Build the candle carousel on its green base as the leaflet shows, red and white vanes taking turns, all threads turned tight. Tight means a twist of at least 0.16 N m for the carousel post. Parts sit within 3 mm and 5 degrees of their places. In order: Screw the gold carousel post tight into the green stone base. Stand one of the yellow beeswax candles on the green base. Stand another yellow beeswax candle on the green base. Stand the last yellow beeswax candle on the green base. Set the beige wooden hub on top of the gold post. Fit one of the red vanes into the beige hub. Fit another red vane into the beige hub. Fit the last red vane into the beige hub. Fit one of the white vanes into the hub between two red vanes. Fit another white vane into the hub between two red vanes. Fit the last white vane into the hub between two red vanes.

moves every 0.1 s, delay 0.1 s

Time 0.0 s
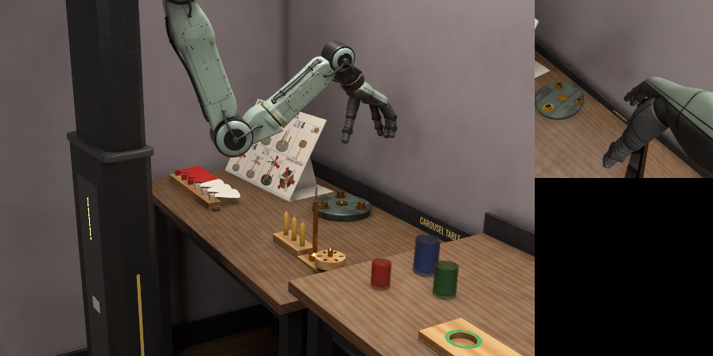C518 R569625725500600500583500556116t519487648i527625649m505626650r484626645e478615688

hold
R500503500
R500509500e500509500
R500515500e501516500
R500515500e501517500
R500509500e501510500
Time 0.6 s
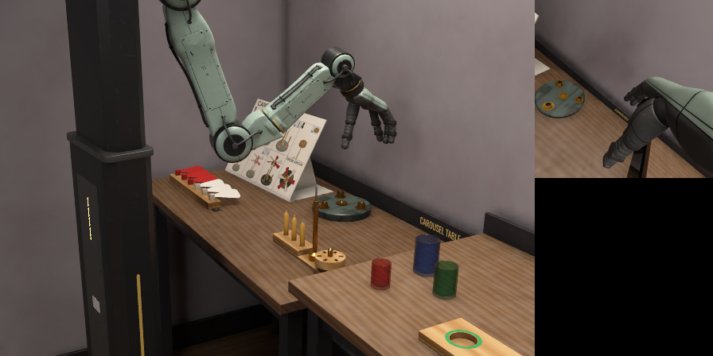C518 R569630725500600500583500556116t519487648i527625649m505626650r484626645e478619688

R500503500
hold
hold
hold
R500500500
Ri499500500m500492500r500498500
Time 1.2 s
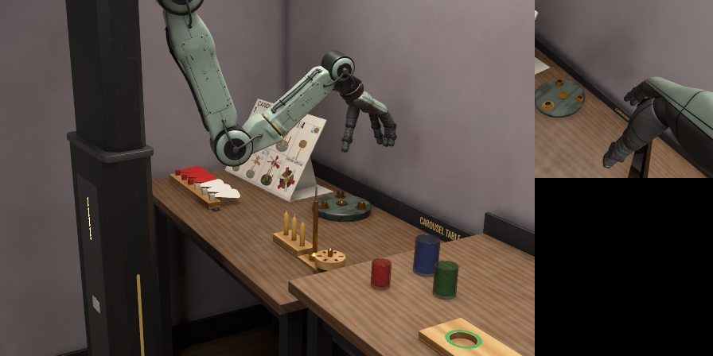C518 R569631725500600500583500556116t519487648i527625649m505626650r484626645e478622688

Ri496500500m500469494r500477500
Ri494500499m501440472r501439484
Ri494500499m502439447r502427449
Rm503462453r502451438
Rr502483453
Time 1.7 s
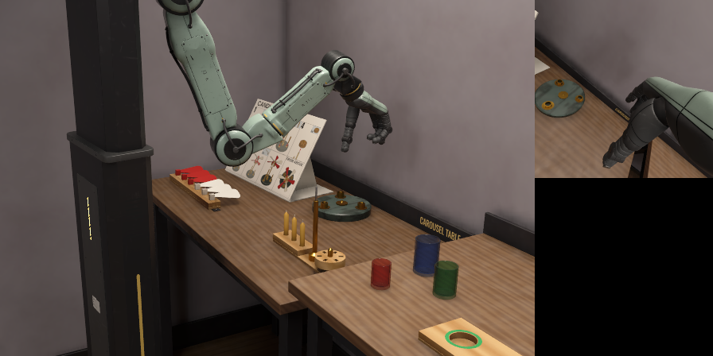C518 R569631725500600500583500556086t519487647i521625648m507558610r485554613e478622688

Rm501497492r501498484
Rm500499493r501500494
hold
Rt500502501i499492502
Rt500505501i499488502
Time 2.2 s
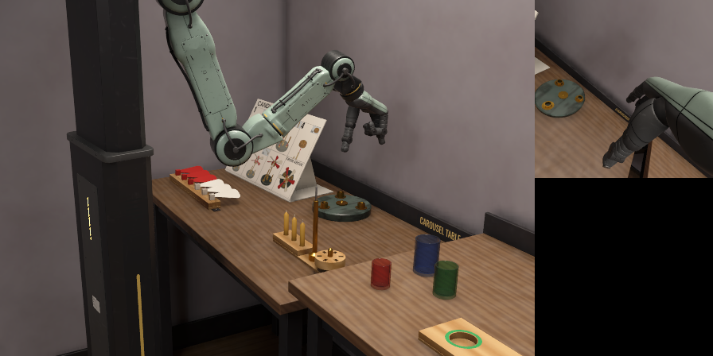C518 R569631725500600500583500556083t519487647i520625648m508553590r487548580e478622688

R500500500500499500500t500508501i500486501
Rt500510501i500488500
R500500500500501500500t500510501i500490500
Rt500507500i500490500
Rt500505499i500489500
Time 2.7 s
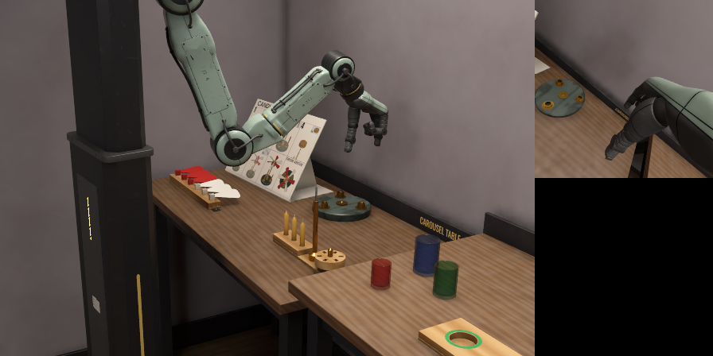C518 R569631725500600500583500556060t520500651i519605650m508553590r487548580e478622688

Rt500503498i500489500
Rt500506499i500489500
Rt500508500i500489500
Rt500510500i500495500
Rt500511500i500495500
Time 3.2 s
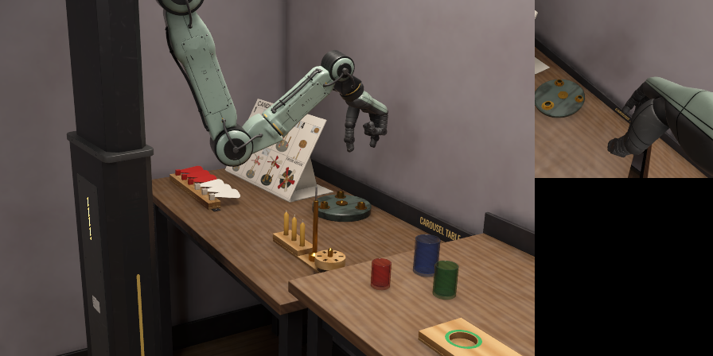C518 R569631725500600500583500556043t520509649i520588650m508553589r487548580e478622688

Rt500511500i500497500
Rt500511500
Rt500511500i500498500
Rt500507499i501490498m500500499r500500499
R499499499t500499500i500499500m500500501r499500500
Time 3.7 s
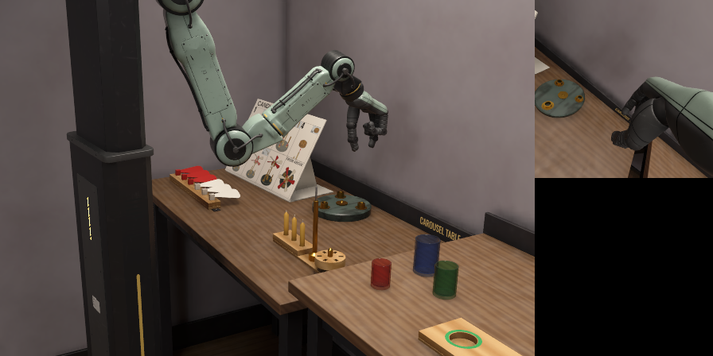C518 R569631725500600500583500556024t520525649i520584650m508553589r487548580e478622688

R496496495501499500500t499500500m500500501
R491494489502499501500t500503500i500499500m500500501
R481498476504498502500t501516497i502486497m500500497r500500497
R471505464505497502500t500502500i499501500m500500499r501500500
R465510457506496503500i499506501
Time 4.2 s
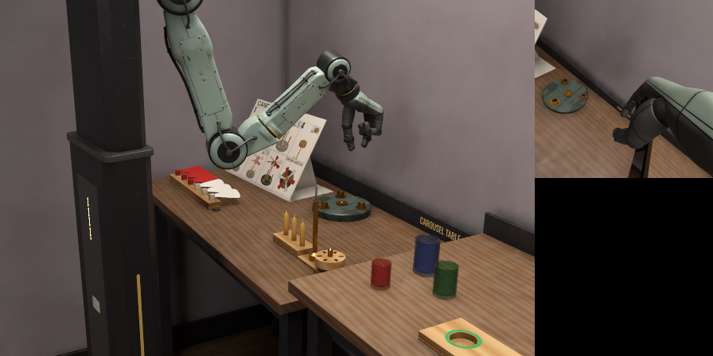C518 R563630718499600504581499558011t520534647i521575648m508552588r486549578e475623685

R463512455507496504500m500500502
R464513456507496504500m500500501r500500501
R466514458506496504500
R468514459505497504500
R469515461505497504500
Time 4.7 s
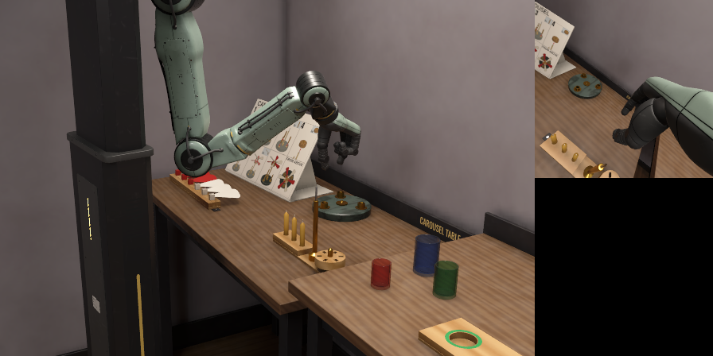C518 R543636695493598517577495563021t519528649i520584650m508552590r487548580e457626679

R474517468504497503500
R485521482502498502500
R494525493
R499526498
R500527500
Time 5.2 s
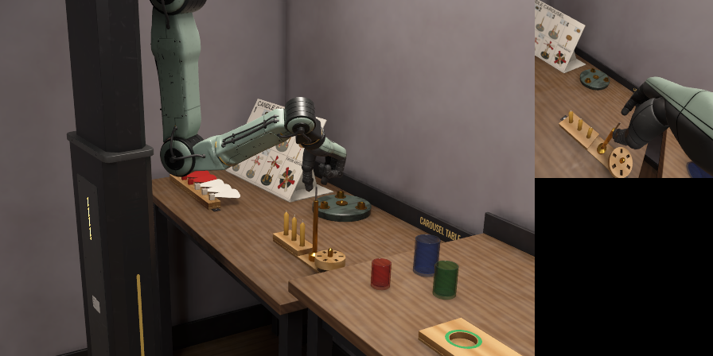C518 R534647684489597522575493565021t519528649i520584650m508552590r487548580e448626680

R500527500500500501500
R500525500
R500520500
R500514500
R500507500
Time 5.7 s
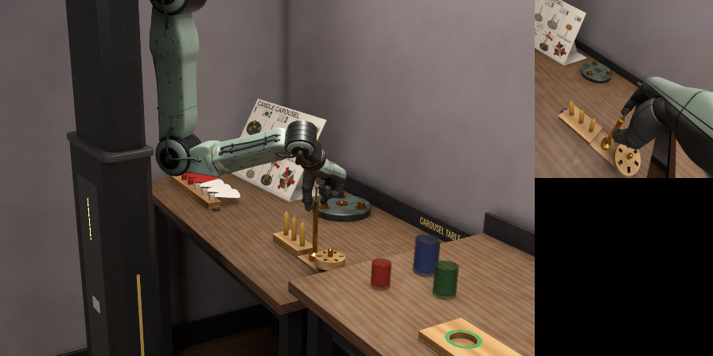C518 R534660684488597523575494566021t519528649i520584650m508552590r487548580e445626682

hold
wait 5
Rt500503500i500498500
R500499501t500506500i500495500
hold
Rt500505500i500495500
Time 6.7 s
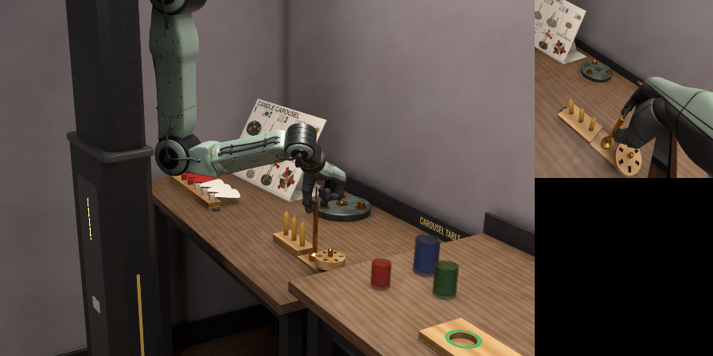C518 R534661684488597522575494565018t519531649i520582650m508552590r487548580e444626682

Rt500504500i500495500
Rt500504500i500495500
Rt500504500i501495500
Rt500504500i501495500
Rt500504500i501495500
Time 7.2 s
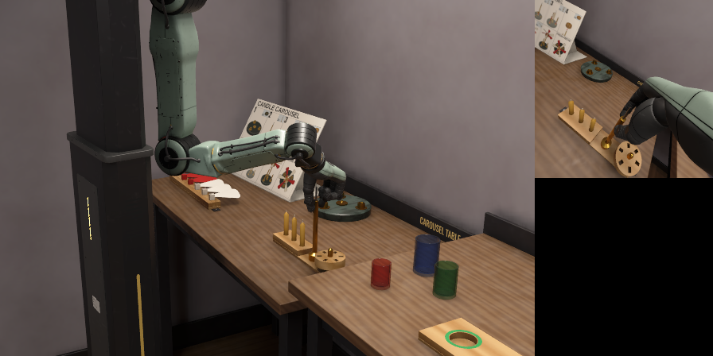C518 R534661684488597522575494565007t519538649i521574650m508552590r487548580e444626682

Rt500504500i500495500
Rt500504500i500495500
Rt500502499i500497499
Rt500507497i501493497m500500498r500500498
Rt501512496i502489495m500499496r500500496
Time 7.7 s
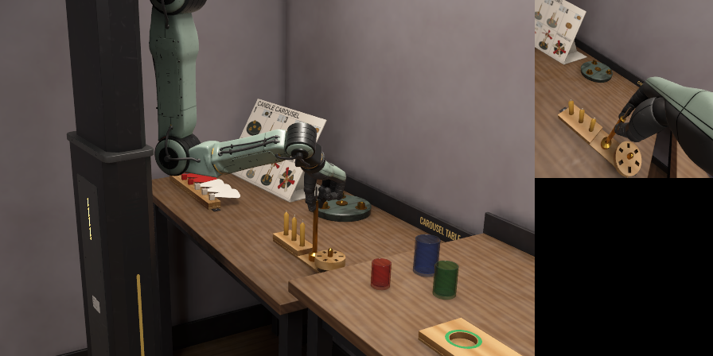C518 R534661684488597522575494565001t519541649i521570651m508552590r487548580e444626682

Rt501513496i502488496
Rm500500496r500500496
R500498500t502512497m500500496r500500497
R500491500m500500496r500500497
R500483500m500500496r500500497
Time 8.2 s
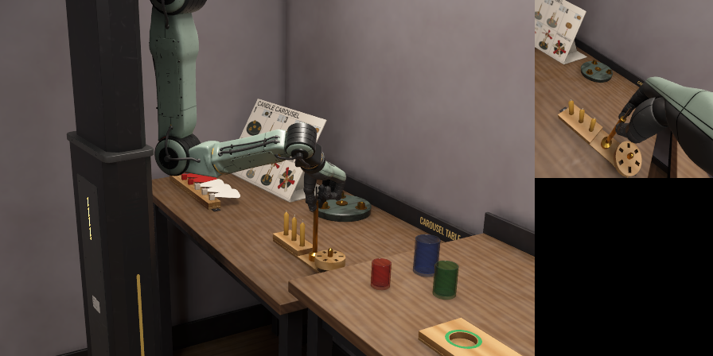C518 R534661684488597522575494565000t518542648i522569650m508552584r487549574e444626682

R501477503500499500500
R504474508500498500500t503511496m500500496r500501497
R511477520500494500500
R517484531500490500500m500500497r500501497
R515492527500491500500
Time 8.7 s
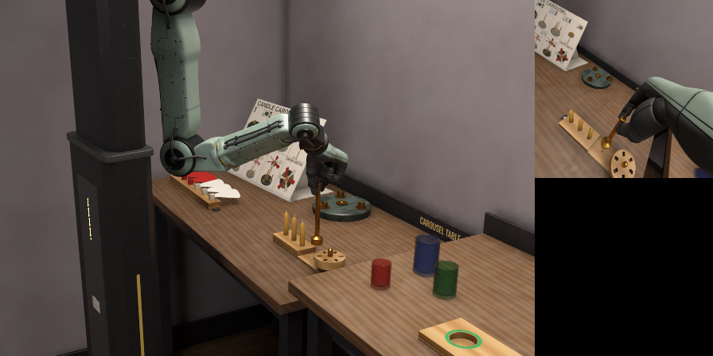C518 R536649688488597521572494569000t519542648i522569650m508552578r487549570e449626680

R511497520501493500500m500501498r500501498
R513498526501491500500
R518497537501488500500m500502499r499502499
R524498548501485500500
R528498555501482500500
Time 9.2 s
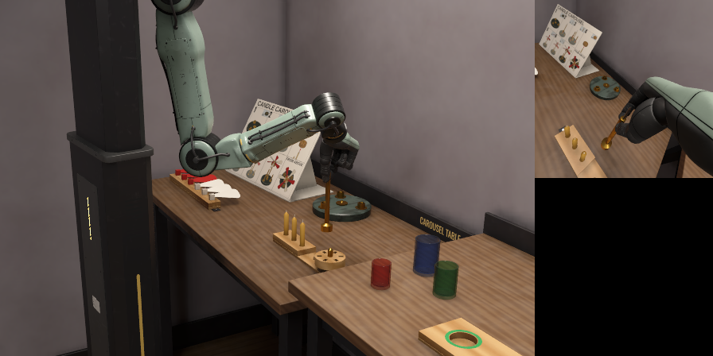C518 R544647704483597518558495581000t519542648i522568650m508553576r487551568e462625678

R528498559500480499500
R525498560501480499500
R521497561501479499500
R518497561501477499500
R513497559501477500500
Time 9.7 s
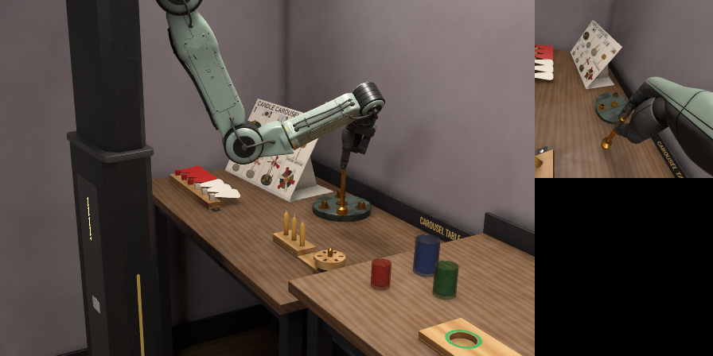C518 R558646736477597511524495597000t519542648i522569650m508554576r486552567e488618687

R509498556501478500500
R506498551501479499500
R503498547501480499500
R501499543501482499500
R500501537501484499500
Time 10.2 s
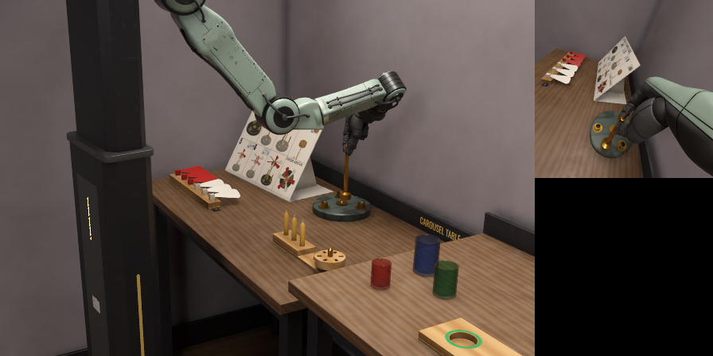C518 R563645765474597500481495598000t519542648i522569650m508554576r486552567e509603704

R500504532501486500500
R499507525501489500500
R499509517501492499500
R500511510500495499500
R500510504
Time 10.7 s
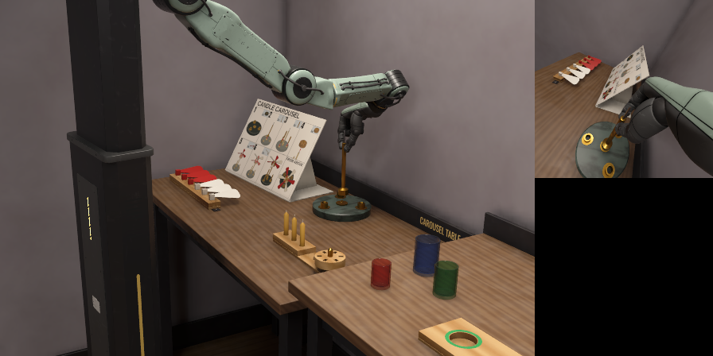C518 R562648781475597495458494590000t519542648i522569650m508554576r486552567e519587718

R500508502
R500505500
Rt504511497
R500500500
hold
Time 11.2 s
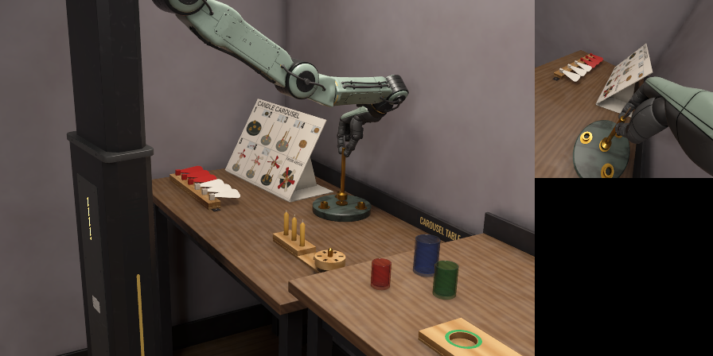C518 R563652782475597494456494590000t519542648i522569650m508554576r486552567e520585720

hold
hold
hold
hold
R500500500501500500500
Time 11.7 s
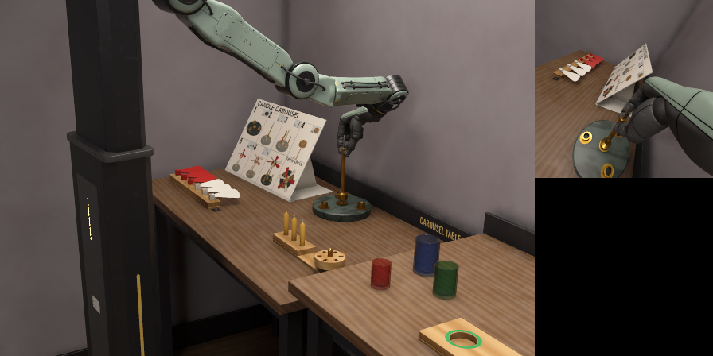C518 R563652782475597494456494590001t520542648i522568650m508554576r486552567e520585720

hold
R500500499501500500500
R500501499
R501501499501500500500
R501502500
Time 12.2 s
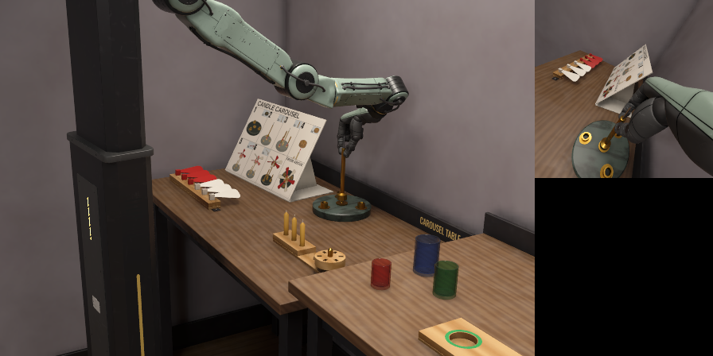C518 R563653782475597496456493590001t520542648i522568650m508554576r486552567e520585719

R500503500
R500503500
R500503500
R500502500
R500502500t501512497
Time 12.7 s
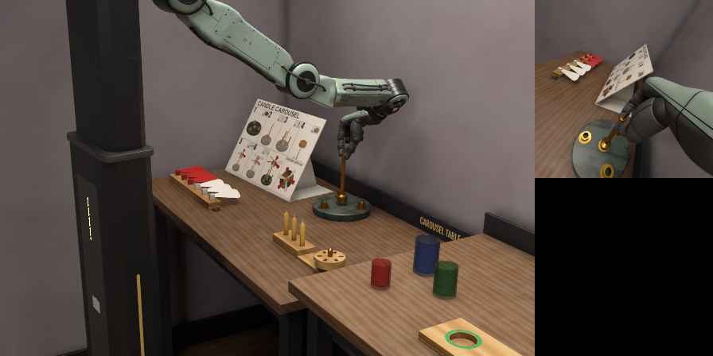C518 R563654782475597496456492590001t521542648i522568650m508554576r486552567e521584719

hold
hold
hold
hold
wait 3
R500501499500507500500
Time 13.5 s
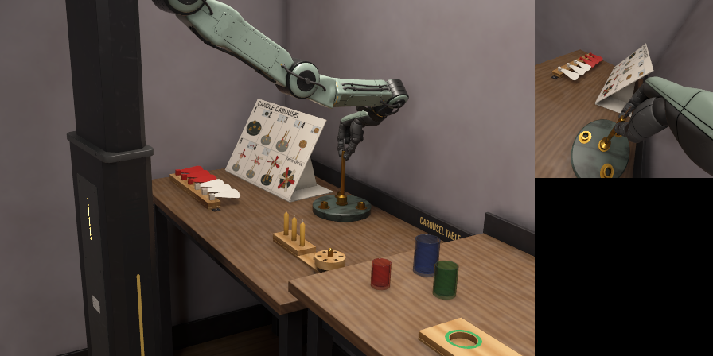C518 R563654782475597496456492590000t520542648i522569650m508554576r486552567e521584720

R500501499500515500500
R500501498500520499500
R500501498500522499500
R500501499501524500500
R500501499501528500500
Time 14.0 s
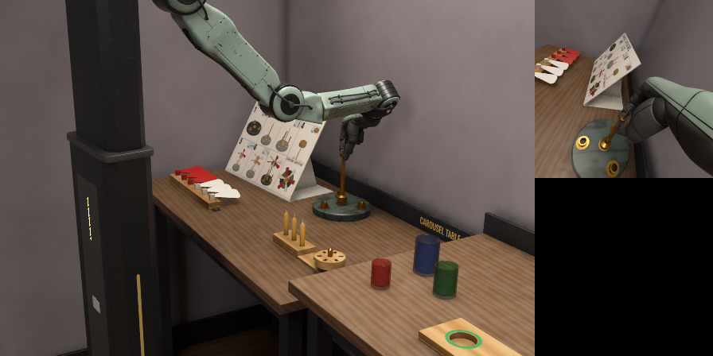C518 R563654782476597504487493599000t519542648i522569650m508554576r486552567e511598712

R500501498500531500500
R500501498500533500500
R499501498501534500500
R499501498501534500500
R499501498500533500500
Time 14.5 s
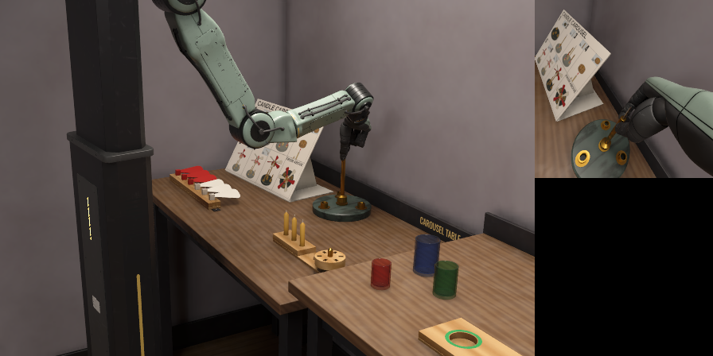C518 R563655781482597517545492589000t519543648i522569650m508554576r486552567e491614703

R499501499500531499500
R499501499500530499500
R499501499500529500500
R499501500499527500500
R498501500499526499500
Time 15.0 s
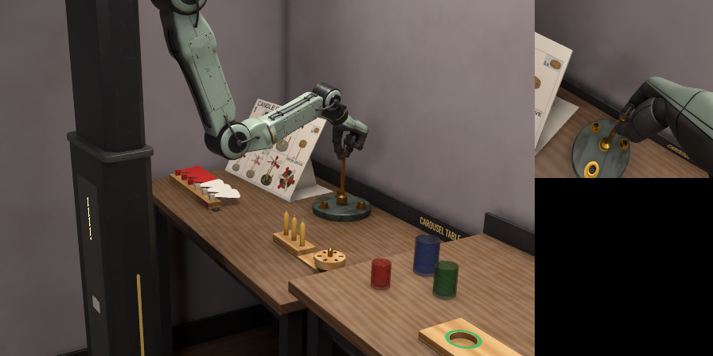C518 R562655781494597524586493550000t519542648i522569650m508554576r486552567e475621699

R498501500500527499500
R498501500500527500500
R499501500499527500500
R499501500499528499500
R498501500500529499500
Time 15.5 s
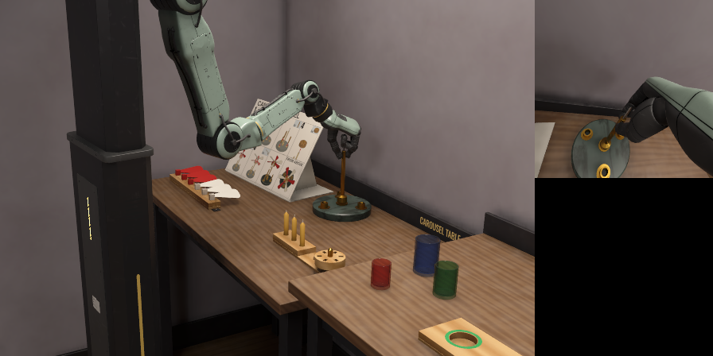C518 R562655781507597524600493502000t519542648i522569650m508554576r486552567e470622702

R498501501500531500500
R499501501499533501500
R499501501499535501500
R498501502499537500500
R499501502499536500500
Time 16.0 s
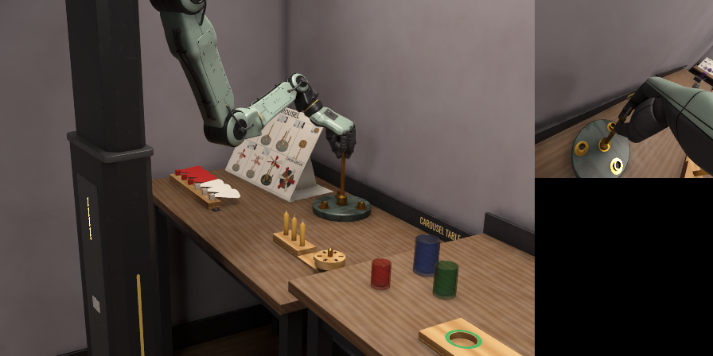C518 R562655781520597515581492443000t519542648i522569650m508554576r486552567e473617715

R499501502500534500500
R499501502500527501500t504511497
R500501501499518501500
R500500500499509501500
hold
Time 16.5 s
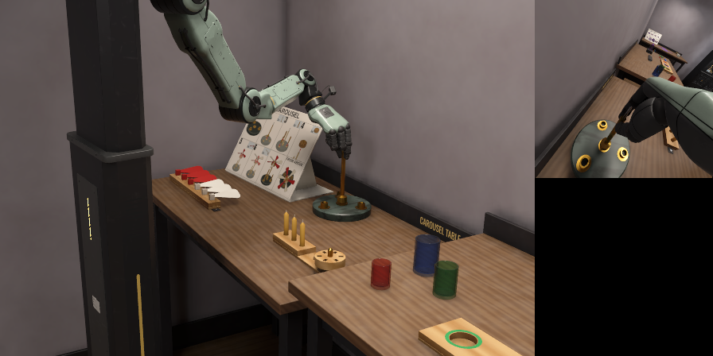C518 R561655781525597503544492411000t519542648i522569650m508554576r486552567e482605733

hold
hold
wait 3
R501501499501493500500t502507498i501493498
R501501499502484501500t500501500i500499500
R501501498502474501500t500499500i500501500
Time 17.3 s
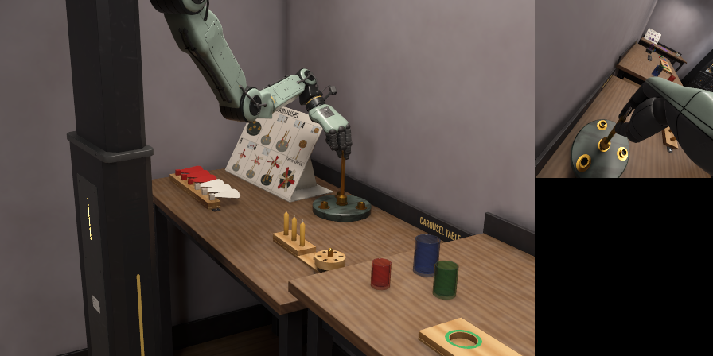C518 R561655781524597504547492412000t519542648i522569650m508554576r486552567e482606732

R502501498501467500500
R502501498500464499500t500499500i500500499
R501500499501464499500t500499500i500501500
R501499499501465500500t500496500i500504500
R502499499501466500500t500495500i499507500m500501504r500498505
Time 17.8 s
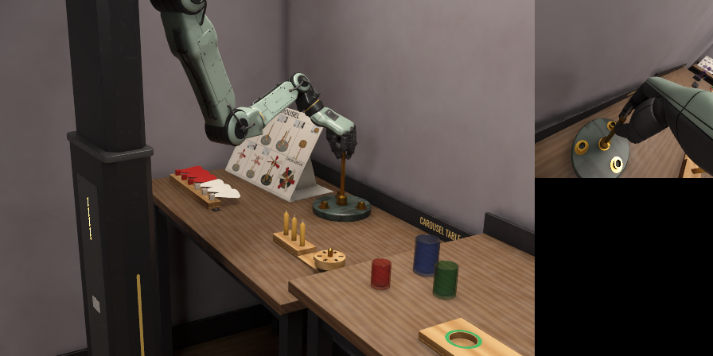C518 R562655781514597519591495459004t520540649i522571650m508554576r486552567e472619711

R502499499501468499500t500497500m500498508r500499506
R502500500501470499500i499503500m500496507r500499506
R502500500501471500500m500498507r501499506
R502499500501472500500m499502504r501499506
R502499500501473500500m499502504r501498505
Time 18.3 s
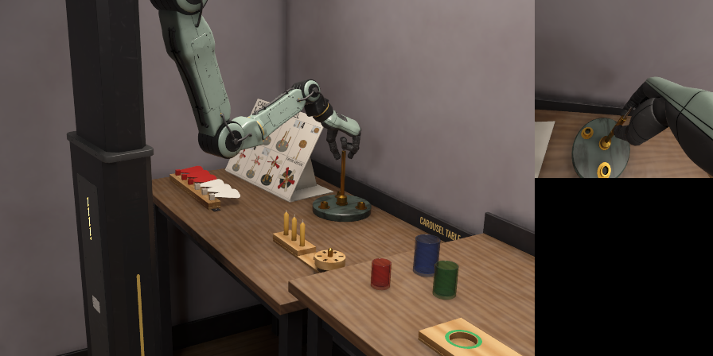C518 R562655781502597523599495511010t519536649i521577650m508551584r486550574e471621702

R502499500501473500500m500500503r500499503
R502499500501473500500m500500502
R502499501501473500500m500500502
R502499501501472500500m500500501
R502499501501471500500
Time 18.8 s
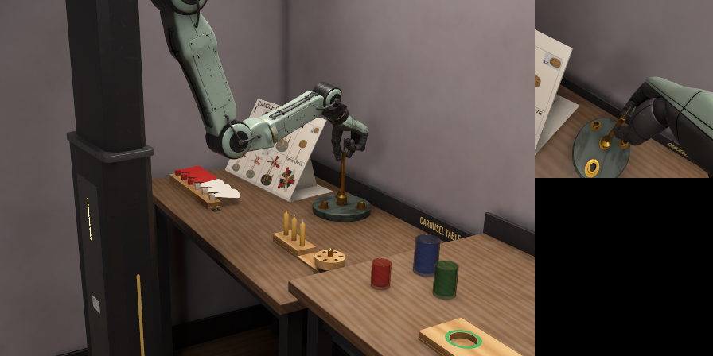C518 R562655781490597522581495559010t520536649i521577650m508553589r487548580e477620700

R502499501501470500500
R502499501500468501500
R502500502500466501500
R502499502500465501500
R501499502500467500500
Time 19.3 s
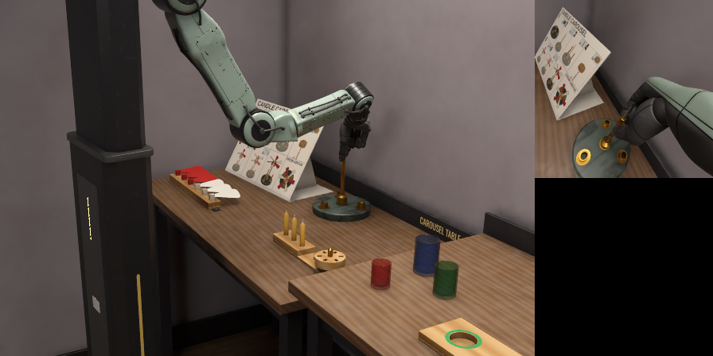C518 R563655782480597513533494594010t520536649i521577650m508553589r487548580e493613704

R501499502500470500500
R500499502500473501500
R500499502500476501500
R500500501500478500500
R500499501500481500500
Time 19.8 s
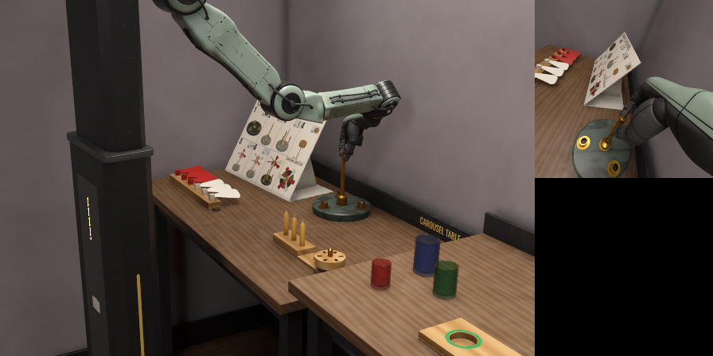C518 R563655782475597501478494597010t520536649i521577650m508553589r487548580e513596714

R500499501500485500500
R500499500499491500500
hold
hold
hold
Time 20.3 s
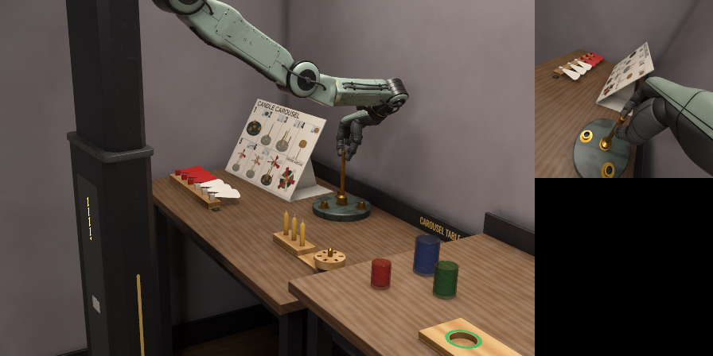C518 R563655782475597494456494590010t520536649i521577650m508553589r487548580e521584720

hold
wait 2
R500500500500499500500t500503500i500498500
Rt500505500i500495500
R500500501t500505500
Rt500505500i501495500
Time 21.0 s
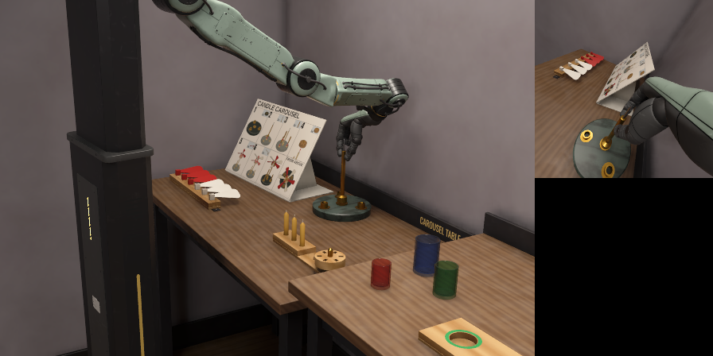C518 R563655782475597494456494590007t520538649i521575650m508553589r487548580e521583720

Rt500504500i501495500
R500500500500502500500t500499500i501495500
R500500499500508500500t500502499i500499499
R500500499500514500500t500507498i500495498m500500499r500500499
R500500498501518500500t501513496i501491496m500500496r500500496
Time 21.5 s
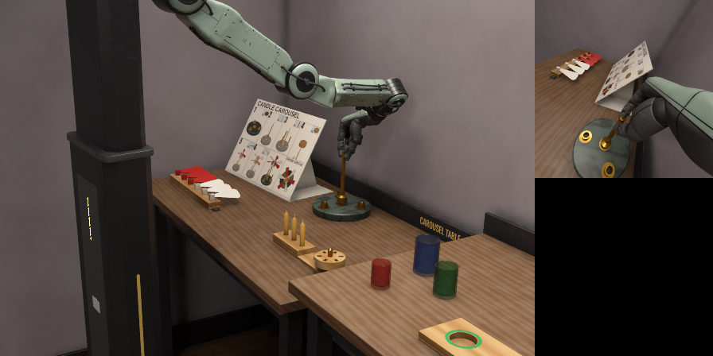C518 R563655782475597495461495592002t520540649i522570651m508553589r487548580e519586719

R500500498501521500500t502514496i502488496
R500500498500524500500t502512497i502490497m500500496r500500496
R499500498500527500500t503512496i502489496m500500496r500500497
R499500498500530499500m500500496r500500497
R499500499500533500500i501488496m500500496r500500497
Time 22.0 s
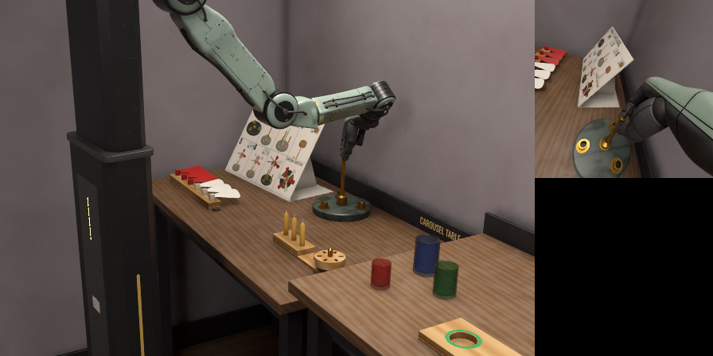C518 R563655782476597506502494600000t518543648i522569650m508553584r487548575e504604709

R499500499500534500500m500500496r500501497
R499500498500533500500
R499500498500532499500t505513497i502489497m500500497r500501497
R498500499500531499500m500501497r500501497
R498500499500529500500
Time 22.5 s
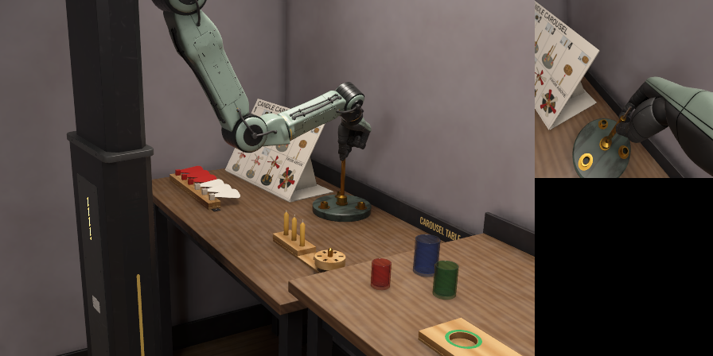C518 R563655781484597519561494579000t518543648i522569650m508553579r487550570e484618701

R499500500500528500500
R499501500500527500500t505512496m500500499r500502499
R498501500500526500500
R498500501499526500500
R498500501499527500500
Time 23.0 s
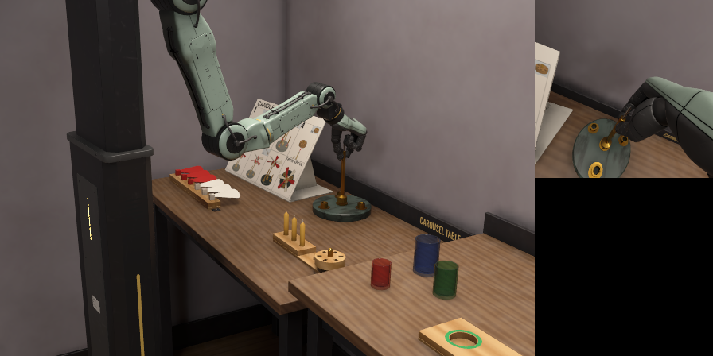C518 R562655781496597525593494537000t518543648i522569650m508554576r487552567e472622700

R498501501500527500500
R498500501500528500500
R499500501499529500500
R499500502499530500500t506513496i501489496
R498500502499532500500
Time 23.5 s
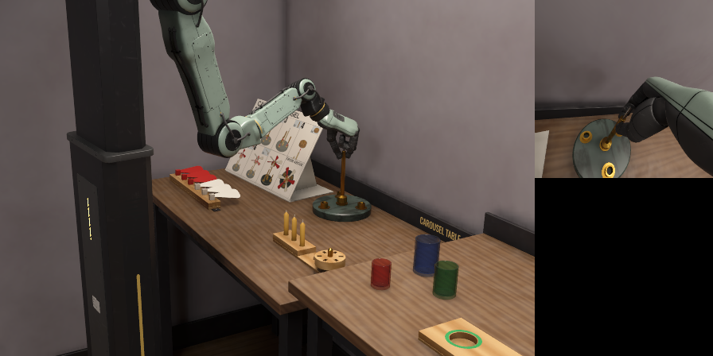C518 R562655781509597524599494485000t518542648i522569650m508554576r487552567e470621705

R499500502499534501500
R499500502499536501500
R499500503499537501500
R499500503499537501500
R499500503499534501500
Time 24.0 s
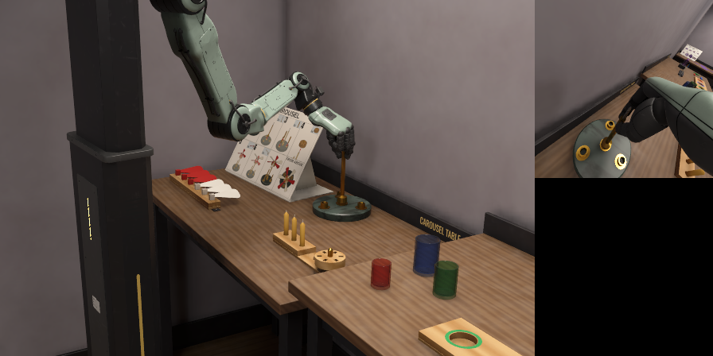C518 R562655781522597514569494428000t518542648i522569650m508554576r487552567e476613722

R500500503499531501500
R500500502499525502500
R501499501500518502500t507513496
R501499500500510501500
R500499500500504501500
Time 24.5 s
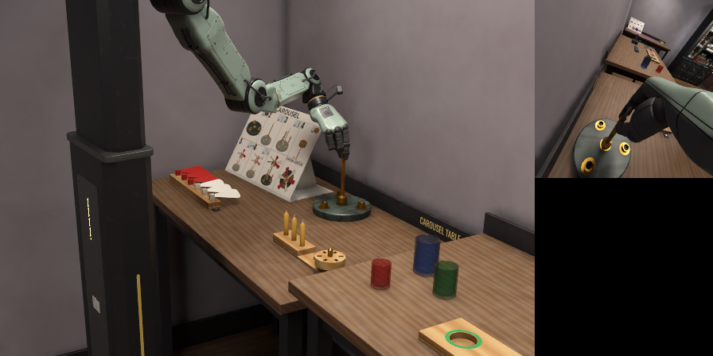C518 R561655782526597501525494403000t518543648i522569650m508554576r487552567e487599739

hold
hold
R501500500500493501500t504508498i501493498
R501500499500485501500t501502500i500498500
R501500498500477500500t500499500i500501500
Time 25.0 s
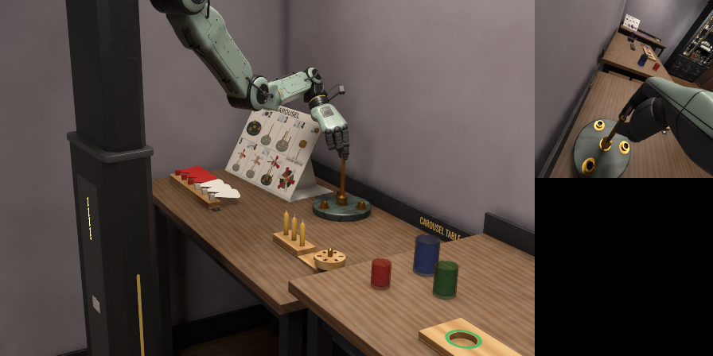C518 R561655782525597502529494404000t519543648i521570650m508554576r487552567e485601736

R501501498500471500500
R501501498500466500500t500499499
R501501497500464500500t500499500i500501500
R501500497500464500500t500496500i500504500
R501500498500464499500t500495500i499505500m500499505r500498504
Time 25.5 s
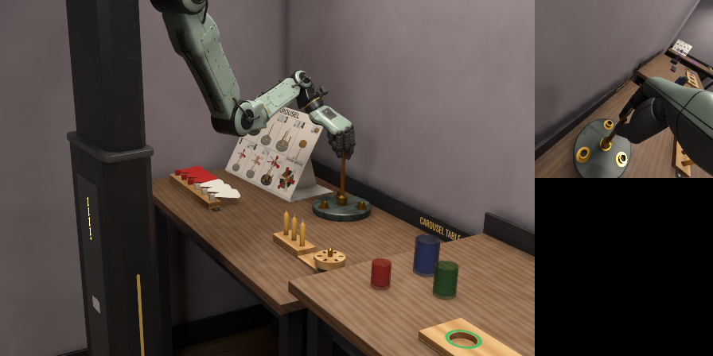C518 R562655782520597514573495432003t520540648i521571650m508554576r487552567e476613721

R501501498500465499500i499505500r500497507
R501501498501467500500t500498500m500499509r500497508
R502501499501469500500m500500506r500498507
R502501500501470500500m500501505r500499505
R501501500501472500500m500500503r500500504
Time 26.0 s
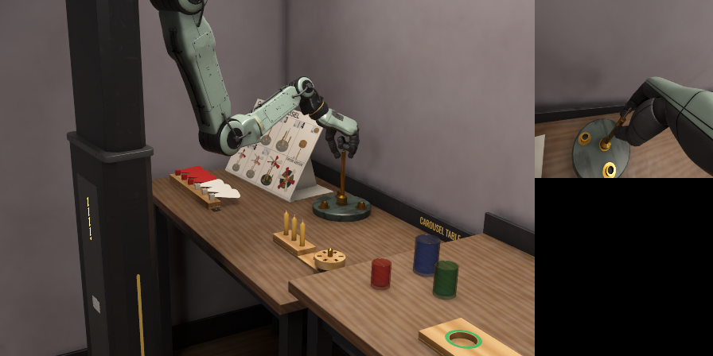C518 R562655781508597523599494489010t519535648i521577650m508552584r487548576e470621705

R501501500500473501500m500500503
R501501500500473501500
R502500500501474500500m500500502
R502501500501474500500
R502500501501473501500
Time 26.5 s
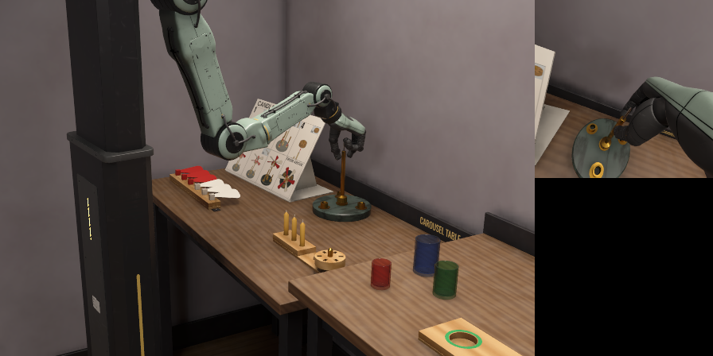C518 R562655781496597524591494540011t519535648i521577650m508553588r487548580e473621700

R502500501500472501500
R502500501500472500500
R501500501500470501500
R501500501500468501500
R502500501500467501500
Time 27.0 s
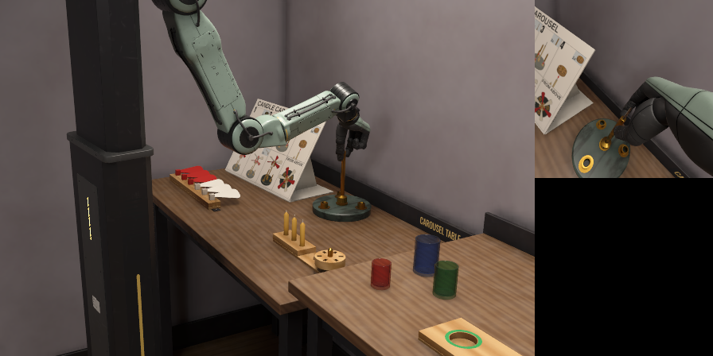C518 R563655782484597518557494582011t519535648i521577650m508553589r487548580e485617702

R501500501500466501500
R501499502500467501500
R501499502500470500500
R500499502500472500500
R499499502500475501500
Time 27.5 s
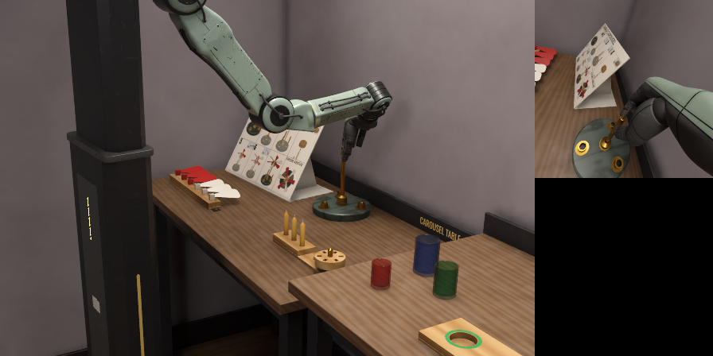C518 R563655782476597505499494600011t519535648i521577650m508553589r487548580e505604709

R500499501500477500500
R500500501500481500500
R500500501500485500500
R500499500499490500500
R500499500
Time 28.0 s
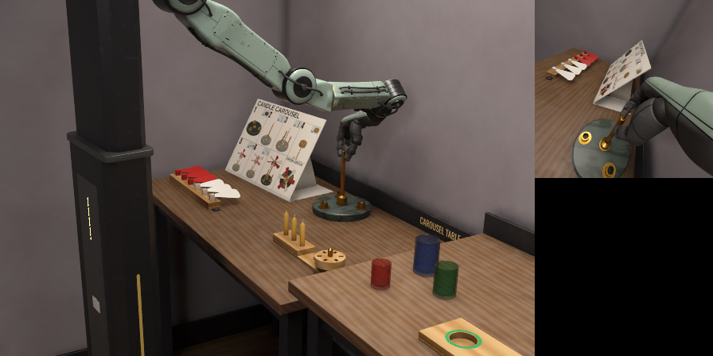C518 R563655782475597496460494591011t519535648i521577650m508553589r487548580e519586719

hold
hold
hold
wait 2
Rt500501500i500497500
R500500500500499500500t500504500i501494500
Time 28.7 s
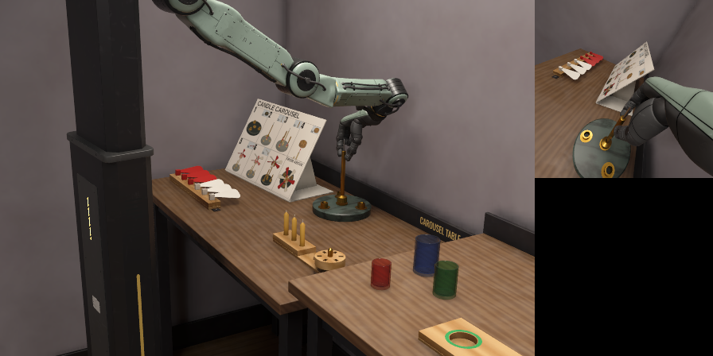C518 R563655782476597494457494590011t519535648i521577650m508553589r487548580e521584720

Ri501494500
Rt500504500i501494500
R500500500500501500500t500504500i501494500
R500500500500502500500t500504500i500499499
R500500499500507500500t500501500i500500499
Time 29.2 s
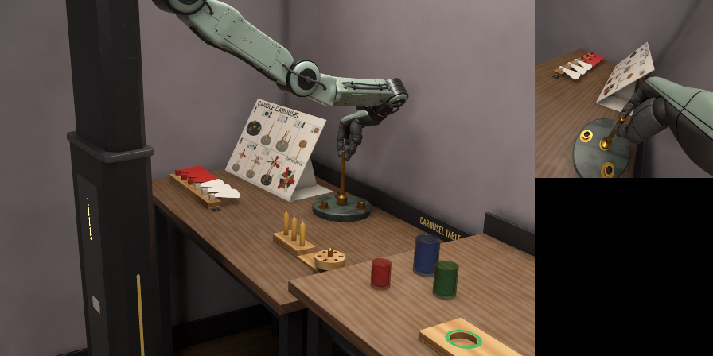C518 R563655782476597494456494590002t520540649i522570651m508553589r487548580e521583720

R500500499500513500500t501503499i501493498r500500499
R500500499501518500500t501508497i502487497m500500497r500500497
R500500498501522500500t501512496i502484495m500500496r500500496
R500500497500524500500i502487495
R500500498500526500500m500500496r500500497
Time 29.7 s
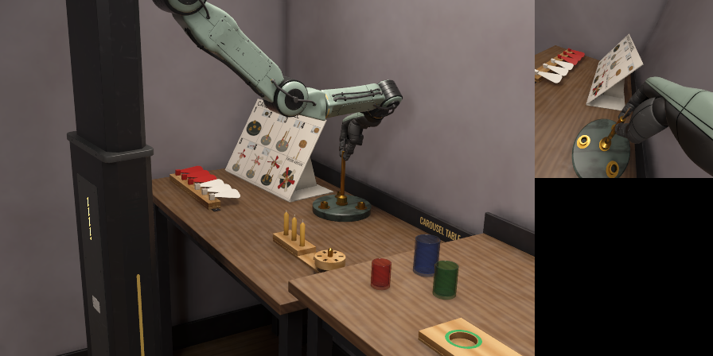C518 R563655782475597501482494598000t519541648i522568650m508553587r487549577e511597713

R500500498500529500500t504511497i502487496m500500496r500500497
R499500497500532500500m500500496r500500497
R499500497500534499500m500500496r500501497
R499500498500533499500m500500496r500501497
R499500498500532500500
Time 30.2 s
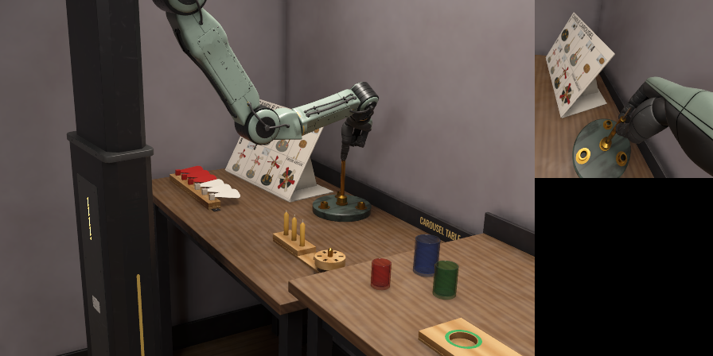C518 R563655782480597515538494592000t518542648i522568651m508553581r487549572e492613704

R498501498500531500500m500501497r500501497
R498500498500529500500
R498500499499528500500
R498501499499527500500t505512497m500500499r500501498
R498501499499526499500
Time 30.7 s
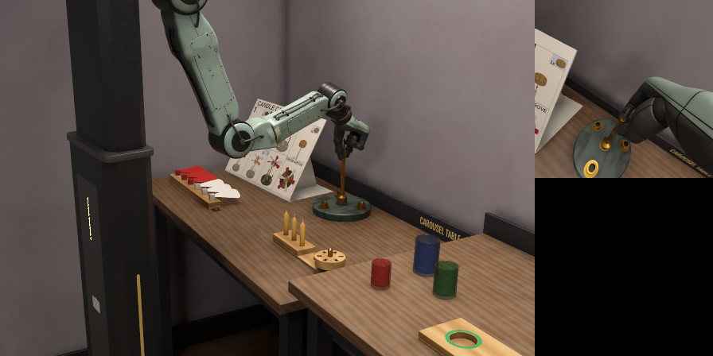C518 R563655781490597524583495556000t518541648i522568651m508554577r487550569e476621700

R498500500499526499500
R498501500499527500500
R498501500499527500500
R498500501499527500500
R498500501499528500500
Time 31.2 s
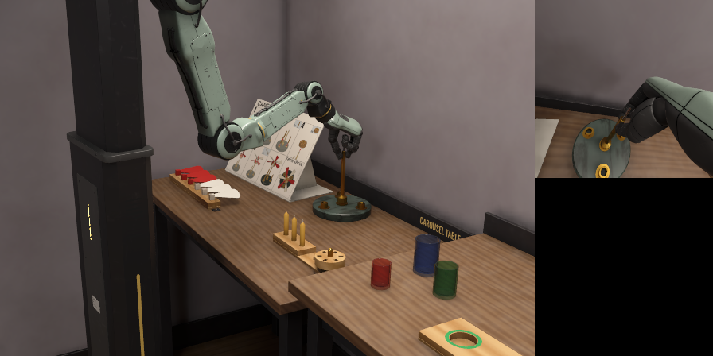C518 R562655781504597525599494508000t518541648i522568651m508554576r487551567e470622702

R498500501500530500500
R498500502500532500500
R498500502499534500500
R498500502499536501500
R498501503499537501500
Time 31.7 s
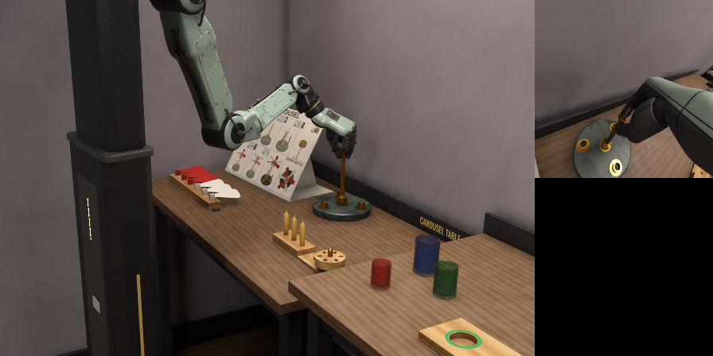C518 R562655781517597519587494452000t518541648i522568651m508554576r487551567e473618713

R499500503499537501500
R499500503499534501500t506512496i502488496
R499500504499531501500
R500500503499525501500
R500500502500518501500
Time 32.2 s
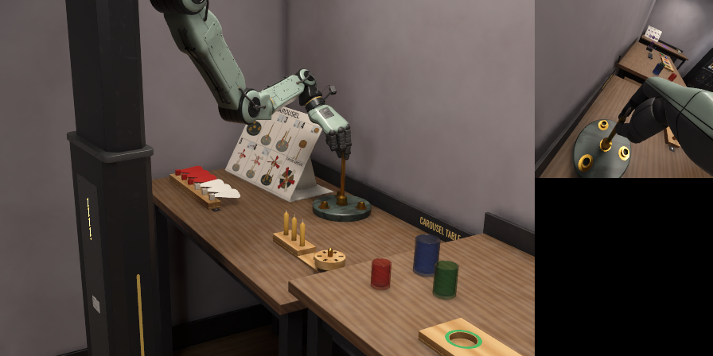C518 R561655781526597504539494408000t518542648i522568651m508554576r487551567e483604734

R500499501500511502500
R500499501500505502500
hold
hold
R501500500500492501500t504508498i501491497
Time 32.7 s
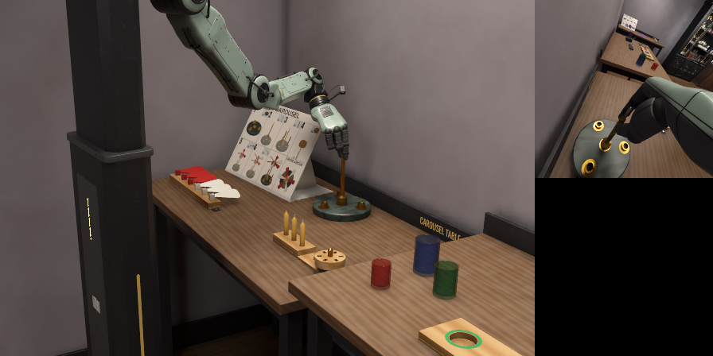C518 R561655782525597499521494402000t519542648i522568651m508554576r487551567e488597740

R501500500500484500500t501502499i500497499
R501500499501477500500t500499500i500501500
R501500499501471500500
R501500498500466500500t499499500
R501501498500464500500t500499500i500500499
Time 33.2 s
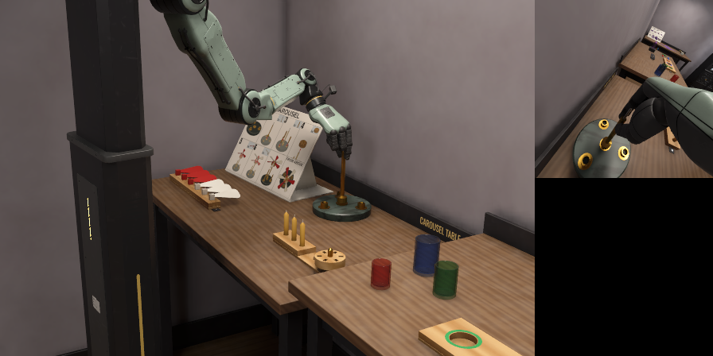C518 R562655782523597508552495415003t519540648i521570651m508554576r487551567e481607730

R501501498500464499500t500496500i500503500
R501500498500464499500t500493500i499509499m500500502r500499504
R501500498501466500500t501494500m500499508r500498506
R501501499501467500500t501498501i499504500m500500507r500499508
R502501499501469500500t501501500m500500504r500499507
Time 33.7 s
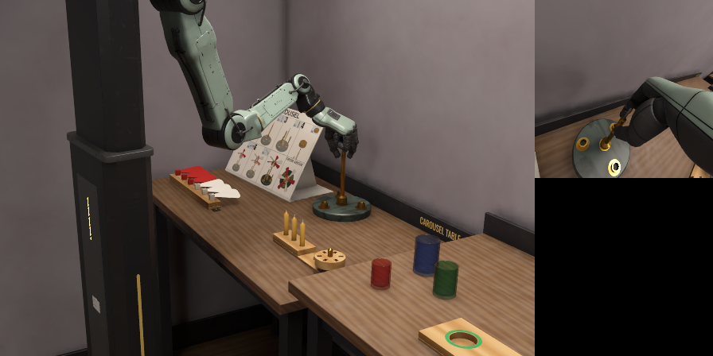C518 R562654781513597520594494466012t519534648i521577650m509553579r487550570e472619710

R502501499501471500500t500502500m500498505r500499506
R501501500501472500500m499498505r500499504
R501501500501473500500m499500506
R502501500501474500500m500501502r500500501
R502501500500474501500m500501502
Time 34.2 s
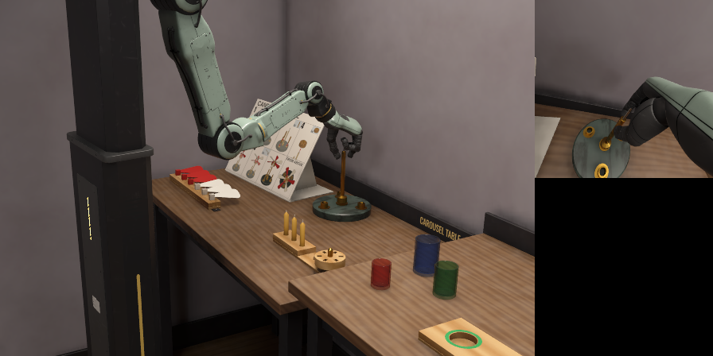C518 R562655781501597524597494522010t519535648i520577651m508551588r487548579e471622701

R502501500500474501500
R502500500501473501500
R502500501501472501500
R502500501500472500500
R502500501500470500500
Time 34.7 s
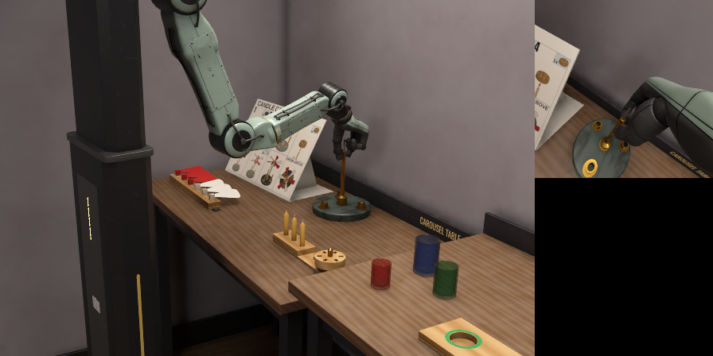C518 R562655781488597522574494567011t519535648i520577651m508552589r487548579e479620700

R502500501500469501500
R501500502500467501500
R501500502500466501500
R501500501500467501500
R501500502500469500500
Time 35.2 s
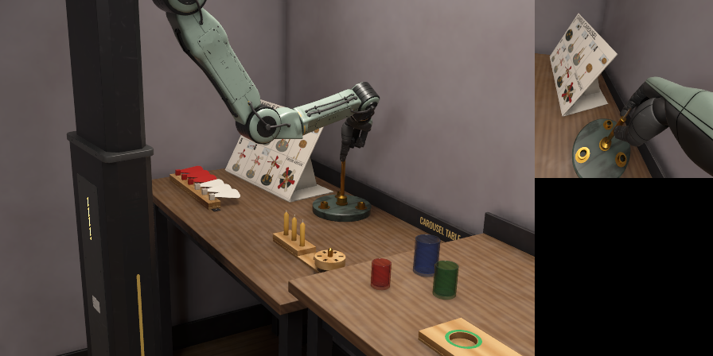C518 R563655782478597511523494597011t519535648i520577651m508552589r487548579e497610706

R500499502500472500500
R500498502500475500500
R500499501499477500500
R500499501499481500500
R500500501500485500500
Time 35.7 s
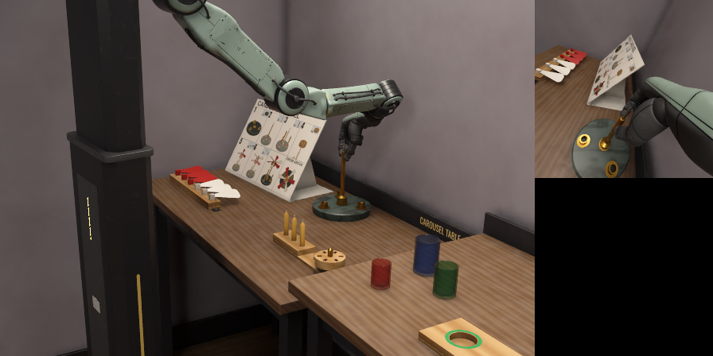C518 R563655782475597498471494595011t519535648i520577651m508552589r487548579e515593716

R500500500500490500500
R500499500
hold
hold
hold
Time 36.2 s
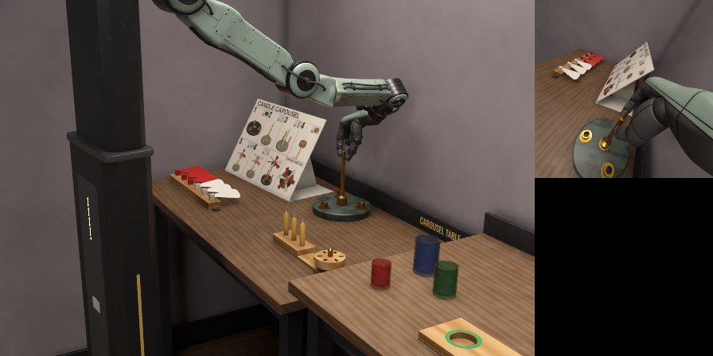C518 R563655782476597494456494590011t519535648i520577651m508552589r487548579e521584720

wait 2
Rt500501500i500496499
R499500500500499500500t500504501i501493500
Rt500504500
R500500500500500500500t500504500i501495500
Rt500505500i501494500
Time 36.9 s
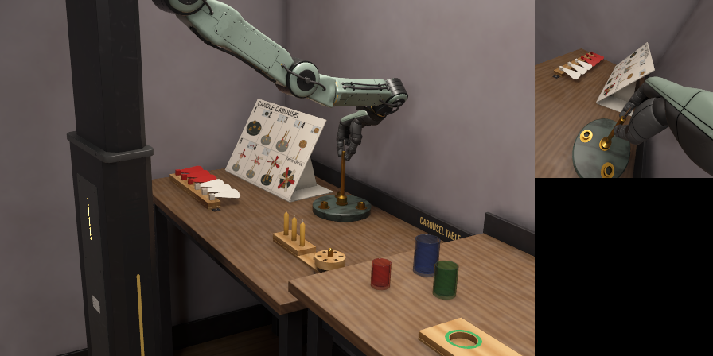C518 R563655782476597494456494589005t519538649i521572651m508552589r487548579e521584720

R500500500500502500500i500497500
R500500500500507500500t500502500i500499500
R501501499500513500500t501504498i501494497m500500499
R501501498500519500500t501509497i502489496m500500496r500500497
R500500498500522500500t501513496i502485495r500500496
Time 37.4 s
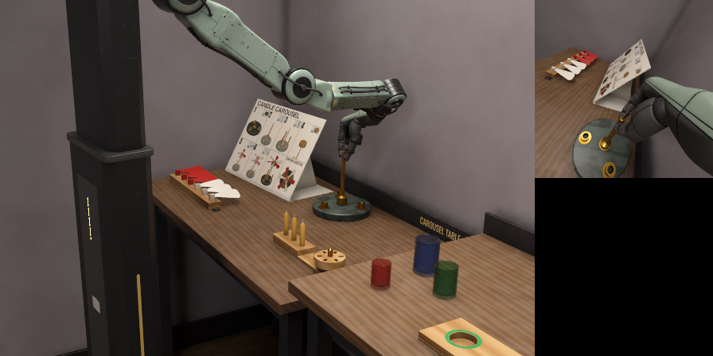C518 R563655782475597497466494594001t519541649i522569651m508552589r487548579e517590717

R500499498500524500500m500500496
R500500498501527500500i502487496m500500496r500500497
R500500498501530500500t504512496m500500496r500500497
R499500497500532500500m500500496r500500497
R499500498500534500500m500500496r500501497
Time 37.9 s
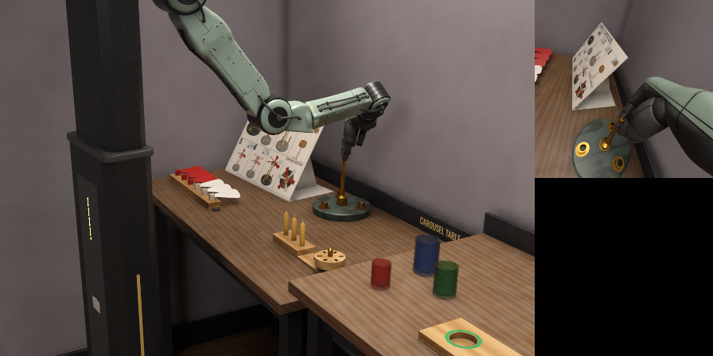C518 R563655782477597509514494599000t517542648i522568650m508553583r487549574e500608707

R499500498500534500500i502487495m500500496r500501497
R498500498500532499500
R498500499500530499500t505511497m500501497r500501497
R498500499500529500500
R498500499500528500500
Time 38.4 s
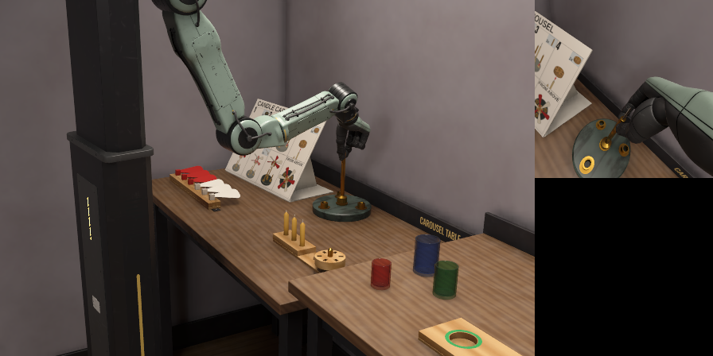C518 R563655781487597521569494572000t517542648i522568650m508553578r487550570e481619700

R498500499499527500500r500502499
R498500500499526500500
R498500500500526500500
R498500500500527500500
R498500500499527500500t506512497
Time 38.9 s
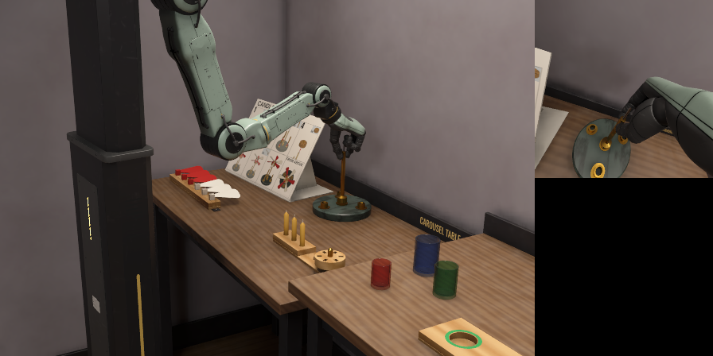C518 R562655781498597525596494528000t518542648i522568650m508554576r487552568e471622700

R498500501499528500500
R498500501500529500500
R498500501500530500500
R498500502499532500500
R498500502499534500500
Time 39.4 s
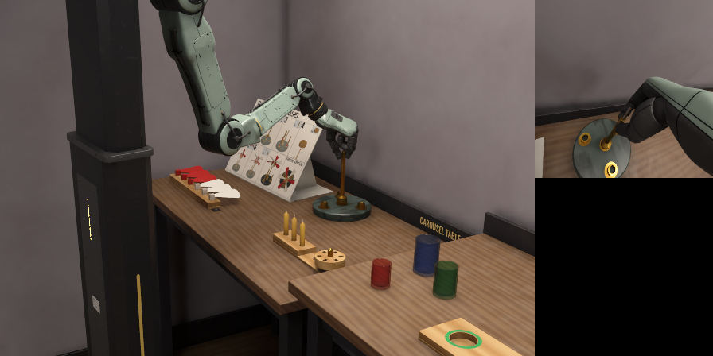C518 R562655781512597523596494474000t518542648i522568650m508554576r487552568e471620707

R498500502499535501500
R498500503499537501500
R499500503499537501500
R499499503499534501500
R500500503500531501500
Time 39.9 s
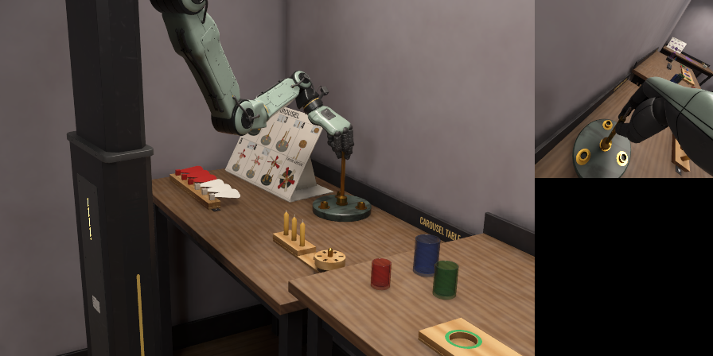C518 R562655781524597510559494419000t518542648i522568650m508554576r487552568e479610727

R500499502500525501500t507512497i501488496
R500499501499518501500
R500499501500510501500
R500499500500504502500
R500499500
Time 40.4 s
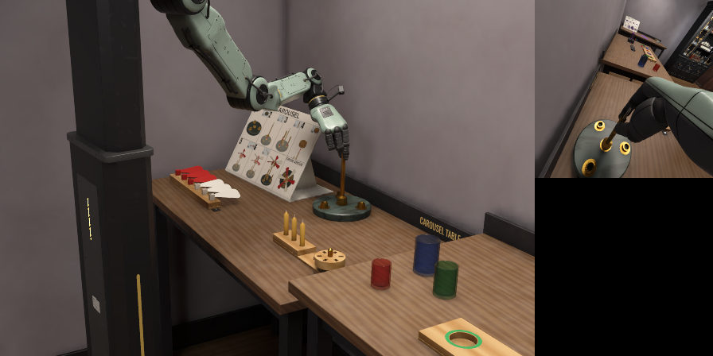C518 R561655782526596500522494403000t520542648i522569650m508554576r487552568e487598740

hold
Rt504511496i502489496
R500500500500495500500t502505499i501495499
R500500500500488500500t500499500i500501500
R500500499501480500500
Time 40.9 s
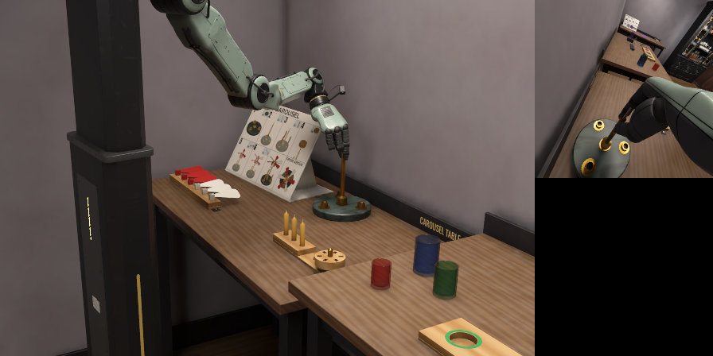C518 R561655782525597500524494403000t520542648i522569650m508554576r487552568e487598739

R501500498501473500500t500499500
R501500497500469500500t500499500i500500499
R501500497500466499500t500498500i500501500
R500501498500464499500t500494500i499507500m500500502r500499502
R501501498500464500500t500493500m500499506r500498506
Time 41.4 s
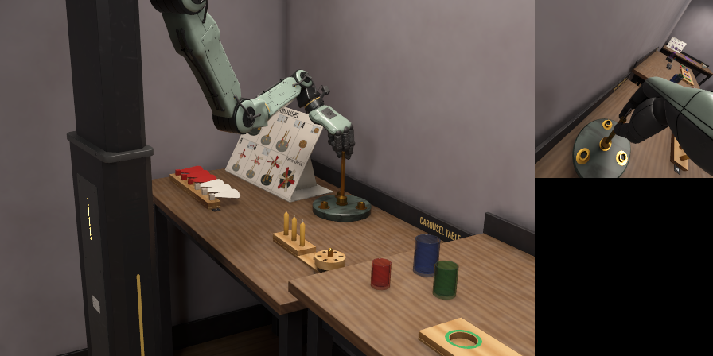C518 R562655781520597514574494433004t520539649i522571650m508554576r487552568e475615719

R502500498500465500500t499496500i499504500m500499505r500499506
R502500499501466499500t499500500m500499508r500499507
R501501499501468500500m500500506r500499506
R501501499501471500500m500500506r500498505
R502501500501472500500t500501500
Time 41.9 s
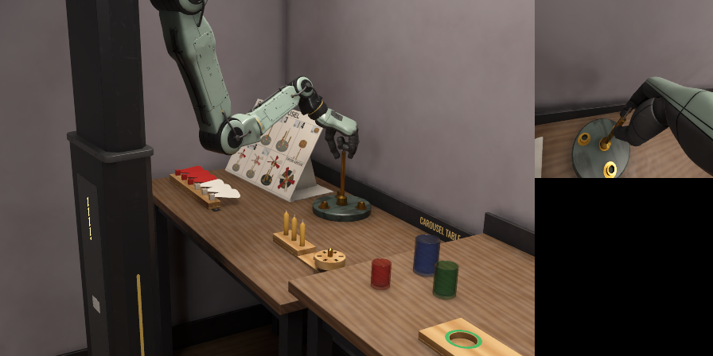C518 R562655781509597522599494486011t519535649i521577651m508552585r487550577e470621706

R502501500501473500500m500500503
R502501500501473501500r500500501
R502500500501474501500
R502500500501474500500
R502501501500473500500
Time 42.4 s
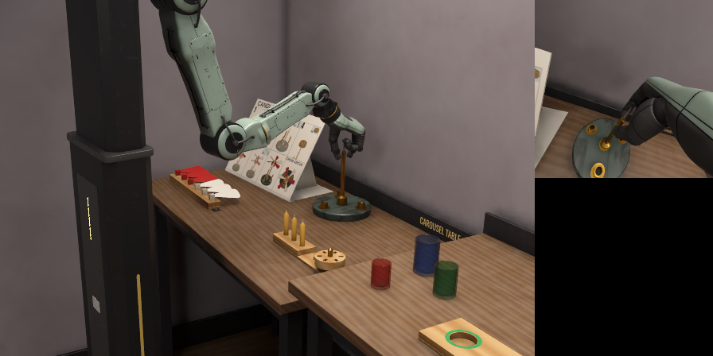C518 R562655781497597524593494537010t519536649i521576651m508552589r487549580e472622700

R502501501500473501500
R502500501500472501500
R501500501500471501500
R501500501500469501500
R502500501500467501500
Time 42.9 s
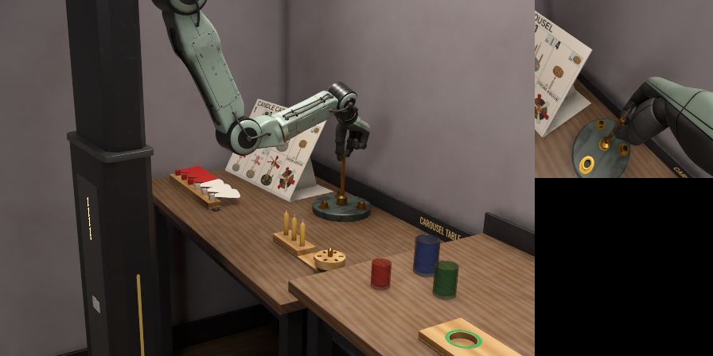C518 R563655782485597519561494579010t519536649i521576650m508552590r487549580e484618701

R502500502500466501500
R501500502500467501500
R501500502500469500500
R500499502500470500500
R499498501500474501500
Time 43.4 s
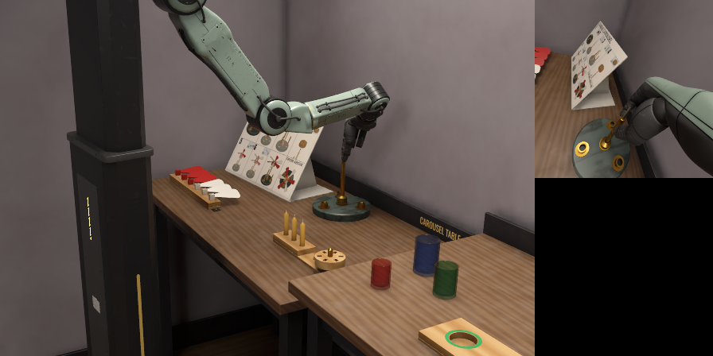C518 R563655782477597506503494600010t519536649i521576650m508552590r487549580e504605709

R500499501500477501500
R500500501500479500500
R500499501500483500500
R500499501499488500500
R500499500499494500500
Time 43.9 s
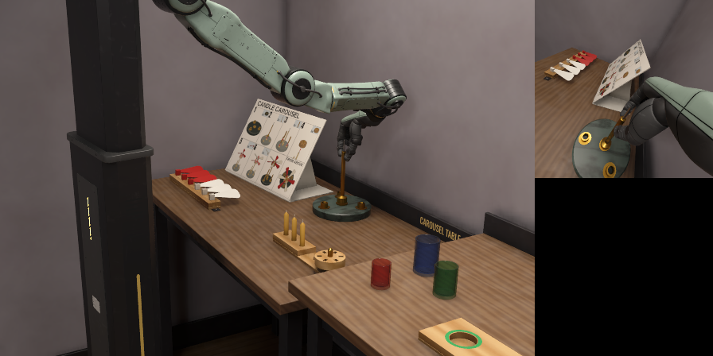C518 R563655782475597496461494592010t519536649i521576650m508552590r487549580e519587718

hold
hold
hold
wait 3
Rt500502500i500496500
R500501500500499500500t500505500i501494500
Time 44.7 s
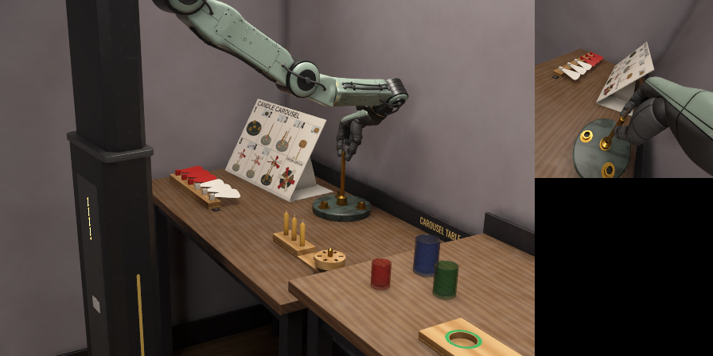C518 R563655782475597494457494590010t519536649i521576650m508552590r487549580e521584720

Ri501493500
Rt500505500i501493500
Rt500505500i500497500
R500500500500502500500t500502500i500499499
R500500500500507499500t500504499i501493498m500500499r500500499
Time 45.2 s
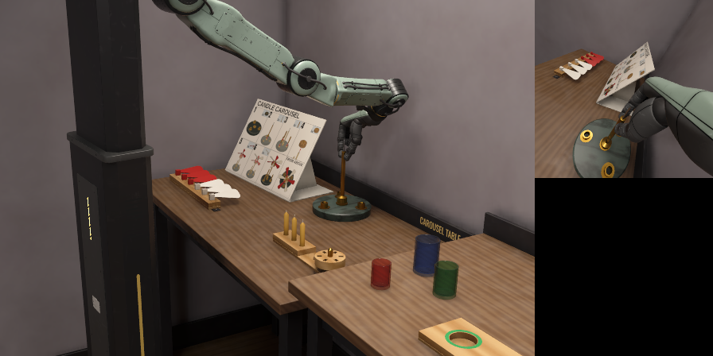C518 R563655782475597494456494589001t519541649i521570651m508552590r487549580e521583720

R500500499500513499500t501509497i502488496m500500496r500500496
R500500498500518500500t501512496i502484495
R500500498501522500500m500500496r500500496
R500500498501524500500t502513496m500500496r500500497
R500500498500526500500t503513496i502486495m500500496r500500497
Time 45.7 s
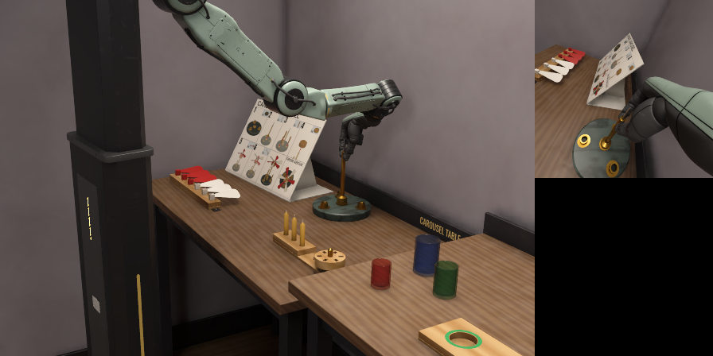C518 R563655782475597501481495598000t518542649i522568650m508552586r487549576e511597713

R500500498500529500500t504513496m500500496r500500497
R500500498500532500500m500500496r500501497
R499500498500534500500
R499500498500533500500m500500496r500501497
R499500498500532499500
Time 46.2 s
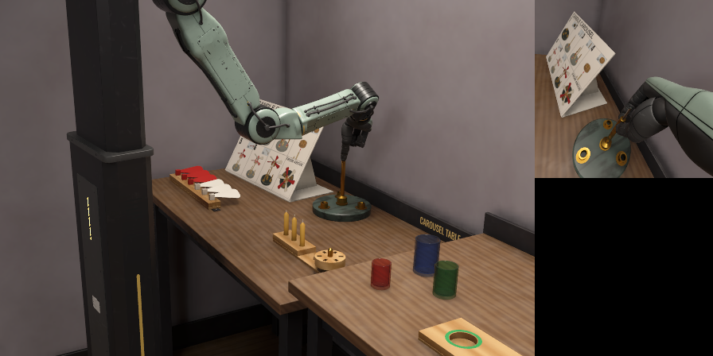C518 R563655782479597514538495592000t517542648i522568650m508553579r487550571e492613704

R499500498500531499500t505513496m500501497r500501497
R498500498500529500500
R498500499500528500500
R498500499500527500500
R498500499500526500500
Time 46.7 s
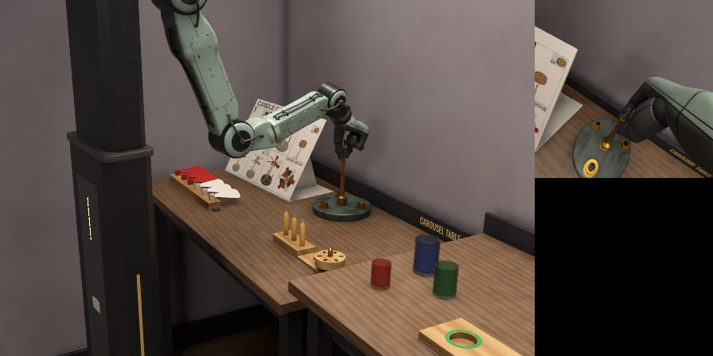C518 R563655781491597523582495556000t518542648i522568650m508554576r487551568e476620700

R498500500500526499500
R498500500500527500500
R498500500500527500500
R498500501499528500500
R498500501499529500500
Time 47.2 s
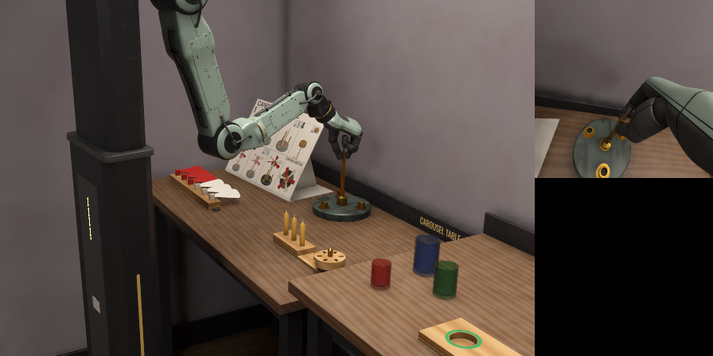C518 R562655781503597525599494509000t518542648i522568650m508554576r487551568e470622702

R498500501499530500500
R498500501500532500500t506513496r499501500
R498500501500534500500
R499500502499535501500
R499500503499536501500
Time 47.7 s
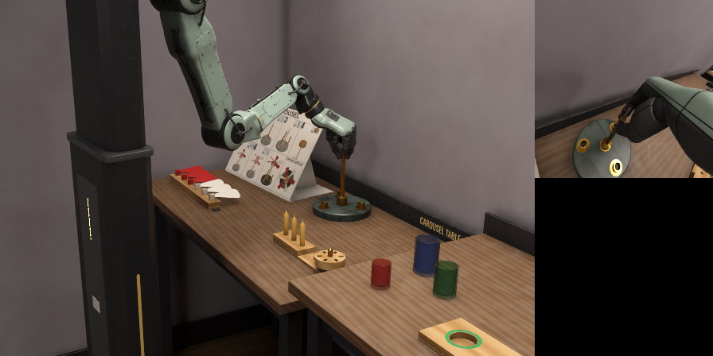C518 R562655781518597519587494452000t518542648i522568650m508554576r486551568e472618713

R499500503499537501500
R499500503499535501500
R500500503500532501500
R500499502500526501500
R500499502500519502500
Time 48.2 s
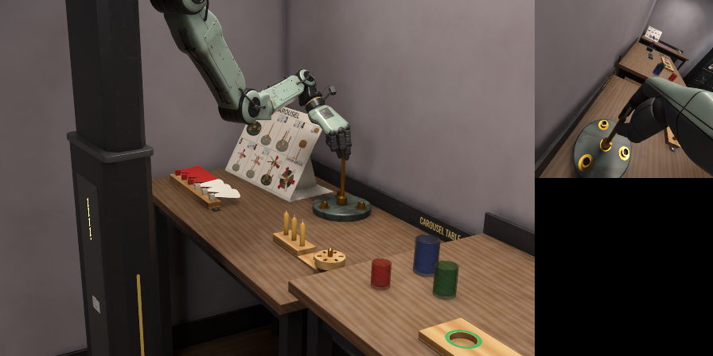C518 R561655782526596505539494408000t518542648i522568650m508554576r486552568e483604734

R501499501500511502500
hold
R500499501500501501500
Rt507513496i502487496
hold
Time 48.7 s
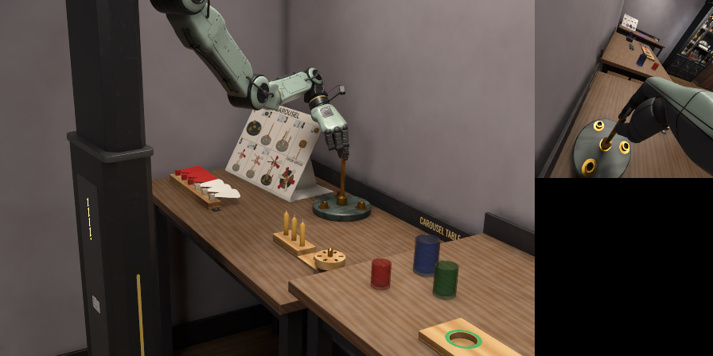C518 R561655782525597499521494402000t518542648i522568650m508554576r486552568e488597740

R500500500500495500500t503506498i501494498
R501500500500488500500t499500500i500500499
R501500499500480501500t499499500
R501500498500474501500t499499500i500500499
R500500497500470500500t500499500
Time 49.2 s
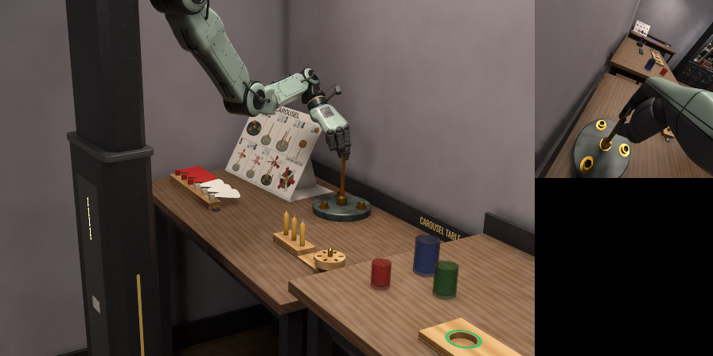C518 R562655782524597504538494408002t518541648i521570650m508554576r486552568e484603735

R500501498501466500500t500498500i500501500
R501501498501464500500t500495500i499506500m500500502r500499501
R501500498500464499500t501494500i499508500m500499506r500498506
R501500498500465499500t501496500i499506500m500499505
R502501498501466500500t501500500i500502500m500499508r501499507
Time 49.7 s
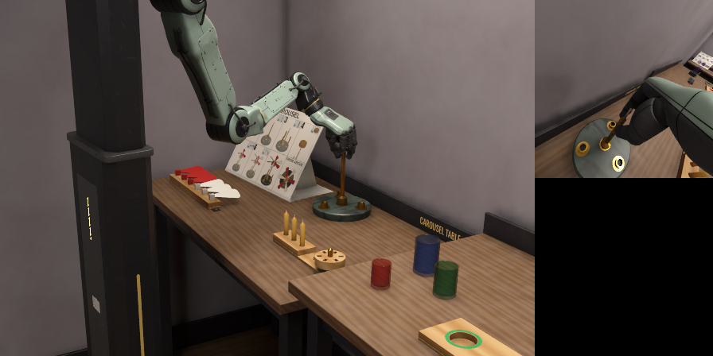C518 R562655781517597517586494449009t518536648i521575650m508553578r486550569e474617715

R502501499501468500500m500501505r501499506
R502501499501470500500i500499500m499501505r501499505
R502501499501472500500m499500503r500499503
R502501500501473500500m500500503r500500502
R501501500501473500500
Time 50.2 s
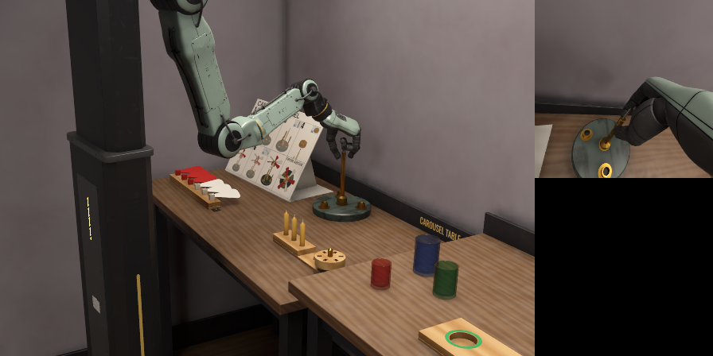C518 R562655781504597524600494506010t519536648i521577650m508553587r487548579e470622702

R502500500501474500500m500500502
R502500500500474501500
R502500501500474501500
R502501501500473501500
R502500501501472501500
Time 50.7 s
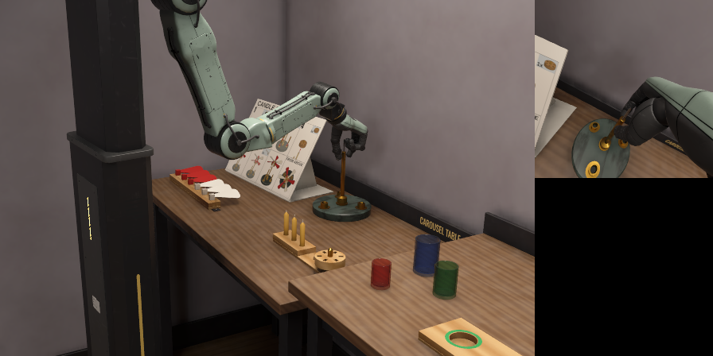C518 R562655781492597523584494554010t519536648i521577650m508552589r487549580e475621700

R501500501501471501500
R501500501500469500500
R502500502500467500500
R502500502500466501500
R501500502500466501500
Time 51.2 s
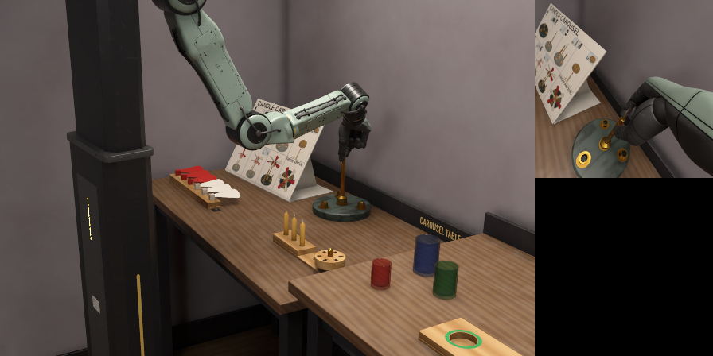C518 R563655782481597515541494591010t519536648i521577650m508552589r487549580e491614703

R501500501500469501500
R500499501499471500500
R500499502499473500500
R500499502500476500500
R500499501500479500500
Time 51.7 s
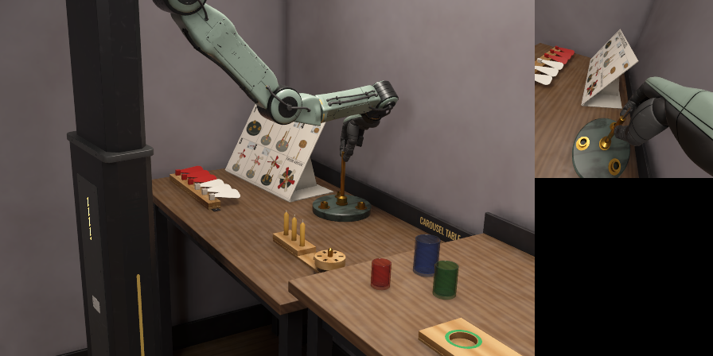C518 R563655782475597501483494598010t519536648i521577650m508552589r487549580e511598713

R499499501500483500500
R500499501500488500500
R500500500499493500500
hold
R500500500500500500500
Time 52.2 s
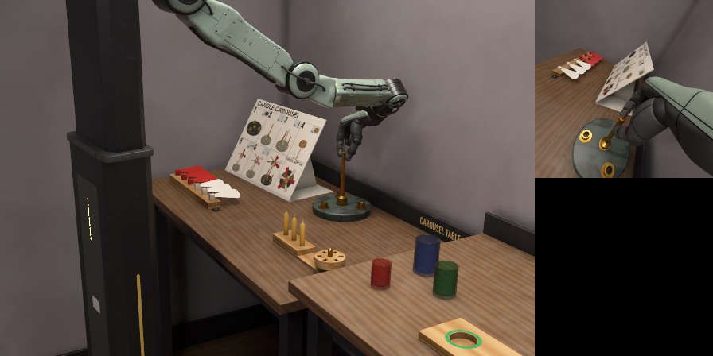C518 R563655782476597494456494590010t519536648i521577650m508552589r487549580e521584720

hold
hold
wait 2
Rt500501500i500498500
R499500500t500504500i500495500
hold
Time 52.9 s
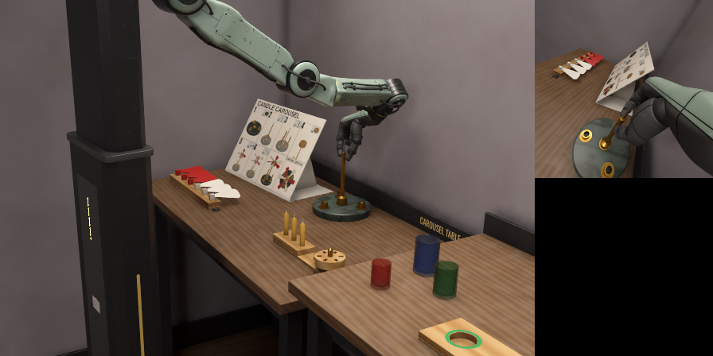C518 R563655782476597494456494590009t519537648i521576650m508552589r487549580e521584720

Rt500504500i500495500
Rt500504500i500495500
R500500500500501500500i500495500
R500500500500507500500t500499500i500498500
R500501499500513500500t501504499i501494498m500500499r500500499
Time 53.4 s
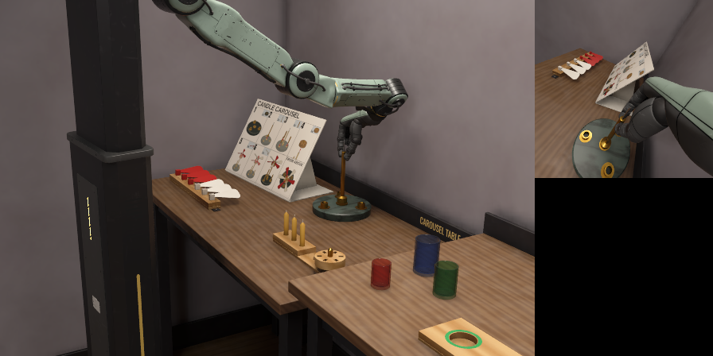C518 R563655782476597495458494591002t519541649i521570651m508552589r487549580e521584720

R500501498500518500500t501510497i502490496m500500496r500500496
R500500498500522500500t502513496i502488495
R500500498500525500500i502489496m500500496r500500496
R500500498500527500500t503512496i502488496m500500496r500500497
R500499498501529500500t503512497m500500496r500500497
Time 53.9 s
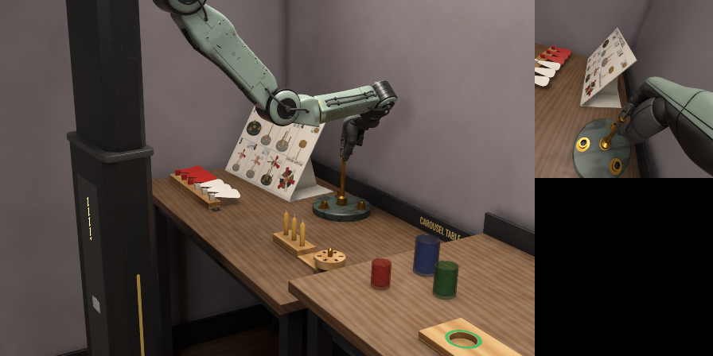C518 R563655782476597504497495600000t518542648i522569650m508553585r487549575e508601711

R499500498501532500500m500500496r500500497
R499500498500534500500m500500496r500501497
R499500498500534499500
R499500498500532499500t504512497m500500497r500501497
R498500499500530500500m500501497r500501497
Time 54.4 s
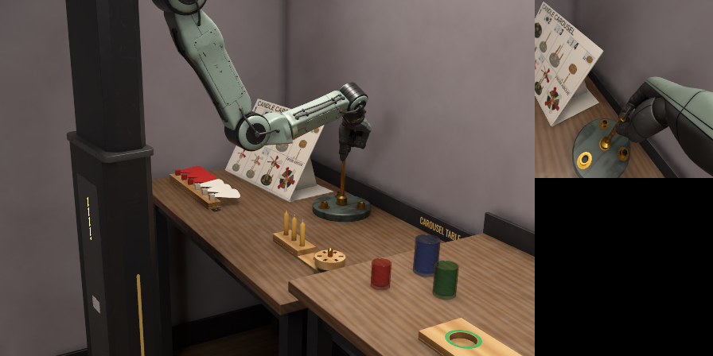C518 R563655781483597518555494583000t518543648i522569650m508553579r487550571e488616702

R499500499500529500500
R499500499500528500500
R498500500500527500500t505512496r499501499
R498500500500527499500
R498500500500527499500
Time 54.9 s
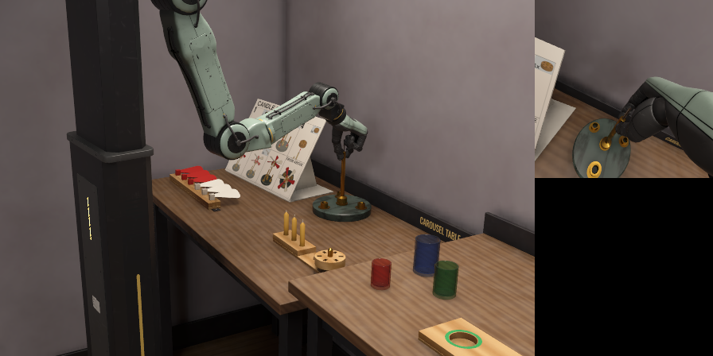C518 R562655781495597524590494542000t518543648i522569650m508554576r486551568e474621700

R498500500500526500500
R498500501499527500500
R499500501499528500500
R499500501500529500500
R498500501500530500500
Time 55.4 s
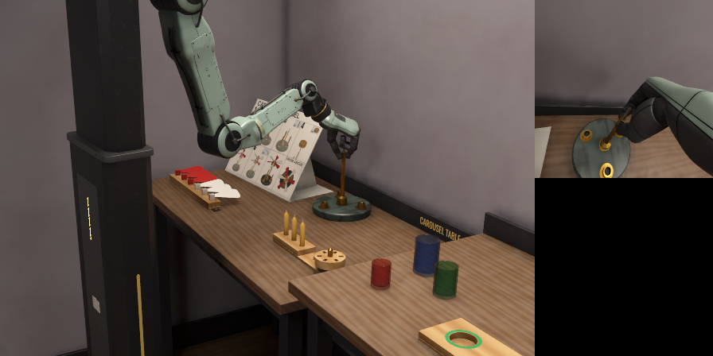C518 R562655781508597524599494492000t518542648i522568650m508554576r486551567e470621703

R498500502499532500500
R499500502499534501500
R499500502500536501500
R499500502500537501500
R499500503499537501500t506512496i501489496
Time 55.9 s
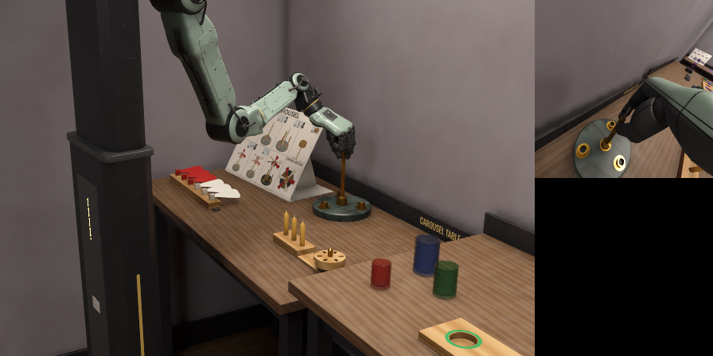C518 R562655781521597515575494434000t518542648i522568650m508554576r486551567e474616718

R499499503499535501500
R500500503499531501500
R500499502499525501500
R500499501500518501500
R501499500500510502500
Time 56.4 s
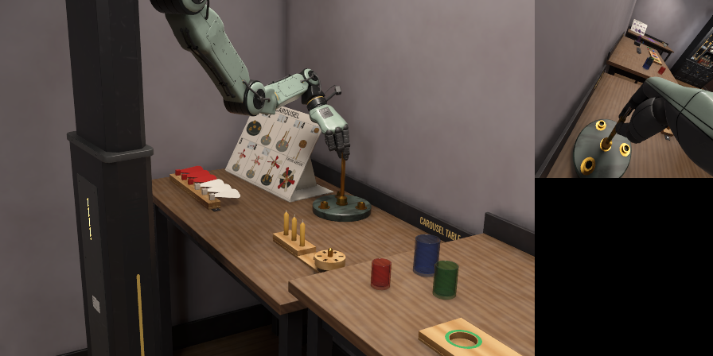C518 R561655782526596501527493404000t518543648i522569650m508554576r486551567e485601737

R501499500500504502500
hold
hold
R501499500500493501500t504508498i501492498
R501499499500484501500t501502500i500498500
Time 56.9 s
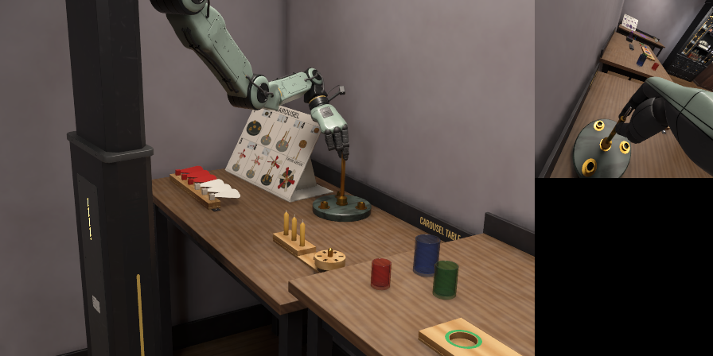C518 R561655782526597500523494403000t518542648i522569650m508554576r486551567e488597740

R501500498500477501500t500499500i500501500
R501500498500472501500
R501500498500468500500t500499499
R501501497500465500500i500501500
R500501497500463500500t500497500i500504500
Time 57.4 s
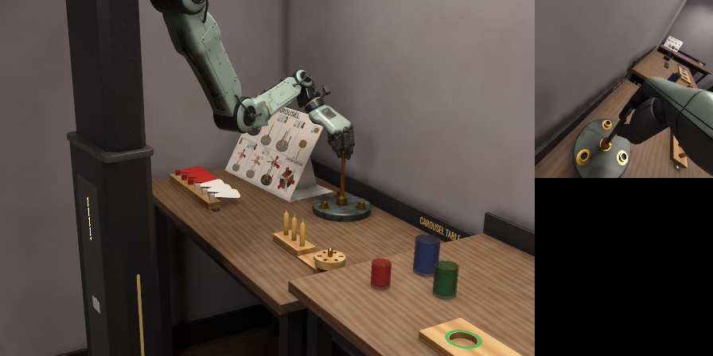C518 R562655782521597512567494426003t519540648i521570650m508554576r486551567e479610726

R501501498500463500500t499496500i499504500
R502501498501466500500t500496500i499504499m500500501r500499501
R502501499501467500500t500498501i499503500m500498504r500498506
R501501499501469500500t501500501m500499509
R501501500501471500500t501500501m500500506r501499507
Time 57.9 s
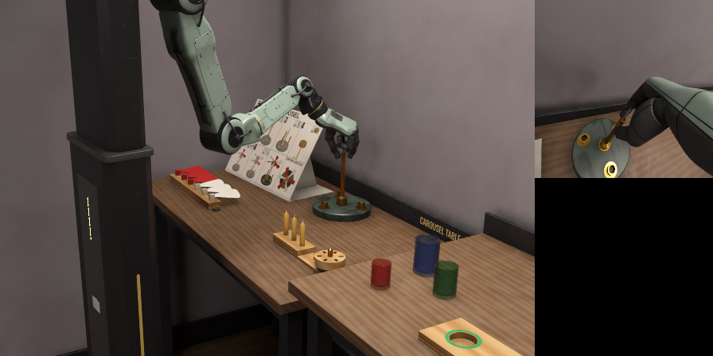C518 R562655781508597523599494489009t518536648i521576650m508552580r486550572e470621705

R501501500501472500500m500500504r501499506
R502501500501473500500m500500503r501499506
R502501500501473501500
R502500500501473501500m500500503r500500502
R502500500500474501500m500500503
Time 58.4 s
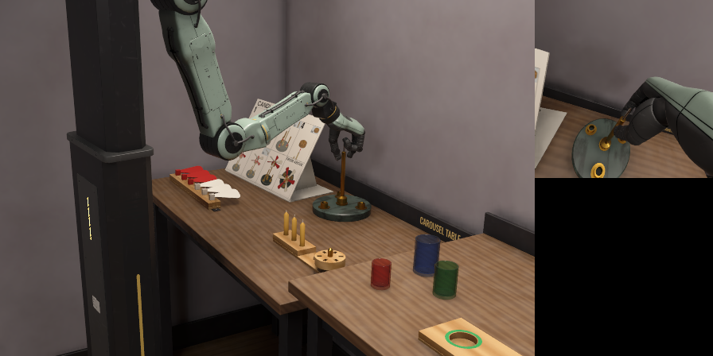C518 R562655781497597524593494535010t519536649i521577650m508552586r487548579e472622700

R502501501500474500500
R501501501501473500500m500500502
R501500501501471501500
R502499501500470501500
R502500501500469501500
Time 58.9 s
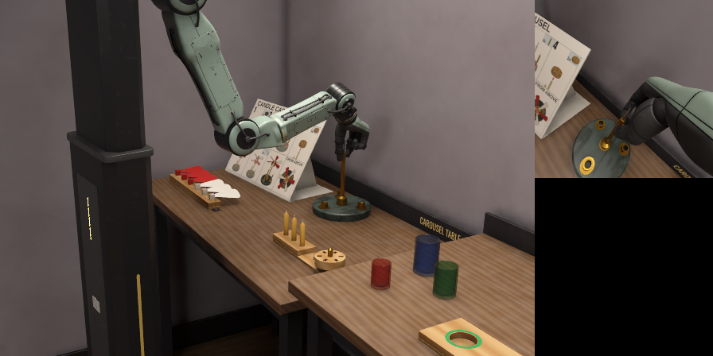C518 R563655781485597520563494578010t519536649i521576650m508552589r487548580e481619701

R501500502500467501500
R501500502500465501500
R501500502500467501500
R501500501500469500500
R500499501500471500500
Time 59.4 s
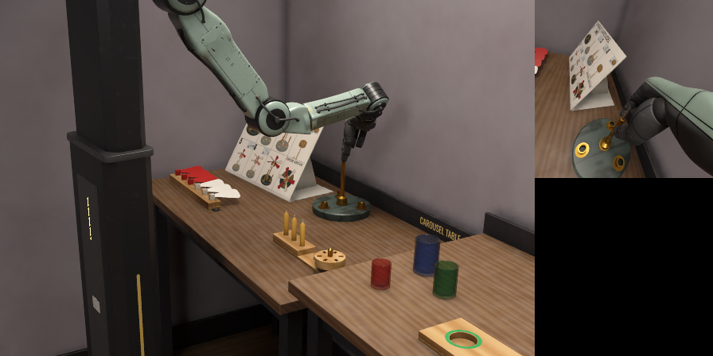C518 R563655782476597507506494600010t519536649i521576650m508552589r487548580e501607707

R500498502500475501500
R500499502499478500500
R500499501499481500500
R500499501500484500500
R500499500500489500500
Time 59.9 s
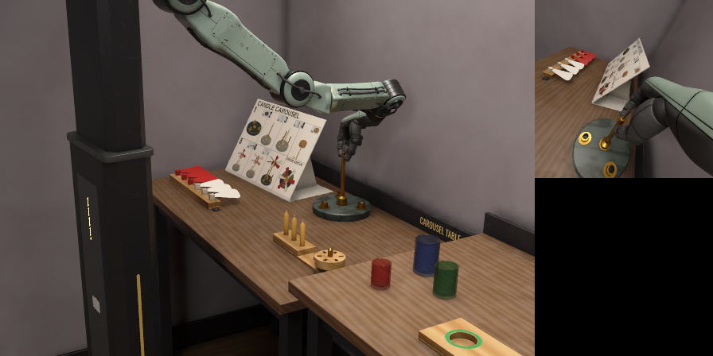C518 R563655782475597496463494593010t519536649i521576650m508552589r487548580e517590717

R500500500
hold
hold
hold
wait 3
Rt500504500i500496500
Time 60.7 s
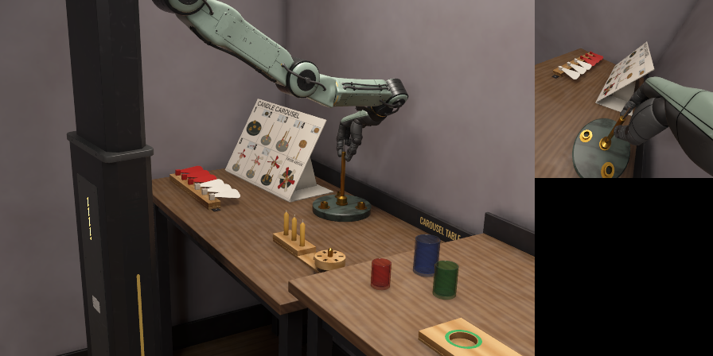C518 R563655782476597494456494590010t519536649i521576650m508552589r487548580e521584720

R500500500500499500500t500506500i501494500
Ri501494500
R500500500500500500500t500505500i501494500
R500500500500501500500t500505500
R500500500500502500500t500503499i500497499
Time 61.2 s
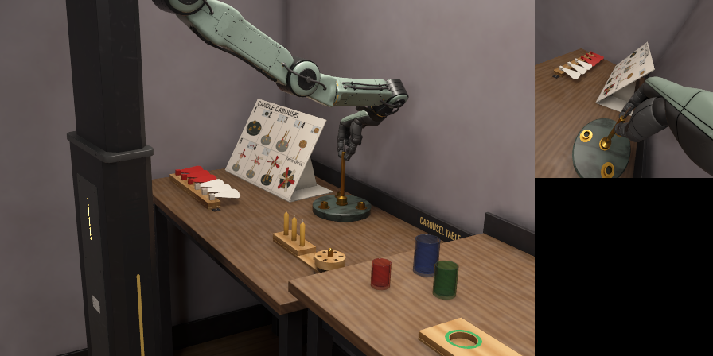C518 R563655782476597494456494590001t519541649i521571651m508552589r487548580e521583720

R500500500500507500500t501507497i501492497m500500498r500500498
R500500499500513500500t501512495i502488495m500500496r500500496
R500500498500518500500t501513496i502487496
R500499498500521500500t502513496i502488496m500500496r500500496
R500499498500524500500m500500496r500500497
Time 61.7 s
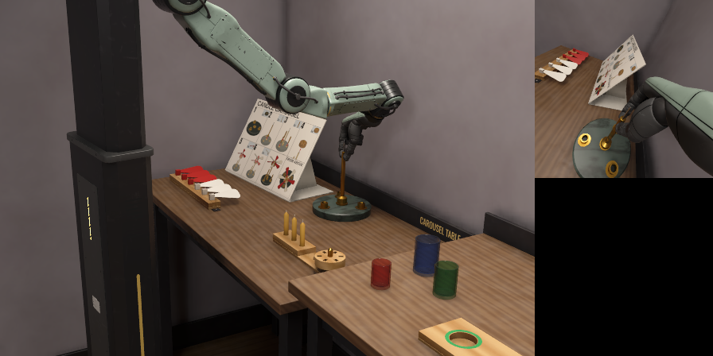C518 R563655782475597499477495597000t518543648i522569650m508552586r487549576e514594715

R500500498500527500500m500500496r500500497
R500500498500530499500t504512497m500500496r500500497
R499500498501532499500
R499500498501534500500m500500496r500501497
R499500498500534500500
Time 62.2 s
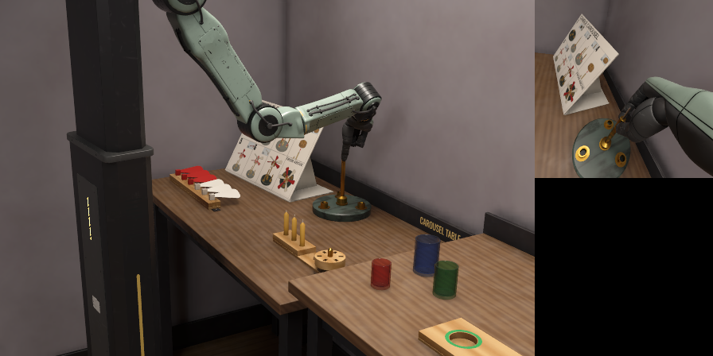C518 R563655782480597515539494592000t517543648i522569650m508552579r487549571e492614704

R499500499500532500500t505512496m500501497r500501497
R498500499500530500500
R498500499500529499500m500501498r499501498
R499500500500528499500
R498500500500527500500
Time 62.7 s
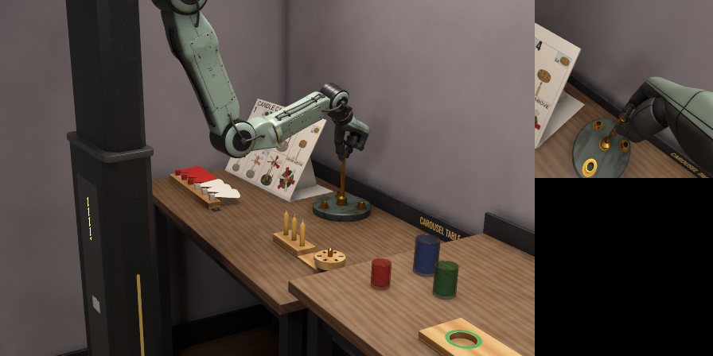C518 R563655781490597523580494560000t518543648i522569650m508554576r486550568e478620700

R498500500500526500500
R498499500500526500500
R498500500499527500500
R498500501499527500500
R498499501500528500500
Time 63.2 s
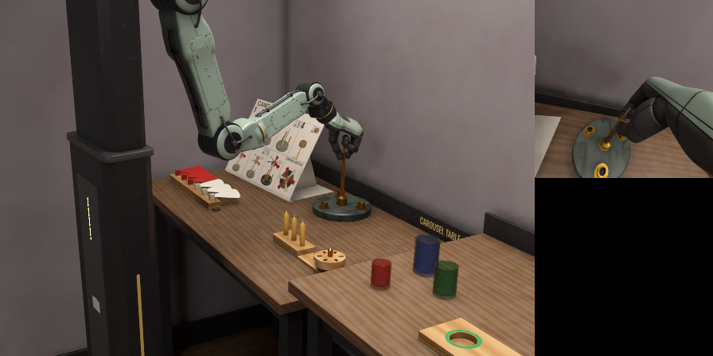C518 R562655781502597525599494513000t518542648i522569650m508554575r486551568e470622701

R499499501500529500500t506513496r500501500
R499500501499530500500
R498499502499532500500
R498499502499534500500
R499500502500536501500
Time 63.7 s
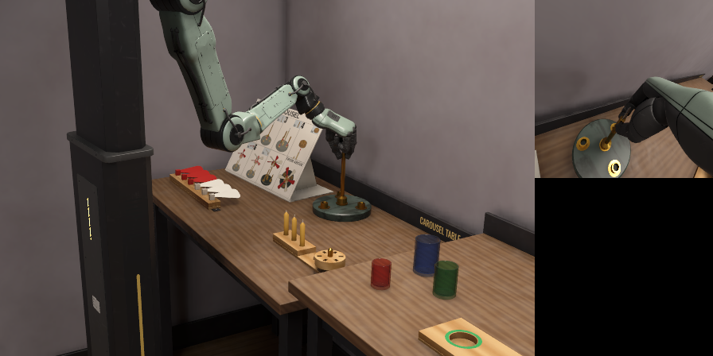C518 R562655781516597520590494457000t518542648i522569650m508554575r486551567e471619710

R499500503500537501500
R499499503499537501500
R500499503499535501500
R500500503499532501500
R500499502499525501500
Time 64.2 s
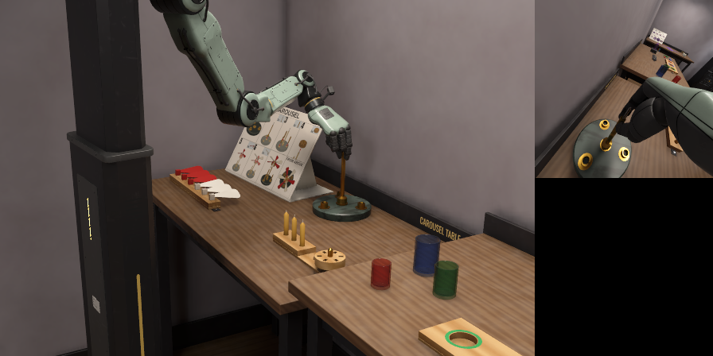C518 R561655782526596506543494410000t518543648i522569650m508554575r486552567e481607730

R501499501500518502500
R501499500500511502500
Rt507512497
hold
hold
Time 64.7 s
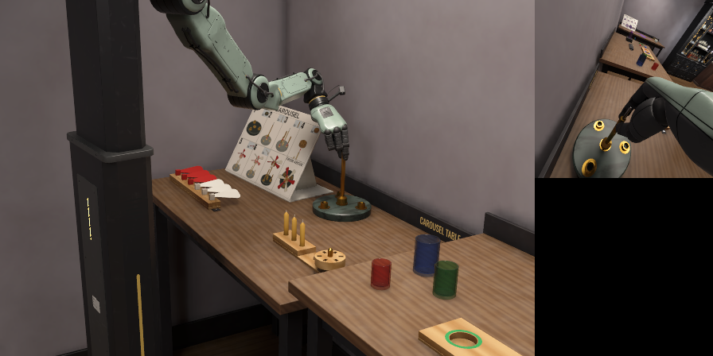C518 R561655782526597499521494402000t518543648i522569650m508554575r486552567e488597740

R501499500500492501500t505508498i501493498
R501500499500484501500t501502499i500498499
R501500499500477501500t500499500i500501500
R501500498500472501500
R501500497500468500500t499499500
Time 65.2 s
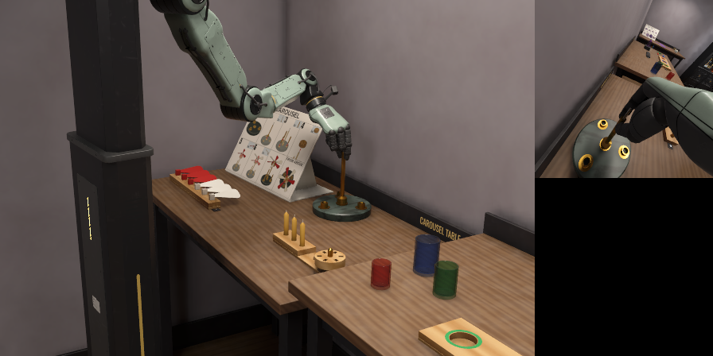C518 R562655782524597506547494412002t518541648i521571650m508554575r486552567e483604734

R501501497500465500500t500499500i500501500
R501501498500464500500t500497500i500503500
R501500498500464500500t500495500i499506500m500499505r500498504
R501500498501465500500t501495500r500499506
R501501498501467500500t501498500m500499509r500499506
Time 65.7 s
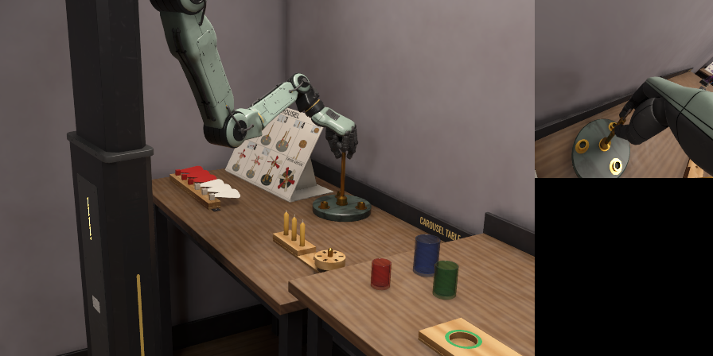C518 R562655781515597519591494460008t518537649i521575650m508553578r486550570e473617714

R502502499501469500500m500500505r501499507
R502501500501470500500r501499506
R501501500501472500500m500500503r500499505
R501501500500473501500
R502501500500473501500
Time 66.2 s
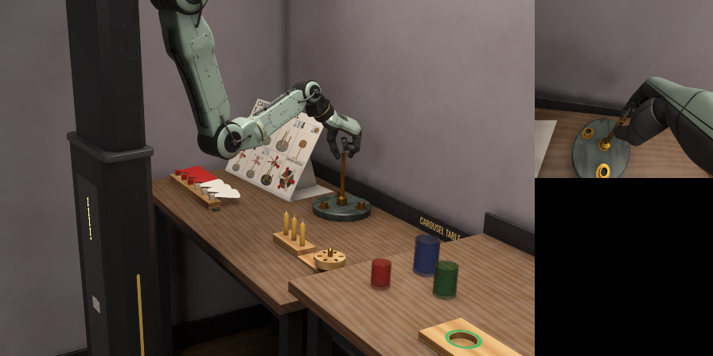C518 R562655781502597524599494515010t519536649i521577650m508552585r487549579e470622702

R502500501501474500500m499500503
R502501500501474501500
R502501500501473501500m500500503
R502501501501472501500
R502500501500472501500
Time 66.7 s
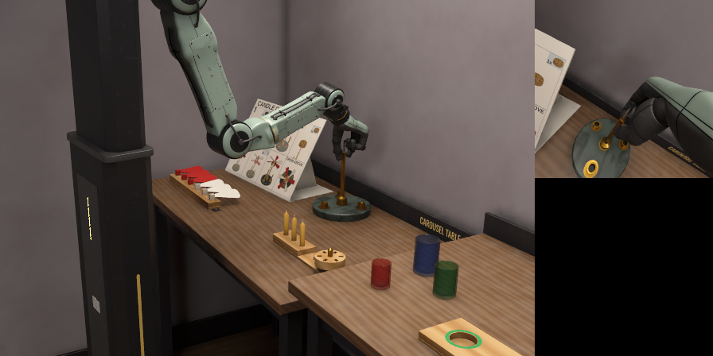C518 R563655781490597522578494562010t519536649i521577650m508552589r486549580e476621700

R502500501500471501500
R501500501500469501500
R501500502500467501500
R501499502500465500500
R501500502500467500500
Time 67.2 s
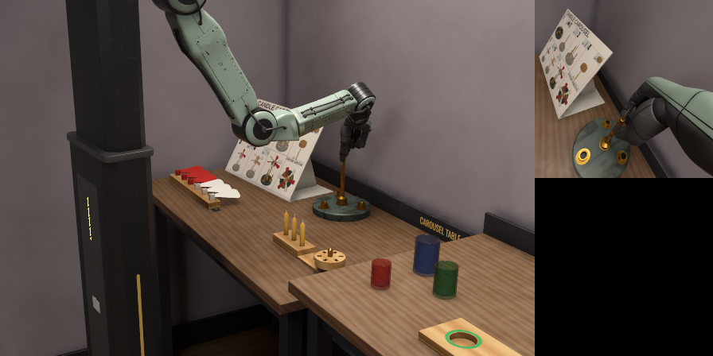C518 R563655782479597512530494595010t519536649i521577650m508552590r486549580e492613704

R501500502500469501500
R500499502500471501500
R500498501500475501500
R500499501499478500500
R500500501499480500500
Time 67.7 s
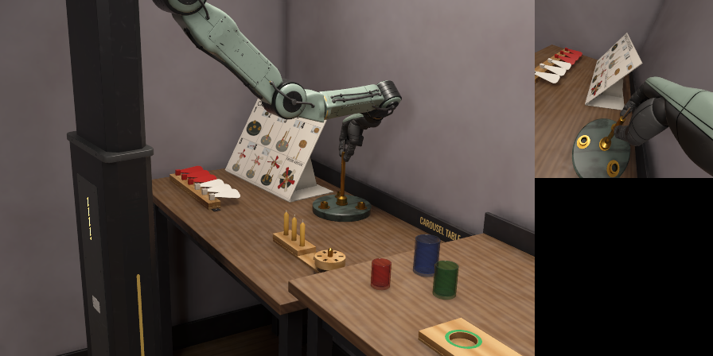C518 R563655782475597500476494597010t519536649i521577650m508552590r486549580e512597713

R500500501500484500500
R500499501500490500500
R499499500500496500500
hold
hold
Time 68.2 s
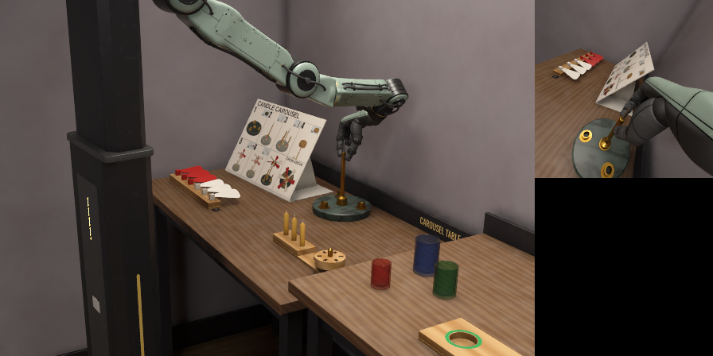C518 R563655782476597494456494590010t519536649i521577650m508552590r486549580e521584720

hold
hold
hold
hold
R500500500500499500500t500503500i500496500
Rt500505500i500494500
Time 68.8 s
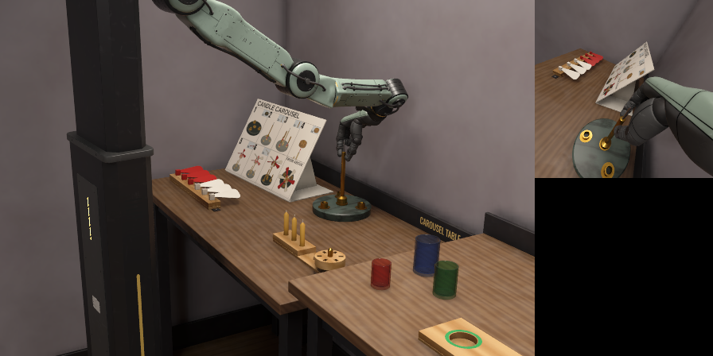C518 R563655782476597495457494590010t519536649i521577650m508552590r486549580e521584720

Ri501494500
Rt500504500i501494500
R500500500500501500500t500504500i501494500
R500500500500502500500t500504500i500499500
R500501500500507500500t501503499i501495498m500500499
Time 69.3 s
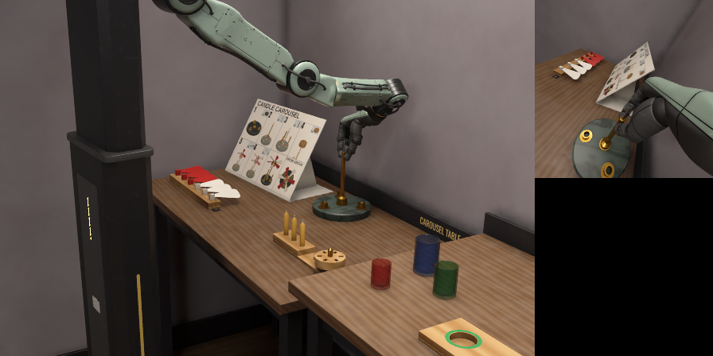C518 R563655782476597494456494590001t519541649i522570651m508552590r486549580e521584720

R500501499500513500500t501507497i501491496m500500497r500500497
R500501498500518500500t501512496i502486495m500499496
R500500498500521500500m500500496r500500496
R500500498500524500500t502512497m500500496r500500497
R500500498500527500500t504512497m500500496r500500497
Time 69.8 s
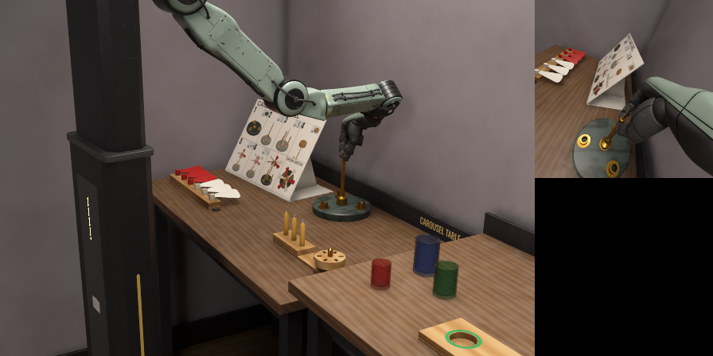C518 R563655782475597501481495598000t518542648i522568650m508552586r486549576e512597713

R500500498500530500500m500500496r500500497
R499500498501532499500m500500496r500501497
R499500498500534499500
R499500498500534500500m500500496r500501497
R499500498500532500500
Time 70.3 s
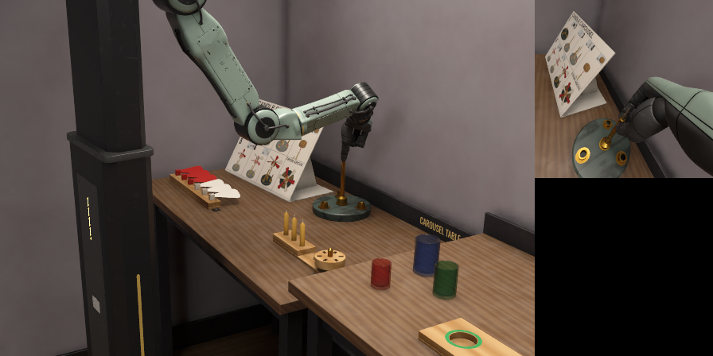C518 R563655782480597514538495592000t518542648i522568650m508552580r486550572e492613704

R498500499500530500500i502488496m500501497r500501497
R498500499500529499500
R498500499500528499500
R498500500500527500500t505512496m500501499r500501499
R498500500500527500500
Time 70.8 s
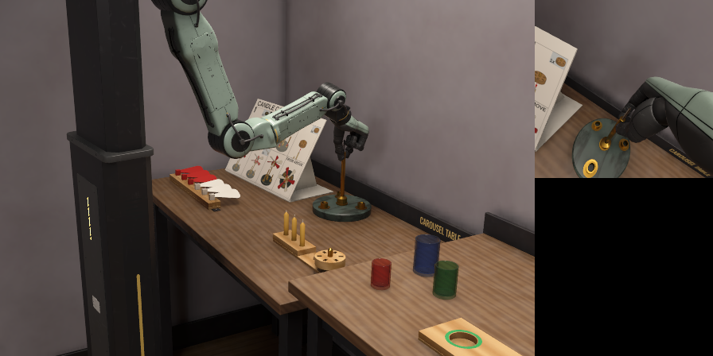C518 R563655781491597523583494556000t518542648i522568650m508553576r486551568e476621700

R498500500500527500500
R498500501500526500500
R498500501499526500500
R498500501499528500500
R498500501500529500500
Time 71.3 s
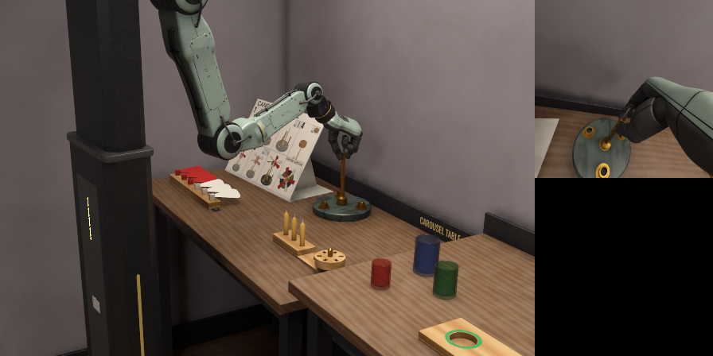C518 R562655781504597525599494509000t518542648i522568650m508554576r486552568e470622702

R498500501500530500500
R498500502499532500500
R499500502499534501500
R499500503499536501500
R499500503499537501500
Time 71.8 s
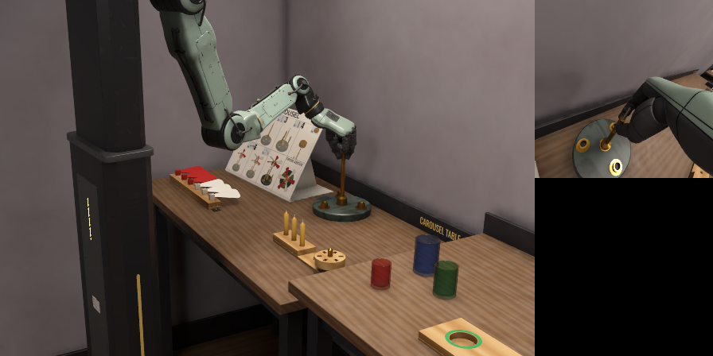C518 R562655781517597519587494451000t518542648i522568650m508554576r486552568e473618713

R499500503499537501500
R499500503499535501500t507512497
R500500503499532501500
R500499503499525501500
R500499502500518502500
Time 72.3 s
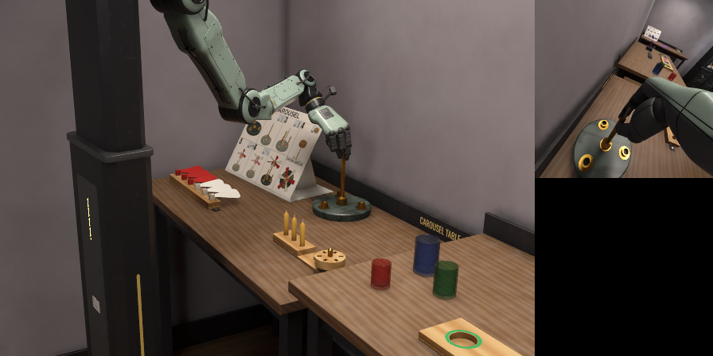C518 R561655781526596504538494408000t518542648i522568650m508554576r486552568e483604734

R501499501500511502500
hold
hold
R500500500500500500500
hold
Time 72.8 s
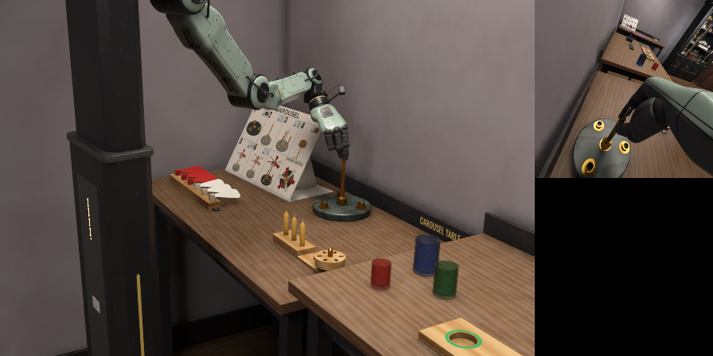C518 R561655782526597499521494403000t518542648i522569650m508554576r486552568e488597740

hold
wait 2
Rt504506498i501494498
R501500501500499502500t500499500i500499500
Ri500501500
R501500500t500499500
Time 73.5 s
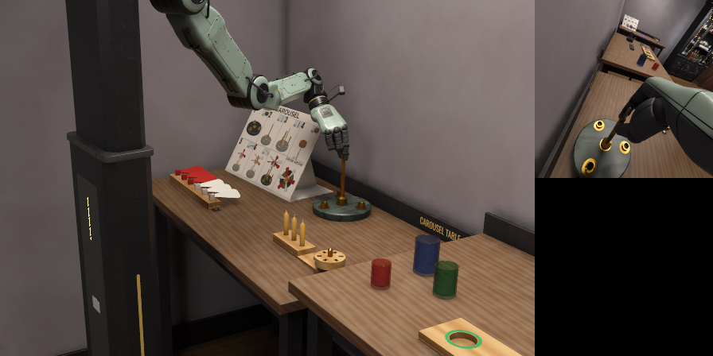C518 R561655782525597500522494403002t518541648i521570651m508554576r486552568e488597740

R500500500500494500500t500499500i500500499
R500500499500486500500i500501500
R499501498501480499500t500495500i499505500m500500501r500500501
R499500498502476497500t501492500i499510499m500500502r500498505
R500500497502473496500t501489500i498511499m500499508r500497508
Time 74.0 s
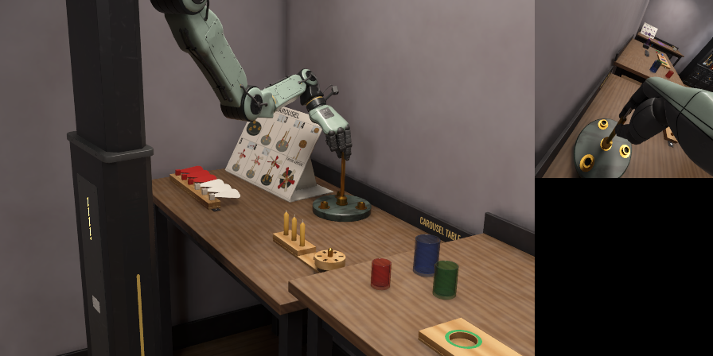C518 R562655782525596507544495410007t518538648i521573650m508554576r486552568e483604734

R500501497503470495500t501490500i499510500m500499505r500497508
R501502496505468495500t500494500m499499509r500499506
R501502496507467495500r500500504
R502501496507465496500t500499500m500500506
R502502497507466497500
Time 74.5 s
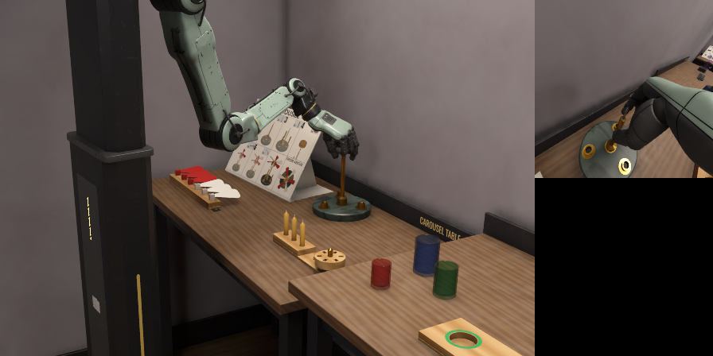C518 R562656781522593529587495450023t519527648i520585650m508552587r486548578e470619711

R502504498506470498500m500500502r500500501
R502509499504473499500
R503514499503475500500
R503520499502477501500
R503523500501478502500
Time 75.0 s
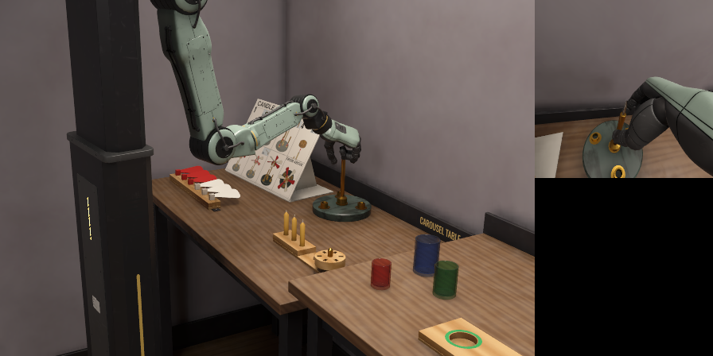C518 R562660781504590543600495502023t519527648i520585650m508552589r486549580e465624696

R503525500500479502500
R504526500500480502500
R503527501500481502500
R502527501500481501500
R502527500500480501500
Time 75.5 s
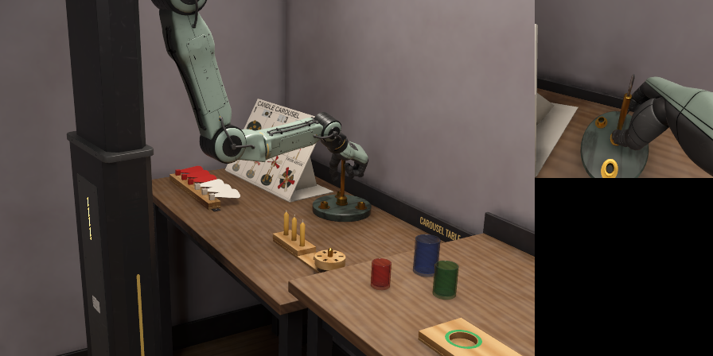C518 R563674781484590540591498541023t519527648i520585650m508552589r486549580e472622696

R503527501500480502500
R503525501500479501500
R502522501499479501500
R502517501499480501500
R502512501500482500500
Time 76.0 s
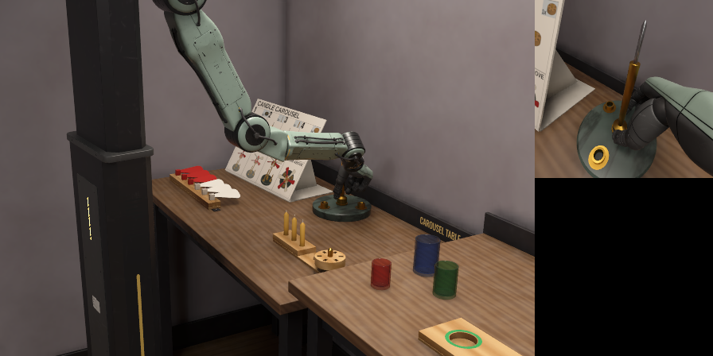C518 R563688781468590530569500573023t519527648i520585650m508552589r486549580e488616701

R501509501500483500500
R500505501500486500500
R501502501500490500500
R500501500499495500500
R500499500
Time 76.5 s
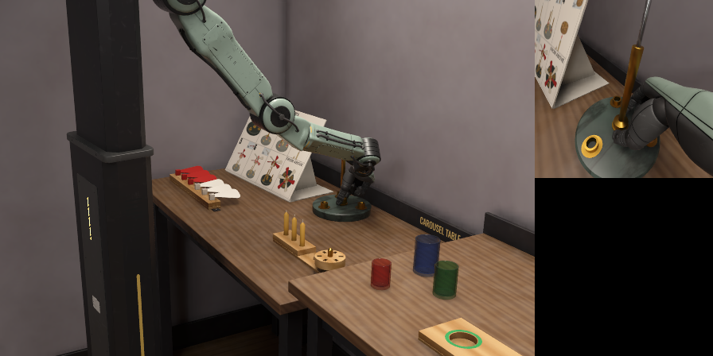C518 R563691781461590521548500588023t519527648i520585650m508552589r486549580e504605707

hold
hold
hold
hold
hold
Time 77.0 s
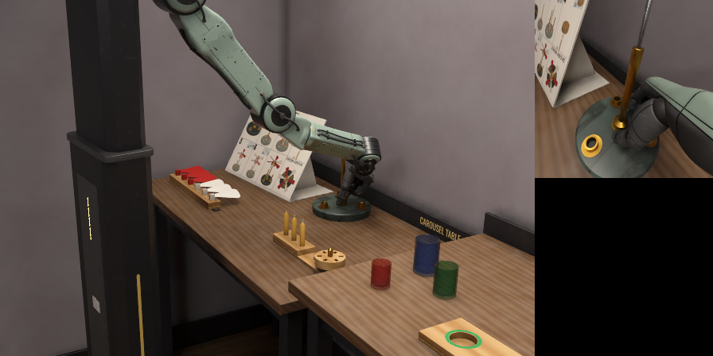C518 R563691781461590520547501588023t519527648i520585650m508552589r486549580e505605707

Rt501501501i500497500
R500501500500499500500t500504500i500495500
Rt500505500i500495500
Rt500505500i500494500
R500500500500501500500t500504500i500494500
Rt500504500i500499500
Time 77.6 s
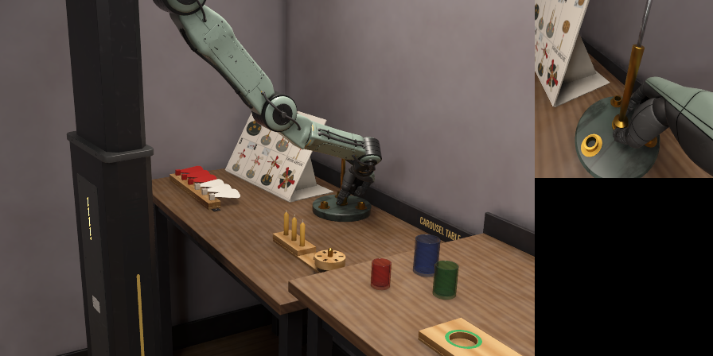C518 R563691781461590520547501588016t519531649i520580650m508552589r486549580e506604708

Ri501495499
R500500500500501500500t501509498i502489497m500500497r500500497
R500500500500507500500t502515496i503483495m500500496
R499500499500513500500t502516496i502483495r500500496
R498500498500519499500t502518495i502483495m500500496r500500497
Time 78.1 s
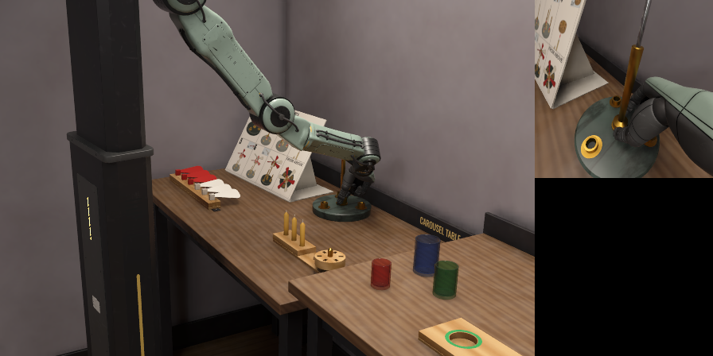C518 R563691781462590522551501586014t519533649i521578650m508552587r486549577e503607707

R498500498500524499500m500500496r500500497
R497500498501525500500m500500496r500500497
R497500498501524500500m500500496r500501497
R498500499500523500500t504516496i503482495m500500496r500501497
R498500499500521499500r500501497
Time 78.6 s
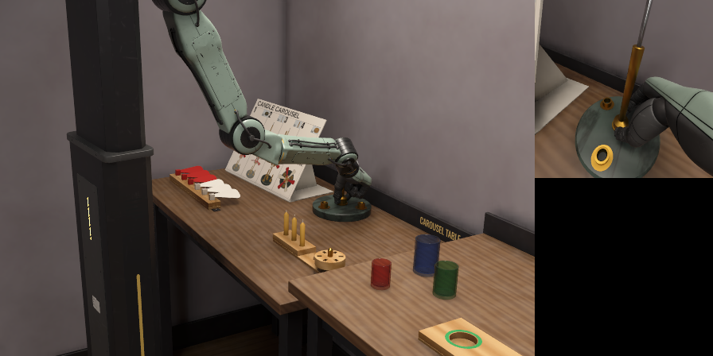C518 R563691781474590536582500557013t517534648i521578650m508552581r486549573e483618700

R498500499500519499500t506516496m500501497r500501497
R498501500500518500500
R498501501500518500500t507516496m500501498r500501498
R498500501500517500500
R498500501500517500500
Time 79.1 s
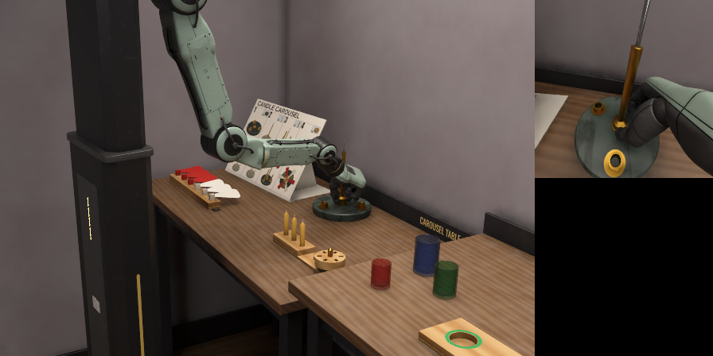C518 R563691780489590543597500524013t515534648i521577650m508554577r486551569e472622697

R498501501499517500500t510516496r500501499
R498501501499517500500
R498501501500517499500
R498501501500518499500
R498500501500520500500
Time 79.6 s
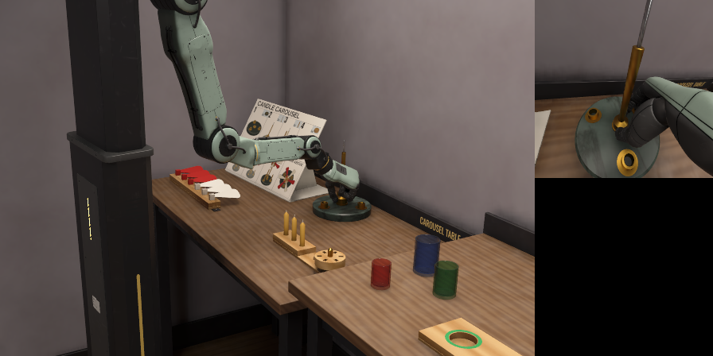C518 R562691781503590544600500493013t516534648i522578650m508554576r486552567e467623698

R498501501499521501500t511516496i501483495
R498501501499523500500
R498501501499525500500
R498501503500527500500
R499500505500530500500
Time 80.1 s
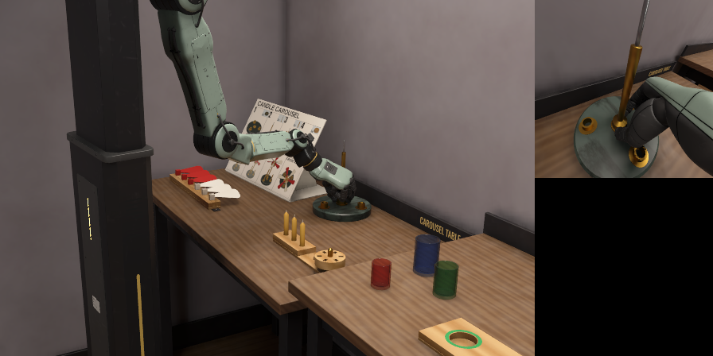C518 R561691780520590539589500455012t517534648i521577650m508554576r486552567e468622704

R500500506500532500500t512516496
R501500507499529500500
R502500508499526501500t506514497i503484495
R504499507500523501500
R504499506500518500500
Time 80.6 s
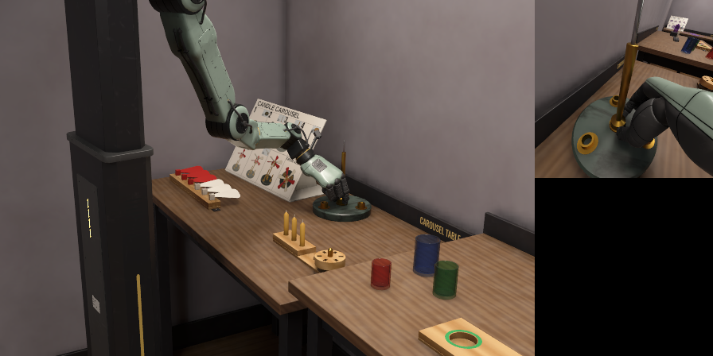C518 R560692780537590523553500415009t513537647i521576650m508554576r486552567e475613723

R503500505500511500500t512512498i502483495
R503500504500505501500
Rt514511499
hold
hold
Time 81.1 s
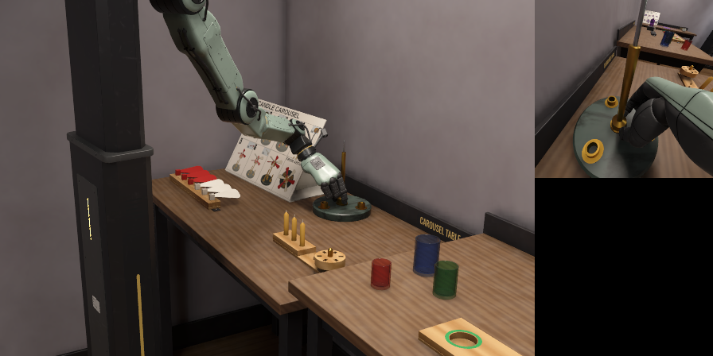C518 R560691781541590516537500407008t510538646i521577650m508554576r486552567e481606733

Rt514512498
hold
hold
R501501501
hold
hold
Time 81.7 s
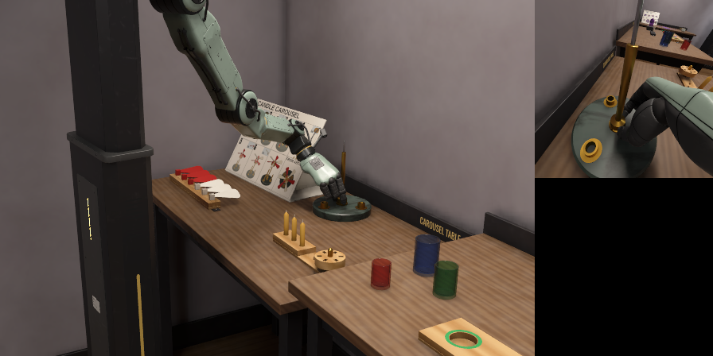C518 R559692780541590516537500407008t513538647i521575650m508554576r486552567e480606732

hold
R501501500
hold
hold
R502500502i502487496
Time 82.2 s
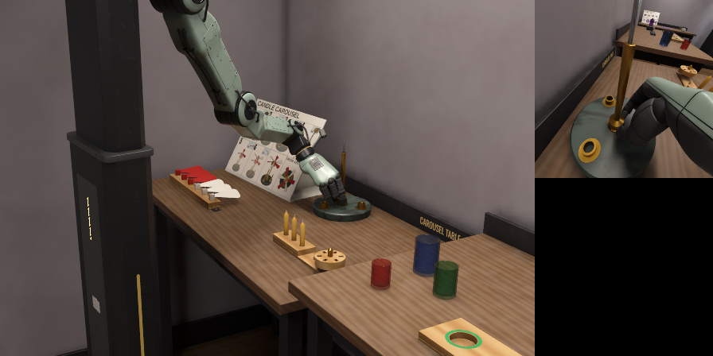C518 R559692780541590516537500407008t515537647i521574650m508554576r486552567e479607731

R503500502
hold
hold
R507499504t506509498i502490497
R510498505500499500500t502503499i500497499
R509498505t501500500i500499500
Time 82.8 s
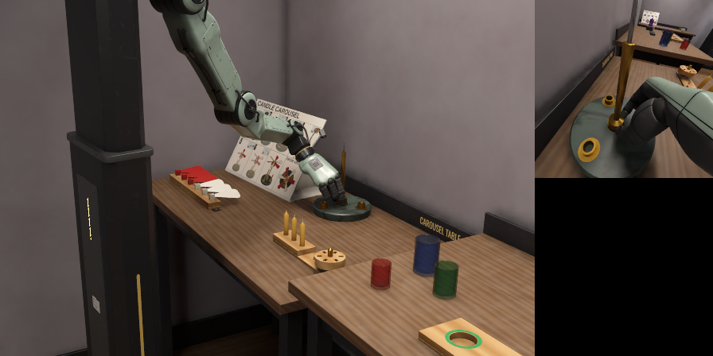C518 R559692780541590516537500407008t516537648i521574650m508554576r486552567e480607732

R507499504500500500500t501499500i500499500
R505500502500501500500i500499499
R503498501t503500500i500499499
R499492499t504499500i500501499
R495484497t506495500i499506499m500499503r500499503
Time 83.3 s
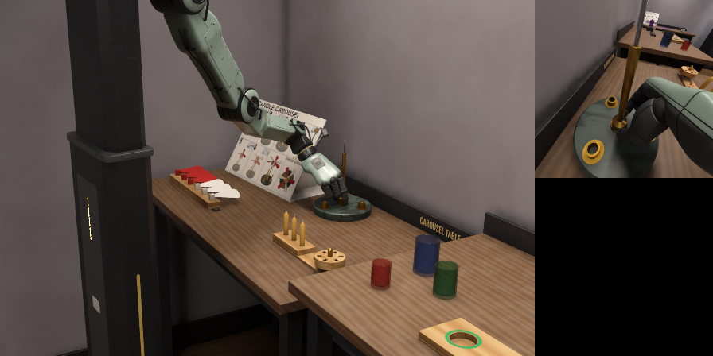C518 R561691781541590516537499407014t512533648i520578650m508554576r486552567e481605733

R490478495t507493501i499508500m500500505r500497507
R487475493500499501500t504494501i499506500m500500507r500497509
R485475490499497502500t501498501m500500507r500498508
R484479485497495505500m500500504r500500505
R484483481496493507500m500500503r500500503
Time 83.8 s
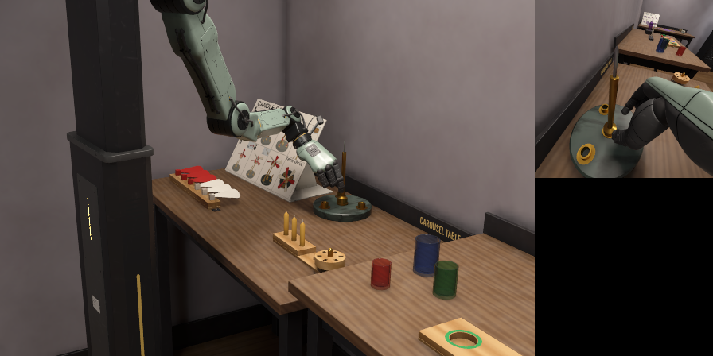C518 R555679778540590517539500408024t520527649i520585650m508553583r486548576e473614723

R482485475494489509500m500500503
R478486468491485512500
R476489463489483514500m500500503r500500501
R476492461487481515500
R476495460485480515500m500500502
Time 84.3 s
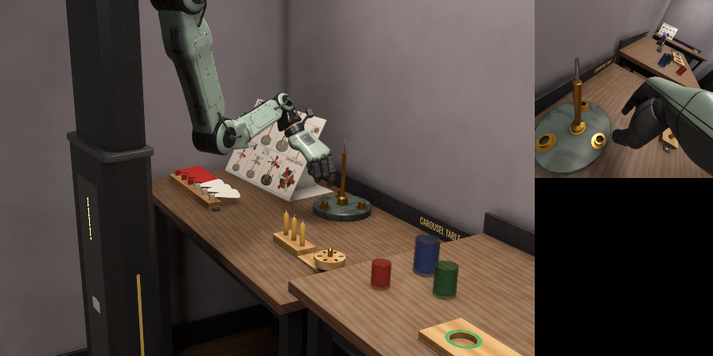C518 R543671763519598511559498419023t519527649i520585650m508553587r486548579e465622706

R475497459483479514500
R473498458481478513500
R472498456480477512500
R471499456479477510500
R471499457479477508500
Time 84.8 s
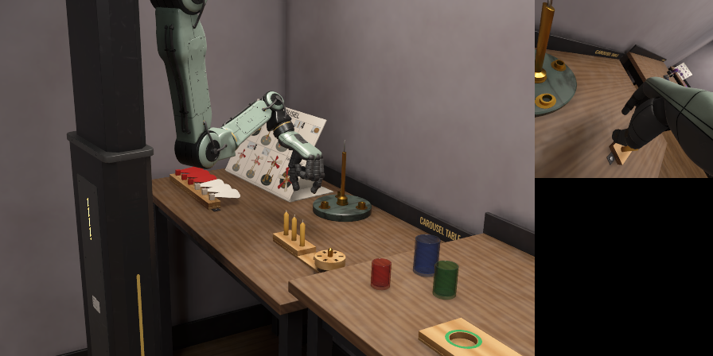C518 R528668738494598481587496451023t519527649i520585650m508552589r486548580e454626690

R475502463481480506500
R481506472485485504500
R488512483490491502500
R495518493496496501500
R499522498
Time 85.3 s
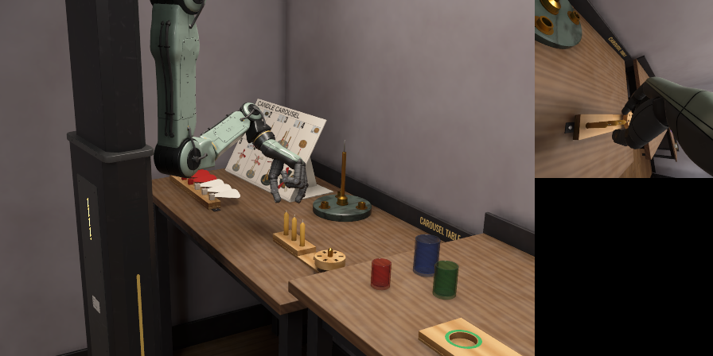C518 R516670719497587451598494484023t519527649i520585650m508552589r486548580e445626674

R500525500500500500500
R500522500
R500516500500500500500
R500510500
hold
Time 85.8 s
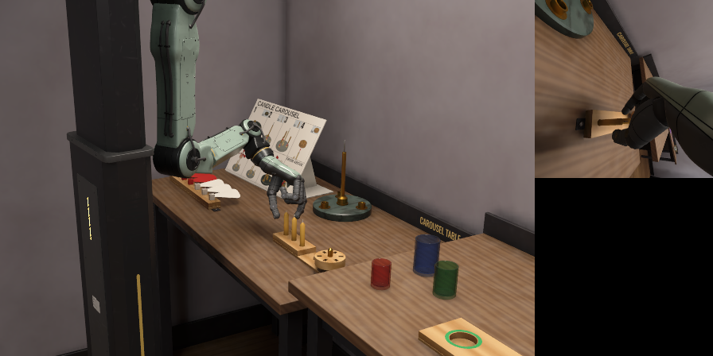C518 R515682719497586449599495485023t519527649i520585650m508552589r486548580e444626674

hold
hold
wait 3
R499500500t500503500
R499501501t500506500i500497501
hold
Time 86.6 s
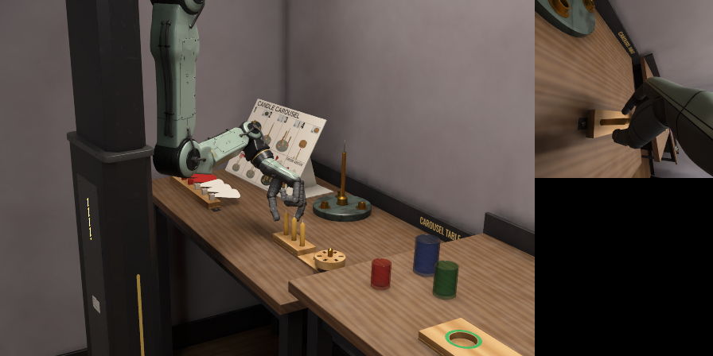C518 R515683719497586450599495485022t519529649i520585650m508552589r486548580e444626674

Rt500505500i500496500
Rt500505500i501494500
Ri501493500
Rt500504500
Rt500505500i501494500
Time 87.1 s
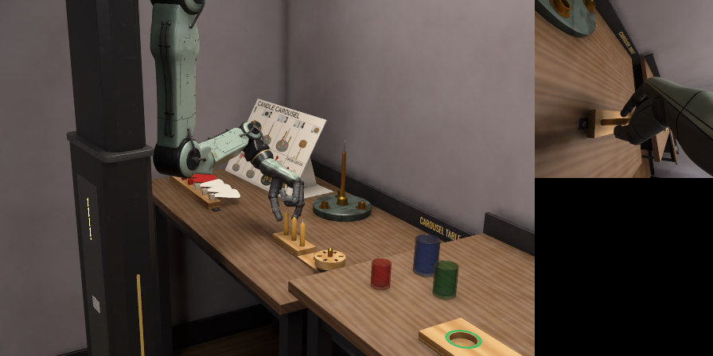C518 R515683719497586450599495485010t520537649i521578650m508553589r486548580e444626674

Rt500505500i501494500
Rt500505500i501494500
Rt500505500i501494500
Rt500501499i500498499
Rt500505498i500494498m500500499r500500499
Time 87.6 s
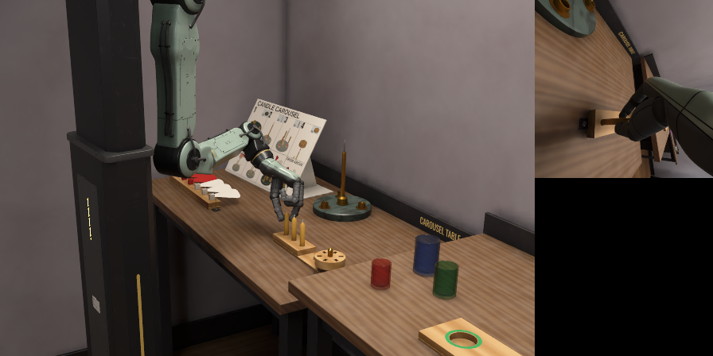C518 R515683719497586450599495485002t520542649i522571651m508553589r486548580e444626674

Rt501510496i501490496m500499496r500500496
Rt501512496i502488496
Rm500500496r500500496
R500499500m500500496r500500497
R500491500m500500496r500500497
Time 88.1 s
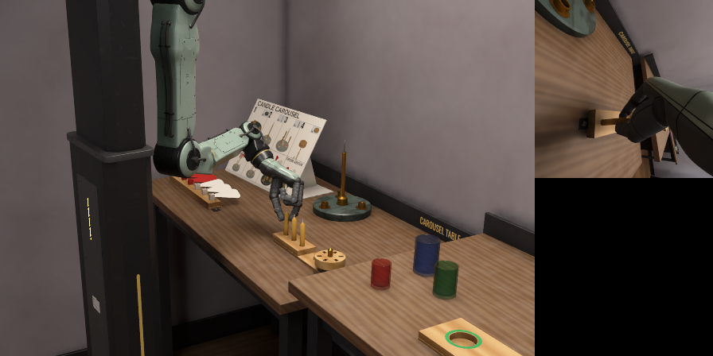C518 R515683719497586450599495485000t520543648i522570650m508552585r486549575e444626674

R500482500m500500496r500501497
R500475501m500500496r500501497
R501472503500499500500
R508474514500493500500m500500496r500501497
R515480527499487500500
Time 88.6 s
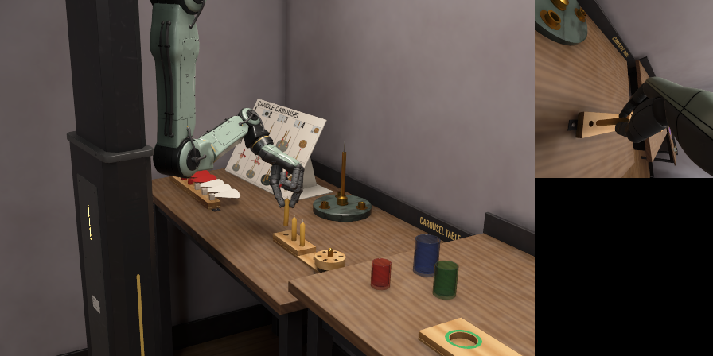C518 R516671720498587450599495487000t519543648i522570650m508552579r486550571e444626674

R521487540499481500500
R526492550500477500500m500502499r500501498
R529496554500474500500
R530497556501473500500
R531498557501472500500
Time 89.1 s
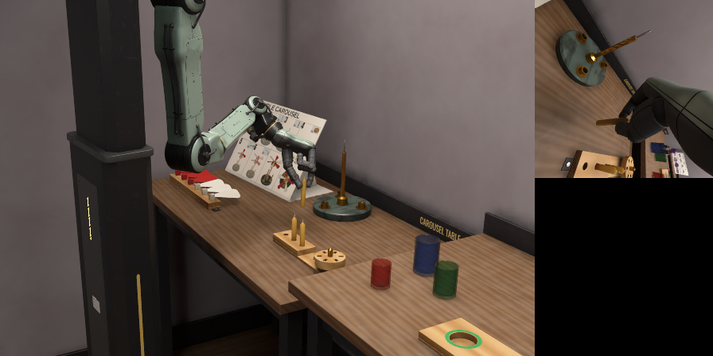C518 R530666745518586452596495527000t519543648i522570650m509554576r486551568e450626685

R530498555501472500500
R527500549502475500500
R522504540502480500500
R514510526502487499500
R507515513502493499500
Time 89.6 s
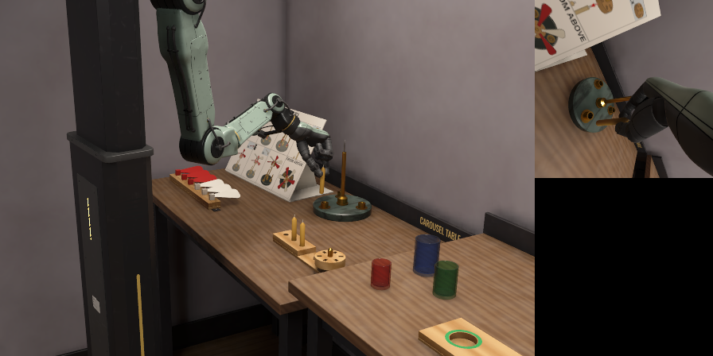C518 R545666772536586464575496565000t519543648i522570650m509554576r486551567e458625697

R503516504501496500500
R501514500
R500509499
hold
hold
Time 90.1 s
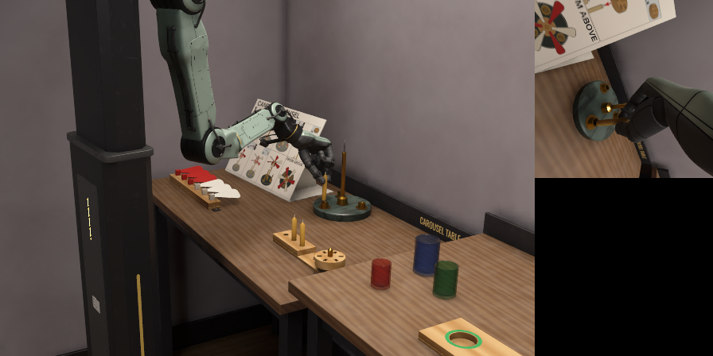C518 R547673774538586466572495569000t519543648i522570650m509554576r486551567e459624697

hold
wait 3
R500500500501500499500
R500500500502500498500
R500500499502500498500
R500500499502500497500
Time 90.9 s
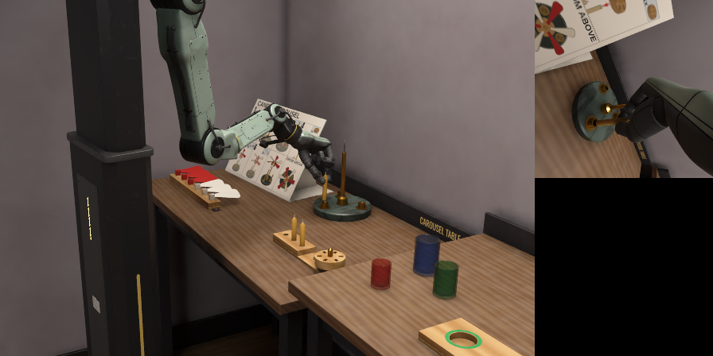C518 R547673774540586468572492569000t519543648i522570650m509554576r486551567e458625696

R500502499
R500504500
R500505500
R500505500t502511497
R500505500
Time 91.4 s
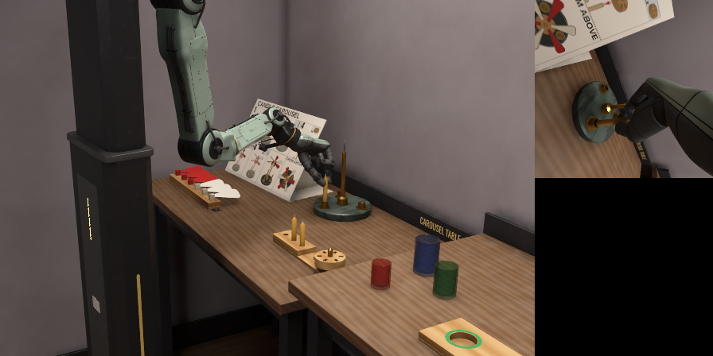C518 R547674774542586469572490569000t519543648i522570650m509554576r486551567e457625695

R500505500
R500505500
R500504500
R500504500
R500505500
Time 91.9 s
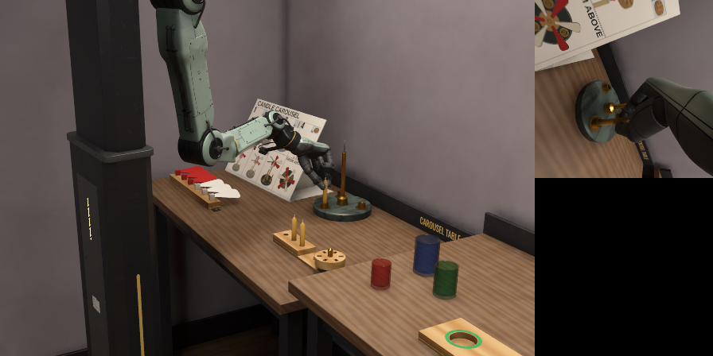C518 R547677774542586469572490569001t520543648i522570650m509554576r486551567e457625695

R500504500
R500502500
hold
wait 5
Rt501505499i501494499
Rt501500500i500499500
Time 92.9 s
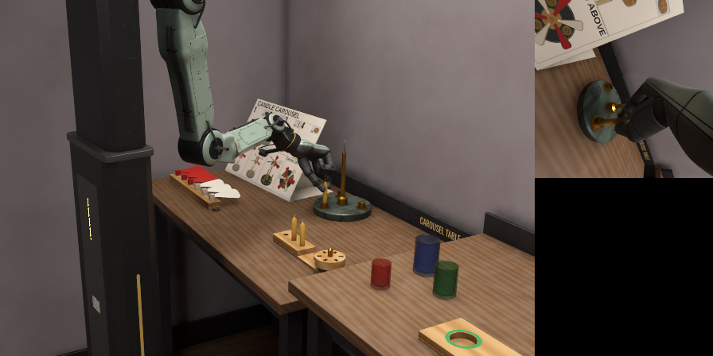C518 R547678774541586469572490569001t520542648i522570650m509554576r486551567e458625695

Rt500499500i500501500
hold
Rt500499500i500501500
R500498500i500501500
R500491500t500495500i499505500m500500501r500500501
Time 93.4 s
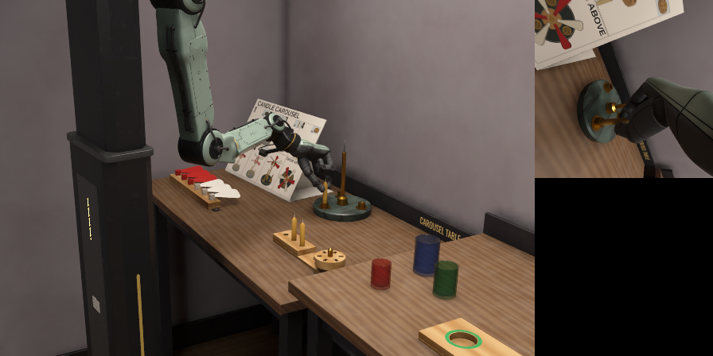C518 R547678774541586469572490569004t520540649i522572651m509554576r486551567e458625695

R500482500t500492500i499508500m500501504r500498506
R499473498m500498508r500499506
R498466494501499501500m500496507r500499506
R495466480504497504500m499499507r500499506
R493470466507496507500m499500506r500499506
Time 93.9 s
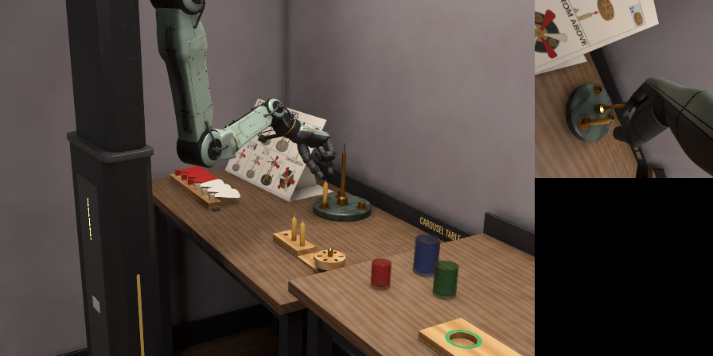C518 R546665772541587472571489570014t520533649i521580651m509552584r486550574e457625694

R491474456508495509500
R490478452508494510500
R490484454508493510500
R490489459507494510500
R491493461506495509500
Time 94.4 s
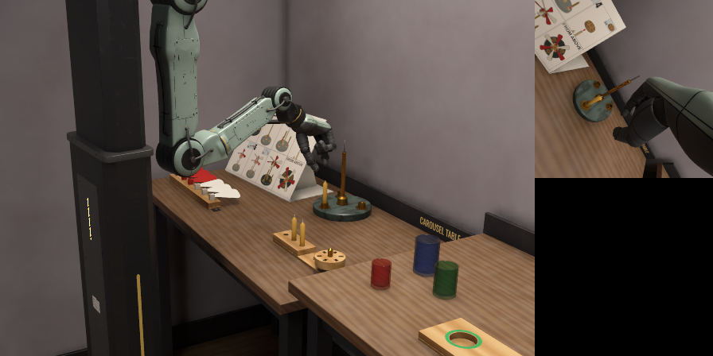C518 R540653749527596490564489576015t520532649i521580651m508552589r486549579e446626679

R492498462505495509500
R493502463505495509500m500500501
R493504464505495509500
R492508464504495510500
R492511465504495510500
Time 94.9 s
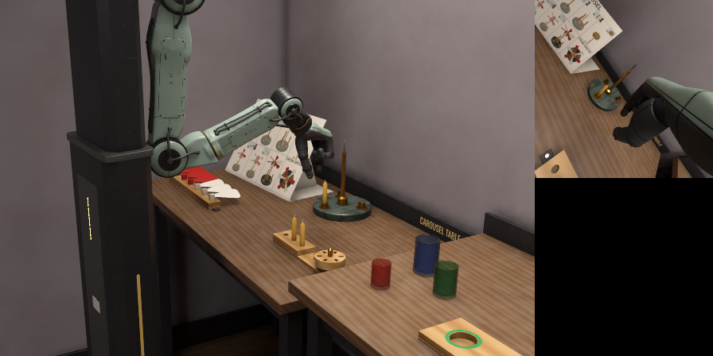C518 R535653729512599503557491581015t520532649i521580651m508552590r486549579e437626677

R493514465504495509500
R493517462504494510500
R492520460504494511500
R492522461504494511500
R493525463504494511500
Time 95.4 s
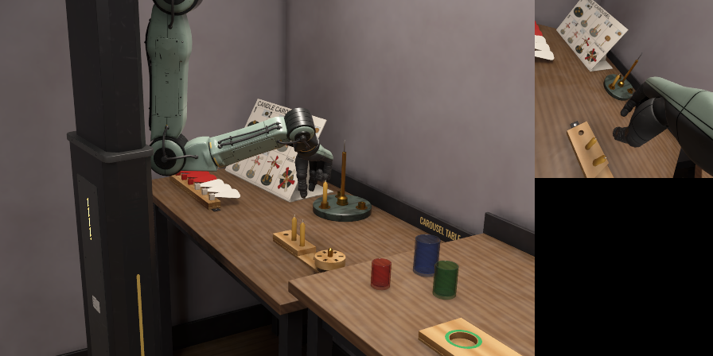C518 R529661709493599513549492587015t520532649i521580651m508552590r486549579e438626681

R494527467503495510500
R496527480501497507500
R498526492
R499526498
R499525500
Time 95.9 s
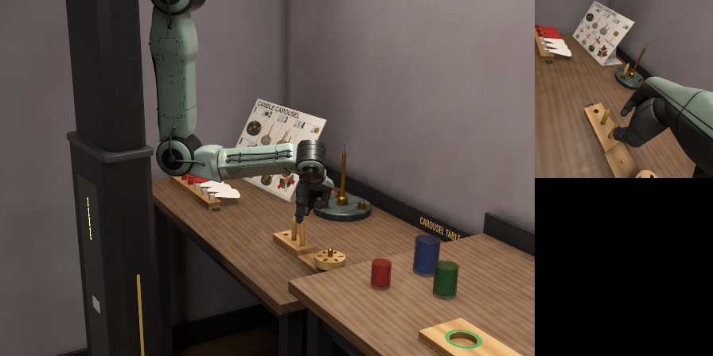C518 R526675698481597517545493589015t520532649i521580651m508552590r486549579e445626681

R500520500
R500514500
R500507500
hold
hold
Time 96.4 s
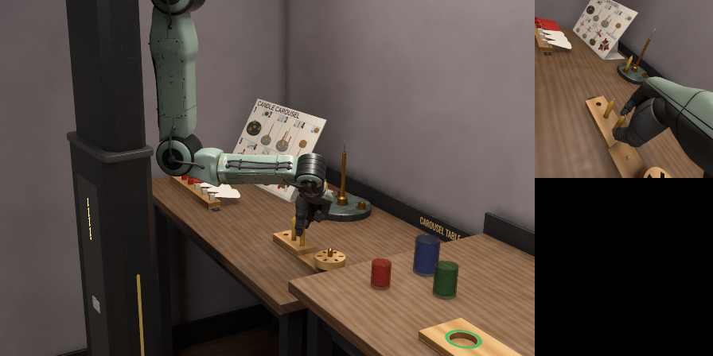C518 R526683698481597516545494589015t520532649i521580651m508552590r486549579e445626681

hold
hold
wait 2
R501500500500499500500t500502500i500496500
Rt500505500i500493500
Ri500493500
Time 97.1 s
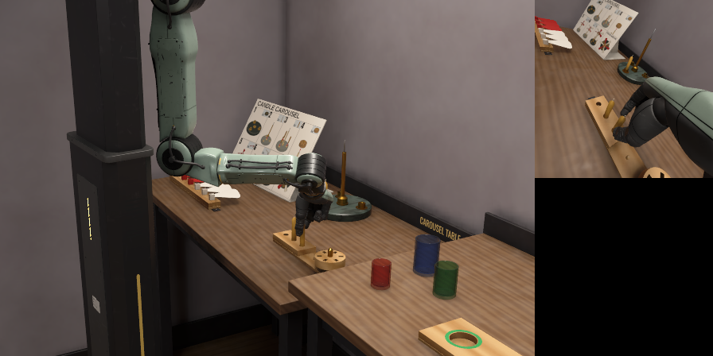C518 R526683698481597516544494590014t520533649i521579651m508552590r486549579e445626681

R500500500500501500500t500504500i501493499
Rt500504500i501493500
Rt500504500i501494500
Rt499504500i500495500
Rt499502500i500497499
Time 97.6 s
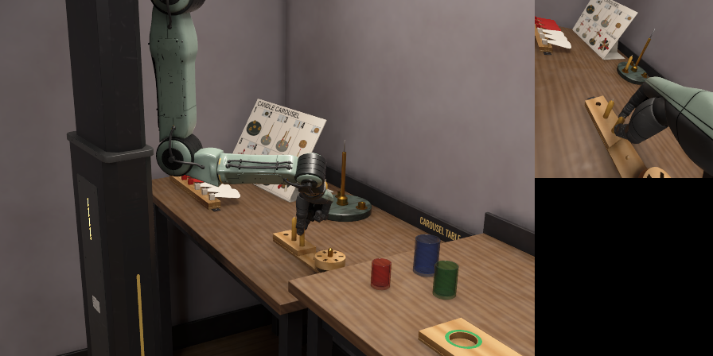C518 R526683698481597516545494589003t520539649i522569651m508552590r486549579e445626681

Rt500506498i501493497m500500498r500500499
Rt501510497i502489496m500499496r500500496
Rt502512496i502488496
Rm500500496r500500496
R500499500m500500496r500500497
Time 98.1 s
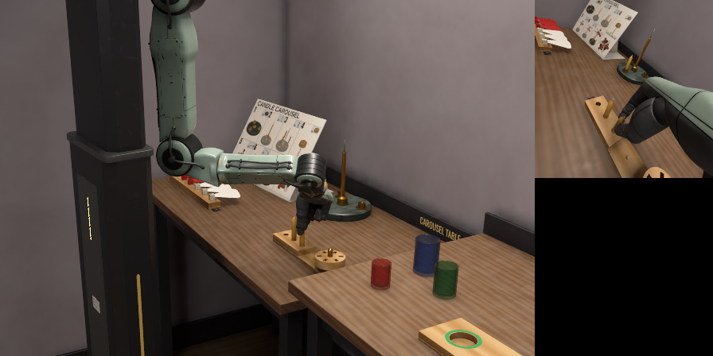C518 R526683698481597516545494589000t519540648i522568650m508551586r486549576e445626681

R500491500m500500496r500501497
R500483500m500500496r500501497
R500476501
R502472503m500500496r500501497
R508474512500503500500
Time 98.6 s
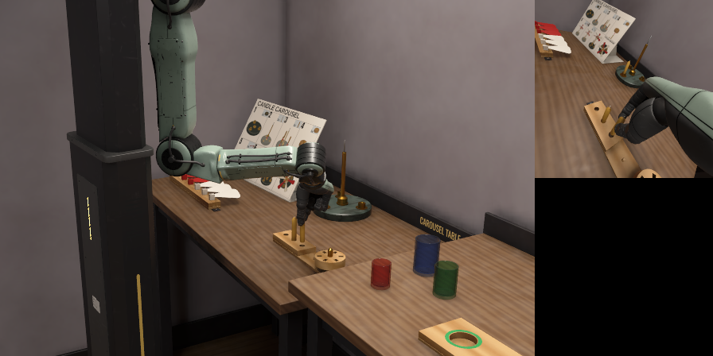C518 R527675698481597516545494589001t520540648i522568650m508552581r486550571e445626681

R516480524500507501500m500501497r500501497
R524487535500511501500
R530492544500514500500
R534495550501516499500m500501498r500501499
R535497552501516499500
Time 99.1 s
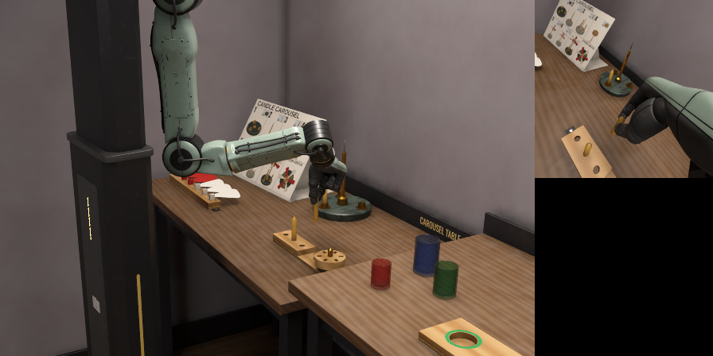C518 R539666716483597518560496580001t520540648i522568650m508553577r486551568e448626680

R536498553501517499500
R536499554501517499500
R537498554501517498500
R537498554500517498500
R536498554500517498500
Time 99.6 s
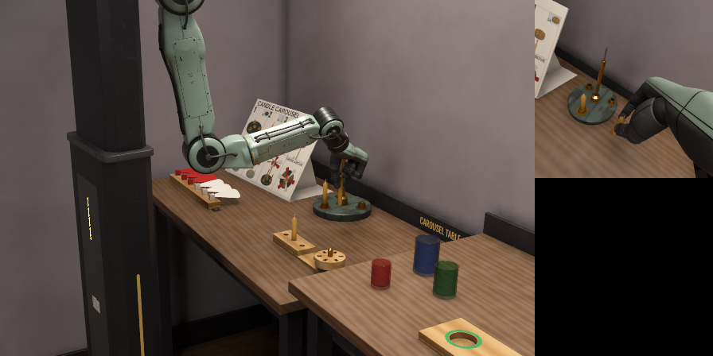C518 R559665745490597522582495557002t520540648i522568650m508554576r486552567e460626684

R535498553501517498500
R532500547501515499500
R526504538500512499500
R517510524500508499500
R509515512500504499500
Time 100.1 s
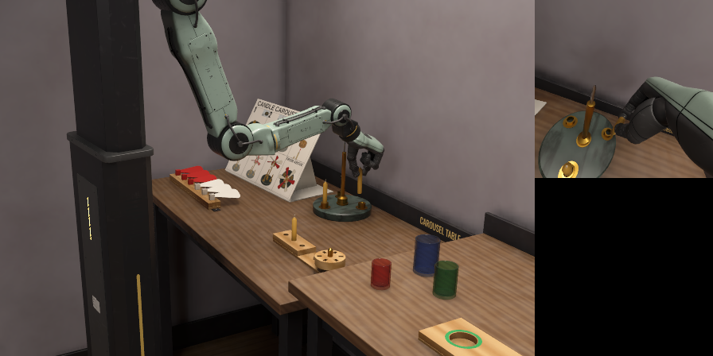C518 R576666770496597524594495534002t520540648i522568650m508554576r486552567e477621697

R503516503500502499500
R501513500
R500507499
hold
R500501500
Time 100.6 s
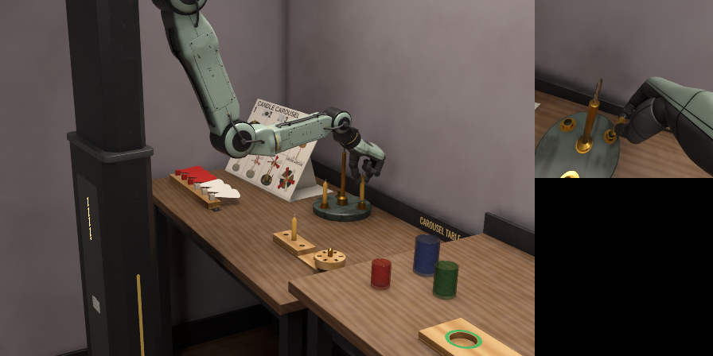C518 R577672772497597524595495532002t520540648i522568650m508554576r486552567e478620699

hold
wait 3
R501500500
R502500500500500502500
R502501500
R502503500500500501500
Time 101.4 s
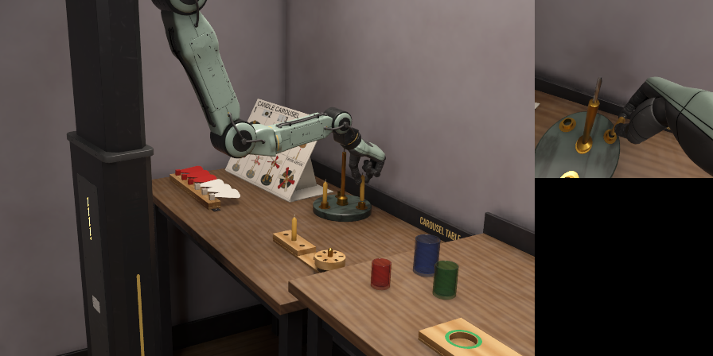C518 R578672772496597524595496532002t520540648i522568650m508554576r486552567e479620700

R500506500
R499506500
R499505500
R500505500
R500505500
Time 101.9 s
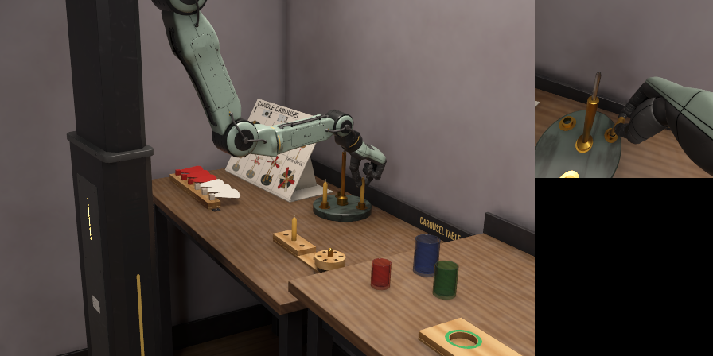C518 R578675772495597524595497532002t520540648i522568650m508554576r486552567e480619700

R500505500
R500505500
R500505500
R500504500t503512497
hold
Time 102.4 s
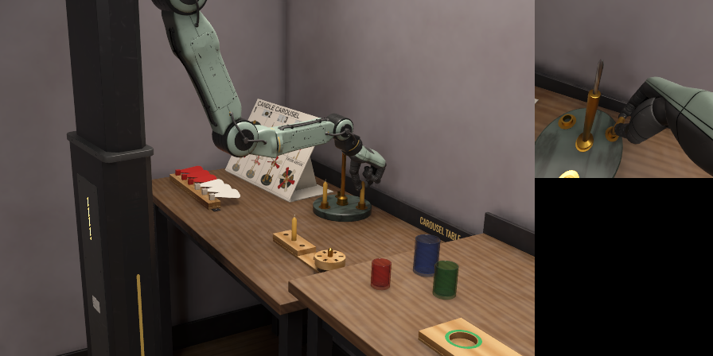C518 R578678772496597524595497532002t520540648i522568650m508554576r486552567e480619700

hold
hold
hold
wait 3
Rt501506498i501494498
R500500500500499500500t499500500i500499500
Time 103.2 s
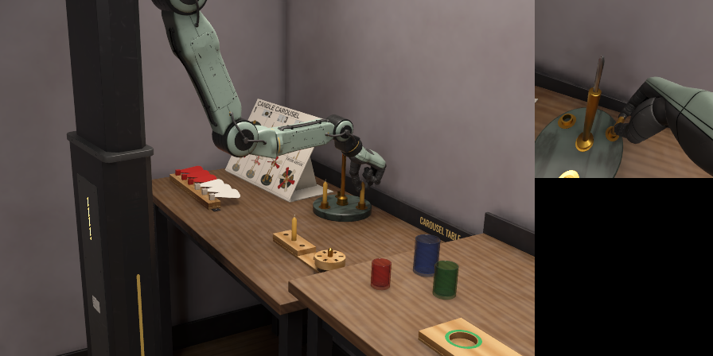C518 R578678772496597524595496532002t520540649i522568650m508554576r486552567e480619700

Rt500499500i500501500
R500500499500501500500
R499500499t501499500i500501500
R498498500i500501500
R499491500t500495500i499505500m500500501r500500501
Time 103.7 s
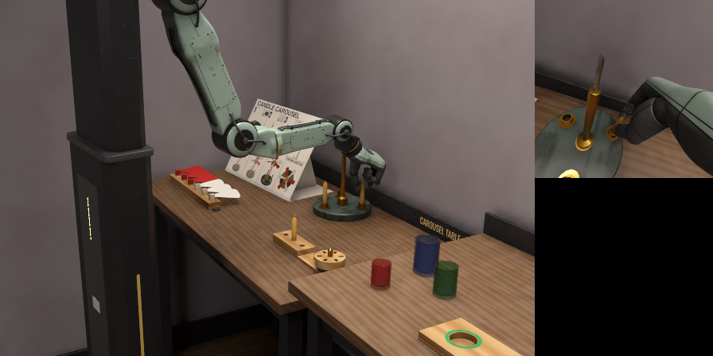C518 R577679772496597524595497531005t520538649i522570651m508554576r486552567e480619700

R500482500t500492500i499511499m500500502r500498505
R499474499t499493500m500499509r500499506
R497470496499501500500t499497500m500499506r500499506
R488475487497506499500t499501500i499502500m500499509r500499506
R478483477494511499500m500500506r500498505
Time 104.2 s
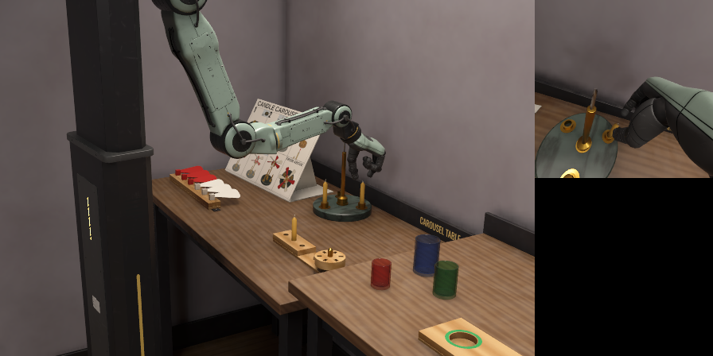C518 R576666771497597523596496529017t520531649i521581650m508553583r486551574e478620699

R467493467492516499500t500501500m500500506r500498504
R461499460490520498500
R458503456488522499500
R458504455488522500500r500500501
R458505454488522501500
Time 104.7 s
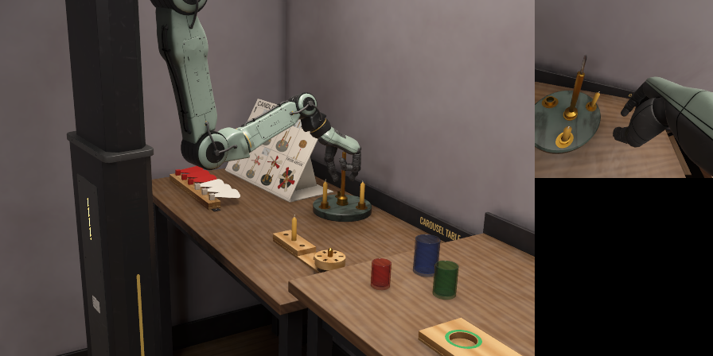C518 R557664750505600506600495496016t519532649i520581650m508552589r486548579e460625690

R458505454488523502500
R458505454488523503500
R459505454488522505500
R460506455488522506500
R463506458489521506500
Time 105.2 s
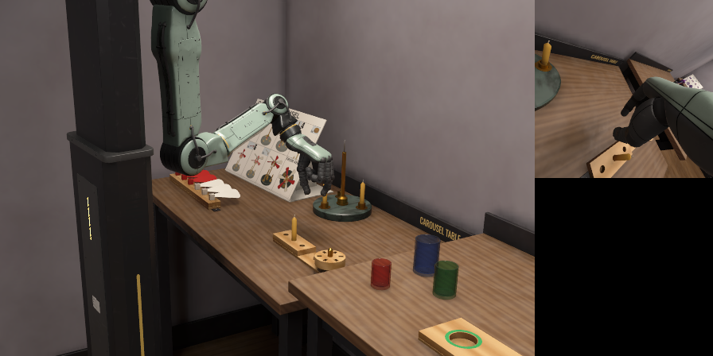C518 R534666723498599485589495456016t519532649i520581650m508552589r486548580e448626681

R470508465491517505500
R478511474493512504500
R487517485496507503500
R495522494498503502500
R499524499
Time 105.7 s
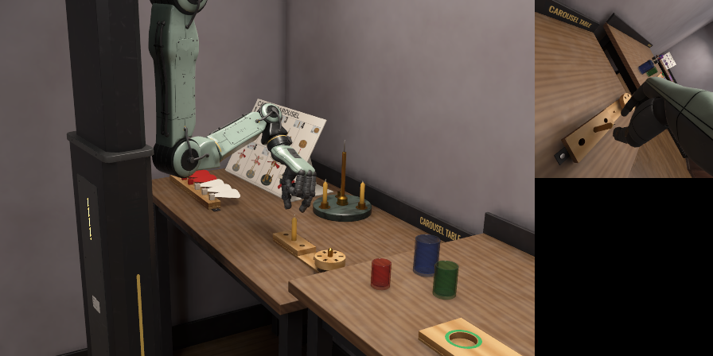C518 R521672709488596476577494436016t519532649i520581650m508552589r486548580e444626676

R500524500
R500520500
R500514500
R500507500
hold
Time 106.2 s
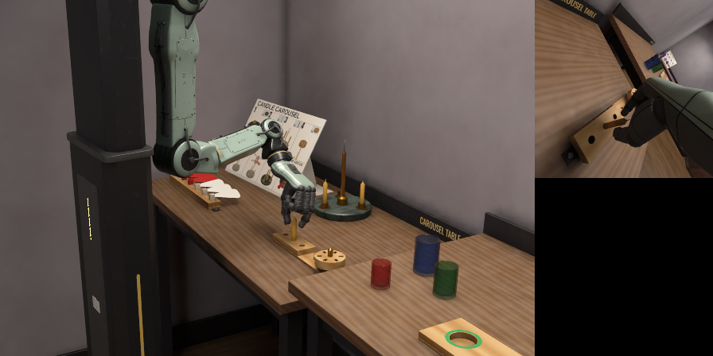C518 R521683709487596475577494436016t519532649i520581650m508552589r486548580e444626676

hold
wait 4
Rt500504500i500497500
Rt500505500i500496500
R499501500t500505500
Rt500505500i501496500
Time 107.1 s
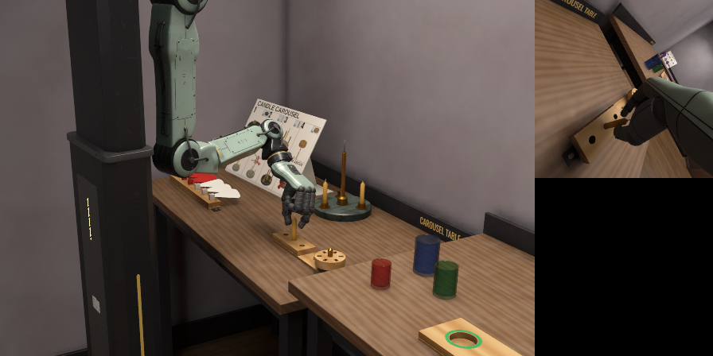C518 R521683709487596475577494436011t520536649i520578650m508552589r486548580e444626676

Rt500504500i501496500
Rt500504500i501496500
Rt500504500i500496500
Rt500505500i500496500
Rt500505500i500496500
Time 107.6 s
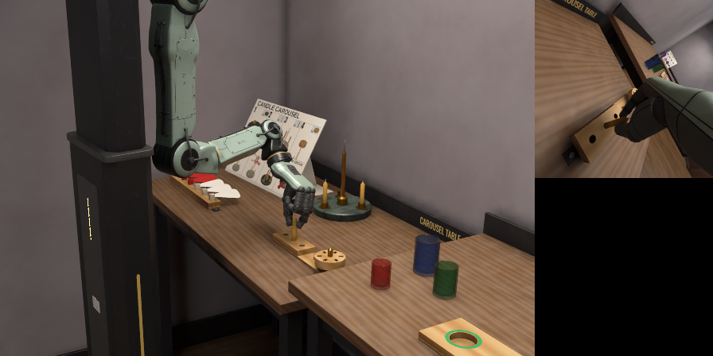C518 R521683709487596475577494436002t520541649i521573650m508552589r486548580e444626676

Rt500503499i500497499
Rt501506497i501493497m500500497r500500497
Rt501510496i502489496m500500496
Rr501500496
Rt501511497m500500496r501500496
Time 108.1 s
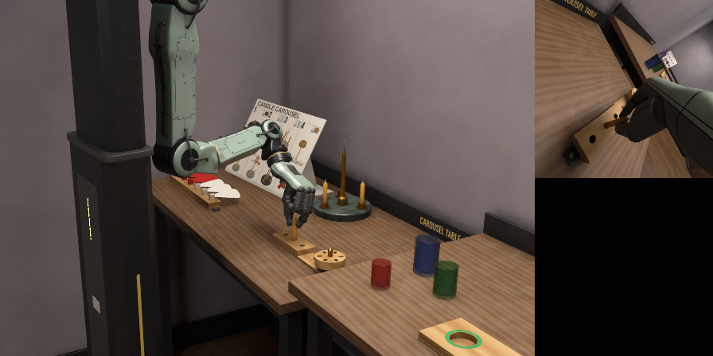C518 R521683709487596475577494436000t520543648i521571649m508553586r486548577e444626676

R500498500m500500496
R500491500m500500496r500500497
R500483500m500500496r500500497
R500478500
R500476500500499500500m500500496r500501497
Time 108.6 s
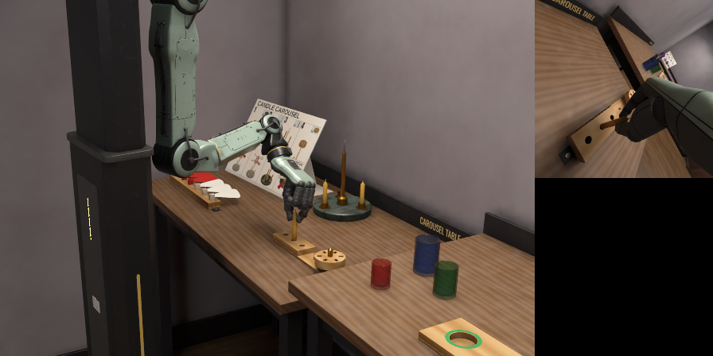C518 R521678709487596475577494436000t520543648i522571650m508553581r487548572e444626676

R499479502500493500500
R498482506500488500500
R495477513500485500500m500501498r499501498
R493469522500482500500
R492461532499478500500
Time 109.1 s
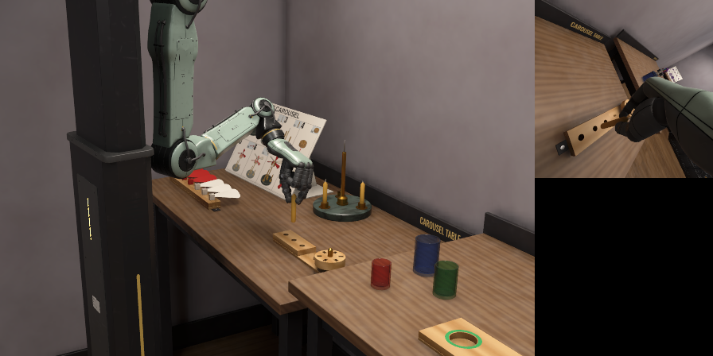C518 R519665713492596473588494452000t520543648i522571650m508553577r486550569e442626673

R493456540499475501500r500502499
R500456545500475501500
R509460549501476501500
R518465551501480500500
R524469551500484500500
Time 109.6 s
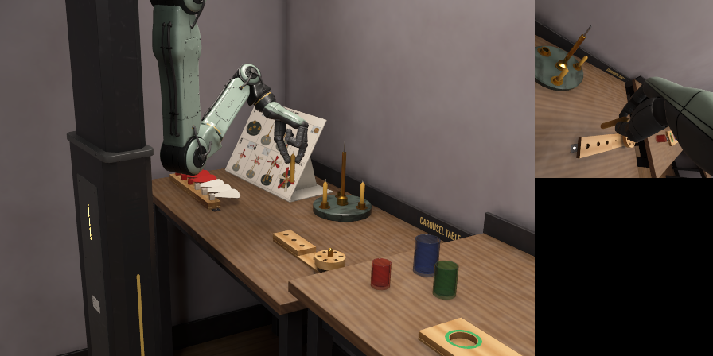C518 R520642736505596472600494496000t520543648i522571650m508554576r486552567e448626681

R528472550500488500500
R531474550501492500500
R533476549501491500500
R534479549501489500500
R534484547501488500500
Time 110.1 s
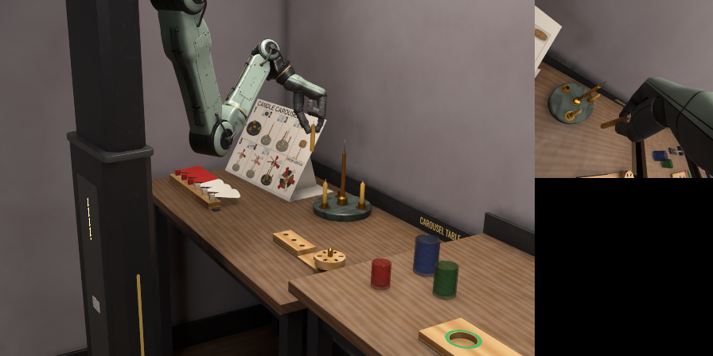C518 R537628764510596473598494517000t520543648i522571650m508554576r486552567e464622707

R533490546501488499500
R530500543501489499500
R527510538501490500500
R524520532502491500500
R520527526502493499500
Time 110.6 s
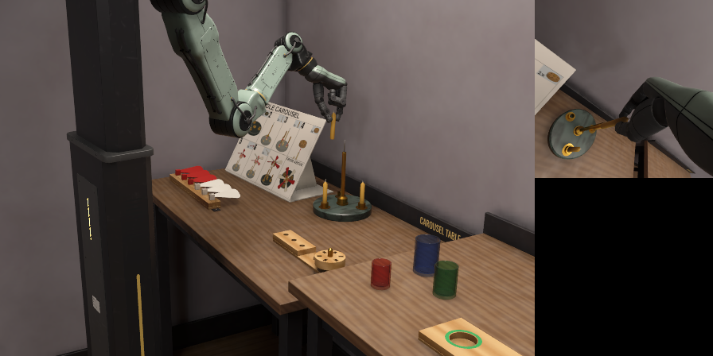C518 R554627788515596475593495537000t520543648i522571650m508554576r486552567e476613723

R514531519502495499500
R510533515502496499500
R507533511501497499500
R505533508501498500500
R504532505
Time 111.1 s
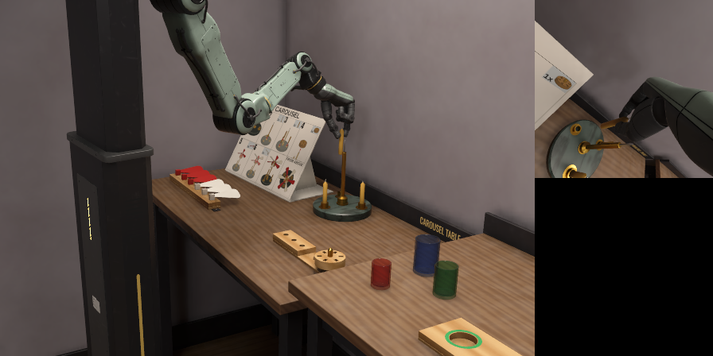C518 R561643797518596477589494545000t520543648i522571650m508554576r486552567e479611725

R503531503501499500500
R502529502
R501526501
R501525501
R501525500501499499500
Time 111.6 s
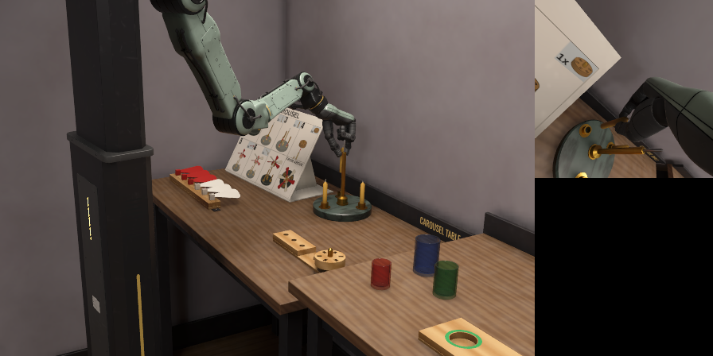C518 R563659799518596478589494546000t520543648i522571650m508554576r486552567e478612724

R500524500
R500523500500500500500
R500519500
R500514500
R500507500
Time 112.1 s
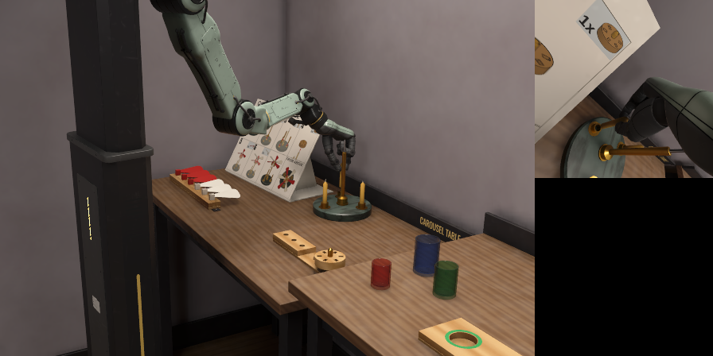C518 R563671799518596478588494546000t520543648i522571650m508554576r486552567e478612724

hold
hold
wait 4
R499500499500500499500
R498501499501500498500
R498502499501500498500
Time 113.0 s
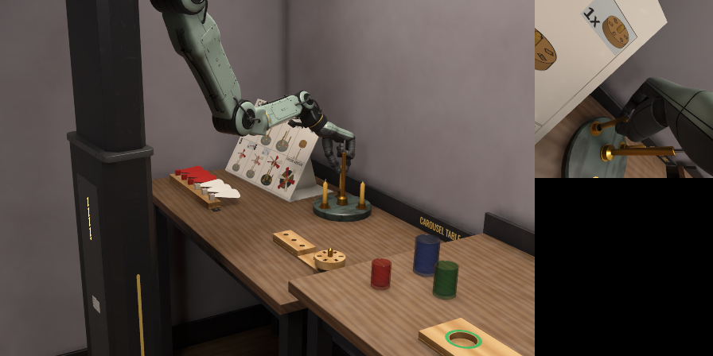C518 R563672799519596478588493546000t520543648i522571650m508554576r486552567e478612723

R499503499
R500504500
R500505500
R500505500
R500505500
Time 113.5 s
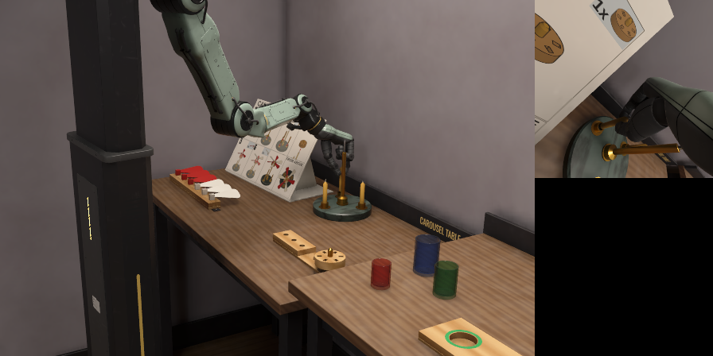C518 R563674799520596479588491546000t520543648i522571650m508554576r486552567e477613723

R500504500
R500504500
R500504500
R500505500
R500505500
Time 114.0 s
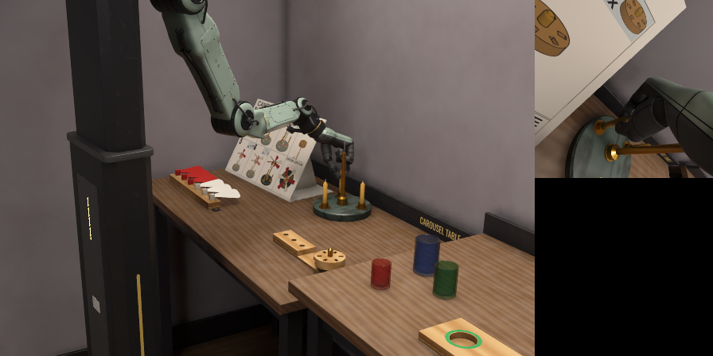C518 R563677799520596479588491546000t520543648i522571650m508554576r486552567e477612723

R500505500
R500503500
hold
hold
hold
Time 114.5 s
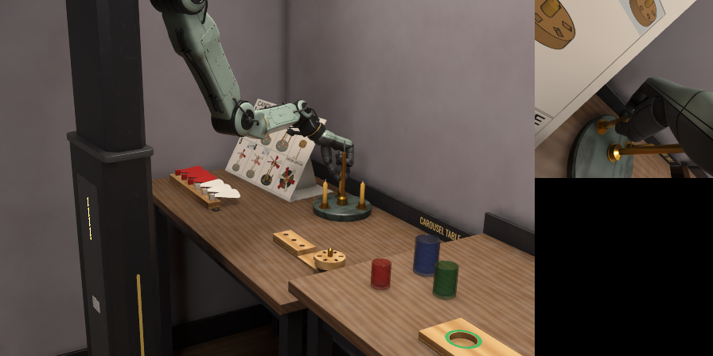C518 R563679799520596479588491546000t520543648i522571650m508554576r486552567e478612723

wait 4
Rt501505499i501495499
R500500500500499500500t499500500i500499500
Rt500499500i500501500
R500500499500500500500
R500500500500501500500t501499500i500501500
R500498500i500501500
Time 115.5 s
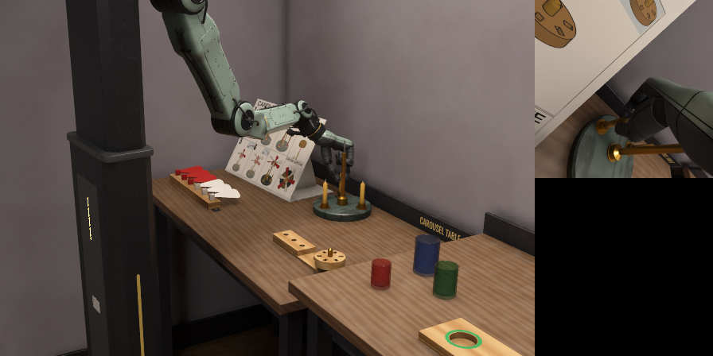C518 R563679799521596479588491547003t519541649i522573650m508554576r486552567e477612723

R500490500t500495500i499505500m500500501r500500501
R500480500t500492500i499507500m500501504r500498505
R500467500m500500506r500499506
R500458499i499503500m500499509r500499506
R499454498t500498500r500499506
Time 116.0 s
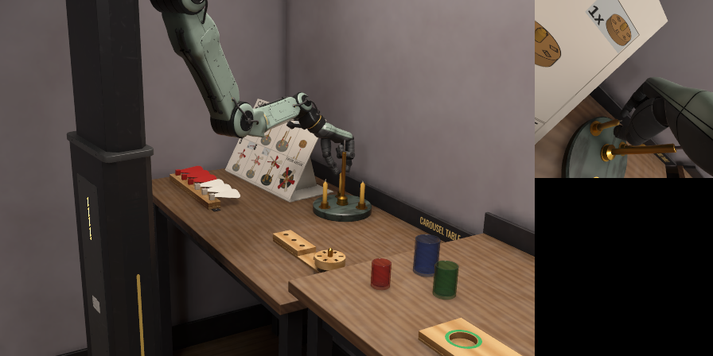C518 R563670799521596479588491546014t520534649i521579650m508554580r486550571e477613722

R499453496500502500500m500501504r500499505
R498452494500503501500m500500503r500498505
R497451491500504501500
R495451484500506501500
R493453476500508501500m499500502
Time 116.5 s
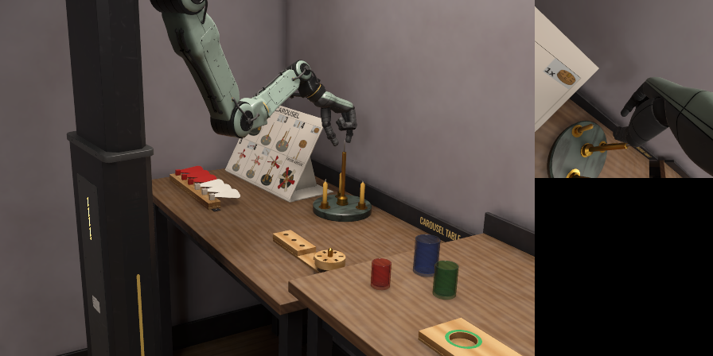C518 R561644796519596480590491543015t520533649i520580650m508553587r486548579e477613722

R489461465501512501500
R486471455501516501500
R483487446502520501500m500500501
R481502441502522501500
R481514439502522501500
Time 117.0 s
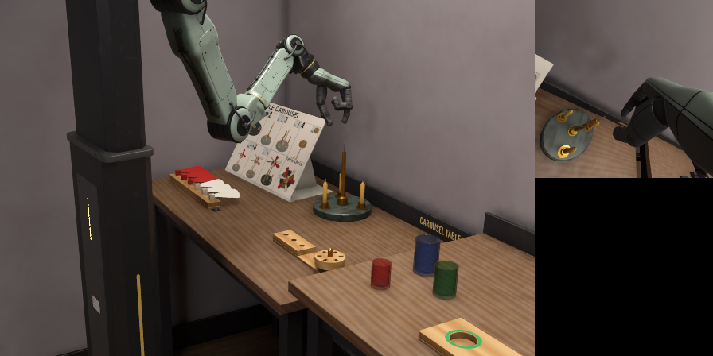C518 R554626775513597480598491519015t520533649i520580650m508553589r486548580e474616717

R481521438502522501500
R483525437502523501500
R485527438502523501500
R487528438502524500500
R489528437502525499500
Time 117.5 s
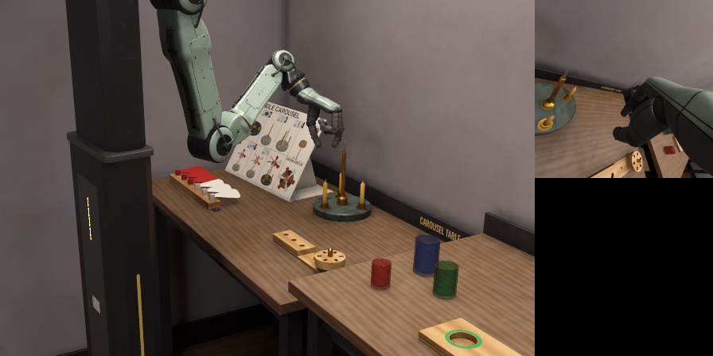C518 R544637742504598483597492477015t520533649i520580650m508553590r486548580e462624697

R491528437503525499500
R494529437503525499500
R497530437502526498500
R500531438502527497500
R503532438502527497500
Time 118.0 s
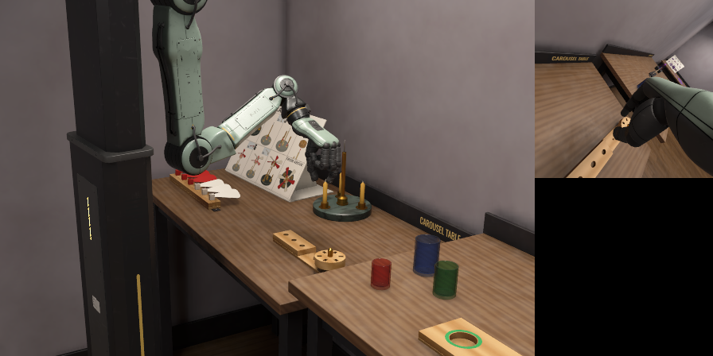C518 R539653708499599489576494435015t520533649i520580650m508553590r486548580e449626682

R505532438501527497500
R506531440501527496500
R505530445501525496500
R503529457500520497500
R502526470499514498500
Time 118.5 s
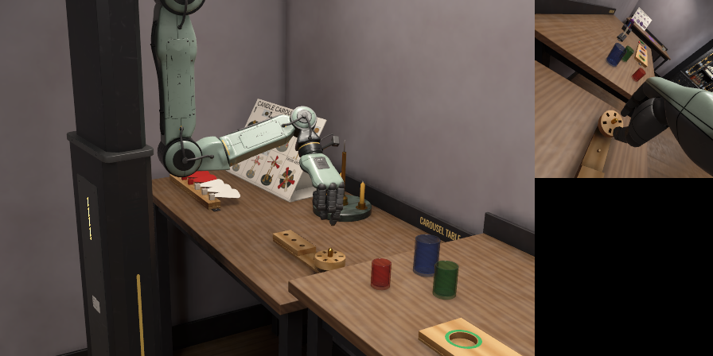C518 R541669676500600495535495407015t520533649i520580650m508553590r486548580e445626680

R501526485
R501526495499502499500
R500522499
R500515500
R500508500
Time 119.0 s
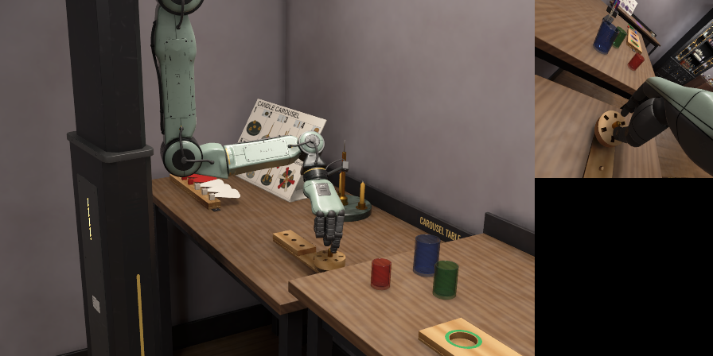C518 R542683668501600495523494403015t520533649i520580650m508553590r486548580e446626680

hold
hold
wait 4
R500501500t500504500i501497500
R500503500t500505500i501495500
Rt500505500
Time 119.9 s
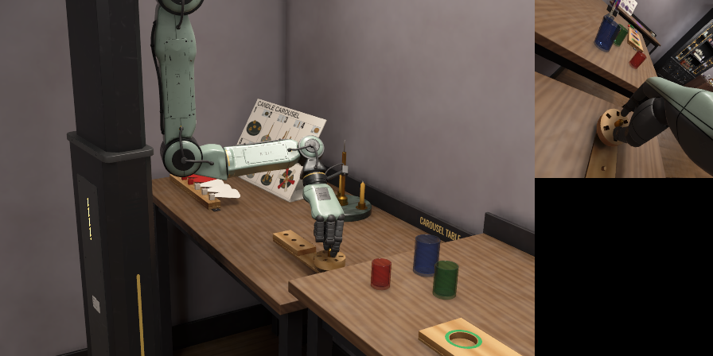C518 R542685668502600494523494403014t520533649i520580650m508553590r486548580e446626680

R500501501t500504500i500495500
Rt500504500i500495500
Rt499504500i500495500
Rt499504500i500495500
Rt500502500i501495500
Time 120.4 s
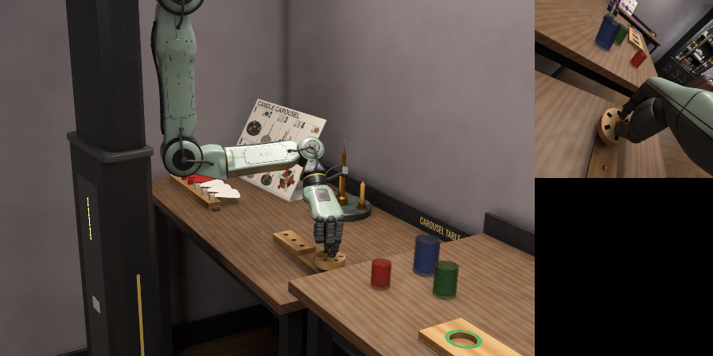C518 R542686668502600494523494403003t520540649i521572650m508553590r486548580e446626680

Rt500503499i500497499
Rt501508497i501493497m500500497r500501498
Rt502513496i502489496m500499496r500500496
hold
R500499500i502488496m500500496r500500496
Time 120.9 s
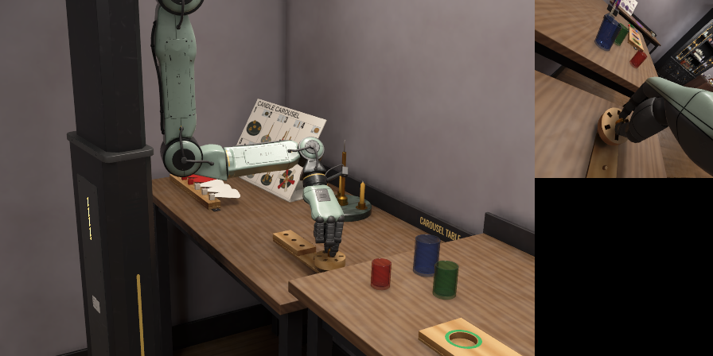C518 R542686668502600494523494403000t520542648i522570650m508552587r486549577e446626680

R500491500m500500496r500500497
R500482500m500500496r500500497
R500476500t501512496m500500496r500501497
R500472502500499500500
R502470511500494500500m500500496r500501497
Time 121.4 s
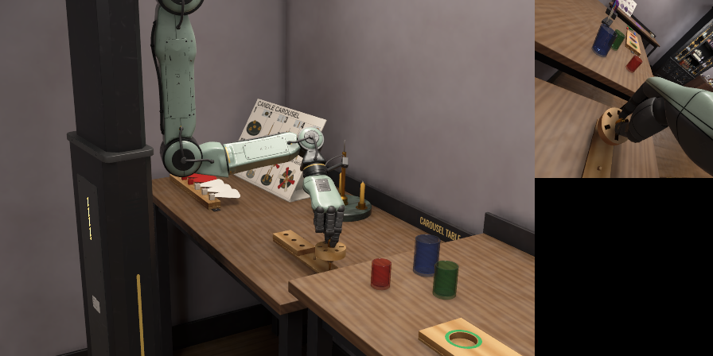C518 R542676668502600494524494403000t520542648i522570650m508553581r486549572e446626680

R504470523500487500500
R506471536500481500500m500500497r500501497
R508473545500476500500
R509474552500471501500m500501498r500501498
R510474556500468501500
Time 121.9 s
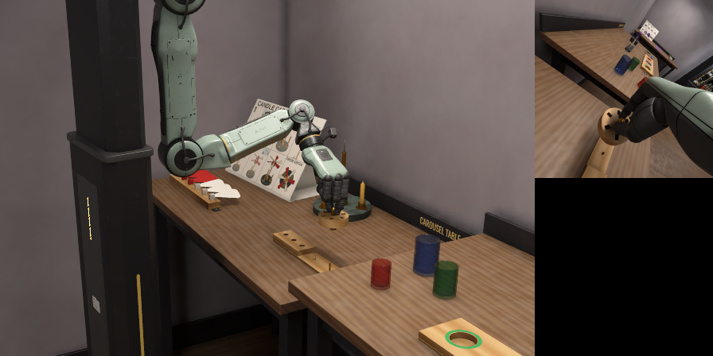C518 R546660689504600495559493419000t520542648i522570650m508553577r486551568e446626680

R510474558501468500500
R510474558501468500500
R510474558501468500500
R511473558501467500500
R511473558501467500500
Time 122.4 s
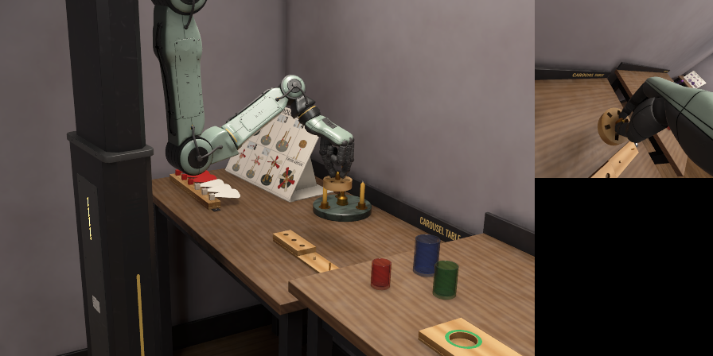C518 R551647717506600496592493462000t520542648i522570650m508554576r486551567e451626682

R511473559502468500500
R511474558502468500500
R511474558501467500500
R511473558501467500500
R511473558501468501500
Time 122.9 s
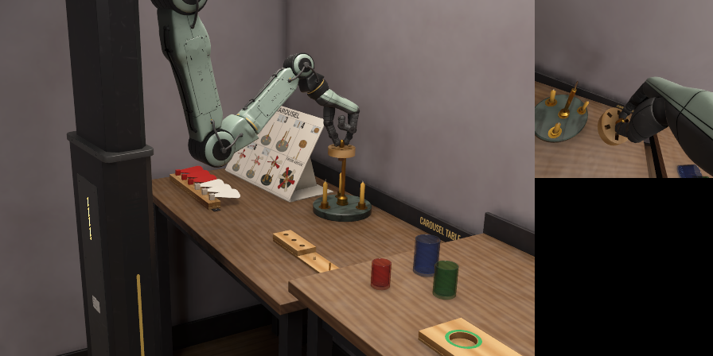C518 R557633749506600500597494523000t520542648i522570650m508554576r486551567e465624693

R511474556502469501500
R510476553502471500500
R509482544502475500500
R507489535501480500500
R505500522501488500500
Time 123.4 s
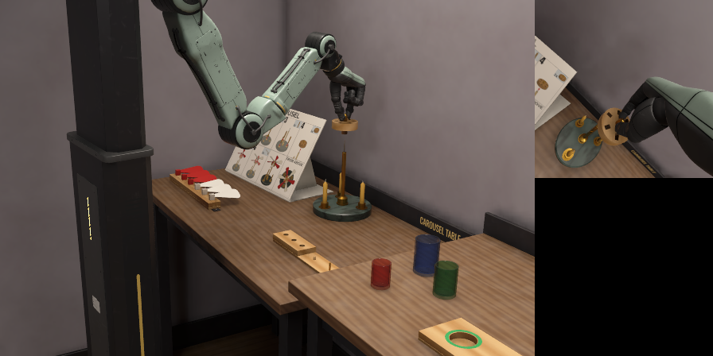C518 R562621777504600503572495569000t520542648i522570650m508554576r486551567e484616708

R502509511502494500500
R501513503
R500513500
R500507500
R500502500
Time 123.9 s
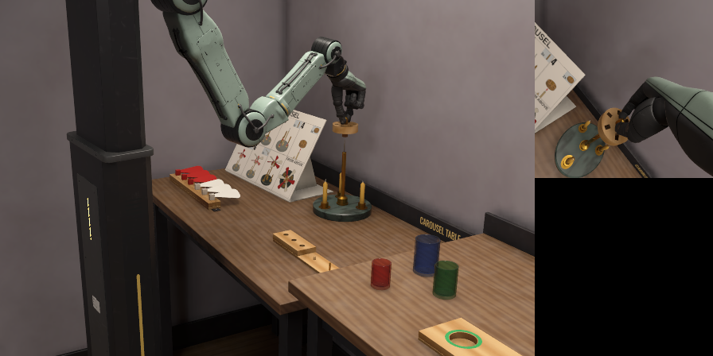C518 R562626782504600505566494575000t520542648i522570650m508554576r486551567e485615709

hold
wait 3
Rt503512497r500501500
hold
hold
hold
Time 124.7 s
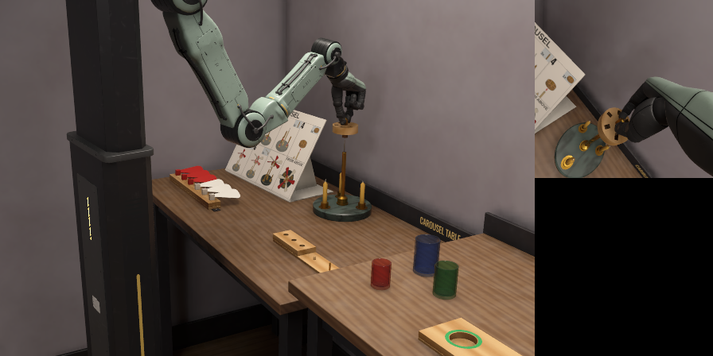C518 R562626782504600505566493575000t520542649i522570650m508554576r486552567e485615708

R500500500
R500502500500501499500
R499504500
R499504500
R500504500t501512496
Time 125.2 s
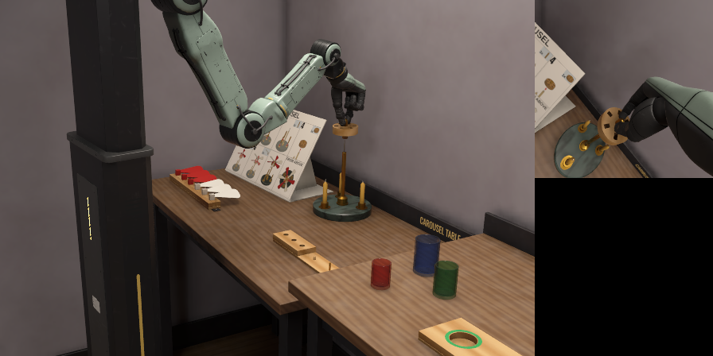C518 R562627782505600505567493574000t521542649i522570650m508554576r486552567e484616708

R501505500
R500505500
R500504500
R500504500
R500505500
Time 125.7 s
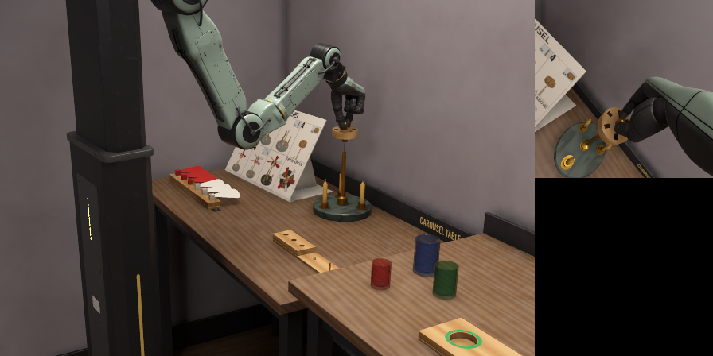C518 R562630782505600505567493574000t521542648i522570650m508554576r486552567e483616707

R500505500
R500505500
R500505500
R499505500
R499505500
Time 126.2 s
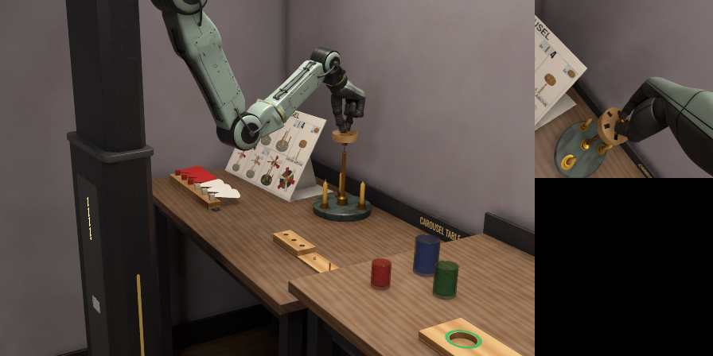C518 R563633782505600505567493574000t521542648i522570650m508554576r486552567e482617707

R500505500
R500504500
R500504500
R500505500
hold
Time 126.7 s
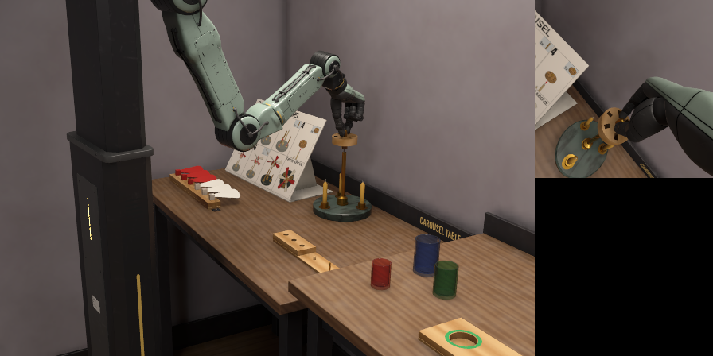C518 R562636782505600505567493574000t521542648i522570650m508554576r486552567e481617706

R500501500
hold
hold
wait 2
Rt500511496
hold
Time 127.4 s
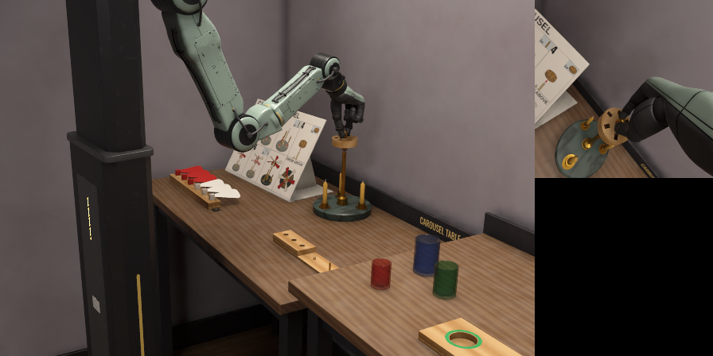C518 R562637782505600505567493574000t521542648i522570650m508554576r486552567e481618706

hold
Rt501506498i501494498
R500500499500499500500t501500500i500501500
hold
Rt500499500i500501500
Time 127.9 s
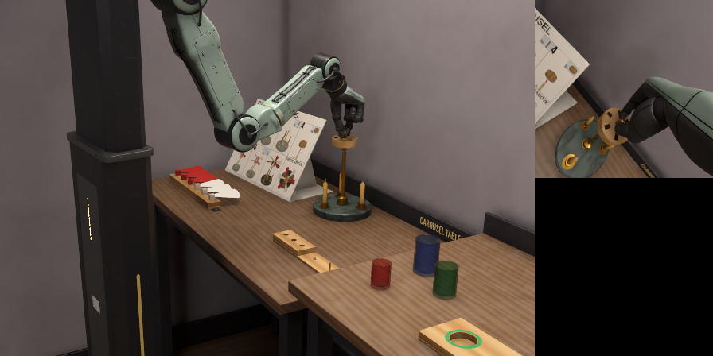C518 R562637782505600505566493574002t520541648i522570650m508554576r486552567e481618706

R500499500500501500500
Rt500499500i500501500
Rt500495500i499505500m500500501r500500501
R500499500t500493500i499507500m500500502r500498505
R500491500m500499508r500497508
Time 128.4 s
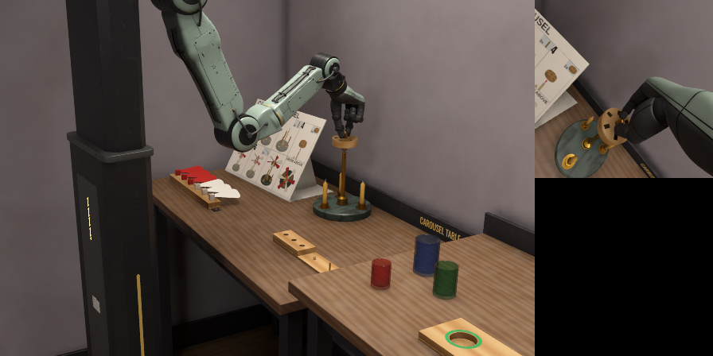C518 R562637782505600505567493574005t520539648i521573650m508554576r486552568e481618706

R499483500t499497500m500499506r500497508
R495480502500498501500m500497506r500499506
R488482505500496501500m500498505r500500504
R475493510500493501500r500500503
R461506515501490502500
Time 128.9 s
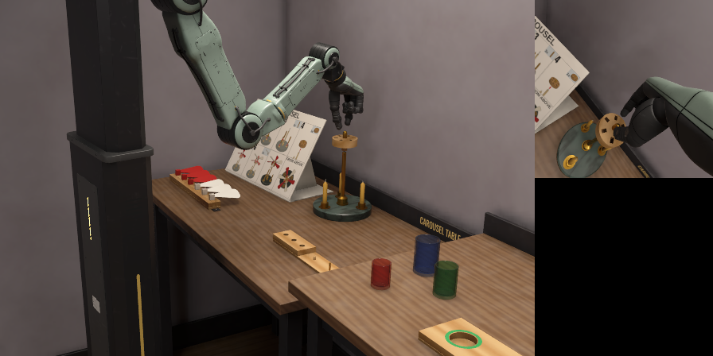C518 R560629783505600505565493576013t519533648i521579650m508550585r486549578e483616708

R452516519502487503500m500501502
R448520521502485503500
R446524521502484503500
R445525521501484504500m500501502
R446525522501485504500
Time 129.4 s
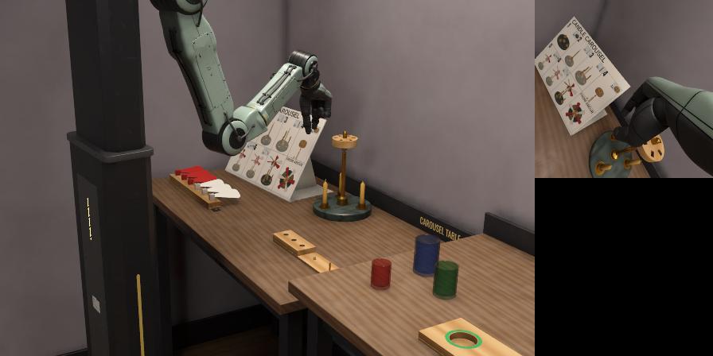C518 R534637793499600508544493589013t519533648i521579650m508551588r486548580e472621704

R446525522501485504500m500501501
R445525522501484504500
R445525522501484504500
R446525522501485504500
R446525523501485504500
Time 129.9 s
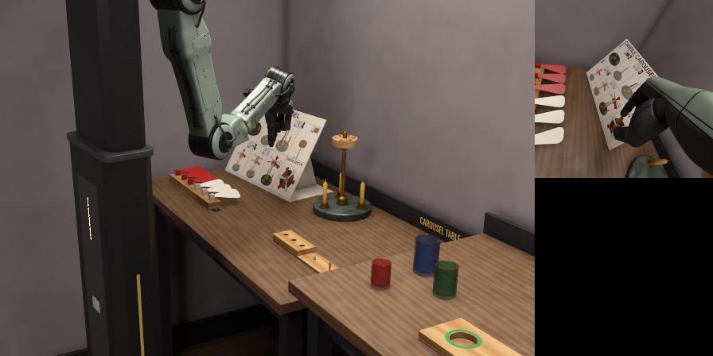C518 R503650805490599507516495599014t519533648i521579650m508552589r486548580e463623703

R445525523501484504500
R445524523501484504500
R446524523500485504500
R446524523500485504500
R446524523500485504500
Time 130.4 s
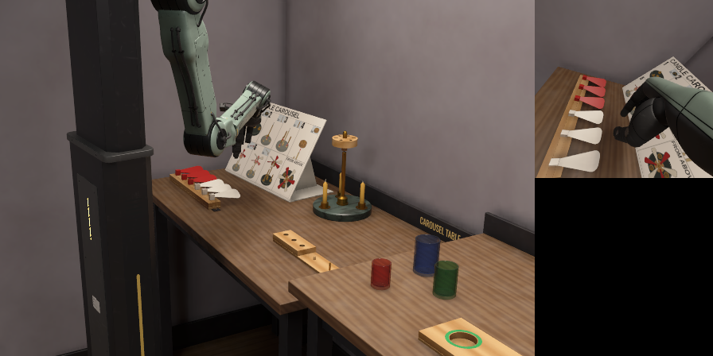C518 R472664818482598503487495599014t519533648i521579650m508552589r486548580e459622708

R446524523500485504500
R448524522500485504500
R452524521500487504500
R464522516500490503500
R477521510500493501500
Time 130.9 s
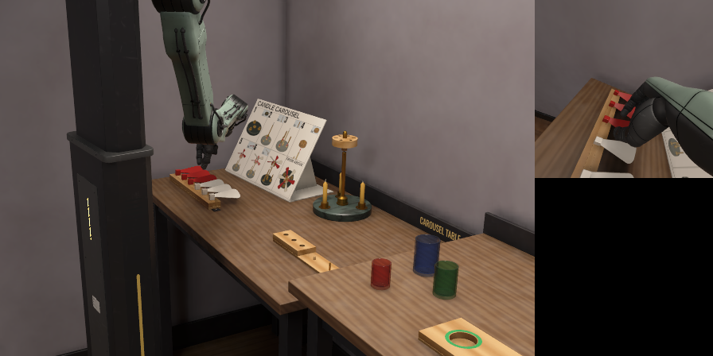C518 R443678830476597495460495592014t519533648i521579650m508552589r486548580e457617723

R489523505
R497524502
R500519500
R501514500
R501507500
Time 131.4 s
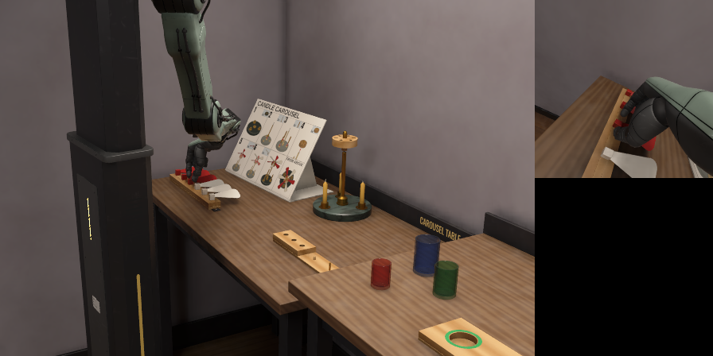C518 R437690832475597493455494589014t519533648i521579650m508552589r486548580e456613730

hold
hold
R500500500
hold
R500500500
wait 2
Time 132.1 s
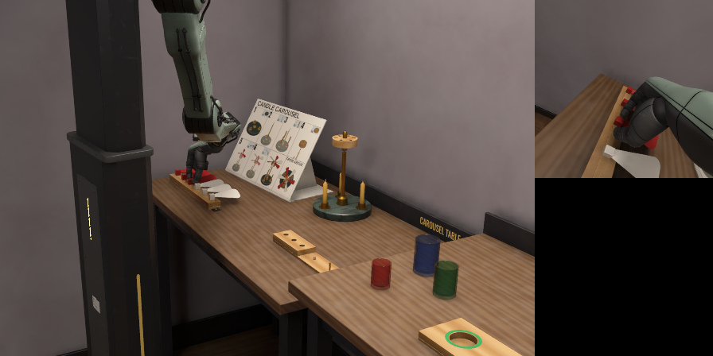C518 R437692832475597494455494589014t519533648i521579650m508552589r486548580e456613730

R500500500500499500500t500503500i500496500
R500500501t500504500i500495500
R500500501500499501500t500504500i500495500
Rt500504500i501495500
Rt500503500i501495500
Rt500503500i501495500
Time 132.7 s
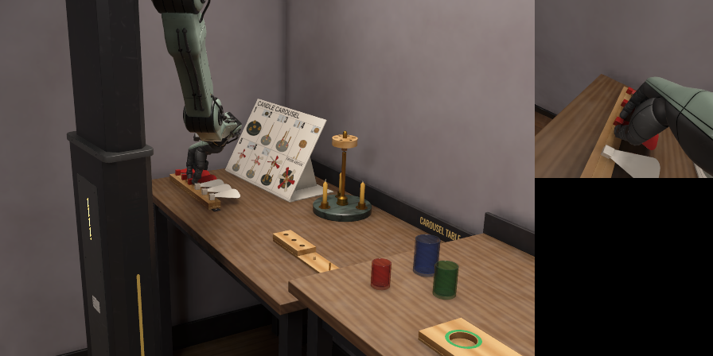C518 R437692833474596493454494588006t520538648i521574650m508552589r486548580e456612731

R500500500t500504500i500495500
Ri500495500
Rt500499500i500498500
Rt500504499i501494498m500500499r500500499
Rt501509497i502490496m500500496r500500496
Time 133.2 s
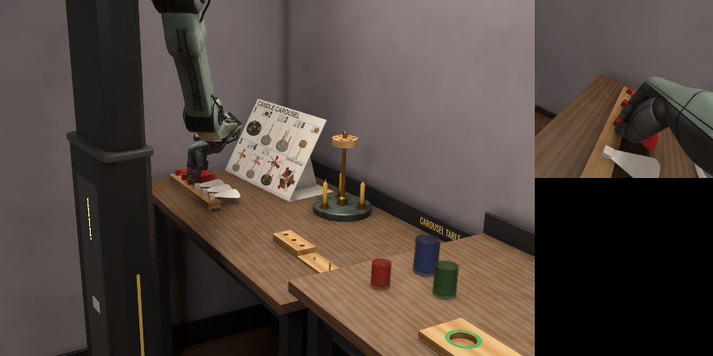C518 R437692833474596493454494588001t520540649i521569651m508552589r486548580e456612732

Rt501513496i502488495
R501499500m500500496r500500496
R501491500t501513496i502488496m500500496r500500497
R501481500m500500496r500500497
R502473498500501499500m500500496r500501497
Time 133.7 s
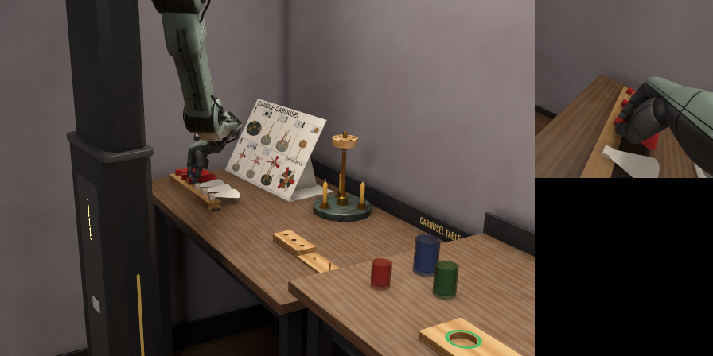C518 R437690833474596493454494588000t520541648i522567650m508552584r486549574e456613731

R505470497500503499500m500500496r500501497
R514472492500509500500
R524475488500514500500m500500497r500501497
R531477484500519500500
R538477481499524500500m500501498r500501498
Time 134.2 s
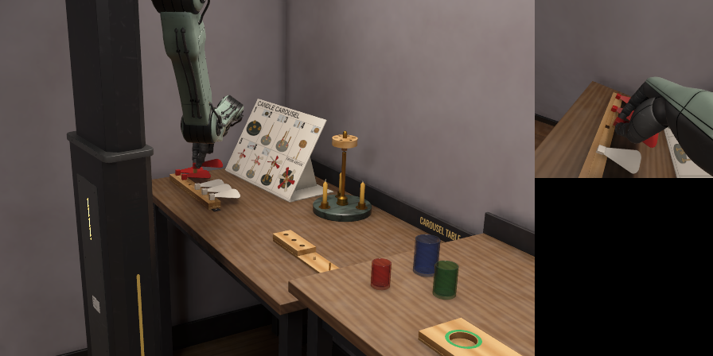C518 R443675829475597497465494594000t519542648i522567650m508552578r486550570e456618720

R544478477499528499500m500501498r500501498
R550477475500532499500
R554475473500534499500
R557474471499535499500
R557474471499536498500
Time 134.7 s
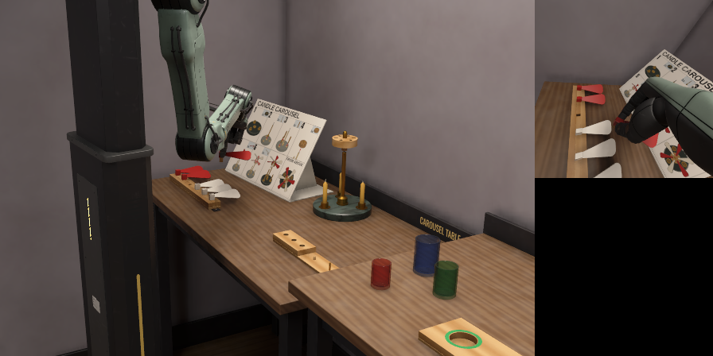C518 R468662817477597511520494598000t519542648i522567650m508553576r486551567e454624700

R557475472498537498500
R556475473498536499500
R557474473498536499500
R557474473498536498500
R557474473498537498500
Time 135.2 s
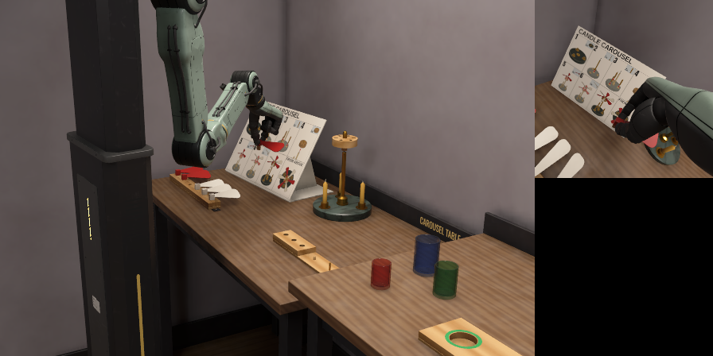C518 R499647802489597521577495563000t519542648i522567650m508553576r486551567e454625694

R556474473498537499500
R556474474498536499500
R557474474497536499500
R556475475497536500500
R554476476498535500500
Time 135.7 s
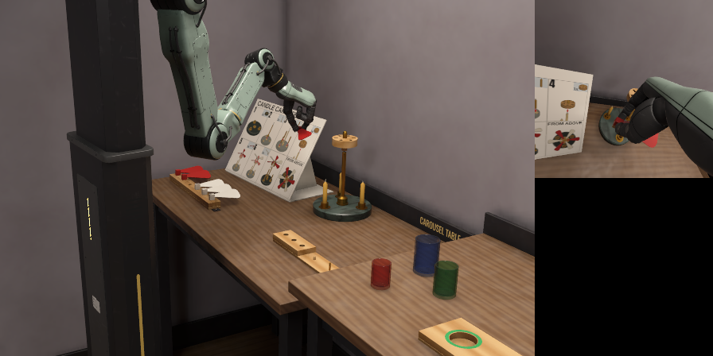C518 R531633787505598521600495500000t519542648i522567650m508553576r486551567e462622705

R550481477498532500500
R543488480498527500500
R531500486498520499500t503512497m500501500r500501500
R520509492498512499500
R509514496499506500500
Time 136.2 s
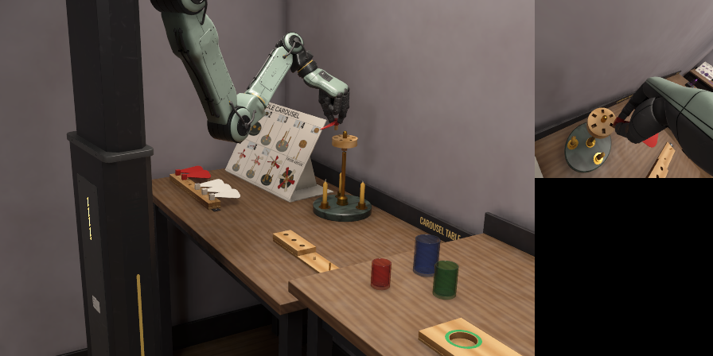C518 R555625775513598514586496449000t519542648i522567650m508554576r486551567e476615719

R502513499
R500508500
hold
hold
hold
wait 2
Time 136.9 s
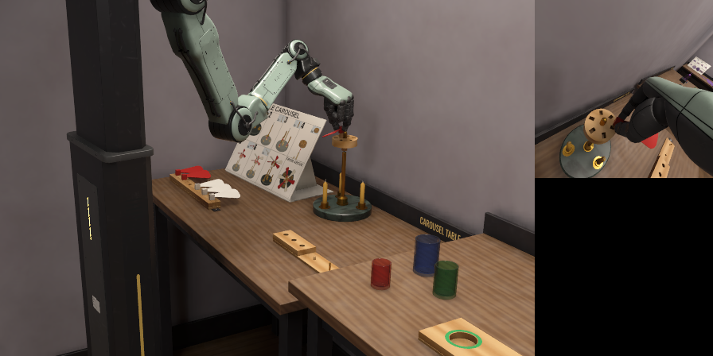C518 R558630774514598513583495444000t520542648i522567650m508554576r486552567e476615718

hold
R500500500500499500500
R501500499501498500500
R501501499502498501500
R501503499
R501505499
R500505500
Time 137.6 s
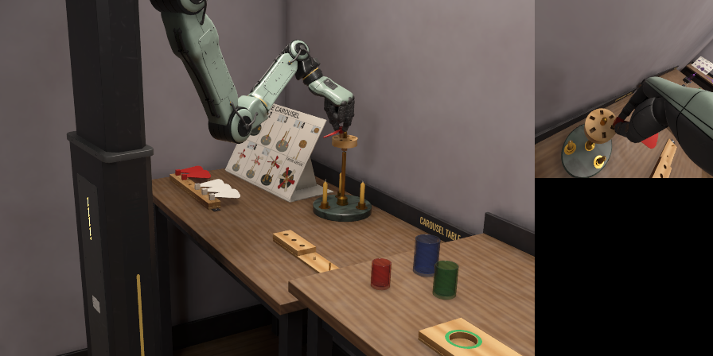C518 R558631774513598515584497446000t520542648i522567650m508554576r486552567e476615717

R500505500
R500505500
R500505500
R500504500
R500504500
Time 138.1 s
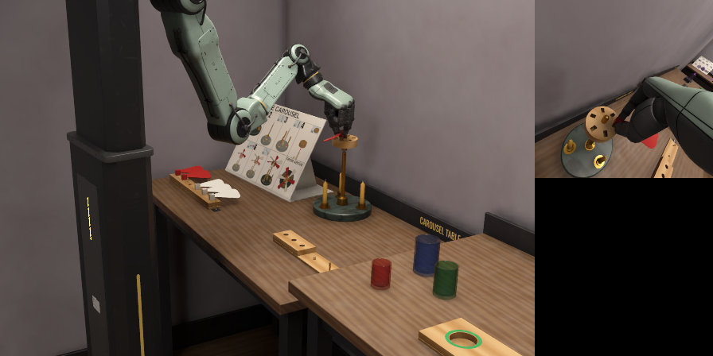C518 R558634774513598515584497446000t520542648i522567650m508554576r486552567e475616716

R500504500
R500504500
R500503500
hold
hold
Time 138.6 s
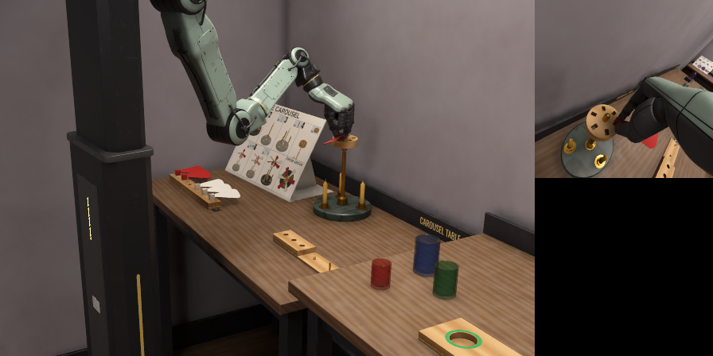C518 R558636774513598515584497446000t520542648i522567650m508554576r486552567e475616716

hold
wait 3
R500500500500499500500t502509497i501491497
Rt500502499i500497499
Rt500499500i500501500
hold
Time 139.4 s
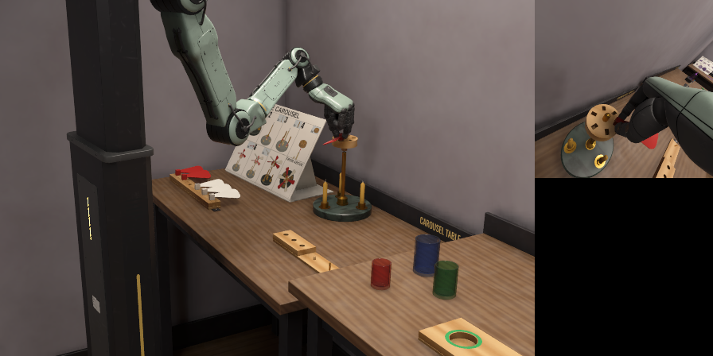C518 R558636774513598515585497447001t520541648i522568650m508554576r486552567e475616716

R499500500t500499500i500501500
R499500501i500501500
R499500501t501497500i500503500
R499498500t500493500i499509500m500500502r500498504
R500490500t500494500m500498508r500499506
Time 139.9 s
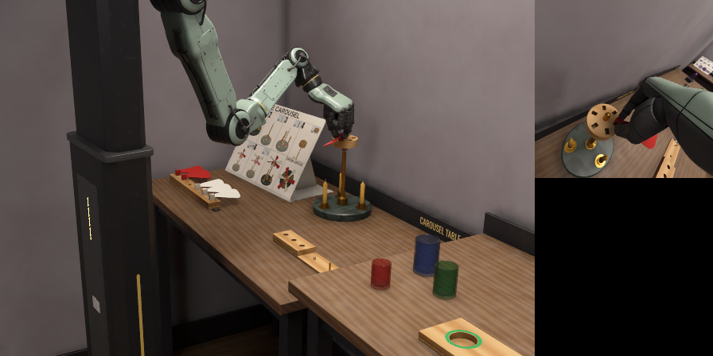C518 R558636774513598515585497447005t520539648i522570650m508554576r486552567e475616716

R499482500t500497500m500499505r500499506
R493480504500496500500m500499508r500499507
R485485509500491500500m499501505
R472496515499484500500r500498505
R460508522499477500500m500500503
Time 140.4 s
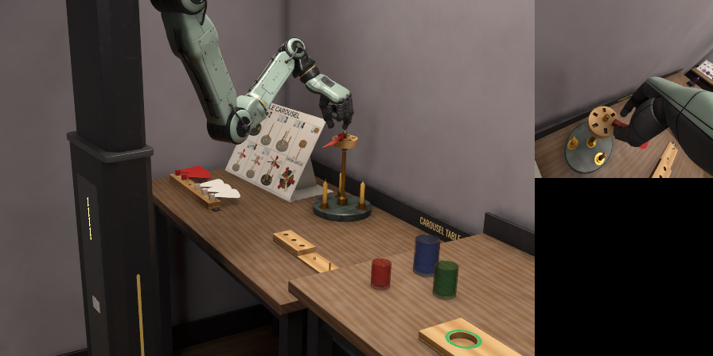C518 R555629776512598516588497452013t520534648i521579650m508553585r486550577e474616717

R451517527499471500500m500500502
R447521529499468500500m500500502
R445524530498467500500m500500502
R445525531499467500500
R445525531499467501500
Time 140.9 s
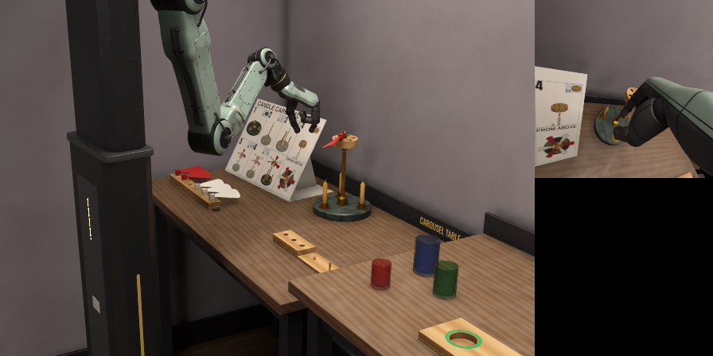C518 R528637791504599516600495505013t520534648i521579650m508553589r486548579e461622707

R444525531499467500500
R444525532500467500500
R444525532500467500500
R444525531500467500500
R445524531500467500500
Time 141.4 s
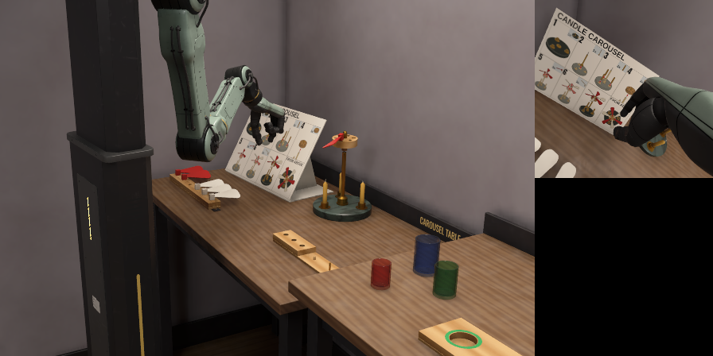C518 R497651808496599512578495563013t520534648i521579650m508553590r486548579e454624701

R445524531500467500500
R444524532501467499500
R444525532501467499500
R444524532501467500500
R444524531501467500500
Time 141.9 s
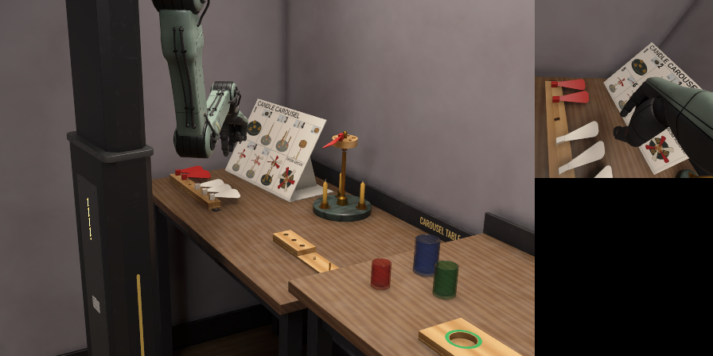C518 R466664825493600507526495597013t520534648i521579650m508553590r486548579e453623707

R445524531501468500500
R451522528501471500500
R457519525501475500500
R464518520501479500500
R472519516502483500500
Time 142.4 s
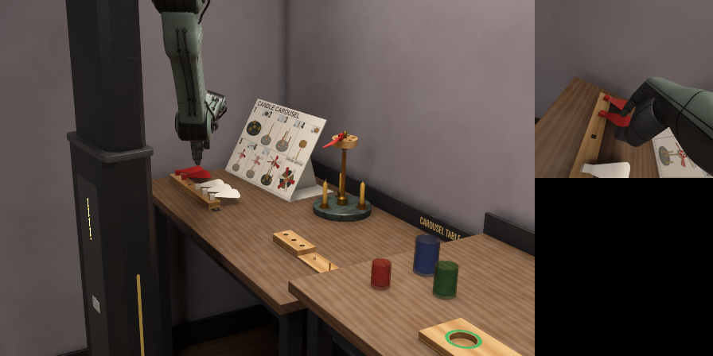C518 R438677841492600502469495595013t520534648i521579650m508553590r486548579e451615726

R483522510501490501500
R493524504
R499522501
R501518500501500500500
R501511500
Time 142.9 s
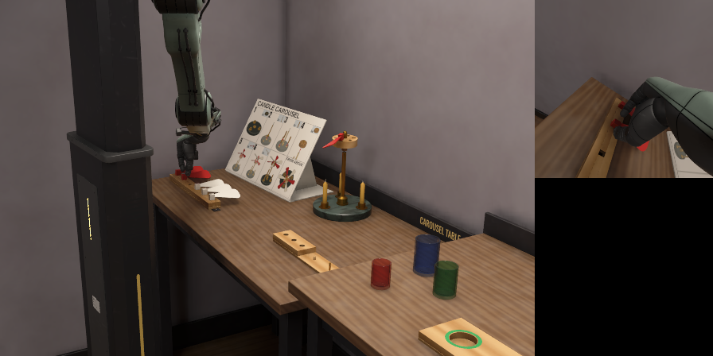C518 R429689845492600501454495589013t520534648i521579650m508553590r486548579e450609738

hold
hold
hold
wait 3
Rt500501500i500497500
R500500499500499500500t500504500i500494500
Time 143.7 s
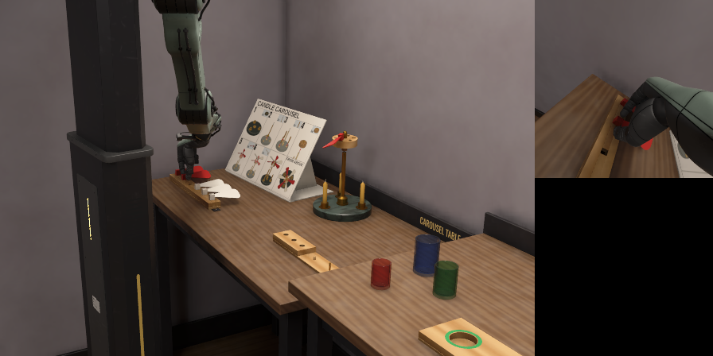C518 R429692846492600502454494588013t520534648i521579650m508553590r486548579e450608739

Ri501494500
Rt500504500i501493500
Rt500504500i501494500
Ri500494500
Rt500504500i500497499
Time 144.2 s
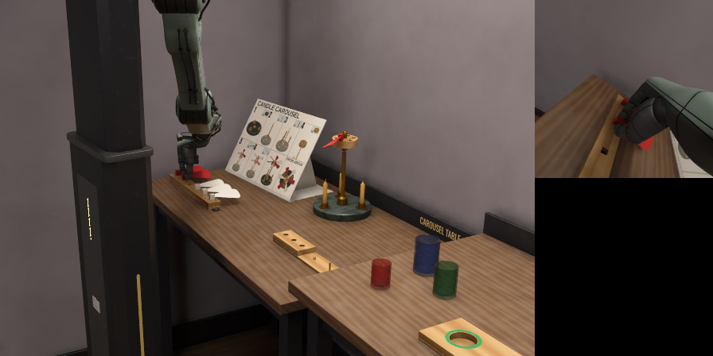C518 R429692845492600502453494588003t520540649i522570651m508553590r486548579e450608739

Rt500504500i500499499
R501500500t500501500i501495499
Rt500505498i502489497m500499498r500500499
Rt500510496i502484495m500499496r500500496
Rt500512496i502485495
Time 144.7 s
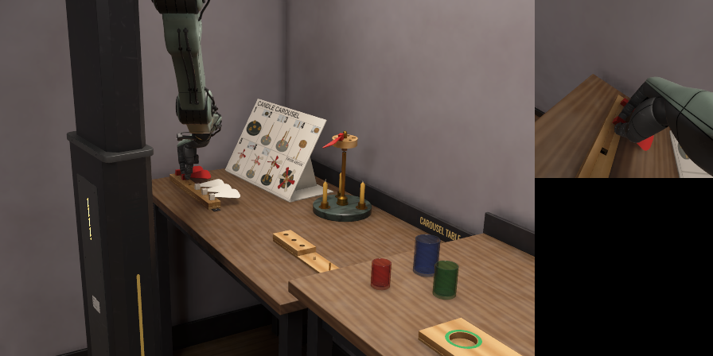C518 R430692846492600502453494588000t520541649i522568651m508552589r486548579e450608739

R500498499t501512496m500500496r500500496
R501490499m500500496r500500497
R501481499m500500496r500501497
R502474499m500500496r500501497
R505470497500501500500
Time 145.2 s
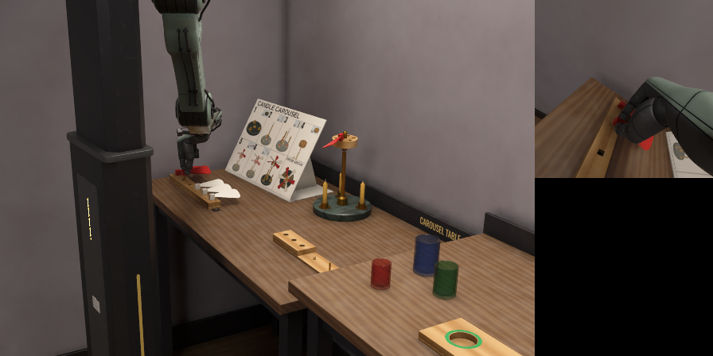C518 R430686845492600502453494588000t520541648i522567650m508552582r486549573e450609737

R517469493500502500500m500500496r500501497
R531472486500503500500
R543473481500505500500m500501497r500501497
R551474477500506499500
R555475475500506499500
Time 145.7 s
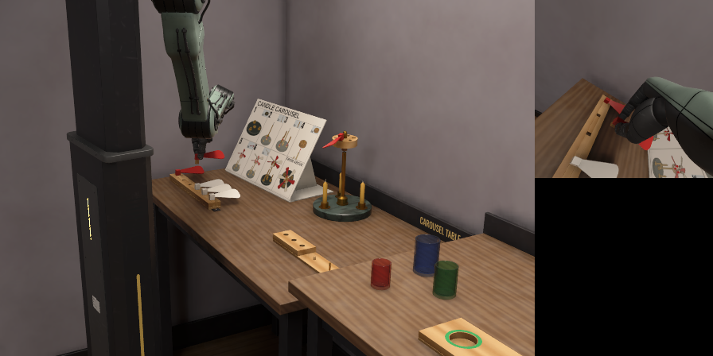C518 R448668837493600504460493591000t520541648i522567650m508553577r486550568e455616724

R557476475500506499500m500501499r500501499
R558476475500506499500
R558476474499507499500
R558476474499507499500
R557476474500506499500
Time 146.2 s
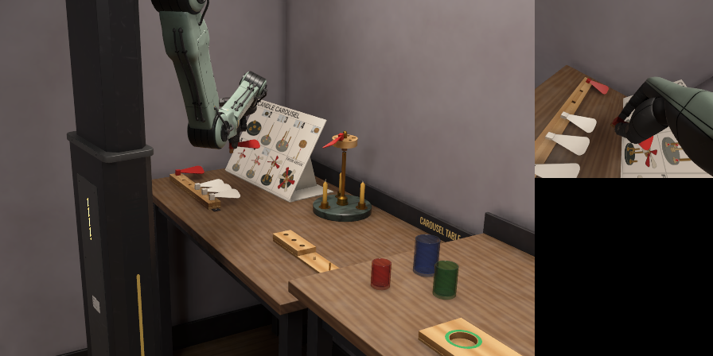C518 R476656824494600506470493595000t520541648i522567650m508554576r486551567e461619716

R557476475500506499500
R558476475499507498500
R559476475499507498500
R558476474500506499500
R558475474500506499500
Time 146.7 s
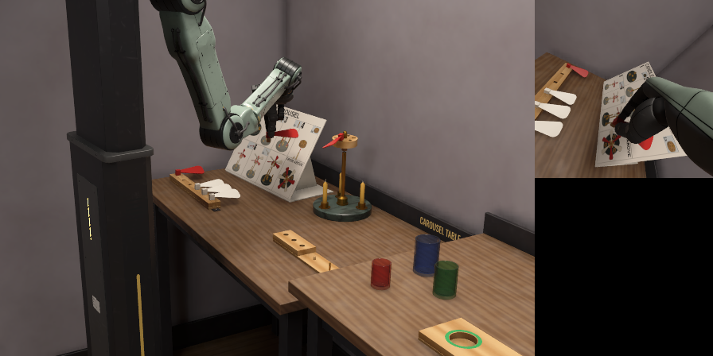C518 R507643810497600507482492598000t520541648i522567650m508554576r486551567e470619712

R558475474499507499500
R558476475499507499500
R558476475500506498500
R556476476500506498500
R554478476500506499500
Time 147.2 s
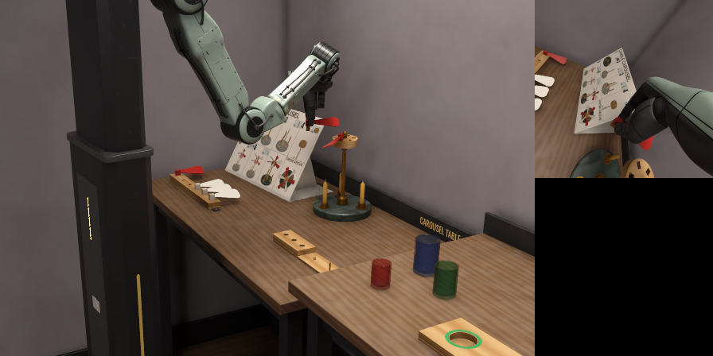C518 R539629796500600508494492599000t520541648i522567650m508554576r486551567e485614712

R551481477499506499500
R547486479499506498500
R542493481500505498500
R536501484500504499500
R525510489500503499500
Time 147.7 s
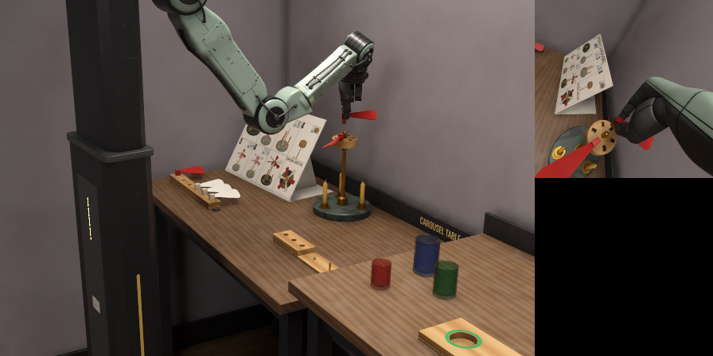C518 R565622784502600508504492600000t520541648i522567650m508554576r486551567e500607711

R515518494500502499500
R506519497
R501514499
R499507500t503512497
hold
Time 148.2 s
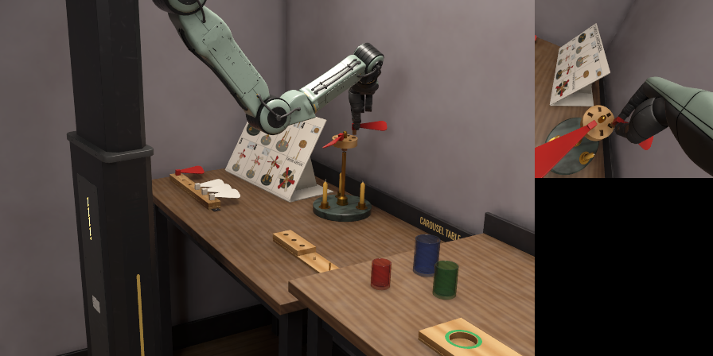C518 R571630781503600508507492599000t520541648i522567650m508554576r486551567e502606709

R500500500
hold
hold
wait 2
R500500500499499500500
R500501501498497500500
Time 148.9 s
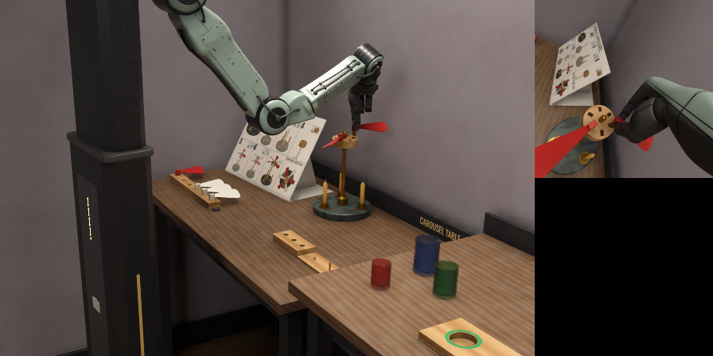C518 R571630781503600508506492599000t520541648i522567650m508554576r486551567e501607709

R500500502498496500500
R500500502498496500500
R500502502498496500500
R500504501
R500504500
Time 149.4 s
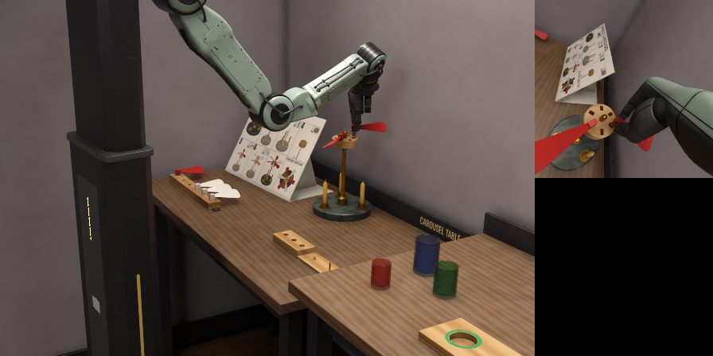C518 R571631782503600504499496600000t520541648i522567650m508554576r486551567e504604711

R500504500
R500505500
R500505500
R500505500
R500505500
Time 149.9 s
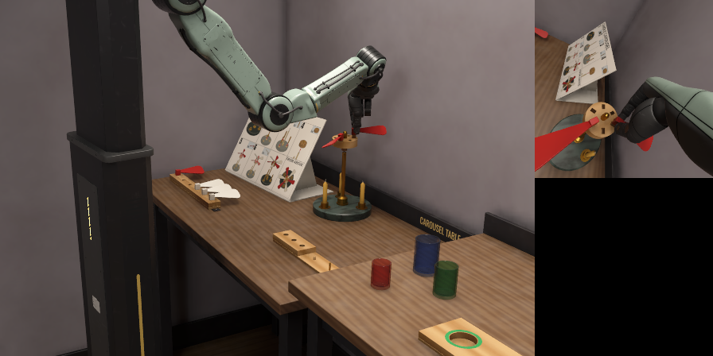C518 R571634782503600504499496600000t520541648i522567650m508554576r486551567e503605710

R500505500
R500505500
R499504500
hold
hold
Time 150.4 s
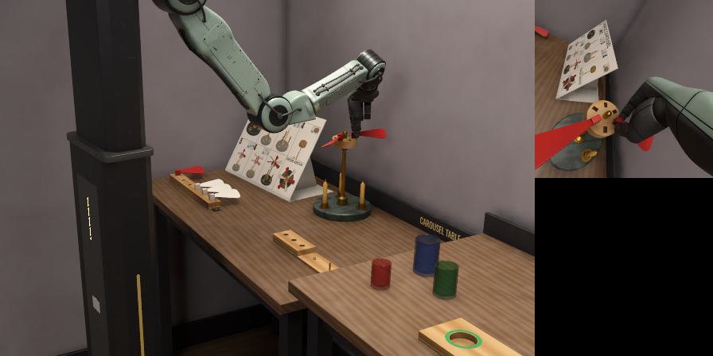C518 R571636782503600504499496600000t520541648i522567650m508554576r486551567e502605710

hold
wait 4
R500500499500504500500
R500499498500508500500
R500500496500513500500
R499500495500518500500
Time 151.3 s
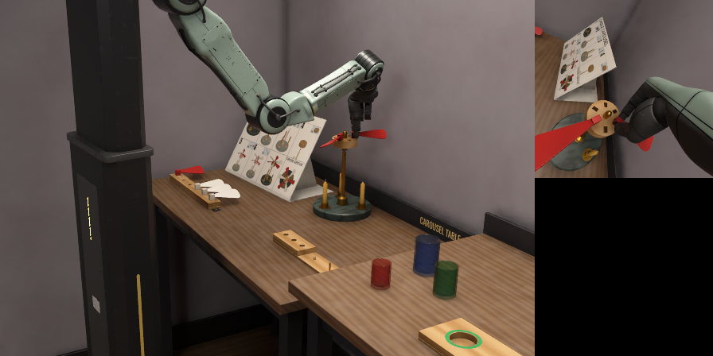C518 R571636781503600504506496600000t520541648i522567650m508554576r486551567e501607709

R497500494500523500500
R497500493500527500500
R497500492500528500500
R496500493500527499500
R496500495500525499500i502488496
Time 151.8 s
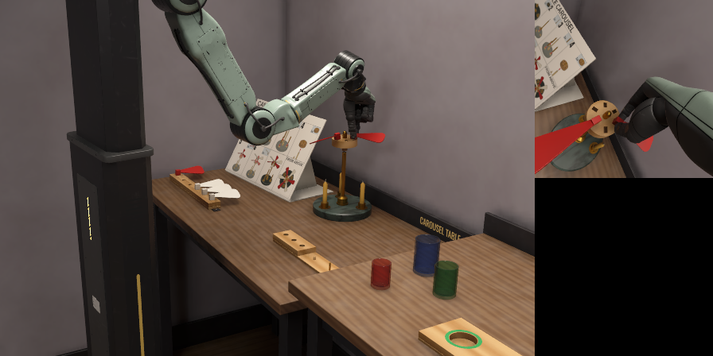C518 R570636778503600503548496587000t520541648i522567650m508554576r486551567e490614706

R496500496500522500500
R496500496500518500500
R497500498499513500500
R498500499499509500500
R499500499500506499500
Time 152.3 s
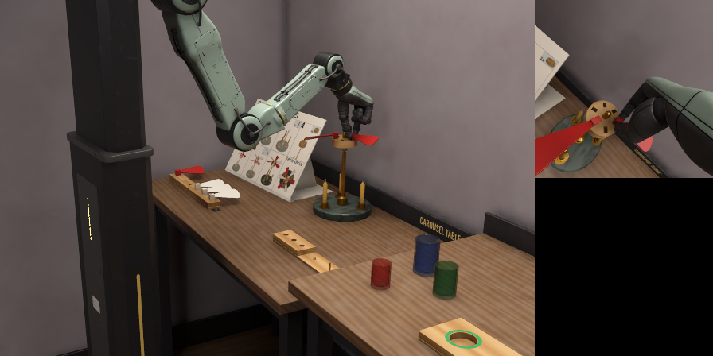C518 R568636775505600501578496563000t520541648i522567651m508554576r486551567e482617706

R499500499
hold
hold
hold
hold
hold
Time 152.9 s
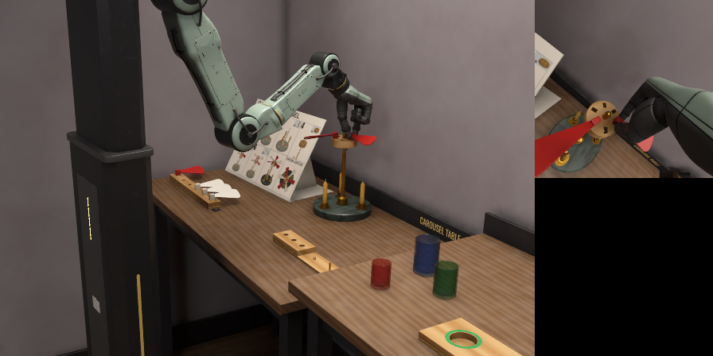C518 R567636775505600501581495558000t520541648i522567651m508554576r486551567e481617706

hold
Rt501506498i501494498
Rt500501500i500499500
Rt500499500i500501500
hold
R499500499t500499500i500501500
R498500499t500499500
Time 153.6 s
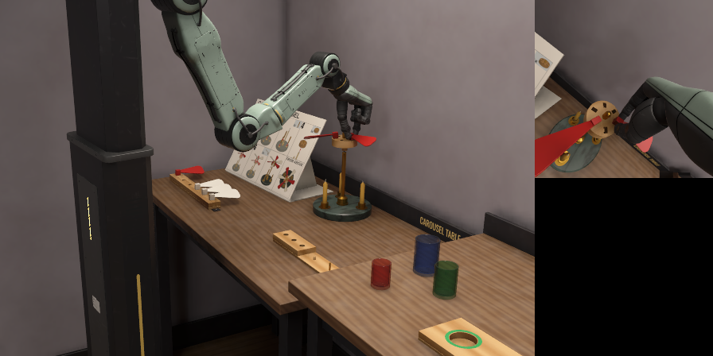C518 R567636775505600501581495559003t520539649i522569651m508554576r486551567e481617706

Rt500495500i499505500m500500501r500500501
R499499500t500492500i499512499m500501504r500498506
R500491500t500494500i499509499m500499508r500497508
R499481501m500496507r500497508
R491477505499498500500t500501500m500498507r500499506
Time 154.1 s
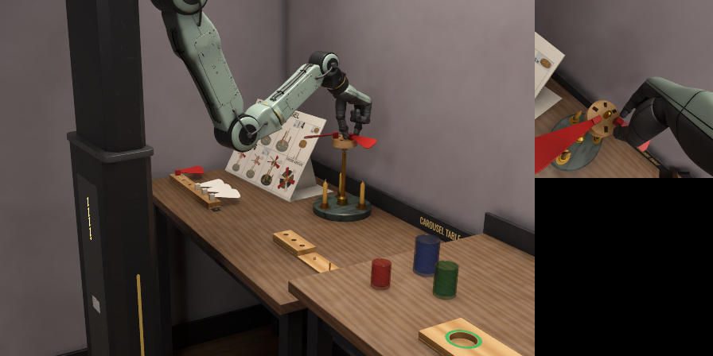C518 R567634775505600501581495559015t520533649i521578650m508554580r486549573e481617706

R480480511499495500500m500499504r500500504
R465489520498490499500i500499500m500501504
R452498527498486498500i500499500
R444505532498484498500r500500501
R441507534498484498500
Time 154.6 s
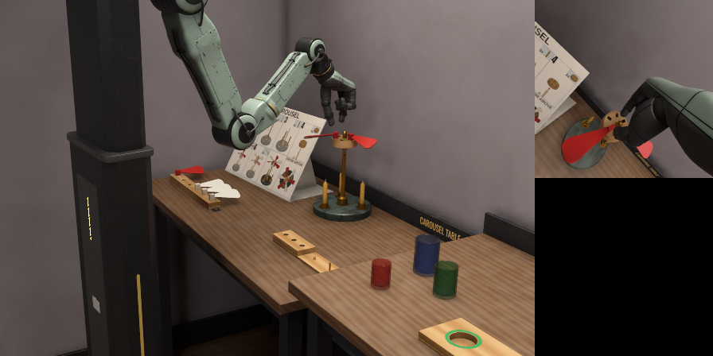C518 R552627783508600500572495569013t520533649i521578650m508552588r486548579e478618709

R440509533498483498500m500500501
R440510533498483498500
R441511533499483498500
R441513534499483497500
R441516533499483497500
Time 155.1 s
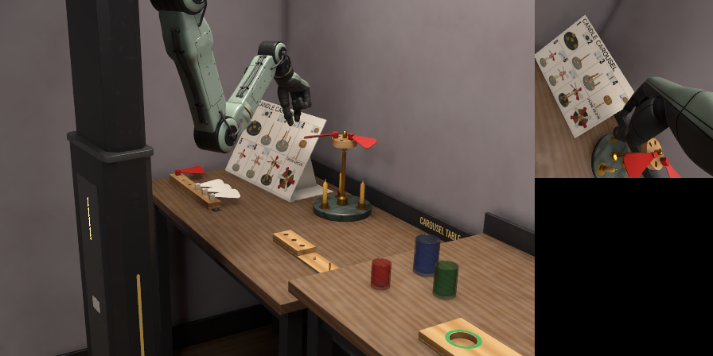C518 R517632804514599499543495590013t520533649i521578650m508552589r486548580e463621711

R442518533500483498500
R443520532500484498500
R443522532500484498500
R444524532500484498500
R445526531501484498500
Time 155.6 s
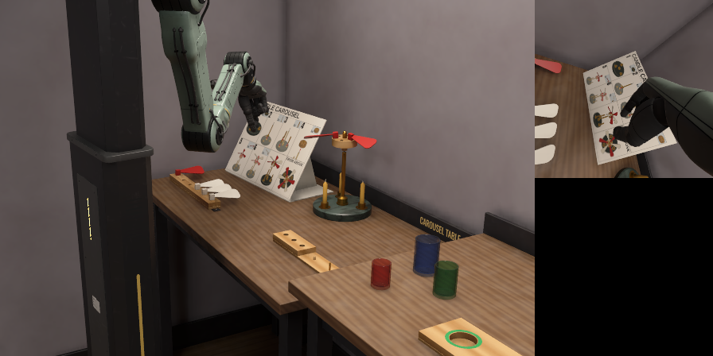C518 R485643822520598502513495599013t520533649i521578650m508552590r486548580e455621714

R445529531501484498500
R446530530501484498500
R447531530501485497500
R447532530502485498500
R447533529502485498500
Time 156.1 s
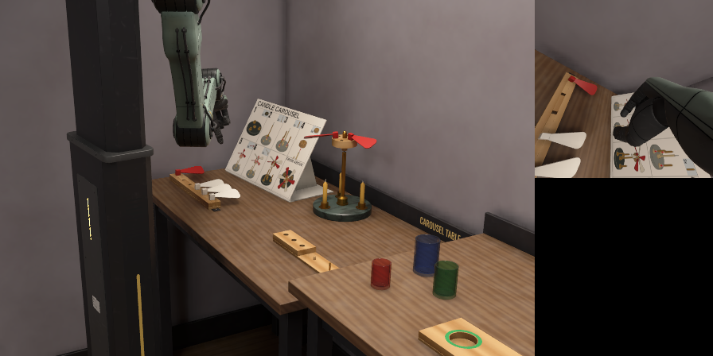C518 R458657837524597507486496599013t520533649i521578650m508552590r486548580e450619720

R449533529502485498500
R453530527502486498500
R457528524502487499500
R463527521502489499500
R471526517502491500500
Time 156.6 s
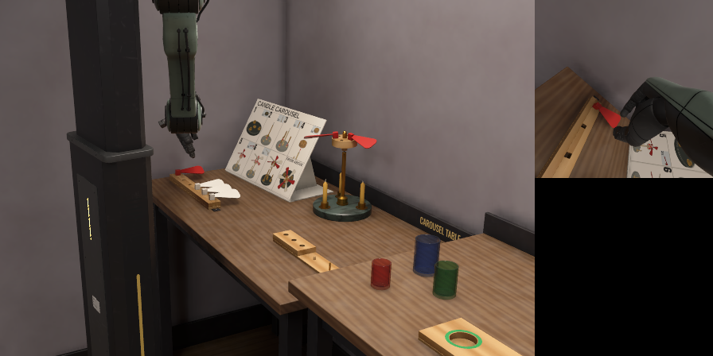C518 R430675853526595516460496591013t520533649i521578650m508552590r486548580e442612733

R481526511502494500500
R493527505
R500524501
R502518500
R502511500
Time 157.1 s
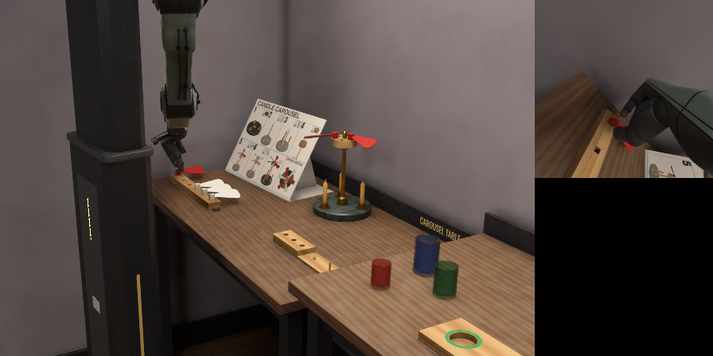C518 R421689858526595520451495587013t520533649i521578650m508552590r486548580e438604743

hold
hold
hold
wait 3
Rt500502500i500498500
R500500500500501500500t499505500i500495500
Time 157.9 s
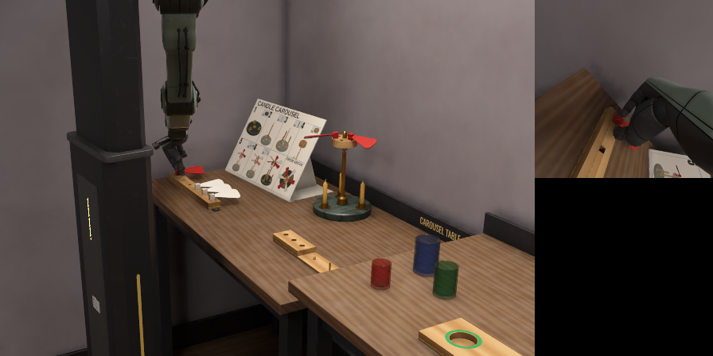C518 R422692858525595520452494587013t520533649i521578650m508552590r486548580e438603745

hold
R500500500500501500500t500505500i501495500
Rt500505500i501495500
Ri500495500
Rt500504500i500495500
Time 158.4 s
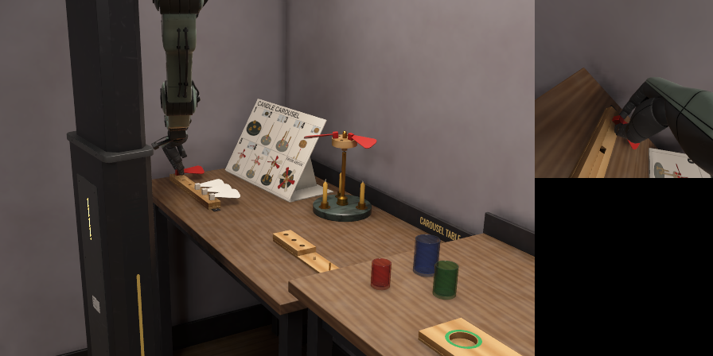C518 R422692858525595520453494588002t520541649i522571650m508552590r486548580e438603745

Rt500501500i500499500
Rt500505498i501495498m500500499r500500499
Rt501510497i502490497m500500496r500500496
Rt501513496i502487496
Rm500500496r500500496
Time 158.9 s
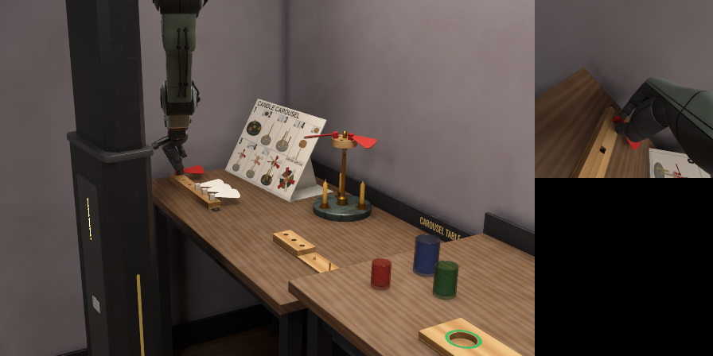C518 R422692858525595520453494588000t520543648i522569650m508552587r486548577e438603745

R500498499t501512496i502487495m500500496r500500497
R500491499m500500496r500500497
R500483499m500500496r500501497
R502476499m500500496r500501497
R505473498
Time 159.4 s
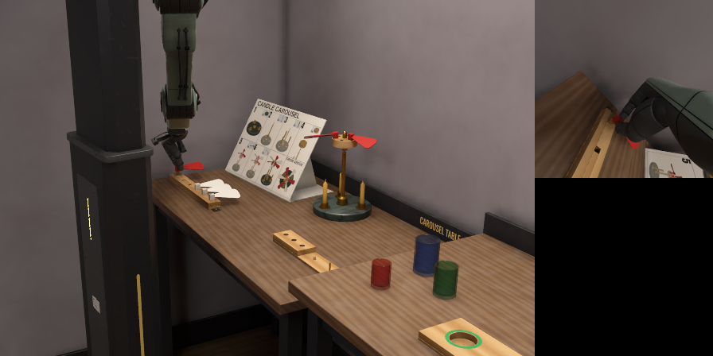C518 R422687858525595520453494588000t519543648i522568650m508552581r486549572e438605742

R514473494500498500500i502488496m500500496r500501497
R524474488500497500500
R535473484500496499500
R542470480500496499500m500502498r500501498
R546468478500495499500
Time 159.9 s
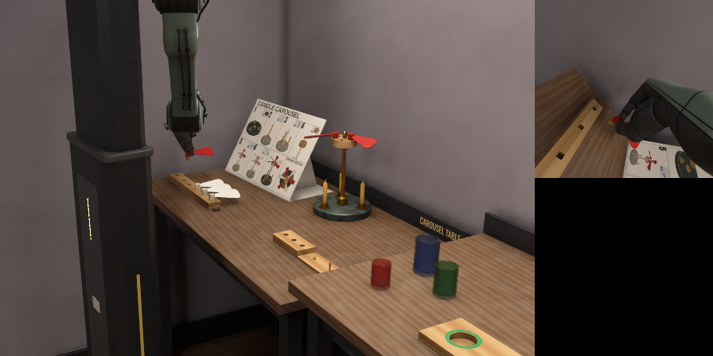C518 R434671852525594522448494585000t519543648i522569650m509553577r486550569e444613732

R549467477500494499500
R550467477499494499500
R551467476499495498500
R552467476500495498500
R552468476500494499500
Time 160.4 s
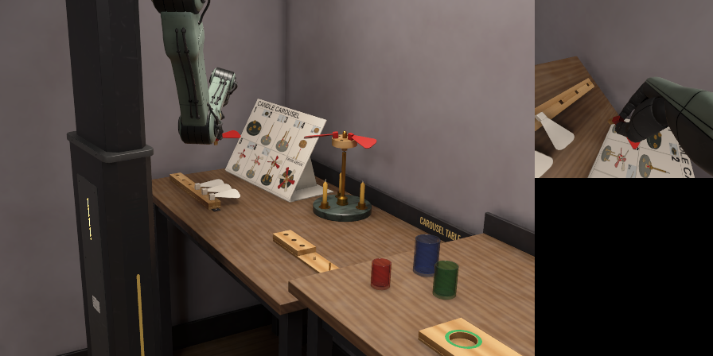C518 R461653839524594525439494579000t519543648i522569650m509555575r486551567e454618721

R553470475499494499500
R554471475499494499500
R555472475500494499500
R556474475500494498500
R556476475499494498500
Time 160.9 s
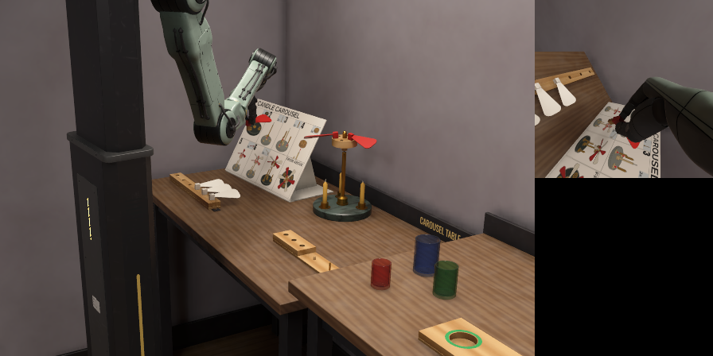C518 R489636825523593530430494571000t519543648i522569650m509555575r486551567e465617719

R557478474499494499500
R558480474500494499500
R559482473500494499500
R559484473500494499500
R559486473500494499500
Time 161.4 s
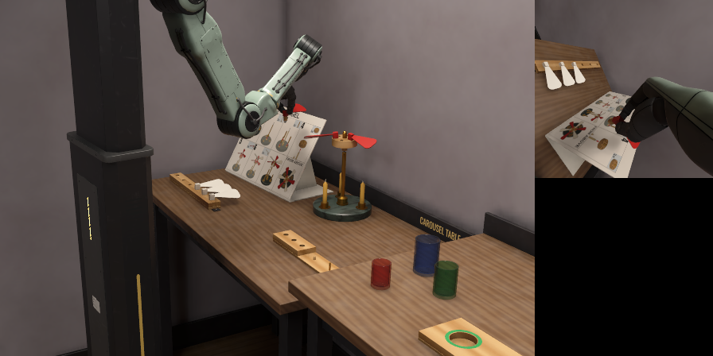C518 R520625810521592533422495562000t519543648i522569650m509555575r486551567e482612720

R558488473500494499500
R556490474500494498500
R552494476500495498500
R547497478500495499500t503512497r500501500
R541501480500496499500
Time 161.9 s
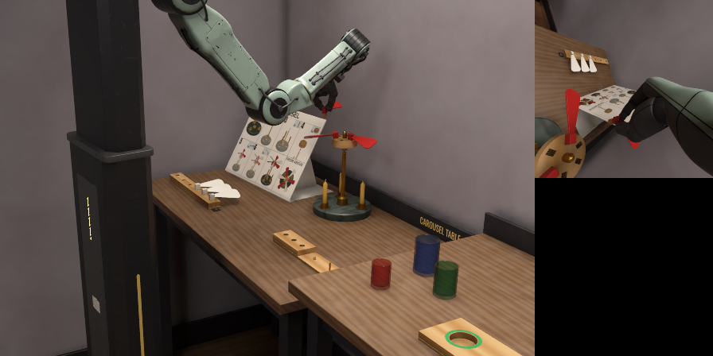C518 R550620796519591537415496552000t519543648i522569650m509555575r486551567e501602719

R536507483500496499500
R527514487500497499500
R516519492
R507520496500500499500
R502516499
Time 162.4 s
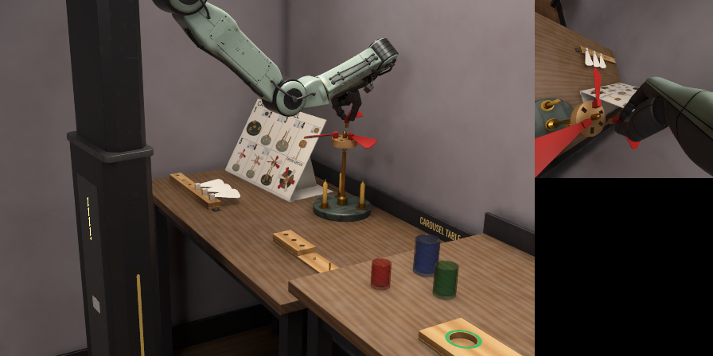C518 R565627789517591539412496547000t520543649i522569650m509555575r486552567e512596716

R500510500
hold
hold
hold
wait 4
R500501500500499500500
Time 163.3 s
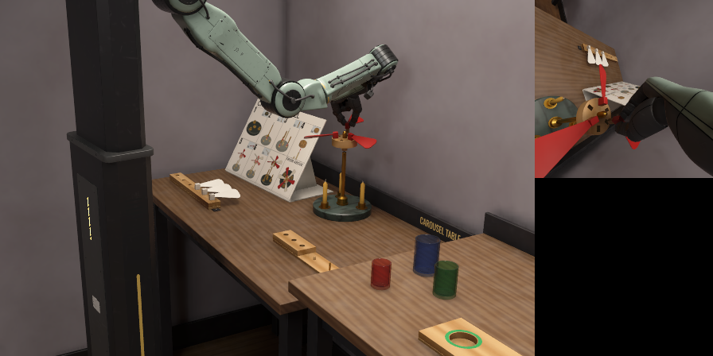C518 R565630789518591539412497547000t520543649i522569650m509555575r486552567e511596715

R500501500500497500500
R500500500499496499500
R500500500499496499500
R500501500500497500500
R500503500
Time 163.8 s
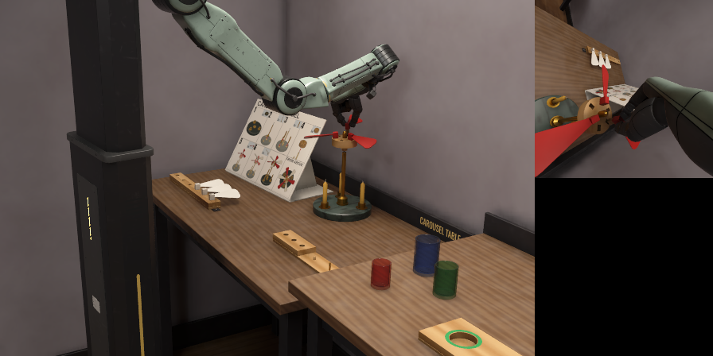C518 R565631789516591539409498542000t520543649i522569650m509555575r486552567e512595716

R500505500
R500505500
R500504500
R500504500
R500505500
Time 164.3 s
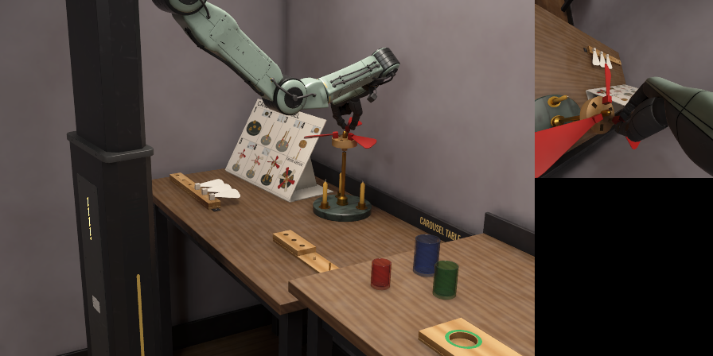C518 R565633789516591539409498542000t520543649i522569650m509555575r486552567e512595716

R500505500
R500504500
R500504500
R500504500
hold
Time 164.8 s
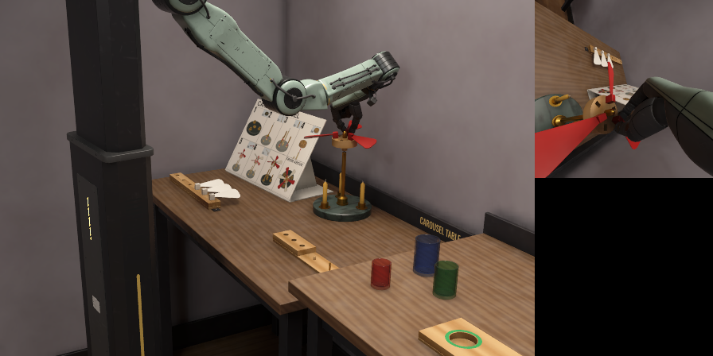C518 R565636789516591539409498542000t520543649i522569650m509555575r486552567e512595716

hold
hold
hold
hold
hold
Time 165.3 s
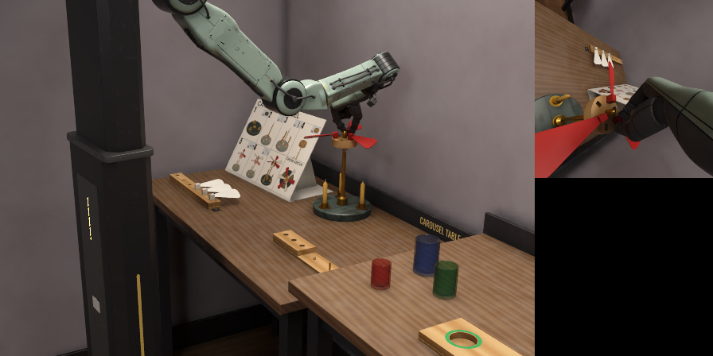C518 R565636789516591539409498542000t520543649i522569650m509555575r486552567e512595716

hold
Rt501506498i501494498
R500500500500499500500t500501500i500499500
Rt500499500i500501500
R500499500500500500500
Rt500499500i500501500
R500500500
Rt500495500i499505500m500500501r500500501
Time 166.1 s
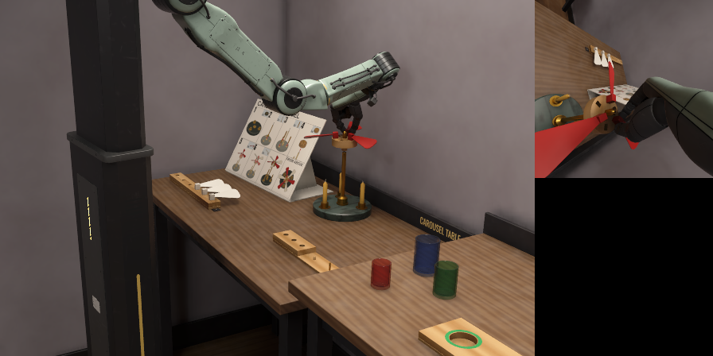C518 R565636789516591539409498541003t520541649i522571650m509555575r486552567e512595716

R500498500t500493500i499508500m500500502r500498505
R500490500i499507500m500499505r500499506
R499482500500501500500m500499507r500499506
R493477503499502500500t500499500m500496508r500499506
R484479506498503501500m499499508r500498505
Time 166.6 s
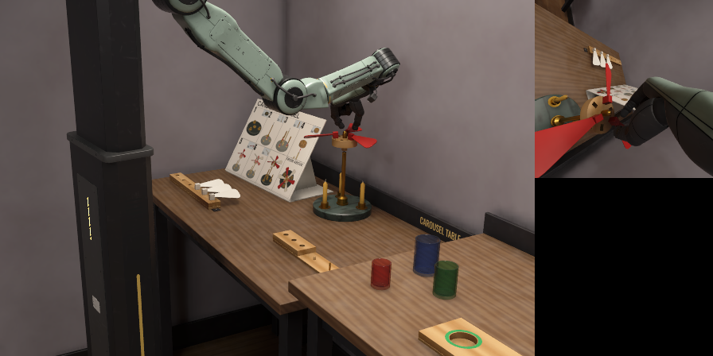C518 R565632789516591539409498542013t519534649i521578650m509554580r486551573e512595716

R471493512496505503500m499500506r500498505
R458509517494508504500
R451523520493510504500m500501502
R448530520494510505500
R446533517494510506500m500500501
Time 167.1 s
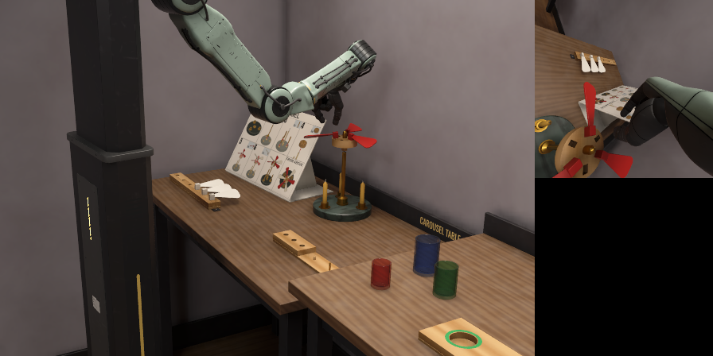C518 R548632796516594529415498553013t519534649i521579651m508552589r486548580e501603719

R446533514494510506500
R445533509495510506500
R443533505495510506500
R442532501496509506500
R442531498496509506500
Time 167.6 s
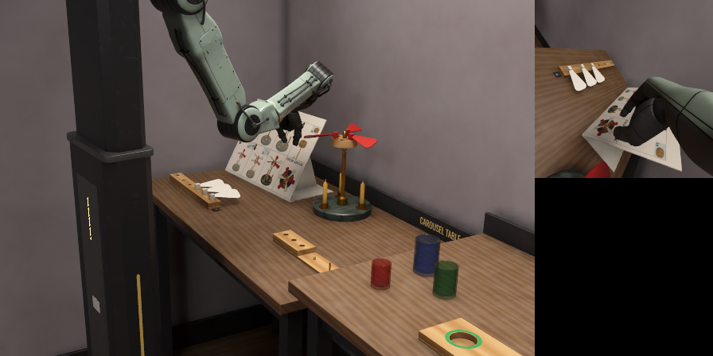C518 R517650802509598515428497569013t519534649i521579651m508552590r486548580e480615715

R443530494496509506500
R442530491497509506500
R443529489497509506500
R443528487497508506500
R444528488497508506500
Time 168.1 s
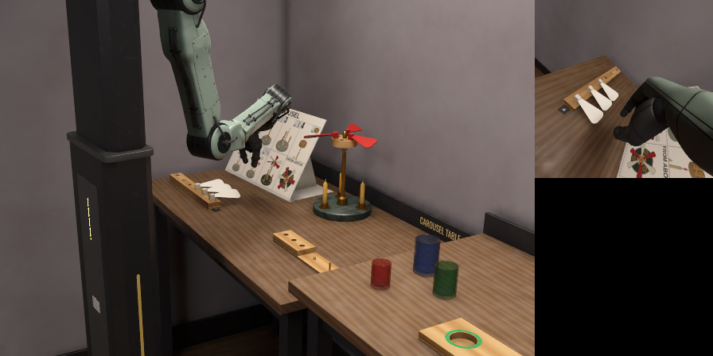C518 R484667798501600506442495581013t519534649i521579651m508552590r486548580e461623701

R448528489498508506500
R459526491499506505500
R472525493499504504500
R486525496
R496525499
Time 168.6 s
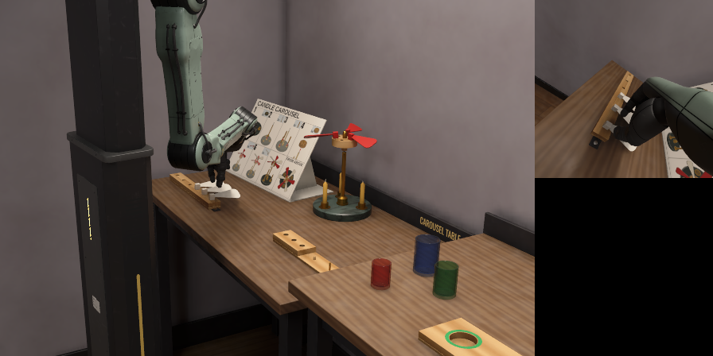C518 R459682793492600502453495588013t519534649i521579651m508552590r486548580e451626687

R500521500
R501514500
R500507500
R500502500
hold
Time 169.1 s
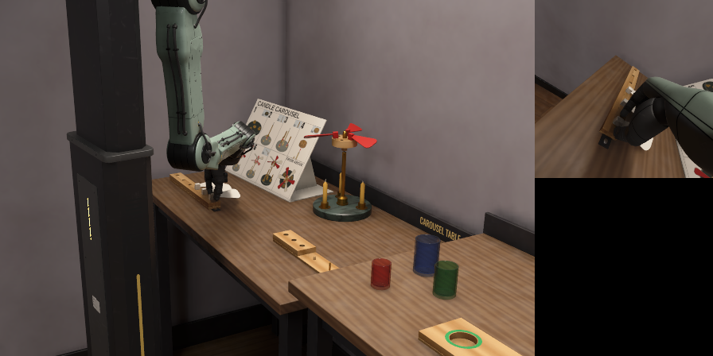C518 R458692793491600502453494588013t519534649i521579651m508552590r486548580e451626687

hold
hold
R500500500
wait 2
Rt500504500i500495500
R500500501t500506500i500493500
Ri501493500
R500500500500501500500t500505500i501493500
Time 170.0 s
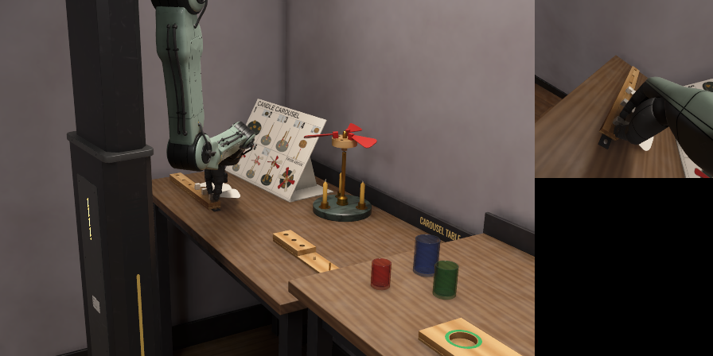C518 R458692793491600502453494588006t519538649i521574651m508552590r486548580e451626688

Rt500505500i501493500
R500500500t500505500i501493500
Rt500502499i500496499
Rt500507498i501492497m500500498r500500498
Rt501512496i502488495m500500496r500500496
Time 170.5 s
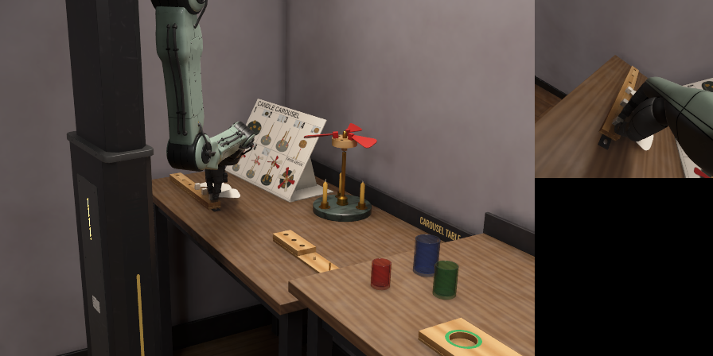C518 R458692793491600502454494589001t519541649i521568651m508552589r486548580e451626687

Rt501514496i502487495
Rt501515495i502486495m500500496r500500496
R500500500m500500496r500500497
R500499500m500500496r500500497
R500491500t502513496m500500496r500501497
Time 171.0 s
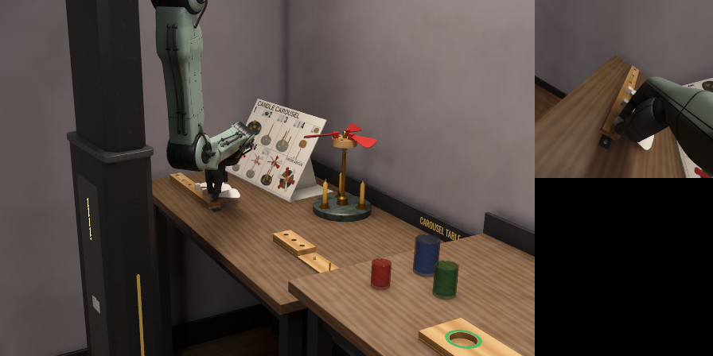C518 R458692793491600502454494589000t519542649i522568650m508553583r486548574e451626687

R500482500
R501475500m500500496r500501497
R504470499
R513466499500501500500m500500497r500501497
R522464498500503500500m500501498
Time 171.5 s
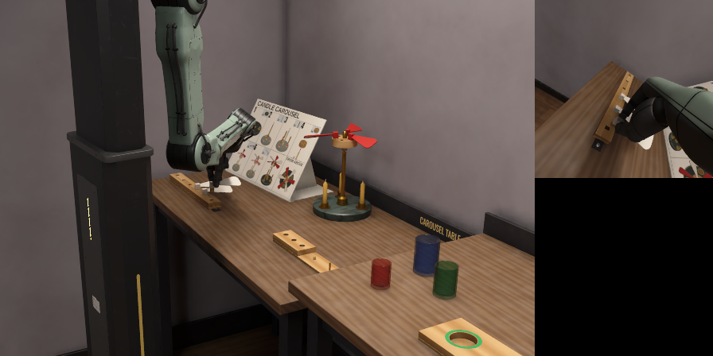C518 R460677793492600503454494589000t519542649i522568650m508553578r486550569e451626687

R532461497500504499500
R539459497500504499500m500501499r500502499
R545457497500505499500
R548456496500506499500
R549456496500506499500
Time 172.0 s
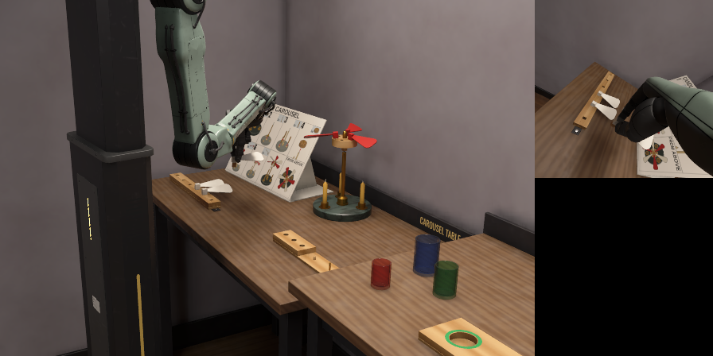C518 R482654790493600505463493593000t519542649i522568650m508554576r486552568e456625693

R550457496500505499500
R551459496500505499500
R552460496500506499500
R554462496501507499500
R556465496501507499500
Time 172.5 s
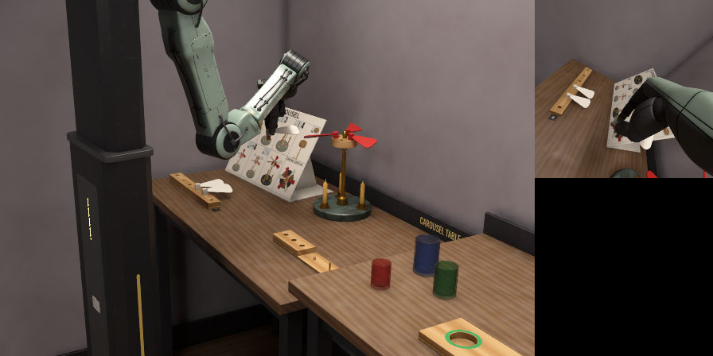C518 R510632788495600508474491596000t519542649i522568650m508554576r486552568e473621704

R557468496500506498500
R558471495500506498500
R559475495500507498500
R560478495501508498500
R557484495501507498500
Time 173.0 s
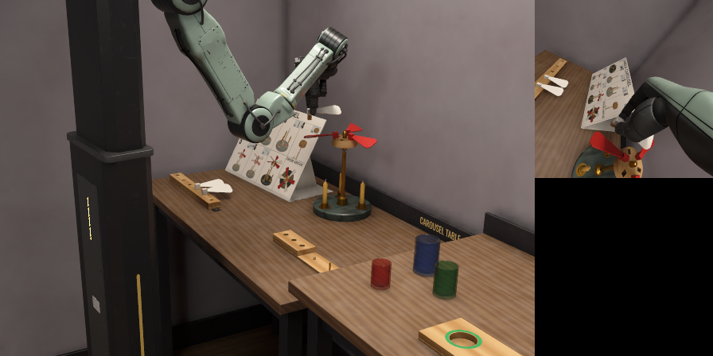C518 R539618786498600509485491598000t519542649i522568650m508554576r486552567e490613710

R554491495500506498500
R548500496500506498500
R542508496501505498500
R531518498501504498500
R520524499500503498500
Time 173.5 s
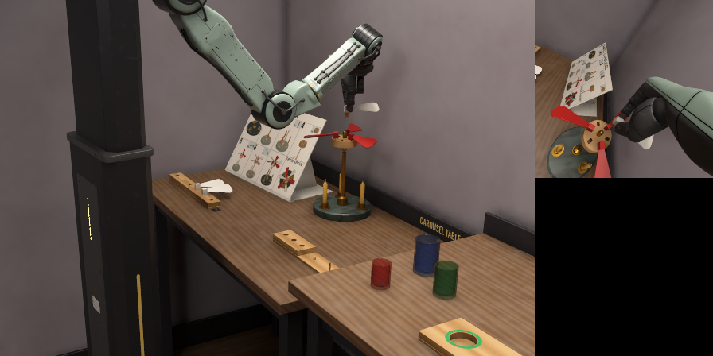C518 R567617783501600510495490599000t519542649i522568650m508554576r486552567e505603711

R510526499
R503525500
R500521500
R500515500
R500507500
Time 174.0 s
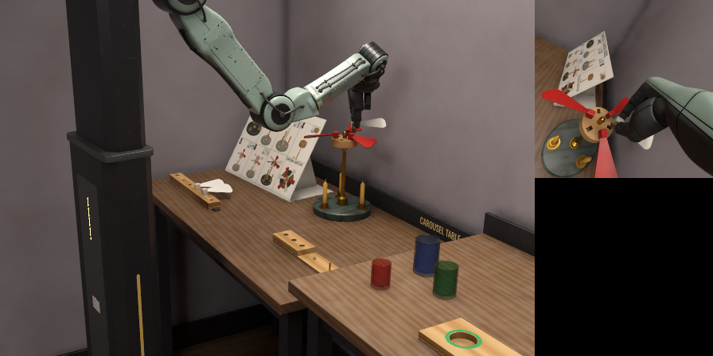C518 R571629782502600509496491599000t519542649i522568650m508554576r486552568e504604710

hold
hold
hold
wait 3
R500501501
R500501501499499501500
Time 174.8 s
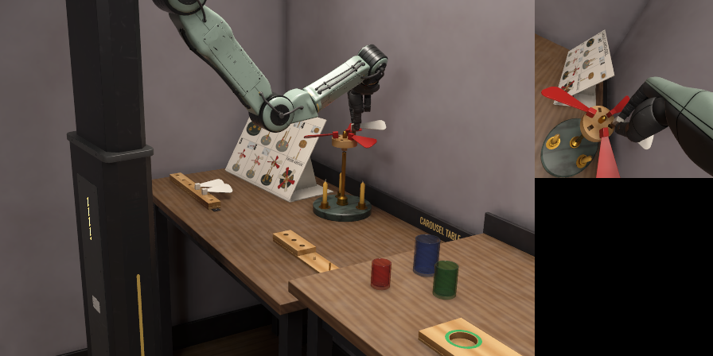C518 R571630782503600510497491599000t519542649i522568650m508554576r486552568e504605709

R500500501497499501500
R500500502497499500500
R500502502498499500500
R500503501
R500504500
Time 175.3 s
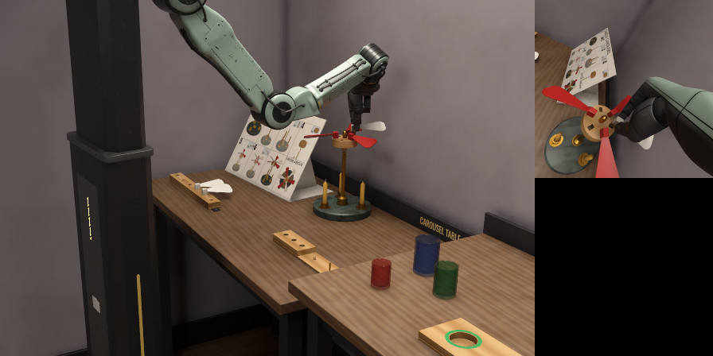C518 R571631783501600506495494600000t519542649i522568650m508554576r486552568e505603711

R500505499
R500505500
R500504500
R500505500
R500505500
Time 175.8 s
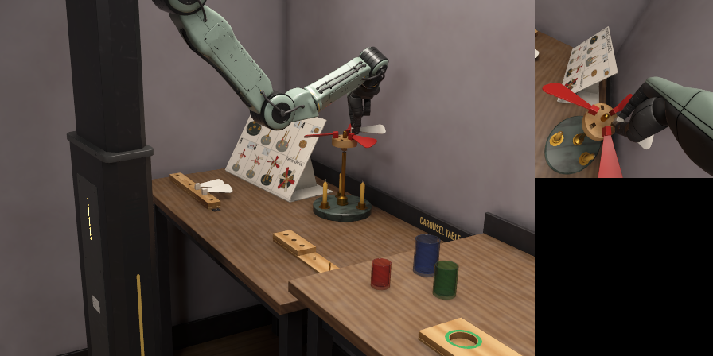C518 R571634783501600506495494600000t519542649i522568650m508554576r486552568e504604711

R500505500
R500504500
R500503500
hold
hold
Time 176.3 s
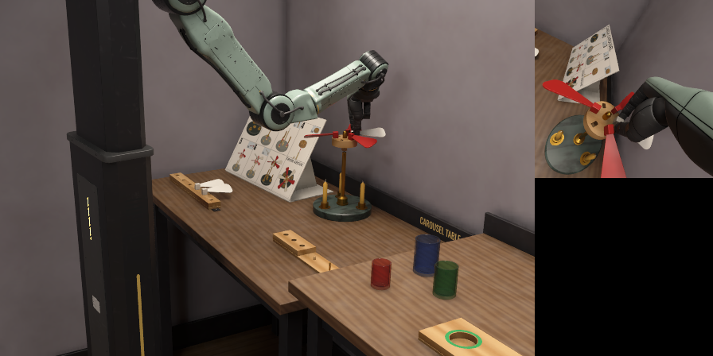C518 R571636783501600506495494600000t519542649i522568650m508554576r486552568e504604711

R500500500
hold
hold
Rt503514496
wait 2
R500500500500499500500t501507498i501493498
Rt499500500i500499500
Rt500499500i500501500
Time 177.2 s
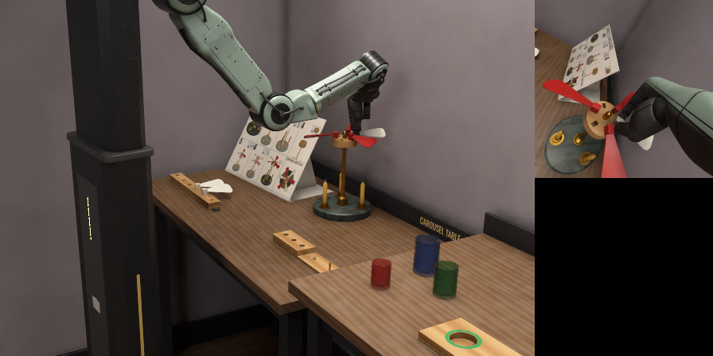C518 R571636783501600506494494600000t520542649i522568651m508554576r486552568e504604711

hold
Rt500499500i500501500
R500500499
Rt500495499i499505499m500500501r500500501
R500498499t500495500i499507499m500501504r500498505
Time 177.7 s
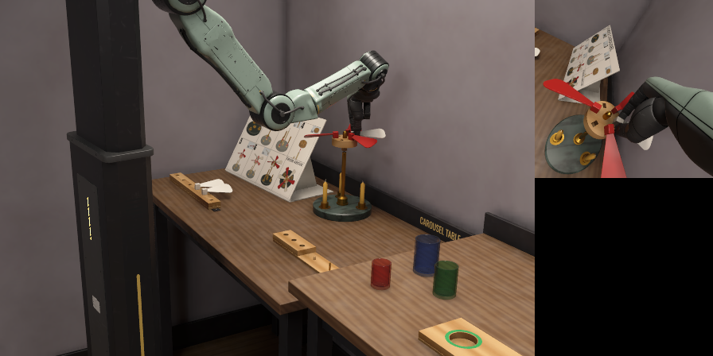C518 R571636783501600506494494600004t519540649i521570651m508554576r486552568e504604711

R500490500t500497500i499506500m500499508r500499506
R499481500i500503500m500496507r500499506
R491475502500499501500t500502500m500498507r500499506
R481473504499498502500i500499500m500500506r500498505
R465481507499497502500r500498504
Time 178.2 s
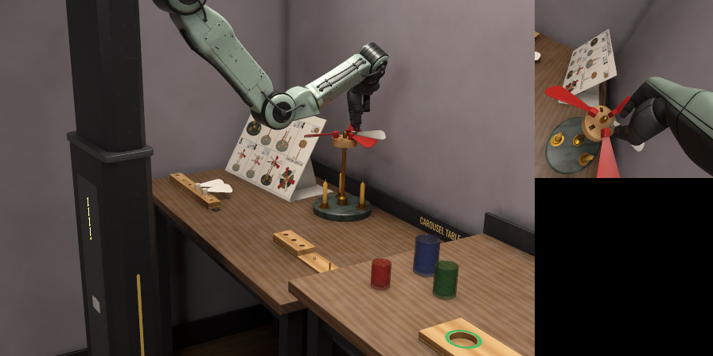C518 R569629783501600506494494600009t519536649i521576650m508551585r486550575e505603711

R452492509500495503500
R443502511500494504500
R440509512499494505500r500500501
R439515512499493505500
R439518512499493505500
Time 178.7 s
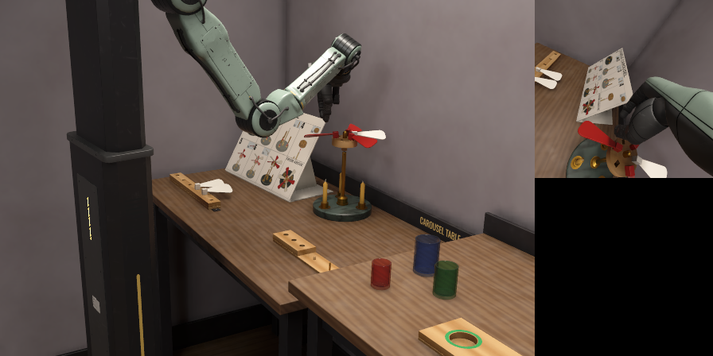C518 R543625788495600505485495599008t519537649i521575650m508553589r486548579e493610712

R439521511499494505500
R440524511499494505500
R442528511500494505500
R443530511500494505500
R445533511499494504500
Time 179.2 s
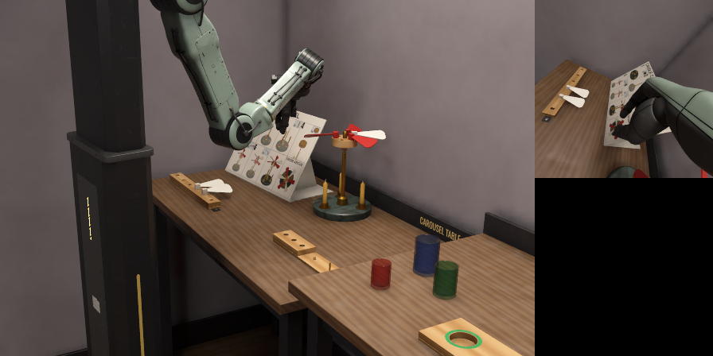C518 R509638795487599502474495596008t519537649i521575650m508553589r486548580e475618709

R447536511499494504500
R448538510500494504500
R449539510500495504500
R449540510499495503500
R450541510499495503500
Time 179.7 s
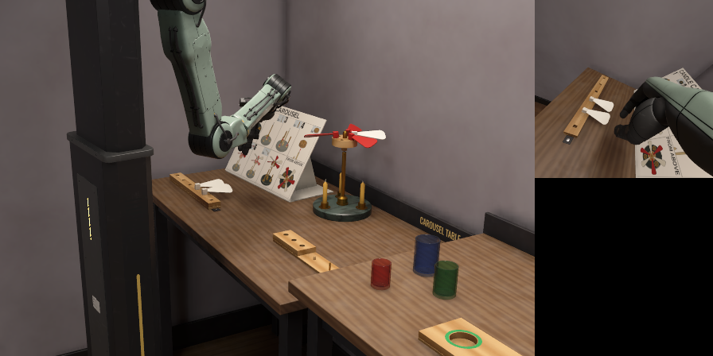C518 R479658801480598498464495593008t519537649i521575650m508553589r486548580e462623704

R452540510500495503500
R455539509500496503500
R465535507500497503500
R476531505500498502500
R488528503
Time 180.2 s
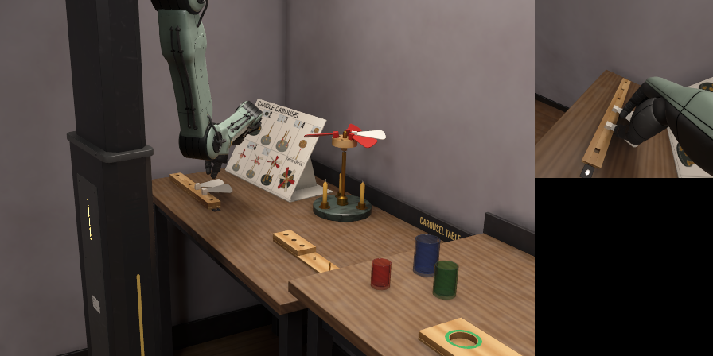C518 R454679805476597493456495589008t519537649i521575650m508553589r486548580e456623704

R497526501
R501521500
R501515500
R501507500
hold
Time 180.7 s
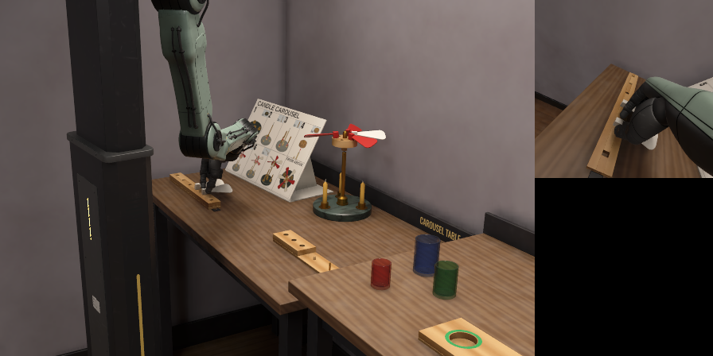C518 R451692806475596493455495589008t519537649i521575650m508553589r486548580e456623705

hold
hold
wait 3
R500500500500499500500t500504500i500496500
R500500500500498500500t501505500i501494500
Rt501505500i501494500
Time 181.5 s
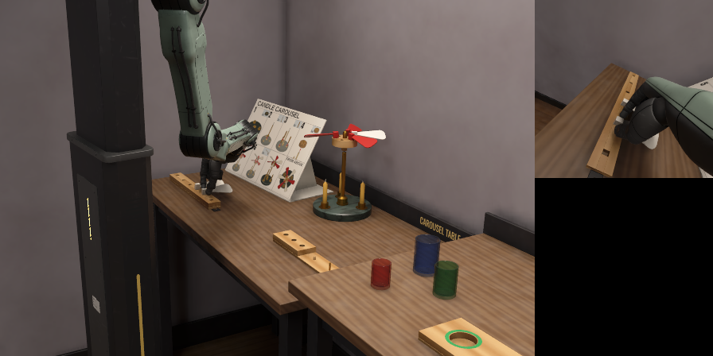C518 R451692806475597493454494589005t519539649i521574651m508553589r486548580e456623705

R500499500500499500500t500505500i501494500
Rt500501499i500498499
R500500500t500505498i501493498m500500499r500500499
Rt501510497i502489496m500500496r500500496
Rt501513496i502487496
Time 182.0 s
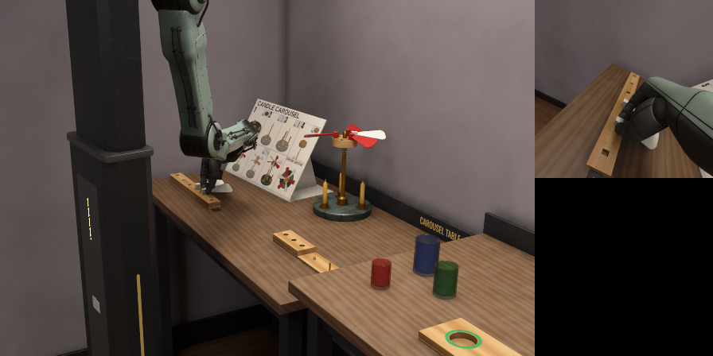C518 R451692806475597493453494588000t519542648i522569650m508553589r486548579e457623706

Ri502488496m500500496r500500496
Rt501513496m500500496r500500497
R500498500i502488496m500500496r500500497
R500490500m500500496r500501497
R500481500m500500496r500501497
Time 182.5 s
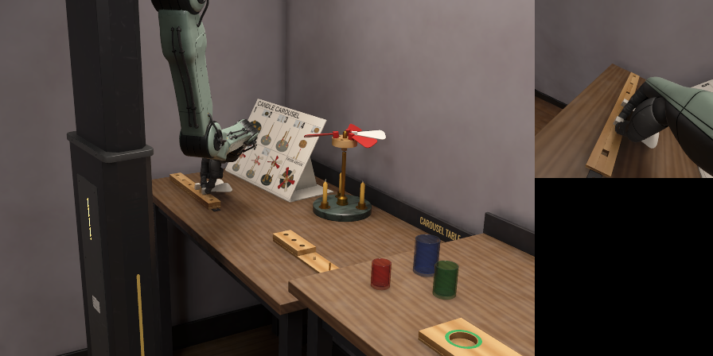C518 R451691806475597493453494588000t519543648i522568650m508553582r486548573e457623706

R501474499
R502469499500501500500t502513496m500500497r500501497
R505466498500504500500
R509464497500507500500m500501498r500501497
R516462495500510500500
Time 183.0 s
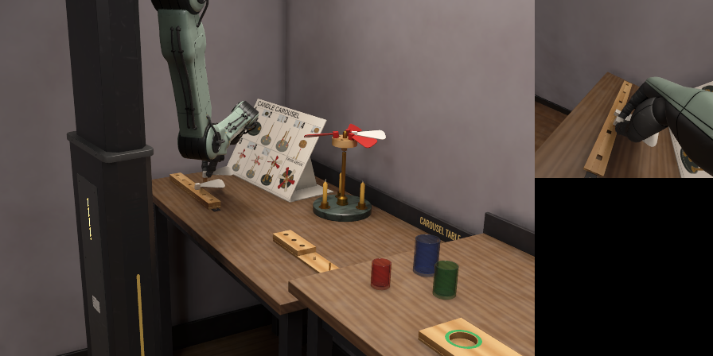C518 R453675805475597495457494590000t519543648i522568650m508553577r486550569e456624703

R523460493499514500500
R529461490499520500500
R535461489500524499500
R541461487500528499500
R546460485499532499500
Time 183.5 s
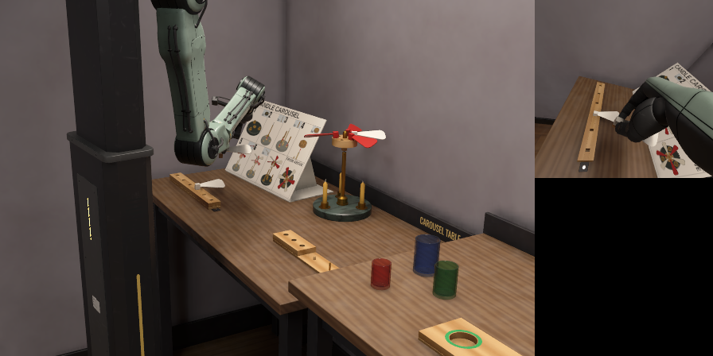C518 R468653801476597504492494599000t519543648i522568650m508554576r486551568e455625695

R551462483498535499500
R554464483499537499500
R557467483499538498500
R558471482498540498500
R559474482497541499500
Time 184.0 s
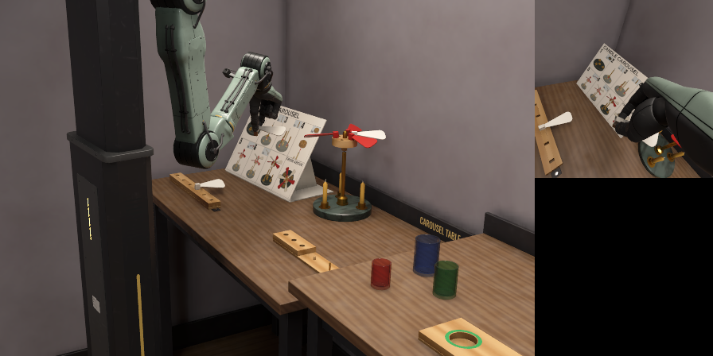C518 R498633792484597517557495582000t519543648i522568650m508554576r486551567e455626692

R561478483497542499500t503513497m500500499r500501500
R562483483498543498500
R562488483497543498500
R561492483497542499500
R560495483497542500500
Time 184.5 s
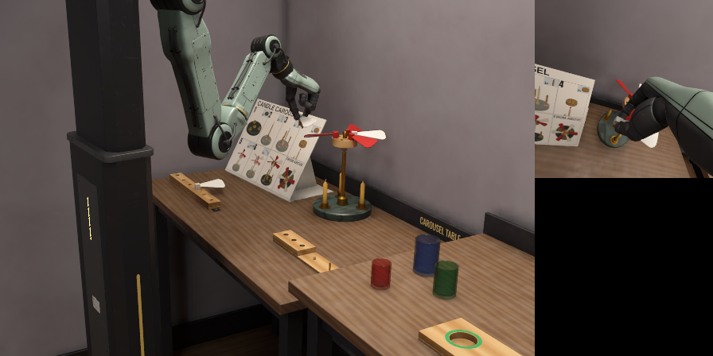C518 R531623782500598520599497516000t520543649i522569650m508554576r486551567e463623703

R556499485498539500500
R549504487498534499500
R536511490498525499500
R523516494498516499500
R511517497
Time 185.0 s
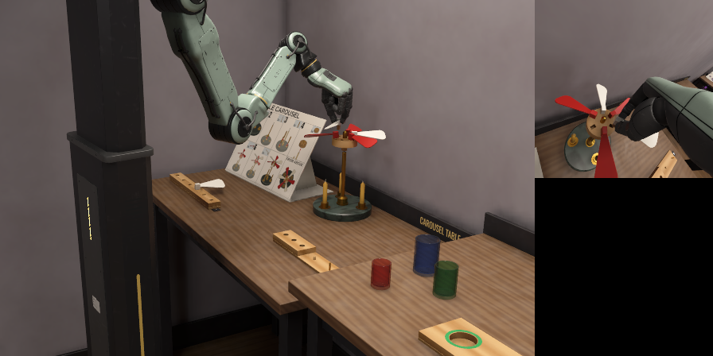C518 R557625774510598515590498457000t520543649i522569650m508554576r486552567e476616717

R503515499499502500500
R500509500
hold
hold
hold
hold
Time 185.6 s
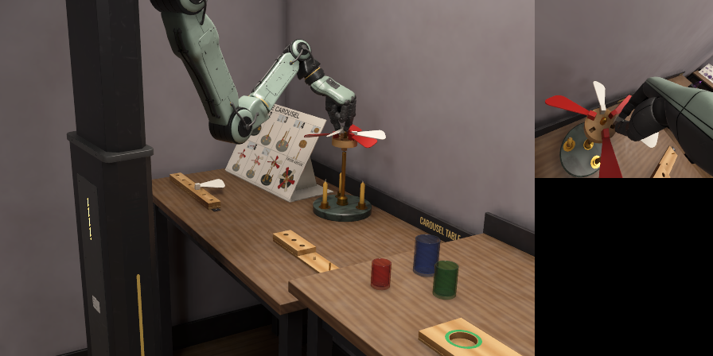C518 R559630774510599513589497454000t520543649i522569650m508554576r486552567e476615717

R500500500
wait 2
R500500500501500500500
R500501500502499500500
R500503500
R500504500
R500504500
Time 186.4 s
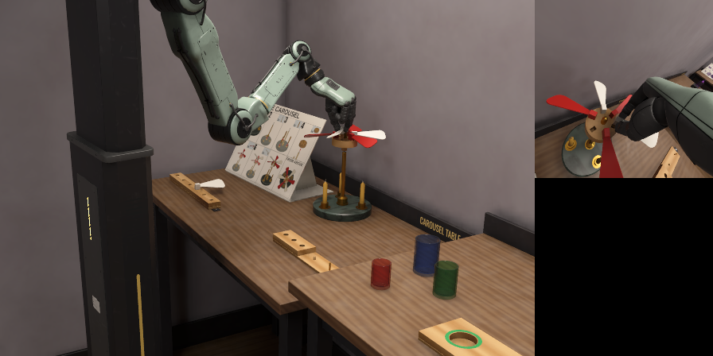C518 R559631774510598515589498454000t520543649i522569650m508554576r486552567e476616716

R500504500t504512496
R500505500
R500505499
R500504499
R500504500
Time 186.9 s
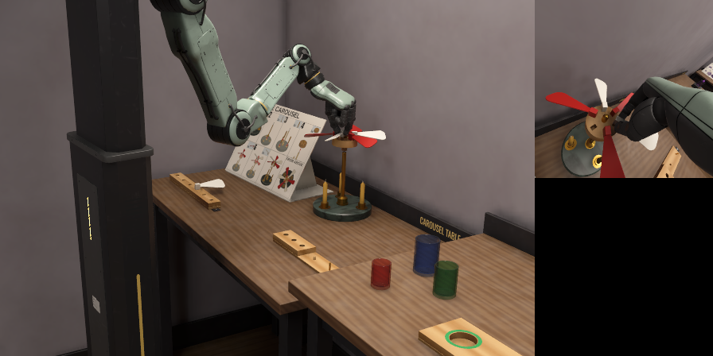C518 R559634774510598515589498454000t521543649i522569650m508554576r486552567e475616715

R500505500
R500505500
R500504500
Rt502513496
hold
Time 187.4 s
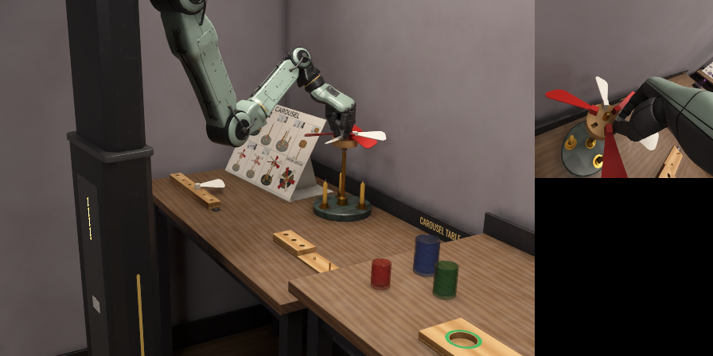C518 R559636774510598515589498454000t521543649i522569650m508554576r486552567e475617714

hold
hold
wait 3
R501500499500495500500
R503500499500490500500
R506500498500485500500
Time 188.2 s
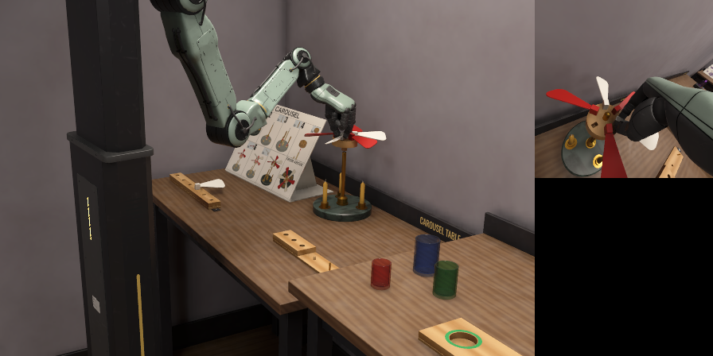C518 R559636774510598515590498457000t521543649i522569650m508554576r486552567e475617713

R507499498501479500500
R508500498501474500500
R509500499500472500500
R510500500500471500500
R510500501501471500500
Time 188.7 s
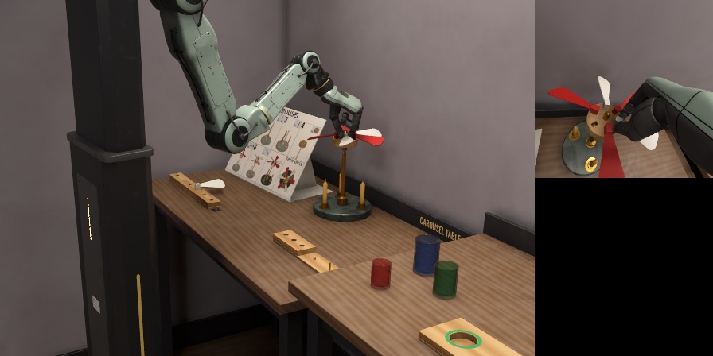C518 R562636773502598518600498497000t521543649i522569650m508554576r486552567e475619706

R510500502501472500500t501513496
R509499503500472500500
R508499505500472500500
R508500506501472500500
R508500506501471500500
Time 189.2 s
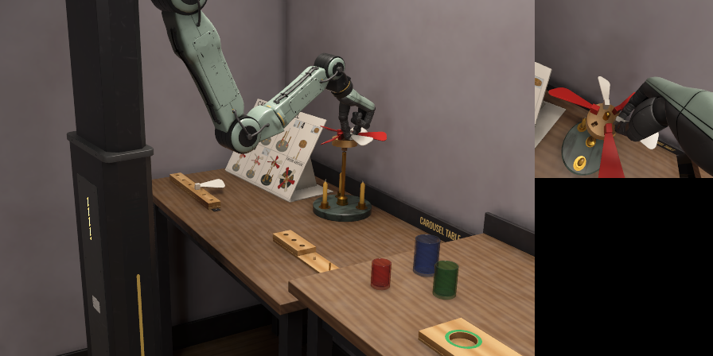C518 R567636775492598516587499550000t520543649i522569650m508554576r486552567e483618703

R507500507501470500500
R506500508500470500500
R506500508500470500500
R504499509500471501500
R503499508500473501500
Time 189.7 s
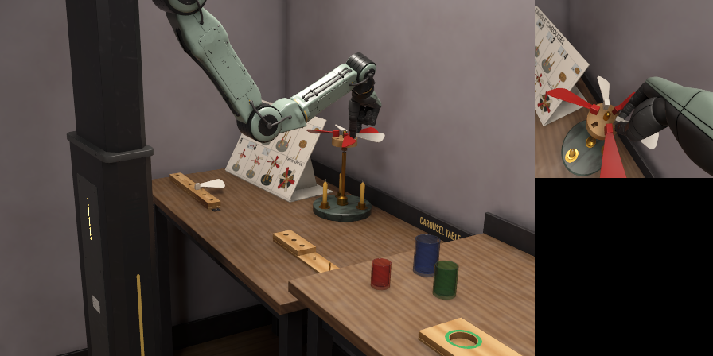C518 R570636778485598509546498589000t520543649i522569650m508554576r486552567e498610706

R502499507501479500500
R501500505501485500500
R500500504500489500500
R500499503500492500500
R500500501500496500500
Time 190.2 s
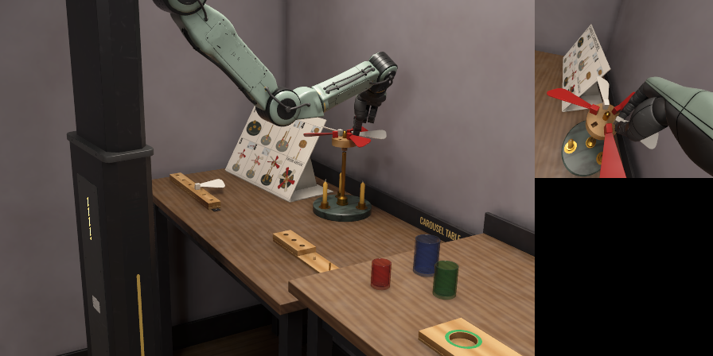C518 R571636782482598504510498599000t520543649i522569650m508554576r486552567e509600711

R500500500
hold
hold
hold
hold
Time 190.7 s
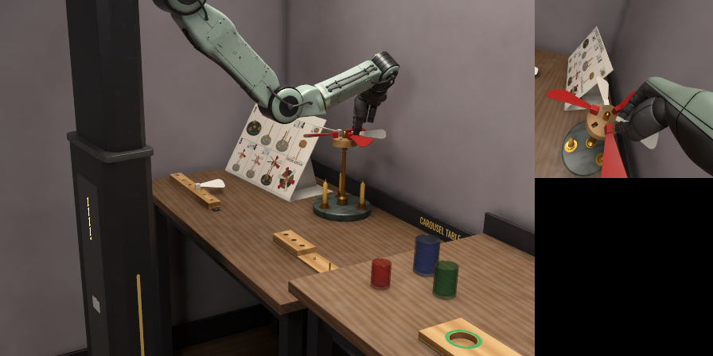C518 R571636782482598503507498600000t520543649i522569650m508554576r486552567e510599712

hold
Rt501509497i501491497
R500500500500499500500t500503499i500497499
Rt500499500i500501500
R500499500500501500500
Rt500499500i500501500
hold
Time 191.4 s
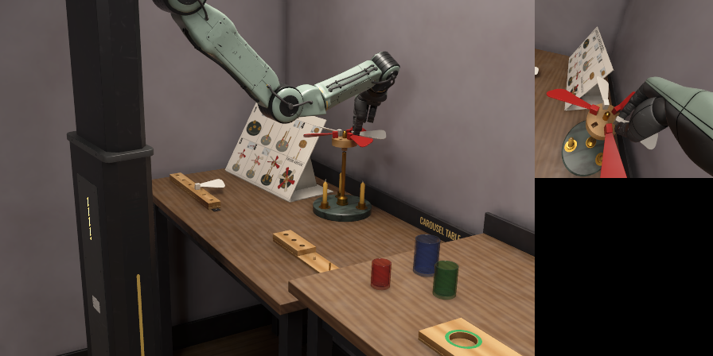C518 R571636782482598503507498600002t520541649i522570651m508554576r486552567e510599712

R500500500t501497500i500503500
R500499500t500495500i499506500m500500502r500498504
R500490500t500496500i499504500m500499509r500497507
R498480501m500499506r501497508
R489473503500498500500m500497506r500499507
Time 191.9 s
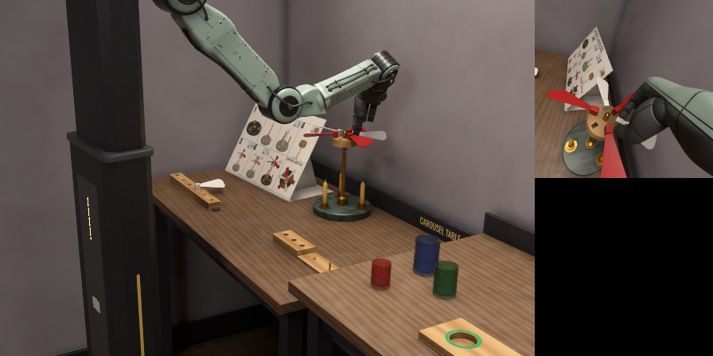C518 R571633782482598503507498600009t520537649i521576651m508553581r486549573e510599712

R478473506500497500500m500498505r500500505
R462482511500495501500
R448494515500494502500t500501500r500500502
R440503518500493502500m500501502
R438508519501492502500
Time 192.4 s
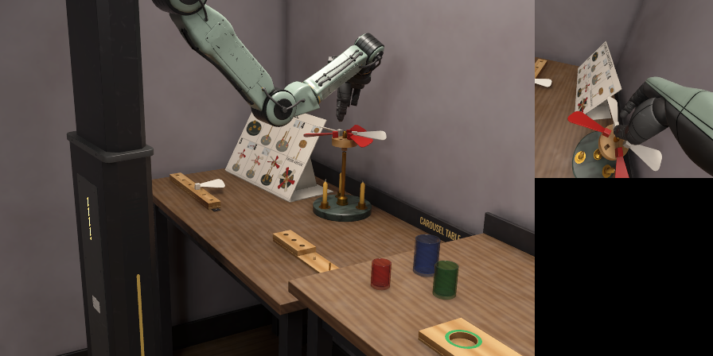C518 R555624786481598502500498600008t520537649i521576651m508551587r486548579e503603714

R437513519501492502500m500501502
R436517518500492502500
R436521518500492502500m499501501
R438524518501492502500
R440527518501492502500
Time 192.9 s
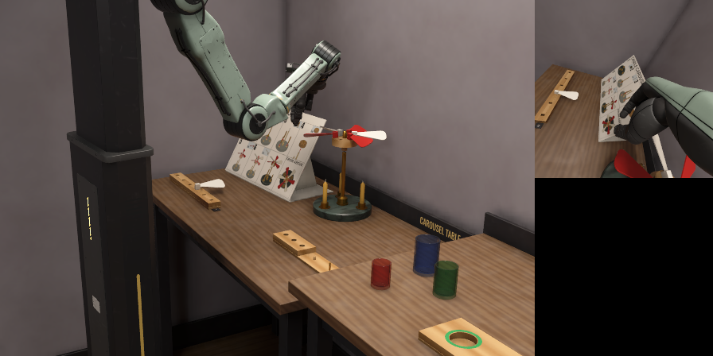C518 R520631797479598500485497599007t520538649i521575651m508552589r486548580e485613715

R441529517501493502500
R442532517501493502500
R443535517501493502500
R444537516501493502500
R445539516501494501500
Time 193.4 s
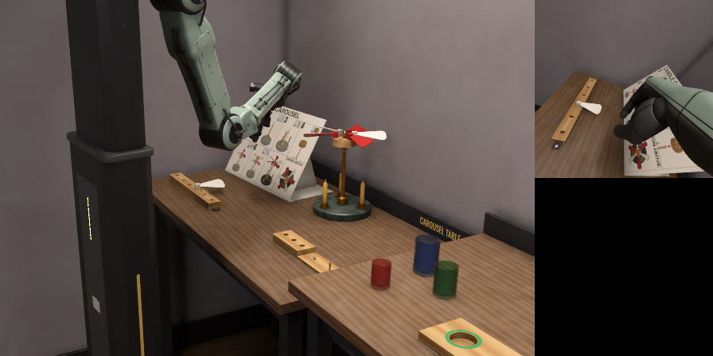C518 R488648807477597497472496596008t520538649i521575651m507552589r486548580e469619712

R446540516501494501500
R447540515501494502500
R448540515501494502500
R451540515501494501500
R460536513501495501500
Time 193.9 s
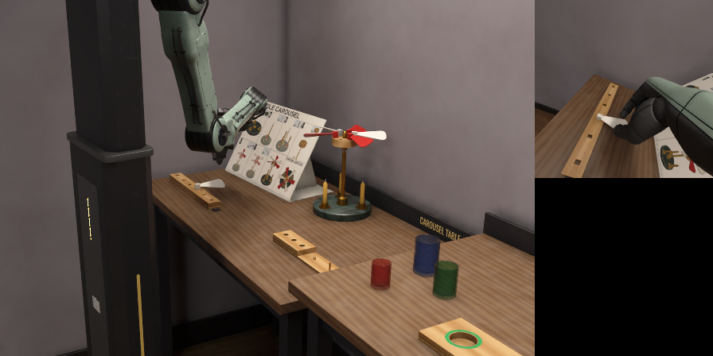C518 R457670815475597494460495591008t520538649i521575651m507552589r486548580e459621712

R471532509501497501500
R485530505
R496527502501500500500
R501521501501500500500
R501516500
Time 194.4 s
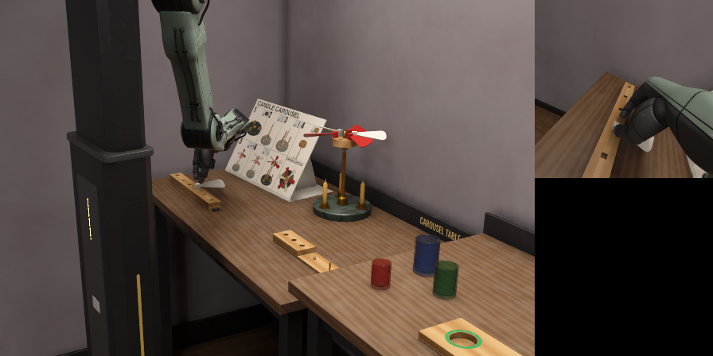C518 R444688819475597493455495589008t520538649i521575651m507552589r486548580e457620716

R501509500
hold
hold
hold
hold
hold
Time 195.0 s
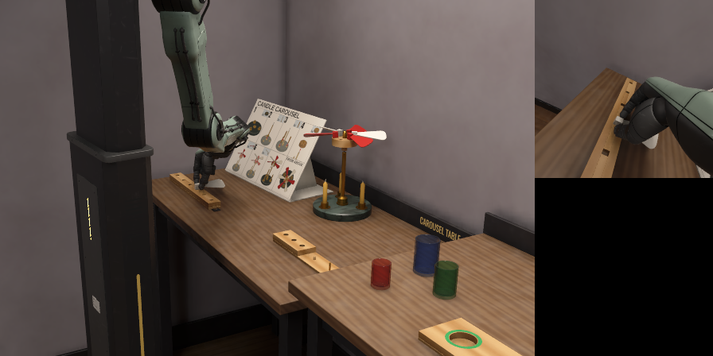C518 R444692819475597493455494589008t520538649i521575651m507552589r486548580e457619717

hold
Rt500504500i501495500
R500500500500499500500t500505500i501493500
Rt500505500i501493500
R500500500500499500500t500505500i501493500
Rt500502499i501496499
Rt500507498i501491497m501500498r500500498
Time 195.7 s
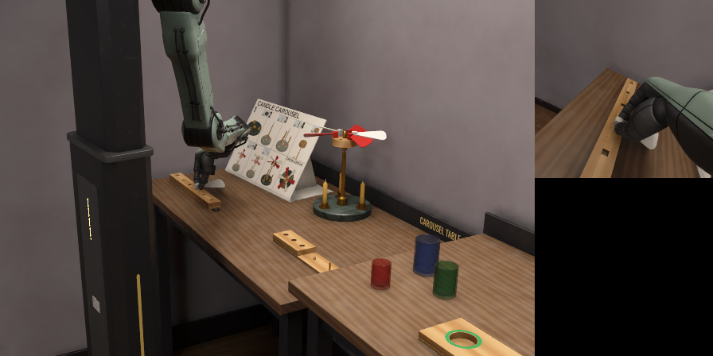C518 R444692819475597493453494588000t520542649i522570651m507552589r486548580e457619718

Rt501512496i502487495m501500496r500500496
Rt501513496i502487495
Rt501515495i502486495m500500496r500500496
Rm500500496r500500497
R500498500t501514496m500500496r500500497
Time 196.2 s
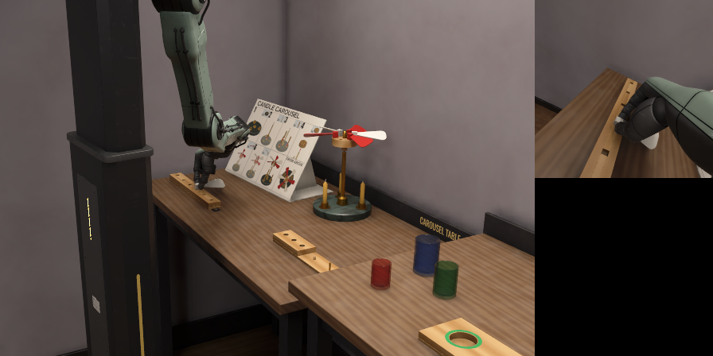C518 R444692819475597493453494588000t520542649i522568650m508552585r486548575e457619718

R500490500t501513496m500500496r500501497
R500481500
R502475499500501500500m500500496r500501497
R505472497500504500500
R516470493500511500500m500501497r500501497
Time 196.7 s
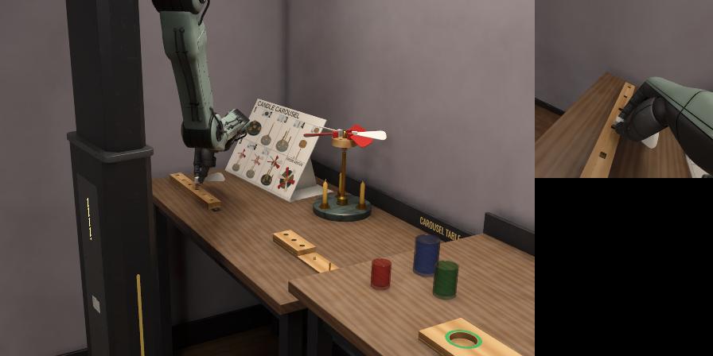C518 R444685819475597494454494589000t519543649i522568651m508553579r486549571e457620716

R527468489500518500500
R535466485500523500500
R539464484500527499500t502513496m500501499r500502499
R543462482500529499500
R546460481500532499500
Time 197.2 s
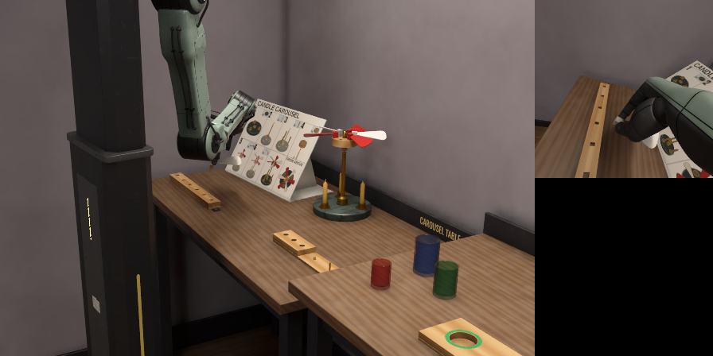C518 R459666813475597503488494599000t519543649i522568651m508554576r486551568e455624701

R549459480500534498500
R550459479500535498500
R551460479499535498500
R552462479499536498500
R554465480499538498500
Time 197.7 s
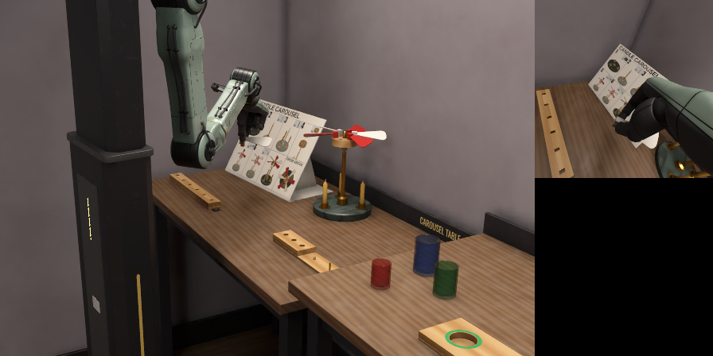C518 R486644802484597518550493587000t519543649i522568651m508555576r486552567e453626692

R556468479498539498500
R557471478498540498500
R558474478498541498500
R559478479498541498500
R559481479497541498500
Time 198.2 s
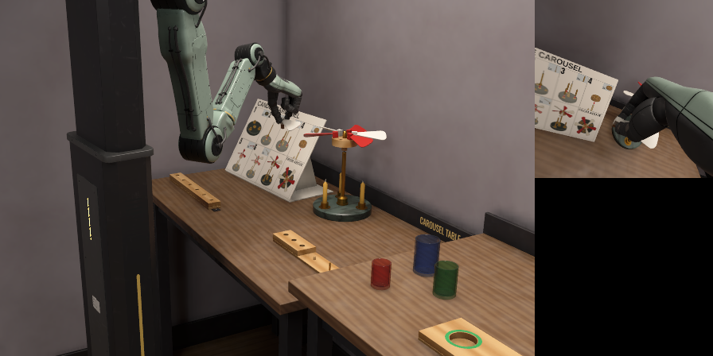C518 R517627790501597522595492530000t519543649i522568651m508555576r486552567e458624701

R556486480497539499500
R553491481497537499500
R548497483497533499500
R542503486498529499500
R531511489498522499500
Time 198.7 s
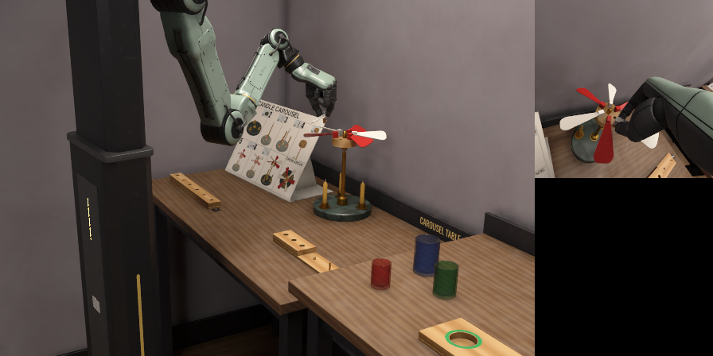C518 R547621779514598513592492461000t519543649i522568651m508555576r486552567e472616719

R519519494499513500500
R509521497499507500500
R503517499
R500511500
hold
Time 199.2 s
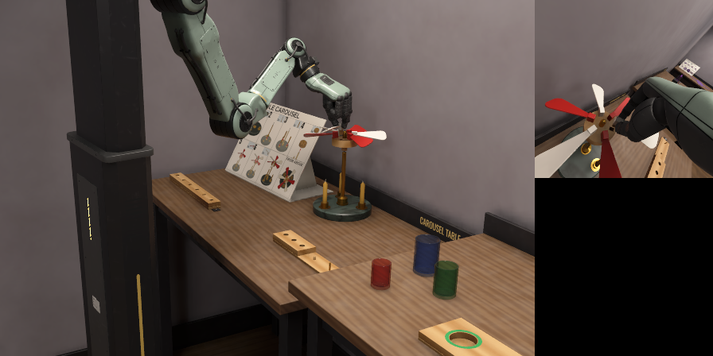C518 R557629775517598508580491441000t519543649i522568651m508555576r486552567e476613721

hold
hold
hold
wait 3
R501500500501499501500t503514496
R501501499502498502500
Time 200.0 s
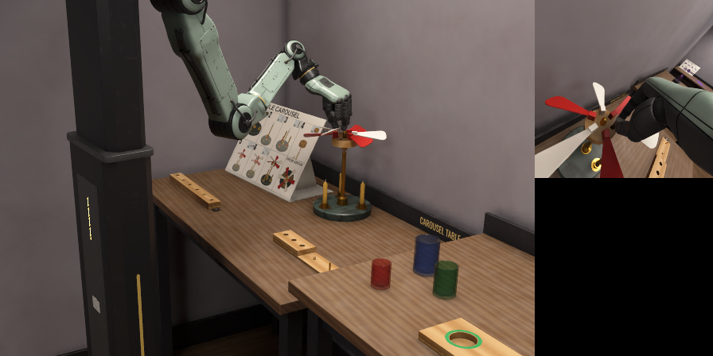C518 R557630775517598508581491441000t519543649i522568651m508555576r486552567e476614721

R501501498503498502500
R501501499503498502500
R501502499
R500504500
R500505500
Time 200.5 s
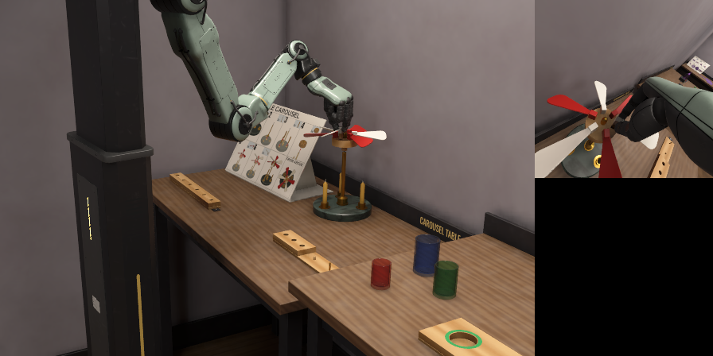C518 R558631775514598512582496443000t520543649i522568651m508555576r486552567e476614719

R500505500
R500505500
R500505500
R500505500
R500505500
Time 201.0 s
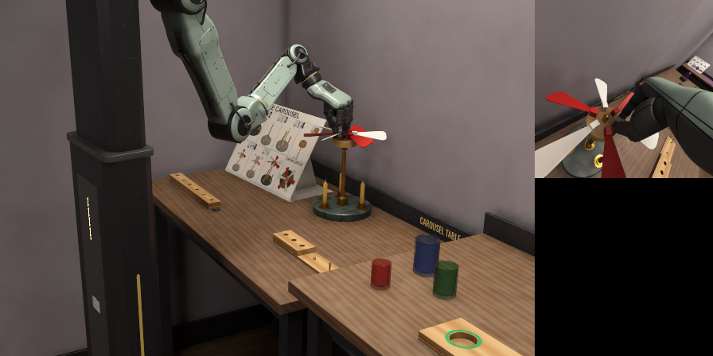C518 R558634775514598512582496443000t520543649i522568651m508555576r486552567e476615718

R500505499501500500500
R500505499501500501500
R501503499502499501500
R501501499502499501500
hold
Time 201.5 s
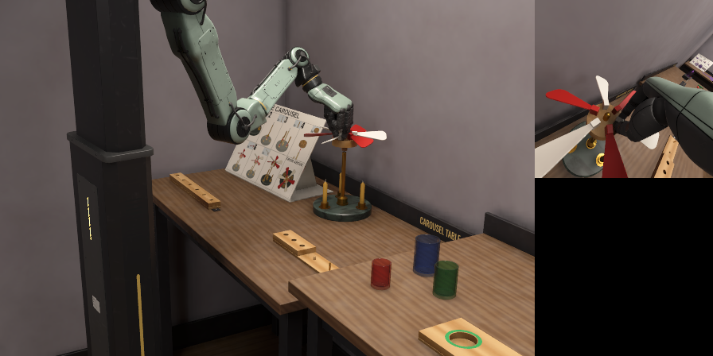C518 R558637775513598515583498444000t520543649i522568651m508555576r486552567e475616717

hold
hold
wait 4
Rt502510497i502490497
R500500500500499500500t500503499i500497499
Rt500499500i500501500
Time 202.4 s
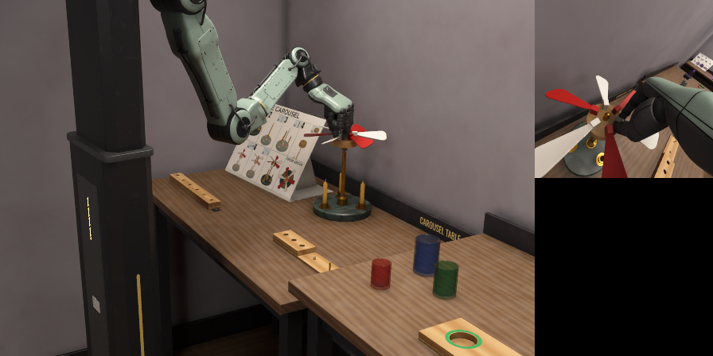C518 R558637774512598515583498444000t520543649i522568651m508555576r486552567e475616717

hold
R500500500500501500500t500499500i500501500
Rt500499500
Rt500497500i499503500
R499499500t500494500i499507499m500500502r500498504
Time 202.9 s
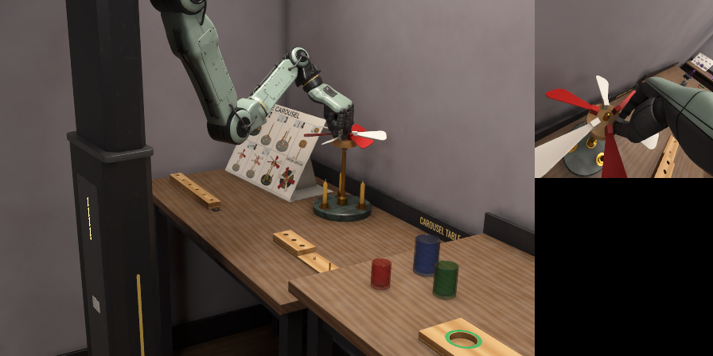C518 R558637774512598515583498444004t520540649i521570651m508555576r486552567e475616717

R499490500t500496500i499505499m500498508r500499506
R500480500t500499500m500499505r500499506
R500478500m500499508r500499506
R500483500m499501505r500499505
R500491500r500498505
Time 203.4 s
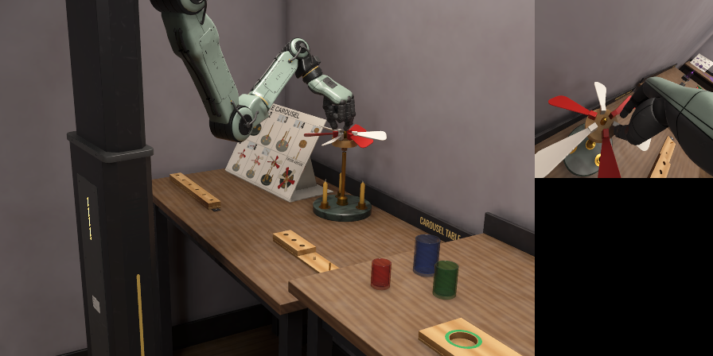C518 R557629774512598515583498444009t519537649i521576650m508553584r486550575e477615719

R500497500m500500503
R500500500m500500502r500499502
Rm500500502
R500499500500499500500t500498500i500502500m500500502
R499494499500496500500t500494500i499505500
R496489496500492500500t500491500i499508500m500499501
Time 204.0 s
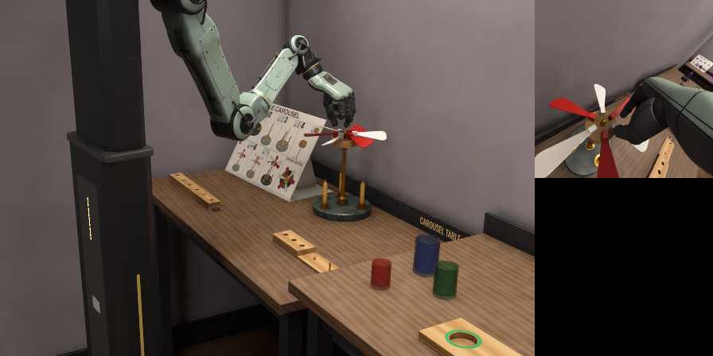C518 R558627775512598515583498444009t520537649i521576650m508553589r486548579e477614719

R488485488500487500500t500489500i499510500
R478484480500484500500t500489500i499511500
R470487474500483500500t500489500i499512500
R465491470500484500500t500489500i500512500
R463495468500486500500t500488500i500511500
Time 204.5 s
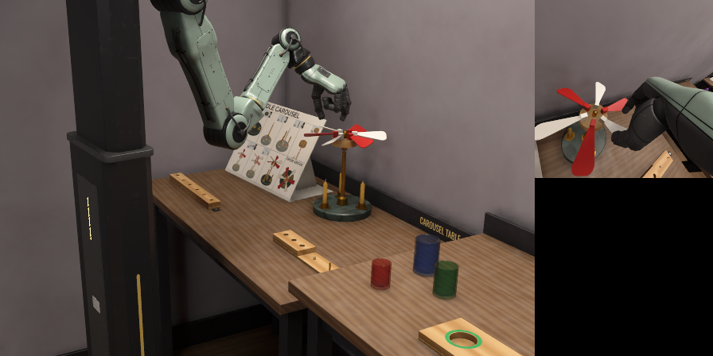C518 R548620767508598517594498467031t519522649i519591650m508552590r486548579e472619710

R463497469500487501500t500488500i500511500
R468497472500489501500t500488500i500511500
R474498477500491501500t500489500i500511500
R482499485500494501500t500489500i500511500
R490500491499496501500t500489500i500511500
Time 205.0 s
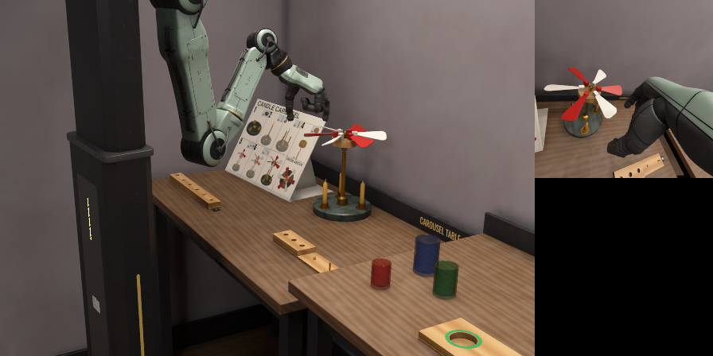C518 R530617751504598520599498489058t519504649i519609650m508552590r486548579e459625693

R496500496t500489499i500510499
R499500500t500491498i500508498
R500500501500500500500
R500500500
hold
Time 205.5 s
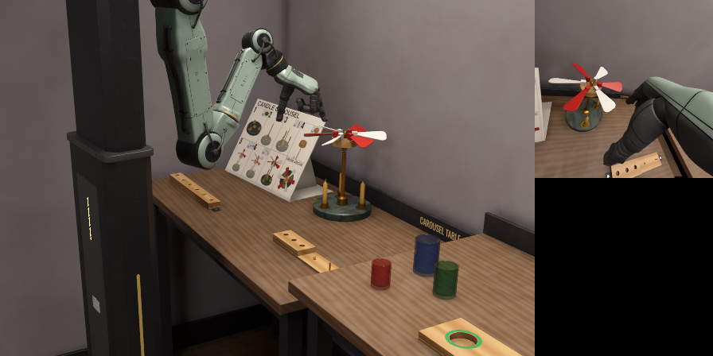C518 R527617749503598519600498493079t519489648i519621650m508552590r486548579e457625691

hold
hold
hold
hold
hold
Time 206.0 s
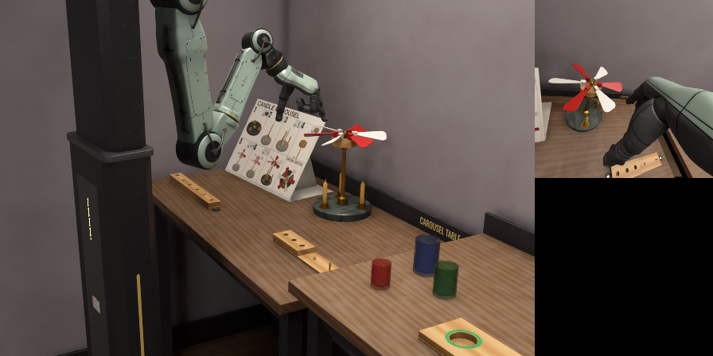C518 R527617749503598519600498493080t519488647i519621650m508552590r486548579e457625691

hold
hold
hold
hold
hold
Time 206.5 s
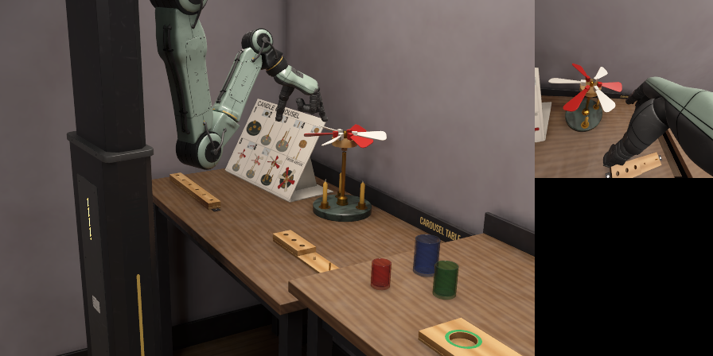C518 R527617749503598519600498493080t519488647i519621650m508552590r486548579e457625691

done
